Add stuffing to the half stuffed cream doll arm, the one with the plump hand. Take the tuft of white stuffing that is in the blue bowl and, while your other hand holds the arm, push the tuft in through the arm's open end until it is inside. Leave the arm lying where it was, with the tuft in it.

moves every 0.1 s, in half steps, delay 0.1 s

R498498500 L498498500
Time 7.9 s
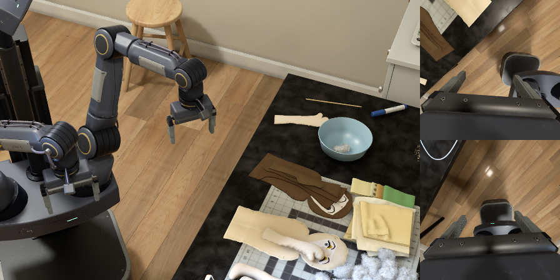C544 R419825521500600500407500464110e352793554 L493833592500600500407500464110e435785643

R498494502 L498494500
R498484502e500486500 L498484502e500486500
R496470502e498468500 L496470502e498468500
R496458500e498458500 L496456502e500458500
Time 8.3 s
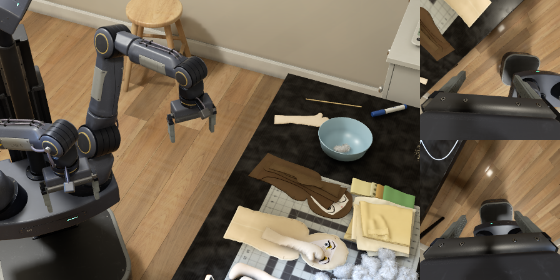C544 R419821521500600500407500464110e352790554 L493829592500600500407500464110e435782643

R498450500e504460500 L498448500e502458500
R498448500e506460500 L498448500e502458500
R498452502e502460500 L498454502e500458500
R496456502e500458500 L498454502e500458500
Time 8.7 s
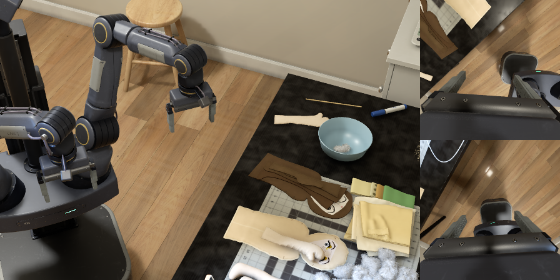C544 R419811521500600500407500464110e353781554 L493819592500600500407500464110e435772643

R496460500e498458500 L498458502e500458500
R498458500e500458500 L496458500e500458500
R498456500e500458500 L496456500e500458500
R498456502e500458500 L498456500e500458500
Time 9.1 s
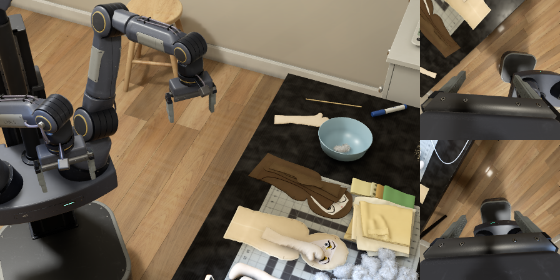C544 R419802521500600500407500464110e353771554 L493809592500600500407500464110e435763643

R496458502e500458500 L498458502e500458500
R496462502e498458500 L498460502e498458500
R496470500e494456498 L496470502e498458500
R498484500e496474498 L496486500
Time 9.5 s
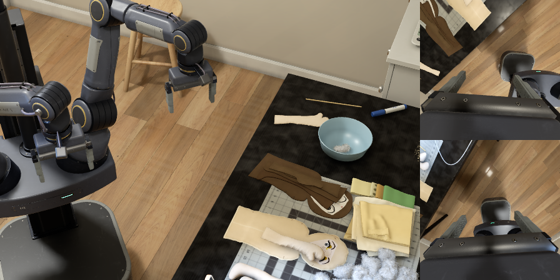C544 R418794521500600500407500464110e352762554 L493801592500600500407500464110e435754643

Re498494500
R498500502
hold
hold
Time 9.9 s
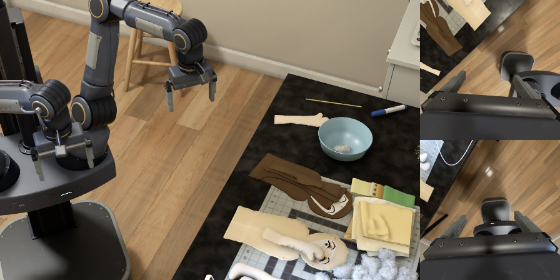C544 R419794521500600500407500464110e352761553 L493801592500600500407500464110e435753643

L521508511498492496495
L547522519495484492488
L566534526493476490500
L580542531491470487480
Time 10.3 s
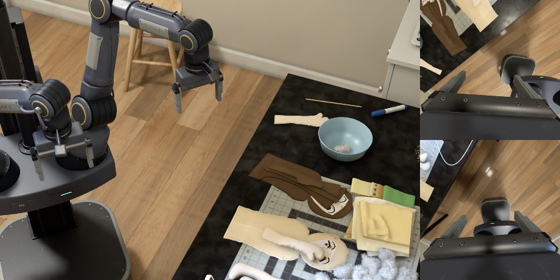C544 R419793521500600500407500464110e352761553 L502806595504600498411502454099e436753642

L589546534491468485500
L588546532491468485492
L590546532491468485500
L593546534491468485492
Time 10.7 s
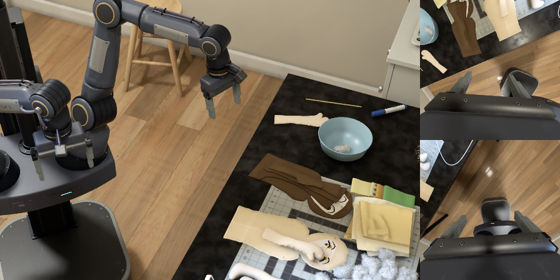C544 R419793521500600500407500464110e352761553 L522817602516599493426507433082e441753636

L591544536491468487500
L589544536491468487492
L589544534491468485500
L593546536491468485492
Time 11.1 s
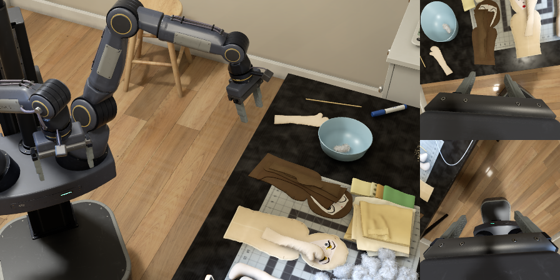C544 R419793521500600500407500464110e352761553 L543827610527596492445509417066e451756629

L591546534491468485500
L591546536491468485492
L593546536491468485500
L591544534491468485494
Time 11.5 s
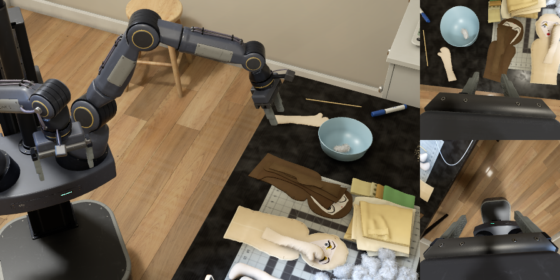C544 R419793521500600500407500464110e352761554 L563838618538592494467508406050e464763623

L589544534493470484500
L584542532493472486496
L580544533493474488500
L578544531493478488500
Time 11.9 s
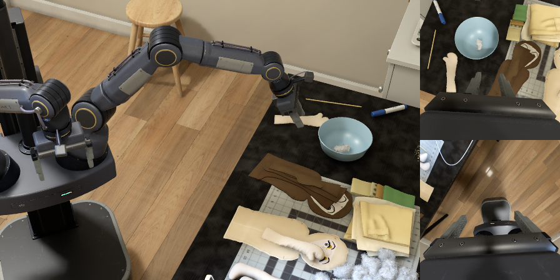C544 R419793521500600500407500464110e352761554 L582848625548588499488505401040e478775620

L572540527493482490500
L568540527495484492500
L566540526495486492500
L562540524496490494500
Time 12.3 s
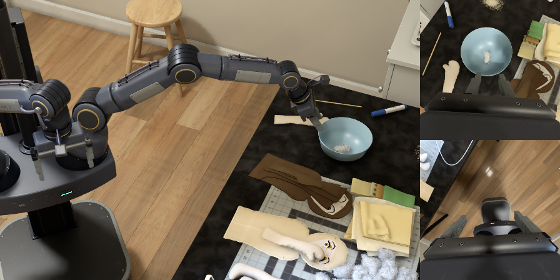C544 R419793521500600500407500464110e352761554 L598857631552585502501501400040e490791620

L554534522498492494500
L545528519498492496500
L525514510
hold
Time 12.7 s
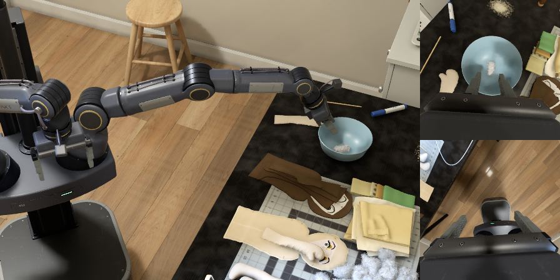C544 R419793521500600500407500464110e352761554 L607864635554584503506500400040e498808624

L498496500500500498500
L496496500
hold
hold
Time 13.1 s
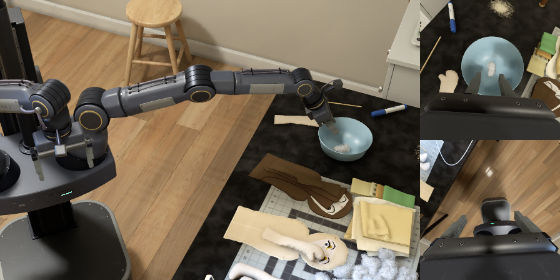C544 R419793521500600500407500464110e352761553 L607864635554584503506500400040e498808624

hold
hold
L496496500
L494494500
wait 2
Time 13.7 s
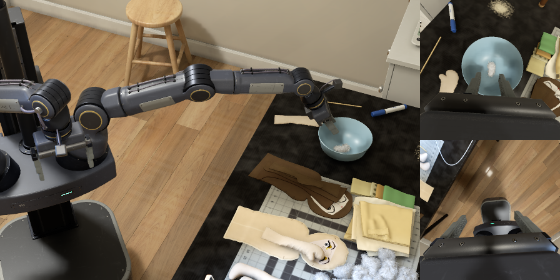C544 R419793521500600500407500464110e352761554 L607863635554584503506500400040e497807624

hold
L492518499500500504500
L486538495499500508500
L481548493499502510500
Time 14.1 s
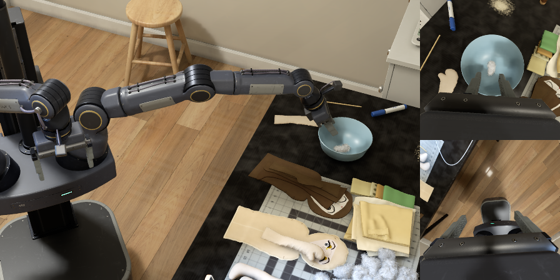C544 R419793521500600500407500464110e352761554 L606868634552586503506500400040e498808623

L482542495499502510500
L474528496499500512500
L468512496499500512500
L464498496501500512500
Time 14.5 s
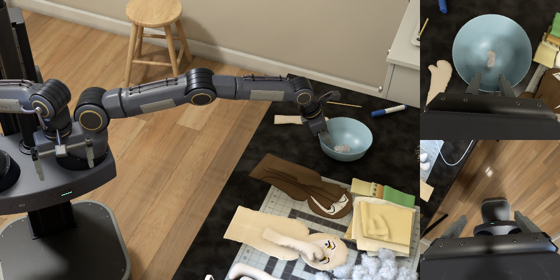C544 R419793521500600500407500464110e352761554 L601874633544590502506500400040e498809623

L464496498501500512500
L464494500499500512500
L470494500499500510500
L498484500500500498500
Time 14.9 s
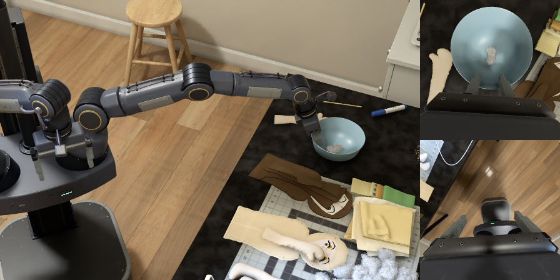C544 R419793521500600500407500464110e352761554 L594874633536593502506500400040e496804622

L524474502501500486500
L536472504501500480500
L536474504501500482500
L520484503501500488500
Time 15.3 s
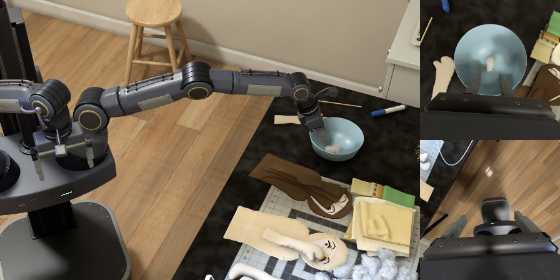C544 R419793521500600500407500464110e352761554 L601869633547588503506500400040e496804622

L506494502
hold
hold
L506514502500498500500
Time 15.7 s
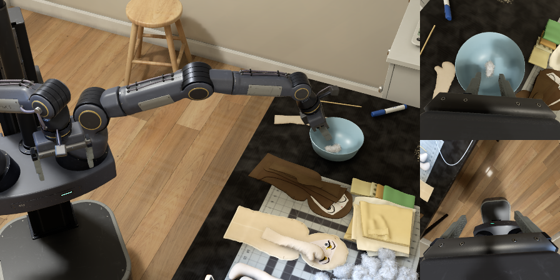C544 R419793521500600500407500464110e352761554 L602869633549587503506500400040e496804622

L516530501500496500500
L520542503498496500500
L518542503500496500500
L508542501
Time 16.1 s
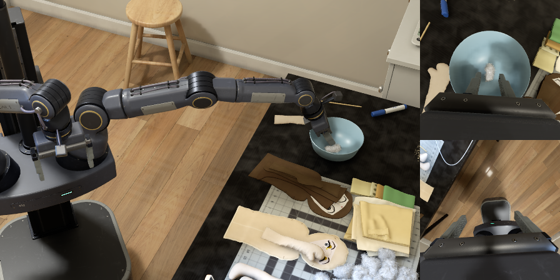C544 R419793521500600500407500464110e352761554 L607877633548588504509500400040e500818624

L500534502
L498518502
L498504500
hold
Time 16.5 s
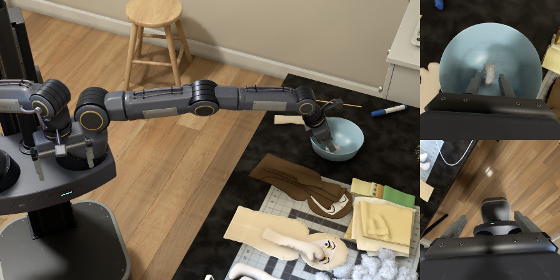C544 R419793521500600500407500464110e352761554 L607882634548587505509500400040e501822624

hold
hold
L496502500
L496506500
L496508500
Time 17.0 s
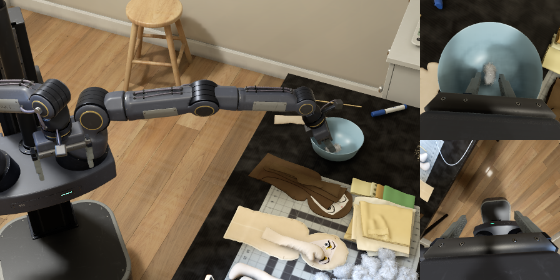C544 R419793521500600500407500464110e352761553 L607883633548587505509500400040e501823624

L496508502
L496510502
L496510500
L498504500
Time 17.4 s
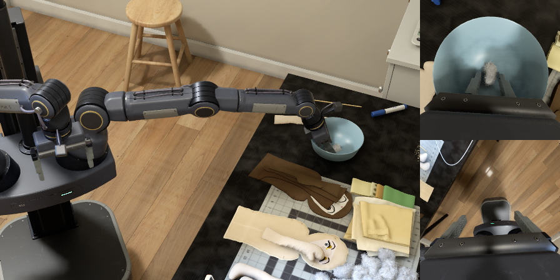C544 R419793521500600500407500464110e352761554 L607886633548587505509500400040e501824624

hold
hold
hold
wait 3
L494496500500500500497
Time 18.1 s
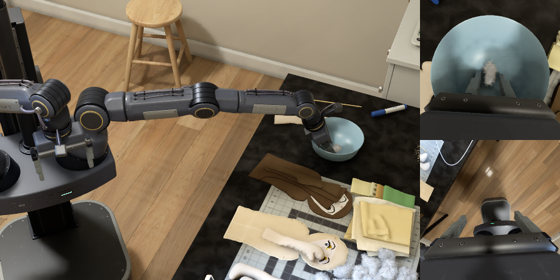C544 R419793521500600500407500464110e352761554 L607886633548587504509500400040e501825624

hold
L498496500500500500467
hold
hold
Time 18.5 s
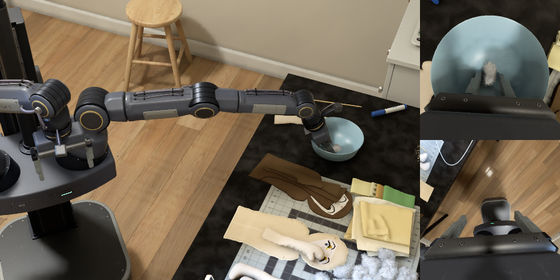C544 R419793521500600500407500464110e352761554 L607886633548588505509500400031e501825624

hold
hold
hold
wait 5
L494488500
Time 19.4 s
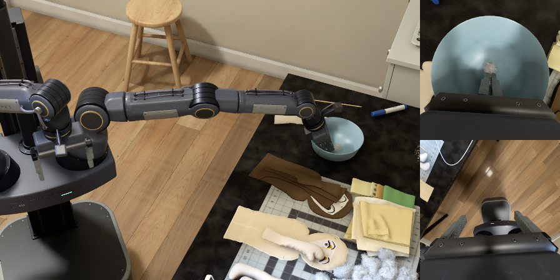C544 R419793521500600500407500464110e352761553 L607886633548588505509500400004e501825624

L488468501
L480444499500504498500
L470428496500510498500
L462424497500518498500
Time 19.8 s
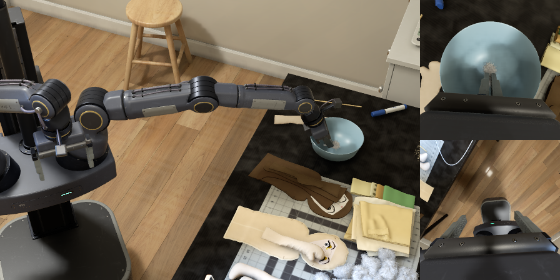C544 R419793521500600500407500464110e352761554 L605878633549587503507500400004e498809623

L458418495502522496500
L460424495502522496500
L466438494502520498500
L476462498502514500500
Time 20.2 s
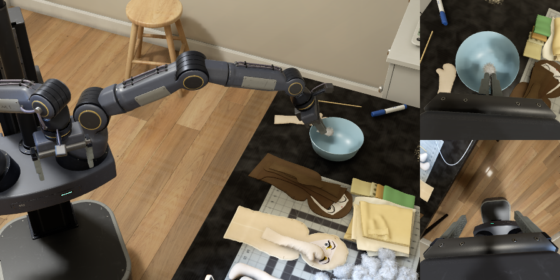C544 R418793521500600500407500464110e352761554 L597862632551586496491501400004e490791624

L488482501
hold
hold
hold
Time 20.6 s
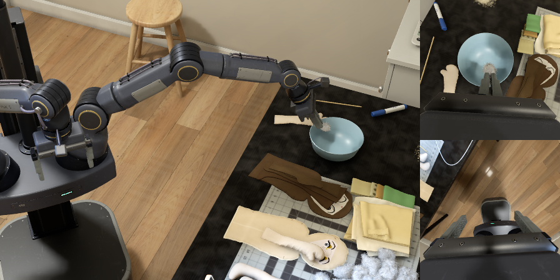C544 R419793521500600500407500464110e352761553 L595859632551586495487502401004e489789625

hold
L498496502
hold
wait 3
R504508502504496494496 L483492489500508498500
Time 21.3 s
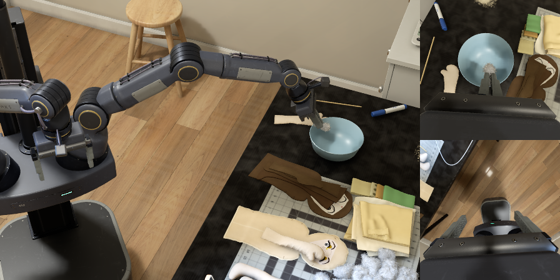C544 R419793521500600500407500464110e352761554 L595858632551586495487502401004e489789625

R514520501509494485490 L466486476500516498500
R520528499513490479500 L447478462502524496500
R524532498514488475484 L434476450502530496500
R526534500514488473500 L426474447502534496500
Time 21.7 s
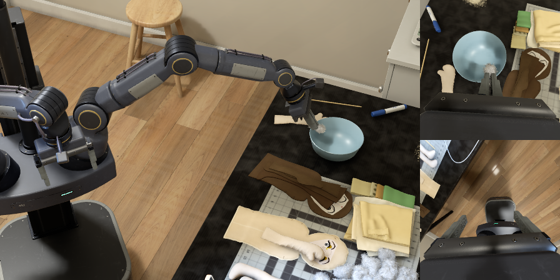C544 R423798521511599508410513459095e348761550 L587856625552585488473503404004e481778626

R528534500514488473494 L426474447504536496500
R528534500516488473500 L426472445504536496500
R528534500516488473493 L426474443502534496500
R528534500516488471500 L424476445502536496500
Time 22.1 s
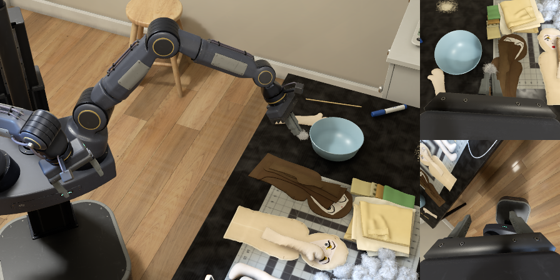C544 R429806521529593521419536454082e343763544 L571850613550583477449507414004e469766629

R526534500516486471494 L424478447502536496500
R526534500516486473500 L424480447502534496500
R526534500516488475494 L424482447502534496500
R526532500514488473500 L424484445502536496500
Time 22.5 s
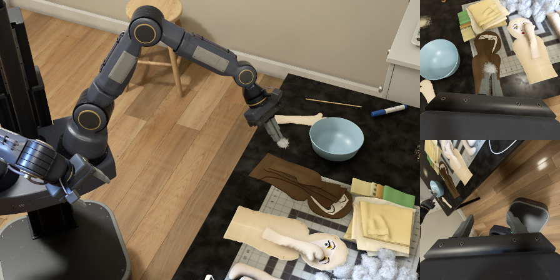C544 R436814521545582536433557452070e341767537 L554846601545582465428511431004e458760631

R526532500514488473493 L424486445504536496500
R526532500516486473500 L422488445504536496500
R524530500516486473494 L424490447502536496500
R524532498516488473500 L422490445502536496500
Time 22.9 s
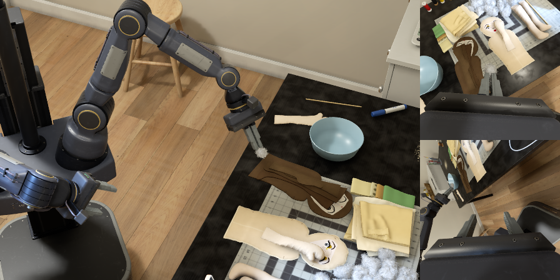C544 R442821520555567550452574454057e341776527 L538843589538582456413515453004e449756633

R524532500516488473494 L422492447502536496500
R524530498516488473500 L424496447502536496500
R522528498516488473494 L424498447504534496500
R522530498516488473500 L422498447504534496500
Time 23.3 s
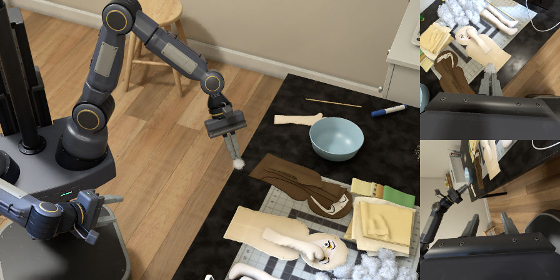C544 R448829520562548562472588460045e343789518 L522843577527581449404519479004e443754634

R522530500516488473494 L422496449502536496500
R524530504516488473500 L422498449502536496500
R524530506514488473495 L422500447502534496500
R527530512514488473500 L420500447502536496500
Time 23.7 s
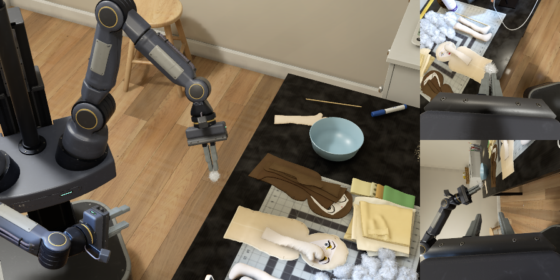C544 R454836520563526573495595470033e349805511 L505842565516582445403523505004e440753635

R527526520516488473500 L422498449504536496500
R530522532514488475500 L422498451504536496500
R531520542513490479500 L422500449502534496500
R527514546511492483500 L422500449502534496500
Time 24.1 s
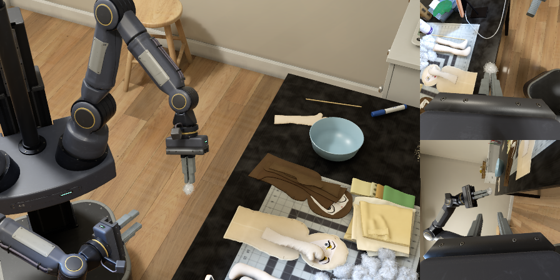C544 R460842525559506580516597481033e358820511 L488843553503583444409525532004e440753635

R523510541507494485500 L425500453502534496500
R512504523503496492500 L437498460502530496500
R503500510 L454498471502522498500
L475498486500510498500
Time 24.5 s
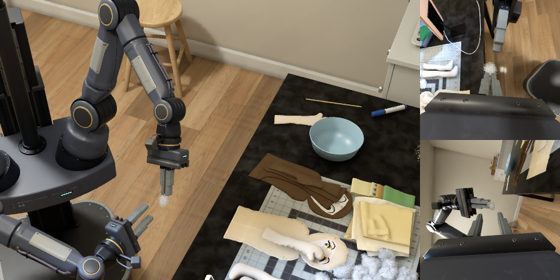C544 R465843532556497583524596487033e362825512 L474843544493584446419527552004e444754634

L490498497
hold
hold
hold
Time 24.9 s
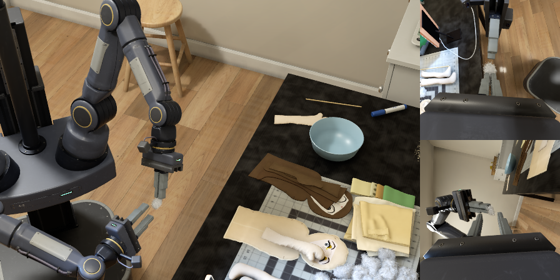C544 R465844532556497583524596487033e362825512 L472843542492584446421528554004e444754634

hold
R496498500
R494496500 L500500500
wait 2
R498498502
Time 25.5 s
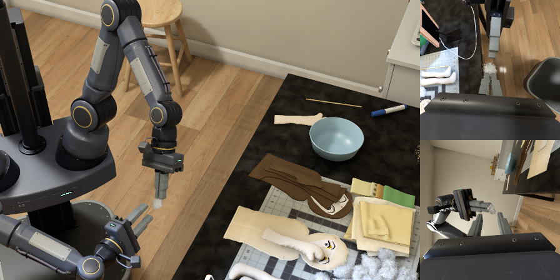C544 R464843532556497583524596487033e361824512 L472843542492584446421528554004e444754633

hold
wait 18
R509500515
R522502531
R527502538
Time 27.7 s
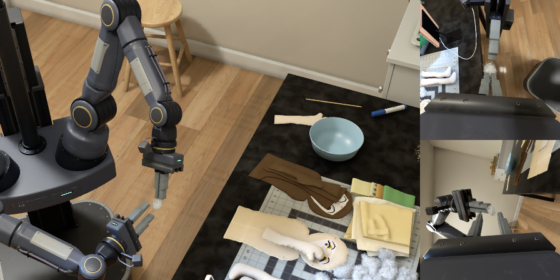C544 R467844535556498583524596487033e363825513 L472843542492584446421528554004e444754634

R522500535
R513500521
hold
hold
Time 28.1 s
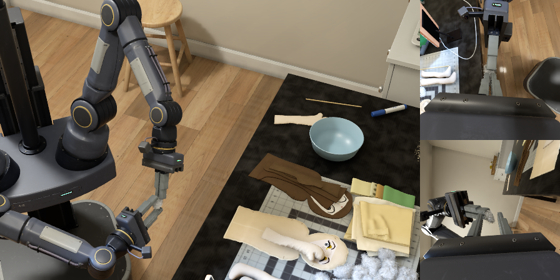C544 R471844540556497583524596487033e366825514 L472843542492584446421528554004e444754634

R496498500500500500475
hold
hold
hold
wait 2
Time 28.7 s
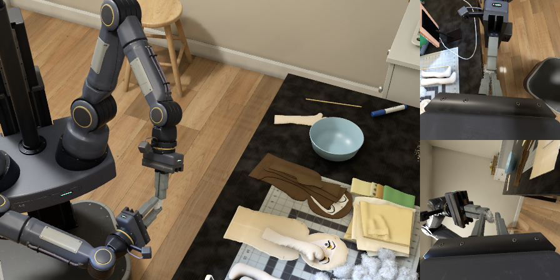C544 R471844539556497583524596487008e366825514 L472843542492584446421528554004e444754634

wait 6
L498498500500500500520
hold
hold
L496498502
hold
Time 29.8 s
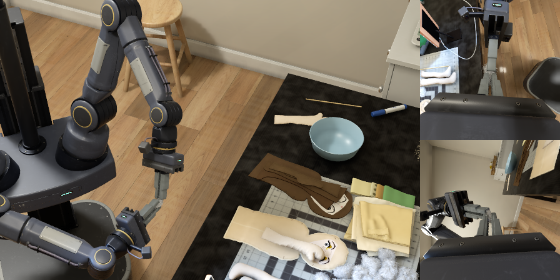C544 R471844539556497583524596487007e365825514 L472843542492584446421528554020e444754633

hold
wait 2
L500496504
L505484520502494502500
L515472537504488504500
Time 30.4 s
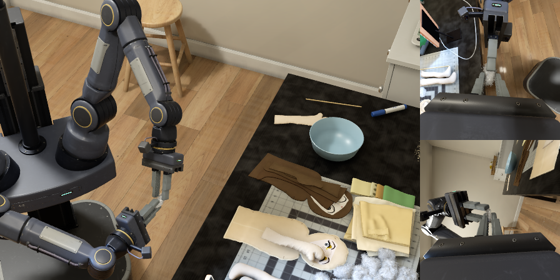C544 R471844539556497583524596487007e366825514 L473843543492584446420527554024e442753634

L525468546504480506500
R500498502 L535474546507474508500
R504500502498506498500 L544486531509470507500
R506504504494514496500 L551502513511468507500
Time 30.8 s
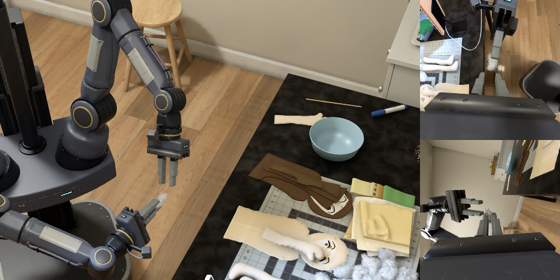C544 R471844540556498583524596486007e365825514 L479837552497586449411521541024e437752637

R510508505490520495500 L552514500511466509500
R515512507485526493500 L552520494509466509500
R517512507485530491500 L550520493509466507500
R519514507483530493500 L550520493509466507500
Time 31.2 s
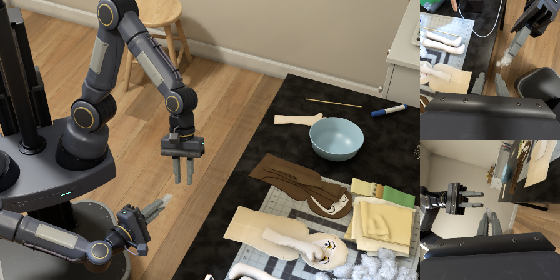C544 R474846541569501572525593474007e359822511 L491840552503589455403512518024e446754633

R519514509483530493500 L551520490509466507500
R519512509484530495500 L552520492509466507500
R521514511482530497500 L550520493509466507500
R521514513482530497500 L550520493509468507500e548524475
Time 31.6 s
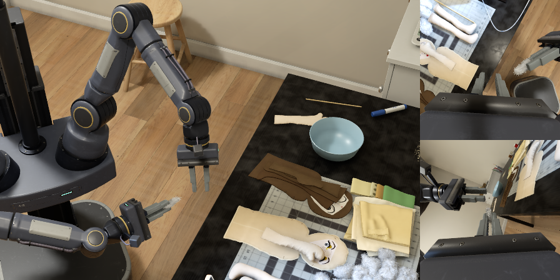C544 R479850542584506554521588458007e354824509 L503845550508593463400506493024e455758627

R521516515480530499500 L550522493511468507500
R523514512480528501500 L550522495509466509500
R523514514480528503500 L550518493509466507500
R523516516480528505500 L550520493509466507500
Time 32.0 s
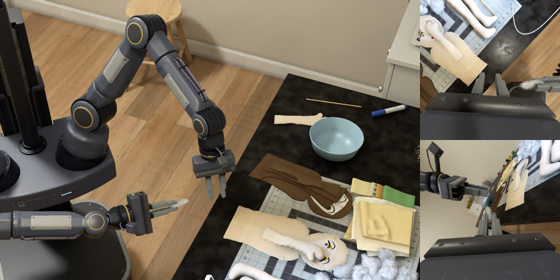C544 R484853545593512533510580441007e355833508 L514850548510596472405500469024e465764620

R523514516480528505500 L548520493509468507500
R523514518478528506500 L550522493509466509500
R523514518478528508500 L550524495509466509500
R523514520478528508500 L548528495511466507500
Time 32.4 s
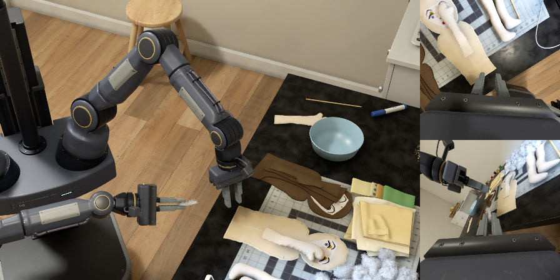C544 R490857549597520511493570429007e362843512 L526856546509598481416497446024e473771611

R521514521480528507500 L548532497511468507500
R521514519480528507500 L548536495509468507500
R521512517478528508500 L548544499509466507500
R519512517480526507500 L546550499509468507500
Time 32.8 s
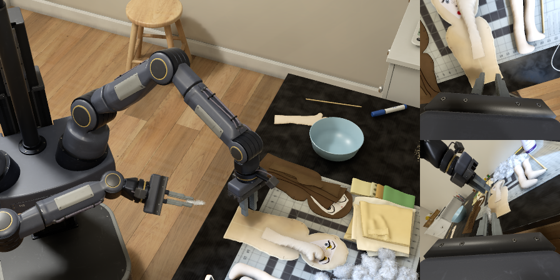C544 R495860553596526487474558423007e374845520 L537864545506599491433497426024e480782601

R515508515484522505500e549482539 L544554501509468507500
R509506511482514505500e536472530 L542554503506470506500
R502502506459498513500 L532544502506476506500
R498498502431482521500 L522532502504482504500
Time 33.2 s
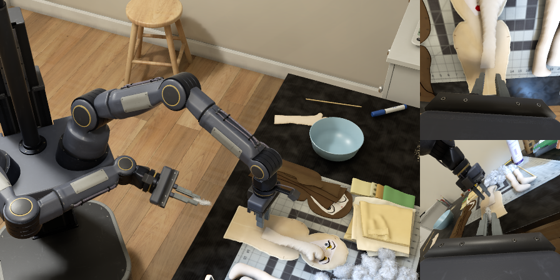C544 R499863556592527471461543419007e383838527 L547876545501600498452499412024e487796593

R498498498418476526500 L510516501
R498498502418476528500e511426517 L502502502
R498496502416474528500 L498498502500500500500
R498498500418474528500
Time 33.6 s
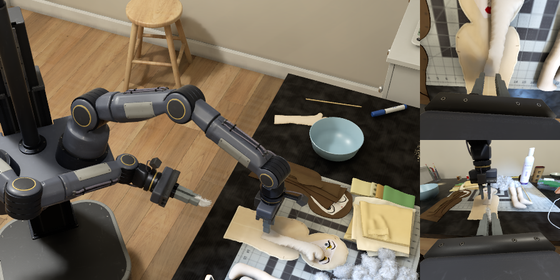C544 R499862556592527471475481405007e385821530 L549879546500600499457499410024e488800592

R498498500416476528500
R496498502416476526500e513438541 L498496500
R496498502416474526500
R498498500418476528500e511448547
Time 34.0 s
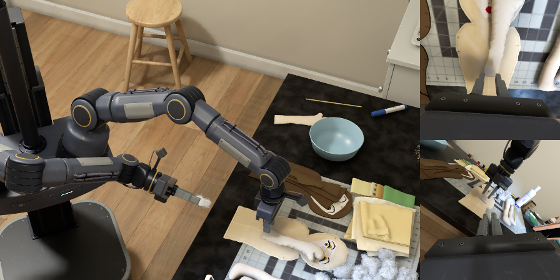C544 R499863556592527471501425434007e387806539 L549879546500600499457499410024e488800591

R498496500416476528500
R498498500424478525500
R498498500451486515500
hold
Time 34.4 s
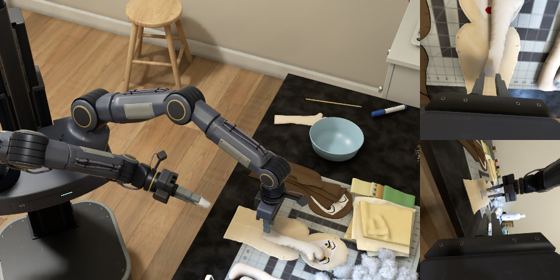C544 R499862556592527471525404489007e389796549 L549879546500600499457499410024e488800591

R496500500498500500500
hold
L496498502500500500490
L496502500
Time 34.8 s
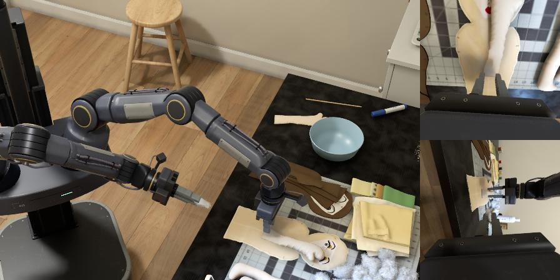C544 R499862556592527471526404492007e389796549 L549879546500600500457499410024e488800591

L496506500
L496508500500502498500
L494508500
L494508500500502500500
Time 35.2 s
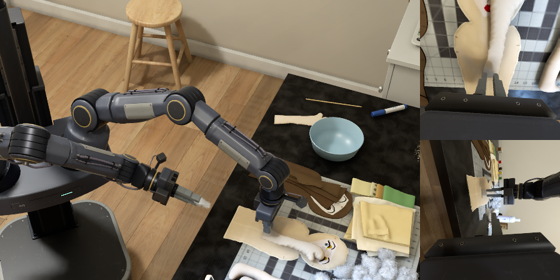C544 R499862556592527470526404492007e389796549 L549881545500600500456500410014e488800591

L494508500
L496510502
L498508502
L498508502
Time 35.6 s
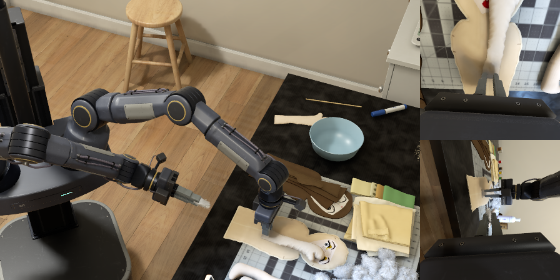C544 R499862556592527471526404492007e389796549 L548884545500600500456500410014e488801591

L496508500
L496510500
L498510500
L498510502
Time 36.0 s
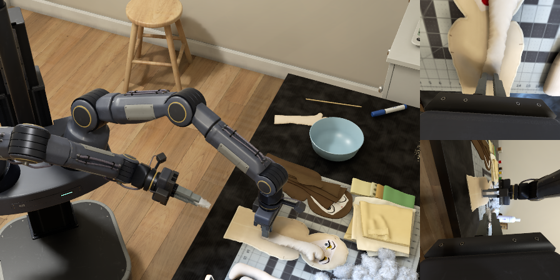C544 R499862556592527470526404492007e389796549 L548886545500600500456500410014e489802591

L498508502
L498496500
hold
hold
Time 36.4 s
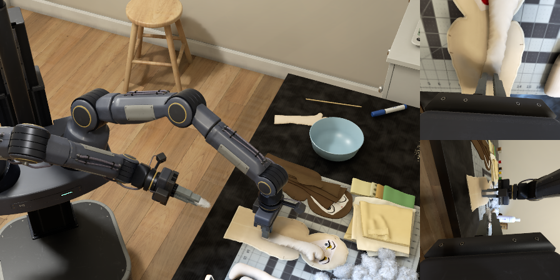C544 R499862556592527470526404492007e389797549 L548886545500600500456500410014e489803591

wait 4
L498500502
L498502502
hold
L496502502
hold
L498504502500500500493
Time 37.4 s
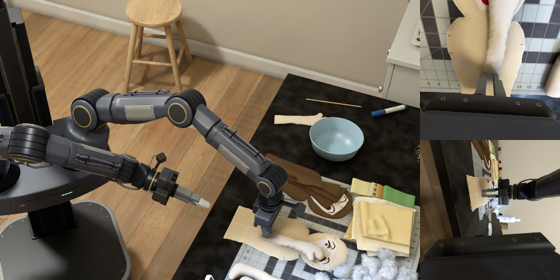C544 R499862556592527470526404492007e389796549 L548887545500600499456500410014e489802591

L498504502500500500493
L496504502500500500493
hold
hold
L498504500500500500495
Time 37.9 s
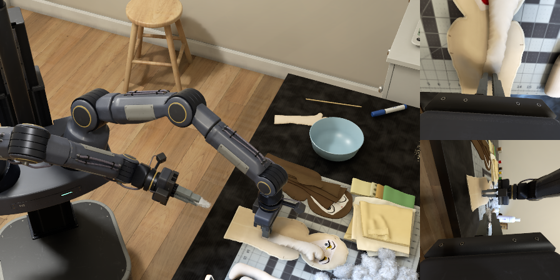C544 R499862556592527471526404492007e389797549 L548887545500600499456499410004e489802591

hold
hold
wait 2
L490486503502496506500
L482468503505494512500
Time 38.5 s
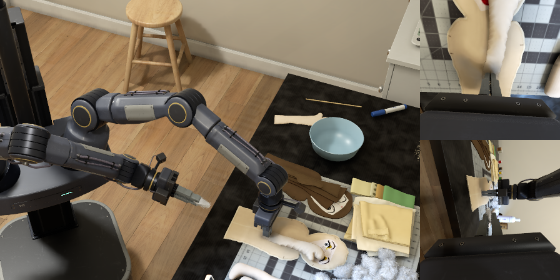C544 R499862556592527471526404492007e389797549 L548886545500600500456499410001e489803591

L474454502507492514500
R500498500 L466452502507492514500
R512502497 L460458503505492514500
R526506492 L456468503505492512500
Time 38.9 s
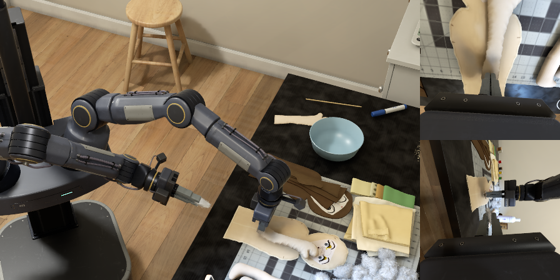C544 R499863556592527470526404492007e390797549 L543878546490599504461500408001e487800590

R533510490 L450472503505492510500
R533508490500502500500 L448474504505494510500
R535510490 L450476505505494510500
R535508490 L458482503503496508500
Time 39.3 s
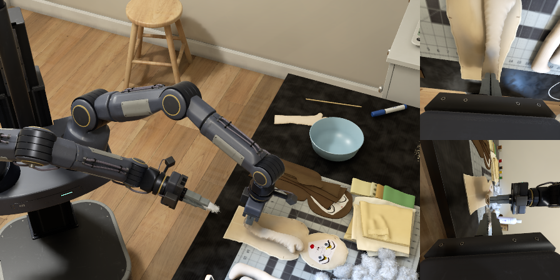C544 R507865553591527470526404492007e394803552 L532872546481598507466500406001e484793591

R533508490 L474488502502498504500
R529508490
R516504495
hold
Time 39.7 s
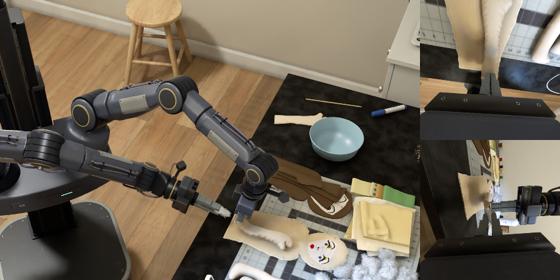C544 R514867551591527470526404491007e397808555 L528870546479597508468501405001e483791592

hold
hold
R498498500
Re505494518
Re511484539
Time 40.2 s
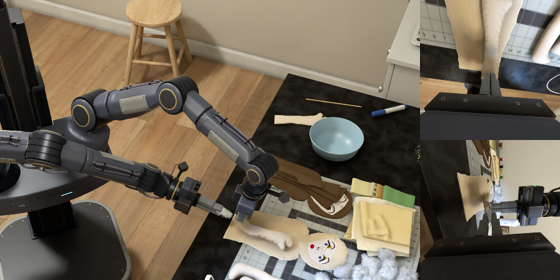C544 R515867551591527470526404491007e397807556 L528870546479597508468501405001e483791592

Re511480549
Re512482555
Re512486557
Re510490557
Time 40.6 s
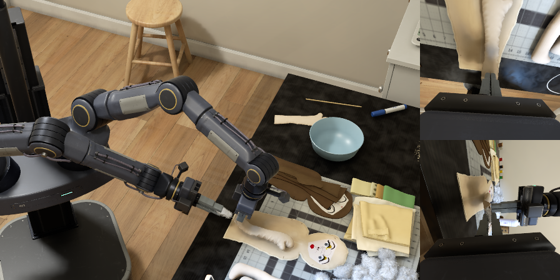C544 R515867551591527470526404492007e399802567 L528870546479597508468501405001e483791592

R496498500500502500500e510496553
Re510500553
Re510502553
R498498500e508506552
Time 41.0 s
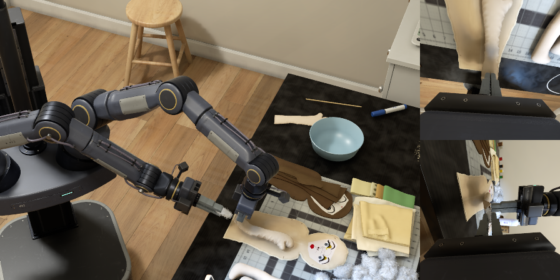C544 R515867551591527469526404491007e401801579 L528870546479597508468501405001e483791592

R500496498500502506500e505506546
R502492496503504514500e503502544
R504488494506508522500e502506554
R503486492506510526500
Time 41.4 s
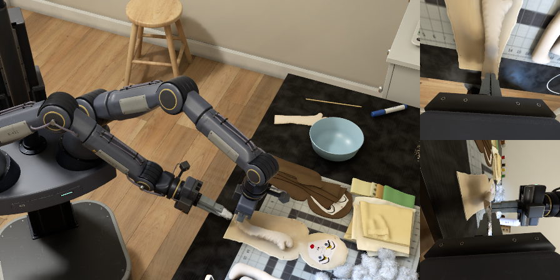C544 R515866550588534468532406489007e401802589 L528870546479597508468501405001e483791592

R508486493506508528500
R508484497506506526500
R508494499503504516500
R508504495
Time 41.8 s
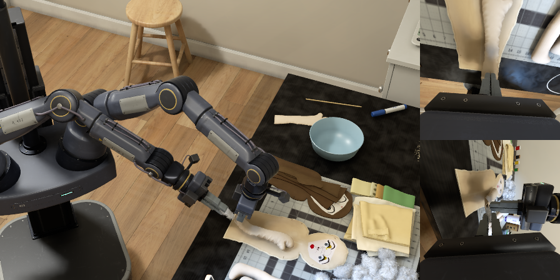C544 R518864549578551465549414483007e403811600 L528870546479597508468501405001e483791592

R508510493e507522487
R508510495e507518483
Re505512490
hold
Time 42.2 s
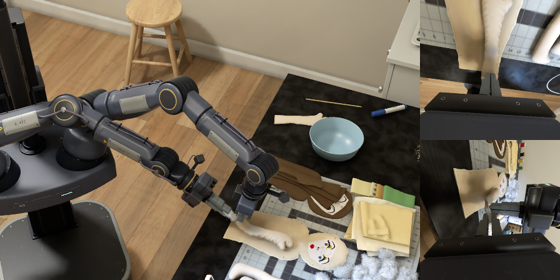C544 R520866548578552465550415483007e405814598 L528870546479597508468501405001e483791592

hold
R498498500
hold
hold
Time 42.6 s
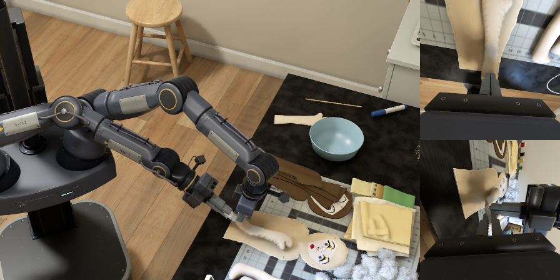C544 R520866548578552465550415483007e405815598 L528870546479597508468501405001e483791592

R500502500
R506506502
R508510501e507522487
R506508502e507516485
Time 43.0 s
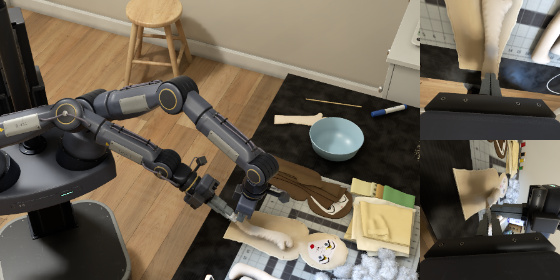C544 R522868548578552465550415483007e405817597 L528870546479597508468501405001e483791592

R502504500e505512490
Re504506494
hold
hold
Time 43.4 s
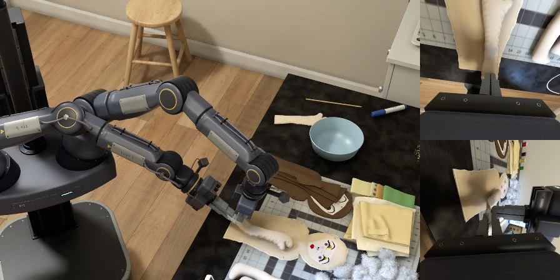C544 R522869548578552465550415483007e406818596 L528870546479597508468501405001e483791592

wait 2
R492498503 L492500503500500506500
R484498505 L486502505503500514500
R478498508 L480504507508500522500
R473500510 L474504508510500525500
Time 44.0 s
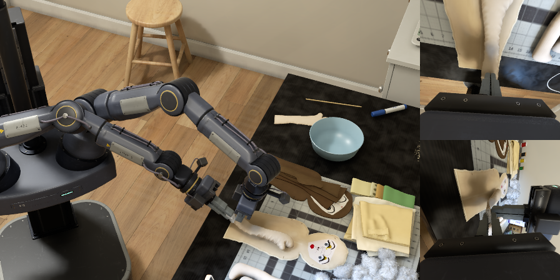C544 R521869548578552465549415483007e405815598 L527871547472595509468500405001e485796590

R471502510 L472504508510500527500
R471502510 L473504510510500527500
R474500508 L479504509508500524500
R482498505 L484502507505500516500
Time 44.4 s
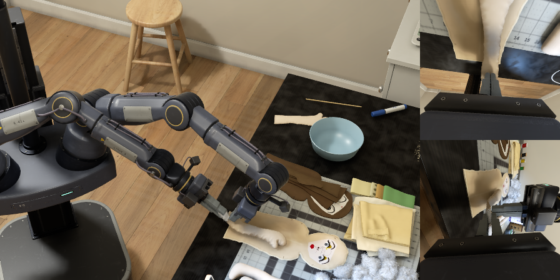C544 R515869550578552465549415483007e402808600 L521872549453587516468500405001e488806586

L490500505503500508500
R496498500
hold
L496498500500500500500
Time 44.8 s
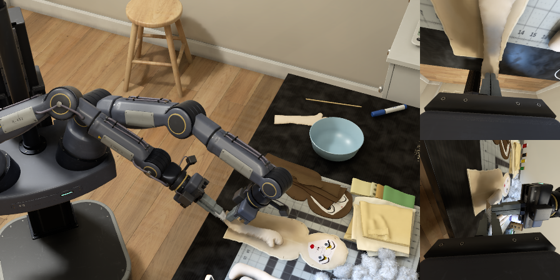C544 R514870551578552465549415483007e402807601 L520873549449584518468500405001e489809586

R494496502
R486492507
R479486509
R473484512
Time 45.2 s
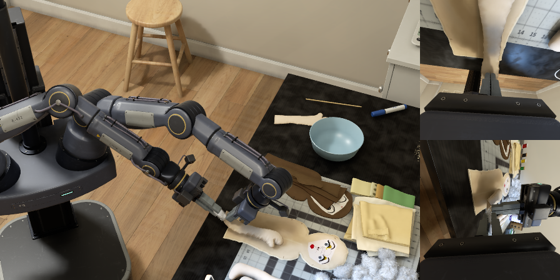C544 R511868552578552465550415483007e401803602 L520873549448584518468500405001e489809586

R469484512500500496500 L498498502
R461494513497498488500 L498502502498500494500
R453502513495496480500 L498508502495500486500
R449506518494492474500 L496512502494500478500
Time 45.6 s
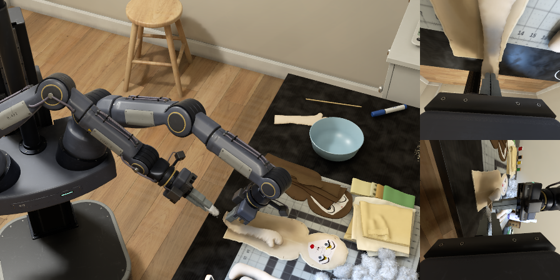C544 R503867554582545465543411485007e397793598 L520874549452586516468500405001e488805587

R451508519494492472500 L496516502492500474500
R457508517494492476500e499494462 L496520500490500473500
R469506514497494482500e502502476 L496520502490500471500
R482502507499498490500e503504488 L496518502488500469500
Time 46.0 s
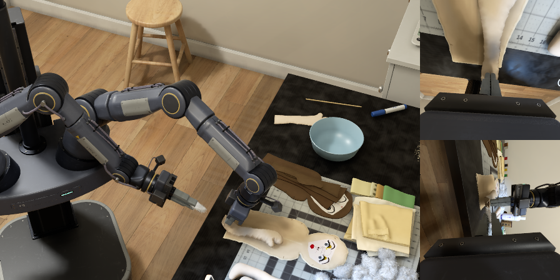C544 R494869558590529468527404491007e395790589 L520879549471595511468501405001e484791593

R492500505500498496500 L498516502488500469500
L498518502490500471500
R498498498 L496516500492500472500
L496512500492500476500
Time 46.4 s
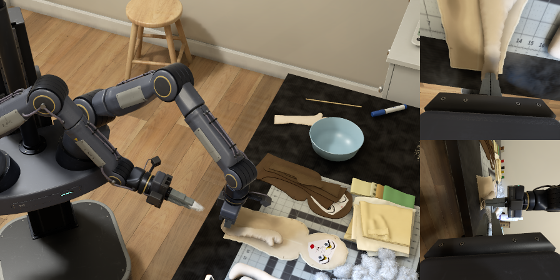C544 R494869558591527469526404491007e396790588 L519883550492600503468501405001e479782597

L498506500493500484523
L500502500495500492500
L498500500
hold
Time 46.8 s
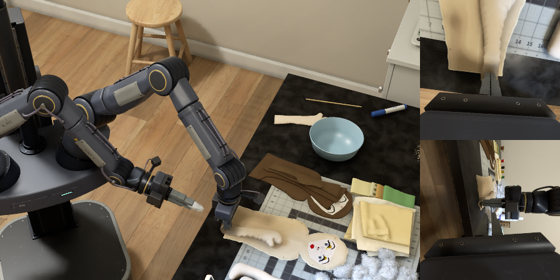C544 R494869558591527469526404491007e396790588 L519884550500600500468500405011e477780598

hold
hold
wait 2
L498494502500500500530
L500482500
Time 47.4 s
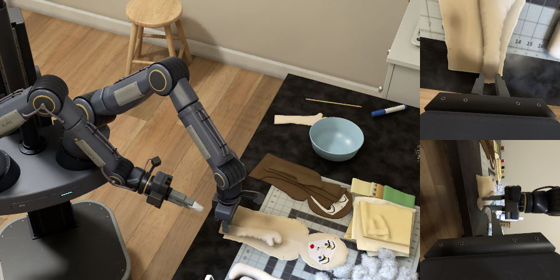C544 R494869558591527469526404491007e396790588 L519884550499600500468500405024e477779598

L506468498
L522470492
L535482488
L539490487
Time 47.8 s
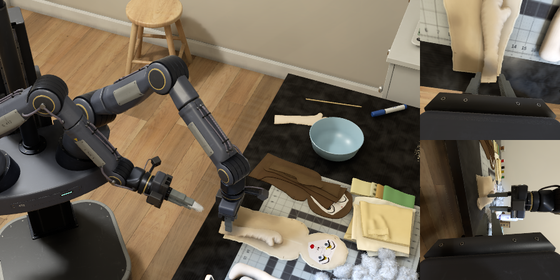C544 R494869558591527469526404491007e396790588 L524879548499600500468500405054e478780597

L539490487
L524492492
hold
L498498502500500498500
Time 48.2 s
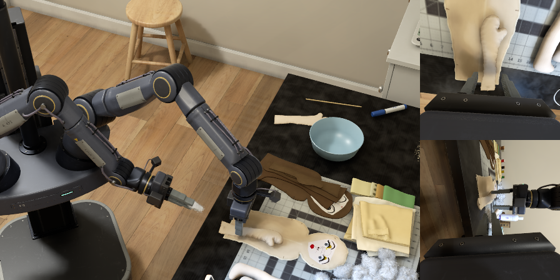C544 R494869558591527469526404491007e396790588 L530878546499600500468500405054e480784595

L498498502
L496500502
L486508505
L475520510
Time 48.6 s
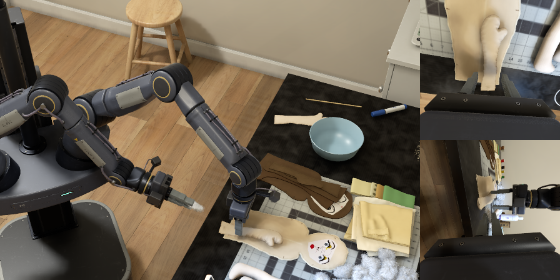C544 R494869558591527469526404491007e396790588 L529879546500600500468500405054e479783595

L471526510
L475530510
L484528505
L492524503
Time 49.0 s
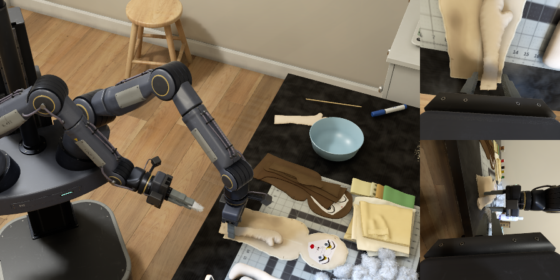C544 R494869558591527469526404491007e396790588 L524885548500600500468500405054e479783596

L498512502
L498502502
hold
L498498500500500500490
hold
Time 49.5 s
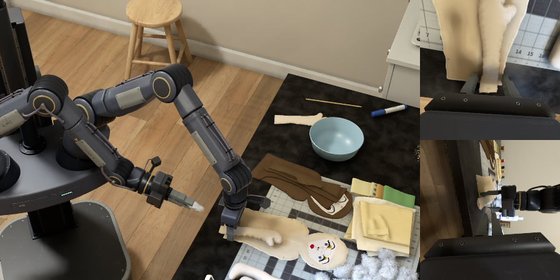C544 R494869558591527469526404491007e396790588 L524887548500600500468500405054e479784595

hold
hold
hold
L498498502500500500497
hold
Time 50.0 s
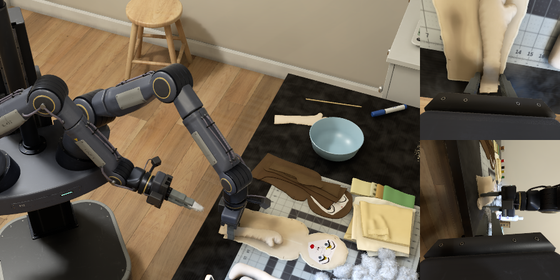C544 R494869558591527469526404491007e396790588 L524887548500600500468500405041e479784595

hold
L498496500500500500497
hold
L498496500500500500497
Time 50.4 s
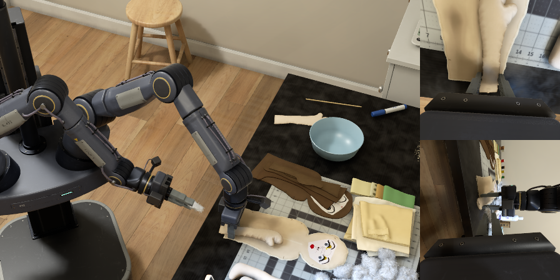C544 R494869558591527469526404491007e396790588 L524887548500600500468500405038e480784595

hold
L498496500500500498496
L498492500
L498490502500500500496
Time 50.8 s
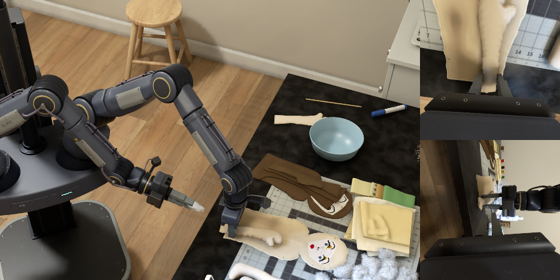C544 R494869558591527469526404491007e396790588 L524887548500600500468501405031e479783595

L498490502
L498490500
L498490500
L498490500
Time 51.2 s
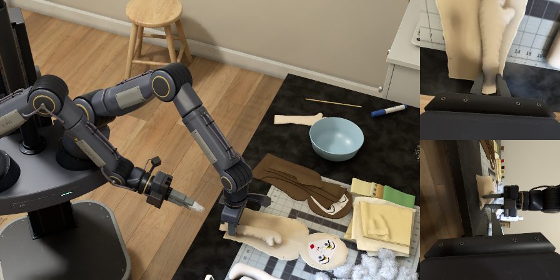C544 R494869558591527469526404491007e396790588 L524885548500600501468500405027e479783596

L498490500
L498492500
L496494502
hold
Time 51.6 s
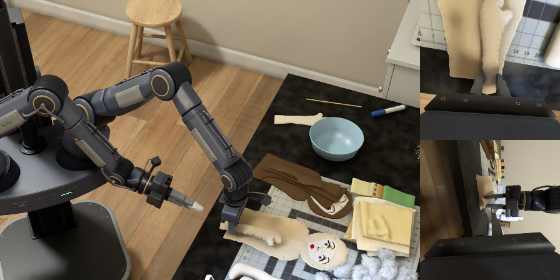C544 R494869558591527469526404491007e396790588 L524884548500600500468500405027e478782596

hold
hold
L498502500500500500504
L498508500500500500509
L498510500
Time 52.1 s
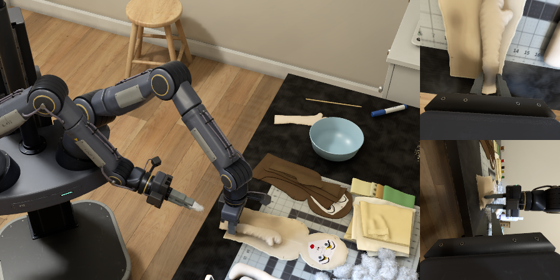C544 R494869558591527469526404491007e396790588 L524884548500600501468500405027e479782596

L498508502500500500514
L498506502e508508505
L498504502500500498514
L498502500
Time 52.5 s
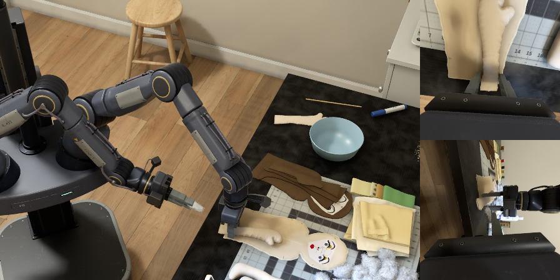C544 R494869558591527469526404491007e396790588 L524886548500600501468500405048e480784596

L498500500
hold
L496498502
L486496505
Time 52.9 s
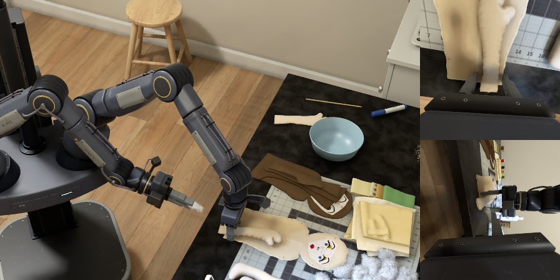C544 R494869558591527469526404491007e396790588 L524887548500600501468501405056e480784596

L475496510
L467498512
L469498512
L482498507
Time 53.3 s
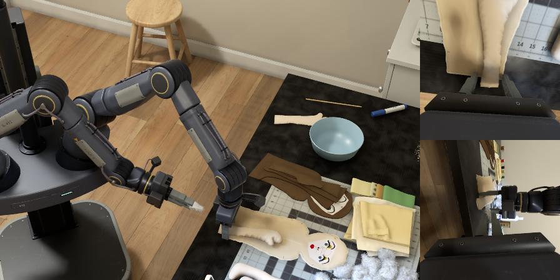C544 R494869558591527469526404491007e396790588 L519887550500600501468501405056e477780598

L492498503
hold
hold
L488498501498500502493
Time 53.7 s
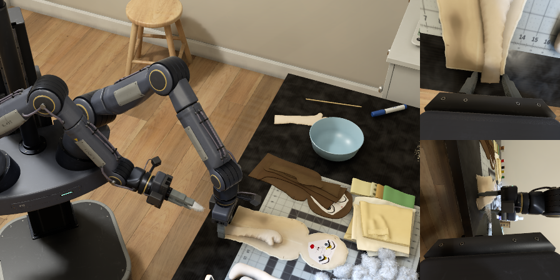C544 R494869558591527469526404491007e396790588 L517887551500600501468501405056e477780598

L482498503498500502489
L486498503
hold
hold
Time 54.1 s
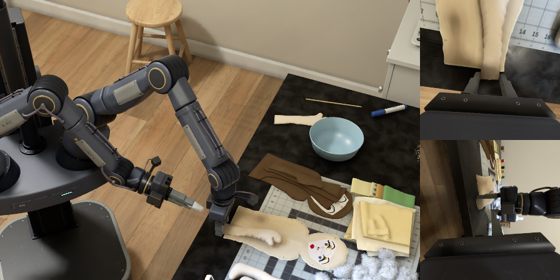C544 R494869558591527469526404491007e396790588 L515887551499600500468500405045e477779598

L498498502500500500496
L498496502
L498494500500500500496
L498492500
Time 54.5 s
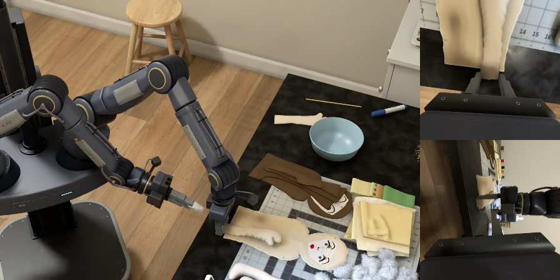C544 R494869558591527469526404491007e396790588 L515887551499600500468500405037e477779599

L498492500500500498497
L498490500
L498488500
L498488502
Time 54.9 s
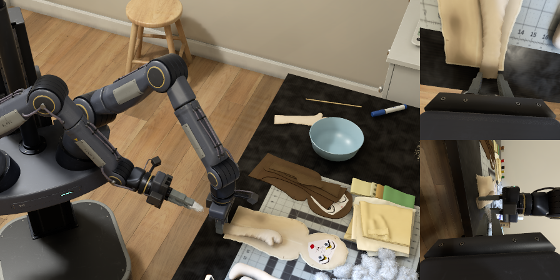C544 R494869558591527469526404491007e396790588 L515885551500600500468500405034e476778599

L498488502
L498490500
L498492500
L498494500
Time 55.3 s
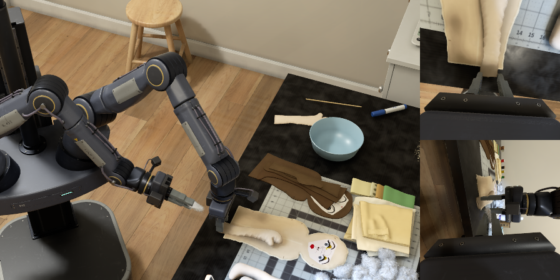C544 R494869558591527469526404491007e396790588 L515883551500600500468500405034e475777599

hold
hold
hold
L498498502500500500521
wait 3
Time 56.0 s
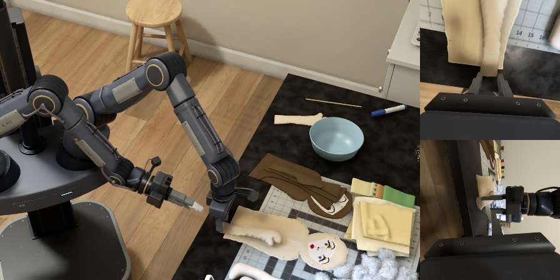C544 R494869558591527469526404491007e396790588 L515883551500600500468500405035e475777599

hold
hold
L498502502
L502512504
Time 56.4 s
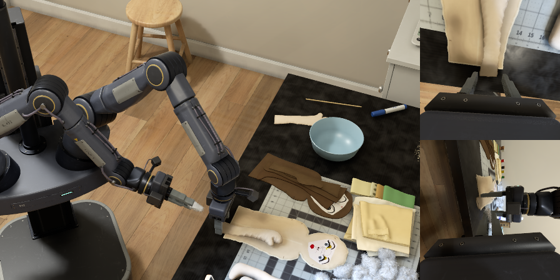C544 R494869558591527469526404491007e396790588 L515883551500600500468500405055e475777599

L504518504
L502518502
L500512500
hold
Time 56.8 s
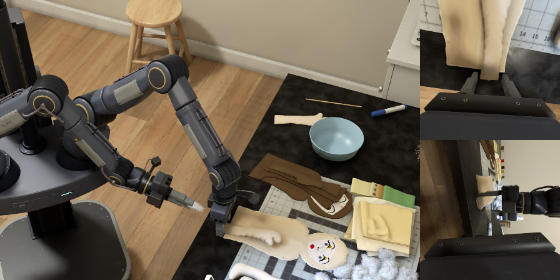C544 R494869558591527469526404491007e396790588 L516887551500600500468500405055e477779598

hold
L498498502498500500492
hold
L498498500500500500500
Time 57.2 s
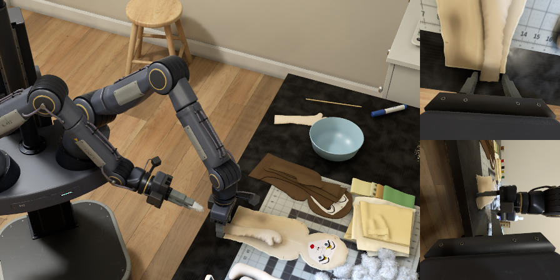C544 R494869558591527469526404491007e396790588 L516888551499600499468499405055e477779599

hold
hold
L498496502500500500494
hold
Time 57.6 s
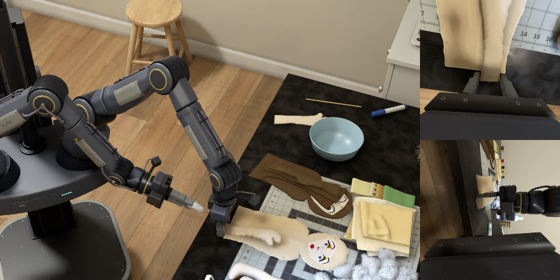C544 R494869558591527469526404491007e396790588 L516888551499600500468499405041e477779598

hold
L498498500
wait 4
R482502507 L494488502
R467506512 L488478505
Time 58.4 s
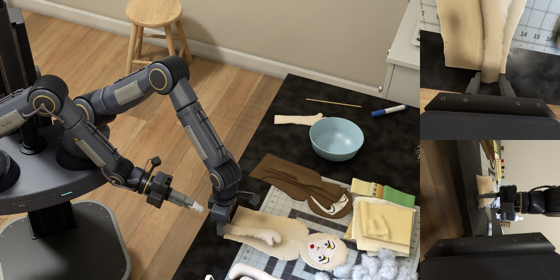C544 R494869558591527469526404491007e395789589 L516887551499600500468499405041e477779599

R459506515 L478478508
R461506513 L471484510
R461508515 L467490510
R463508515 L465494512
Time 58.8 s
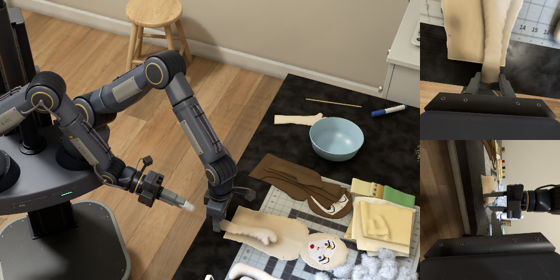C544 R485871561591527469526404491007e394787590 L512883553499600500467499405041e474774601

R463508513 L461496515
R461508513 L461496513
R461506515 L461498513
R465506512 L463498515
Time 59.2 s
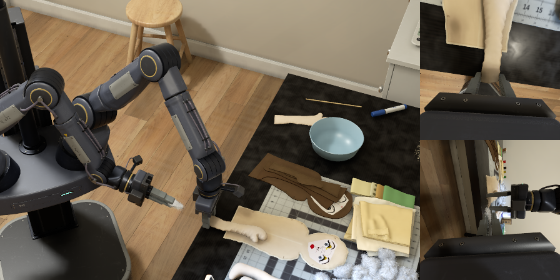C544 R477873564591527469526404491007e393786592 L504883555499600500467499405041e470771603

R478504508 L461496515
L463496513
L476498508
hold
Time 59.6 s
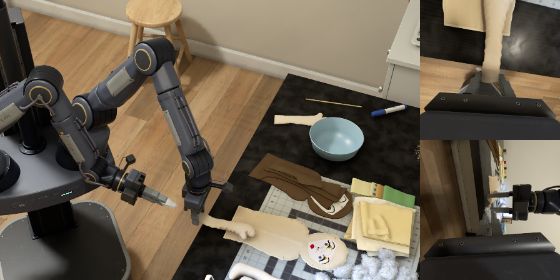C544 R474874565591527469526404491007e393785593 L496883558499600500467499405041e467768605

hold
R496498500
hold
L498506500
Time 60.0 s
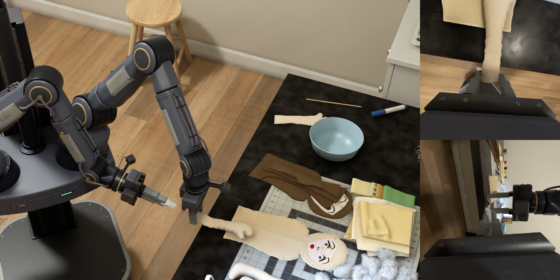C544 R473874565591527469526404491007e392785593 L496883558499600500468499405041e467768605

L498514500
L498518502
L496516502500500500515
hold
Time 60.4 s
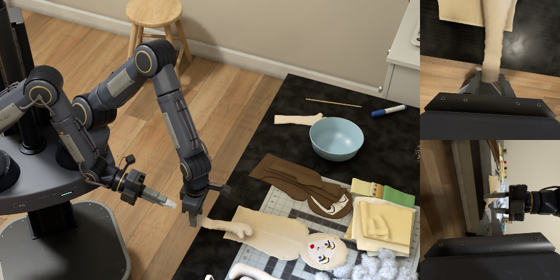C544 R473874565591527469526404491007e392785593 L496887558499600500468499405041e469769603

hold
L500498502
hold
L498498500
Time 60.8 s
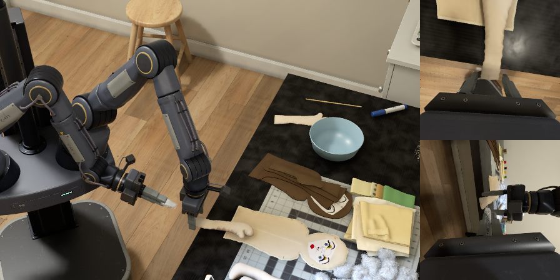C544 R473874565591527469526404491007e392785593 L496887558499600500468499405056e469770603

hold
hold
L498500500
L498504500
L498510502
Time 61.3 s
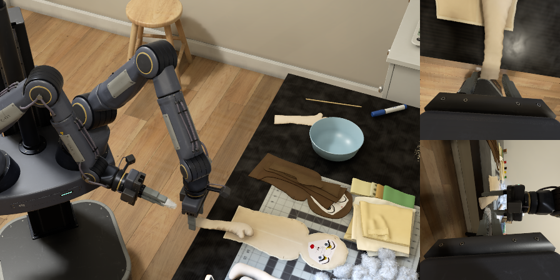C544 R473874565591527469526404491007e392785593 L496888558499600500468499405056e469770603

L498512502
L498512502
hold
hold
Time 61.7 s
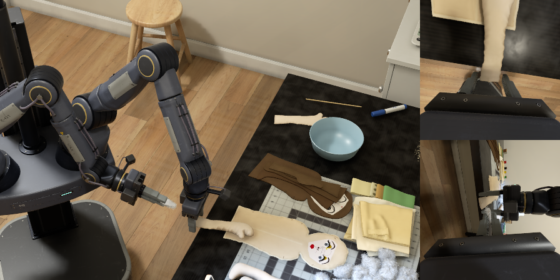C544 R473874565591527469526404491007e392785593 L496890558499600500468499405056e470771602

L498498500
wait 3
L498506500
L498514500500500498492
L498510502
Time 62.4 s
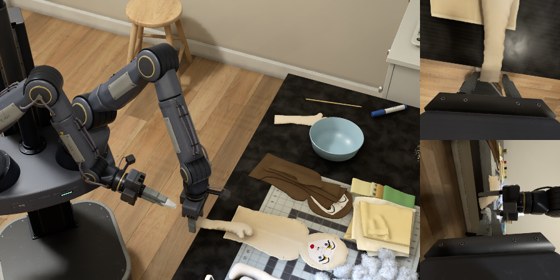C544 R473874565591527469526404491007e392785593 L496891558499600500468499405056e471772601

L496502502500500500500
hold
L498498500
L498498500500500500495
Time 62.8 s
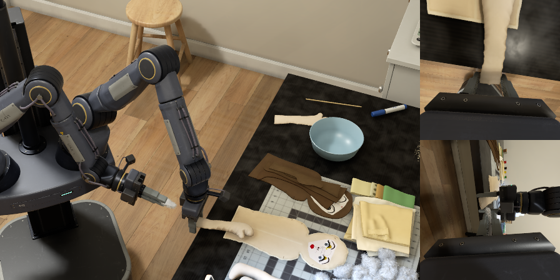C544 R473874565591527469526404491007e392785593 L496892558500600500468500405048e471772600

L498498500
L498498500500500500496
hold
hold
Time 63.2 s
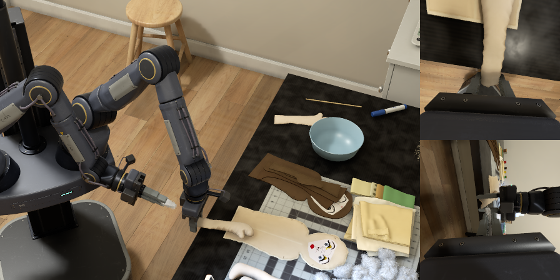C544 R473874565591527469526404491007e392785593 L496892558499600500468500405039e471772600

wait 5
L498482500
L498468500
L500462500
L506464500
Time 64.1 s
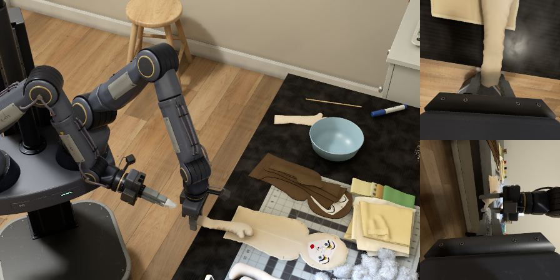C544 R473874565591527469526404491007e392785593 L496888558499600500468500405039e469770603

L520474497
R500498500 L534486494
R510498499 L537496491500502500500
R518496499 L541496491
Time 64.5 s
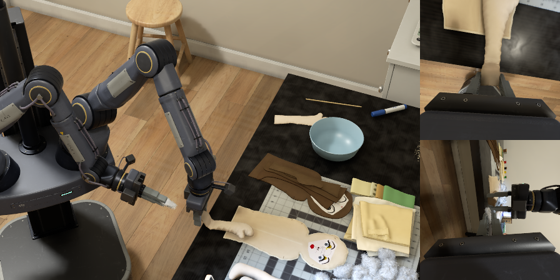C544 R474874565591527469526404491007e393786593 L501884557499600500468500405039e470771603

R522494496 L541498491
R522494496 L542498493
R522494496 L541498491500502500500
R522494498 L541496491
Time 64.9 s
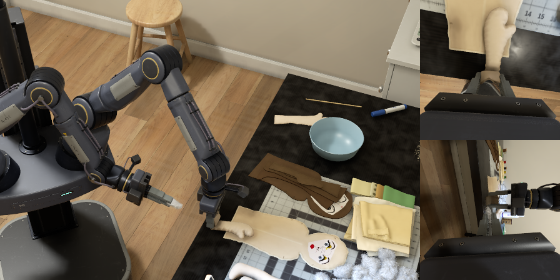C544 R479874564591527469526404491007e393787593 L511884555499600500467500406039e474775601

R522494498 L542498493500502498500
R524494498 L541498491
R522496496 L541498491
R522496496 L540498493500502500500e522528496
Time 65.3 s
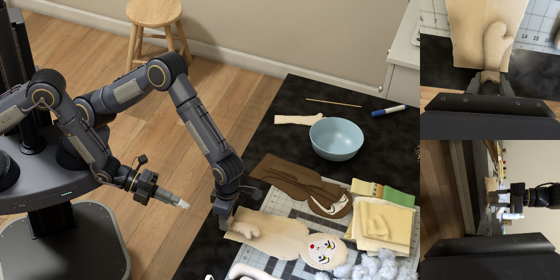C544 R485873563591527469526404491007e394788592 L520884553500600500465500406039e477779599

R522494498 L528508494
R522494498 L514514497500500500513
R522494496 L504510500
R522494496
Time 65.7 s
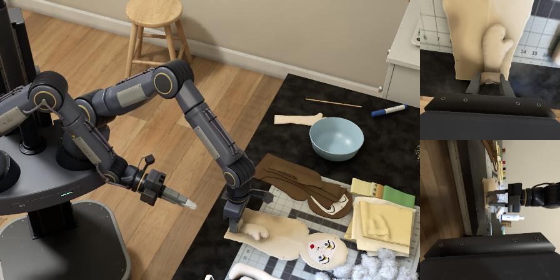C544 R490872563591527469526404491007e395790592 L526886552499600500465500406039e480783598

R522494496
R522494496 L498496500
R522494496 L498486500
R520494497 L498474500
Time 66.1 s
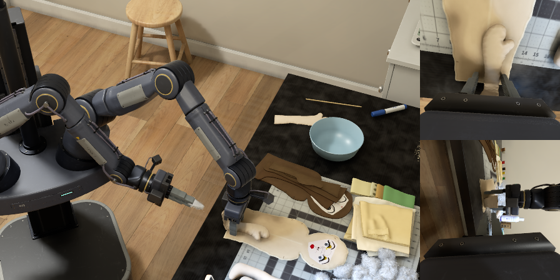C544 R495871562591527469526404491007e397792592 L526886552499600500465500406052e480783598

R510496499 L498468500
L496470500
L496482500
hold
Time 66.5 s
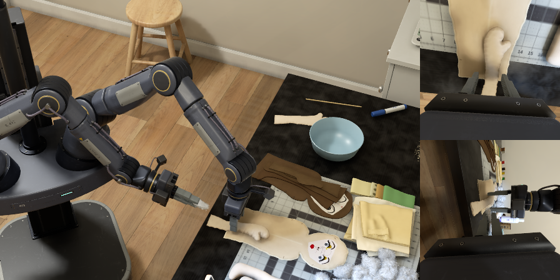C544 R498871561591527469526404491007e397793592 L526880552499600500465500406052e479781599

hold
L498498502500500500474
hold
hold
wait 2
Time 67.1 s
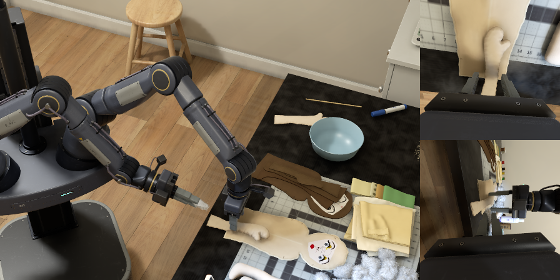C544 R498871561591527469526404491007e397793592 L526880552499600500465500406037e479781600

hold
hold
hold
R488508503498502494500 L478498508
R478518506495504486500 L457498515498498498494
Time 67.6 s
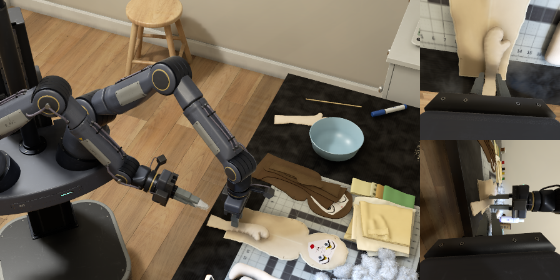C544 R498871561591527469525404491007e397794592 L526880552499600500465500406026e478780600

R472524508493506482500 L447496520
R470526508491506481500 L445496522500498500492
R470524506493506480500 L445500520
R474520506495504484500 L449506518500498500500
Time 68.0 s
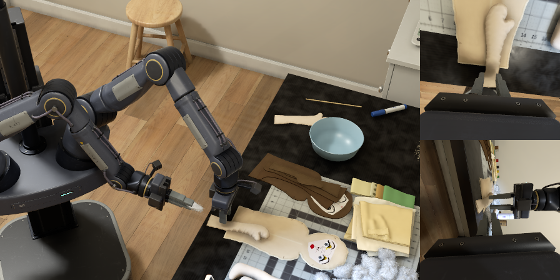C544 R492877563592513464512401496007e401802597 L515880556500600499466499406023e473773604

R484512505495502490500 L461518513
L476526508
L488518505
L496504502
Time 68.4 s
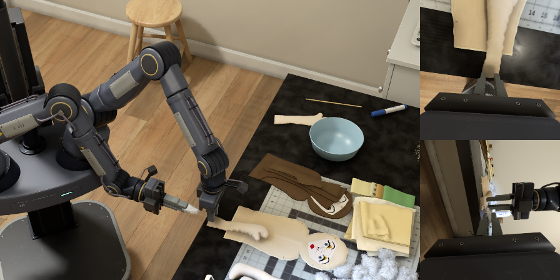C544 R489879563593507463506400498007e402805598 L508884558500600499467499406018e472772604

hold
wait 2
L496502500500498500500
L494506498
L494508498
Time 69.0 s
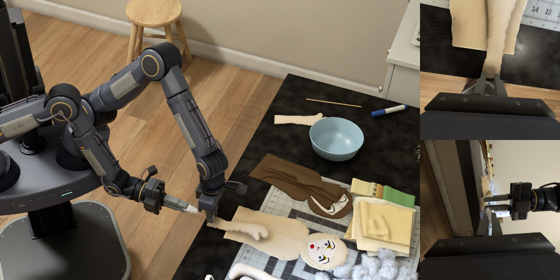C544 R489879563592507463506400498007e402805598 L507885558500600499468499405018e472773604

L498508500
L498510502
L498510502
L498508500
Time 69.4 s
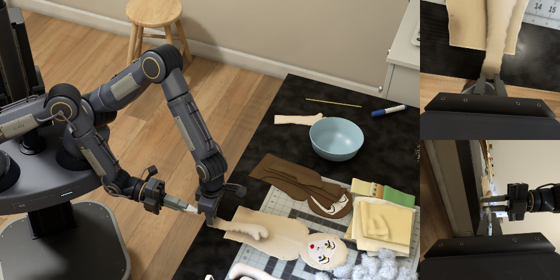C544 R489879563592507463506400498007e402805598 L507887558500600499468499405018e473773603

L498498500
hold
hold
hold
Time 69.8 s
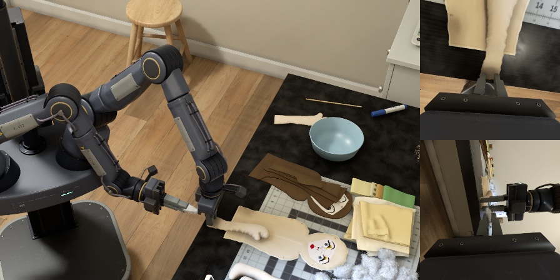C544 R489879563592507463506400498007e402805598 L507887558500600499468499405018e473774603

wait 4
L498500500
L498502500
hold
L498502502500500500497
L498502502500500500493
hold
hold
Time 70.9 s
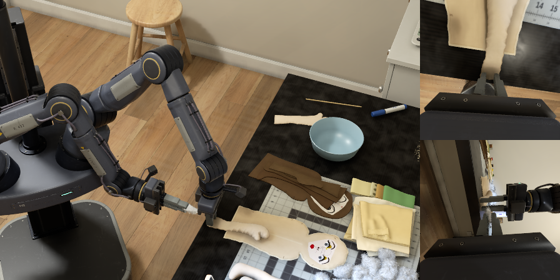C544 R489879563592507463506400498007e402805598 L507888558500600500468499405011e473774603

hold
hold
hold
L498498500
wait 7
L498498500500500500505
hold
hold
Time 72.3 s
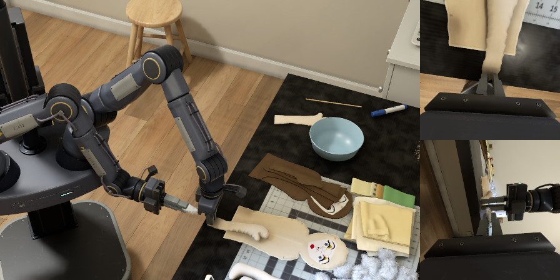C544 R489879563592507463506400498007e402805598 L507887558499600500468500405016e473774603

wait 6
L498496502
L498494502
L496490502
L496488500
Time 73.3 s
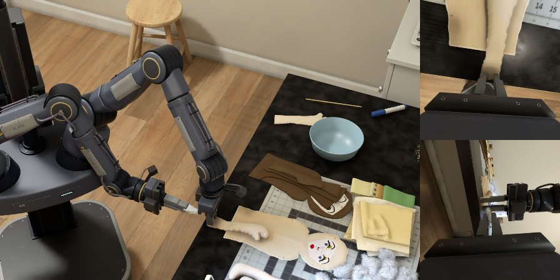C544 R489879563592507463506400498007e402805598 L507887558499600500468499405016e473773603

L498490500
hold
hold
hold
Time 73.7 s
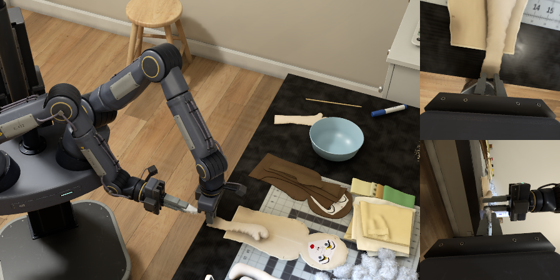C544 R489879563592507463506400498007e402805598 L507886558499600500468499405016e472773603

L498500502500500500496
L498502504
L498502504
L498502502
L498502500
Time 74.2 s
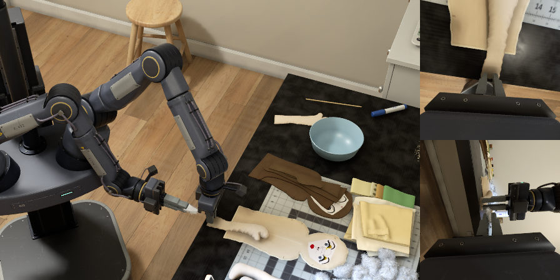C544 R489879563592507463506400498007e402805598 L507886559499600500468499405012e473773603

L498502500
L498504500
L498508502
L498510502
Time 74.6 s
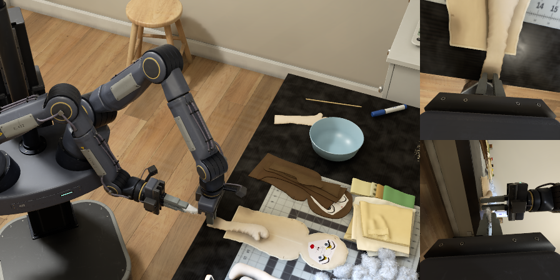C544 R489879563592507463506400498007e402805598 L507888558499600500468499405012e473774603

L498498500
L498498502
hold
hold
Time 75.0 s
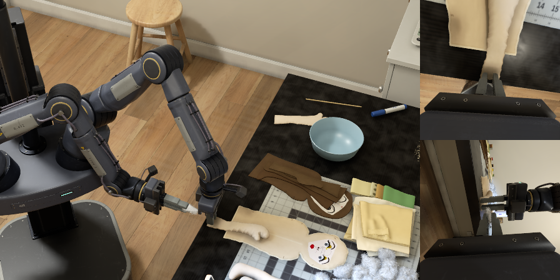C544 R489879563593507463506400498007e402805598 L507887558499600500468499405012e473773603

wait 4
L496500500
hold
L498502502502500498496
hold
hold
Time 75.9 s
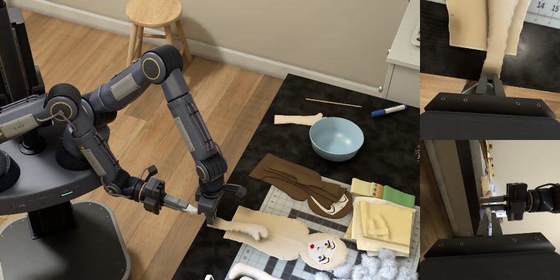C544 R489879563593507463506400498007e402805598 L507888558500600500468500405012e473773602

hold
hold
hold
L498500500500500500495
hold
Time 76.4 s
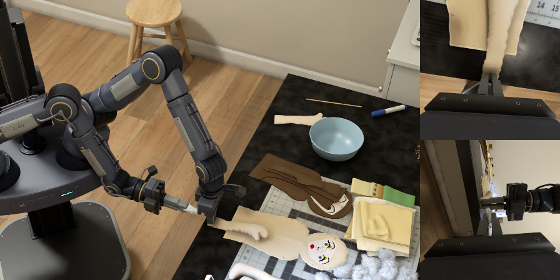C544 R489879563592507463506400498007e402805598 L507888558500600500468500405002e473773602

hold
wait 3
R488504495498496496500 L492492501500496500500
R479510487497492492500 L486482499500494502500
R473512482497488488500 L478480496498494500500
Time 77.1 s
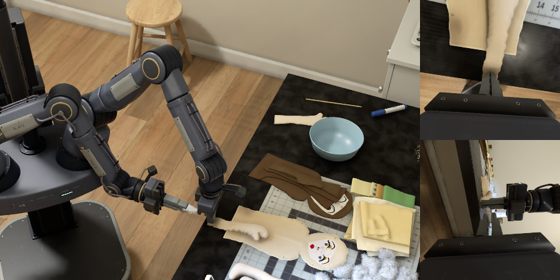C544 R488880562593505464505400499007e403807597 L506887558500600500469500405002e472772603

R473512482495488488500 L474484494498492500500
R473514484495488490500 L472490494500490500500
R477512488497490490500 L470492494500490500500
R485504491 L468492494500492500500
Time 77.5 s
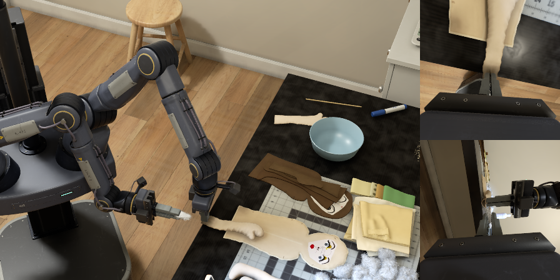C544 R483883559596497473497400502007e405812593 L501884557500600500475500403002e469770603

R494502498500498498500 L472494494500492500500
L482496497
L492498499500498500500
hold
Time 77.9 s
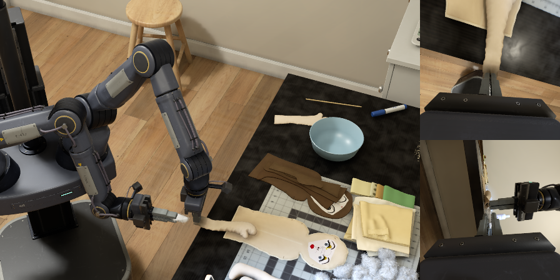C544 R482883558596495474495400502007e405813592 L496883556500600500480500402002e467768603

L498498502
R498496500
R498496496506500498500
R495496492514500497500 L498496500
R493494486524500494500
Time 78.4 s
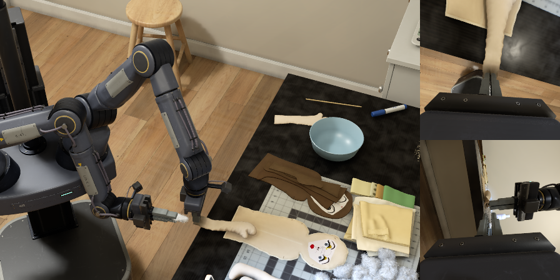C544 R482883557596495474494400498007e405813591 L496883556499600500480500402002e467768603

R493494482530500494500 L498494500
R492494478534500494500
R493494480534500492500 L498496500
R492494478534500492500 L498496502
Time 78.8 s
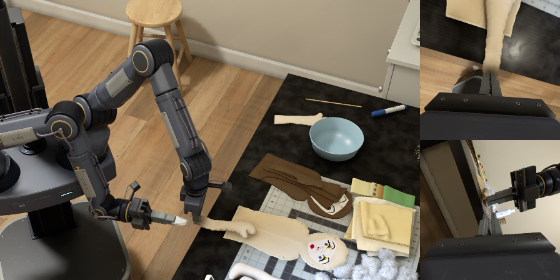C544 R481882553596496473489403476007e404810583 L496883556500600500480500402002e467768603

R493494480536500492500 L498494502
R495494480534500494500
R497494480534498494500 L498496500
R501494480534498492500
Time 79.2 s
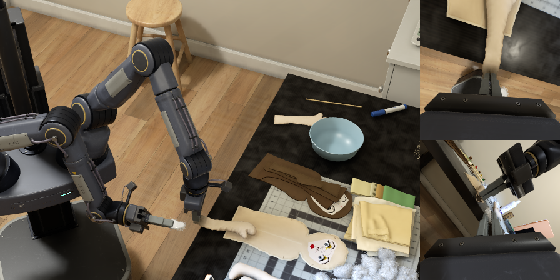C544 R480881548596498472484414452007e402807574 L496882556499600500480500402002e467768603

R503496480534500492500
R505496482536500494500
R509494481536500494500
R515496481534500492500
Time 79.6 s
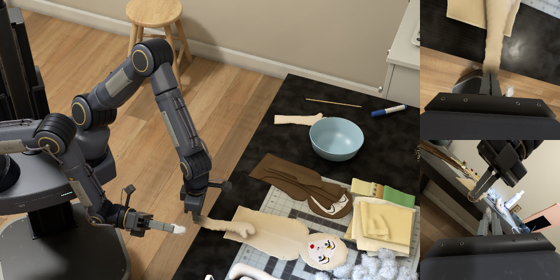C544 R481881544596500472480430431007e400806565 L496882556499600500480500402002e467768603

R519498481534500492500
R523500482536500494500
R527498482534500494500
R529498482532500492500
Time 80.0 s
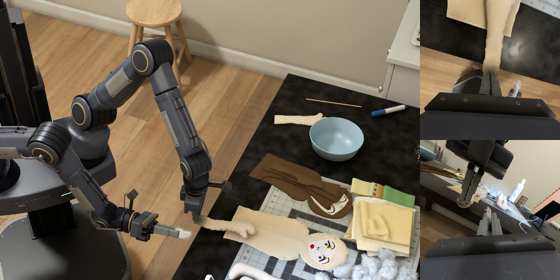C544 R486881540596502472476452415007e398808558 L496882556500600500480500402002e467768603

R531498484534498492500
R529500482534500494500
R529500482534500494500
R529504484534500492500
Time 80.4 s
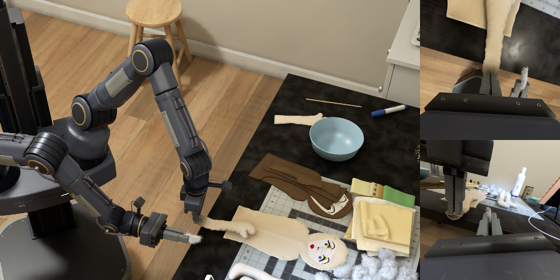C544 R493881536596504473474476406007e397811551 L496882556500600500480500402002e467768603

R527510486532500492500
R520514493524498494500
R512516497516498497500
R504510500508500499500
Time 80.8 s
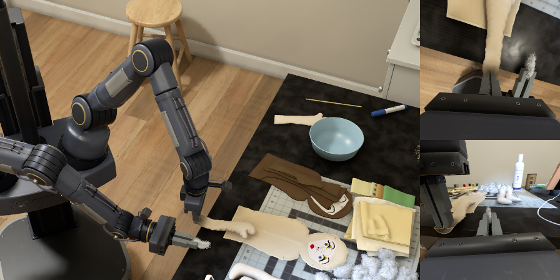C544 R499884533597505474474497403007e396818547 L496882556499600500480500402002e467768603

hold
hold
R496498500498500500540
R498498500498500500540
R498498502500500500540
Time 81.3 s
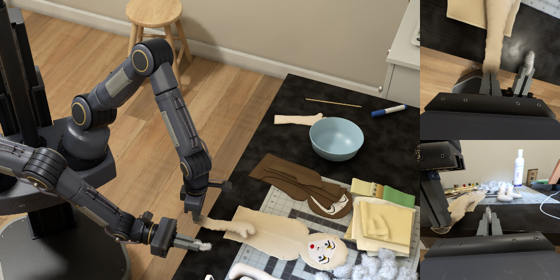C544 R499885533596505474474499403007e396818547 L496882556499600500480500402002e467768603

R498498502500500500540
R498498500500500500540
R498498500500500498540
R498498500500500498527
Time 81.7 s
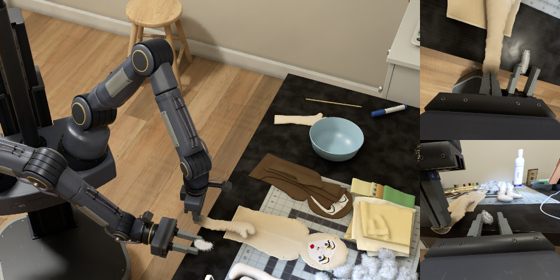C544 R499885533596505474474499403047e396818547 L496882556499600500480500402002e467768603

R498498502500500500500
hold
hold
R496494500
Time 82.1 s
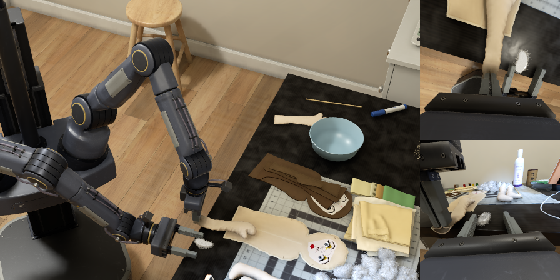C544 R499885533596505474474499403060e396818547 L496882556499600500480500402002e467768603

R490480503
R480468507500500498495
R465474520500496496500
R452488533498494496491
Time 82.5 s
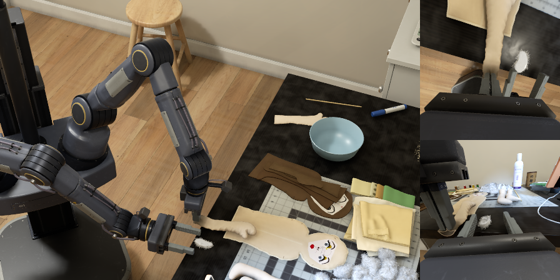C544 R495880535597504475475500403060e395813547 L496882556499600500480500402002e467768603

R447498542498494494500
R451504547500494494500
R470508556500496496500
R494508561500498496497
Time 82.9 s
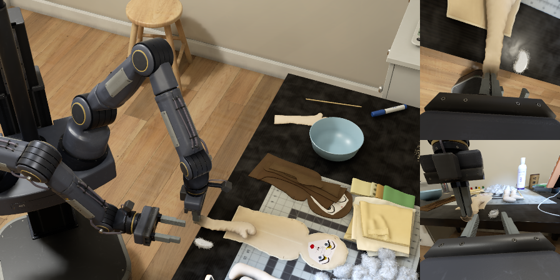C544 R486881545598500479479500402051e394811547 L496882556499600500480500402002e467768603

R508508560
R518506553
R524504534
R527500514
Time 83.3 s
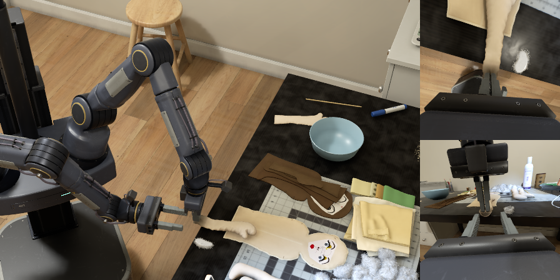C544 R489883556598499479479500402048e398814553 L496882556500600500480500402002e467768603

R516500505
hold
hold
hold
R508498499498500500497
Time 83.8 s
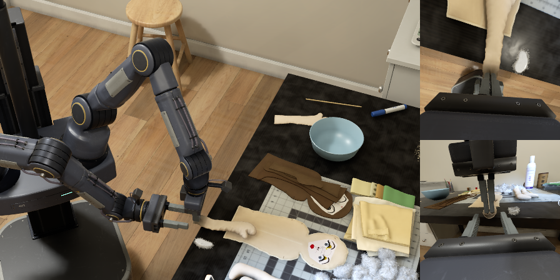C544 R492883556598500479479500402048e399815554 L496882556499600500480500402002e467768603

R516498499498500500495
R516498499500500500500
R514498499
R508500501
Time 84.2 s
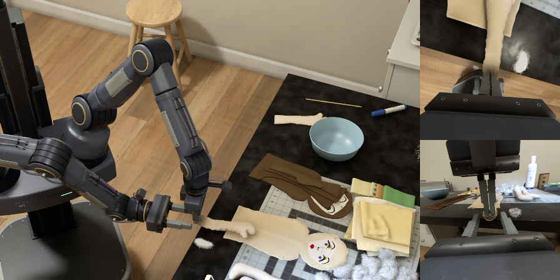C544 R495883556598500479479499402043e400816555 L496882556499600500480500402002e467768603

hold
hold
R496498500500500500487
hold
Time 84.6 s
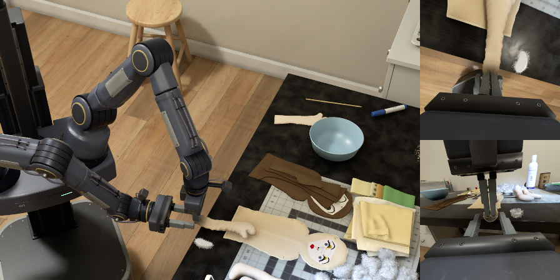C544 R496883556598500479479499402037e400816555 L496882556499600500480500402002e467768603

hold
R498498500500500500497
hold
hold
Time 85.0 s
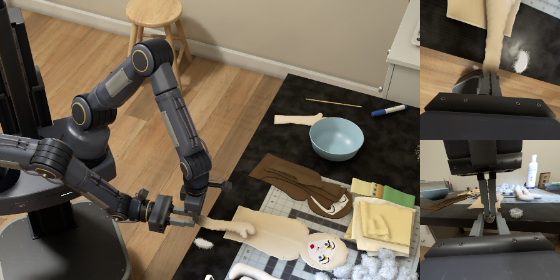C544 R496883556598500479479499402027e400816555 L496882556499600500480500402002e467768603

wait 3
R498498500500500500503 L498494500
L498492500
L498492500
L498492502
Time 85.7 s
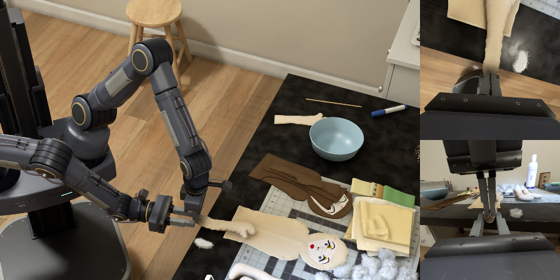C544 R496883556598500479479499402030e400816555 L496881556499600500480500402002e466768604

R498498502
R498498502500500500497
L498498500
R498498500500500500496
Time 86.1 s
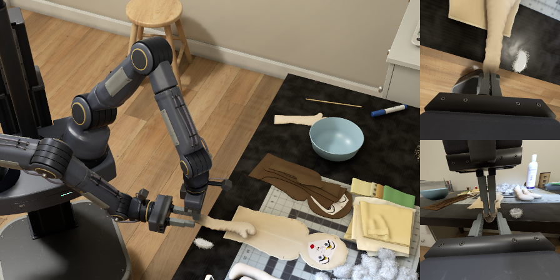C544 R496883556598500479479500402030e400816555 L497881556500600500480500402002e466767604

R498498500500500498509
hold
hold
hold
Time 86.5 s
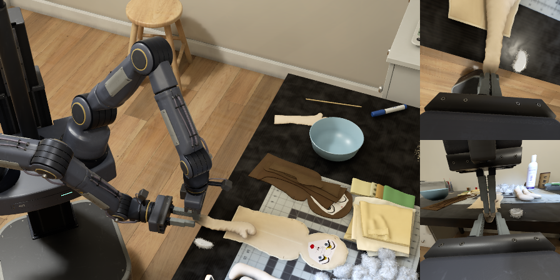C544 R496883556598499479479500402029e400817555 L497881556499600500480500402002e466767604

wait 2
L498494502
L498490502
L496490500
L496492500
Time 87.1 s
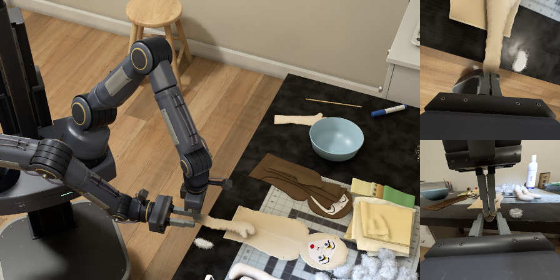C544 R496883556598499479479500402029e400817555 L497879556500600500480500402002e466767604

L498494500
hold
hold
hold
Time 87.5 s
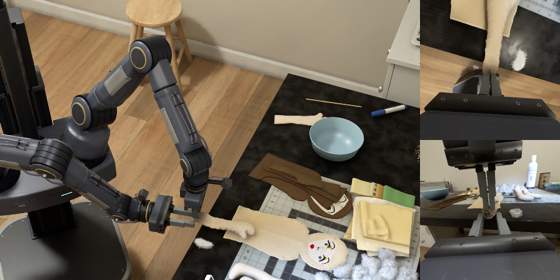C544 R496883556598500479479500402029e400817555 L496879556499600500480500402002e465767605

R498498502500500500511
hold
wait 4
L498500502
R498500500504500500500 L498506502
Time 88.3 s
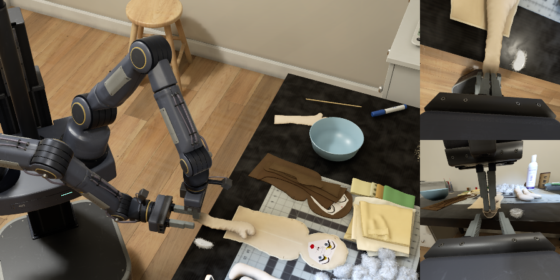C544 R496883556598500479479500402040e400817555 L496879556500600500480500402002e465767605

R498500500506500500500 L498512500
R496502500508500497500 L498514500
R496502502508500497500 L498512502
L498508502
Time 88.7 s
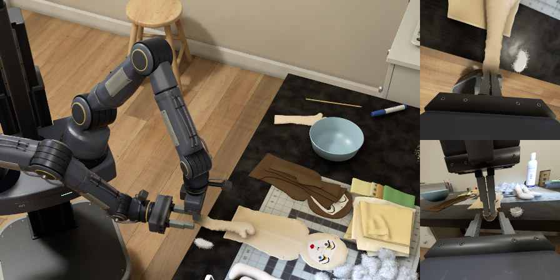C544 R496884556598500479479505402040e399818554 L496882556499600500480500402002e467768603

R498498502502500500500
L498500500
hold
R498498500500500500491
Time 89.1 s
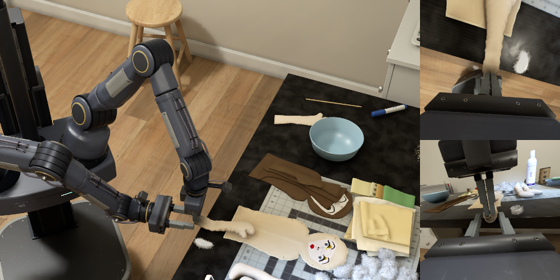C544 R496884556598500479479506402040e399818554 L496883556499600500480500402002e467768603

hold
hold
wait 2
L498496502
L498494502
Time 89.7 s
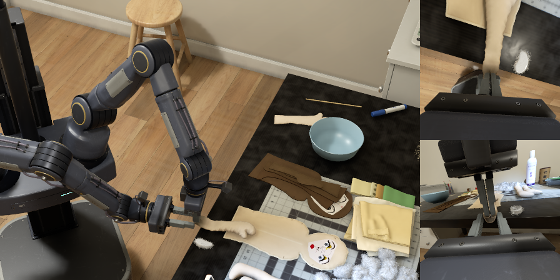C544 R496884556598500479479506402031e399818554 L496883556499600500480500402002e467768603

L498492500
L498492500
hold
hold
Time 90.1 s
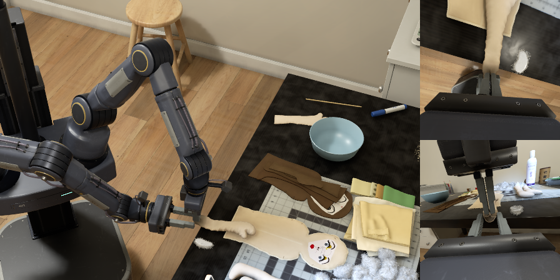C544 R496884556598500479479506402031e399818554 L497882556499600500480500402002e466768603

hold
L498498500500500500510
L498498500500500500507
hold
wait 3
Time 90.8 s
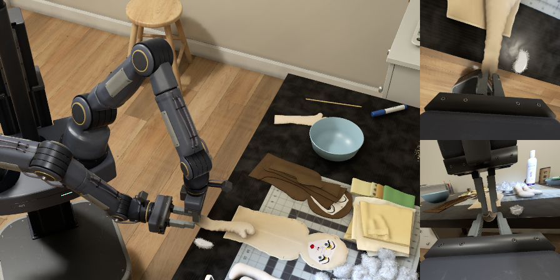C544 R496884556598500479479506402031e399818554 L497882556499600500480500402008e466768603

L498496502
L498492502
L498490502500500500508
L496492500
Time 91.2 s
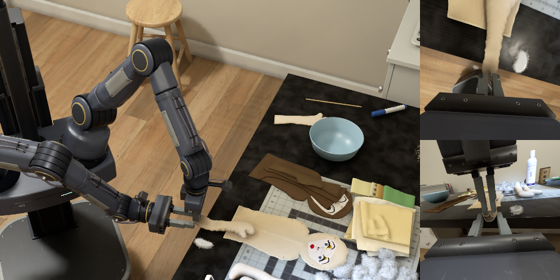C544 R496884556598500479479506402031e399818554 L497881556499600500480500402008e466767604

L498494500500500500522
L498496500
hold
hold
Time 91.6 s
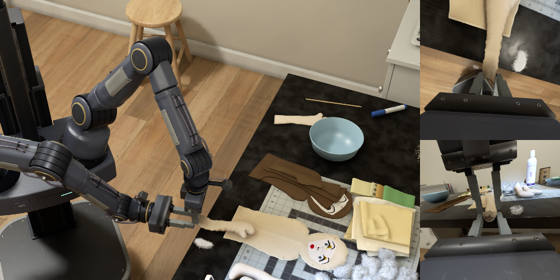C544 R496884556598500479479506402031e399818554 L497880556499600500480500402030e466767604

L498498502500500498517
hold
hold
hold
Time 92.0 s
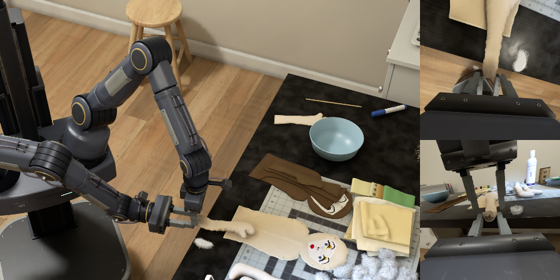C544 R496884556598500479479506402031e399818554 L497880556500600500480500402047e466767604

hold
L500498500
L504498500
L508498499
L508498497
L506500500
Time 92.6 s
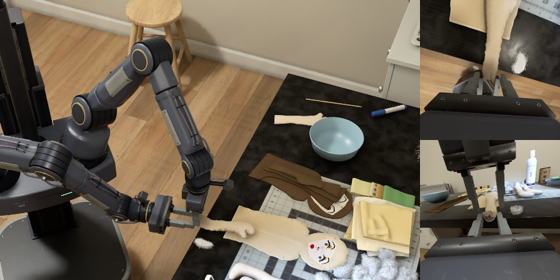C544 R496884556598500479479506402031e399818554 L498880555500600500480500402047e466768603

L504498500
hold
L498498500
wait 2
L508504497
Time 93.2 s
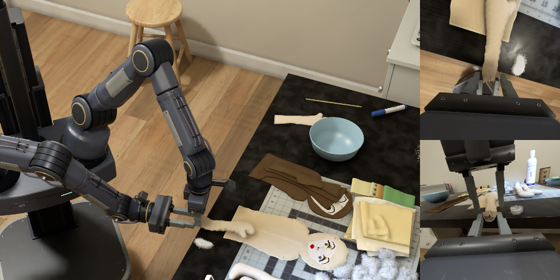C544 R496884556598500479479506402031e399818554 L499880555500600500480500402047e467768603

L520510495500502500500
L520516497
L512520497500502500500
L504524500
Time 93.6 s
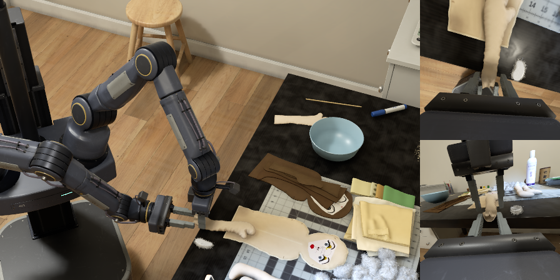C544 R496884556598500479479506402031e399818554 L503883554500600500479500402047e470771601

L500522500
L498514500
hold
hold
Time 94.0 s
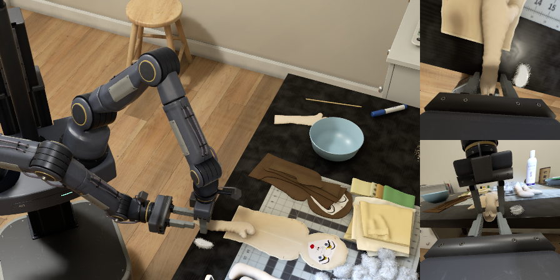C544 R496884556598500479479506402031e399818554 L503888554499600500478500402047e471773599

L498496502500500500488
hold
hold
hold
hold
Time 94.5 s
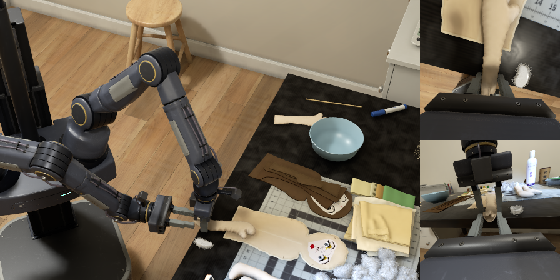C544 R496884556598500479479506402031e399818554 L503887554499600500478500402035e471773599

hold
hold
L498496500
L498494500500500500495
L498494500
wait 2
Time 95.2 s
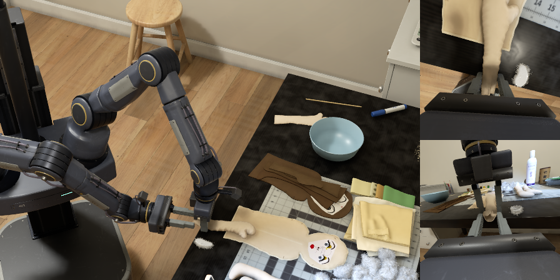C544 R496884556598500479479506402031e399818554 L503887554499600500478500402035e471773599

hold
hold
L498496502
hold
L496494500
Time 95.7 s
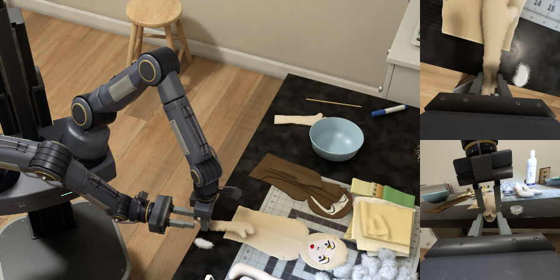C544 R496884556598500479479506402031e399818554 L503887554499600500478500402030e471773600

L496492500
L498492500
L498494502
hold
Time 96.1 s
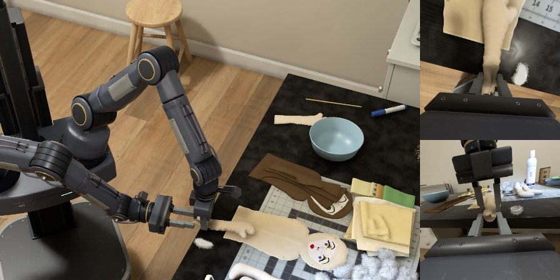C544 R496884556598500479479506402031e399818554 L503886554499600500478500402030e470772600

hold
L498498500
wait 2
R498498500500500498504
hold
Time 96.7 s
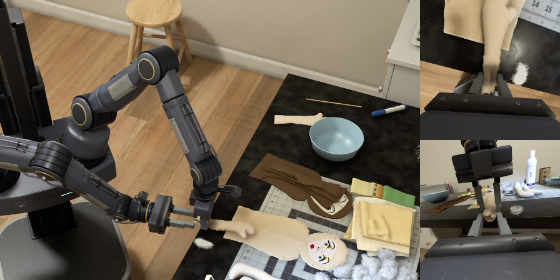C544 R496884556598500479479506402031e399818554 L503885554499600500478500402030e470772600

R498498500500500500500
hold
R498498502500500500514
hold
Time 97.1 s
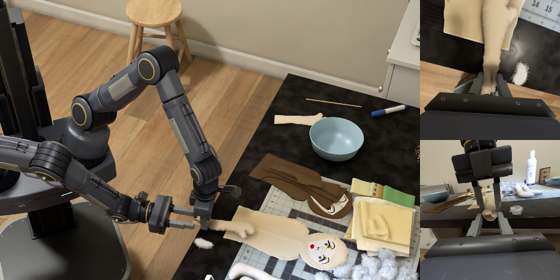C544 R496884556598500479479506402048e399818554 L503885554499600500478500402030e470772600

hold
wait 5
L498498500496500500500
L498498500492500501500
L498496500488500503500
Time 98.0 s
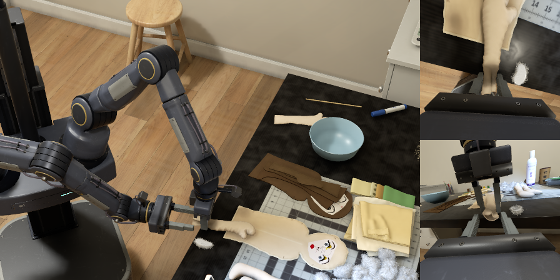C544 R496884556598500479479506402049e399818554 L503885554499600498478497402030e470772601

L498496500484500503500
L498496500480500503500
L498494500478500506500
L498496500480500505500
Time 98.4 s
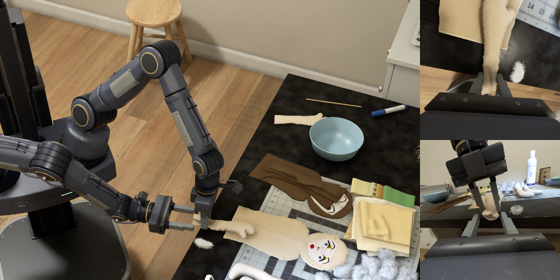C544 R496884556598500479479506402049e399818554 L503885554496599484479483404030e472771608

L498496500482500503500
L498496498486500503500
L498496500490500503500
hold
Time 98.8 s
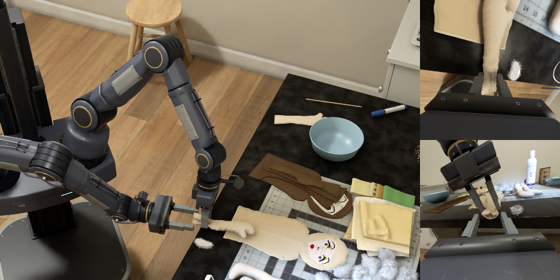C544 R496884556598500479479506402049e399818554 L503885554493596473479473406030e474772613

hold
hold
hold
R498498500498500500503 L496500500506500498500
R498500500496500500506 L496502500510500497500
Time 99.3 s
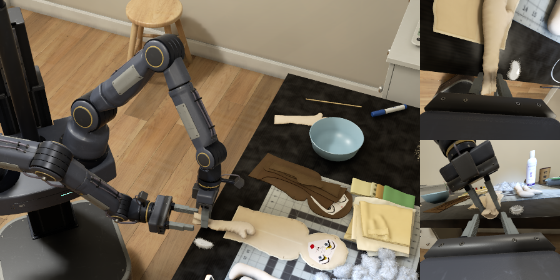C544 R496884556598500479479506402049e399818554 L503885554494596475479474406030e473771612

R498502500494500500500 L498504502516502497500
R498504500492500503508 L498504504522502494500
R496502500492500503500 L498504502524502492500
R496500500494500500500 L498502502524502492500
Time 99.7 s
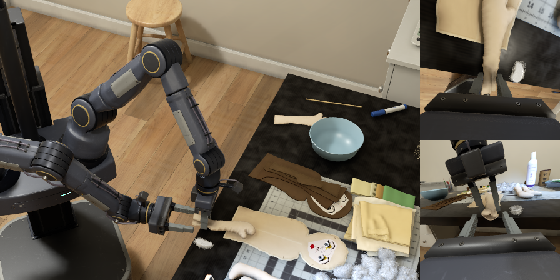C544 R496885556598500479479501402057e400818555 L503886554497599489477489403030e472772605

R498500500 L498502502520500495500
L500502502514500495508
L498502502
L496502500502500500517
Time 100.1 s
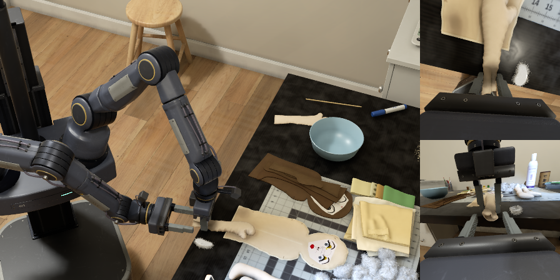C544 R496885556598500479479499402057e400818555 L503887554500600500477500403032e470772599

L498502502
L498502500
L502502500
L504500500
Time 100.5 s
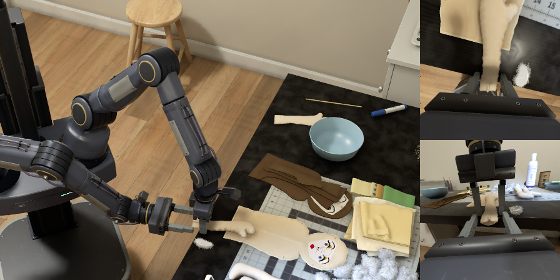C544 R496885556598500479479499402057e400818555 L503888554500600500477500403047e471773599

L506498500
L504496498
L502498500
hold
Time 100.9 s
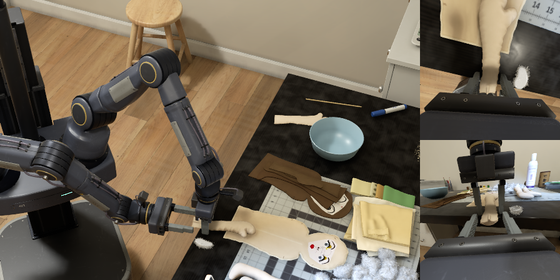C544 R496885556598500479479499402057e400818555 L505888554500600500477500403047e471774599

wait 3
L498498502500500500486
hold
hold
L498498500
hold
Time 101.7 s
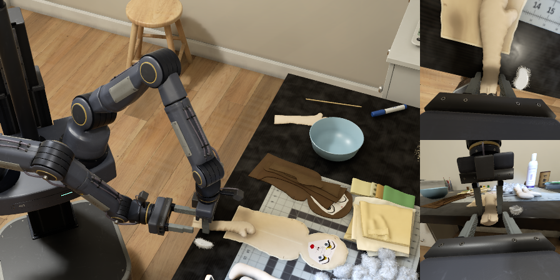C544 R496885556598500479479499402057e400818555 L505888554499600500477500403033e471774599

hold
hold
L498496500
L498494500500500500496
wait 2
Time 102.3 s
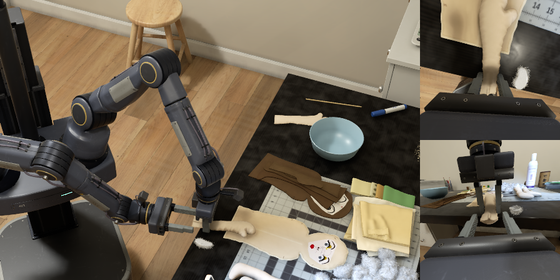C544 R496885556598500479479499402057e400818555 L505887554499600500477500403033e471773599

hold
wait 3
L498496502
L498494502
hold
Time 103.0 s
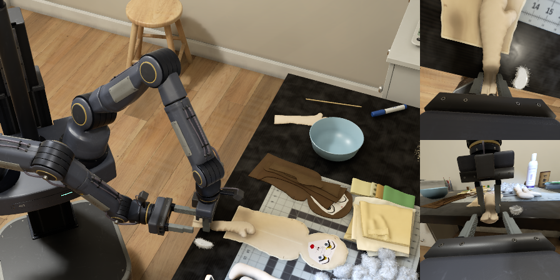C544 R496885556598500479479499402057e400818555 L505887554499600500477500403029e471773599

L498494500
hold
hold
hold
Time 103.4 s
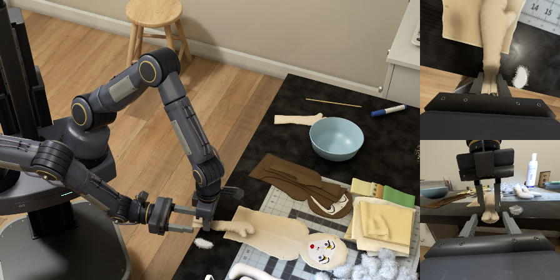C544 R496885556598500479479499402057e400818555 L505887554499600500477500403029e471773599

R496500500504498500488
R496502502506496498500
hold
R498500502502498500500
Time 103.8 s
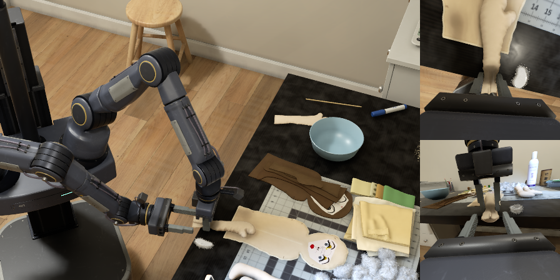C544 R496886556598499481481502402051e400819554 L505887554499600500477500403029e471773599

hold
R498498500500500500494
hold
hold
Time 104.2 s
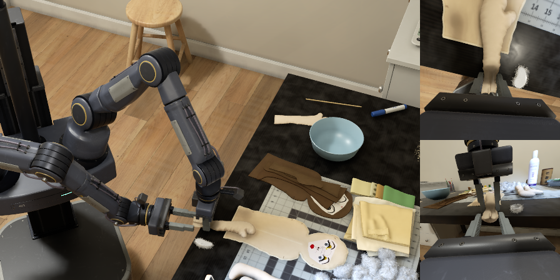C544 R496886556598500481481503402039e400819554 L505887554499600500477500403029e471773599

hold
hold
R498500500
R498502500500500500496
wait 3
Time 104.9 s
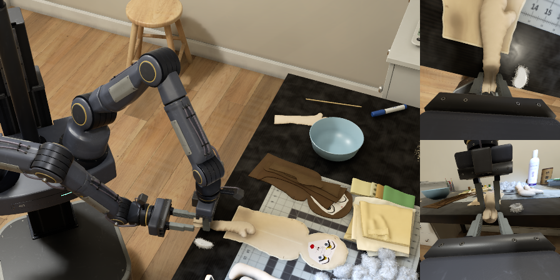C544 R496886556598500481481503402035e400819554 L505887554499600500477500403029e471773599

hold
hold
hold
R498500502
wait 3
L498498500500500500514
hold
hold
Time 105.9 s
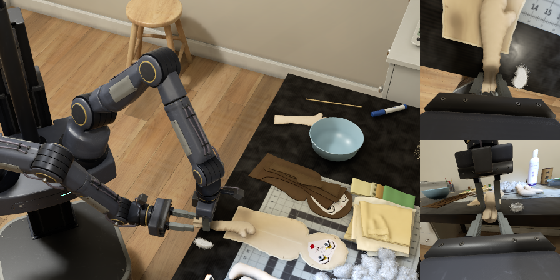C544 R496887556598500481481503402035e400820554 L505887554499600500477500403029e471773599

hold
hold
hold
L494498502
L488500503500498498500
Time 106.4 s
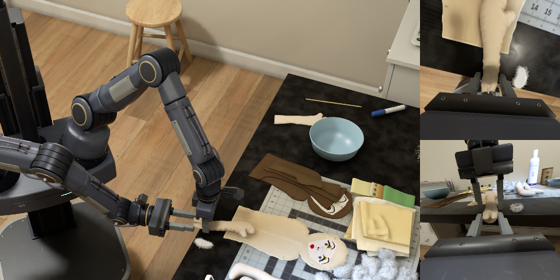C544 R496887556598500481481503402035e400819554 L505887554499600500477500403043e471773599

L484502505
L480504505500498500500
L482502505
L486500503
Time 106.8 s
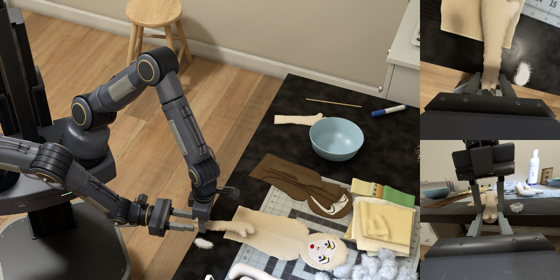C544 R496887556598500481481503402035e400819554 L501888555500600500478500402043e470772599

L492500501
hold
hold
L498498502500500500491
hold
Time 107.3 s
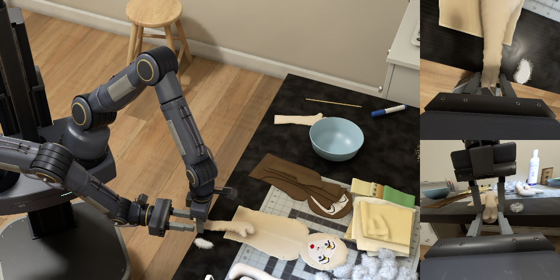C544 R496887556598500481481503402035e400819554 L501888555500600500478500402043e470772599

hold
hold
hold
L498496500
L498496500500500500495
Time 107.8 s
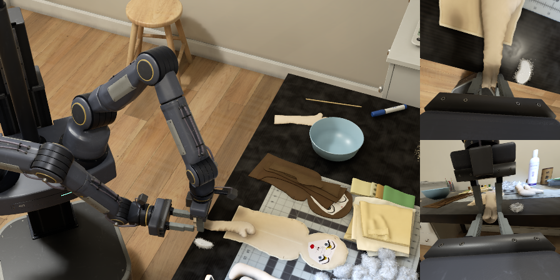C544 R496887556598500481481503402035e400819554 L501888555499600500478500402034e470772599

hold
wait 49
L498496502
L498494502
hold
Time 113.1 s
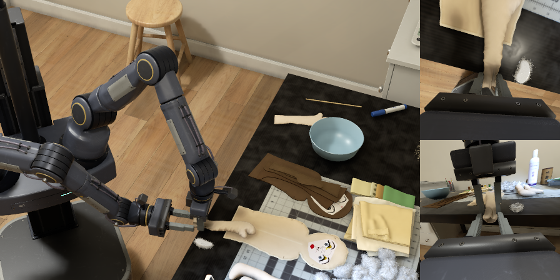C544 R496887556598500481481503402035e400819554 L501887555499600500478500402029e470772599

hold
hold
R498498500500500500511 L498498500
hold
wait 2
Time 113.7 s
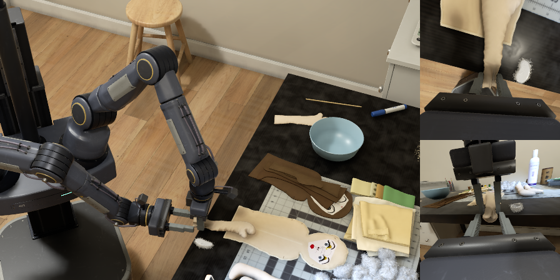C544 R496887556598500481481503402046e400819554 L501887555499600500478500402029e470772599

R492496503
R484492503498502500500
R480490503496504500500
R480490505494502500500
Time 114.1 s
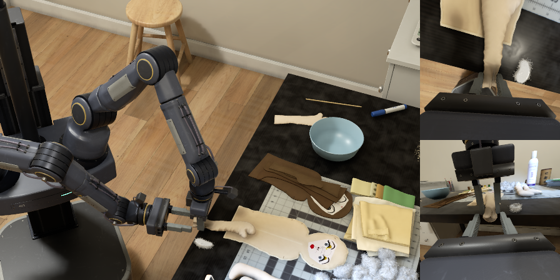C544 R493886556598500480480501402046e399818554 L501887555499600500478500402029e469772599

R484492505
hold
R496498500
hold
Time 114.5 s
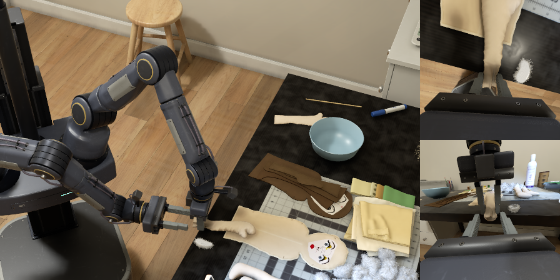C544 R491885556598500480480500402046e399816554 L501887555499600500478500402029e470772599

hold
L498492500504500498500
L498486502508500497500
L498484502510500497500
L498486502512500497500
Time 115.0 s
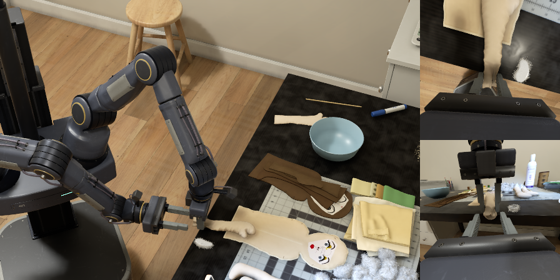C544 R491885556598500480480500402046e399816554 L501885555501600505478505402029e468771598

L498492502508500497500
L498496500
hold
hold
R498492500500500500484 L498502500494500500500
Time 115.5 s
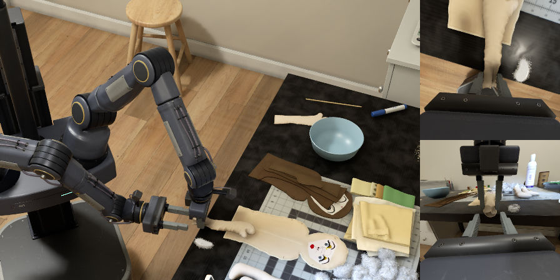C544 R491885557598500480480500402046e399816554 L501884555502600508478509403029e467771597

R498486500500500500468 L498508500490500503500
R500482502500498500500 L498510502490500503500
R500482502 L498508502490500503510
R498488500 L496504500
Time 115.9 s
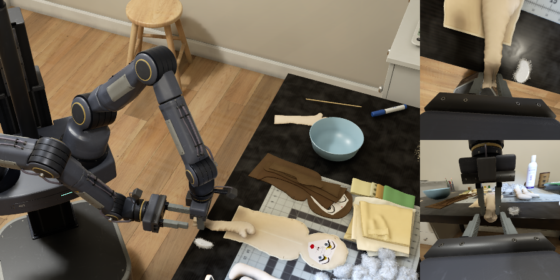C544 R492882556598500481481500402034e398813553 L501886555500600501478501402029e469771599

L498500500498500500500
hold
hold
hold
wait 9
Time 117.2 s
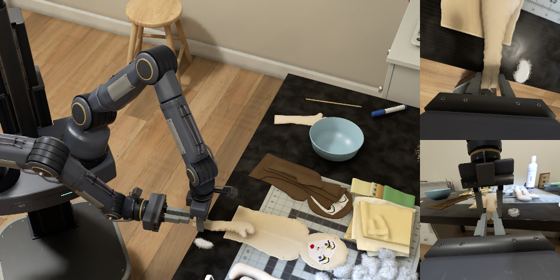C544 R492882556598500481481500402014e398813553 L501887555500600500478500402039e469771599

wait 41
R502500500501500492500
R506502498503500488500
R510504497503498490500
R514500497501500492500
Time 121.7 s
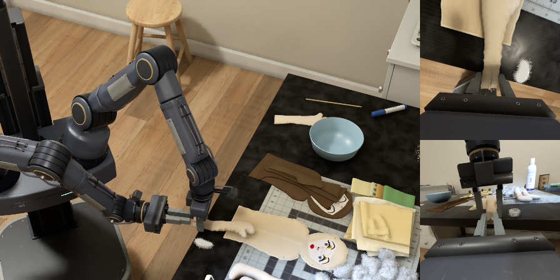C544 R493882556598494481481503402014e399818553 L501887555500600500478500402039e469771599

R516498497500500496500
R516498497
hold
R502498500
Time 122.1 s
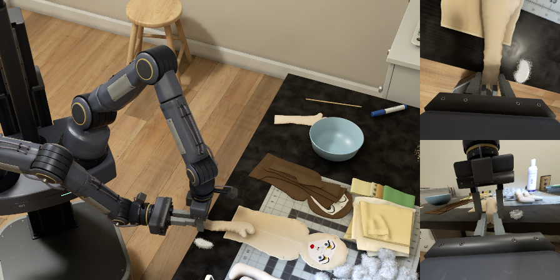C544 R497882555598493481481503402014e400820554 L501887555500600500478500402039e469771599

hold
R498498502500500500493
R496498502500500500493
R498498500500500500493
hold
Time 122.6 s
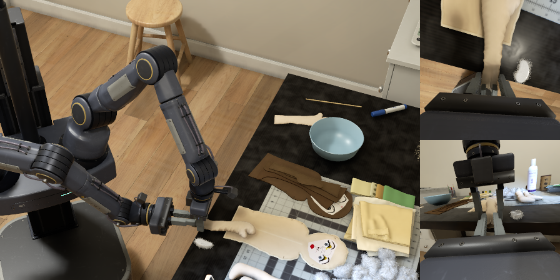C544 R497882555598493481481503402014e400820554 L501887555500600500478500402039e469771599

R498498500500500500491
hold
hold
hold
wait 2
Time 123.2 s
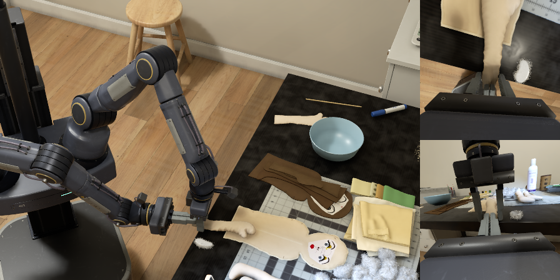C544 R497882555598493481481503402002e400820554 L501887555500600500478500402039e469771599

R498494502 L496496502500500500504
R498490502 L494496502
R496490502
R496492500
R498494500 L498496500
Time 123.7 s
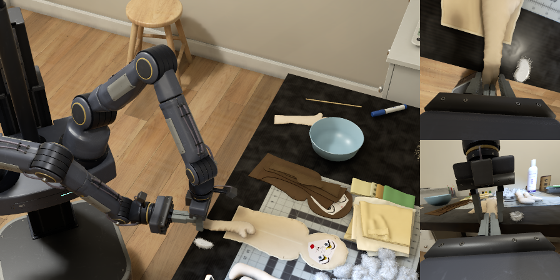C544 R496881555598493481481503402002e399818553 L500887555499600500478500402043e469771600

hold
hold
L498498502498500500491
hold
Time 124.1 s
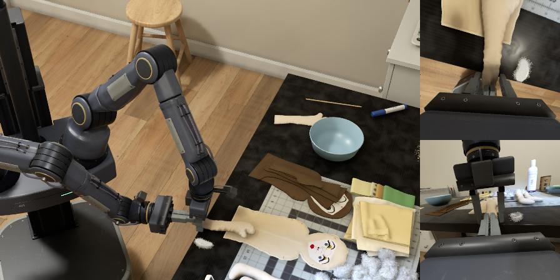C544 R497881555598493481481503402002e399818553 L500886555499600500478500402043e469771600

hold
hold
hold
R498496502
R498494502
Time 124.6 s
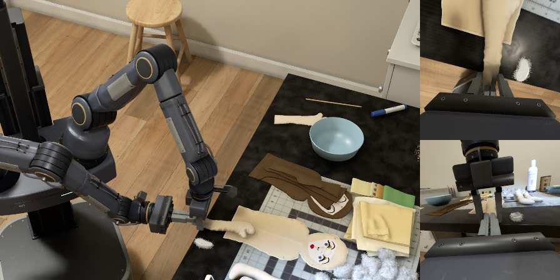C544 R497881555598493481481503402002e399818553 L500886555499600499478499402034e469771600

R498492500
hold
hold
L498498500500500500495
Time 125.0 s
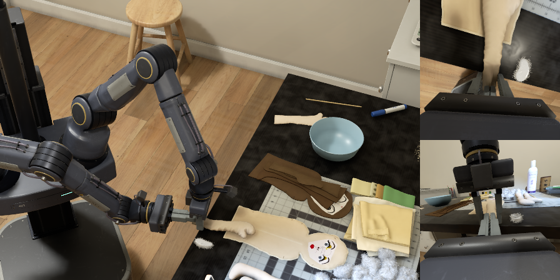C544 R497880555598493481481503402002e399818553 L500886555499600500478499402034e469771600

hold
hold
hold
hold
R496494502
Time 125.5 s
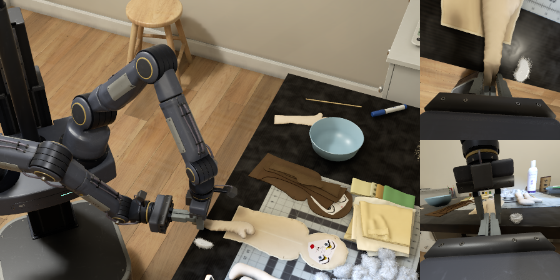C544 R497880555598493481481503402002e399818553 L500886555499600500478499402029e469771600

R496492502
hold
R498496502
hold
hold
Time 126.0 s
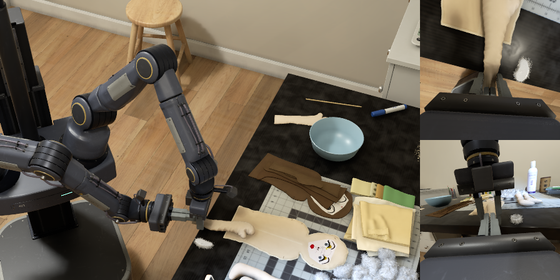C544 R496879555598493481481503402002e399817553 L500886555499600500478499402029e469771600

hold
R498496500
R498496500500500500510
R498496500500500500508
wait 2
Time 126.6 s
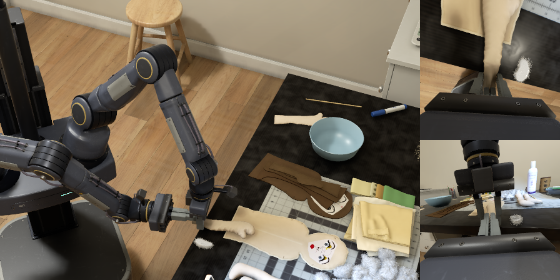C544 R496878555598493481481503402002e399816553 L500886555499600500478499402029e469771600

hold
hold
R496498502500500500508
R486496503498500502500
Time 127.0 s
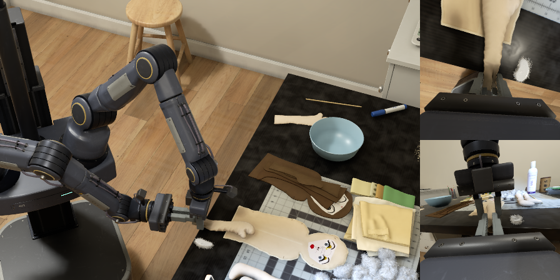C544 R496878555598493481481503402010e399816553 L500886555499600500478499402029e469771600

R476494506498502504526
R468498506497504508500
R470506506497502510500e497476508
R480504503499502508500
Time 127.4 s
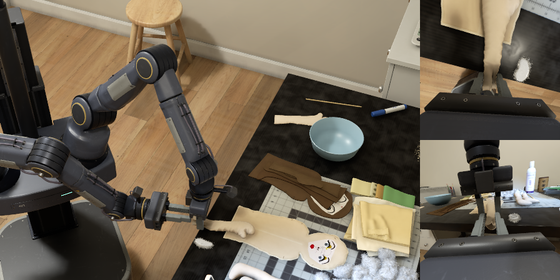C544 R491879556598498480480500402036e398811554 L500886555499600500478499402029e469771600

R492500503
hold
hold
hold
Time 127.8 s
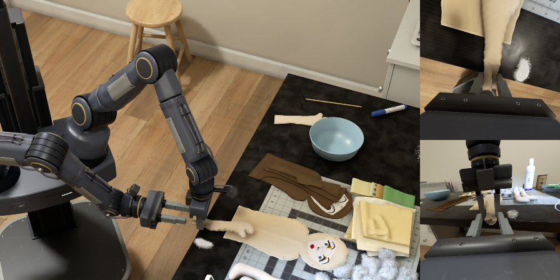C544 R490879557598500479479500402036e398810554 L500886555499600500478499402029e469771600

hold
R492502478
R489506457500500502503
R488508443500500504500
R492510442500500504500
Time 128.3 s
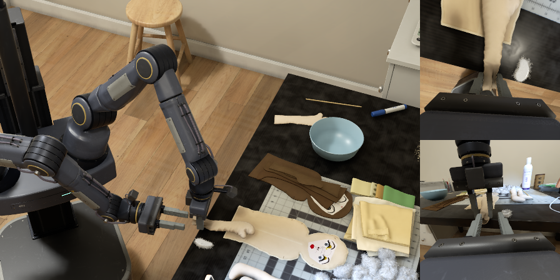C544 R488881549598502479479499402036e396810550 L500886555499600500478499402029e469771600

R504512448
R521512460
R532512472
R535510480500500502500
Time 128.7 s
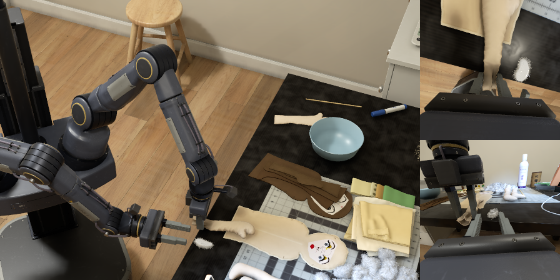C544 R493884539598503479479499402039e395815547 L500886555499600500478499402029e469771600

R533504488
R528502494
R516500499
hold
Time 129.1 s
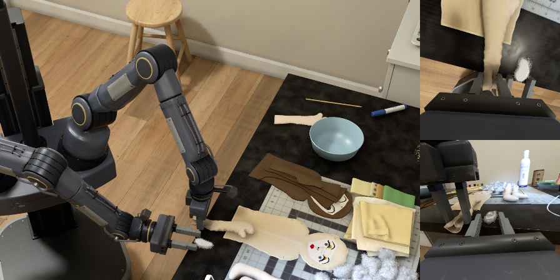C544 R499885537598503479479499402039e397818548 L500886555499600500478499402029e469771600

hold
hold
R500496500
R502498500500500500474
R502498500
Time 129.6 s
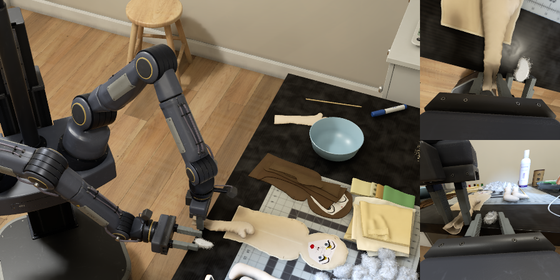C544 R499885537598504479479499402039e397819548 L500886555499600500478499402029e469771600

hold
hold
hold
hold
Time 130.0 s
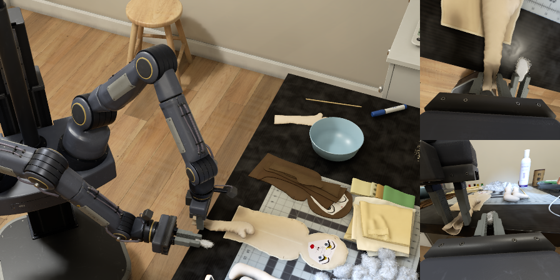C544 R500885537598504479479499402013e397819548 L500886555499600500478499402029e469771600

R496496500
R486486503
R474478508502500498500
R459484515508502497500
R443492520512502497500
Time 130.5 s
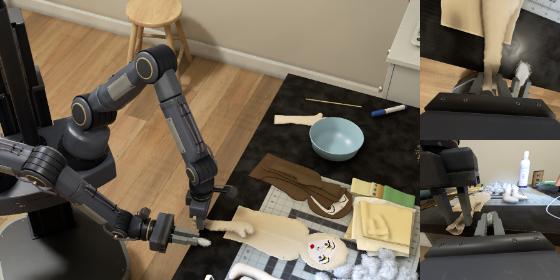C544 R496882538598503479479501402013e395814547 L500886555499600500478499402029e469771600

R437498522514502497500
R438500524514502497500
R446502530516504497500
R458504537518504497500
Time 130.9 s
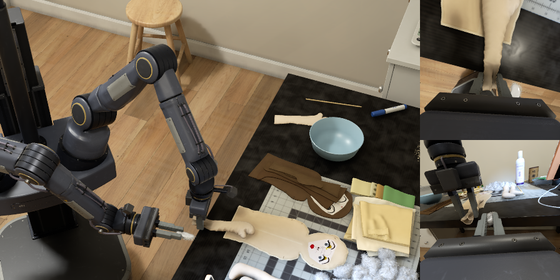C544 R483882543597504477477511403013e392810543 L500886555499600500478499402029e469771600

R481504545518504495500
R501506550518504495500
R512506551518504497500
R511506541514502497500
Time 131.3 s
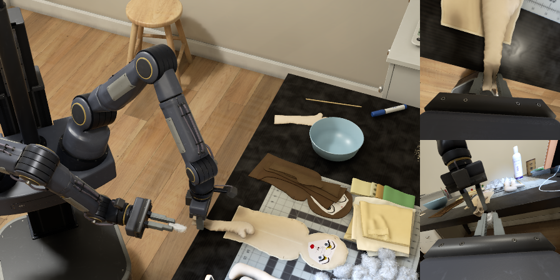C544 R480884553597505475475525407013e394813546 L500886555499600500478499402029e469771600

R506502526508502497500
hold
R498498502
hold
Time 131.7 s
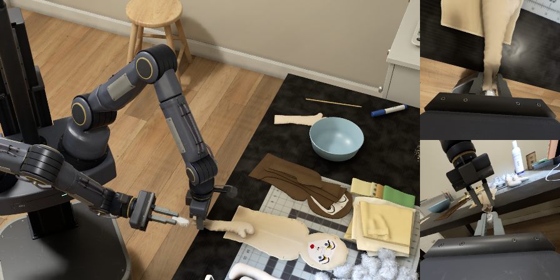C544 R482885557596505474473530408013e395814547 L500886555499600500478499402029e469771600

hold
R502494500
R506490500
R508490499
R508494499
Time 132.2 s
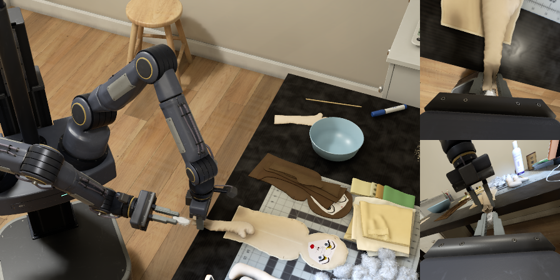C544 R483883557596505474473530408013e395813547 L500886555499600500478499402029e469771600

R508498499
R508498499
R508498497
R508498497
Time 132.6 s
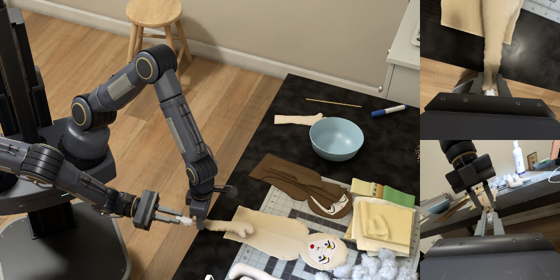C544 R485883557596505474474530408013e395814547 L500886555499600500478499402029e469771600

R508500497
R506500500
R504498500
hold
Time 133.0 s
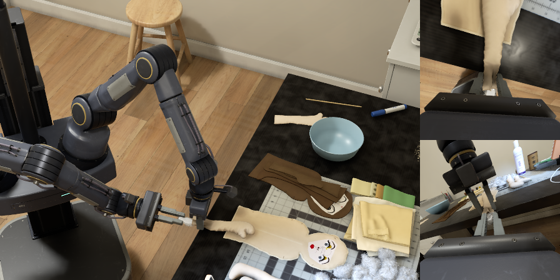C544 R487883556596505474474530408013e396814548 L500886555499600500478499402029e469771600

hold
hold
R500498502
R504498504
R506500504
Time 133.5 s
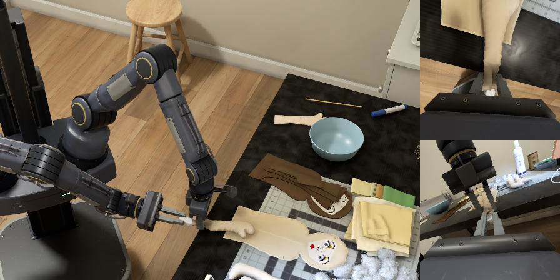C544 R488883556596505474473530408013e396815548 L500886555499600500478499402029e469771600

R506500502
R504498500
R504498500
hold
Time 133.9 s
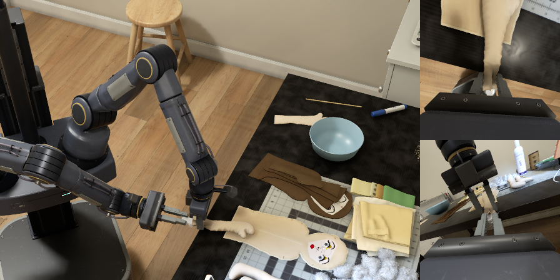C544 R490883556596505474473530408013e396815549 L500886555499600500478499402029e469771600

hold
R498498500
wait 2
R500498500506500500500
R500498500512500497500
R502498500514500497500
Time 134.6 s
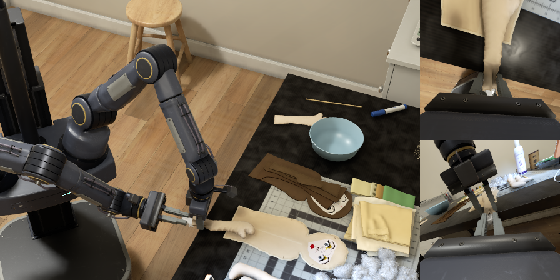C544 R490883556596505474474533409013e396816548 L500886555499600500478499402029e469771600

R504500500512498497500
R504498502496498500500
R502498502480500503500
R504496502482500503500
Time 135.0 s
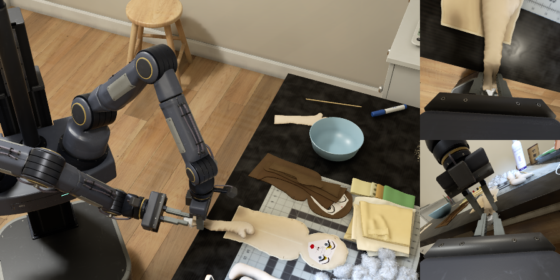C544 R491884556597505475474535410013e396816548 L500886555499600500478499402029e469771600

R504498500
R502498500504500500500
R500498500510500497500
R500498500
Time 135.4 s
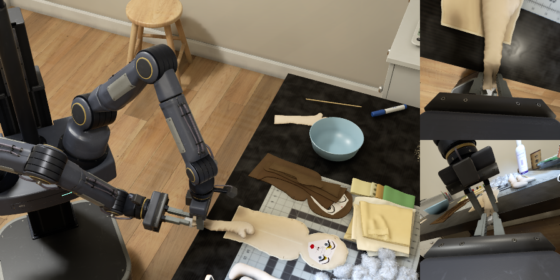C544 R492884556597505475474532409013e397816548 L500886555499600500478499402029e469771600

hold
hold
R498498500500500500515
hold
hold
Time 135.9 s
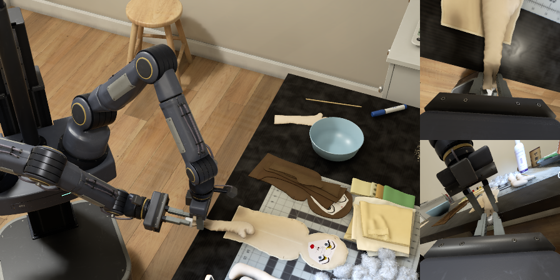C544 R492884556597505475474533409013e396817548 L500886555499600500478499402029e469771600

hold
hold
hold
hold
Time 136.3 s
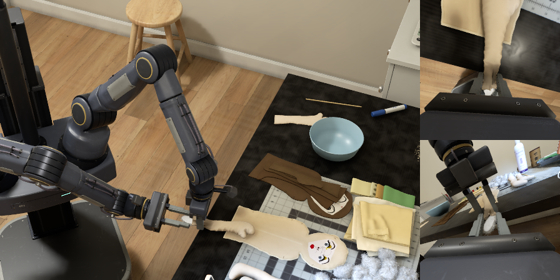C544 R492884556597505475474533409028e396816548 L500886555499600500478499402029e469771600

hold
R498498502500500500517
hold
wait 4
R496498502
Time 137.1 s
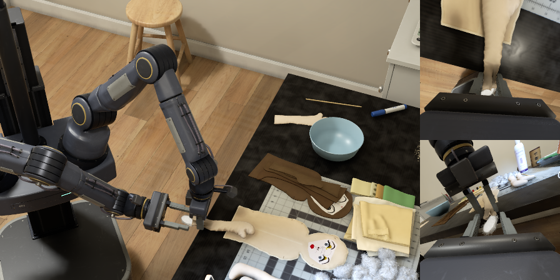C544 R492884556597505475474533409045e397816548 L500886555499600500478499402029e469771600

R492498505
R488500507496502498500
R488502507490502497500
R488506507486500497500
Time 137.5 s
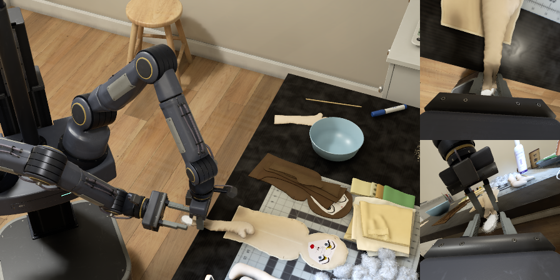C544 R491884557596504474474530408045e397817549 L500886555499600500478499402029e469771600

R490506507484500497500
R490506507484502497500
R490506505484502497500
R490506505484502497500
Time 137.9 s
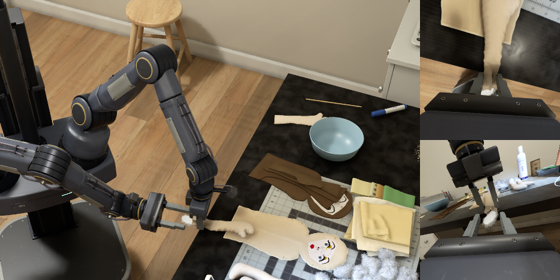C544 R489886558596499473474520406045e399819552 L500886555499600500478499402029e469771600

R490506507484502497500
R492504505488500497500
R494500500494500498500
hold
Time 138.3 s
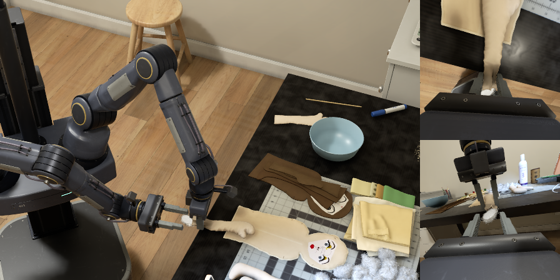C544 R488887559596494473473511404045e400821554 L500886555499600500478499402029e469771600

R498498502
hold
hold
R504498498
R508496497500500500469
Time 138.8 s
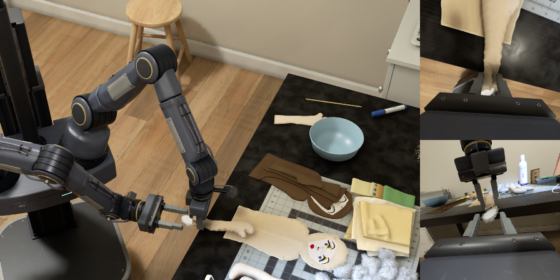C544 R488887559596495473473511404045e400822554 L500886555499600500478499402029e469771600

R504496498
hold
hold
hold
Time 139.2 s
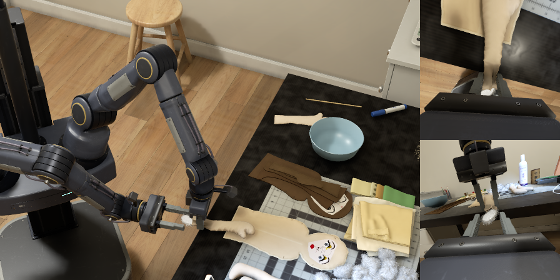C544 R489887558596495473473511404030e400821554 L500886555499600500478499402029e469771600

hold
hold
hold
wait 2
R492498505
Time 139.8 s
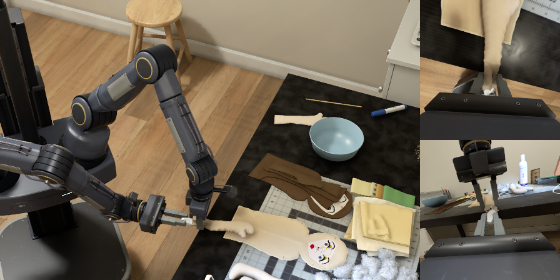C544 R489887558596495473473511404014e400821554 L500886555499600500478499402029e469771600

R484498507
R482498507
R482498505
R478494502500498502500
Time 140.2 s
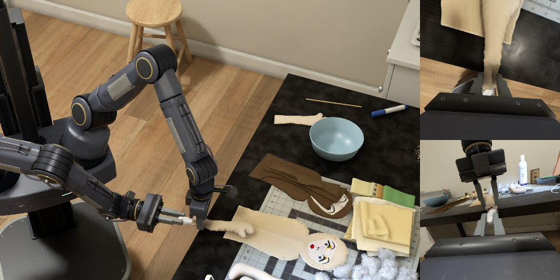C544 R486887559596495473473512404014e400821554 L500886555499600500478499402029e469771600

R476488498498496504500
R479478485497492508500
R486472473497488510500
R496470466497486512500
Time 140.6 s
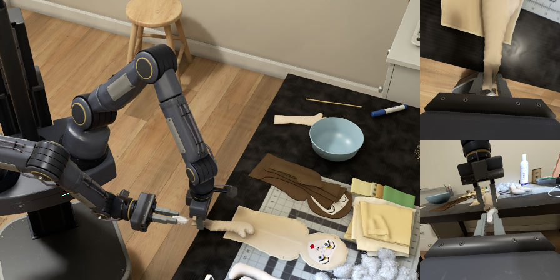C544 R482883556598500478478508403014e396813550 L500886555499600500478499402029e469771600

R507474463495486514500
R523484462495488514500
R538492463497490512500
R544496465497490510500
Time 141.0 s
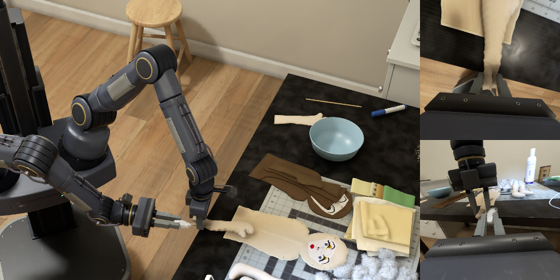C544 R487880548599509487487504401014e392806546 L500886555499600500478499402029e469771600

R544496467497490510500
R544496465497490510500
R544498467497490510500
R542500469497490508500
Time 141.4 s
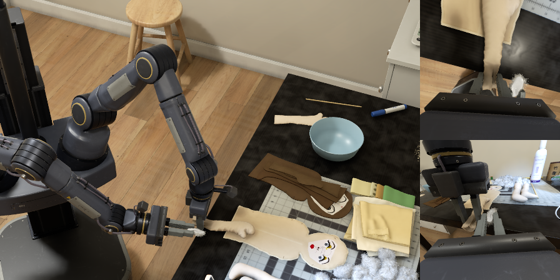C544 R497880541598517495494501400014e391808544 L500886555499600500478499402029e469771600

R536504471499492508500
R525512480
R513516491
R508518497498500500500
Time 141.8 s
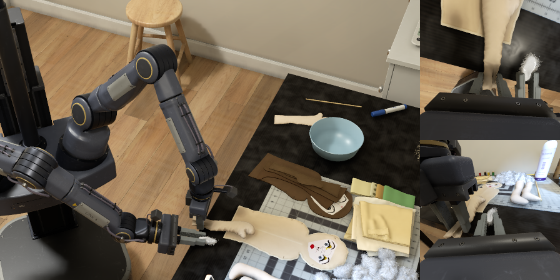C544 R504882536598520498498500400014e392813542 L500886555499600500478499402029e469771600

R504516498498500500528
R500510500
hold
hold
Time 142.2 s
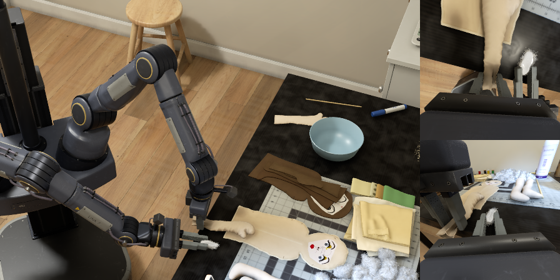C544 R504885535598521498498499400032e393816542 L500886555499600500478499402029e469771600

hold
hold
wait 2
R478492502
R458486503e488466495
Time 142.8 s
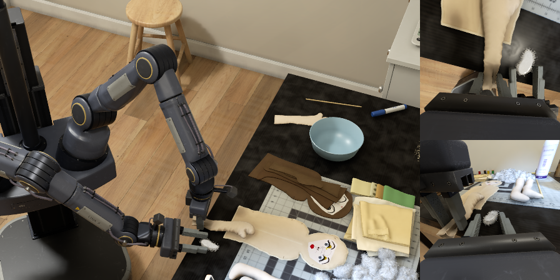C544 R504885536598521498498499400042e392815542 L500886555499600500478499402029e469771600

R448484506496500498500 Le506502502
R449488514488500499496
R450494526476500500500
R456500535468500498494
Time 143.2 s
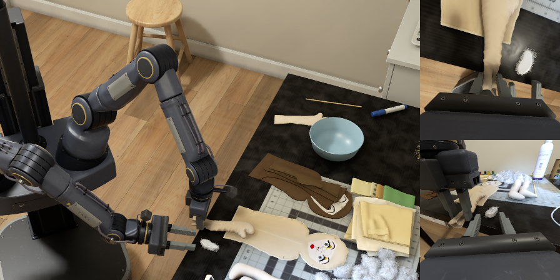C544 R493882537598520497498493400042e390806543 L500886555499600500478499402029e470771601

R461502541464498498500
R463502539464500498497
R462502537464500498500
R463504539462500499500
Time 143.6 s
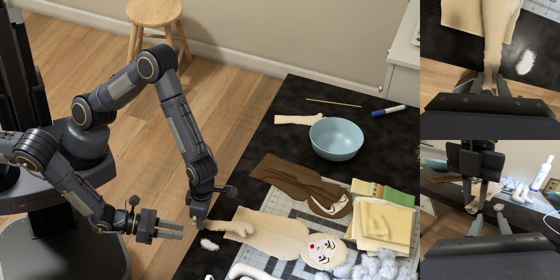C544 R485883546598518492498466406033e394801553 L500886555499600500478499402029e470771601

R470504536462500499500
R478506532464500498496
R490506523464500498500
R497508520462500501500
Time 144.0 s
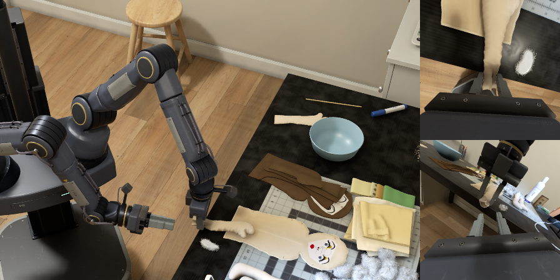C544 R479884553598514488498441419029e398802564 L500886555499600500478499402029e470771600

R505506518464500500500
R509506513464500500496
R513508511462500503500
R515508511462500503500
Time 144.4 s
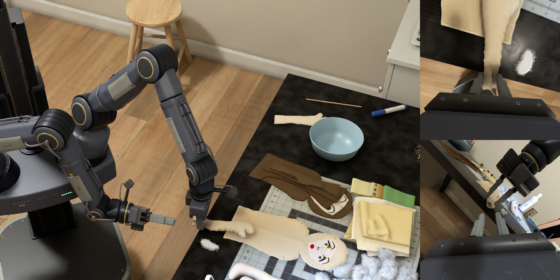C544 R481886556598511484499421439025e402805573 L500886555499600500478499402029e470771600

R515506513464500500500
R515506511466500500500
R521504507470502500500
R522504504480502501497
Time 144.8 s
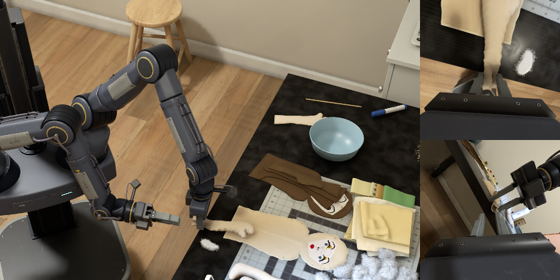C544 R485888558598508482500407462025e404810582 L500886555499600500478499402029e470771600

R522502500488500501500
R520498497
hold
R502498500
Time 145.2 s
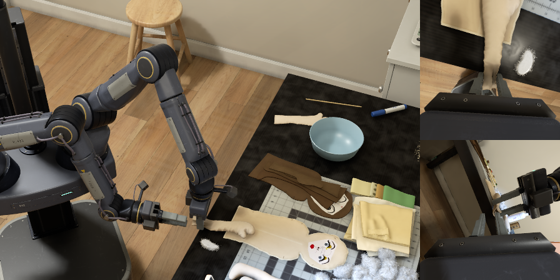C544 R490889558598506481500405469022e405813583 L500886555499600500478499402029e470771600

hold
hold
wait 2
R502498500506500500500
R506496498512502501500
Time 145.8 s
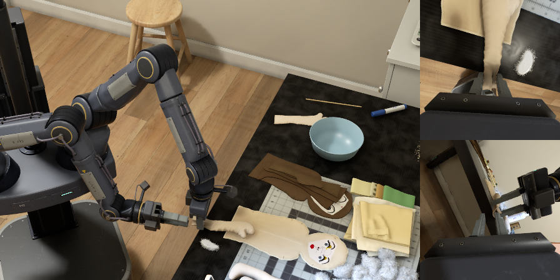C544 R490889558598507481500405468022e405812582 L500886555499600500478499402029e470771600

R508496497512502501500
R508496497510500499500
R506498498
R504498500
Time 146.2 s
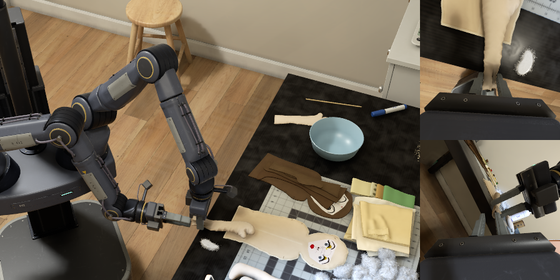C544 R492888557598508481500408461022e405812580 L500886555499600500478499402029e470771600

R504500500
R506498500
R506498500498500500500
R506498500494500500500
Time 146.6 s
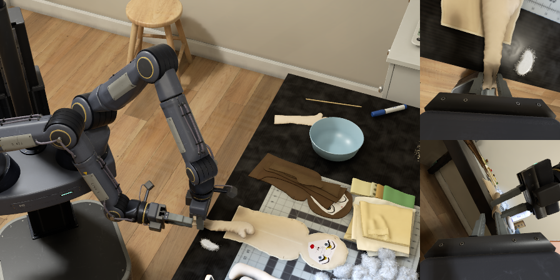C544 R494889557598508481500408461022e405813580 L500886555499600500478499402029e470771600

R504500500492500501500
R504500500494500500500
R502500498496500500500
R500498498
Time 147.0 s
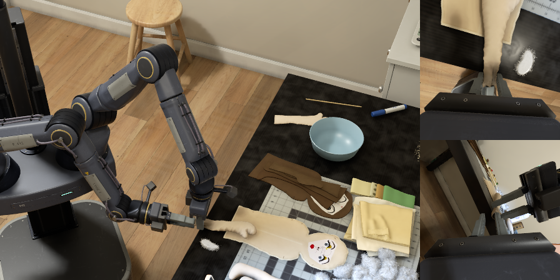C544 R495889557598508481501406465022e405814581 L500886555499600500478499402029e470771600

hold
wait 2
R492498503498500502500
R486498503496498504500
R482496505494498504500
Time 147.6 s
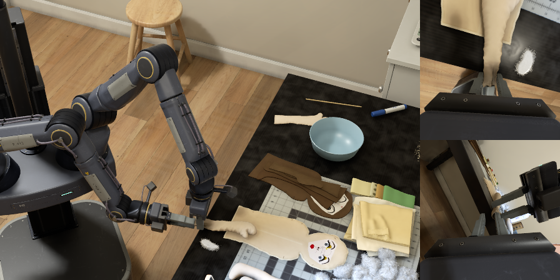C544 R494889557598509481502406466022e405813581 L500886555499600500478499402029e470771600

R482498505494500504500
R484496505494500504500e497490516
R484496503496500504500
R482498503496500504500
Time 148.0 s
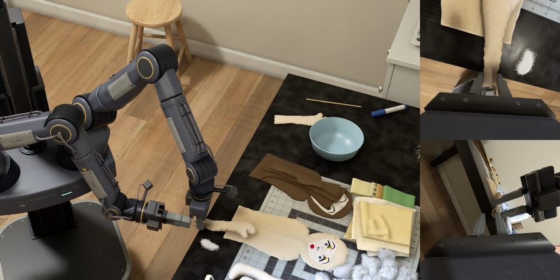C544 R491888557597512481506405470022e404810584 L500886555499600500478499402029e469771601

R484498503494500504500
R490498503
hold
hold
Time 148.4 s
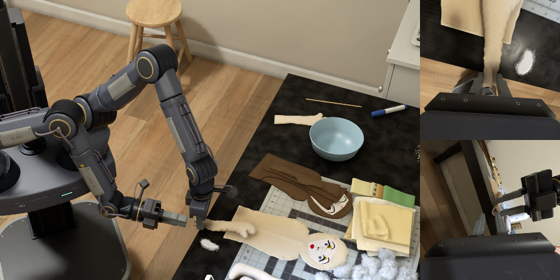C544 R489889558597514481508404473022e404809585 L500886555499600500478499402029e469771601

L498498502500500498518
hold
L498498500
hold
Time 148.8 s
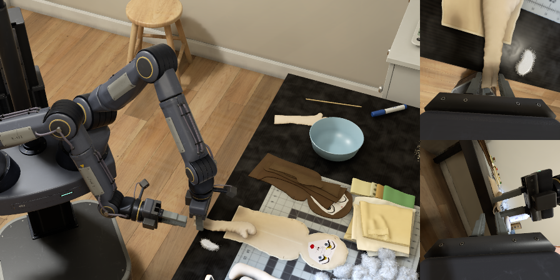C544 R489889558597514481508404473022e404809585 L500886555500600500478499402047e469771601

L498496500
L498488500
L498480500
L496478502
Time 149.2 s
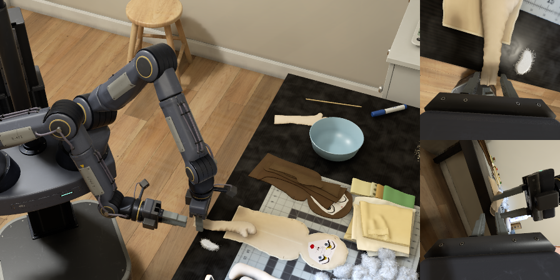C544 R489889558597514481508404473022e404809585 L500884555500600499478499402047e469770601

L494478502
L492478503
L488482503
L490490503
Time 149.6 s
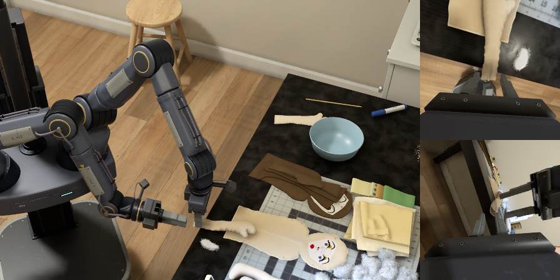C544 R489889558597514481508404473022e404809585 L499880555500600499478499402047e467768603

hold
hold
R498506500492500497500 L496500502500500500463
R500512500483500493500 L492504503
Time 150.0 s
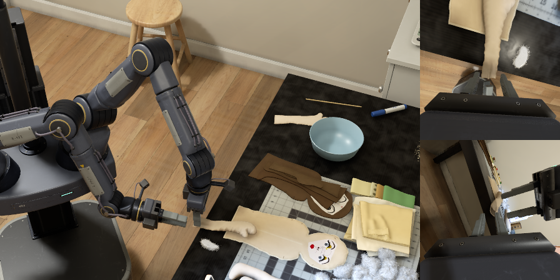C544 R489889558597512480507403475022e404810586 L498880555500600500478500402047e466768604

R502518502479500491500 L492506505
R504520500477500492500 L492506505
R506520500477500492500 L490506505
R508516499479500491500 L490506503
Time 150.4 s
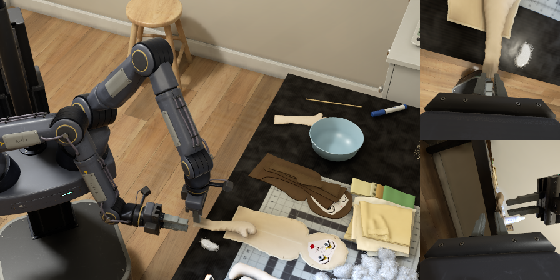C544 R490894557598503479501400491022e407820589 L497882556500600500478500402010e466768603

R514508497488500495500
R520500497494500498500
R524498494
R524498494
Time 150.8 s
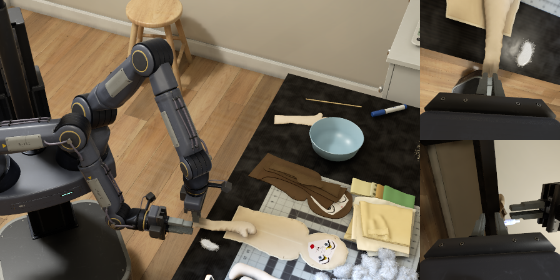C544 R495895556598500479499400498022e407826589 L497882556500600500478500402010e466768603

R520496497 L498504502
R516494497 L498512502
R508494497 L498514502
L498514500
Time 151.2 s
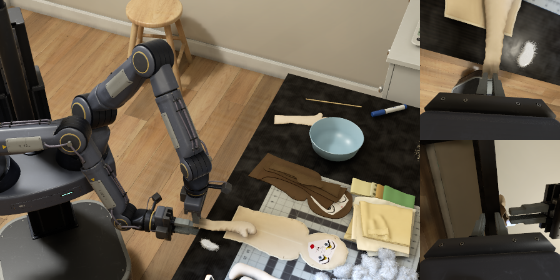C544 R498895556598500479499400498022e407827588 L497885556500600500478500402010e467769602

L498514500
L498512500
L498506500
hold
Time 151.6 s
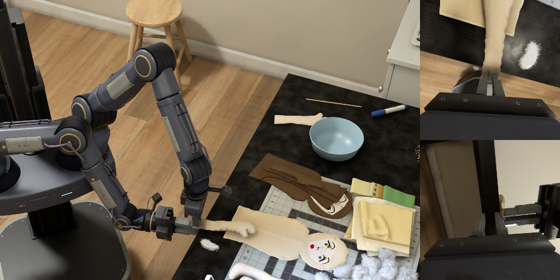C544 R498894556598500479499400498022e407826588 L497888556500600500478500402010e468770601

hold
hold
L498498502500500500495
L498498502500500500495
L498498500500500500495
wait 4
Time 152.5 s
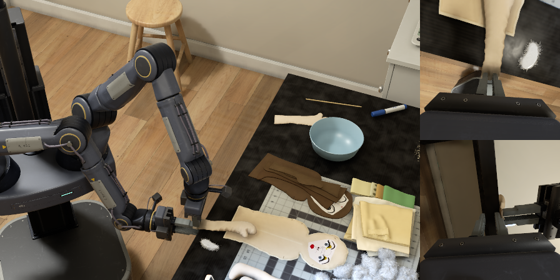C544 R498894556598500479499400498022e407826588 L497888556500600500478500402002e468770601

hold
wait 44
R490498503 L498492502
R482500505 L498488502
R478500506 L496484500
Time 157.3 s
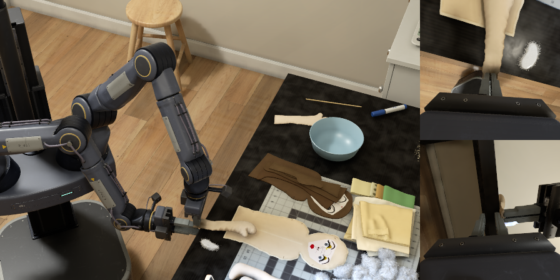C544 R497894556598500479499400498022e407826588 L497886556500600500478500402003e468770601

R478500506 L496484500
R478498506 L498486500
R480498505 L498488502
R480496505502500502500 L498490500
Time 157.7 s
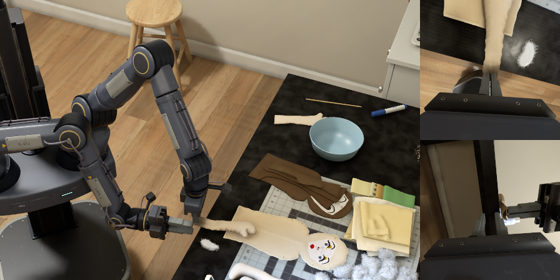C544 R492895557598500479499400498022e407824589 L496884556500600500478500402003e467769602

R480494505502500506500
R486488503503500512500
R490484503505498516500
R492480503507498518500
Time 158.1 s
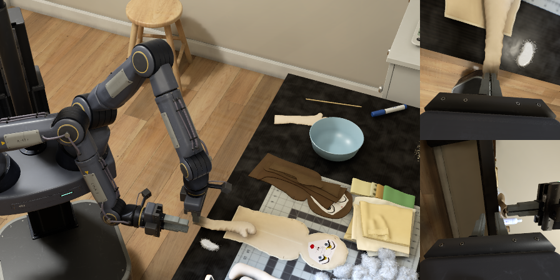C544 R490893558598508480507400495022e406817590 L496883556500600500478500402003e467768603

R494482500507500520500
R496482502507500520500
R496484502505498516500
R496488502503498510500
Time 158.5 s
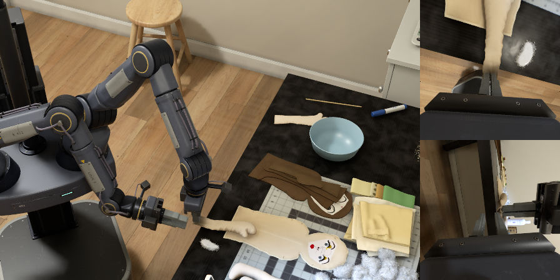C544 R489889558596522481521403490022e403806589 L496883556500600500478500402003e467768603

hold
hold
hold
R500496500500500506500 L498498502502500506500
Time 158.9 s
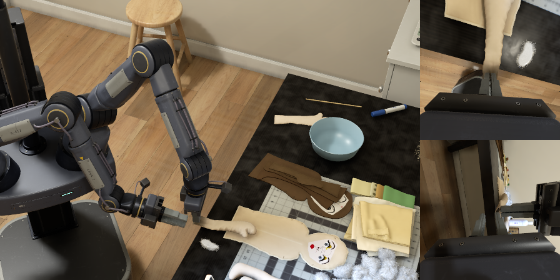C544 R489889558595524482523403489022e403805589 L496883556500600500478500402003e467768603

R502494500499498514500 L498498502503500512500
R504490498498496522500 L498500500503500518500
R502488498498496528500 L498498500504500524500
R502490498498496526500 L498498500504500522500
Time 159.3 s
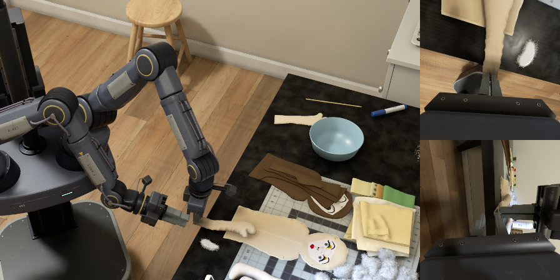C544 R490887557591539483538408491022e400798588 L496883556486599502478499402003e471772602

R500492500497496518500 L498498502503500516500
R498494500499498510500
hold
R498498500
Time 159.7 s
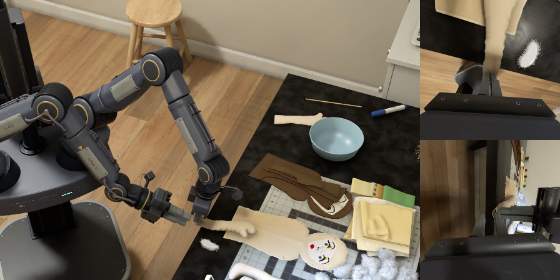C544 R490886557587547485546412493022e398795586 L496884556479598504479499402003e473774601

hold
hold
R498500500504502504500 L498498500
R500500500511502507500
R502498500515504513500
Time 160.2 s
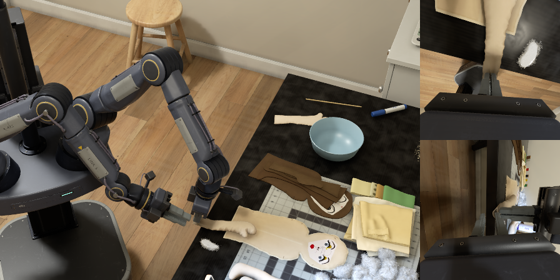C544 R490887557585550486549413489022e398794584 L497884556479598504479499402003e473774601

R502500500517504515500
R502500502513502509500
R504498500
R506498500
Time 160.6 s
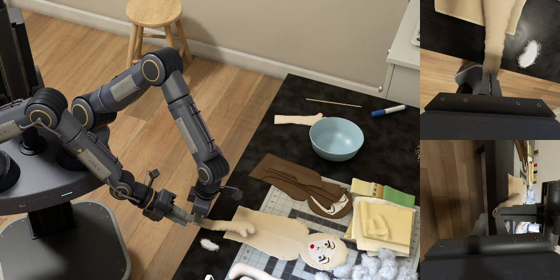C544 R491887557581557489555418480022e396792577 L497884556479598504479499402003e473774601

R506500500
R506502500498500500500
R506502500496498500500
R504502500494496500500
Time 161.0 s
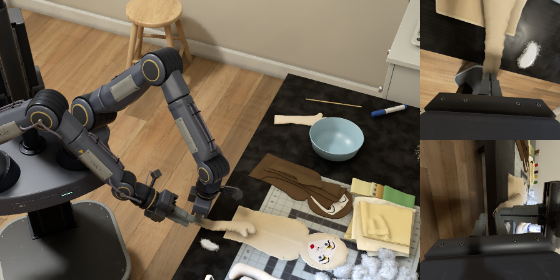C544 R492888557581558488555419482021e397793577 L497883556480598504479499402002e473774601

R502502500494496500500
R502504502494496498500
R500504502494496498500
hold
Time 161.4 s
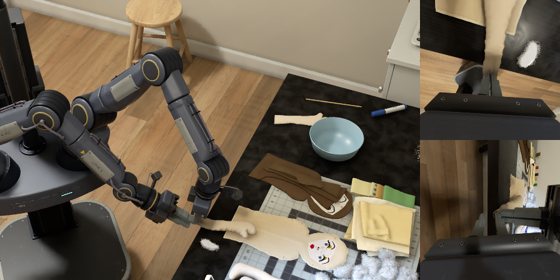C544 R493889557581557488556418487022e398795578 L497884556479598504479499402002e473774601

hold
R500500500500500494500
R500500500499500486500
R500500500496500478500
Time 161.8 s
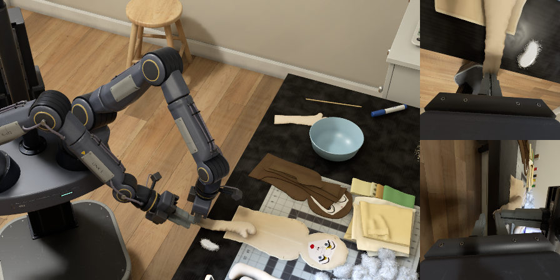C544 R493889556584553488552415488022e398796580 L497884556479598504479499402002e473774601

R500500502496500472500
R500500500496500468500
R500500500496500466500
R502498500496500466500
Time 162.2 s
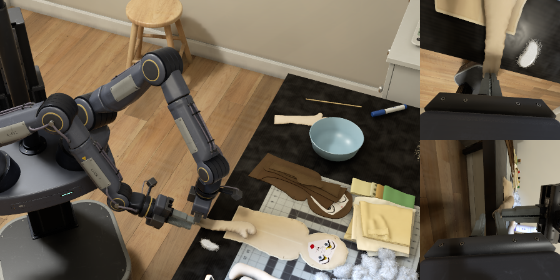C544 R494890556594532487531405491022e402804584 L496884556479598504479499402002e473774601

R502498500494500466500
R502498500494500464500
R500500500496500464500
R500498500496500466500
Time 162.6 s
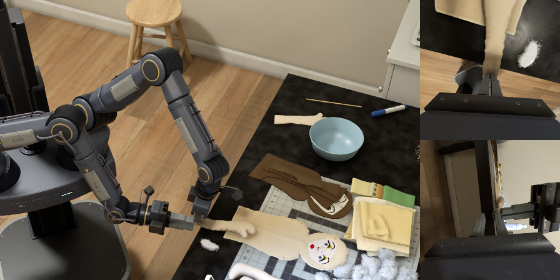C544 R494890556599507486506400494022e406816584 L497884556479598504479499402002e473774601

R500498500496500466500
R500498502496500466500
R500498502496500468500
R500498500496500476500
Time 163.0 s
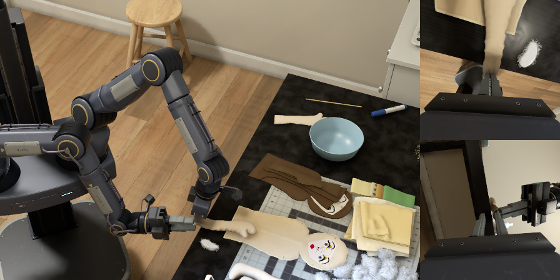C544 R495889556597482486481402498022e407830582 L497884556479598504479499402002e473774601

R500500500497500482500
hold
hold
R498496502
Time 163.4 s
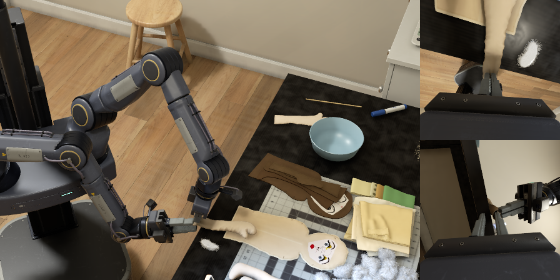C544 R495890556596474486474404499022e407835581 L496884556479598504479499402002e473774601

hold
hold
hold
R492498503500498496500
R486496503501498492497 L498496500
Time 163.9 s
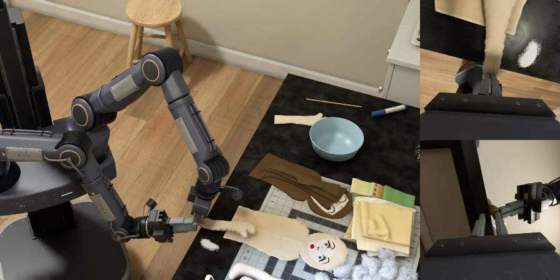C544 R495889556595473487473404499022e407835581 L497884556479598504479499402002e473774601

R484492503501498490500 L498494500498500494500
R486488503501498488493 L498492500497500486500
R490484503503498490500 L498490502497500480500
R492484503503498490488 L498488502497500480500
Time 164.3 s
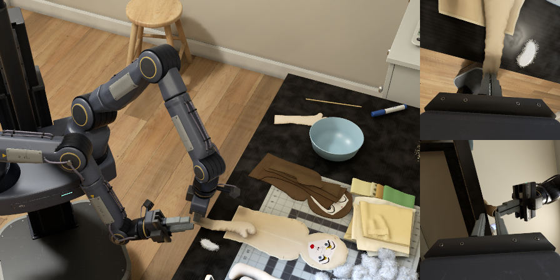C544 R492888557593466488466406497015e407837580 L497882556488599502478499402002e470771602

R492482503501496490500 L498488502497500480500
R492486501501496492500 L498490500497500482500
R494490500
R496496502500500498500
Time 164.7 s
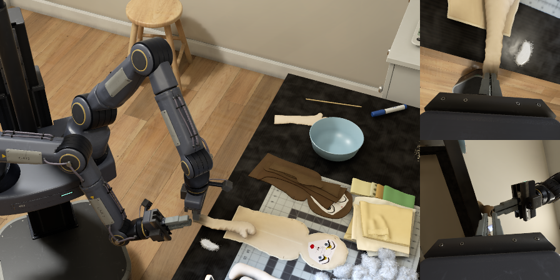C544 R491885557591461489460408495009e407837580 L496881556499600500478500402002e466767604

hold
hold
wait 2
R502496500496500500500
R506492498492502501500
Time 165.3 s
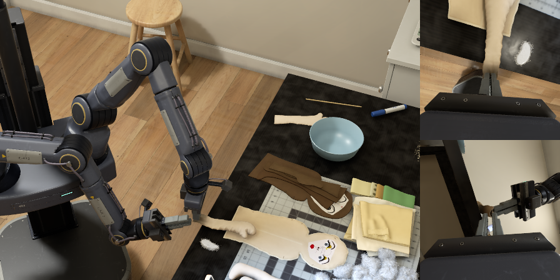C544 R491885557591461490460408496009e407837580 L497881556499600500478500402002e466767604

R508492497492502501500
R508494497492502501500
R506496500
R504496500
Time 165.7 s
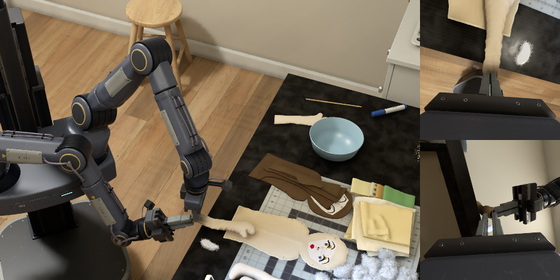C544 R493884556591461490461408501009e407838580 L497881556499600500478500402002e466767604

R504498500
R504498498
R504498500
R504498500
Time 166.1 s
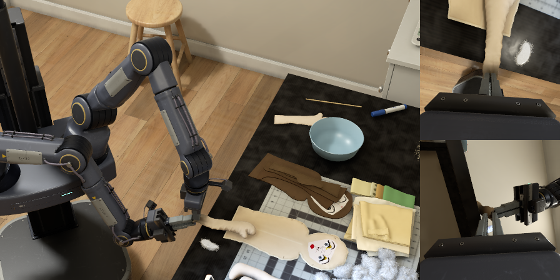C544 R495884556591461490461408501009e407838580 L497881556499600500478500402002e466767604

hold
hold
hold
R498498500500500500491
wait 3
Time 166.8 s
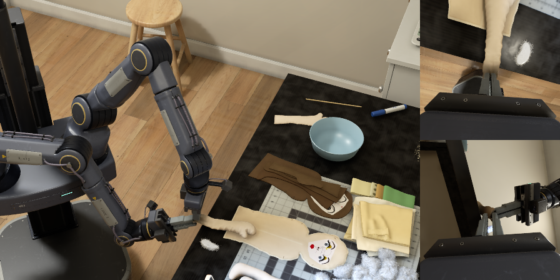C544 R495884556592461490461408501003e407839580 L497881556499600500478500402002e466767604

hold
hold
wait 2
R496502502500500506500
R496508500501500512500
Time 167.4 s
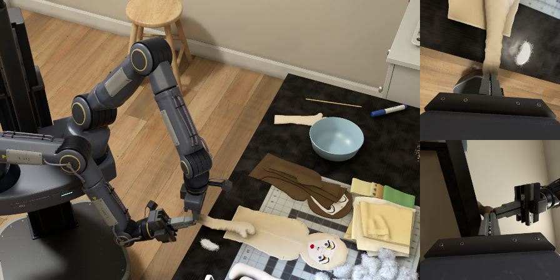C544 R495884556592463490462407501002e407838580 L497881556499600500478500402002e466767604

R496510500501500514500
R496508502501500512500
R496504502
R496500500500500502500
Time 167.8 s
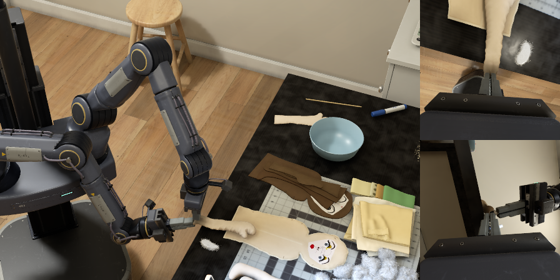C544 R495886556595470490470405500002e407834581 L497881556499600500478500402002e466767604

R498500500
hold
hold
L498494502
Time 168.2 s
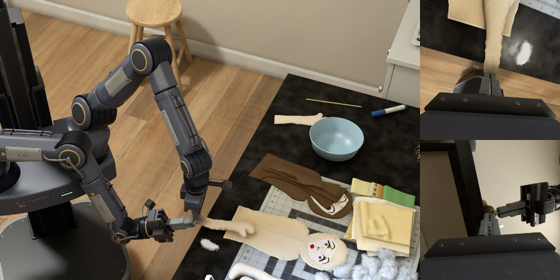C544 R495886556595470490470405500002e407834581 L497881556499600500478500402002e466767604

L496492502
L496492502
L496492500
hold
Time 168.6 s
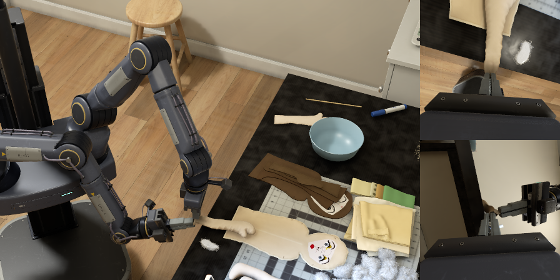C544 R495886556595470490470405500002e407834581 L496880556499600500478500402002e465767604

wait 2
L498496502
hold
L498494502
hold
L498496500
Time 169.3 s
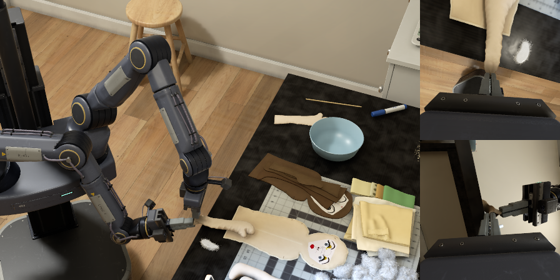C544 R495886556595470490470405500002e407834581 L496879556499600500478500402002e465766605

hold
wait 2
L498500500
L498504500
L498504502
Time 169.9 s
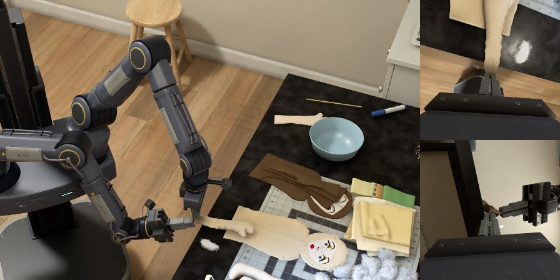C544 R495886556595470490470405500002e407834581 L496879556499600500478500402002e465767604

L498506502
L498506502
L498504500
hold
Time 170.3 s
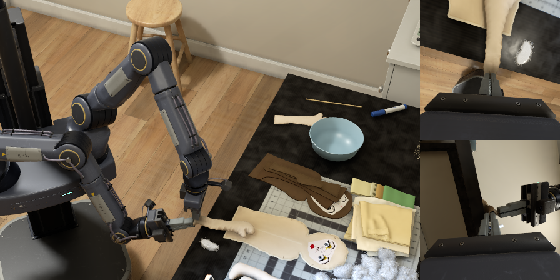C544 R495887556595470490470404500002e407834581 L496881556499600500478500402002e466767604

hold
hold
hold
R498498500500500500510
R498498500500500500509
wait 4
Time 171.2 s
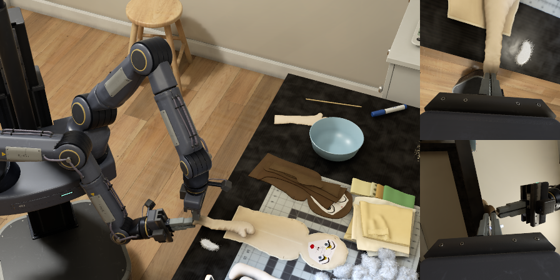C544 R495886556595471490470404500011e407834581 L496881556499600500478500402002e466767603

R496498502
R492498503
R488500503
R486500503
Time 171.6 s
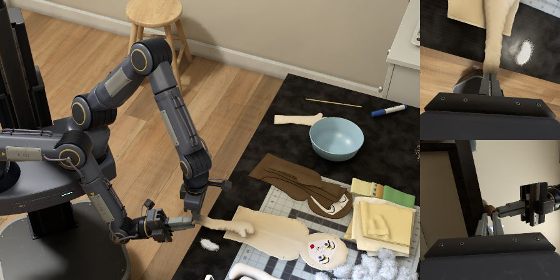C544 R493887556595471490470404500011e407834581 L496881556499600500478500402002e466767603

R486500503
R484502501
R484502501
hold
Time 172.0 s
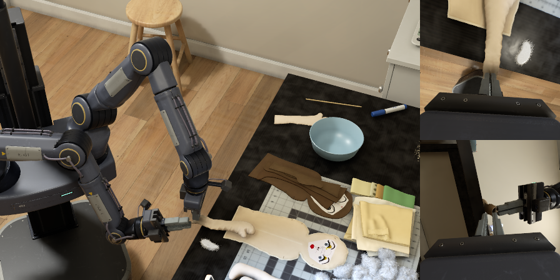C544 R491887556595471490471404500011e407834581 L496881556499600500478500402002e466767603

hold
hold
R494496498508498501503
R490496495516498505507
R483494493523496508500
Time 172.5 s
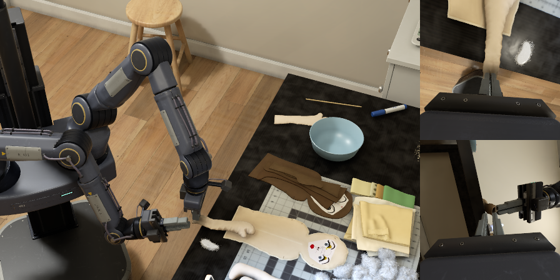C544 R490887556595472490471404496013e407831580 L496881556499600500478500402002e466767603

R479494491529496512505
R479494489535496514500
R479494489535496512505
R481494489535496510500
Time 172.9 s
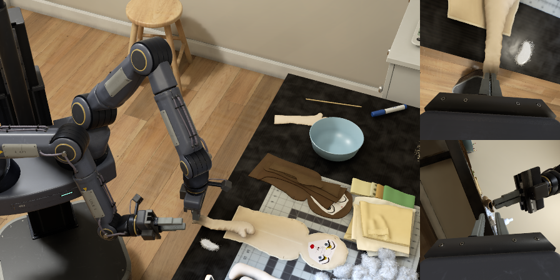C544 R486886554598483487481406473028e406821576 L496881556499600500478500402002e466767603

R485492489535496510503e491462481
R491492489535496510500
R495494486537498507500
R499496484536500506500
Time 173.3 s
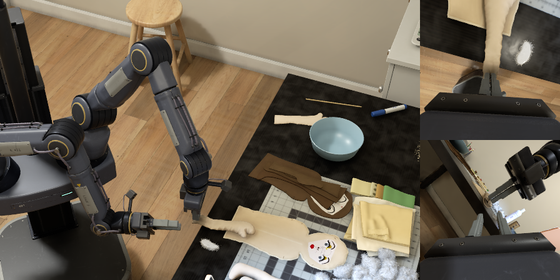C544 R483885551599494487488415449031e404814571 L496881556499600500478500402002e466767603

R503494484536502504504
R507494483536504502500
R509494483536504502500
R509494483536502502500
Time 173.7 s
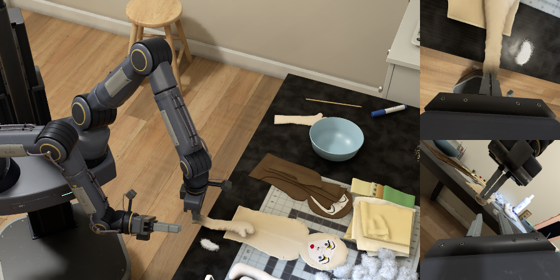C544 R485885547599501484488433427035e401810564 L496881556499600500478500402002e466767603

R509492483536502502504
R509494483536502502500
R509494483536504502500
R509494483536504504500
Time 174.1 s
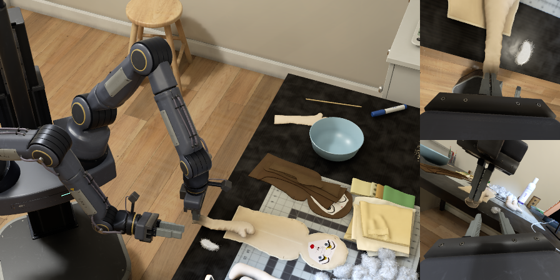C544 R487884543598507483488456411039e398808556 L496881556499600500478500402002e466767604

R507494483536502504504
R509494483536502502500
R513496483536504502500
R521498485534504502500
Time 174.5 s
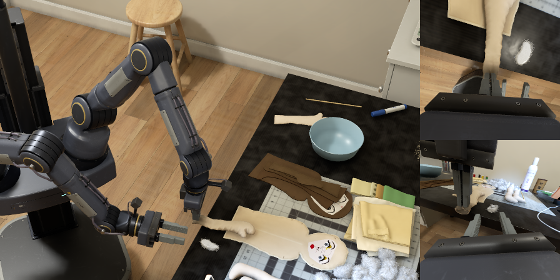C544 R490883539598513483486482403043e394807549 L496881556499600500478500402002e466767604

R531500484530502502500
R537504487518500501500
R539506491506500500503
R538506495
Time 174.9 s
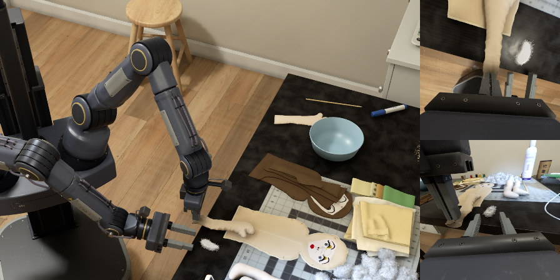C544 R497884536597517485484500401043e394811546 L496881556499600500478500402002e466767604

R530502498
R526500496
R522500496500500500503
R514498499
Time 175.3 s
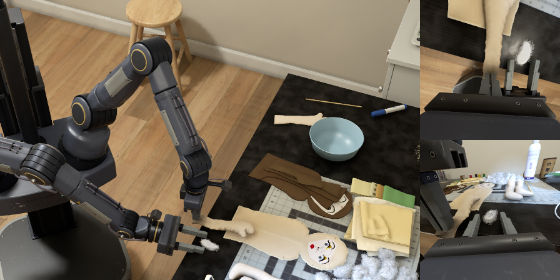C544 R505885535597517485484500401046e396816548 L496881556499600500478500402002e466767604

hold
hold
hold
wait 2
R498498500498500500464
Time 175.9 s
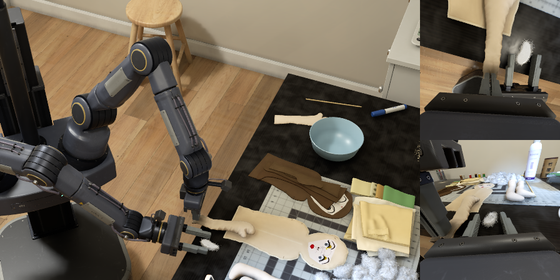C544 R506885535597517485484500401046e396816548 L496881556499600500478500402002e466767604

hold
hold
hold
R498498500500500500497
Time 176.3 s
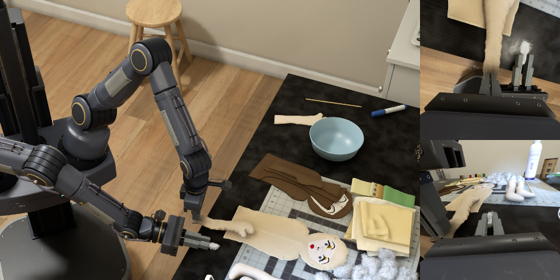C544 R506885535597517485485499401010e396816548 L496881556499600500478500402002e466767604

hold
R492492503500500500505
R482482505
R474476508492500499500
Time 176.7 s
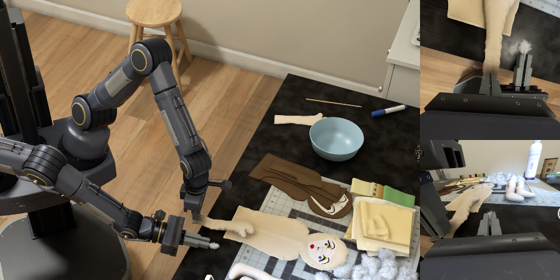C544 R505884535597518485485499401005e396814548 L496881556499600500478500402002e466767604

R469480510480498497500
R467486514470494498500
R471490514466494500500
R473494516464496500500e510484533
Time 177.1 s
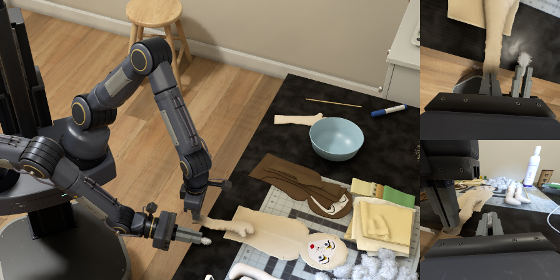C544 R499881537598514485487483402009e395808551 L496881556499600500478500402002e466767604

R473494516464496498500
R473494516464494498500
R473496516464494498500
R475498518464496498500
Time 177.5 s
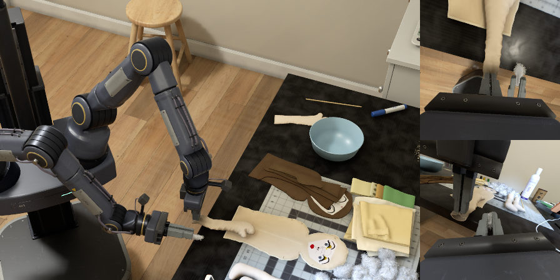C544 R493880541598510485491456410009e397805558 L496881556499600500478500402002e466767603

R477500518464498498500
R479500517464498500500
R479502521464498500500
R479502521464498498500
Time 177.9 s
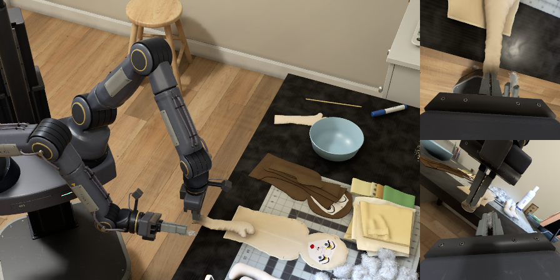C544 R488880544599505485493434426009e400805565 L496881556499600500478500402002e466767603

R479504521464500498500
R482506523464500498500
R482504523464500498500
R481504521464500498500
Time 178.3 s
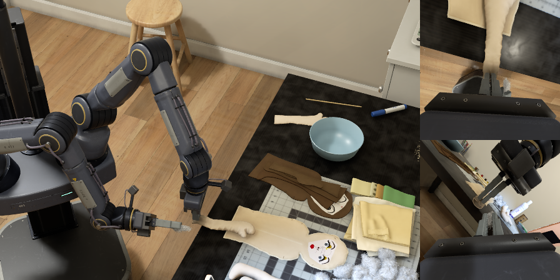C544 R485881549599501485492416446009e402808573 L496881556499600500478500402002e466767603

R482506523464500500500
R482504523464500500500
R484506523464500498500
R491504521464500498500
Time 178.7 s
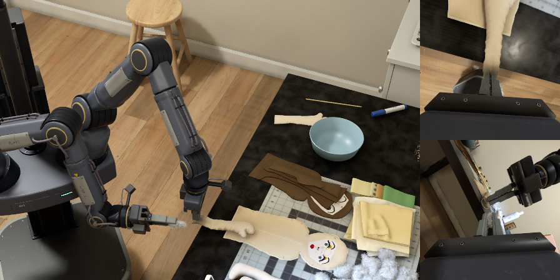C544 R481883554599497486493404472009e404811581 L496881556499600500478500402002e466767603

R503504520466502500500
R511502519472502500500e505518542
R515502517478502500500e504520532
R511500511484500499500
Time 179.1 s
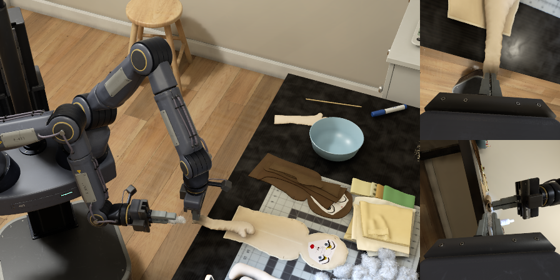C544 R482884558599494486493400495009e406815589 L496881556499600500478500402002e466767603

R504500504494500500500
hold
hold
hold
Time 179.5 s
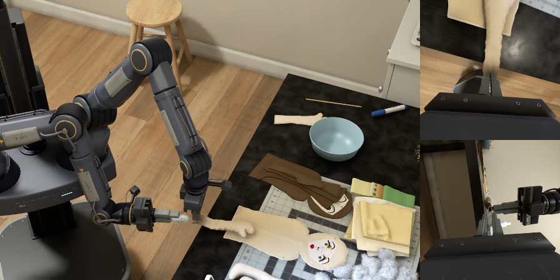C544 R484884559599493486493400500009e406816590 L496881556499600500478500402002e466767603

R496496500508500499500
R498496500516500499500
R498496500526500500500
R498496500532500500500
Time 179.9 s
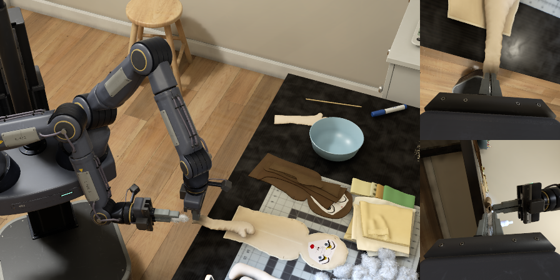C544 R483884559599495485493401488009e405814587 L496881556499600500478500402002e466767603

R498494500532500500500
R498496500534500500500
R498496500536500500500
R498496500536500500500
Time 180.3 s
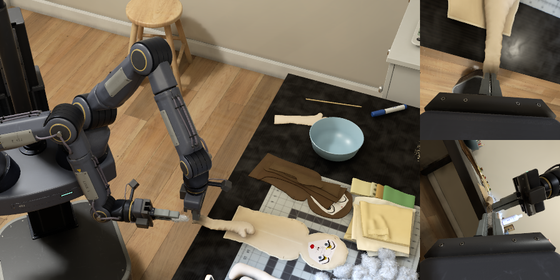C544 R483883559599498484492407463009e404810581 L496881556499600500478500402002e466767603

R498494500534500502500
R498494500534500502500
R498496502534500500500
R498496502534500500500
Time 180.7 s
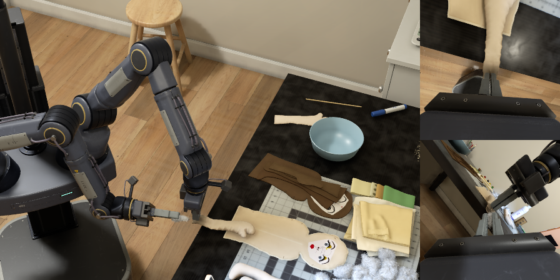C544 R483882559599503484493420440009e402806575 L496881556499600500478500402002e466767603

R498496500536502500500
R500494498534504500500
R500496500534504500500
R500498500534504500500
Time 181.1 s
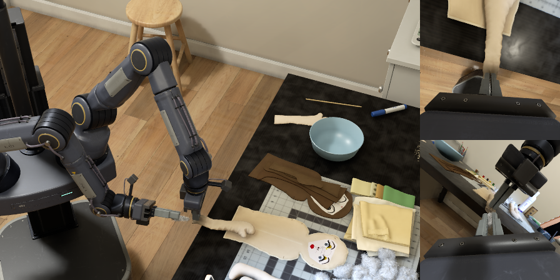C544 R484882559598507483491439421009e400804569 L496881556499600500478500402002e466767604

R500496498534504500500
R500496498534504500500
R500498498534504498500
R500496500534504498500
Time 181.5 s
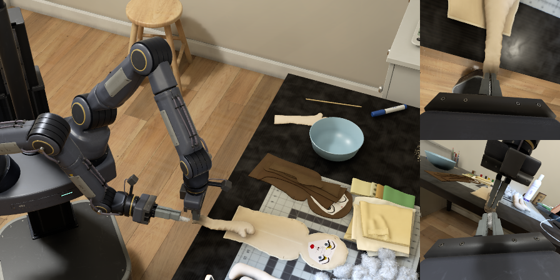C544 R484882558598511482488462409009e398803563 L496881556499600500478500402002e466767604

R502496498534504500500
R500496500532504500500
R500498500526502498500
R500498500520502499500
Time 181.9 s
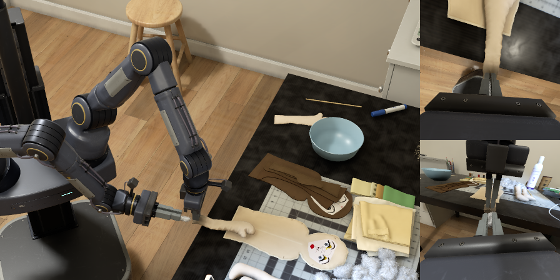C544 R485881558597515483485484402009e396802557 L496881556499600500478500402002e466767604

hold
R498498500502500500500
hold
hold
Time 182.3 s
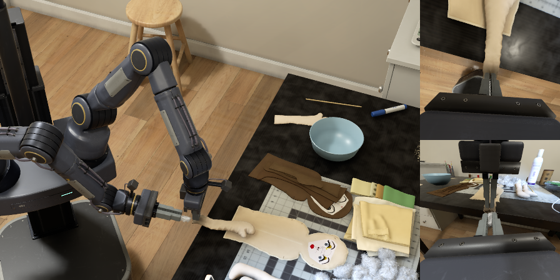C544 R485881558597515483484489402009e395802555 L496881556499600500478500402002e466767604

R502498502500500500500
R506498500
R506498500
R506498500
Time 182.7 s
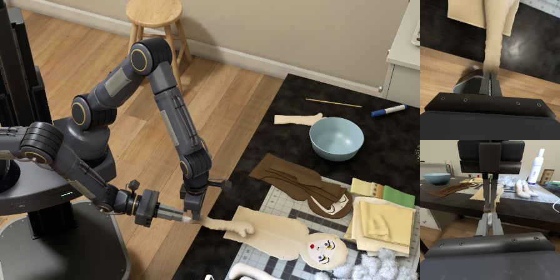C544 R486881557597515483484489402009e395803556 L496881556499600500478500402002e466767604

R508500499
R506500500
R504500500
R506500500
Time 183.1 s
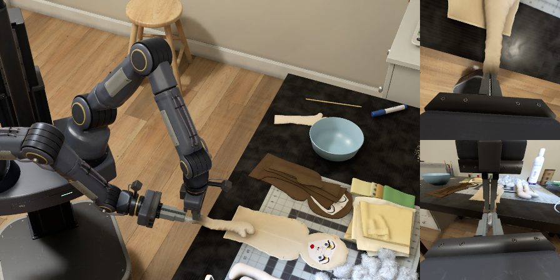C544 R488882557597515483484489402009e396803556 L496881556499600500478500402002e466767604

R506500500
R504498500
R502498500
hold
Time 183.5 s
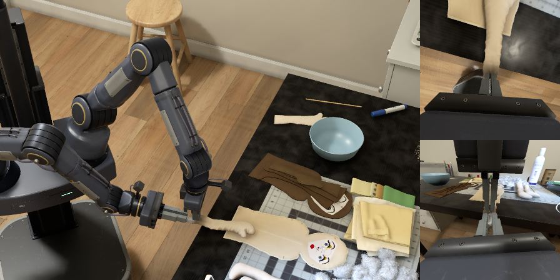C544 R489882557597515483484489402009e396804556 L496881556499600500478500402002e466767604

hold
hold
R498498502494498498500
R498498502484498497500
R498498502476496498500
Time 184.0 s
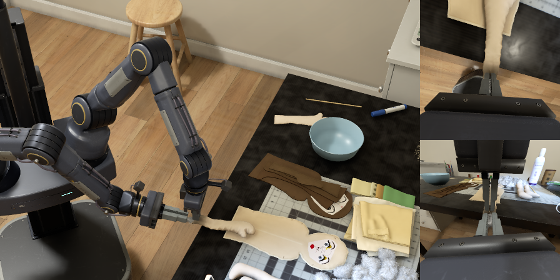C544 R490882557598514483485486402009e397805557 L496881556499600500478500402002e466767604

R500500502470496496500
R500500504466496496500
R498500504466496496500
R498498502466496494500
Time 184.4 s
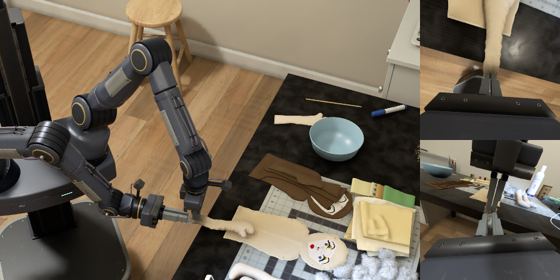C544 R490882557598508483487464408009e400807562 L496881556499600500478500402002e466767604

R498500502464496494500
R500498502464498494500
R498500502466500494500
R498500502466500494500e514522531
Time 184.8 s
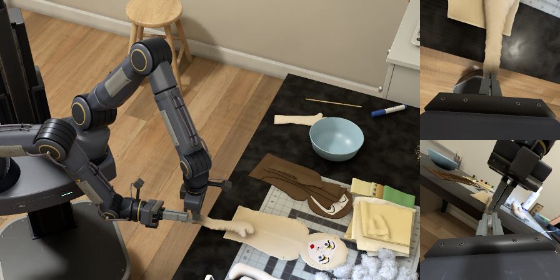C544 R490883558599500485488440421009e402811568 L496881556499600500478500402002e466767604

R498500500465498492500
R500498500465500492500
R498500500466504494500
R500498502465504492500
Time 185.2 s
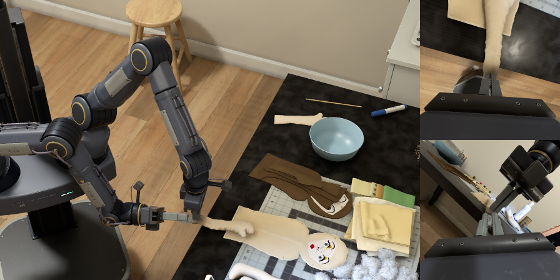C544 R490883558599491486484422439009e405816574 L496881556499600500478500402002e466767603

R498500500465504492500
R498500500465504492500
R498498500465506492500
R500498500465506492500
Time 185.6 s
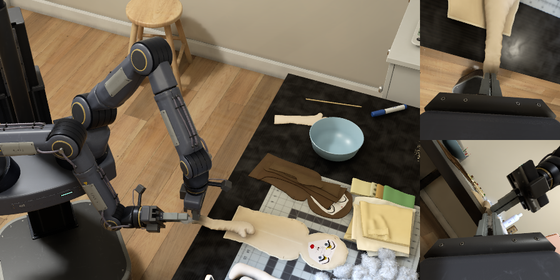C544 R490883558598482487478410462009e406822578 L496881556499600500478500402002e466767603

R500500500466506494500
R500500500468506494500
R500500500470506494500
R500498502476506494500
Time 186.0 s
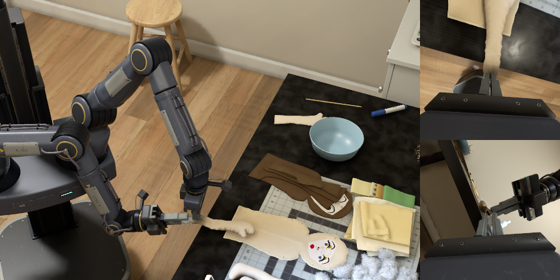C544 R491883557596474488473405487009e407827582 L496881556499600500478500402002e466767603

R498498502480504495500
hold
hold
hold
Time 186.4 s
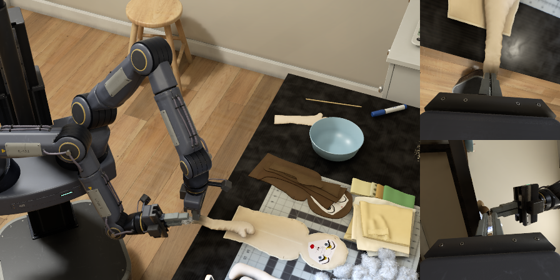C544 R491883558595471489470404499009e407830583 L496881556499600500478500402002e466767603

R502500500498502500500
R504500500496502500500
R504502500
R500504500
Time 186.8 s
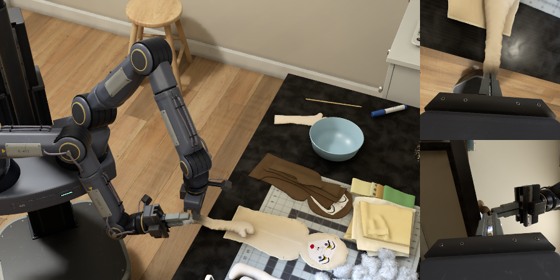C544 R492884557595471488471404501009e408830583 L496881556499600500478500402002e466767603

R500506500
R502504500
R504502500
R504500500
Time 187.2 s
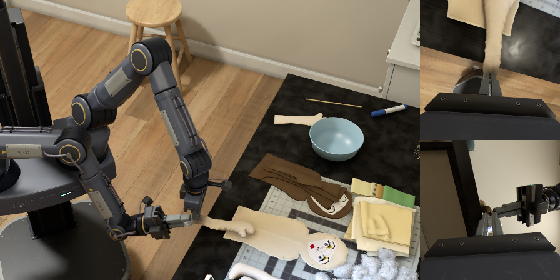C544 R493885557595471488471404501009e408832583 L496881556499600500478500402002e466767603

R504498500
R506496500
R506496500
R504496500
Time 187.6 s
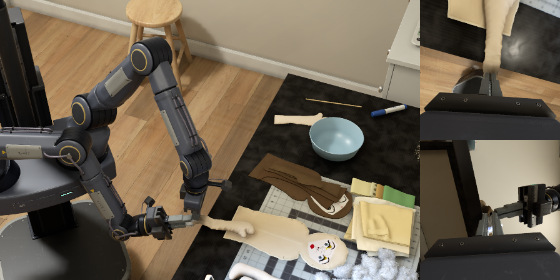C544 R494885557595471488471404501009e408833582 L496881556499600500478500402002e466767603

hold
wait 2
L496496502
L496494502
L496492502
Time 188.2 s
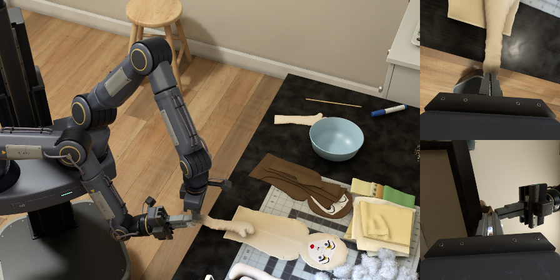C544 R495885557595471488471404501009e408833582 L496881556499600500478500402002e466767604

L496492500
R498498500 L496492500
hold
L498496502
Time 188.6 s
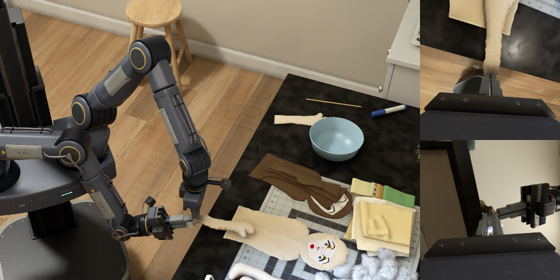C544 R495885557595471488471404501009e408833582 L496879556499600500478500402002e465766604

hold
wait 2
L498496500
hold
L496496500
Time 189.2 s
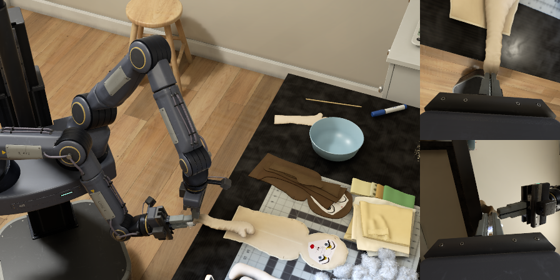C544 R495885557595471488471404501009e408833582 L496879556499600500478500402002e465766604

L496496502
L496496502
L496496502
hold
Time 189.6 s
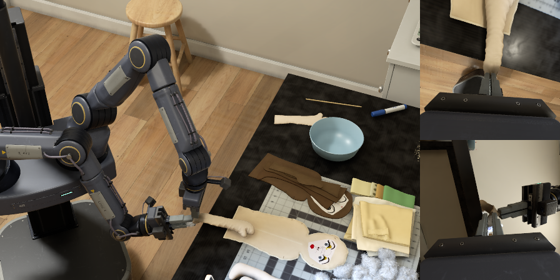C544 R495885557595471488471404501009e408833582 L496879557499600500478500402002e465766605

hold
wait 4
R498498500500500500497
hold
hold
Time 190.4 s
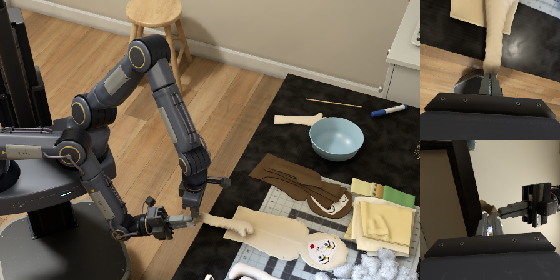C544 R495885557595471488471404501008e408833582 L495879557499600500478500402002e465766605

hold
R498498502500500498504
hold
R498498500500500500500
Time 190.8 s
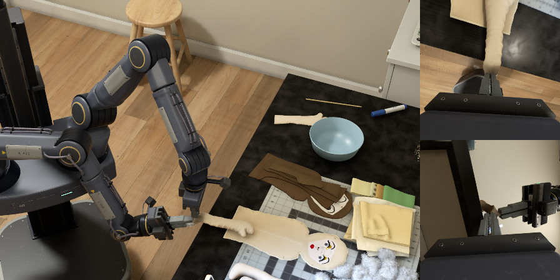C544 R495885557595470488470405501003e408833582 L495879557499600500478500402002e465766605

hold
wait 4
L496496500
hold
L498494500
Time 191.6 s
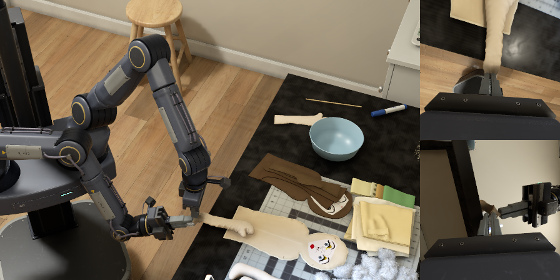C544 R495885557595471488470404501005e408833582 L495878556499600500478500402002e464766605

hold
hold
hold
L498500500
L500504500
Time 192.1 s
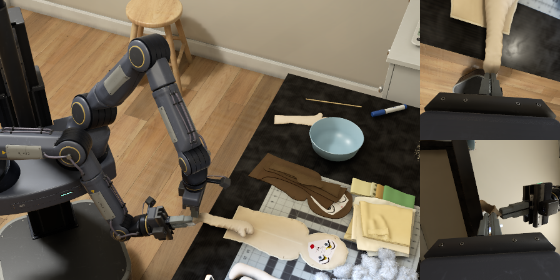C544 R495885557595471488470404501005e408833582 L495878556499600500478500402002e464766605

L500506500
L500506502
L500506500
L502506500
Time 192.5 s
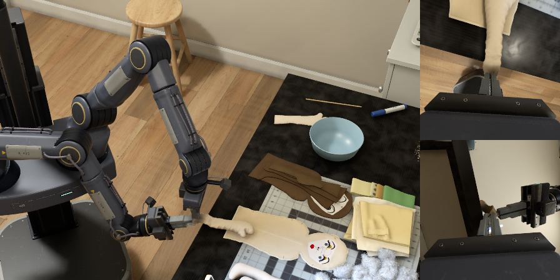C544 R495885557595471488470404501005e408833582 L496880556499600500478500402002e465767604

L504504498
L504502498
hold
hold
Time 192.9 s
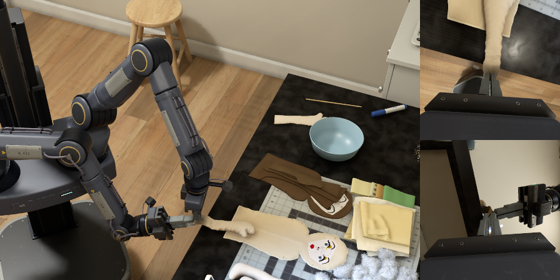C544 R495885557595471488470404501005e408833582 L497881556499600500478500402002e466767603

hold
hold
R498498502500500500519
hold
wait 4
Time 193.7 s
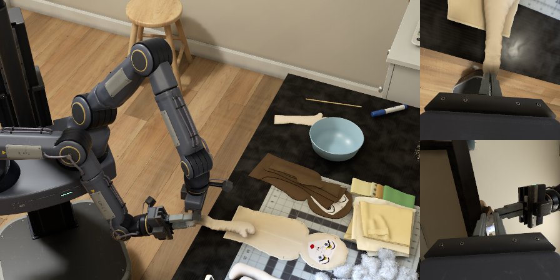C544 R495885557595471488471404501024e408833582 L497881556499600500478500402002e466767603

hold
hold
R498498500500500500506
hold
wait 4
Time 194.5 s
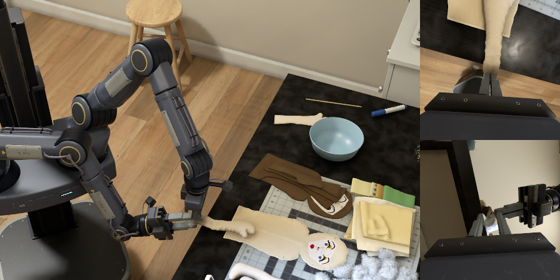C544 R495885557595471488471404500030e408833582 L497881556499600500478500402002e466767603

R494498500
R488500501500502500500
R486502501
R484504503500502498500
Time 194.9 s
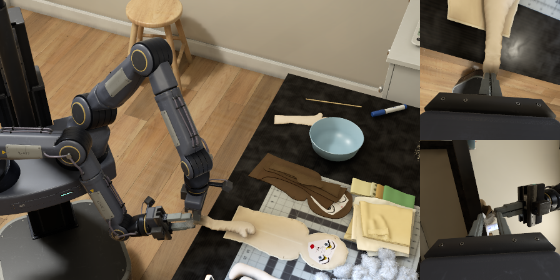C544 R493885557595471488471404501030e408832582 L497881556499600500478500402002e466767603

R484504501500504498500
R484504501500504500500
R488500501
hold
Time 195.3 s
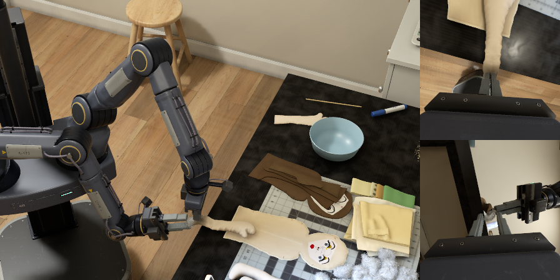C544 R490886557594471485471404501030e408832583 L497881556499600500478500402002e466767603

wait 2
R496500500500500500479
hold
R498498502
hold
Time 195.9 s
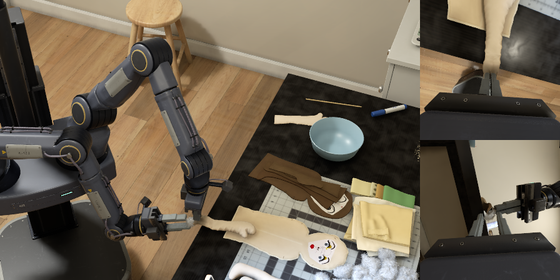C544 R490887557595471485471404501030e408832583 L497881556499600500478500402002e466767603

hold
R498498500
R498498500498500500497
hold
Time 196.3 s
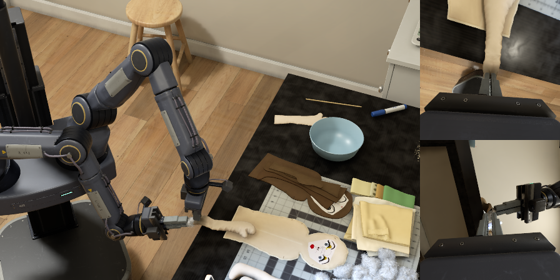C544 R490886557595471486471404502001e408832583 L497881556499600500478500402002e466767603

R498498500500500500508
hold
hold
hold
hold
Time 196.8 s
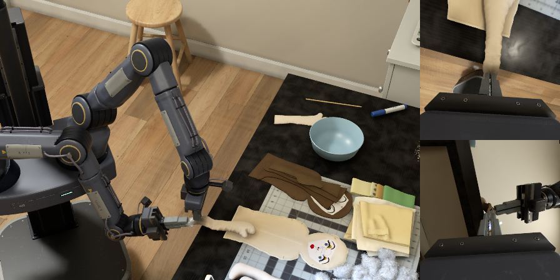C544 R490886557595471486471404502007e408832583 L497881556499600500478500402002e466767603

R498498502500500498497
hold
hold
R498498500500500500509
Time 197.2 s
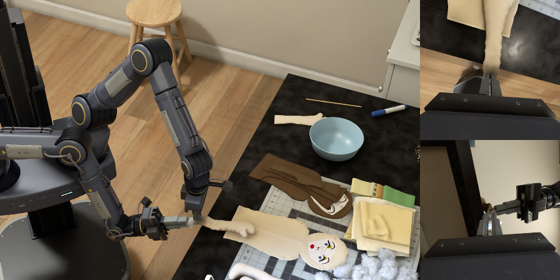C544 R490886557594470486470405502001e408833583 L497881556499600500478500402002e466767603

hold
R498496500500500502500
R498492502500500506500
R500490502501500510500
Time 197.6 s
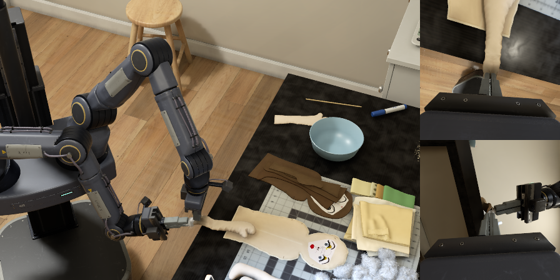C544 R490886557595472485472404502006e408831583 L497881556499600500478500402002e466767603

R500490500503500510500
R500492500503500510500
R500492502501500510500
R502492502501500510500
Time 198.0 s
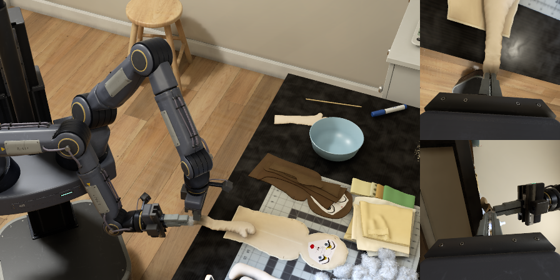C544 R491884557597480485480402500006e407825584 L497881556499600500478500402002e466767603

R504492502501500508500
R504494500500500506500
R504496500500500504500
R504496500
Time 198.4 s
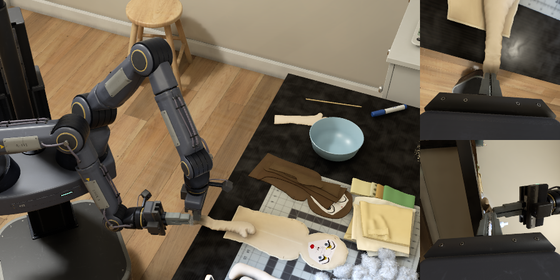C544 R492884557598485485485401500006e407821584 L497881556499600500478500402002e466767603

R504498500
R502498498
R500498500
hold
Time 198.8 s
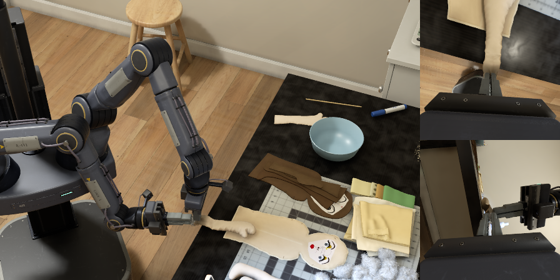C544 R493884556598485485485401500006e407822584 L497881556499600500478500402002e466767603

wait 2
R498500500
R500504500500500496500
R500504500
R502502500500500496500
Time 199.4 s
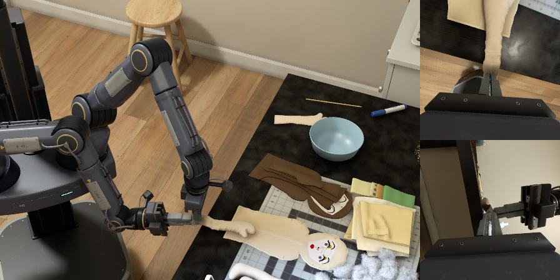C544 R493884556598484485484401500006e407823584 L497881556499600500478500402002e466767603

R502502502
R502502502
R504498500
R502498500
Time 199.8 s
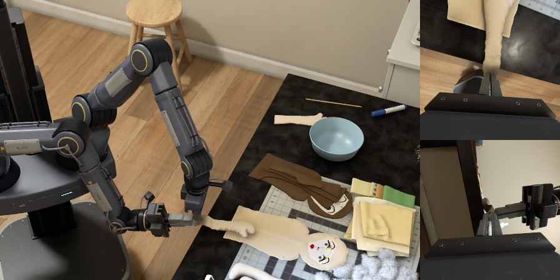C544 R494885556597483485482402500006e407825584 L497881556499600500478500402002e466767603

hold
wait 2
R500498500 L498494502
L498492502
R500498500 L496492500
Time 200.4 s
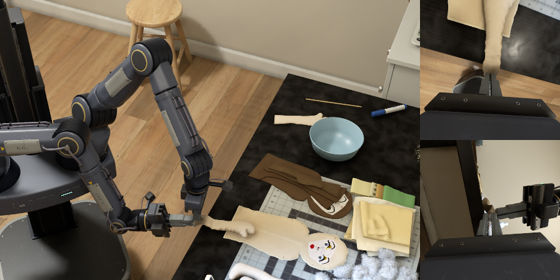C544 R495885556597483485482402500006e407825583 L497880556499600500479500402002e466767603

L496492500
R500498500
L496494502
hold
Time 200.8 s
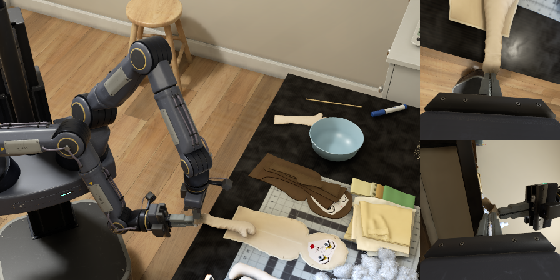C544 R495885556597483485483402500006e407825583 L497879556499600500478500402002e465767604

hold
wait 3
L498496500
L496494500
L496492500
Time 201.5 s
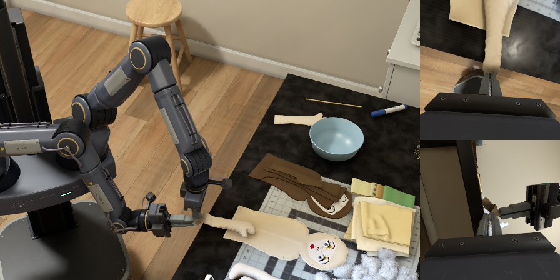C544 R495885556597483485483402500006e407825583 L496879556499600500478500402002e465766604

L496492502
hold
hold
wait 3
R496496502498502500500
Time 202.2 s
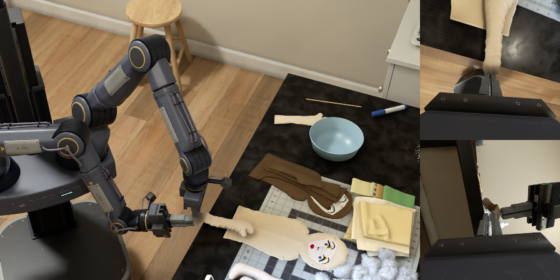C544 R495885556597483485482402500006e407825583 L496878556499600500478500402002e465766605

R492494503494502500500
R490492503492500501500
R492492503492500501500
R492492503494502500500
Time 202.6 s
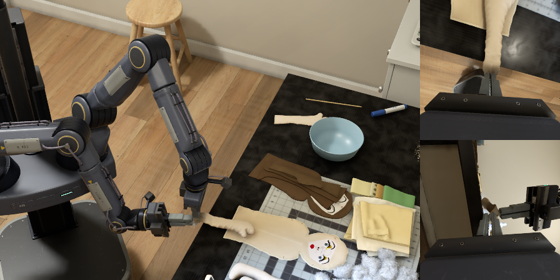C544 R494884556597483485483402505006e407824585 L496878556499600500478500402002e465766605

R492492503494502500500
R494492502492502501500
R496490502492502501500
R496490502492502501500
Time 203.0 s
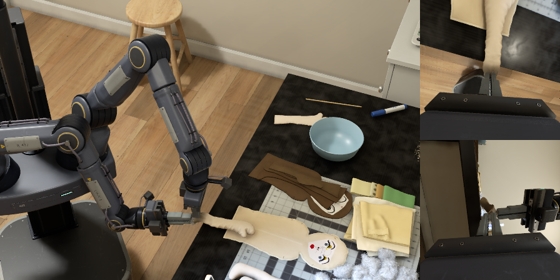C544 R493883557597482485484402510006e407823586 L496878556499600500478500402002e465766605

R496490502492502501500
R498490502492500501500
R498492502492500501500
R496494500
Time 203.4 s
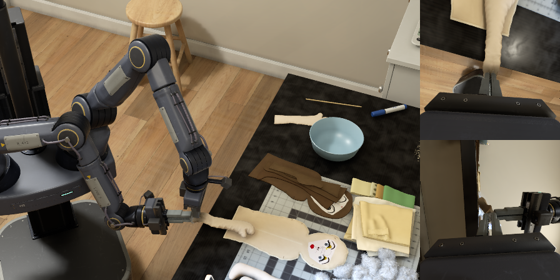C544 R493881557597482485485403516006e407822588 L496878556499600500478500402002e465766605

hold
hold
hold
R502500502504500504500
R504502500506500506500
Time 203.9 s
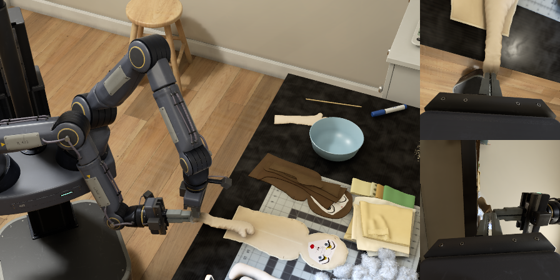C544 R493881557597483485485402516006e407821588 L496878556499600500478500402002e465766605

R502502500504500504500
R502500500502500502500
R504500500
hold
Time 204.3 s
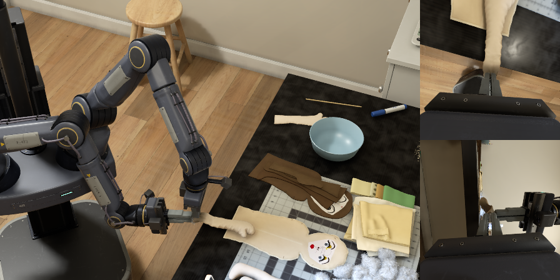C544 R494881557598486484488402513006e407821587 L496878556499600500478500402002e465766605

R500500500
hold
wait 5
R496498500500500500508
hold
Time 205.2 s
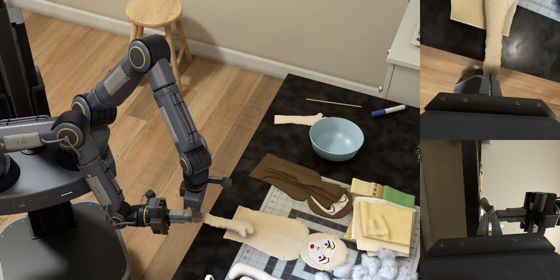C544 R494882557598486484488402513006e407821587 L496878556499600500478500402002e465766605

R496500500
R496504500
R496504500
R498500500500500500503
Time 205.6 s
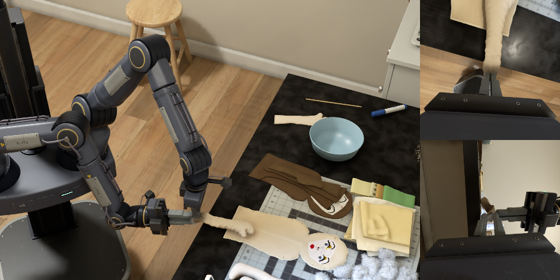C544 R494883557598486484488402513014e407821587 L496878556499600500478500402002e465766605

hold
R498498502500500500503
R492498503502500502500
R488500503504500506500
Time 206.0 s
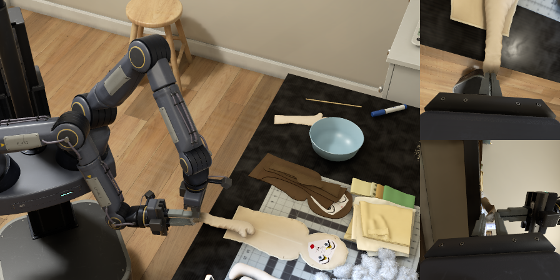C544 R494883557598487484489401513020e407821587 L496878556499600500478500402002e465766605

R486500503507502508500
R486502503507502508500
R488500501506500506500
R490502501504500506500
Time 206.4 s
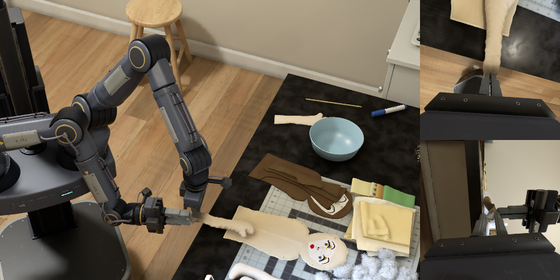C544 R491883557598493483494400508020e406817587 L496878556499600500478500402002e465766605

hold
hold
R498498502
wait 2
R490500503504500504500
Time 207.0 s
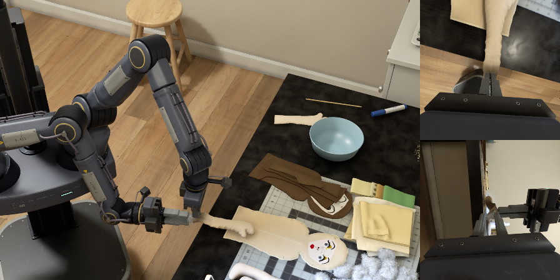C544 R491884557598495483496400507020e406816587 L496878556499600500478500402002e465766605

R484504503507500508500
R486510503507502510500
R492514501507502510500
R500510500507500508500
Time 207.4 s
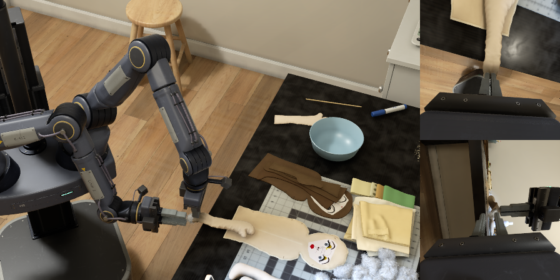C544 R488885557598501482502400502020e405813587 L496878556499600500478500402002e465766605

R504506498504500506500
R506500500
R508496499
R508494499
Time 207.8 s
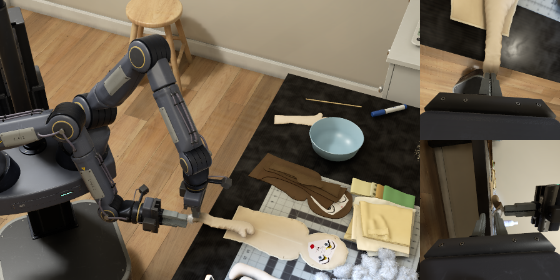C544 R490887557598505482505400500020e405812587 L496878556499600500478500402002e465766605

R506496498
R504496498
R504496500
hold
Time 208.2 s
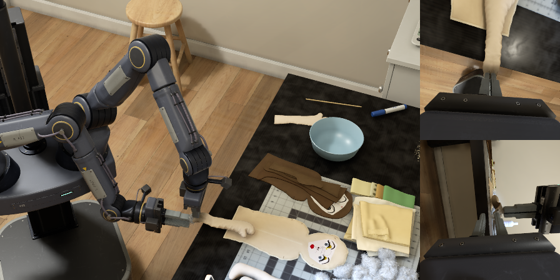C544 R491886557598505482505400500020e405813586 L496878556499600500478500402002e465766605

R500496500
hold
hold
hold
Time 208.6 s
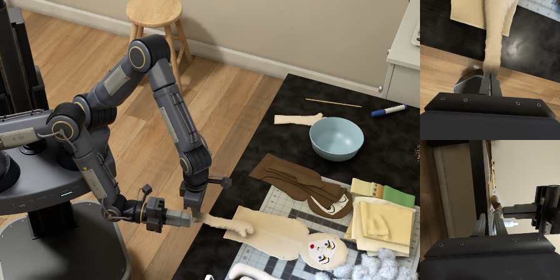C544 R492886556598505482505400500020e405812586 L496878556499600500478500402002e465766605

R500496502
R502494502
R504494500
R504494500
R504496500
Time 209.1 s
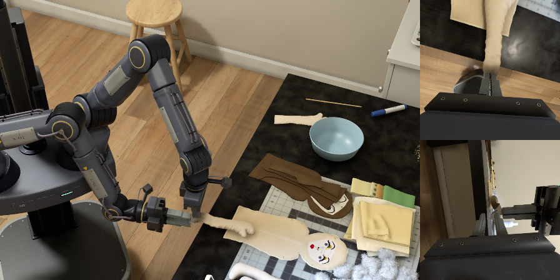C544 R493885556598505482505400500020e405812586 L496878556499600500478500402002e465766605

R504498500
R504500500
R502498500
R500498500
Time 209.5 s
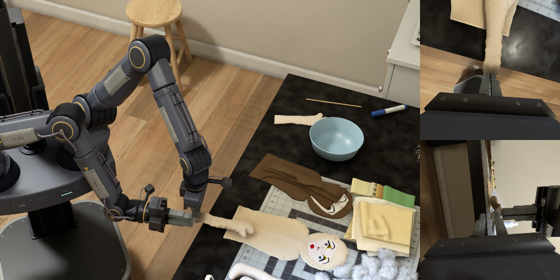C544 R494885556598505482505400500020e405813586 L496878556499600500478500402002e465766605

R500498500
hold
hold
hold
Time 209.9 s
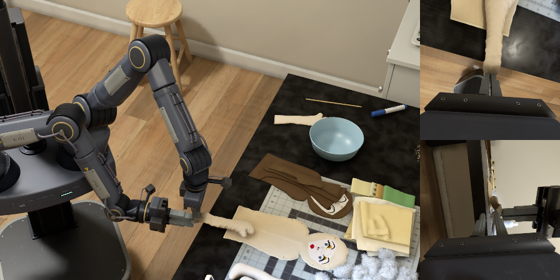C544 R494885556598505482505400500020e405813586 L496878556499600500478500402002e465766605

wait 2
R498500500
R498502500
R500504500
R502502500
R502502500
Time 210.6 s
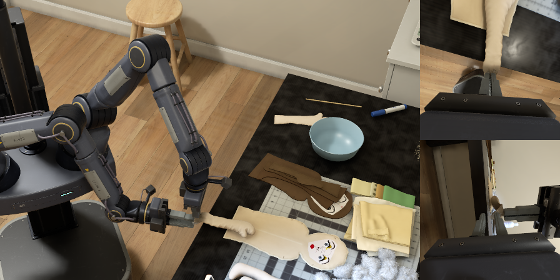C544 R495886556598505482505400500020e405814586 L496878556499600500478500402002e465766605

R502500500
hold
hold
hold
R494496502
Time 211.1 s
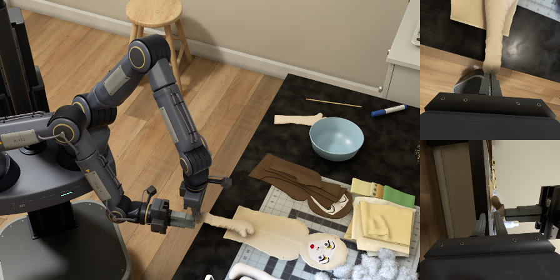C544 R495886556598505482505400500020e405814585 L496878556499600500478500402002e465766605

R488494503
R486494505
R484496505
R482498503 L498502500
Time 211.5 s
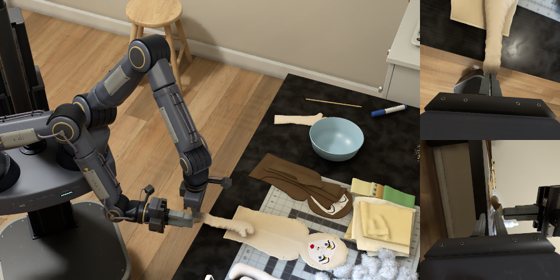C544 R493886556598505482505400500020e405813586 L496878556499600500478500402002e465766605

R482500503 L498504500
R482502503 L498506502
R484500505 L498506502
R484502505 L498508500
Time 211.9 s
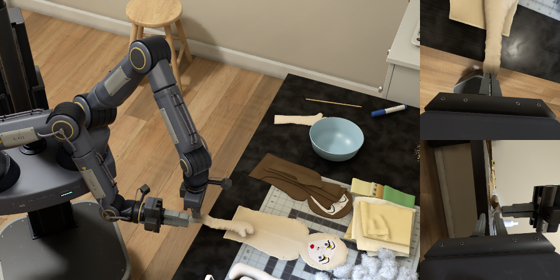C544 R490886557598505482505400500020e405812587 L496879556499600500478500402002e465767604

R486504503 L498506500
R488508503 L498506500
R492508503 L498506502
R494508500
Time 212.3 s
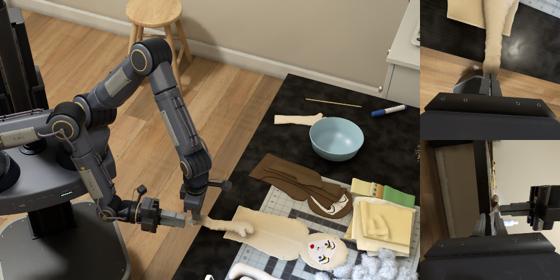C544 R487888558598505482505400500020e405813587 L496881556499600500478500402002e466767603

R496508500
hold
hold
R498498500
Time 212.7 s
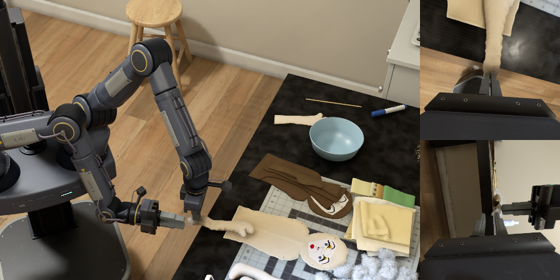C544 R487889557598505482505400500020e405814587 L496882556499600500478500402002e466767603

hold
L498498500500500500514
hold
hold
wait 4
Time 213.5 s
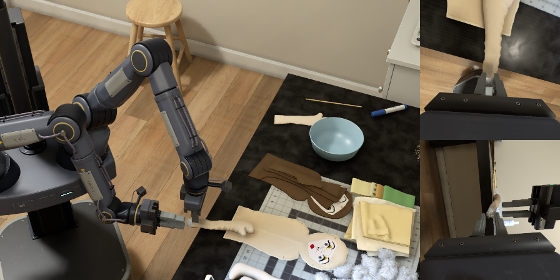C544 R487889557598505482505400500020e405814587 L496882556499600500478500402016e466768603

hold
L498496500500500498504
L498488500
L500478500500500500510
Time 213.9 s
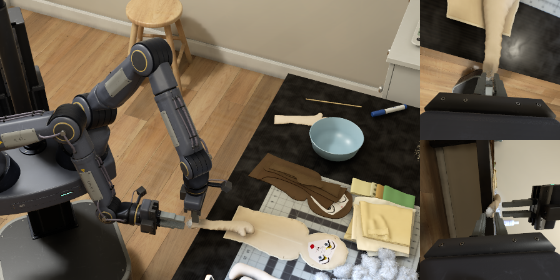C544 R487889557598505482505400500020e405814587 L496881556500600500478500402016e465767603

L504474500
L510476499500500500512
L518484497
L528492496500500500508
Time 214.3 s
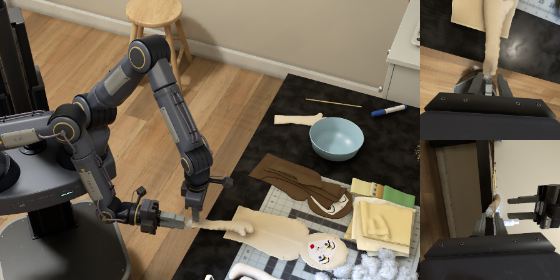C544 R487889557598505482505400500020e405814587 L498876556500600500478500402036e465766605

L532498494
L534500494500500500508e520518495
L532502494
L528502496
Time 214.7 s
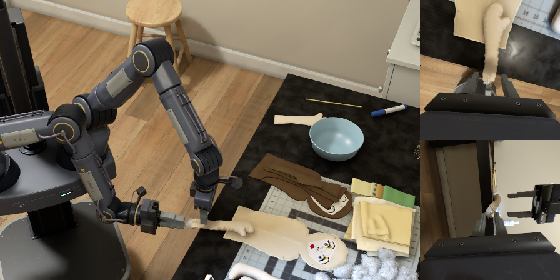C544 R487889557598505482505400500020e405814587 L506876554499600500479500402052e469770603

L516500497
hold
hold
hold
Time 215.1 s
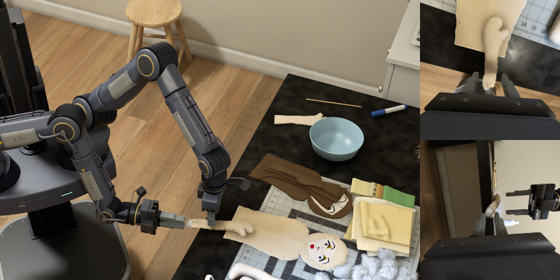C544 R487889557598505482505400500020e405814587 L509877553499600500478500402052e470771602

hold
L498510500500500500497
L498524498
L500530498
L500528500
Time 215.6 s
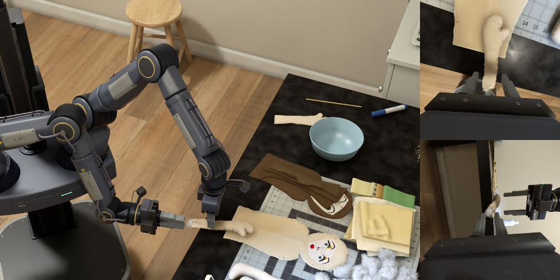C544 R487889557598505482505400500020e405814587 L509880553499600500478500402052e471773600

L498530500498500498496
L498526498
L498516498500500500500
hold
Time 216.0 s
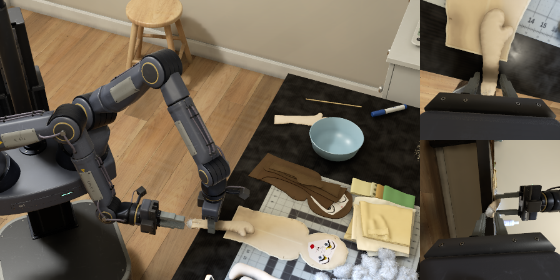C544 R487889557598505482505400500020e405814587 L509887553500600500478500402046e473775598

hold
L498496502500500500488
hold
L498498500
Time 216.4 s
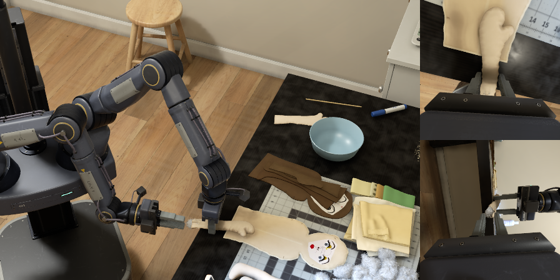C544 R487889557598505482505400500020e405814587 L509887553499600500478500402034e473775598

L498498500500500498490
hold
L498498500500500500497
hold
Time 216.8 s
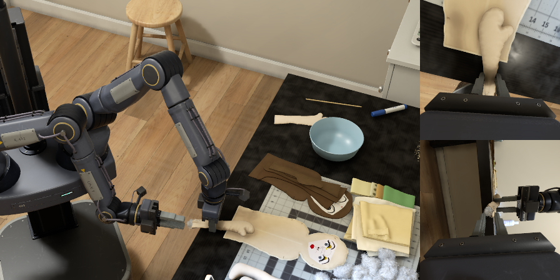C544 R487889557598505482505400500020e405814587 L509887553500600500478500402021e473775598

hold
hold
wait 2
R498500502500500494500 L498498502500500500503
R498500504499500486505
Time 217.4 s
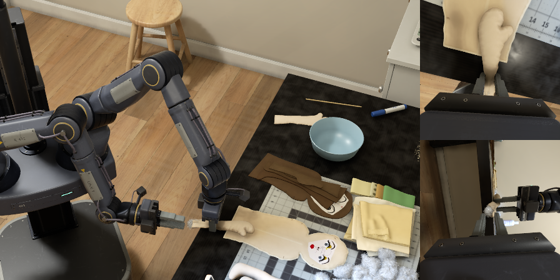C544 R487889558598503482503400500020e406815587 L509887553499600500478500402021e473775598

R500502504500502478500
R500502504500502470508
R498502504498500466500
R500502504498500468507
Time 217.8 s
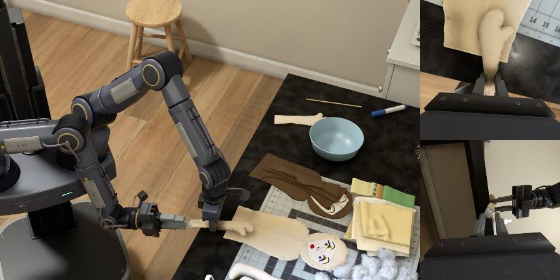C544 R488890558597483481483401501028e407827585 L509887553499600500478500402021e473775598

R504500502500502478500
R508498499499500488500
R512494499500500494500
R514494499500500498500 L498498500500500500497
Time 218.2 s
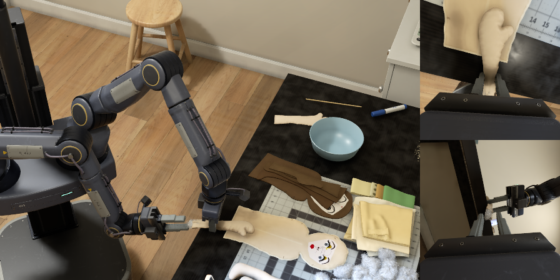C544 R490890558594472481472404501029e408834584 L509887553499600500478500402024e473775598

R508496499
L498498500500500500496
L498498500500500500509
R498498500500500500487
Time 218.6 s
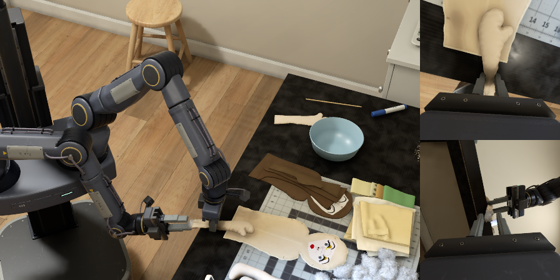C544 R491890558594472481472404501029e408834584 L509887553499600500478500402020e473775598

hold
hold
hold
hold
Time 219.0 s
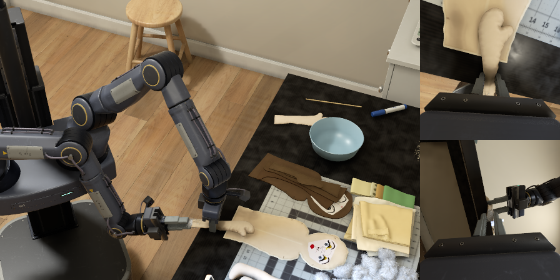C544 R491890558594472481472404501016e408834584 L509887553499600500478500402023e473775598

hold
R498498502500500500493
hold
hold
hold
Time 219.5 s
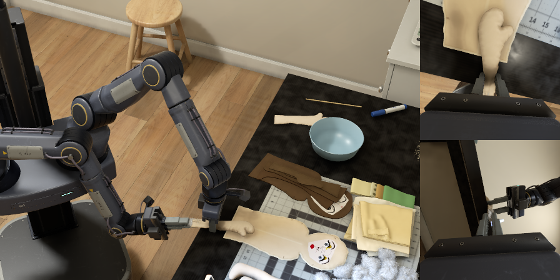C544 R491890558594472481472404501008e408834584 L509887553499600500478500402023e473775598

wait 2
R498496500500500502500
R496494500500500506500
R496490500501500510500
R496488498499500510500
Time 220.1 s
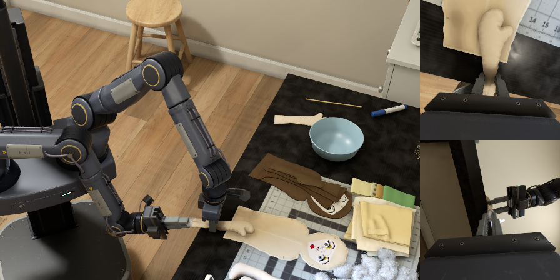C544 R491889558595477481476403500008e408831584 L509887553499600500478500402023e473775598

R496490500499500510500
R496490500501500512500
R496490500499502512500
R498490498499502512500
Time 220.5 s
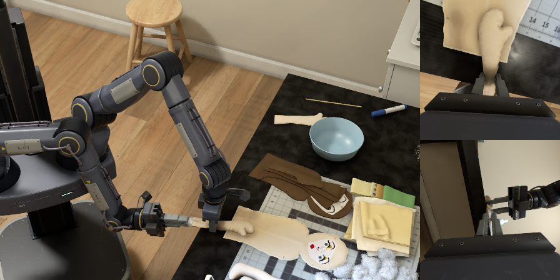C544 R490887558597485480485401501008e407824586 L509887553499600500478500402023e473775598

R498490498499500512500
R498490498499500512500
hold
R498496500
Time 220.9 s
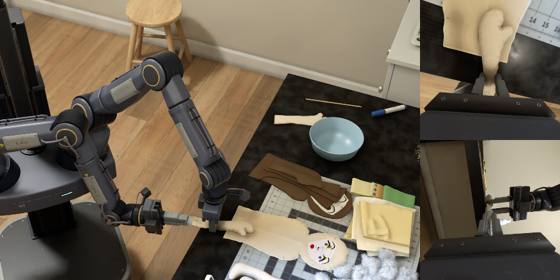C544 R490886557598492480493400502008e406818586 L509887553499600500478500402023e473775598

hold
R498498500500500500500
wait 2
R500498500
R504498500
R506498500
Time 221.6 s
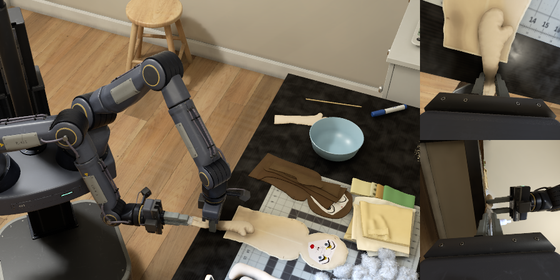C544 R491886557598492480493400502008e406819586 L509887553499600500478500402023e473775598

R504500500
R504500500
R504498500
R504498500
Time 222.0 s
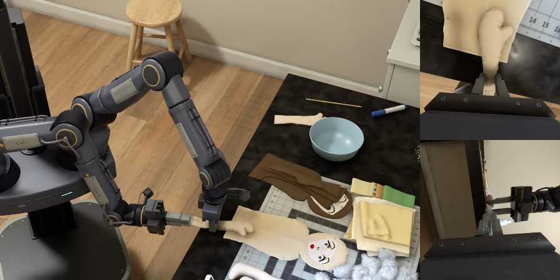C544 R492886557598493480493400502008e406819586 L509887553499600500478500402023e473775598

R504498500
hold
hold
hold
L498494502
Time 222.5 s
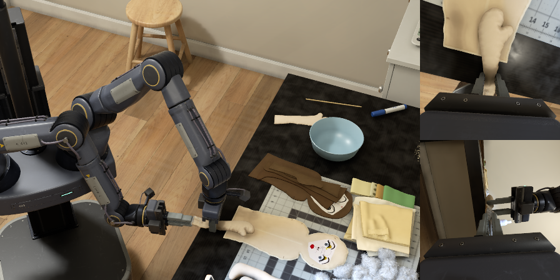C544 R493886556598492480493400502008e406820586 L509887553499600500478500402023e473775598

R500496502498500496500 L498490502
R500494502498500494500 L496488500
R500492502500500494500 L496490500
R500492502500500496500 L498490502
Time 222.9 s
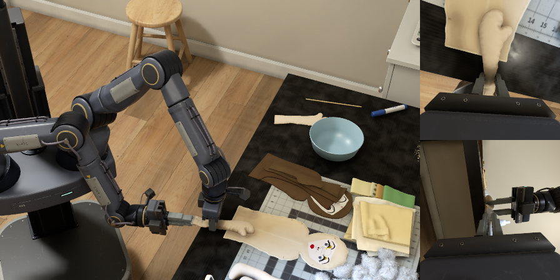C544 R493885557597489480490401503008e407821586 L509885553499600500478500402023e472775599

R500494502500500496500 L498490502
R500494502500500494500 L498490500
L498490500
R500496500498500498500
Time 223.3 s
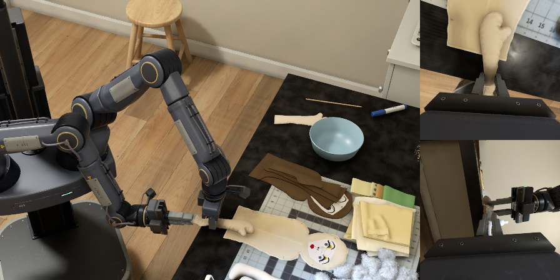C544 R494885557597486480487401503008e407822586 L509884553499600500478500402023e472774599

hold
hold
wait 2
R494500502 L498502500
R490502503500500502500 L498508500
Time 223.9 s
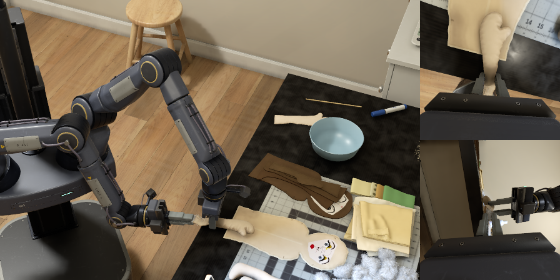C544 R494884557597486480486401504008e407822586 L509884553499600500478500402023e472774599

R488504501 L498510502
R490504501502500502500 L498508502
R490506501502500504500 L498508500
R490504501 L498508500500500498513
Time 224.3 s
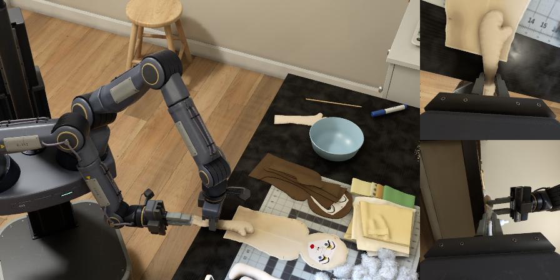C544 R492886557597489480489401503008e407821586 L509886553499600500478500402023e473775598

R492502503
hold
hold
hold
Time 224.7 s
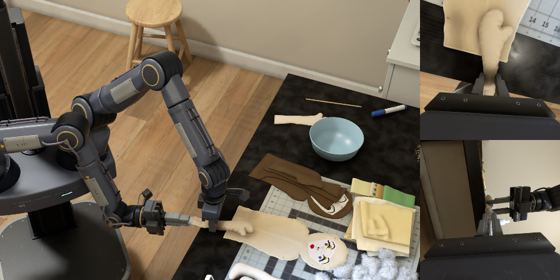C544 R491886557597489480489401503008e407821586 L509887553500600500478500402032e473775598

hold
R498498500 L498498500498500500512
hold
L498498502500500500500
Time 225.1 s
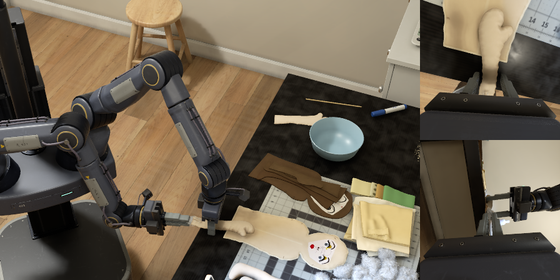C544 R491886557597489480489401503008e407821586 L509887553500600499478499402048e473775598

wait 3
L496498500
L488498503
L478498508
L472498508
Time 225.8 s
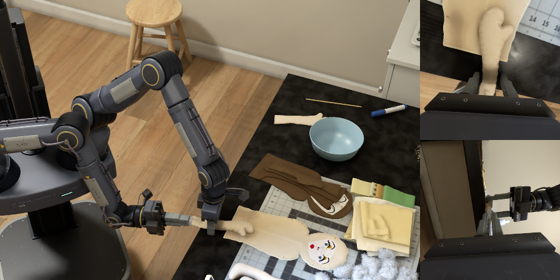C544 R491886557597489480489401503008e407821586 L508887553500600500478500402048e472774599

L472498508
L474498508
L478498508
L486498505
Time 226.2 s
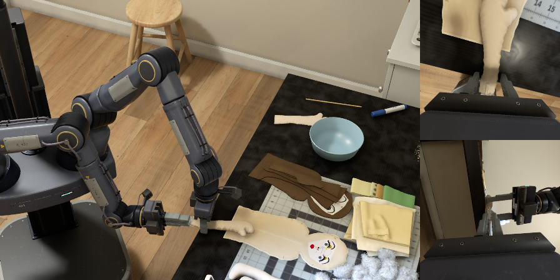C544 R491886557597489480489401503008e407821586 L502887555500600500478500402048e470772600

hold
hold
L498498500
hold
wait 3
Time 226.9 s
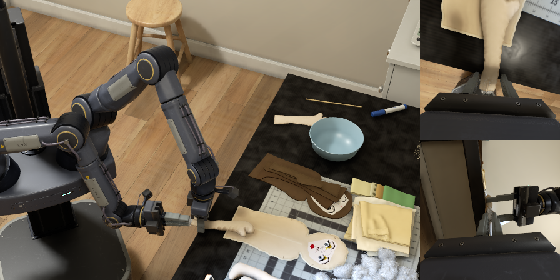C544 R491886557597489480489401503008e407821586 L501887555500600500478500402048e470772600

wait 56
R500500500498500494500
R500504500497500488500 L498498500500500500494
R498506500497500484500
R498506502497500484500 L498498500500500500489
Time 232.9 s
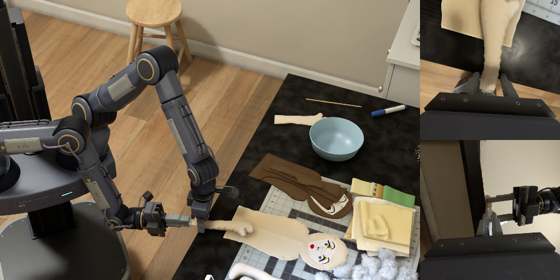C544 R491887557596482481482402504008e407827585 L501887555499600500478500402048e470772600

R498504502497500484500
R498504500497500486500
R498502500497500492500
hold
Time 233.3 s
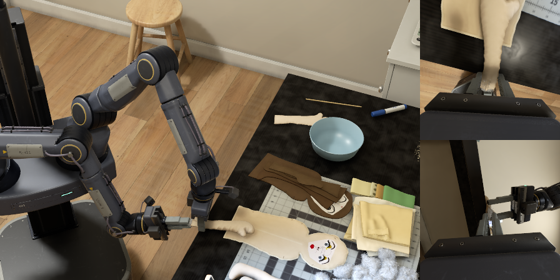C544 R492889557594472481473404506008e408834584 L501887555499600500478500402037e470772600

hold
L498498502500500500495
hold
hold
hold
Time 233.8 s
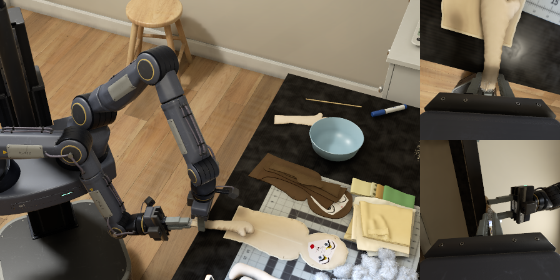C544 R492889557594472481473404506008e408834584 L501887555499600500478500402032e470772600

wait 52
L498498500500500500517
hold
hold
hold
hold
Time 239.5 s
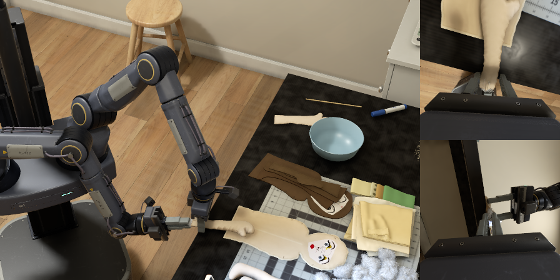C544 R492889557594472481473404506008e408834584 L501887555499600500478500402049e470772600

hold
R498498502504500500500
R498496502508498499500
R498494500514496501500
R498492498520494505500e500478498
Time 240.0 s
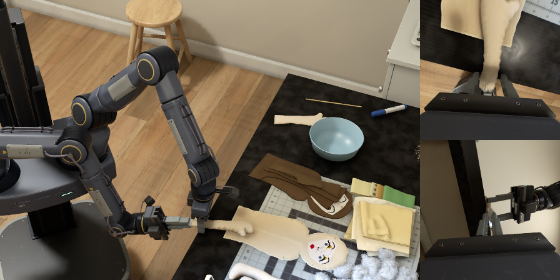C544 R492888557594473481473404502008e408832584 L501887555499600500478500402049e470772600

R498492500524492504500 L500498502
R498494502524492504500 L504502502
R498494500522494504500
R498494500518496503500 L500500500
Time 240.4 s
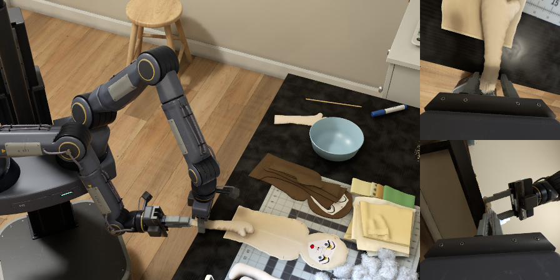C544 R492887557596480482477404483008e407826582 L502888555499600500478500402049e471772599

R498494500510498501500
hold
hold
L498498502500500498491
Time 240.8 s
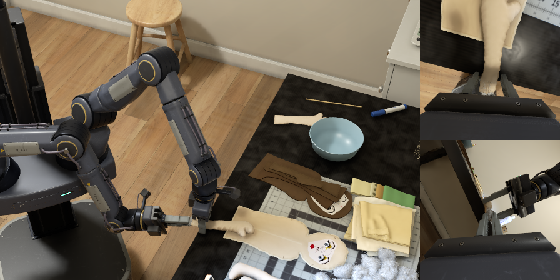C544 R491887557597482482479405477008e407825581 L502888555499600500478500402049e471772599

hold
hold
hold
L498498500500500500494
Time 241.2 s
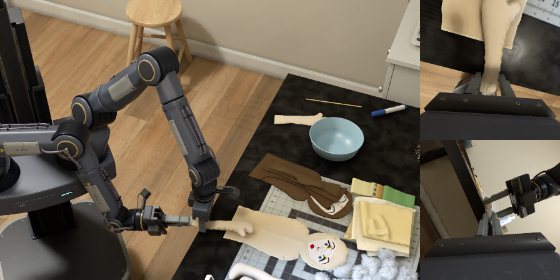C544 R492887557597482482478405477008e407825581 L502888555500600500478500402040e470772599

hold
hold
hold
L498498502500500500495
hold
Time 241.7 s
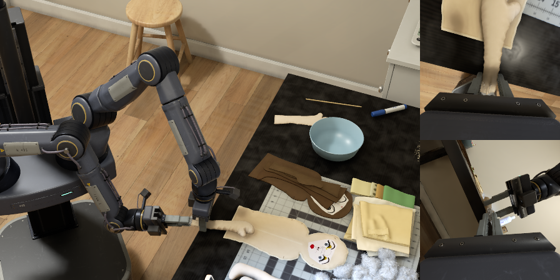C544 R492887557597482482478405477008e407825581 L502888555500600500478500402029e470772599

L498498500500500500497
hold
hold
hold
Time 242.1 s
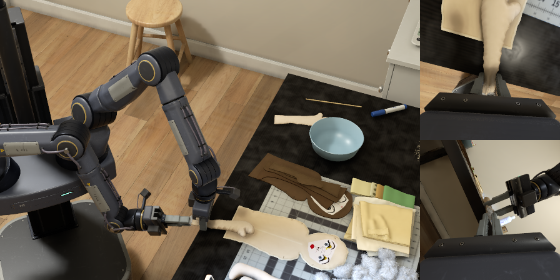C544 R492887557597482482478405477008e407825581 L502888555499600500478500402026e470772599

hold
hold
L498498502500500500503
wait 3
L498496500500500500497
hold
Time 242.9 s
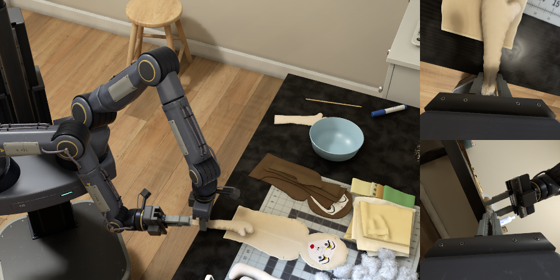C544 R492887557597482482478405477008e407825581 L502888555499600500478500402029e471772599

L498498500
L498498500498500498496
hold
L498498502500500500503
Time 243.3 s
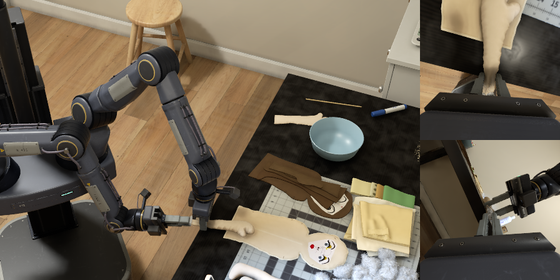C544 R492887557597482482478405477008e407825581 L502888555500600499478499402025e470772599

hold
hold
hold
L498496500500500500512
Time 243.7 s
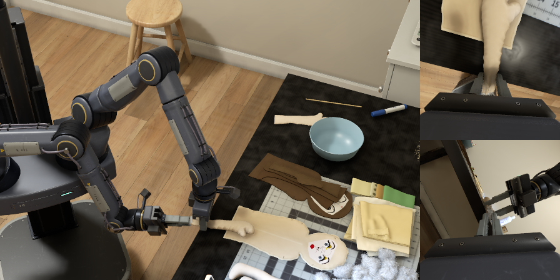C544 R492887557597482482478405477008e407825581 L502888555500600500478500402028e470772599

L498496500500500500521
R498498500496500502500 L498496500
R498498500490502505500
R498496502484504505500
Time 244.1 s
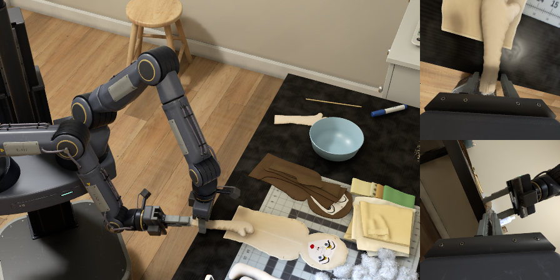C544 R492887557597484482480404480008e407824582 L502887555499600500478500402049e470772599

R498496502482504507500 L500498500
R498496500484504507500 L508498499
R498498500488502505500 L516498497
R498500500492502503500 L520498495
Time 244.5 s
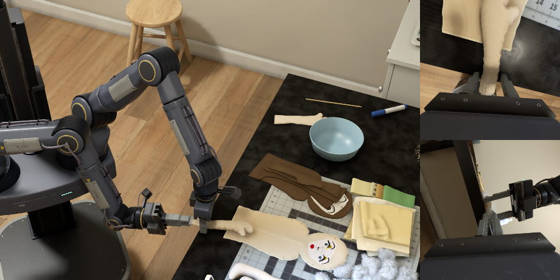C544 R492886557597486481484402492008e407823585 L504887554499600500478500402049e471773599

L520498495
L522498494
L520498495
L512498497
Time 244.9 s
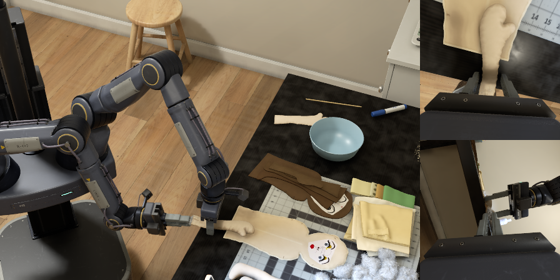C544 R492887557597486481485401493008e407823585 L509888553499600500478500402049e473775598

hold
hold
L498498502500500500489
hold
hold
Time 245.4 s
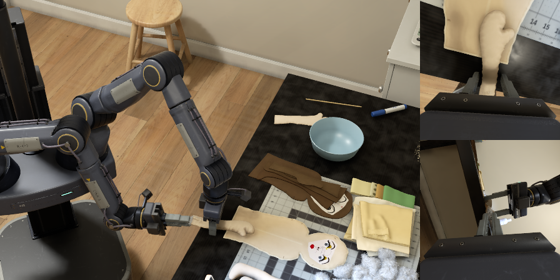C544 R492887557597486481485401493008e407823585 L510888553499600500478500402045e473776598

L496498500
L496498500500500498490
hold
hold
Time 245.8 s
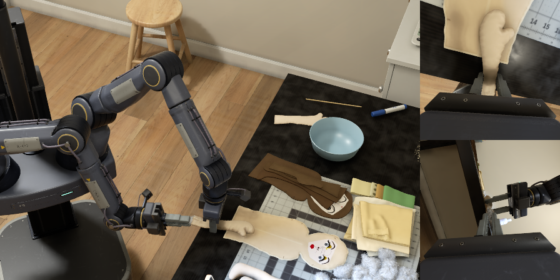C544 R492887557597486481485401493008e407823585 L510888553500600500478500402029e473775598

hold
L498498500500500500493
hold
L498498500500500500497
hold
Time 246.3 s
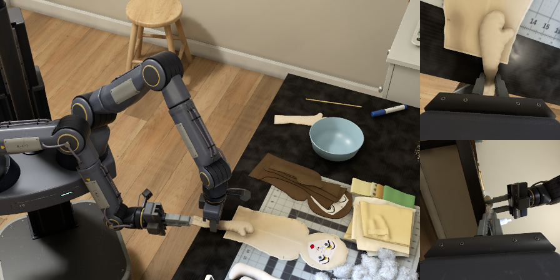C544 R492887557597486481485401493008e407823585 L510888553500600500478500402019e473775598

L498498502
hold
hold
hold
L498498500500500500503
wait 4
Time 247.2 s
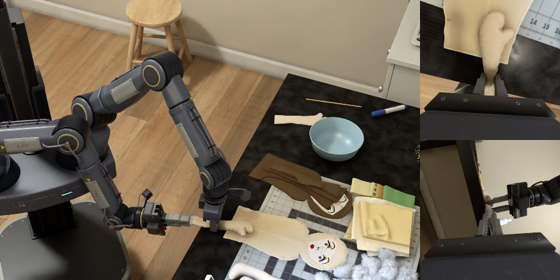C544 R492887557597486481485401493008e407823585 L510888553500600500478500402022e473775598

L498498502500500500497
hold
hold
hold
R500498502
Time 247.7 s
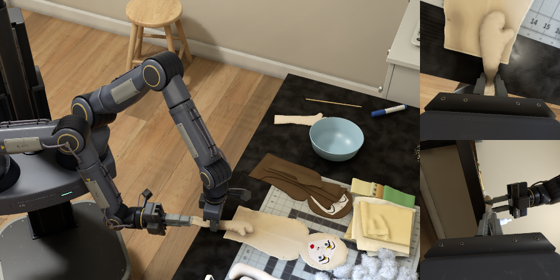C544 R492887557597486481485401493008e407823585 L510888553499600500478500402019e473775598

R504498502498500502500
R504498502
R502496500498502502500 L498498500500500500503
R502498500498502502500
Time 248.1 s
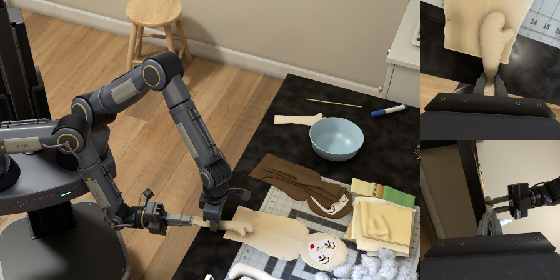C544 R493887557597487481486401494008e407823585 L510888553499600500478500402019e473775598

R504498502498502502500
R504498502498502502500
R502498502498502502500 L498498500500500500497
hold
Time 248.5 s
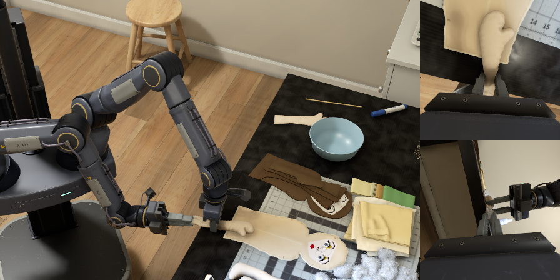C544 R494887557597489479488401496008e407822586 L510888553499600500479500402022e473776598

hold
L498498502500500498509
hold
hold
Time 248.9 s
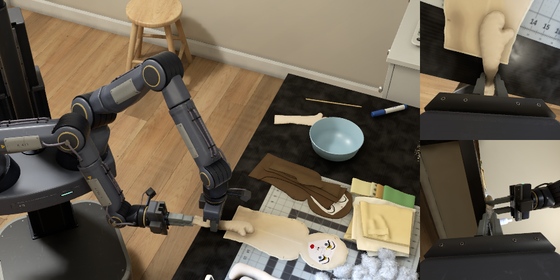C544 R494887557597489479488401496008e407822586 L510888553500600500478500402019e473775598

hold
hold
hold
hold
R498498500500500500508
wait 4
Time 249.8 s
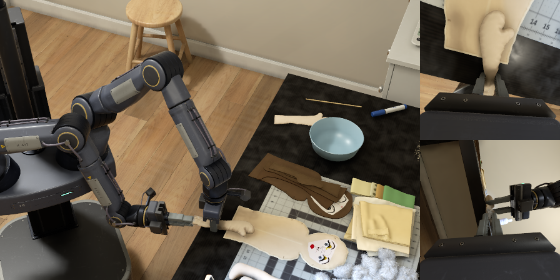C544 R494887557597489479488401496013e407822586 L510888553500600500479500402021e473775598

hold
R498496502500500500504
hold
hold
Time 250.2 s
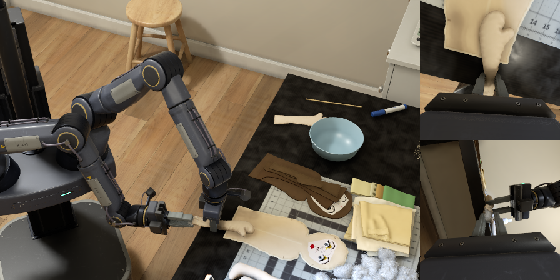C544 R494886557597489479488401496020e407822586 L510888553500600500479500402021e473775598

hold
R496500500
R490500503
R484502503
R484502505498500498500
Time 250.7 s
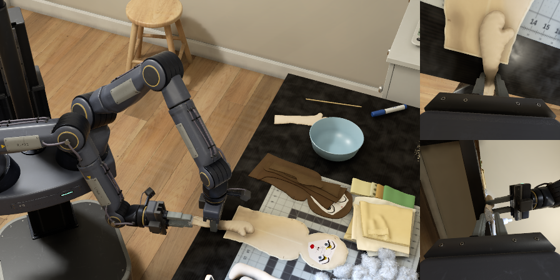C544 R492887557597489479488401496020e407822586 L510888553500600500479500402021e473775598

R484504505
R486508505496500498500
R488508505496500496500
R490508503496500496500
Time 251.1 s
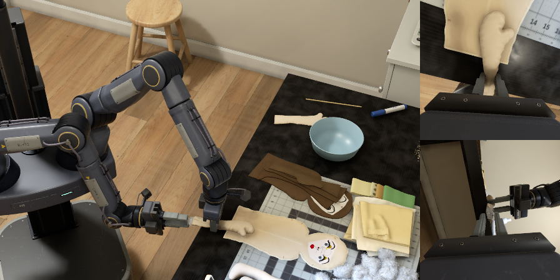C544 R490889558597487480487401498020e407824587 L510888553500600500479500402021e473775598

R492506503496500498500
hold
hold
hold
R498502500492502503500
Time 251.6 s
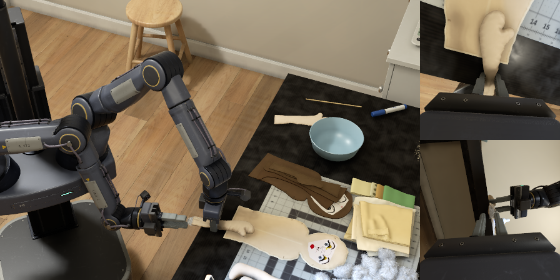C544 R489890559597486480486401500020e407825588 L510888553500600500479500402021e473775598

R498506502484504505500
R500508504480506505500
R502508504482506505500
R504504502488502503500
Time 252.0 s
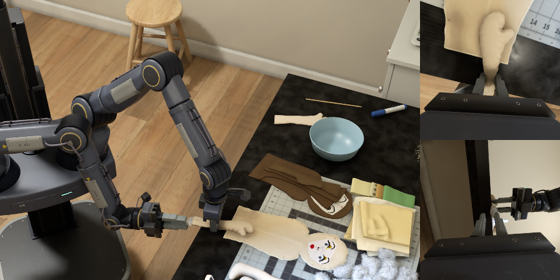C544 R489891559597487478490401512020e407827590 L510888553500600500479500402021e473775598

R506498498
R506496496
R506496498
R506496498
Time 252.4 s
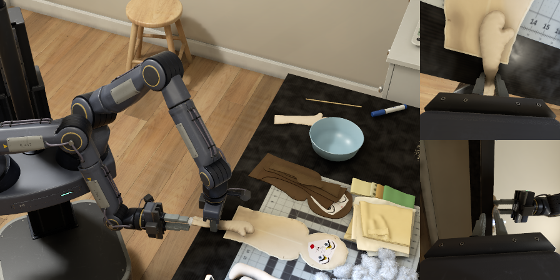C544 R491892558597487478491402515020e407828590 L510888553500600500479500402021e473775598

R506496498
R504496498
R504496500
R506496500
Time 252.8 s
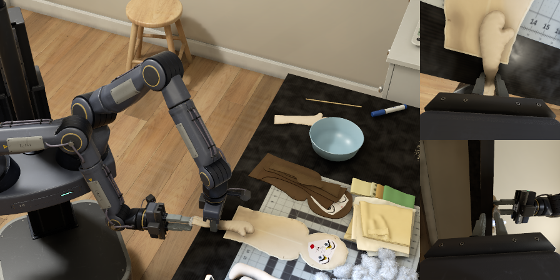C544 R492891558597487478491402515020e407828590 L510888553500600500479500402021e473775598

R506496498
R504496498
R504496500
hold
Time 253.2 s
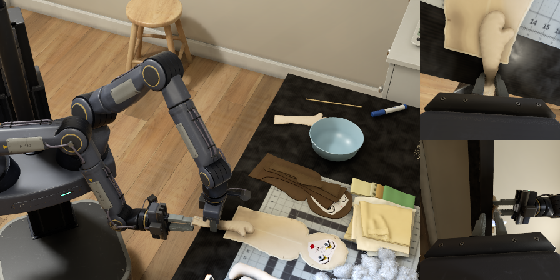C544 R494891557597487478491402515020e407828589 L510888553500600500479500402021e473775598

hold
hold
R500500500502500502500
R502502500504500502500
R502500500502500502500
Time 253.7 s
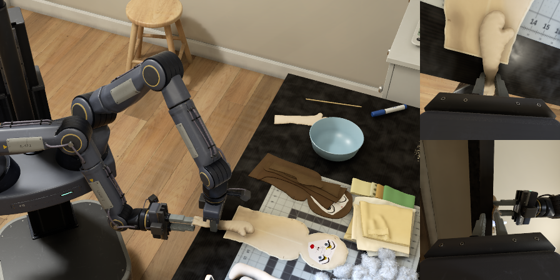C544 R495891557597488478491401514020e407828589 L510888553500600500479500402021e473775598

R502498500
R502496500500500500500
R502498500
R502498500
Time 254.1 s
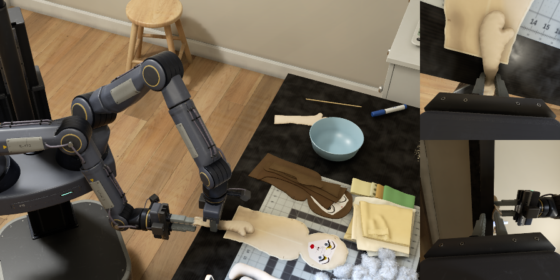C544 R495891557597489478492401513020e407828589 L510888553500600500479500402021e473775598

R502498500
R502498500
R502498498
hold
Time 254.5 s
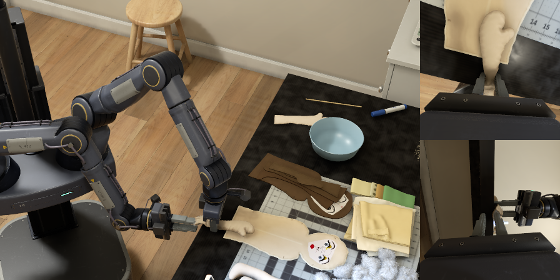C544 R496891557597489478492401513020e407828589 L510888553500600500479500402021e473775598

hold
hold
R494498502502500500500
R490498505
R490496505502500502500
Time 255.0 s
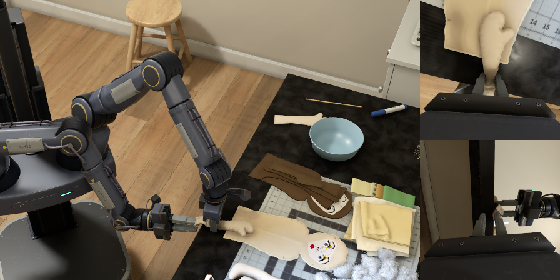C544 R496891557597489478492401513020e407828589 L510888553500600500479500402021e473775598

R490496503
R492496503504500504500
R494496502504500506500
R496494502505500508500
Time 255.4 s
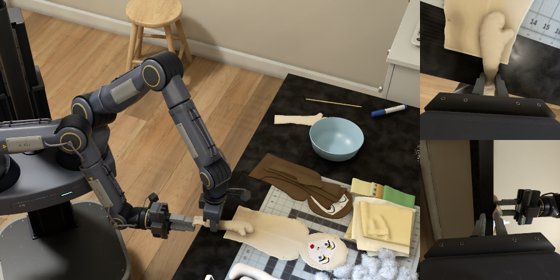C544 R494891557597493478495401510020e407825589 L510888553500600500479500402021e473775598

R496494500505500510500
R496492500505498510500
R496494500505498510500
R496494500505500508500
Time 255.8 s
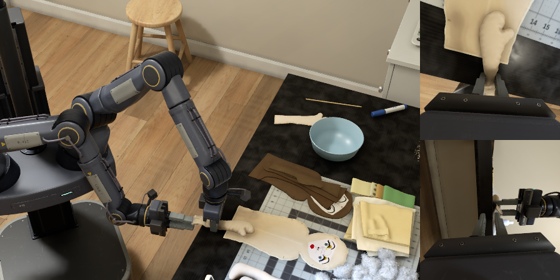C544 R494890557598500478502400507020e406819589 L510888553500600500479500402021e473775598

R498494500503500508500
R500496500
R502498500
R504498500
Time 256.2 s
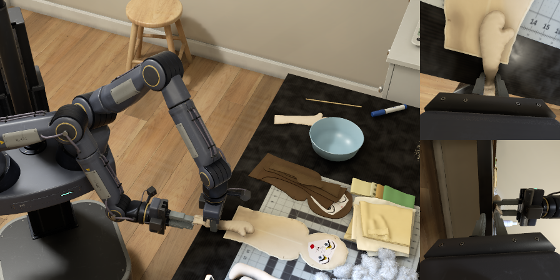C544 R494889557598505478506400505020e406817589 L510888553500600500479500402021e473775598

R504498498
hold
hold
hold
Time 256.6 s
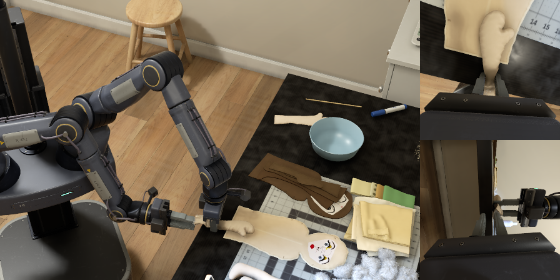C544 R495889557597505478506400505020e406817588 L510888553500600500479500402021e473775598

R492498503502500502500
R488498505
R488498505500500502500
R488498503500500502500
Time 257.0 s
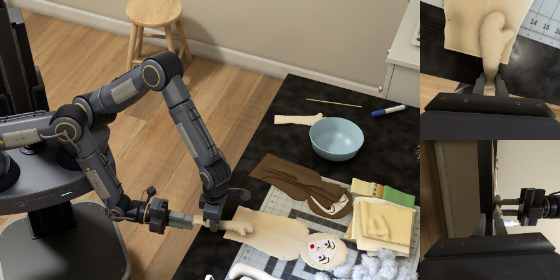C544 R493889557597506478507400504020e406816589 L510888553500600500479500402021e473775598

R488498503500500502500 L498496500498500494500
R488498505500500502500 L498496500497500486500
R490496503 L498496500497500482500
R494496500 L500496500495500480500
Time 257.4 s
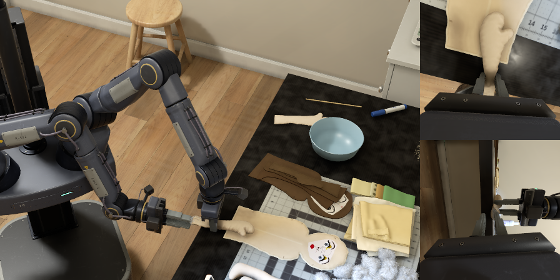C544 R491889558597508478509400504020e405814589 L510887553508600498478500402021e471773598

R498494500 L500496500495500480500
R500494500 L500496502497500482500
R502494500
R504496500 L498498500500500496500
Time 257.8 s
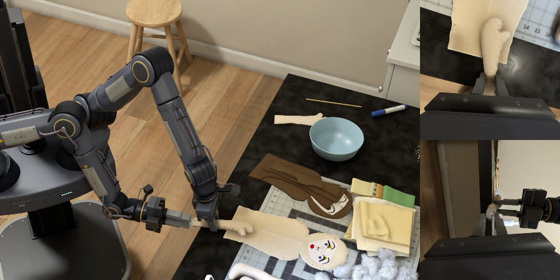C544 R492888558597508478509400504020e405814589 L510887553519598496478500402021e467770596

R504498500
R504500498
R504498498
R504498500
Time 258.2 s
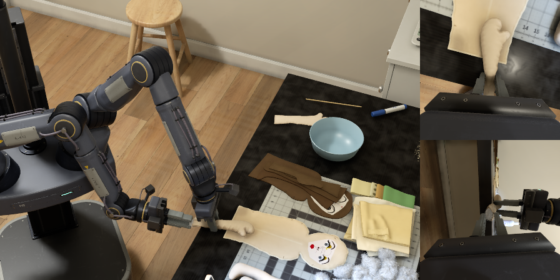C544 R493889557597508478509400504020e405814589 L510887553520598496478500402021e466770596

R504498500
R502500500
R500500500
hold
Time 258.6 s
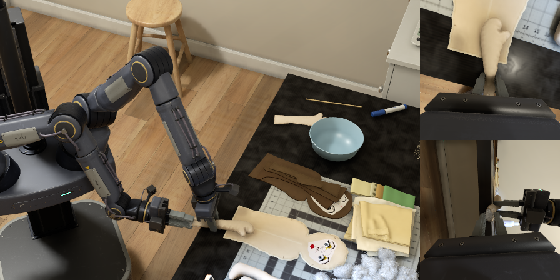C544 R494889557597508478509400504020e406815589 L510887553520598496478500402021e466770596

R498498500
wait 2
R494498502500500502500 L500496502503500508500
R488498505 L502494502503500514500
R486496505500500502500 L504494502503500516500
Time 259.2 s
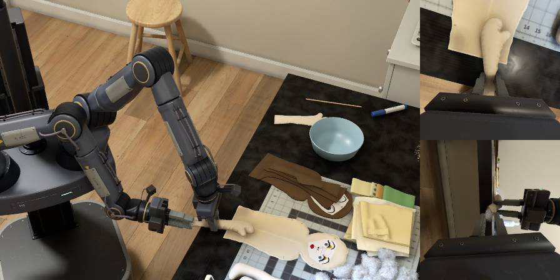C544 R493889557597509478510401504020e405814589 L511887553515599497478500402021e468771597

R486496505500500502505 L506494502503500516500
R490500503 L508494499501500512500
R496504502500500500511 L508498499
R496506502 L508500499
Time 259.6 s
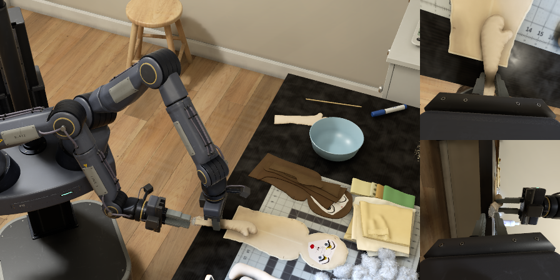C544 R491889558597510478511401504023e405813589 L513886553506600498478500402021e472774598

R496506502500500500512 L508500499
R496506502 L506502500
R498506502500500500505 L500504502
R498506502 L498504502
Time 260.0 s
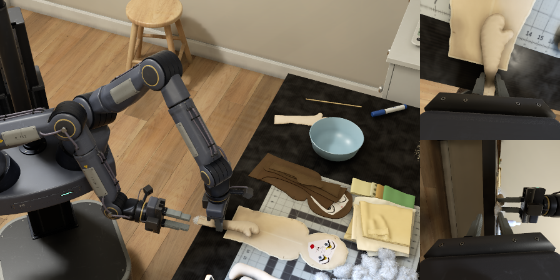C544 R491891558597510478512401504040e405814590 L514887553506600498478500402021e473775598

R498504502 Le506506504
R498502500
hold
hold
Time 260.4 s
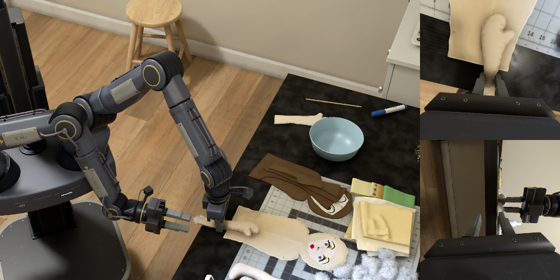C544 R491892558597510478512401504040e406815589 L514888553506600498478500402021e473775598

hold
hold
L498498500500500500513
hold
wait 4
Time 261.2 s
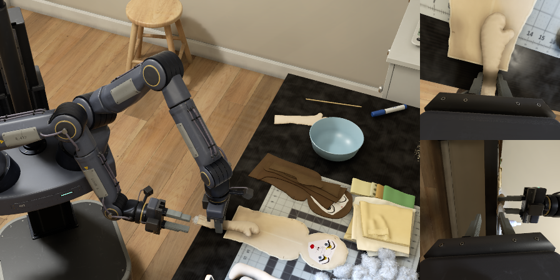C544 R491892558597510478512401504040e406815589 L514888553506600498478500402034e473776598

L498496502500500500512
hold
L498498500
hold
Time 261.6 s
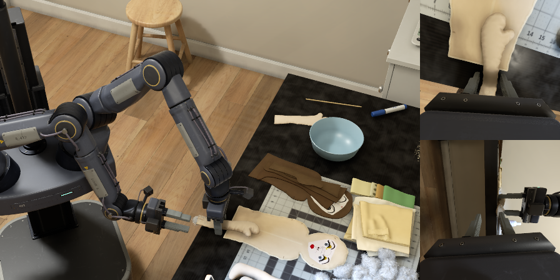C544 R491892558597510478512401504040e406815589 L514888553506600498478500402046e473775598

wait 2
L498494502
L498482502
L496470500500500500495
L494466500
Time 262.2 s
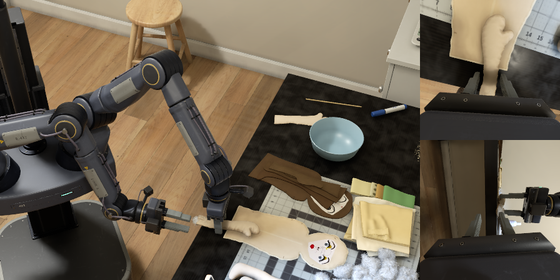C544 R491892558597510478512401504040e406815589 L514884553506600498478500402046e472774599

L490470503500500502479
L482480507502500506500
L478490508503500508485
L476496508501500508500
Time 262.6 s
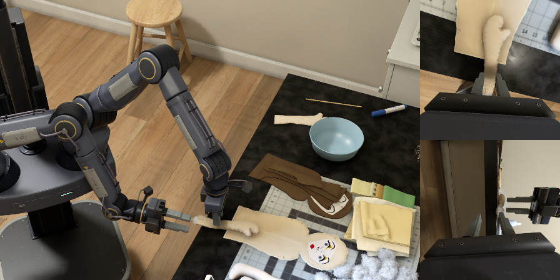C544 R491892558597510478512401504040e406815589 L511880554503600499478500402012e471772601

L478498508500500506500
L484498505
hold
hold
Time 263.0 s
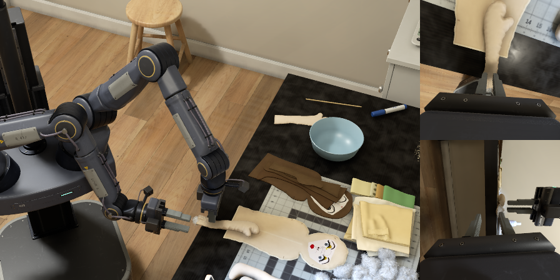C544 R491892558597510478512401504040e406815589 L508880555500600500478500402013e470771602

hold
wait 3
R498490502498500494494
R500480504495500490487
R502476504493500488500
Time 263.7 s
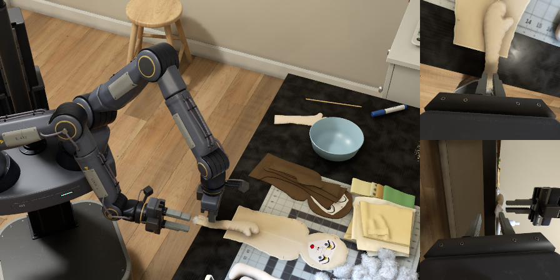C544 R491890558597507478508400505035e406815590 L508880555500600500478500402013e470771602

R504476504493500488491
R508484501495500492500
R512490499498500494500
R514496497
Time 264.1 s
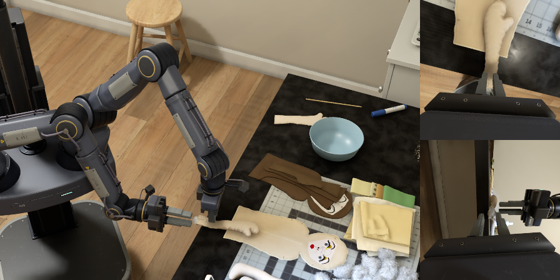C544 R493887559598500478502400509026e406817591 L508880555500600500478500402013e470771602

R512498497
R506498500
R500498500
hold
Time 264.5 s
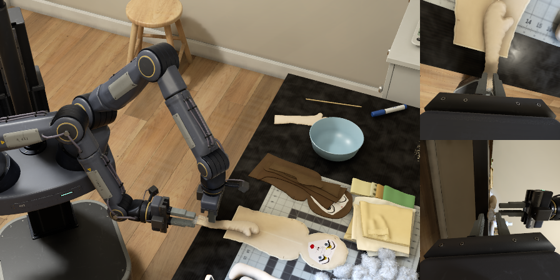C544 R495887558598500478502400509026e406818590 L508880555500600500478500402013e470771602

R498496500500500500489
hold
R498498502
hold
hold
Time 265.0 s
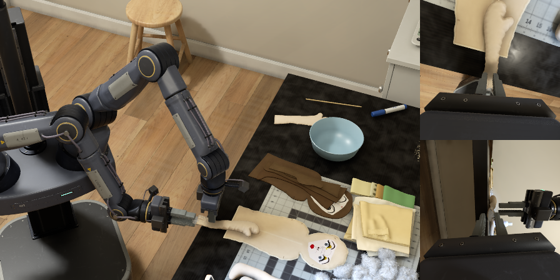C544 R495887558598500478502400509015e406818590 L508880555500600500478500402013e470771602

hold
R498498500500500500494
hold
hold
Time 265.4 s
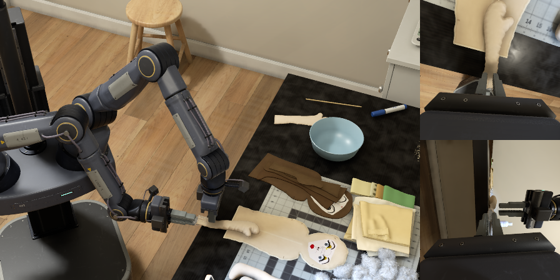C544 R495887558598500478502400509008e406818590 L508880555500600500478500402013e470771602

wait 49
R496498502
R492498503
R490498503
R490498503
R490498503
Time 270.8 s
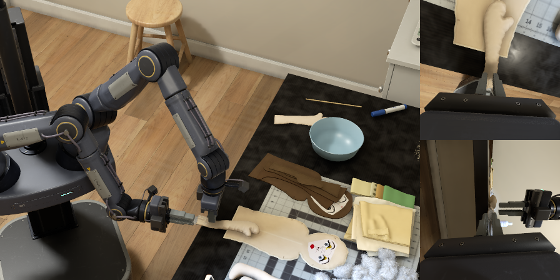C544 R494887558598500478502400509008e406817590 L508880555500600500478500402013e470771602

R492496503
R492498503
R490498503
R492498503
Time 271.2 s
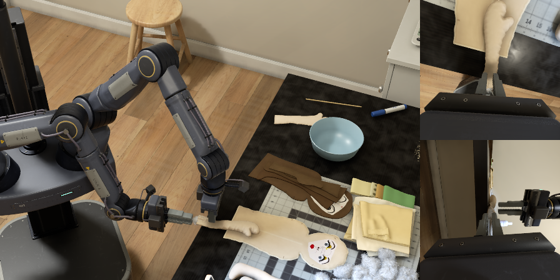C544 R493887559598500478502400509008e406817591 L508880555500600500478500402013e470771602

hold
hold
hold
L498504502
L496510504
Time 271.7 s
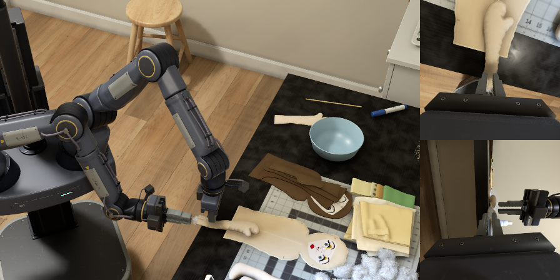C544 R492887559598500478502400509008e406816591 L508881555500600500478500402013e470771602

L496514504
L496512502
L496512502
L496510502
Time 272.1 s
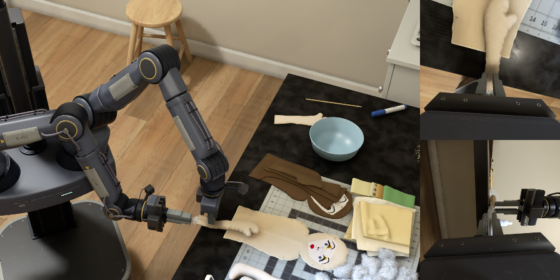C544 R492887559598500478502400509008e406816591 L508884555500600500478500402013e471772601

L498510500
L498508500
hold
hold
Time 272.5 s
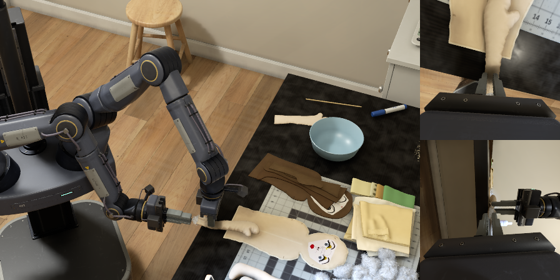C544 R492887559598500478502400509008e406816591 L508886555500600500478500402013e472773600

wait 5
L498502500
L498508498
L498510498
L498506500
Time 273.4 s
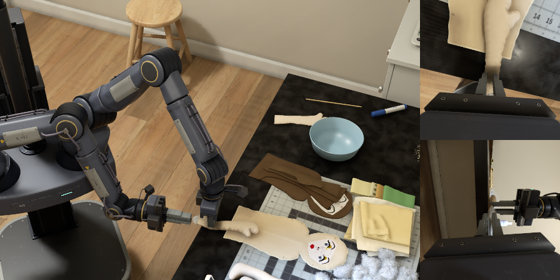C544 R492887559598500478502400509008e406816591 L508887555500600500478500402013e472774599

L498502502
L498502502
L498502500500500500494
L498502500500500500494
L498502502500500500494
hold
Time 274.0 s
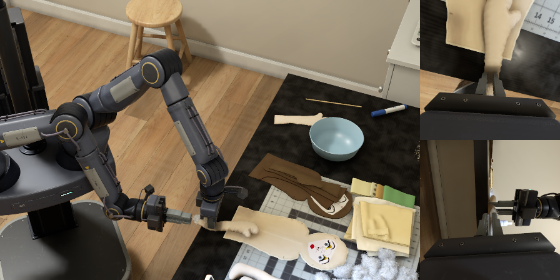C544 R492887559598500478502400509008e406816591 L508888555500600500478500402012e473774599

hold
L498502500500500500495
hold
hold
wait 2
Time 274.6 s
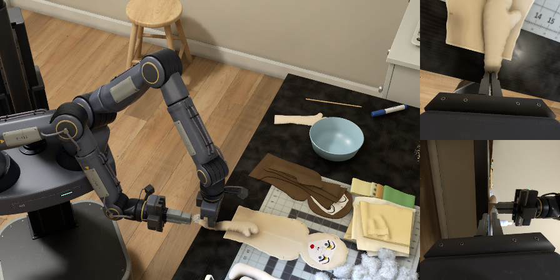C544 R492887559598500478502400509008e406816591 L508888555500600500478500402000e473774599

L498500502
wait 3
L498496500
L498492500
L498488500
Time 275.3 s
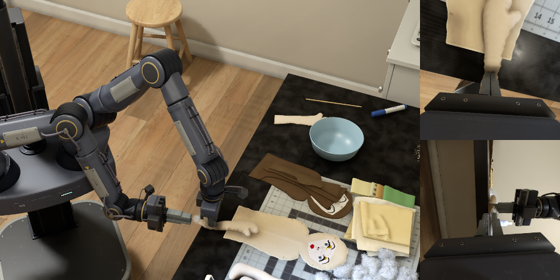C544 R492887559598500478502400509008e406816591 L508887555500600500478500402000e472774600

L498484502
L498484502
L498486500
L498488500
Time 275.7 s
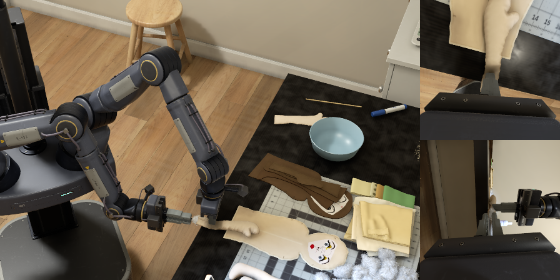C544 R492887559598500478502400509008e406816591 L508885555500600500478500402000e471773601

L498490500
L498494500502500500500
hold
hold
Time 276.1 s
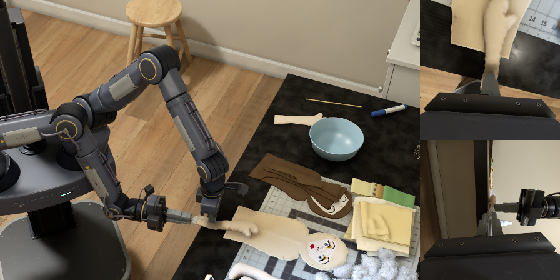C544 R492887559598500478502400509008e406816591 L508883555500600500478500402000e471773600

L498496500500500500516
L496494500
L496494500498500498500
L498498500
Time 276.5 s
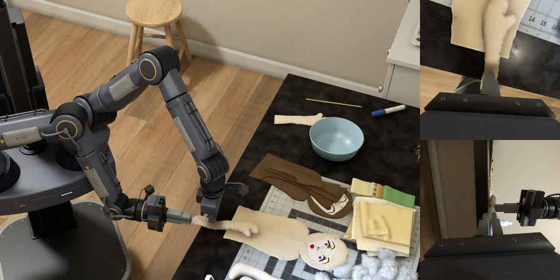C544 R492887559598500478502400509008e406816591 L508883554500600500478500402000e471772601

L498506502
L498512502
L498516502
L498514500
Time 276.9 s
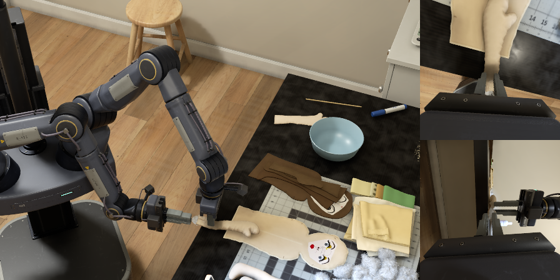C544 R492887559598500478502400509008e406816591 L508885555500600500478500402016e472773600

L498508500
hold
hold
hold
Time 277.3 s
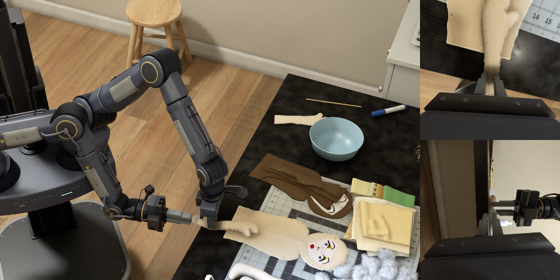C544 R492887559598500478502400509008e406816591 L508887554500600500478500402016e472774599

hold
L498500500
L498502500
L498504502
L498502502
L498502500
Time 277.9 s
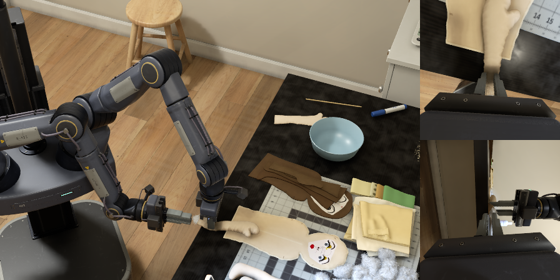C544 R492887559598500478502400509008e406816591 L508887555500600500478500402016e472774599

L498504500500500500492
L498502500500500500492
L498502500500500500492
hold
hold
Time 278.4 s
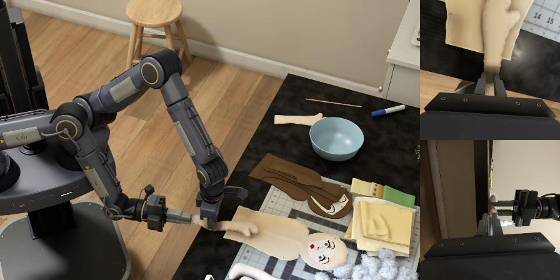C544 R492887559598500478502400509008e406816591 L508888554500600500478500402007e472774599

L496502502500500500495
hold
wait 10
L498498502
L498492502
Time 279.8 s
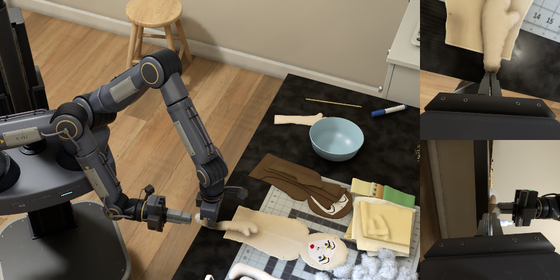C544 R492887559598500478502400509008e406816591 L508887554500600500478500402002e472774599

L498488500
L496486500
L496486500
L498486502
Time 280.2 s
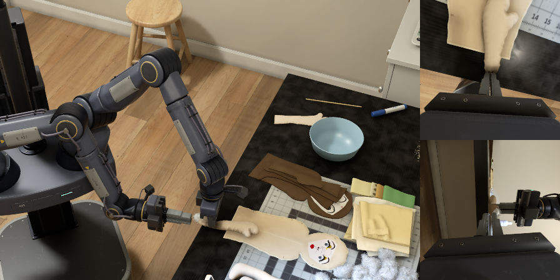C544 R492887559598500478502400509008e406816591 L508885554500600500478500402002e471773600

L500486500
L498486500500502500500
L498486500
L498490502
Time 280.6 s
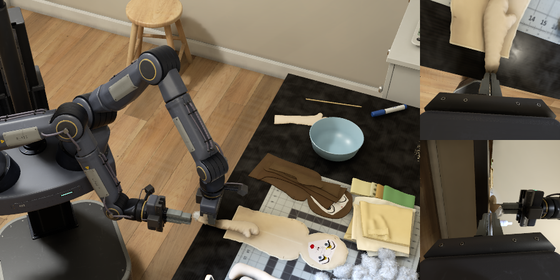C544 R492887559598500478502400509008e406816591 L508883554500600500477500403002e471772601

L498494500
L498496500
hold
hold
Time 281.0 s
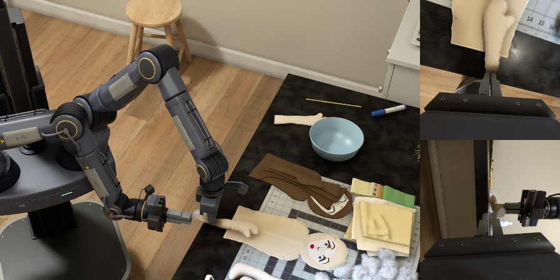C544 R492887559598500478502400509008e406816591 L508882554500600500477500403002e470772601

hold
R490500503504500502521
R484500505508500505540
R488502505517502513540
R494504504523502520540
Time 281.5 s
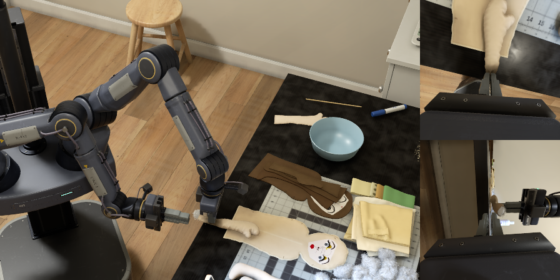C544 R490887560597506478507400502013e405813590 L508882554500600500477500403002e470772601

R496502504521502519540
R496498504513500511528
R496498502
R498500500
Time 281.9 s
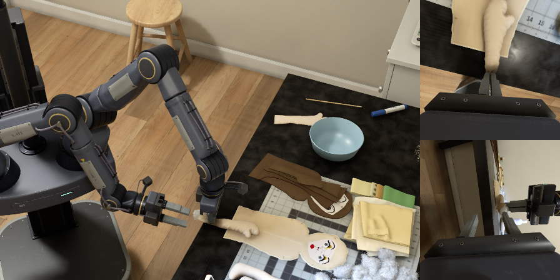C544 R490888560596518479516402491056e403806588 L508882554500600500477500403002e470772601

R500498500502502502500
R500496500504502504500
R502492502506500506500
R504492502509500507500
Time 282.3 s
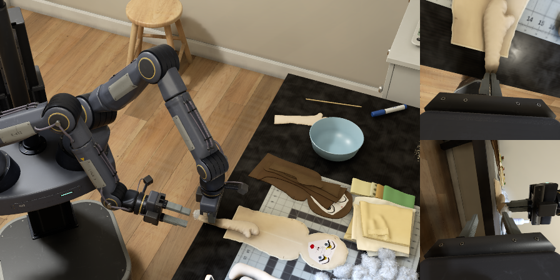C544 R491887560595521479519403488056e403805587 L508882554500600500477500403002e470772601

R506494500506502506500
R506498500
R506500500
R506502498
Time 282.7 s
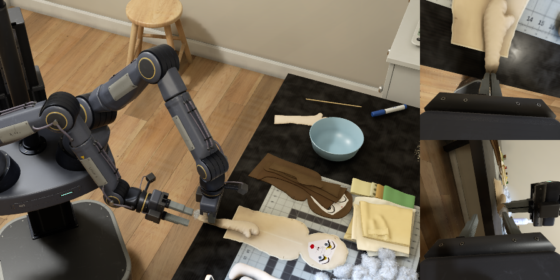C544 R492887560595524478521403485056e402804587 L508882554500600500477500403002e470772601

R506502498
R506500500
R506500500500500498500
R504502500498500496500
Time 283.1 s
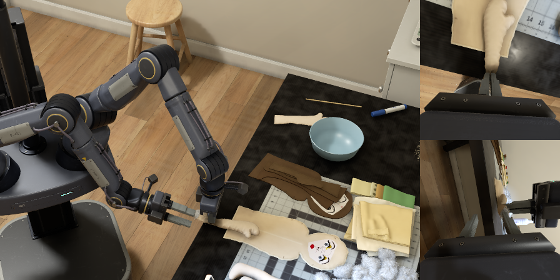C544 R494887559595524478521403485056e403805586 L508882554500600500477500403002e470772601

R504502498
R504500498498498496500
R504500498
R504502500498500496500
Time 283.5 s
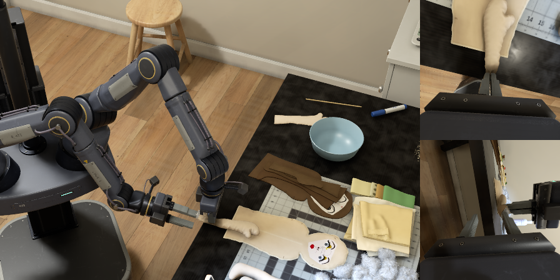C544 R495888559595521479519403487056e404807586 L508882554500600500477500403002e470772601

R504502500
R502500500498500496500
R500498498
hold
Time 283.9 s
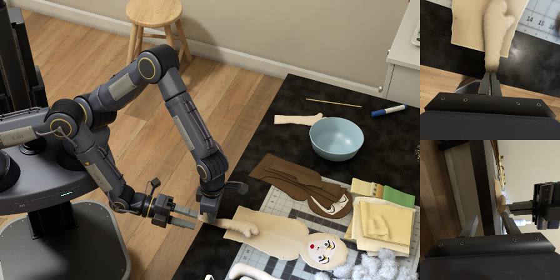C544 R496889559596519478516402488056e404810586 L508882554500600500477500403002e470772601

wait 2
R500500500
R502500500
R504500500500500498500
R504498500
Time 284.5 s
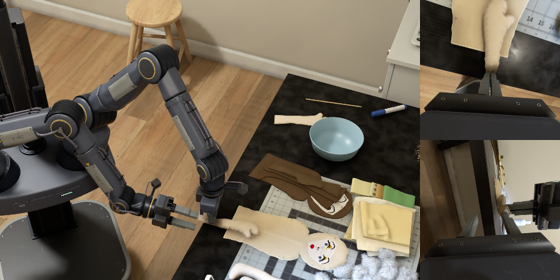C544 R497889558596518478516402488056e404810586 L508882554500600500477500403002e470772601

R504500500500500498500
R502500498498500498500
R502500498498500496500
R504500500
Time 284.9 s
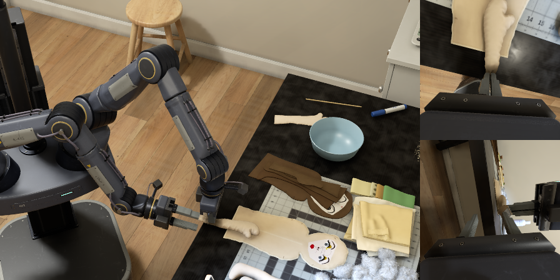C544 R498889558596517478515402489056e405812586 L508882554500600500477500403002e470772601

R504500500498500498500
R502500500498500498500
R502500500498500496500
R502500500
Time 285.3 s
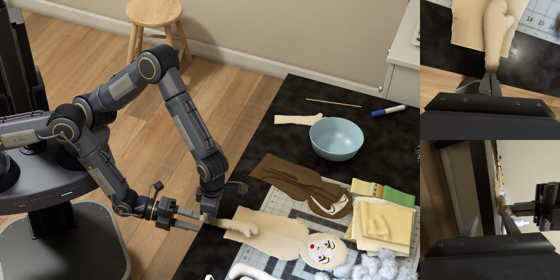C544 R499890558596515478513401490056e405814586 L508882554500600500477500403002e470772601

R500500500
hold
hold
hold
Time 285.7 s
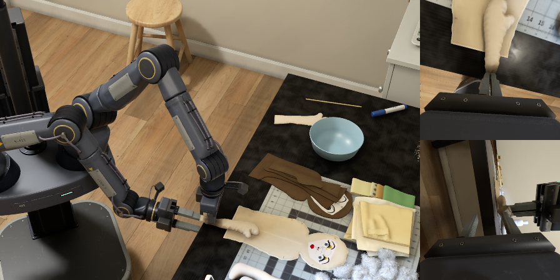C544 R499890557597514478512401490056e406815586 L508882554500600500477500403002e470772601

R494496502
R488492503502500502500
R486490505502500504500
R486492505502500504500
R486494505502500504500
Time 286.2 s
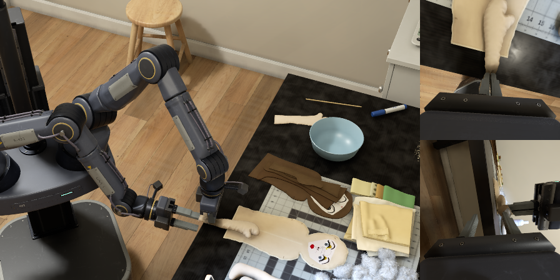C544 R497889558596516478514402489056e405811586 L508882554500600500477500403002e470772601

R486492505502500504500
R484490505502500504500
R482492505502500504500
R484490505502500504500
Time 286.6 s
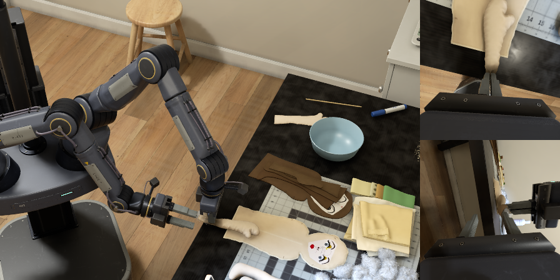C544 R495888559596519478517402487056e403807586 L508882554500600500477500403002e470772601

R484492507502500506500
R484492507502500504500
R484492505502500504500
R488494503
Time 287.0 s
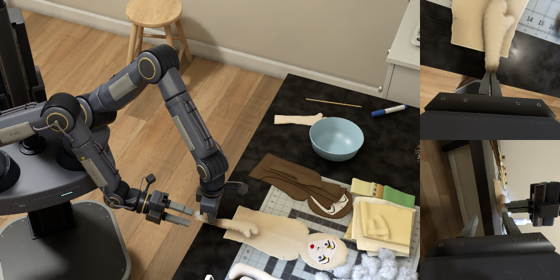C544 R491887560595523479520403486056e402803587 L508882554500600500477500403002e470772601

hold
hold
hold
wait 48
R500492500504502504485
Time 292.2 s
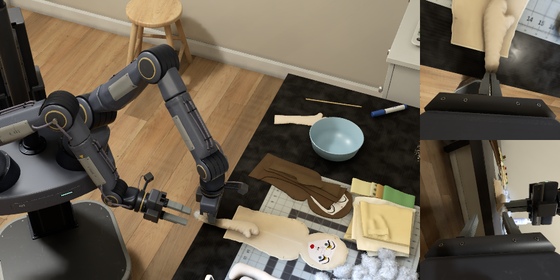C544 R491886560595524479521403485056e402802587 L508882554500600500477500403002e470772601

R502484500507504508469
R502480500507506510500
R500480500507504510469
R500484500507504508500
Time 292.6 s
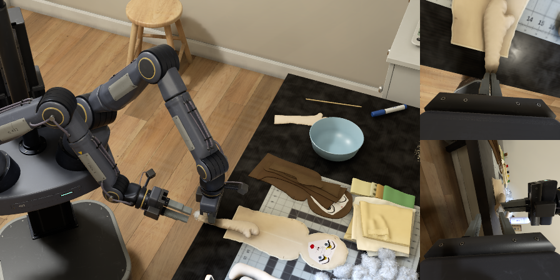C544 R491883560593530477526405480026e399797587 L508882554500600500477500403002e470772601

R498490498504502506500
R498492500
R498496500
hold
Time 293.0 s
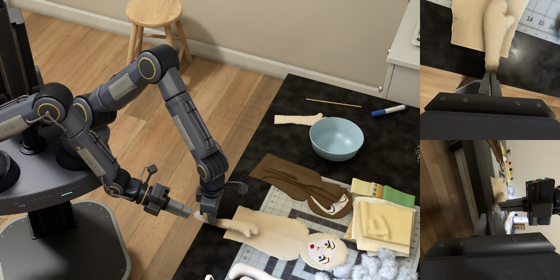C544 R491881560591534477529407477017e398795586 L508882554500600500477500403002e470772601

R502500500
R504500500
R506500498
R508500497
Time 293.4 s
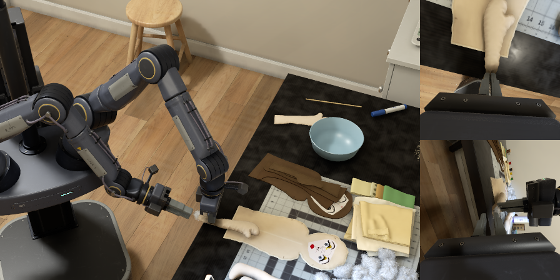C544 R493882560591534477529407477017e399796586 L508882554500600500477500403002e470772601

R508502497
R508500499
R508498499
hold
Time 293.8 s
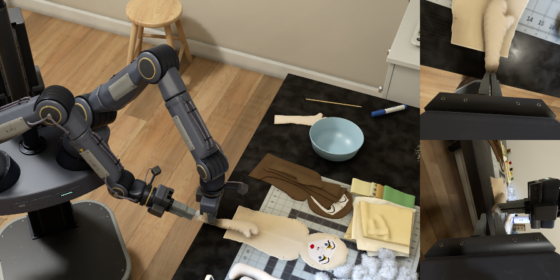C544 R495882559591534477529407477017e399797586 L508882554500600500477500403002e470772601

R498500500
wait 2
R500498500
R504500500
R506500500
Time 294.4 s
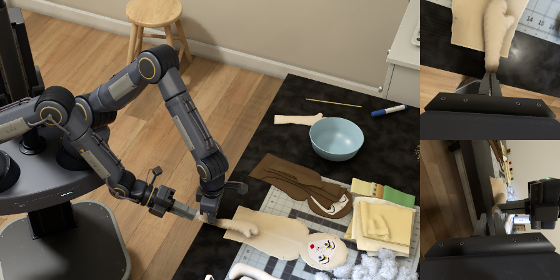C544 R496883559591534477529407477017e400798586 L508882554500600500477500403002e470772601

R506498500
R506498500
R504500500
R502498500
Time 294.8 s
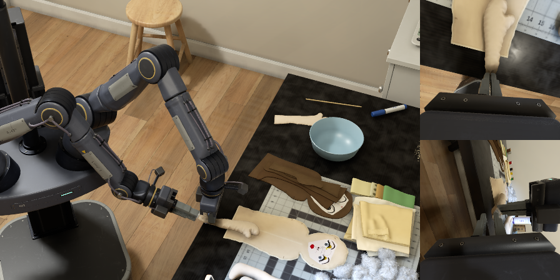C544 R497883559591534477529407477017e400799586 L508882554500600500477500403002e470772601

hold
hold
hold
R498496500502500504500
R500496500503500508500
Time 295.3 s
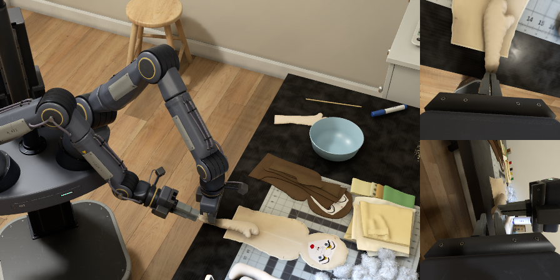C544 R497883558591534477529407477017e400798585 L508882554500600500477500403002e470772601

R502496500503502508500
R502500500
R504502500500500502500
R504502500
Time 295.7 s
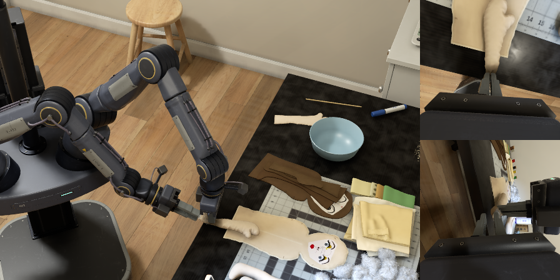C544 R498883558589539477533409475017e400798585 L508882554500600500477500403002e470772601

hold
hold
hold
R490496503
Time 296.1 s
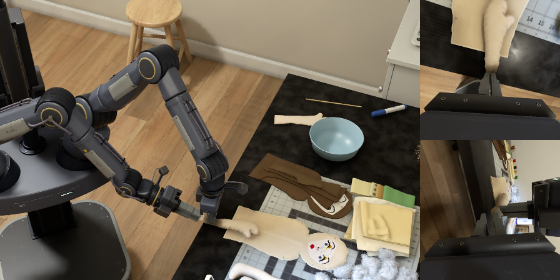C544 R499883558589539477534409476017e400798585 L508882554500600500477500403002e470772601

R482494503
R480492505
R480494505
R480494505502500500500
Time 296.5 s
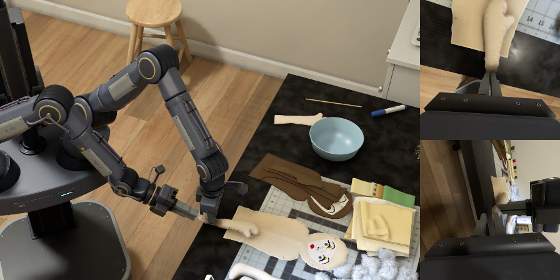C544 R495882559589539477534409476017e399796586 L508882554500600500477500403002e470772601

R482494503504502498500
R484492501508504497500
R486492501510504497500
hold
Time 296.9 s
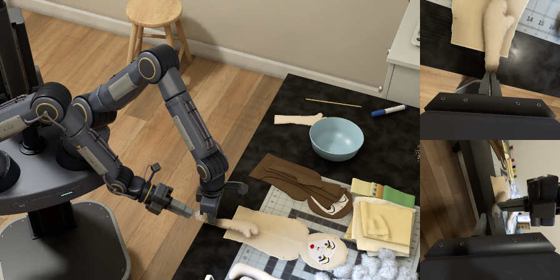C544 R492881559589539477532410470017e397793585 L508882554500600500477500403002e470772601

hold
hold
hold
R502498500
R506500500
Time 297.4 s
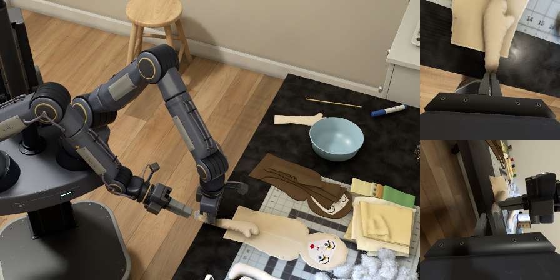C544 R492881559589539477531410469017e397793584 L508882554500600500477500403002e470772601

R508502499
R508502497
R508500497
R508500499
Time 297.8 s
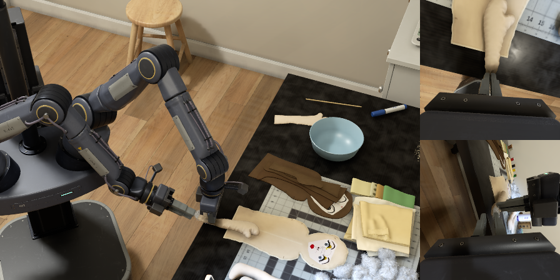C544 R495882559589539477531410470017e398795584 L508882554500600500477500403002e470772601

R508500499
R508500497
R508502497
R506502500
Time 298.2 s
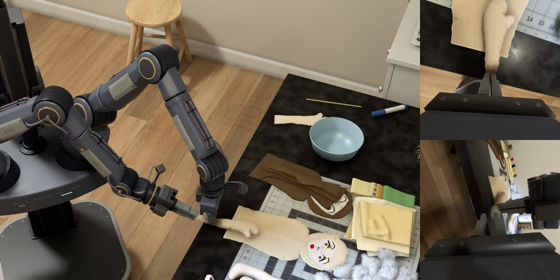C544 R497882558589539477531410470017e399796584 L508882554500600500477500403002e470772601

hold
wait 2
R498500502
R500502502
R502502502
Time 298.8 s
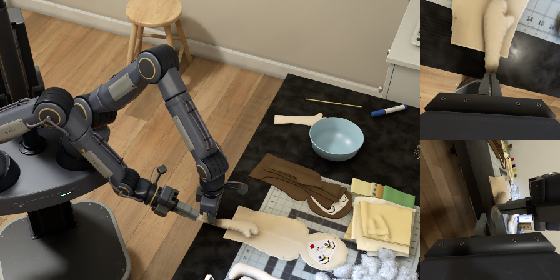C544 R497883558589539477531410470017e399797584 L508882554500600500477500403002e470772601

R502502500
R502502500
R502502498
hold
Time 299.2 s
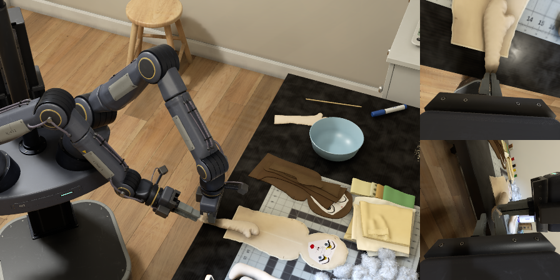C544 R498884558589539477531410470017e400798584 L508882554500600500477500403002e470772601

R500498500
hold
hold
R498498502500500500492
R500498502500500500483
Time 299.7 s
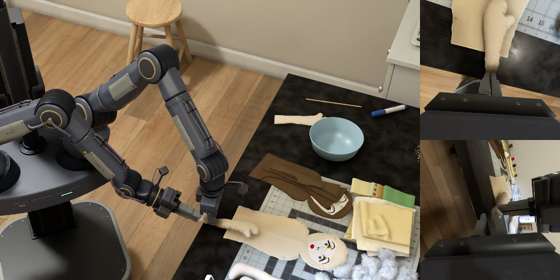C544 R499884558589539477531410469017e400798584 L508882554500600500477500403002e470772601

hold
hold
hold
hold
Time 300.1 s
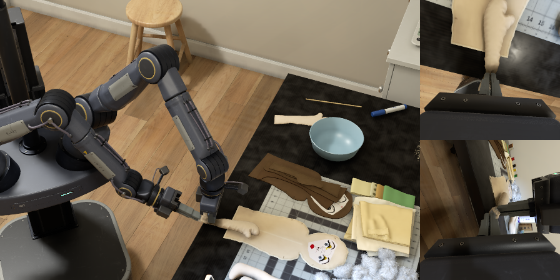C544 R499884558589539477532410469002e400799584 L508882554500600500477500403002e470772601

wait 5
R498500500498500494500
R498502500493500488500
R498504500489498483500
R498504498487498479500
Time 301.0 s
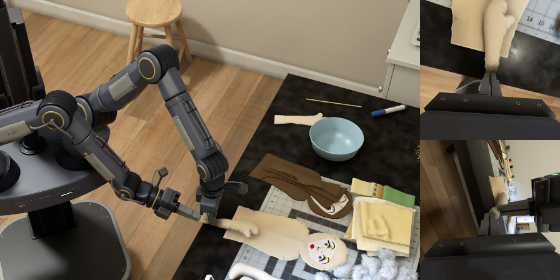C544 R499884558592531476525407474002e401802585 L508882554500600500477500403002e470772601

R496504498484498477500
R496504500484498477500
R496504500489498481500
R496502500491498487500
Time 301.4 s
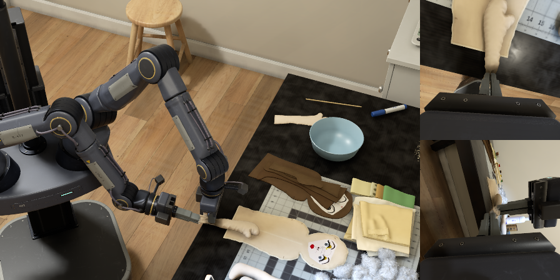C544 R499886558596514475510402484002e404810587 L508882554500600500477500403002e470772601

hold
hold
R498498500500500498500
hold
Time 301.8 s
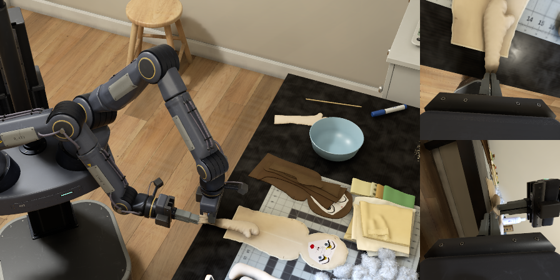C544 R498886557596510476507401486002e405812587 L508882554500600500477500403002e470772601

hold
R498500502496500500500 L498502502
R498504500492500499500 L498508502500500500510
R498506500490500497500 L498508502500500500504
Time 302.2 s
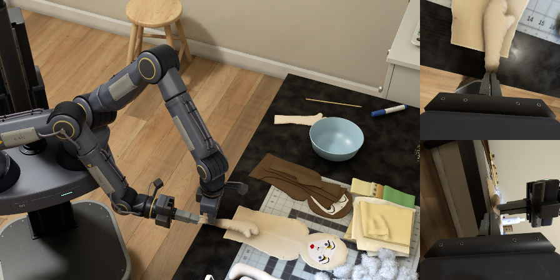C544 R498887557597509475506401489002e405814588 L508883555500600500477500403002e471772601

R496506500490498497500 L498504500500500500508
L496498500
L498494500500500500505
L498492502
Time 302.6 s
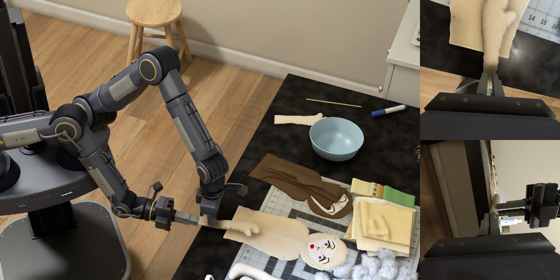C544 R498888557597507476505400493002e406816589 L508883554500600500477500403017e471772600

L498492502500500500514
L498492500
L498492500500500500513
L498492500
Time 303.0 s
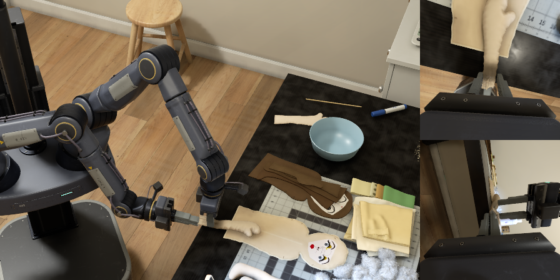C544 R498888557597507476505400493002e406816589 L508882554499600500477500403044e471772601

hold
L498496500
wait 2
L494502504500504498500
L490506507500510498500
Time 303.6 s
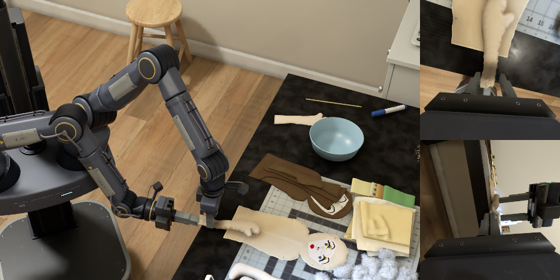C544 R498888557597507476505400493002e406816589 L508882554500600500477500403044e470772601

L488510507500512500500
L490512507500510500500
L494514504500506500500
L498514502500502500490
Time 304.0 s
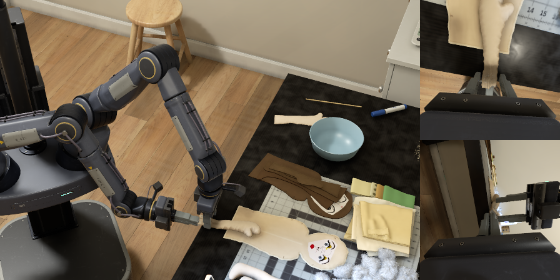C544 R498888557597507476505400493002e406816589 L506884556500600500470500405044e471772601

L498514502
L498510502
L498504500
L498500500
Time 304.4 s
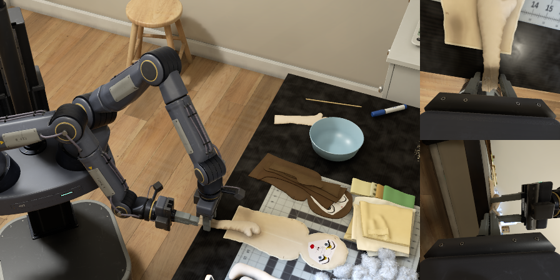C544 R498888557597507476505400493002e406816589 L506887556500600500469500405034e472773600

hold
L498498500500500500493
hold
hold
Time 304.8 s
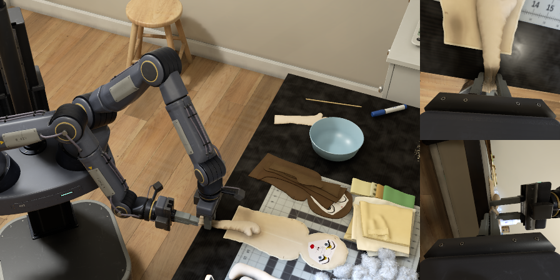C544 R498888557597507476505400493002e406816589 L506888556500600500469500405027e472774600

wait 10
R492498503 L492498505
R486498505 L484498505
R482498505 L482496505
R482498505 L482498505
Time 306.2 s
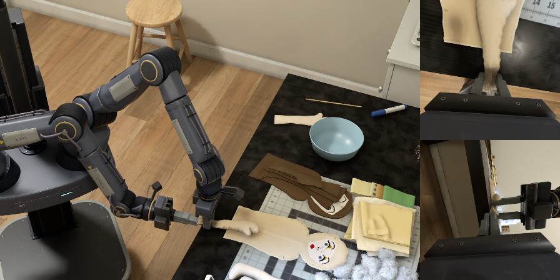C544 R497888558597507476505400493002e405815589 L504887556500600500469500405027e471772600

R484498505 L484498505
R486498505 L484498505
R490498503
L494498502
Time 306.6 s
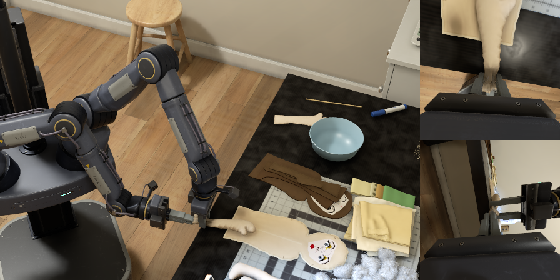C544 R494888559597507476505400493002e405814590 L502887557500600500469500405027e470771601

hold
hold
R500502502498502496511 L498498500
R500504502497504492500
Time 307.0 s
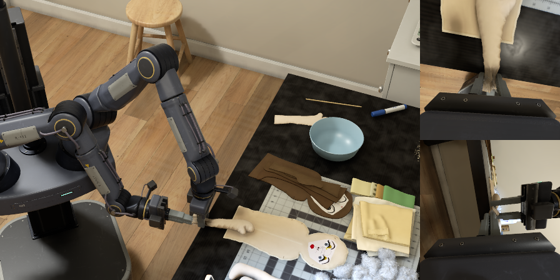C544 R494888559597506476505400493002e405815590 L501887557500600500469500405027e470771601

R498504502
hold
R500498500
R504498500
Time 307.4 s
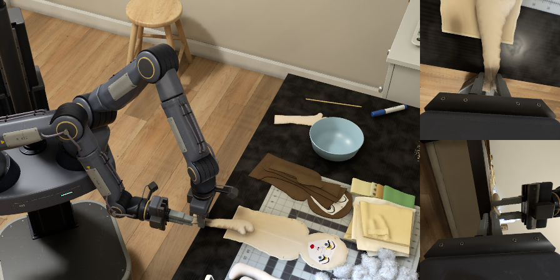C544 R494889559597503474502400494013e406817590 L501887557500600500469500405027e470771601

R506498498
R504498498
R504500500
R504500500
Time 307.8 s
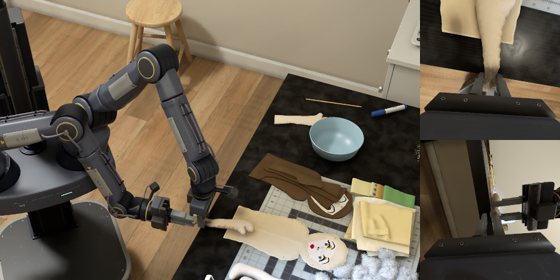C544 R495889558597503474502400494013e406817590 L501887557500600500469500405027e470771601

R502498500
hold
hold
R498498502500500500494
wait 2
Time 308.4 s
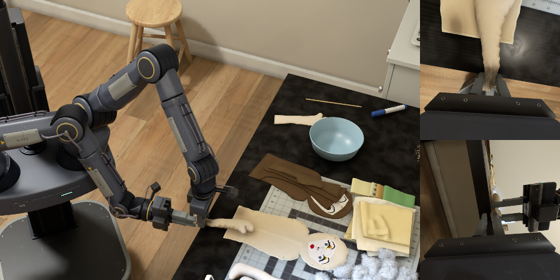C544 R496889558597503474502400494013e406817590 L501887557500600500469500405027e470771601

hold
hold
hold
R498498502500500500495
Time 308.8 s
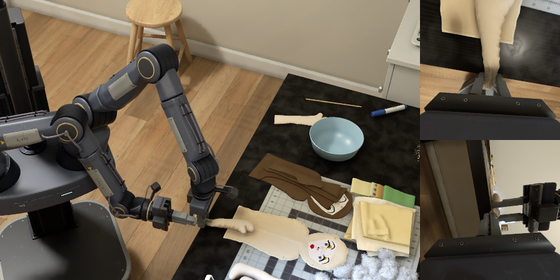C544 R496889558597504474502400494003e406817590 L501887557500600500469500405027e470771601

hold
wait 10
R498496500 L498498500500500500515
R498494500
hold
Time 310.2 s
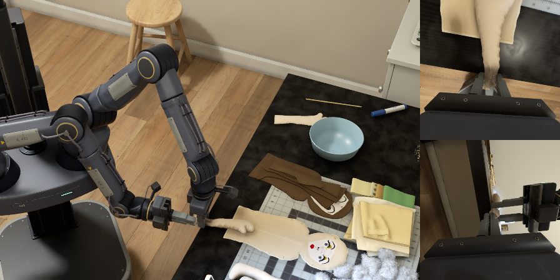C544 R496888559597504474502400494002e406817590 L501887557499600500469500405027e470771601

R500494502
L498498502
hold
hold
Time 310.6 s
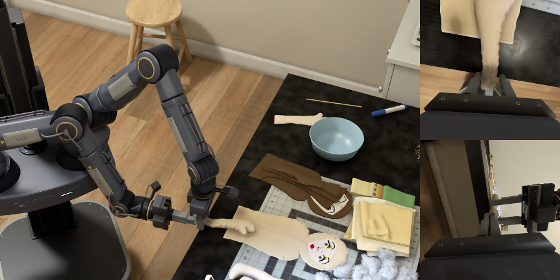C544 R496888559597504474502400494002e406817590 L501887557499600500469500405042e470771601

hold
L498484500
L498470500500500498497
L494464502
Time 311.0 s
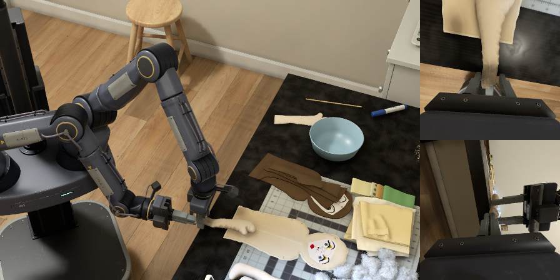C544 R496888559597504474502400494002e406817590 L501884557500600500469500405042e469770602

L490468505500498500486
L486480505500494500500
L480492507500494500475
L479498509500494500500
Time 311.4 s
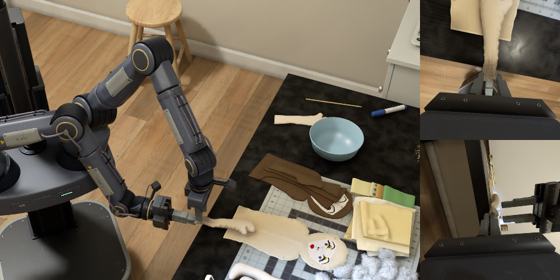C544 R496888559597504474502400494002e406817590 L499880558500600500472500404016e466767605

L479498509500494500497
L482498507500494500500
L488498505
L494502502
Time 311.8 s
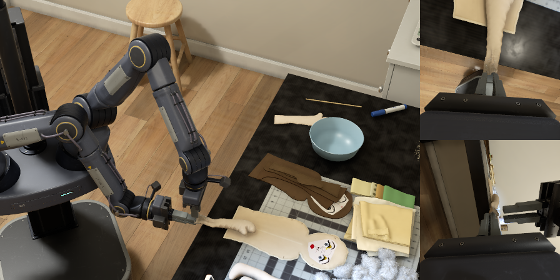C544 R496888559597504474502400494002e406817590 L496880560500600500476500403013e464766606

L498506502
L498508502
L498510500
L498512500
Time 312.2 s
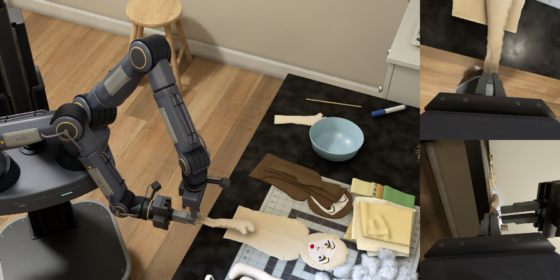C544 R496888559597504474502400494002e406817590 L495882560500600500476500403013e465767604

L498510500
L498506502
hold
hold
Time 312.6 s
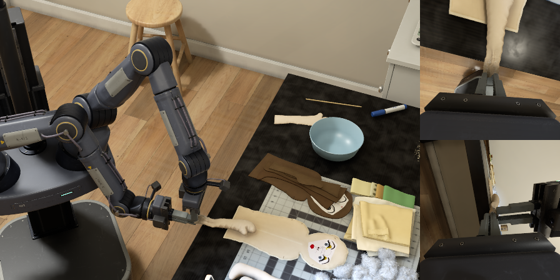C544 R496888559597504474502400494002e406817590 L496884560500600501476500403013e466767604

hold
L498498500500500500495
L498498498500500500493
L498498498500500500493
L498498498
hold
L498498500500500500495
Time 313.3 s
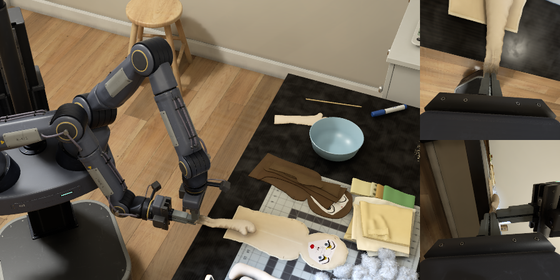C544 R496888559597504474502400494002e406817590 L496884559500600501476501403003e466768603

hold
hold
hold
hold
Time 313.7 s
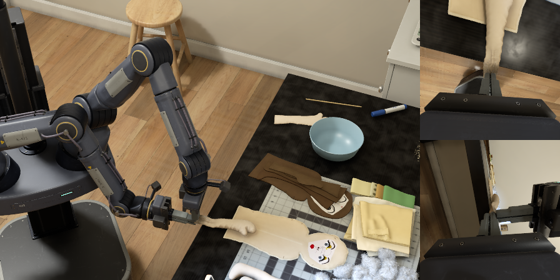C544 R496888559597504474502400494002e406817590 L496884559500600501476501403002e466768603

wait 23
L498498500
L498496498
L496496496
L496496496
L494496498
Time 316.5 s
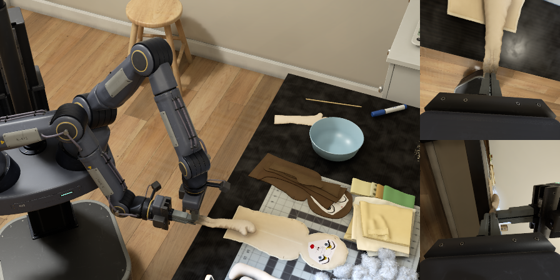C544 R496888559597504474502400494002e406817590 L495884559500600501476501403002e466768603

L494496500
L492496501
L492498503
L494498502
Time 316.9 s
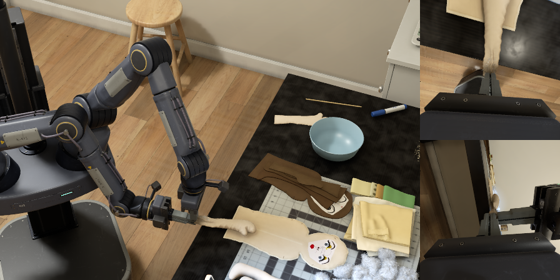C544 R496888559597504474502400494002e406817590 L494884559500600501476501403002e465767603

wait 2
R498498500
hold
L496498500
L494498500
L494500502
L494500502
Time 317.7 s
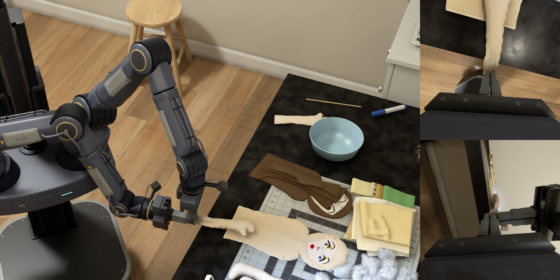C544 R496888559597504474502400494002e406817590 L494884559500600501476501403002e465767603

L492498503
L494498502
hold
hold
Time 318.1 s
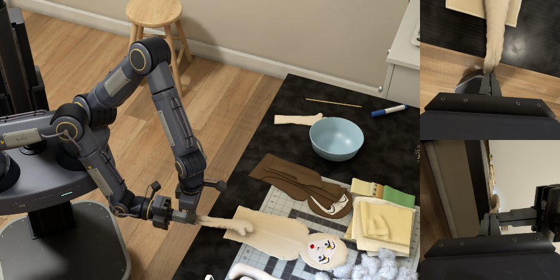C544 R496888559597504474502400494002e406817590 L493884559500600501476501403002e465767603

hold
L502498500
L506498500500500500510
L508498499500500500505
L506496500500500500512
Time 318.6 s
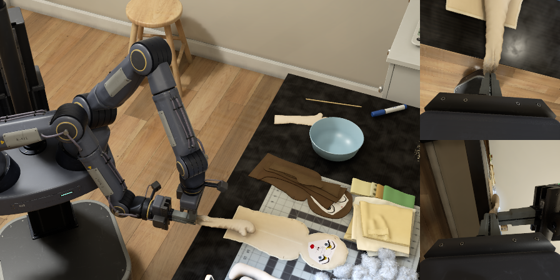C544 R496888559597504474502400494002e406817590 L494884559500600501476501403008e466767603

L502496502
L498494502500500498511
L498488500
L500482500500500500529
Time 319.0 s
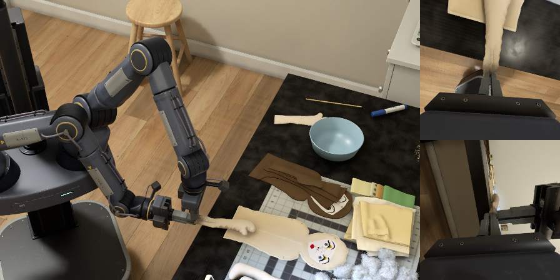C544 R496888559597504474502400494002e406817590 L495883559500600501476501403016e465767604

L506480500
L514480497500504500508
L522488494500506500500
L530496492498506500505
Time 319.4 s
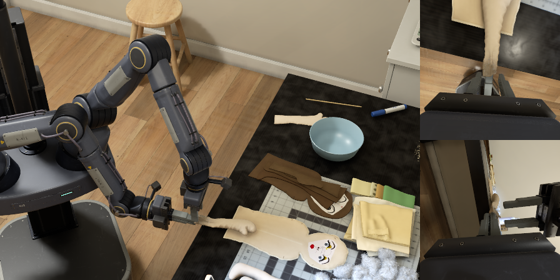C544 R496888559597504474502400494002e406817590 L498879558500600501474501404038e465767604

L534498492500506500500
L530498494500508500500
L518498495
hold
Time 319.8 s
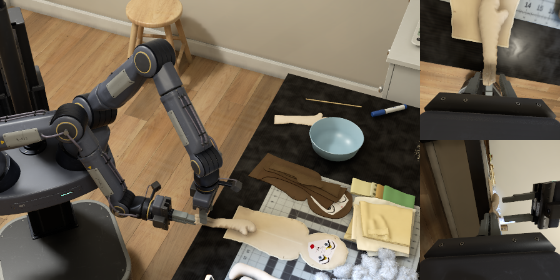C544 R496888559597504474502400494002e406817590 L504880556499600501469500405043e468769603

hold
hold
hold
L502506502500498498500
L504514500500496498500
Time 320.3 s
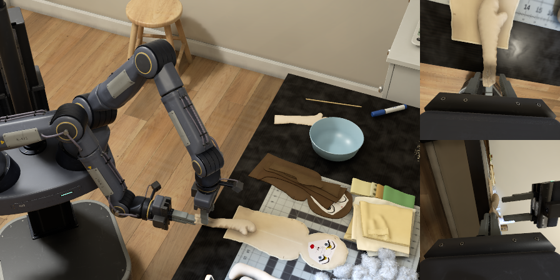C544 R496888559597504474502400494002e406817590 L505880556500600500470500405043e468770603

L504518500500494500500
L502516500
L500518502
L500516500500500500491
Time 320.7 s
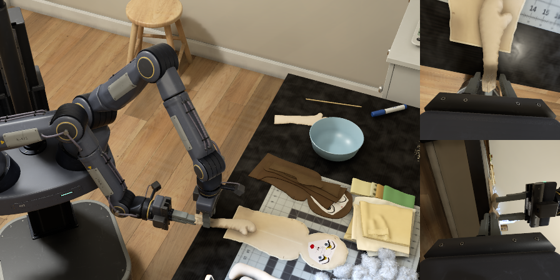C544 R496888559597504474502400494002e406817590 L506884556500600500472500404043e470772601

L498516500
L498512500
L498506502
hold
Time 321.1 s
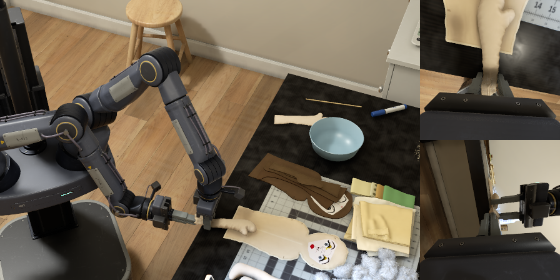C544 R496888559597504474502400494002e406817590 L506887556499600501472500404034e471773599

hold
L498498500500500500494
hold
hold
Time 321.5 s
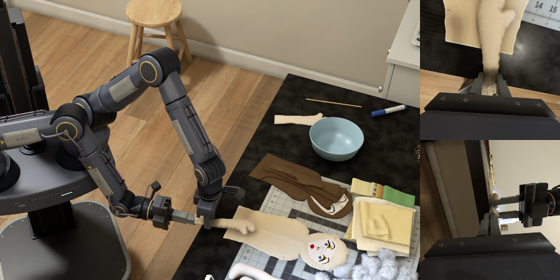C544 R496888559597504474502400494002e406817590 L506888556499600501472501404028e471773599

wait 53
R498502502500500498511
R498506502
R498506502
hold
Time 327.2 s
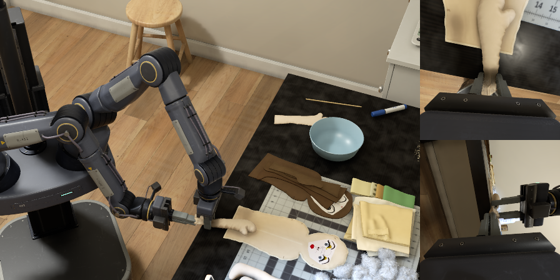C544 R496889559597503474501400494002e406818590 L506888556499600501472501404028e471773599

R494498502
R492498505
R492498505
R492498505
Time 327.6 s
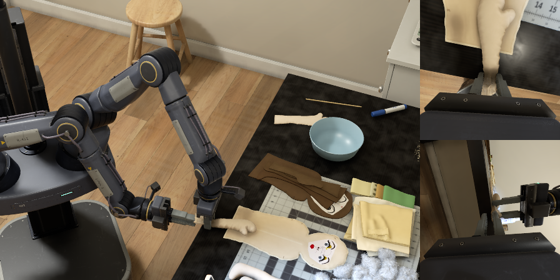C544 R495889559597503474501400494013e406818591 L506888556499600501472500404028e471773599

hold
R496498502
hold
hold
R500500500
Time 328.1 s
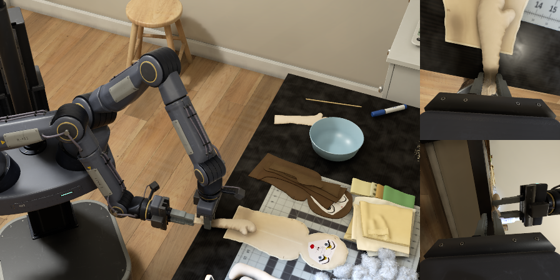C544 R495889560597503474501400494013e406818591 L506888556499600501472501404028e471773599

R500502500
R502502498
R504498498
R504498500
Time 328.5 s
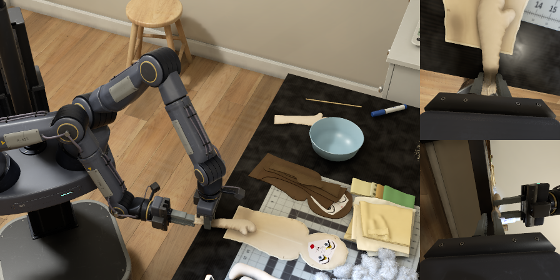C544 R496890559597503474501400494013e406818590 L506888556499600501472500404028e471773599

R504498500
R504498498
R504498498
hold
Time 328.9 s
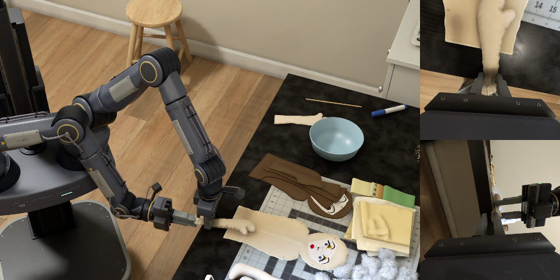C544 R497890559597503474502400494013e406819590 L506888556499600501472500404028e471773599

hold
hold
R494496502
R490496505
R488496505
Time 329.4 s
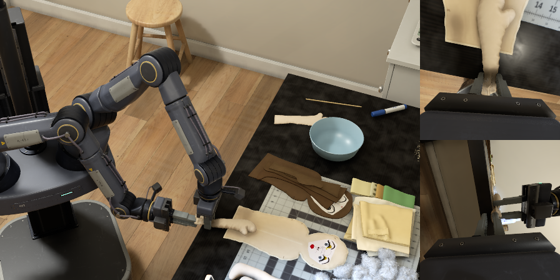C544 R496890559597503474501400494013e406819590 L506888556499600501472500404028e471773599

R490496503
R494496502
R496498502
hold
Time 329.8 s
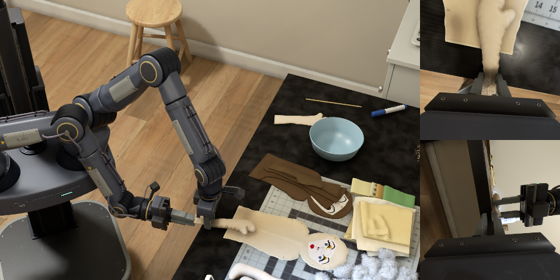C544 R495889559597503474501400494013e406818591 L506888556499600501472500404028e471773599

R498498500500500500487
hold
hold
hold
hold
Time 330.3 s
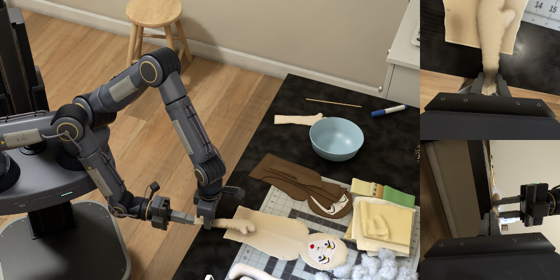C544 R495889559597503474502400494001e406818591 L506888556499600501472500404028e471773599

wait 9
L498496502500500498508
R498496502 L498496502500500498514
R498494502 L496492500
R498494502 L498488500
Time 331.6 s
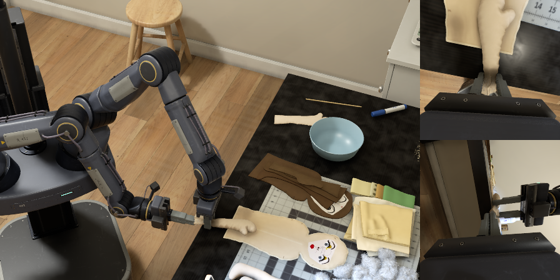C544 R495889559597503474502400494001e406817591 L506887556500600501472501404037e471773600

R498494500 L498478500
L496468500500500500494
R496496500 L488470503500498500500
L480476507500498500484
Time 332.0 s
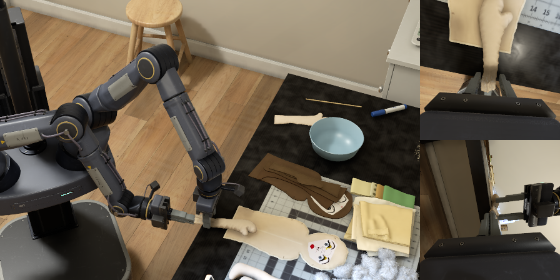C544 R495888559597503474502400494001e406817591 L506882556500600501472501404042e469770602

L473486510500498500500
L469492510500496500475
L465498512500496500500
L467498512500496500500
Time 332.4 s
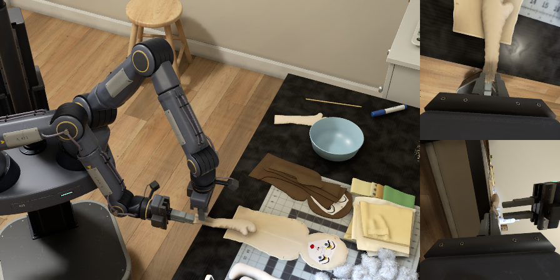C544 R495888559597503474502400494001e406817591 L500880558500600501475501403017e465767604

L478498508
hold
hold
L496502500500500500497
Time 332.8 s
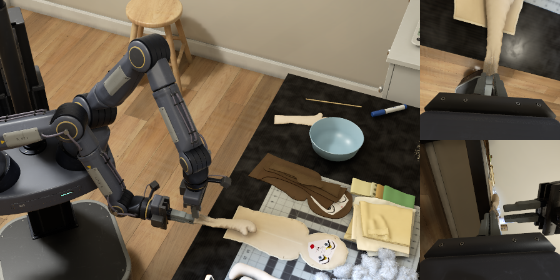C544 R495888559597503474502400494001e406817591 L496880559500600501476501403017e464766605

L492508501
L492510501
L494510500
L494508500
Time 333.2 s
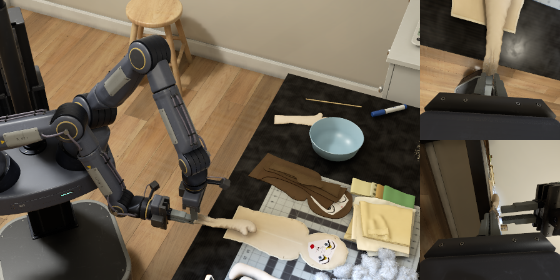C544 R495888559597503474502400494001e406817591 L495882559500600501476501403014e465767604

L496508500
L498508502
L498506502e510506503
Le508504503
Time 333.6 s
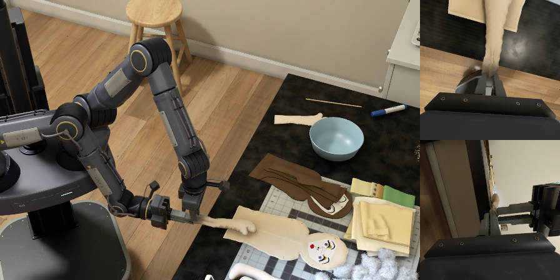C544 R495888559597503474502400494001e406817591 L495884559500600501476501403014e466768603

hold
L498498500
hold
L498498500500500500486
L498498502
L498500502
hold
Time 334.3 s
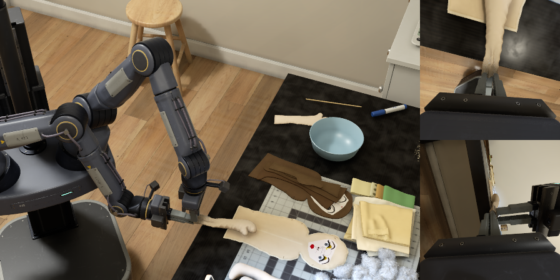C544 R495888559597503474502400494001e406817591 L495884559500600501476501403014e466768603

hold
L498498502
hold
hold
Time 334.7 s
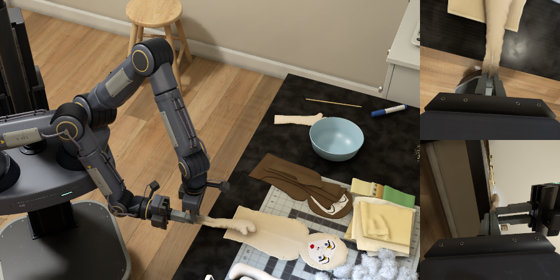C544 R495888559597503474502400494001e406817591 L495885559500600501476501403005e466768603

hold
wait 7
L496496500
L494492500
L494490500
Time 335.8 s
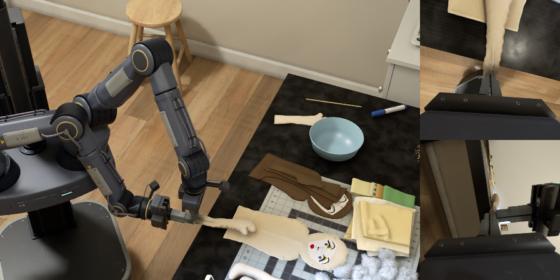C544 R495888559597503474502400494001e406817591 L495884559500600501476501403002e466767604

L494492500
L494494500
hold
hold
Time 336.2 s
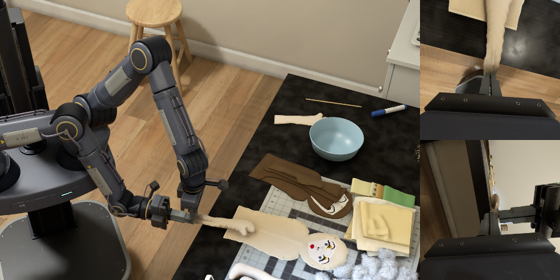C544 R495888559597503474502400494001e406817591 L494883559500600501476501403002e465767604

hold
R498504500512502499511
R500508500524502496500
R500504500518500497500
hold
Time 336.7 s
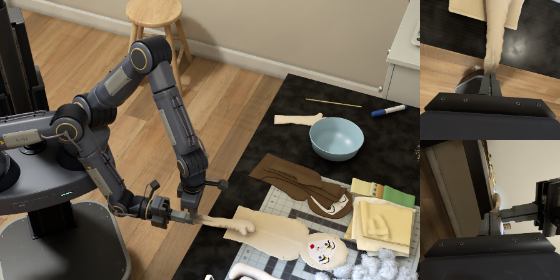C544 R495889559596504474500401483012e406817588 L494883559500600501476501403002e466767604

R500498502
R504498502500500500500
R504498500
R504496500
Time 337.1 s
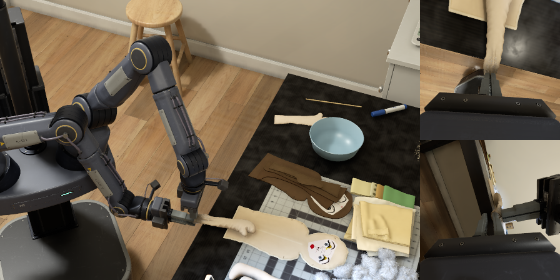C544 R496890559596505474500402482012e406817588 L494883559500600501476501403002e466767604

R504496498
R504498498
R502498500
R500498502
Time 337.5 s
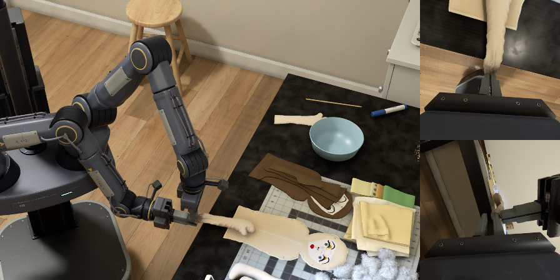C544 R497889559596505474500402482012e406817588 L494883559500600501476501403002e466767604

L498498502
hold
hold
R492498503 L500498500
R486498503 L500500500
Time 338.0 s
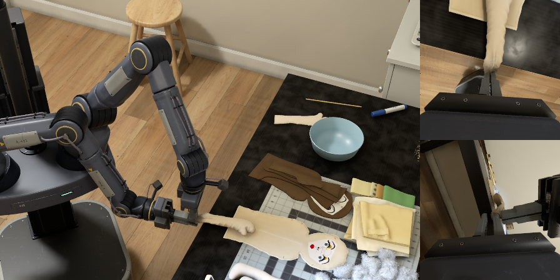C544 R497889559596505474500402483012e406817588 L494883559500600501476501403002e466767604

R484498503 L500500500
R484498505 L500500500
R484498505 L500500500
R484498503 L500500500
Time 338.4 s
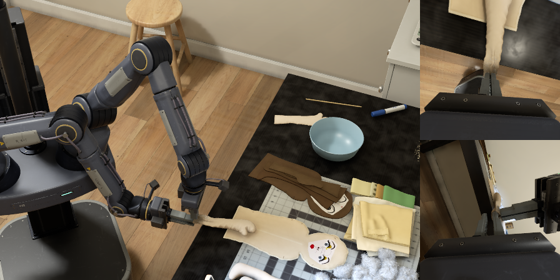C544 R494889560596505474500402483012e406816588 L495884559500600501476501403002e466767604

R484498503 L500500500
R484498505
hold
hold
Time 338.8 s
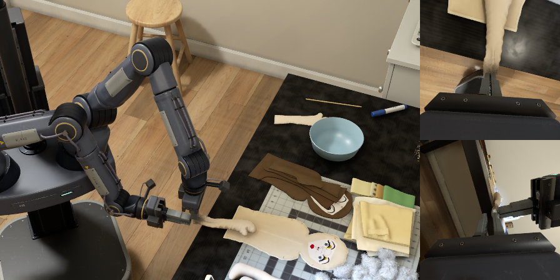C544 R491889560596505474500402482012e406815589 L495884559500600501476501403002e466767603

L498498502
hold
R496498500 L498498502500500500510
L498498500500500500507
hold
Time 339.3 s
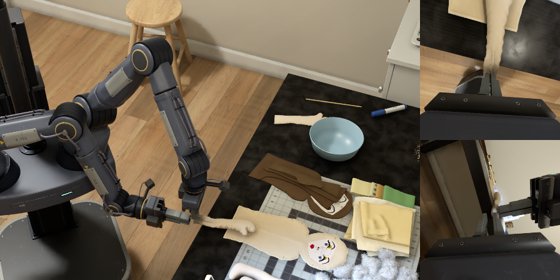C544 R491889560596505474500402482012e406815589 L495884559500600501476501403002e466767604

hold
hold
hold
L498498502498500500508
hold
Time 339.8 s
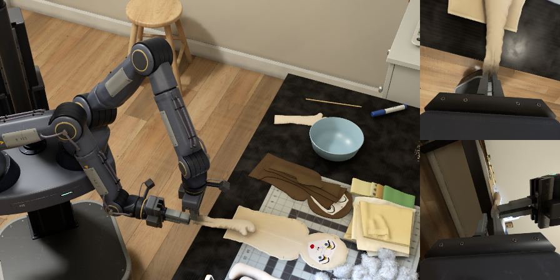C544 R491889560596505474500402482012e406815589 L495884559500600501476501403008e466767604

hold
hold
hold
hold
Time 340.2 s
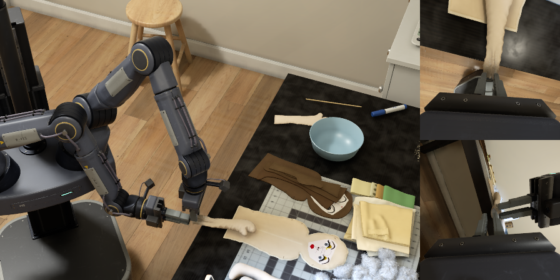C544 R491889560596505474500402482012e406815589 L495884559499600500476500403016e466767604

L498496500500500498507
L498490500
L498482500500500500510
L504480500
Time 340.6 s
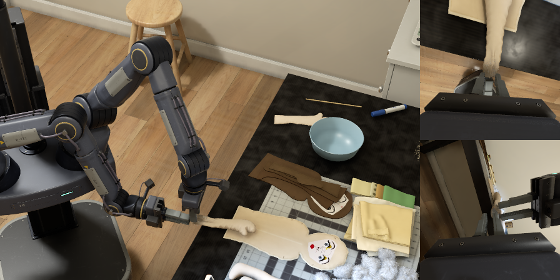C544 R491889560596505474500402482012e406815589 L495883559500600500476500403029e465767605

L512484497500502500505
L520492495500504500500
L526498494500504500506
L528502492500504500500
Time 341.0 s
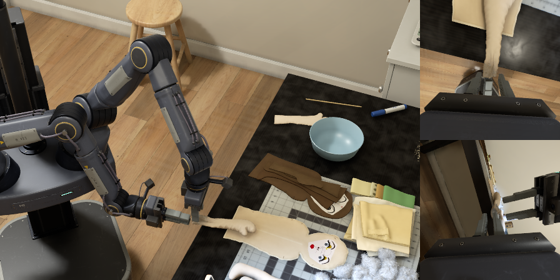C544 R491889560596505474500402482012e406815589 L499880558500600500474500403043e467768604

L524502494
L514500497
hold
hold
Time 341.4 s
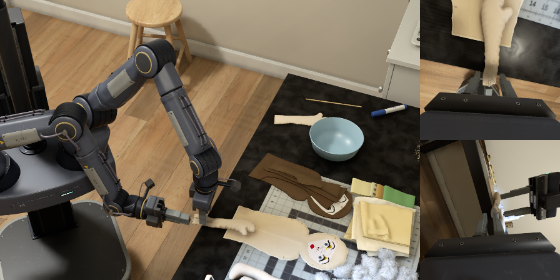C544 R491889560596505474500402482012e406815589 L503881557499600500473500404044e468769603

hold
hold
L498508502
L498518502
L498522502
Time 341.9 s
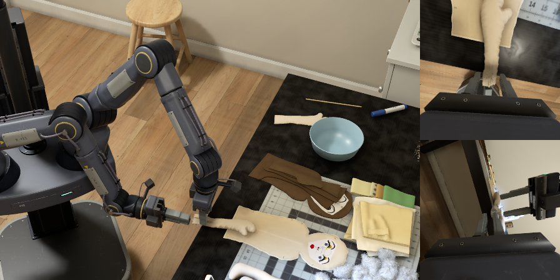C544 R491889560596505474500402483012e406815589 L503882557500600500473500404044e469770602

L498520502500500500488
L498518502
L498512502
hold
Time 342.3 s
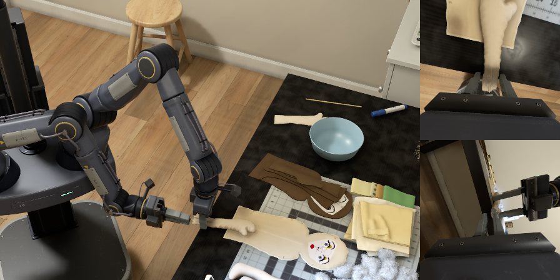C544 R491889560596505474500402482012e406815589 L503887557499600500473500404041e471772601

hold
L498498500500500498492
hold
hold
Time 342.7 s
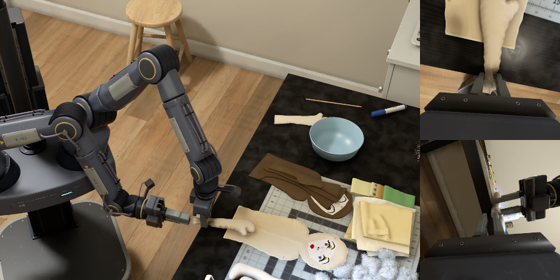C544 R491889560596505474500402482012e406815589 L503887557500600500473500404024e470772601

hold
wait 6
R500498502506500498500
R502496502514502495500
R504496502522504492500
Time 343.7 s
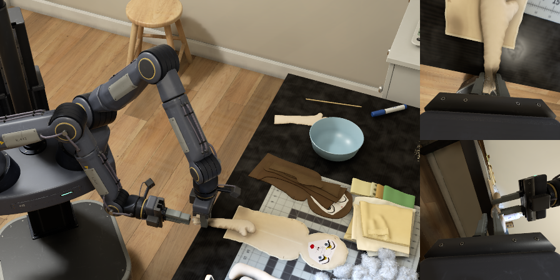C544 R491889560596505474499403478012e406815588 L503887557500600500473500404024e470772601

R504494504525504490500
R506494506523502490500
R506494504518502493500
R506496500510500497500
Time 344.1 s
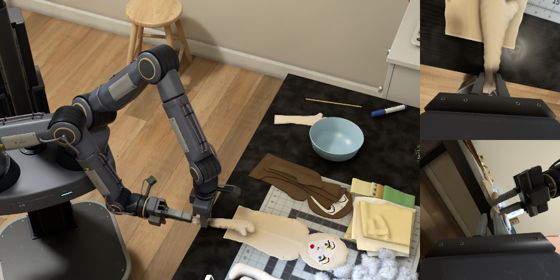C544 R493889561596503472492408462012e406815585 L503887557500600500473500404024e470772601

R506498500
R506498500
R506500500
R506498498
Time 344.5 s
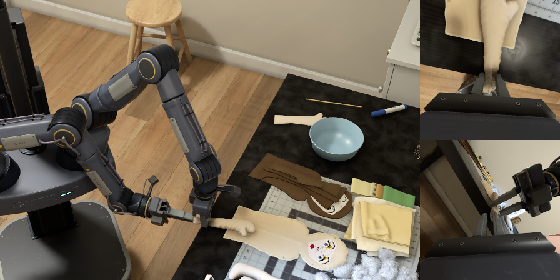C544 R495889561596503472492408461012e406816584 L503887557500600500473500404024e470772601

R506498498
hold
hold
hold
R494498502
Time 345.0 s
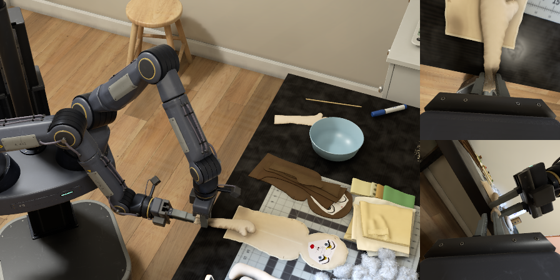C544 R496889560596503472492408461012e406816584 L503887557500600500473500404024e470772601

R488498503
R486498505
R488500505
R488500503
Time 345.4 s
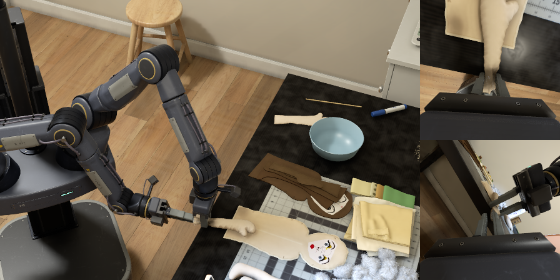C544 R494889561596503472492408461012e406815584 L503887557500600500473500404024e470772601

R488498503
R492498503
hold
hold
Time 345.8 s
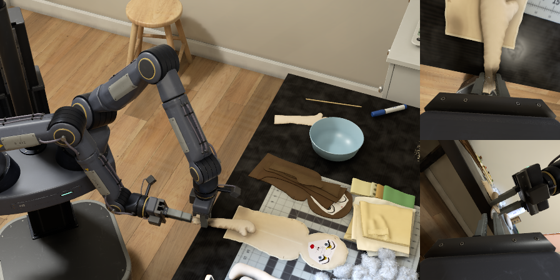C544 R492889561596503472492408461012e406815584 L503887557500600500473500404024e470772601

R498498502500494496500
R498498502498486494500
R498498502495478492500
R498498502493472490500
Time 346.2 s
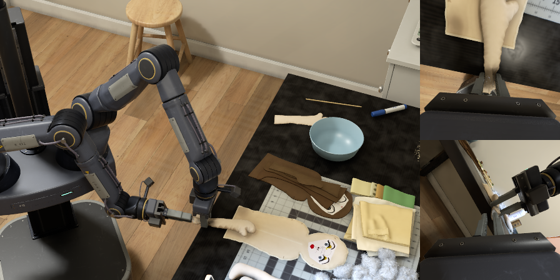C544 R493889562598499482492408461012e406817582 L503887557500600500473500404024e470772601

R498498504493468488500
R496498504493468488500
R496498506493468488500
R498498504495470488500
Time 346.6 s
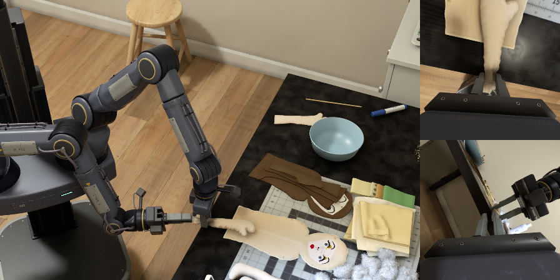C544 R492889562599491506493407465012e406823577 L503887557500600500473500404024e470772601

R500498502495476492500
R502498500498486496500
R506498500500494498500
R508498497
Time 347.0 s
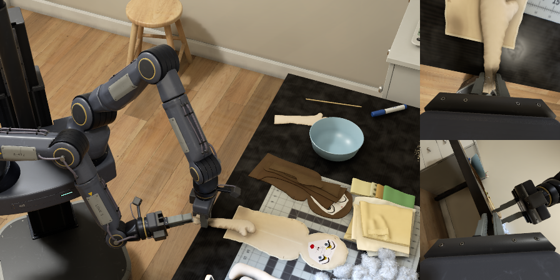C544 R493889562598487518494406465012e407827574 L503887557500600500473500404024e470772601

R506498500
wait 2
R498498500
hold
R500498496
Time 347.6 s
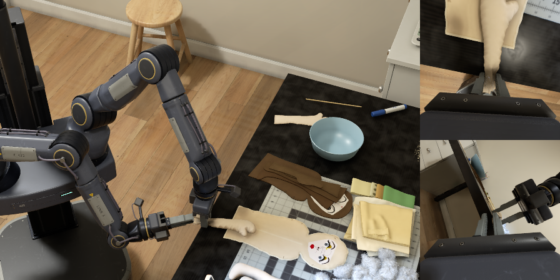C544 R494889562598487518494406465012e407828574 L503887557500600500473500404024e470772601

R504500494
R503502492
R501500492
R500498494
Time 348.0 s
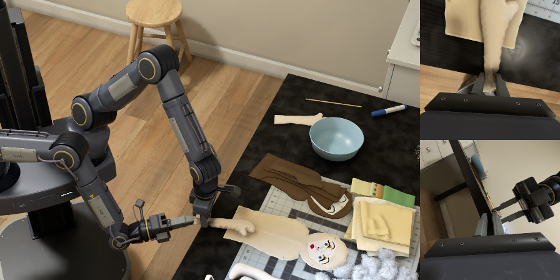C544 R495889561598487518494406465012e406829573 L503887557500600500473500404024e470772601

hold
hold
R496498498
R494500496
R494500494
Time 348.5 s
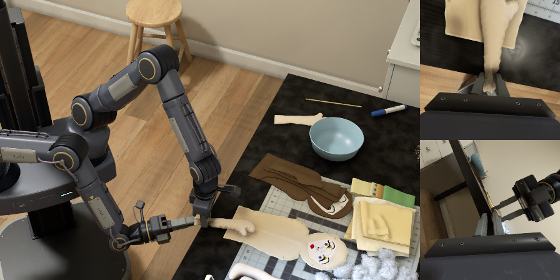C544 R495890560598487518494406465012e406829572 L503887557500600500473500404024e470772601

R496500494
R498500496
hold
hold
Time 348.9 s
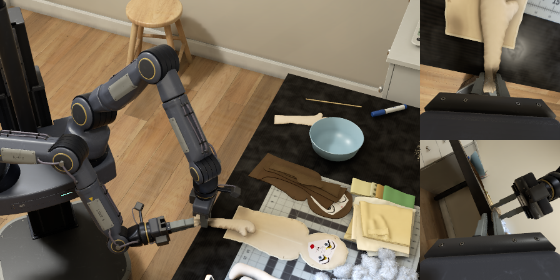C544 R495890559598487518494406465012e406829572 L503887557500600500473500404024e470772601

hold
R500498502500506502500
R500498502500514504500
R502498502500522506500
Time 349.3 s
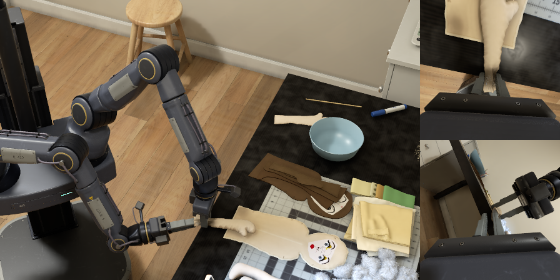C544 R495890559599489513494406465012e406828573 L503887557500600500473500404024e470772601

R502498500501526510500
R502498502503524510500
R502498502502516506500
R500500502500508502500
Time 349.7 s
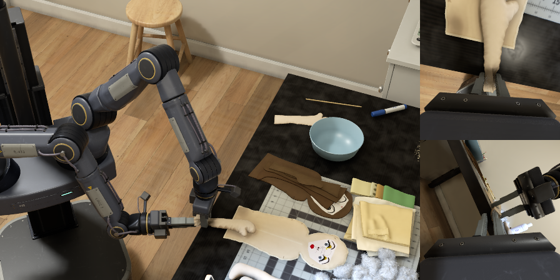C544 R496890559600495497494406465012e406823577 L503887557500600500473500404024e470772601

R498498500
hold
R498496500500500500500
R498496500500502500500
R502496502500506502500
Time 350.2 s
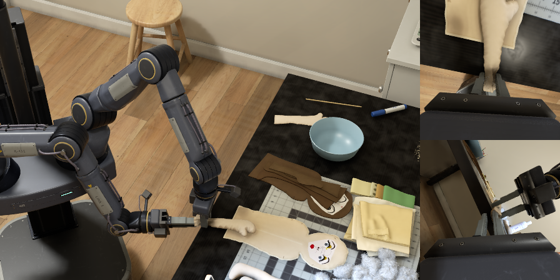C544 R496890559600495495494406465012e406822578 L503887557500600500473500404024e470772601

R504498502500510504500
R506496502500512504500
R504496500502512504500
R502498500
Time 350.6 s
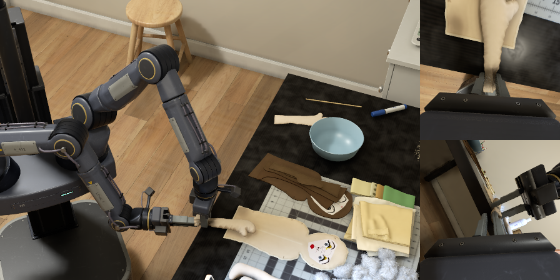C544 R497890559599498488494406465012e406821580 L503887557500600500473500404024e470772601

hold
hold
hold
R500498502500504502500
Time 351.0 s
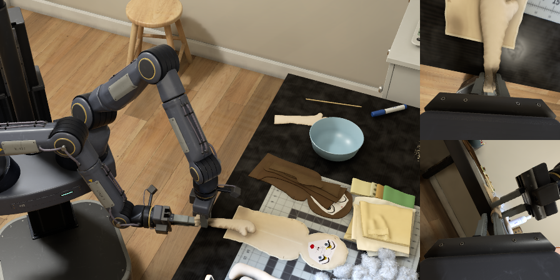C544 R498890559599499486494407465012e406821580 L503887557500600500473500404024e470772601

R504498502500506502500
R506496502500506502500
R504498502500506502500
hold
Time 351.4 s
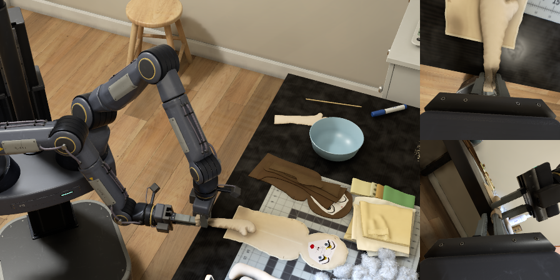C544 R499890559598501481494407465012e406820581 L503887557500600500473500404024e470772601

hold
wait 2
R498498500500500500488
hold
hold
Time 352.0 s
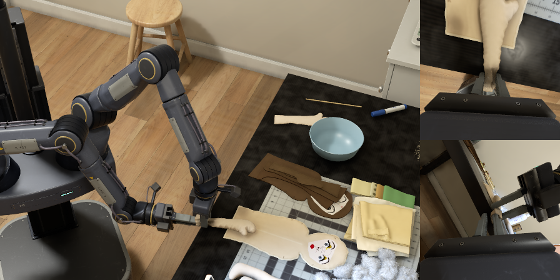C544 R499890559598501481494407465005e406820581 L503887557500600500473500404024e470772601

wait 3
R498498500
R498496500
R498494498
R498492498
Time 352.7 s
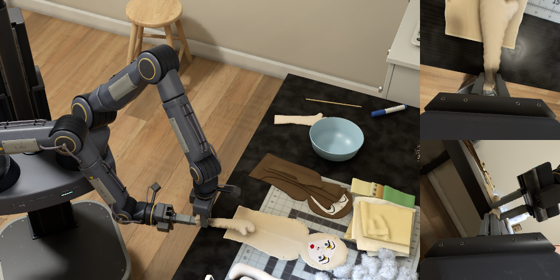C544 R499889559598501481494407465002e406820581 L503887557500600500473500404024e470772601

hold
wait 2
L498498500500500500520
hold
hold
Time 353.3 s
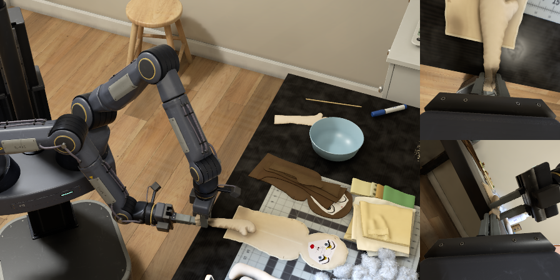C544 R499889558598501481494407465002e406819581 L503887557500600500473500404029e470772601

hold
hold
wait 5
R496496500494502500500
R492494501488504503500
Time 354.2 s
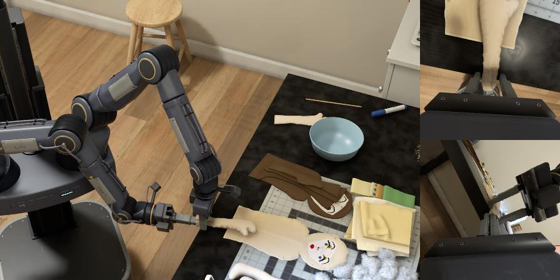C544 R499889558598501481494406466002e406819582 L503887557500600500473500404044e470772601

R490494501484506505500
R490494503482506505500
R490494503484504503500
R492494501488504503500
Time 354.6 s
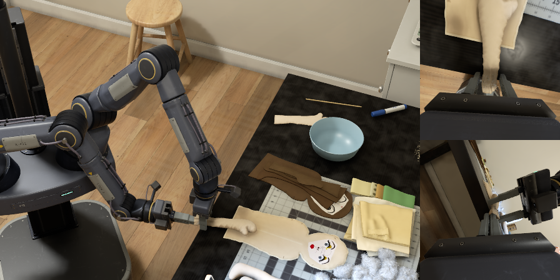C544 R497888559597502477496403477002e406817586 L503887557500600500473500404044e470772601

R494496500492502501500
hold
hold
hold
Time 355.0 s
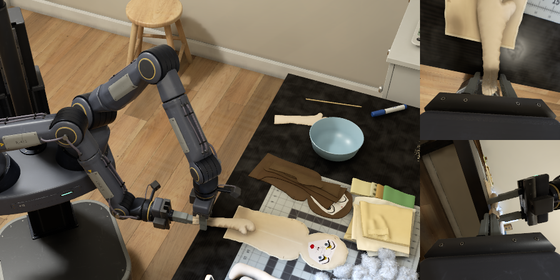C544 R497888558597501476497402481002e406817587 L503888557500600500473500404044e470772601

hold
hold
hold
L498498502500500500480
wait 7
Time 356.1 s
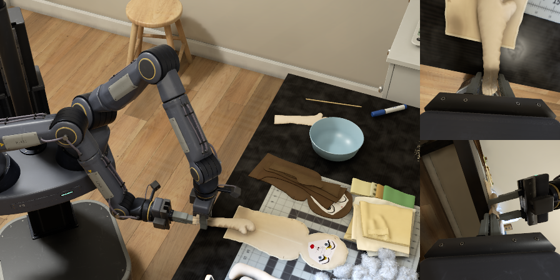C544 R497888558597501476497402481002e406817587 L503887557500600500473500404024e471772601

hold
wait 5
R498502502500500500511
R498506502
R498504502
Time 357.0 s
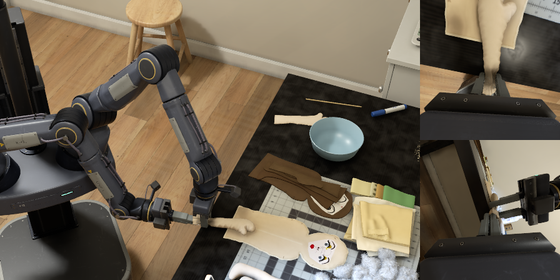C544 R497889559597501476497402481002e406818587 L503888557500600500473500404024e471772601

hold
hold
hold
R502498500
R504498500
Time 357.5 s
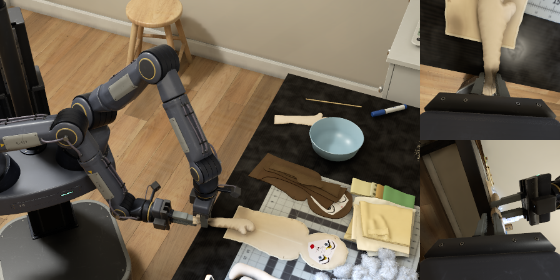C544 R497889559597501476497402481013e406819587 L503887557500600500473500404024e471772601

R506498498
R506498498
R506498500
R504498500
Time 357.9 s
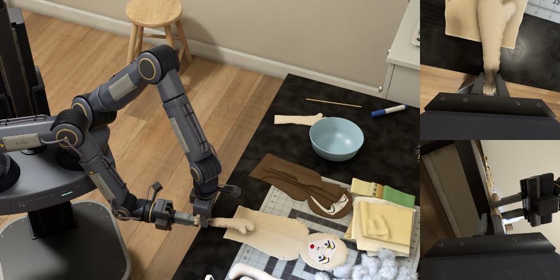C544 R498889558597501476497402481013e406819586 L503888557500600500473500404024e471772601

R502496500
hold
hold
hold
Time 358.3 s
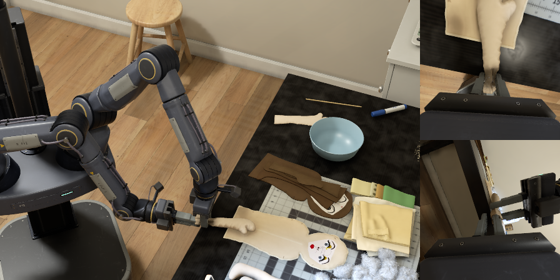C544 R499889558597501476497402481013e406819586 L503887557500600500473500404024e471772601

hold
R498498500500500500487
hold
hold
R498498502
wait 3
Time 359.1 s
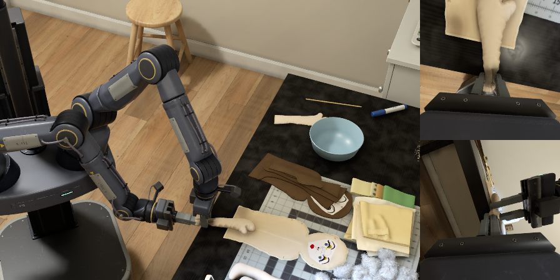C544 R499889558597501476497402481002e406819586 L503888557500600500473500404024e471772601

hold
R498496500
R498494500
R498494500
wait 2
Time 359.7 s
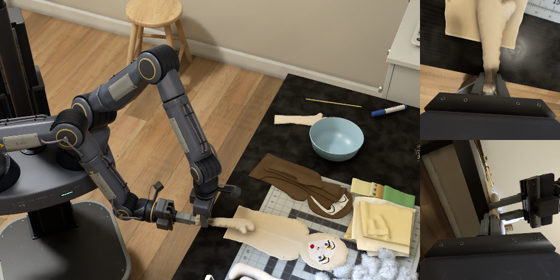C544 R499888558597501476497402481002e406819586 L503887557500600500473500404024e471772601

L498498500500500500520
hold
hold
hold
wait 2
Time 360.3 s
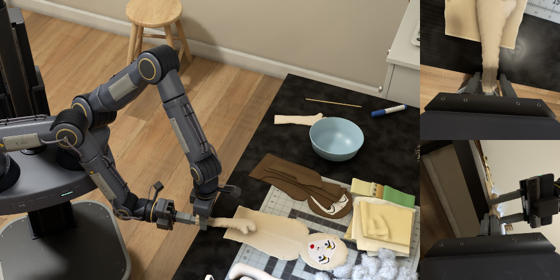C544 R499888558597501476497402481002e406819586 L503888557500600500473500404044e471772601

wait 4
L494480502
L492466503500500500494
L486462503
L482472501500500500483
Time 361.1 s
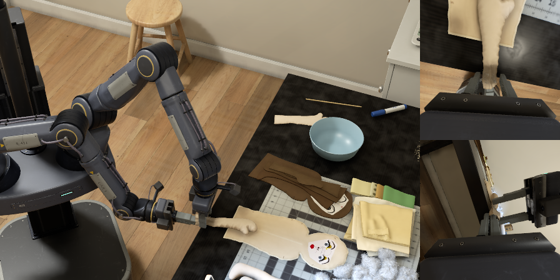C544 R499888558597501476497402481002e406819586 L502883557500600500473500404044e468769603

L478484502
L474494504500500500472
L474496502
L474498502500500500470
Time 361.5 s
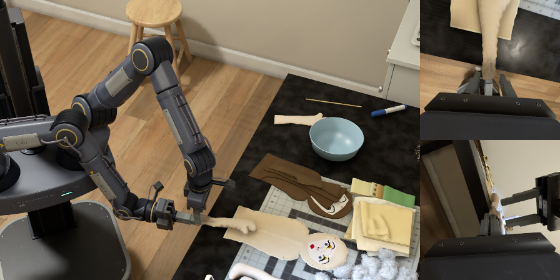C544 R499888558597501476497402481002e406819586 L498880558500600500473500404044e465767604

L482500501
L490500501
L496502500
L496504500
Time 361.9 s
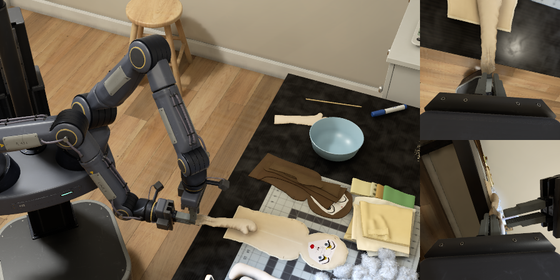C544 R499888558597501476497402481002e406819586 L495881558500600500473500404014e465766604

L498508502
L498510502
L498512500
L498510500
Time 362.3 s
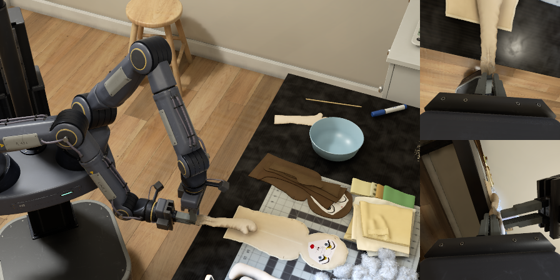C544 R499888558597501476497402481002e406819586 L495883558500600500473500404014e466767603

hold
L498500502
R498496500
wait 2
R498496500496500500500
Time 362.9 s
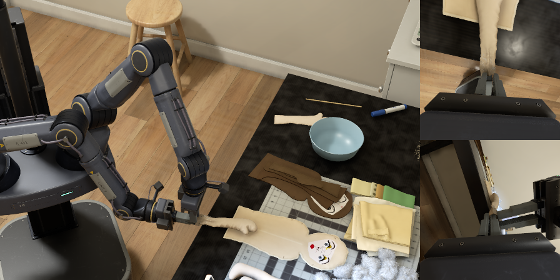C544 R499888558597502476497402481002e406819586 L495884558500600500473500404014e466768603

R498496500490500503500 L500500502
R498496500484500503500 L502500504
R498496500480500503500
R498496500482500503500 L500500502
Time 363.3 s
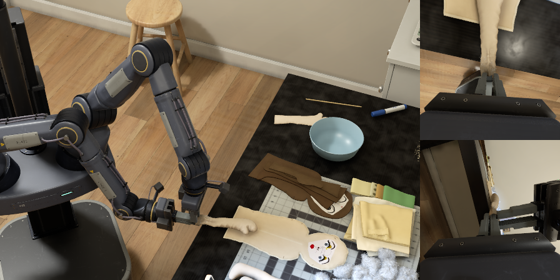C544 R499888558597502476500400492002e406819588 L495884558500600500473500404014e466768603

R498498502486500503500
hold
hold
hold
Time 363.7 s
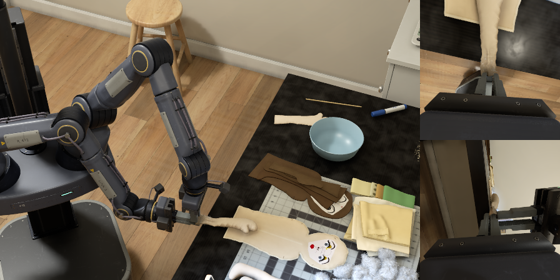C544 R499888558597501476501400498002e406819590 L495884558500600501473500404014e466768603

L498498500500502500493
L498498502500502500493
L498498502500500500486
hold
hold
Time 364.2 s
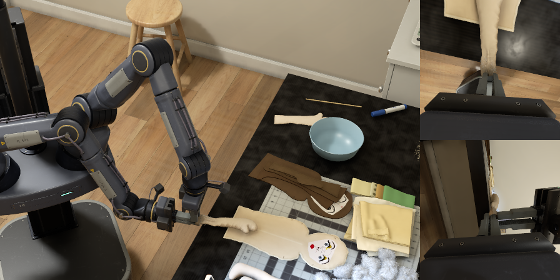C544 R499888558597501476501400498002e406819590 L496884558499600501472501404005e466768603

hold
hold
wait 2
L496496500
L494494500
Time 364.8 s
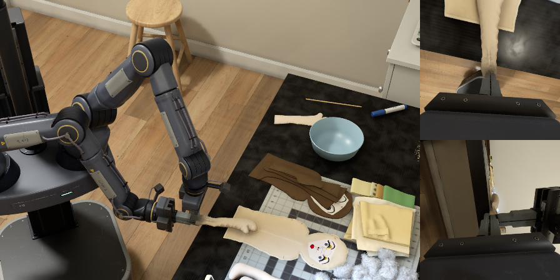C544 R499888558597501476501400498002e406819590 L496884558499600501472501404001e466768603

L494496502
L492496503
R498498500 L492496503
L492496503
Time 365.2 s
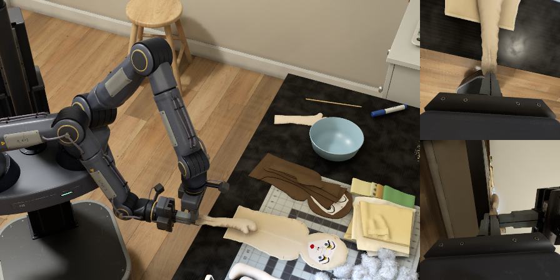C544 R499888558597501476501400498002e406819590 L495883559499600501472501404001e466767603

L490498503
L490498503
hold
hold
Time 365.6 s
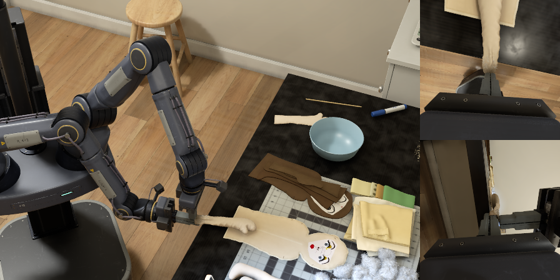C544 R499888558597501476501400498002e406819590 L493883559500600501472501404001e465767604

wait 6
L496496500
L494496502
L492498503
L492498503
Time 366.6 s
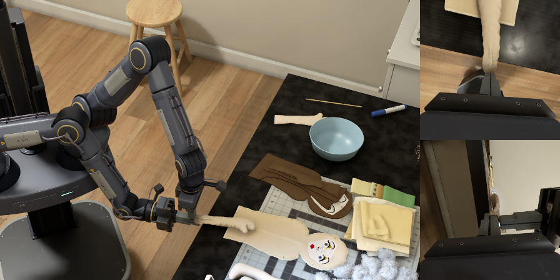C544 R499888558597501476501400498002e406819590 L493883559500600501472501404001e465766604

hold
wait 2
R498500500500500500510 L496498500
R498502500500500500507
R500502502
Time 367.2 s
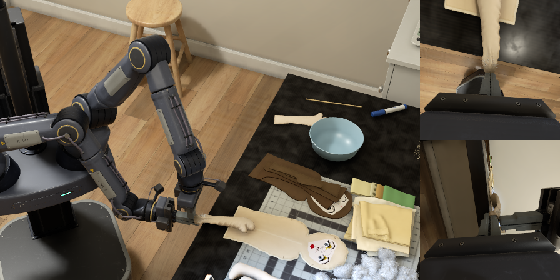C544 R499888558597501476501400498002e406820590 L492883559500600501472501404001e465766604

hold
R500500500
hold
hold
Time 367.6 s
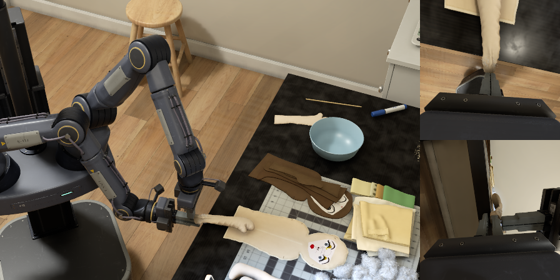C544 R499889558597501476501400498008e407820590 L492883559500600501472501404001e465766604

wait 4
R498496502500500500492
R498494502
hold
R500494500
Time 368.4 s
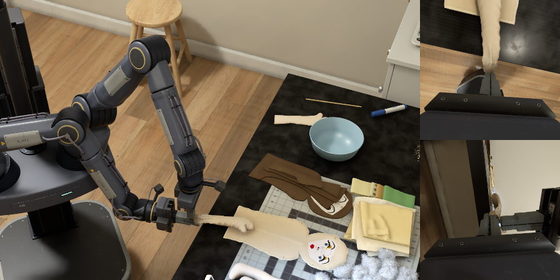C544 R499888558597501476501400498002e406820590 L492883559500600501472501404001e465766604

hold
hold
hold
R498498502
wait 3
L502498500
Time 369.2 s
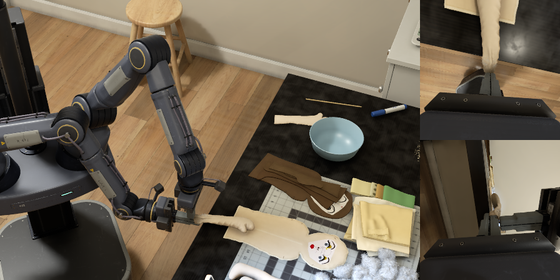C544 R499888558597501476501400498002e406819590 L492883559500600501472501404001e465766604

L506498500
L508500497
L506500498500500498514
L504498500
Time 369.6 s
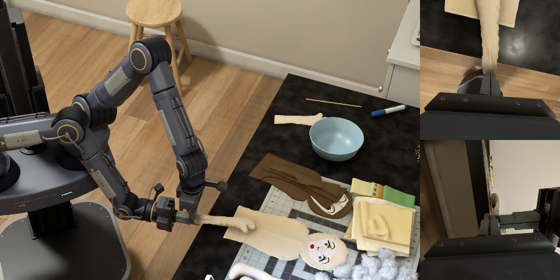C544 R499888558597502476501400498002e406819590 L494883559500600501472501404001e465767603

R498498500
L500498500
hold
hold
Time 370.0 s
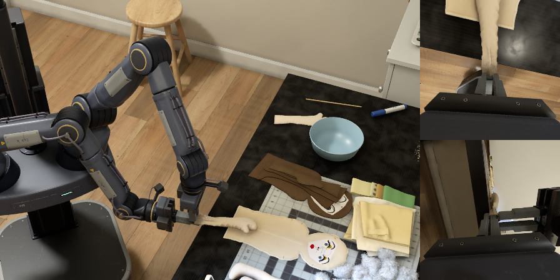C544 R499888558597501476501400498002e406819590 L494883559500600501472501404015e465767603

L498496502
L498490502
L500484502500500500511
L506482500
L512482497500500500529
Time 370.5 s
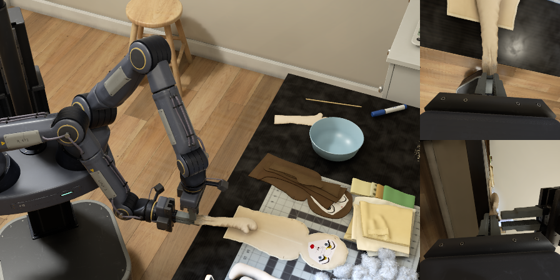C544 R499888558597501476501400498002e406819590 L495881559500600501472501404015e465766605

L520486497
L524488496
L514494499
hold
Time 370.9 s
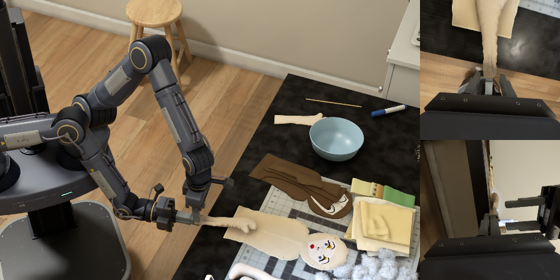C544 R499888558597502476501400498002e406819590 L500879558500600501472501404044e466767605

hold
hold
L516498497498500500504
L534500494500500500506
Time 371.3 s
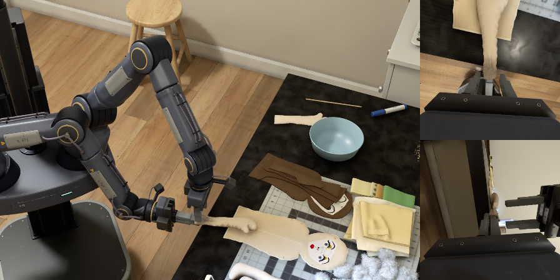C544 R499888558597501476501400498002e406819590 L501879558500600500473500404044e466767604

L542502493500500500500
L538504493
L530512494
L522518496
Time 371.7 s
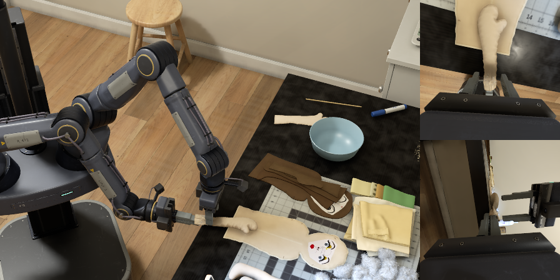C544 R499888558597502476501400498002e406819590 L509881556500600500472500404050e470771602

L512520499
L502520500500500498475
L498520500
L498518500500500500500
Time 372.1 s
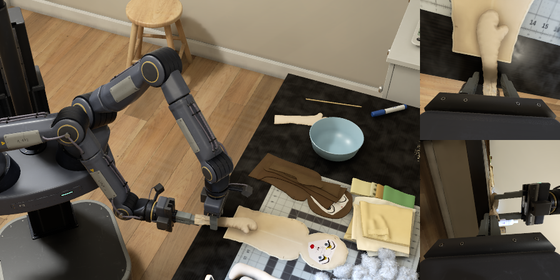C544 R499888558597501476501400498002e406819590 L511886556500600500472500404050e472774599

hold
hold
hold
hold
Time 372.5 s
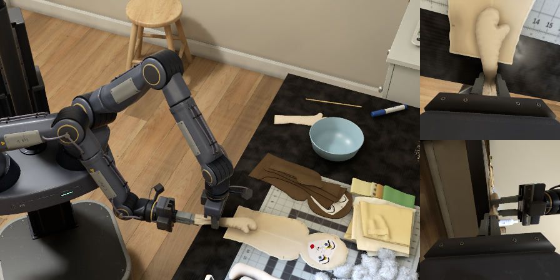C544 R499888558597501476501400498002e406819590 L511887556500600501473500404025e473775599

hold
R498502500500500500510
R498504500500500500509
hold
hold
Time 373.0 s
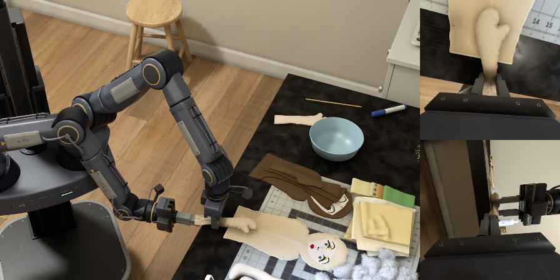C544 R499889558597502476501400498002e407820590 L511887556500600501473500404025e473775599

R496500502
hold
R492498503
R488496503
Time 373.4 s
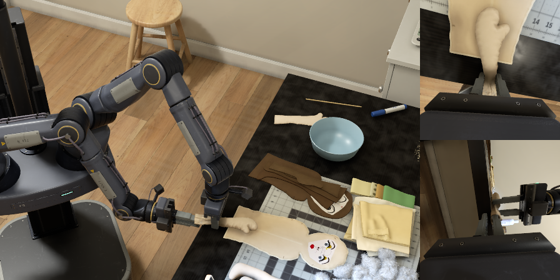C544 R498889558597502476501400498011e407820590 L511887556500600501473500404025e473775599

R488496503
R488496503
R486498505
R488496505
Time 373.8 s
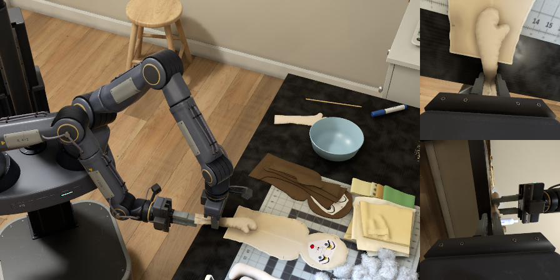C544 R496889559597502476501400498011e406819590 L511887556500600501473500404025e473775599

R492496503
hold
hold
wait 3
R482498505
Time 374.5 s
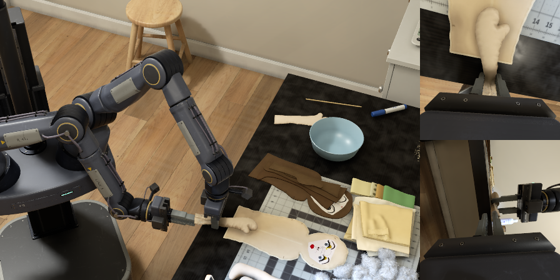C544 R495888559597502476501400498011e406818591 L511887556500600501473500404025e473775599

R466498508
R456496505
R448494498
R435486484
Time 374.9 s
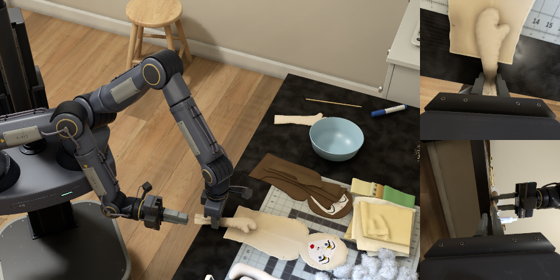C544 R486888560597502476501400498011e405815592 L511887556500600501473500404025e473775599

R426478471
R421474463
R421476465
R432478471
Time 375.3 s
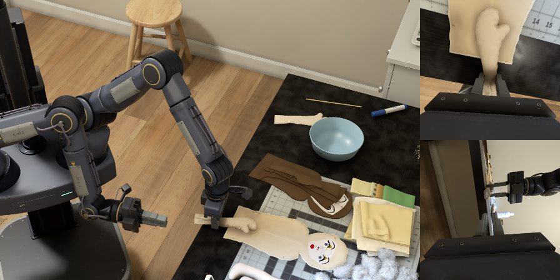C544 R470883553597502476501400498011e404808589 L511887556500600501473500404025e473775599

R446482476
R467490484
hold
R498498500
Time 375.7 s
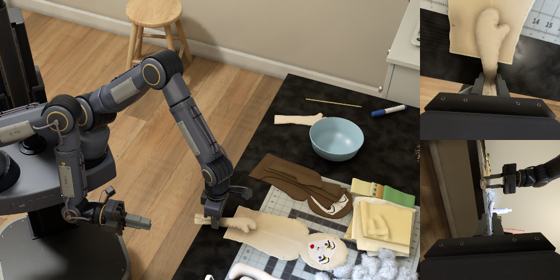C544 R463881549597502476501400498011e403805587 L511887556500600501473500404025e473775599

hold
L498498502500500500529
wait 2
L498498500
hold
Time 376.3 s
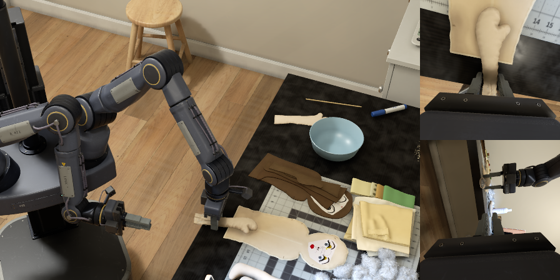C544 R463881549597502476501400498011e403806587 L511887556500600501473500404050e473775599

hold
L498498500500500498500
L500498500498498494500
L504496500497498490500
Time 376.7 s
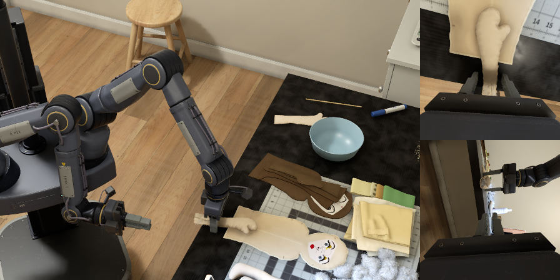C544 R463881549597502476501400498011e403806587 L511887556501600500473500404054e473775599

L510496499497496482500
L514496499494494476500
L516496499494494472500
L518494499494492468500
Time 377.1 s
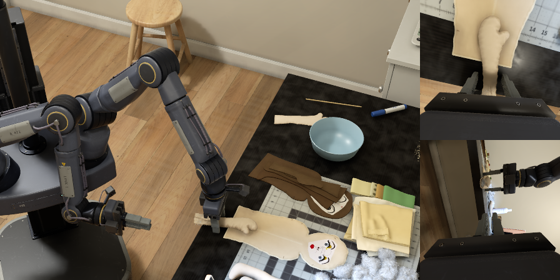C544 R463881549597502476501400498011e403806587 L514887555515599497476501403054e469772597

L518494497492492468500e470488476
L516494499492494472500
L512494499494494476500
L506494500497496482500
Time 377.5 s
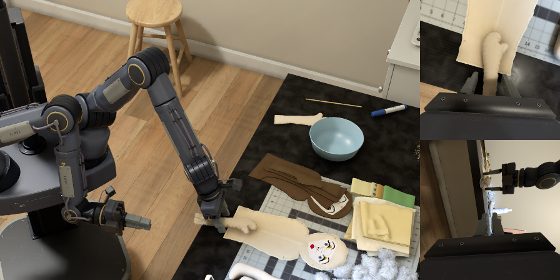C544 R463881549597502476501400498011e403806587 L518886555536593493481500402054e462769591

L502496500
L500498502
hold
hold
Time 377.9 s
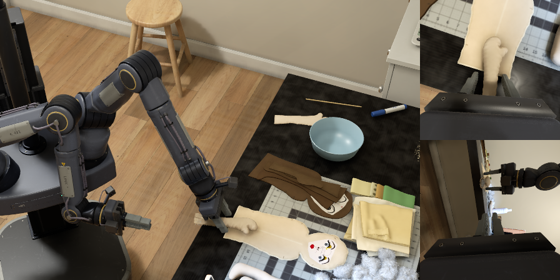C544 R463881549597502476501400498011e403806587 L519886555541591493483500402054e460769589

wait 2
L498498500500500498467
hold
L498498500500500500500
hold
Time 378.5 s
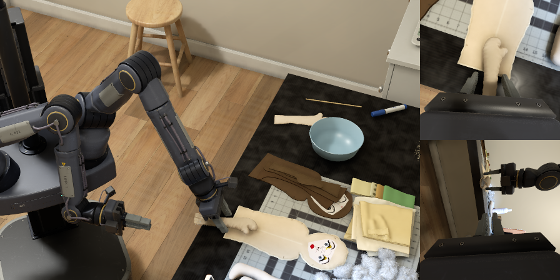C544 R463881549597502476501400498011e403806587 L519886555542591493483501402054e459769588

hold
hold
hold
hold
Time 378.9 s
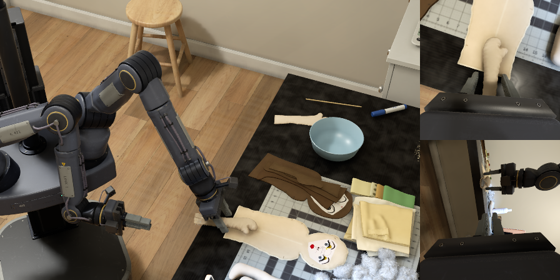C544 R463881549597502476501400498011e403806587 L519886555541591493483501402039e459769589

hold
hold
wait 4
L498490500
L502476500
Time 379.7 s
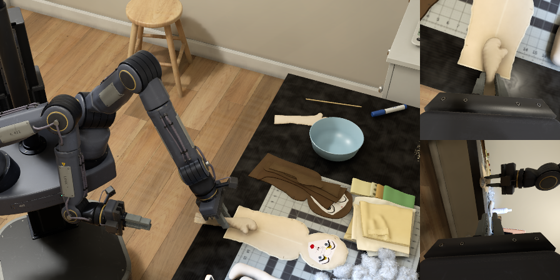C544 R463881549597502476501400498011e403806587 L519886555541591493483501402021e459769589

L506466498
L508462499
L504470500
L502484500
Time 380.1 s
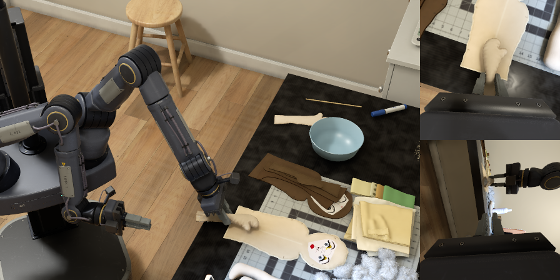C544 R463881549597502476501400498011e403806587 L521879554541591493483501402021e459766594

hold
hold
hold
hold
L514490495500502500497
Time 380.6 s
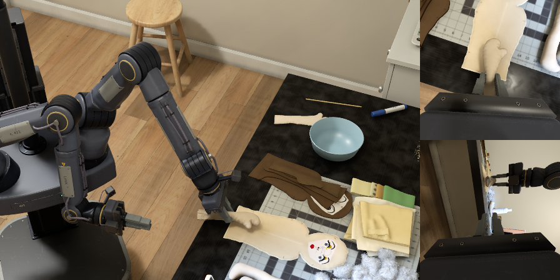C544 R463881549597502476501400498011e403806587 L521878554541591493483501402021e459766594

L531482488500506500496
L545480485500510500500
L553482480500512500500
L561488478498514498500
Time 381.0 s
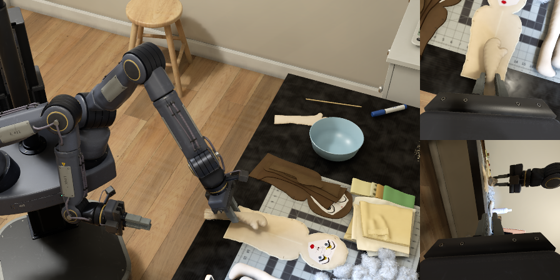C544 R463881549597502476501400498011e403806587 L529875551541591491478501403018e464769596

L568494475498516498500
L568498475500516500500
L570500475500516500500
L568500475500518500500
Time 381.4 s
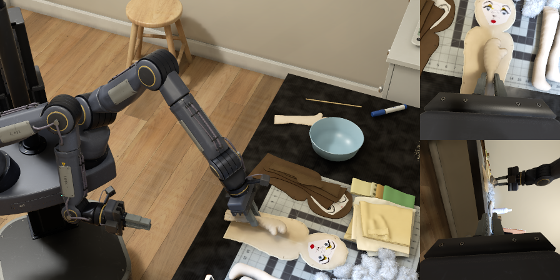C544 R463881549597502476501400498011e403806587 L544875545539591486466500406017e474777596

L568498475500518498500
L562502476498514498500
L557508478498512498500
L543516483
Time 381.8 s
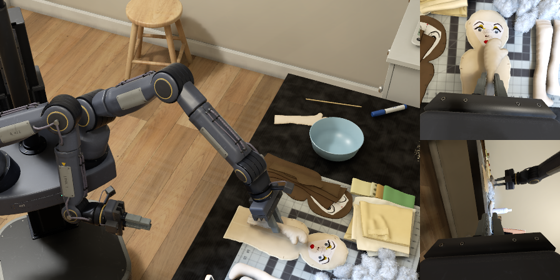C544 R463881549597502476501400498011e403805587 L559876540537591481455500411017e483789595

L529522486500504500500
L523524488
L519522489
L514518493
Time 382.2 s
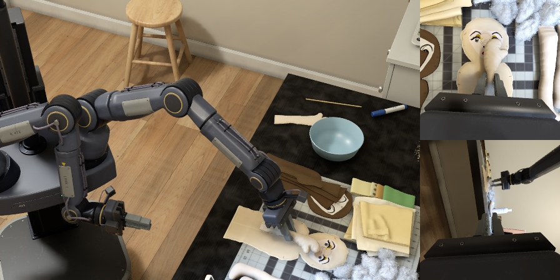C544 R463881549597502476501400498011e403805587 L566881537536591481453500412017e487798592

L508514495
L506512498
L506512498
hold
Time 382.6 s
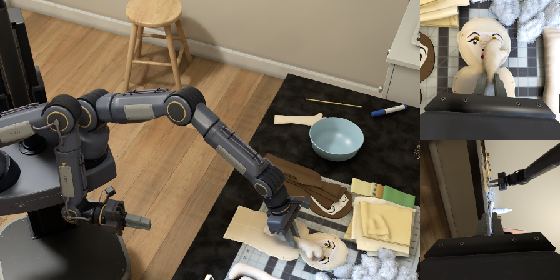C544 R463881549597502476501400498011e403805587 L569885536537591480453500412017e489802591

L498500500
hold
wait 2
L498496500500500498537
hold
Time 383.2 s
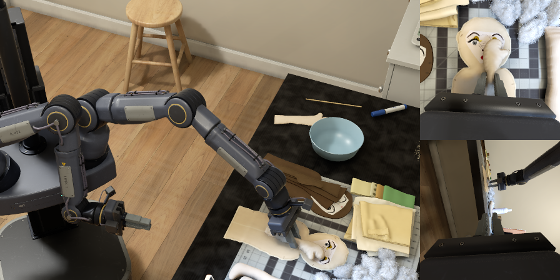C544 R463881549597502476501400498011e403806587 L569885535537591480453500412017e489802591

hold
L496496502
L494488502
L492476505
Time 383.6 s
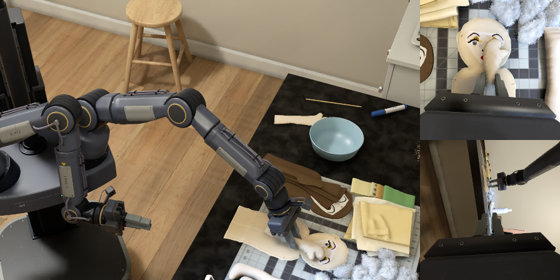C544 R463881549597502476501400498011e403806587 L569885535537591480453500412035e488801591

L486462507
L483448509
L475440514
L467440518
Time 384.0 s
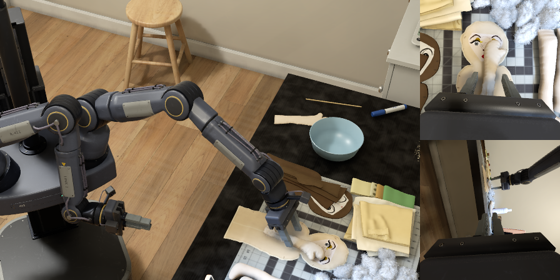C544 R463881549597502476501400498011e403806587 L566876537538591480453500412054e485793594

L450444528
L432448537e461426545
L423450543
L419452544
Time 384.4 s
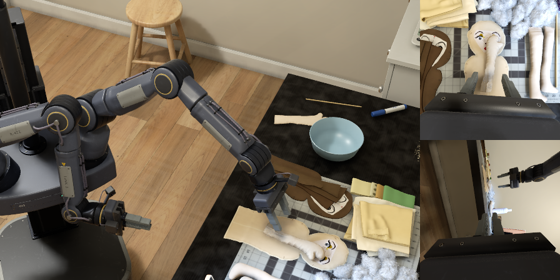C544 R463881549597502476501400498011e403806587 L554865543538590480453500412054e476776603

L419452544
L419454544
L421454544
L427456541
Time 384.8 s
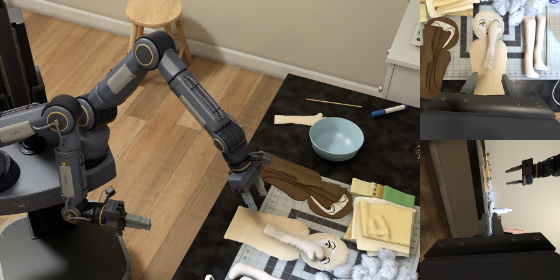C544 R463881549597502476501400498011e403806587 L537855553538590480453500412054e463763614

L438464534
L455474523
L475486512
hold
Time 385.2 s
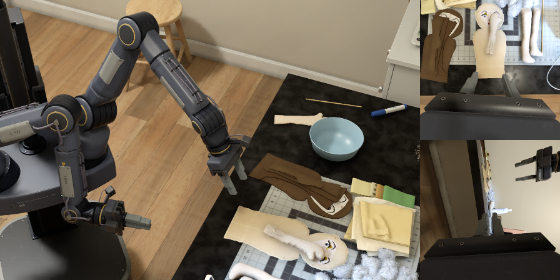C544 R463881549597502476501400498011e403806587 L525848559538590480453500412054e455758622

hold
hold
hold
hold
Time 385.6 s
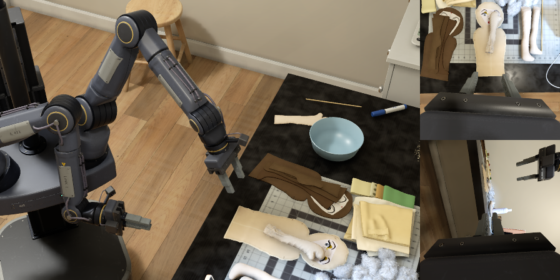C544 R463881549597502476501400498011e403806587 L525848559537591480453500412054e455758621

hold
hold
hold
hold
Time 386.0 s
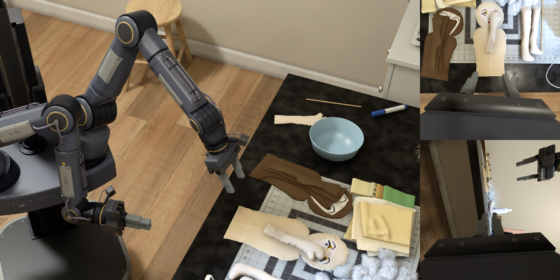C544 R463881549597502476501400498011e403806587 L525848559537591480453500412054e455758621

hold
hold
hold
hold
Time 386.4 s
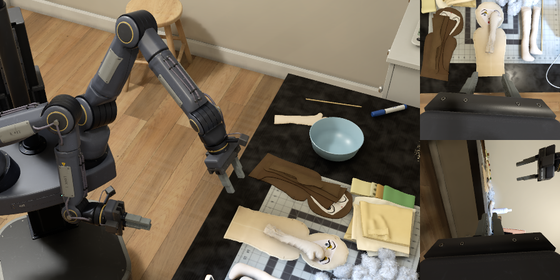C544 R463881549597502476501400498011e403806587 L525848559537591480453500412054e455758621

done
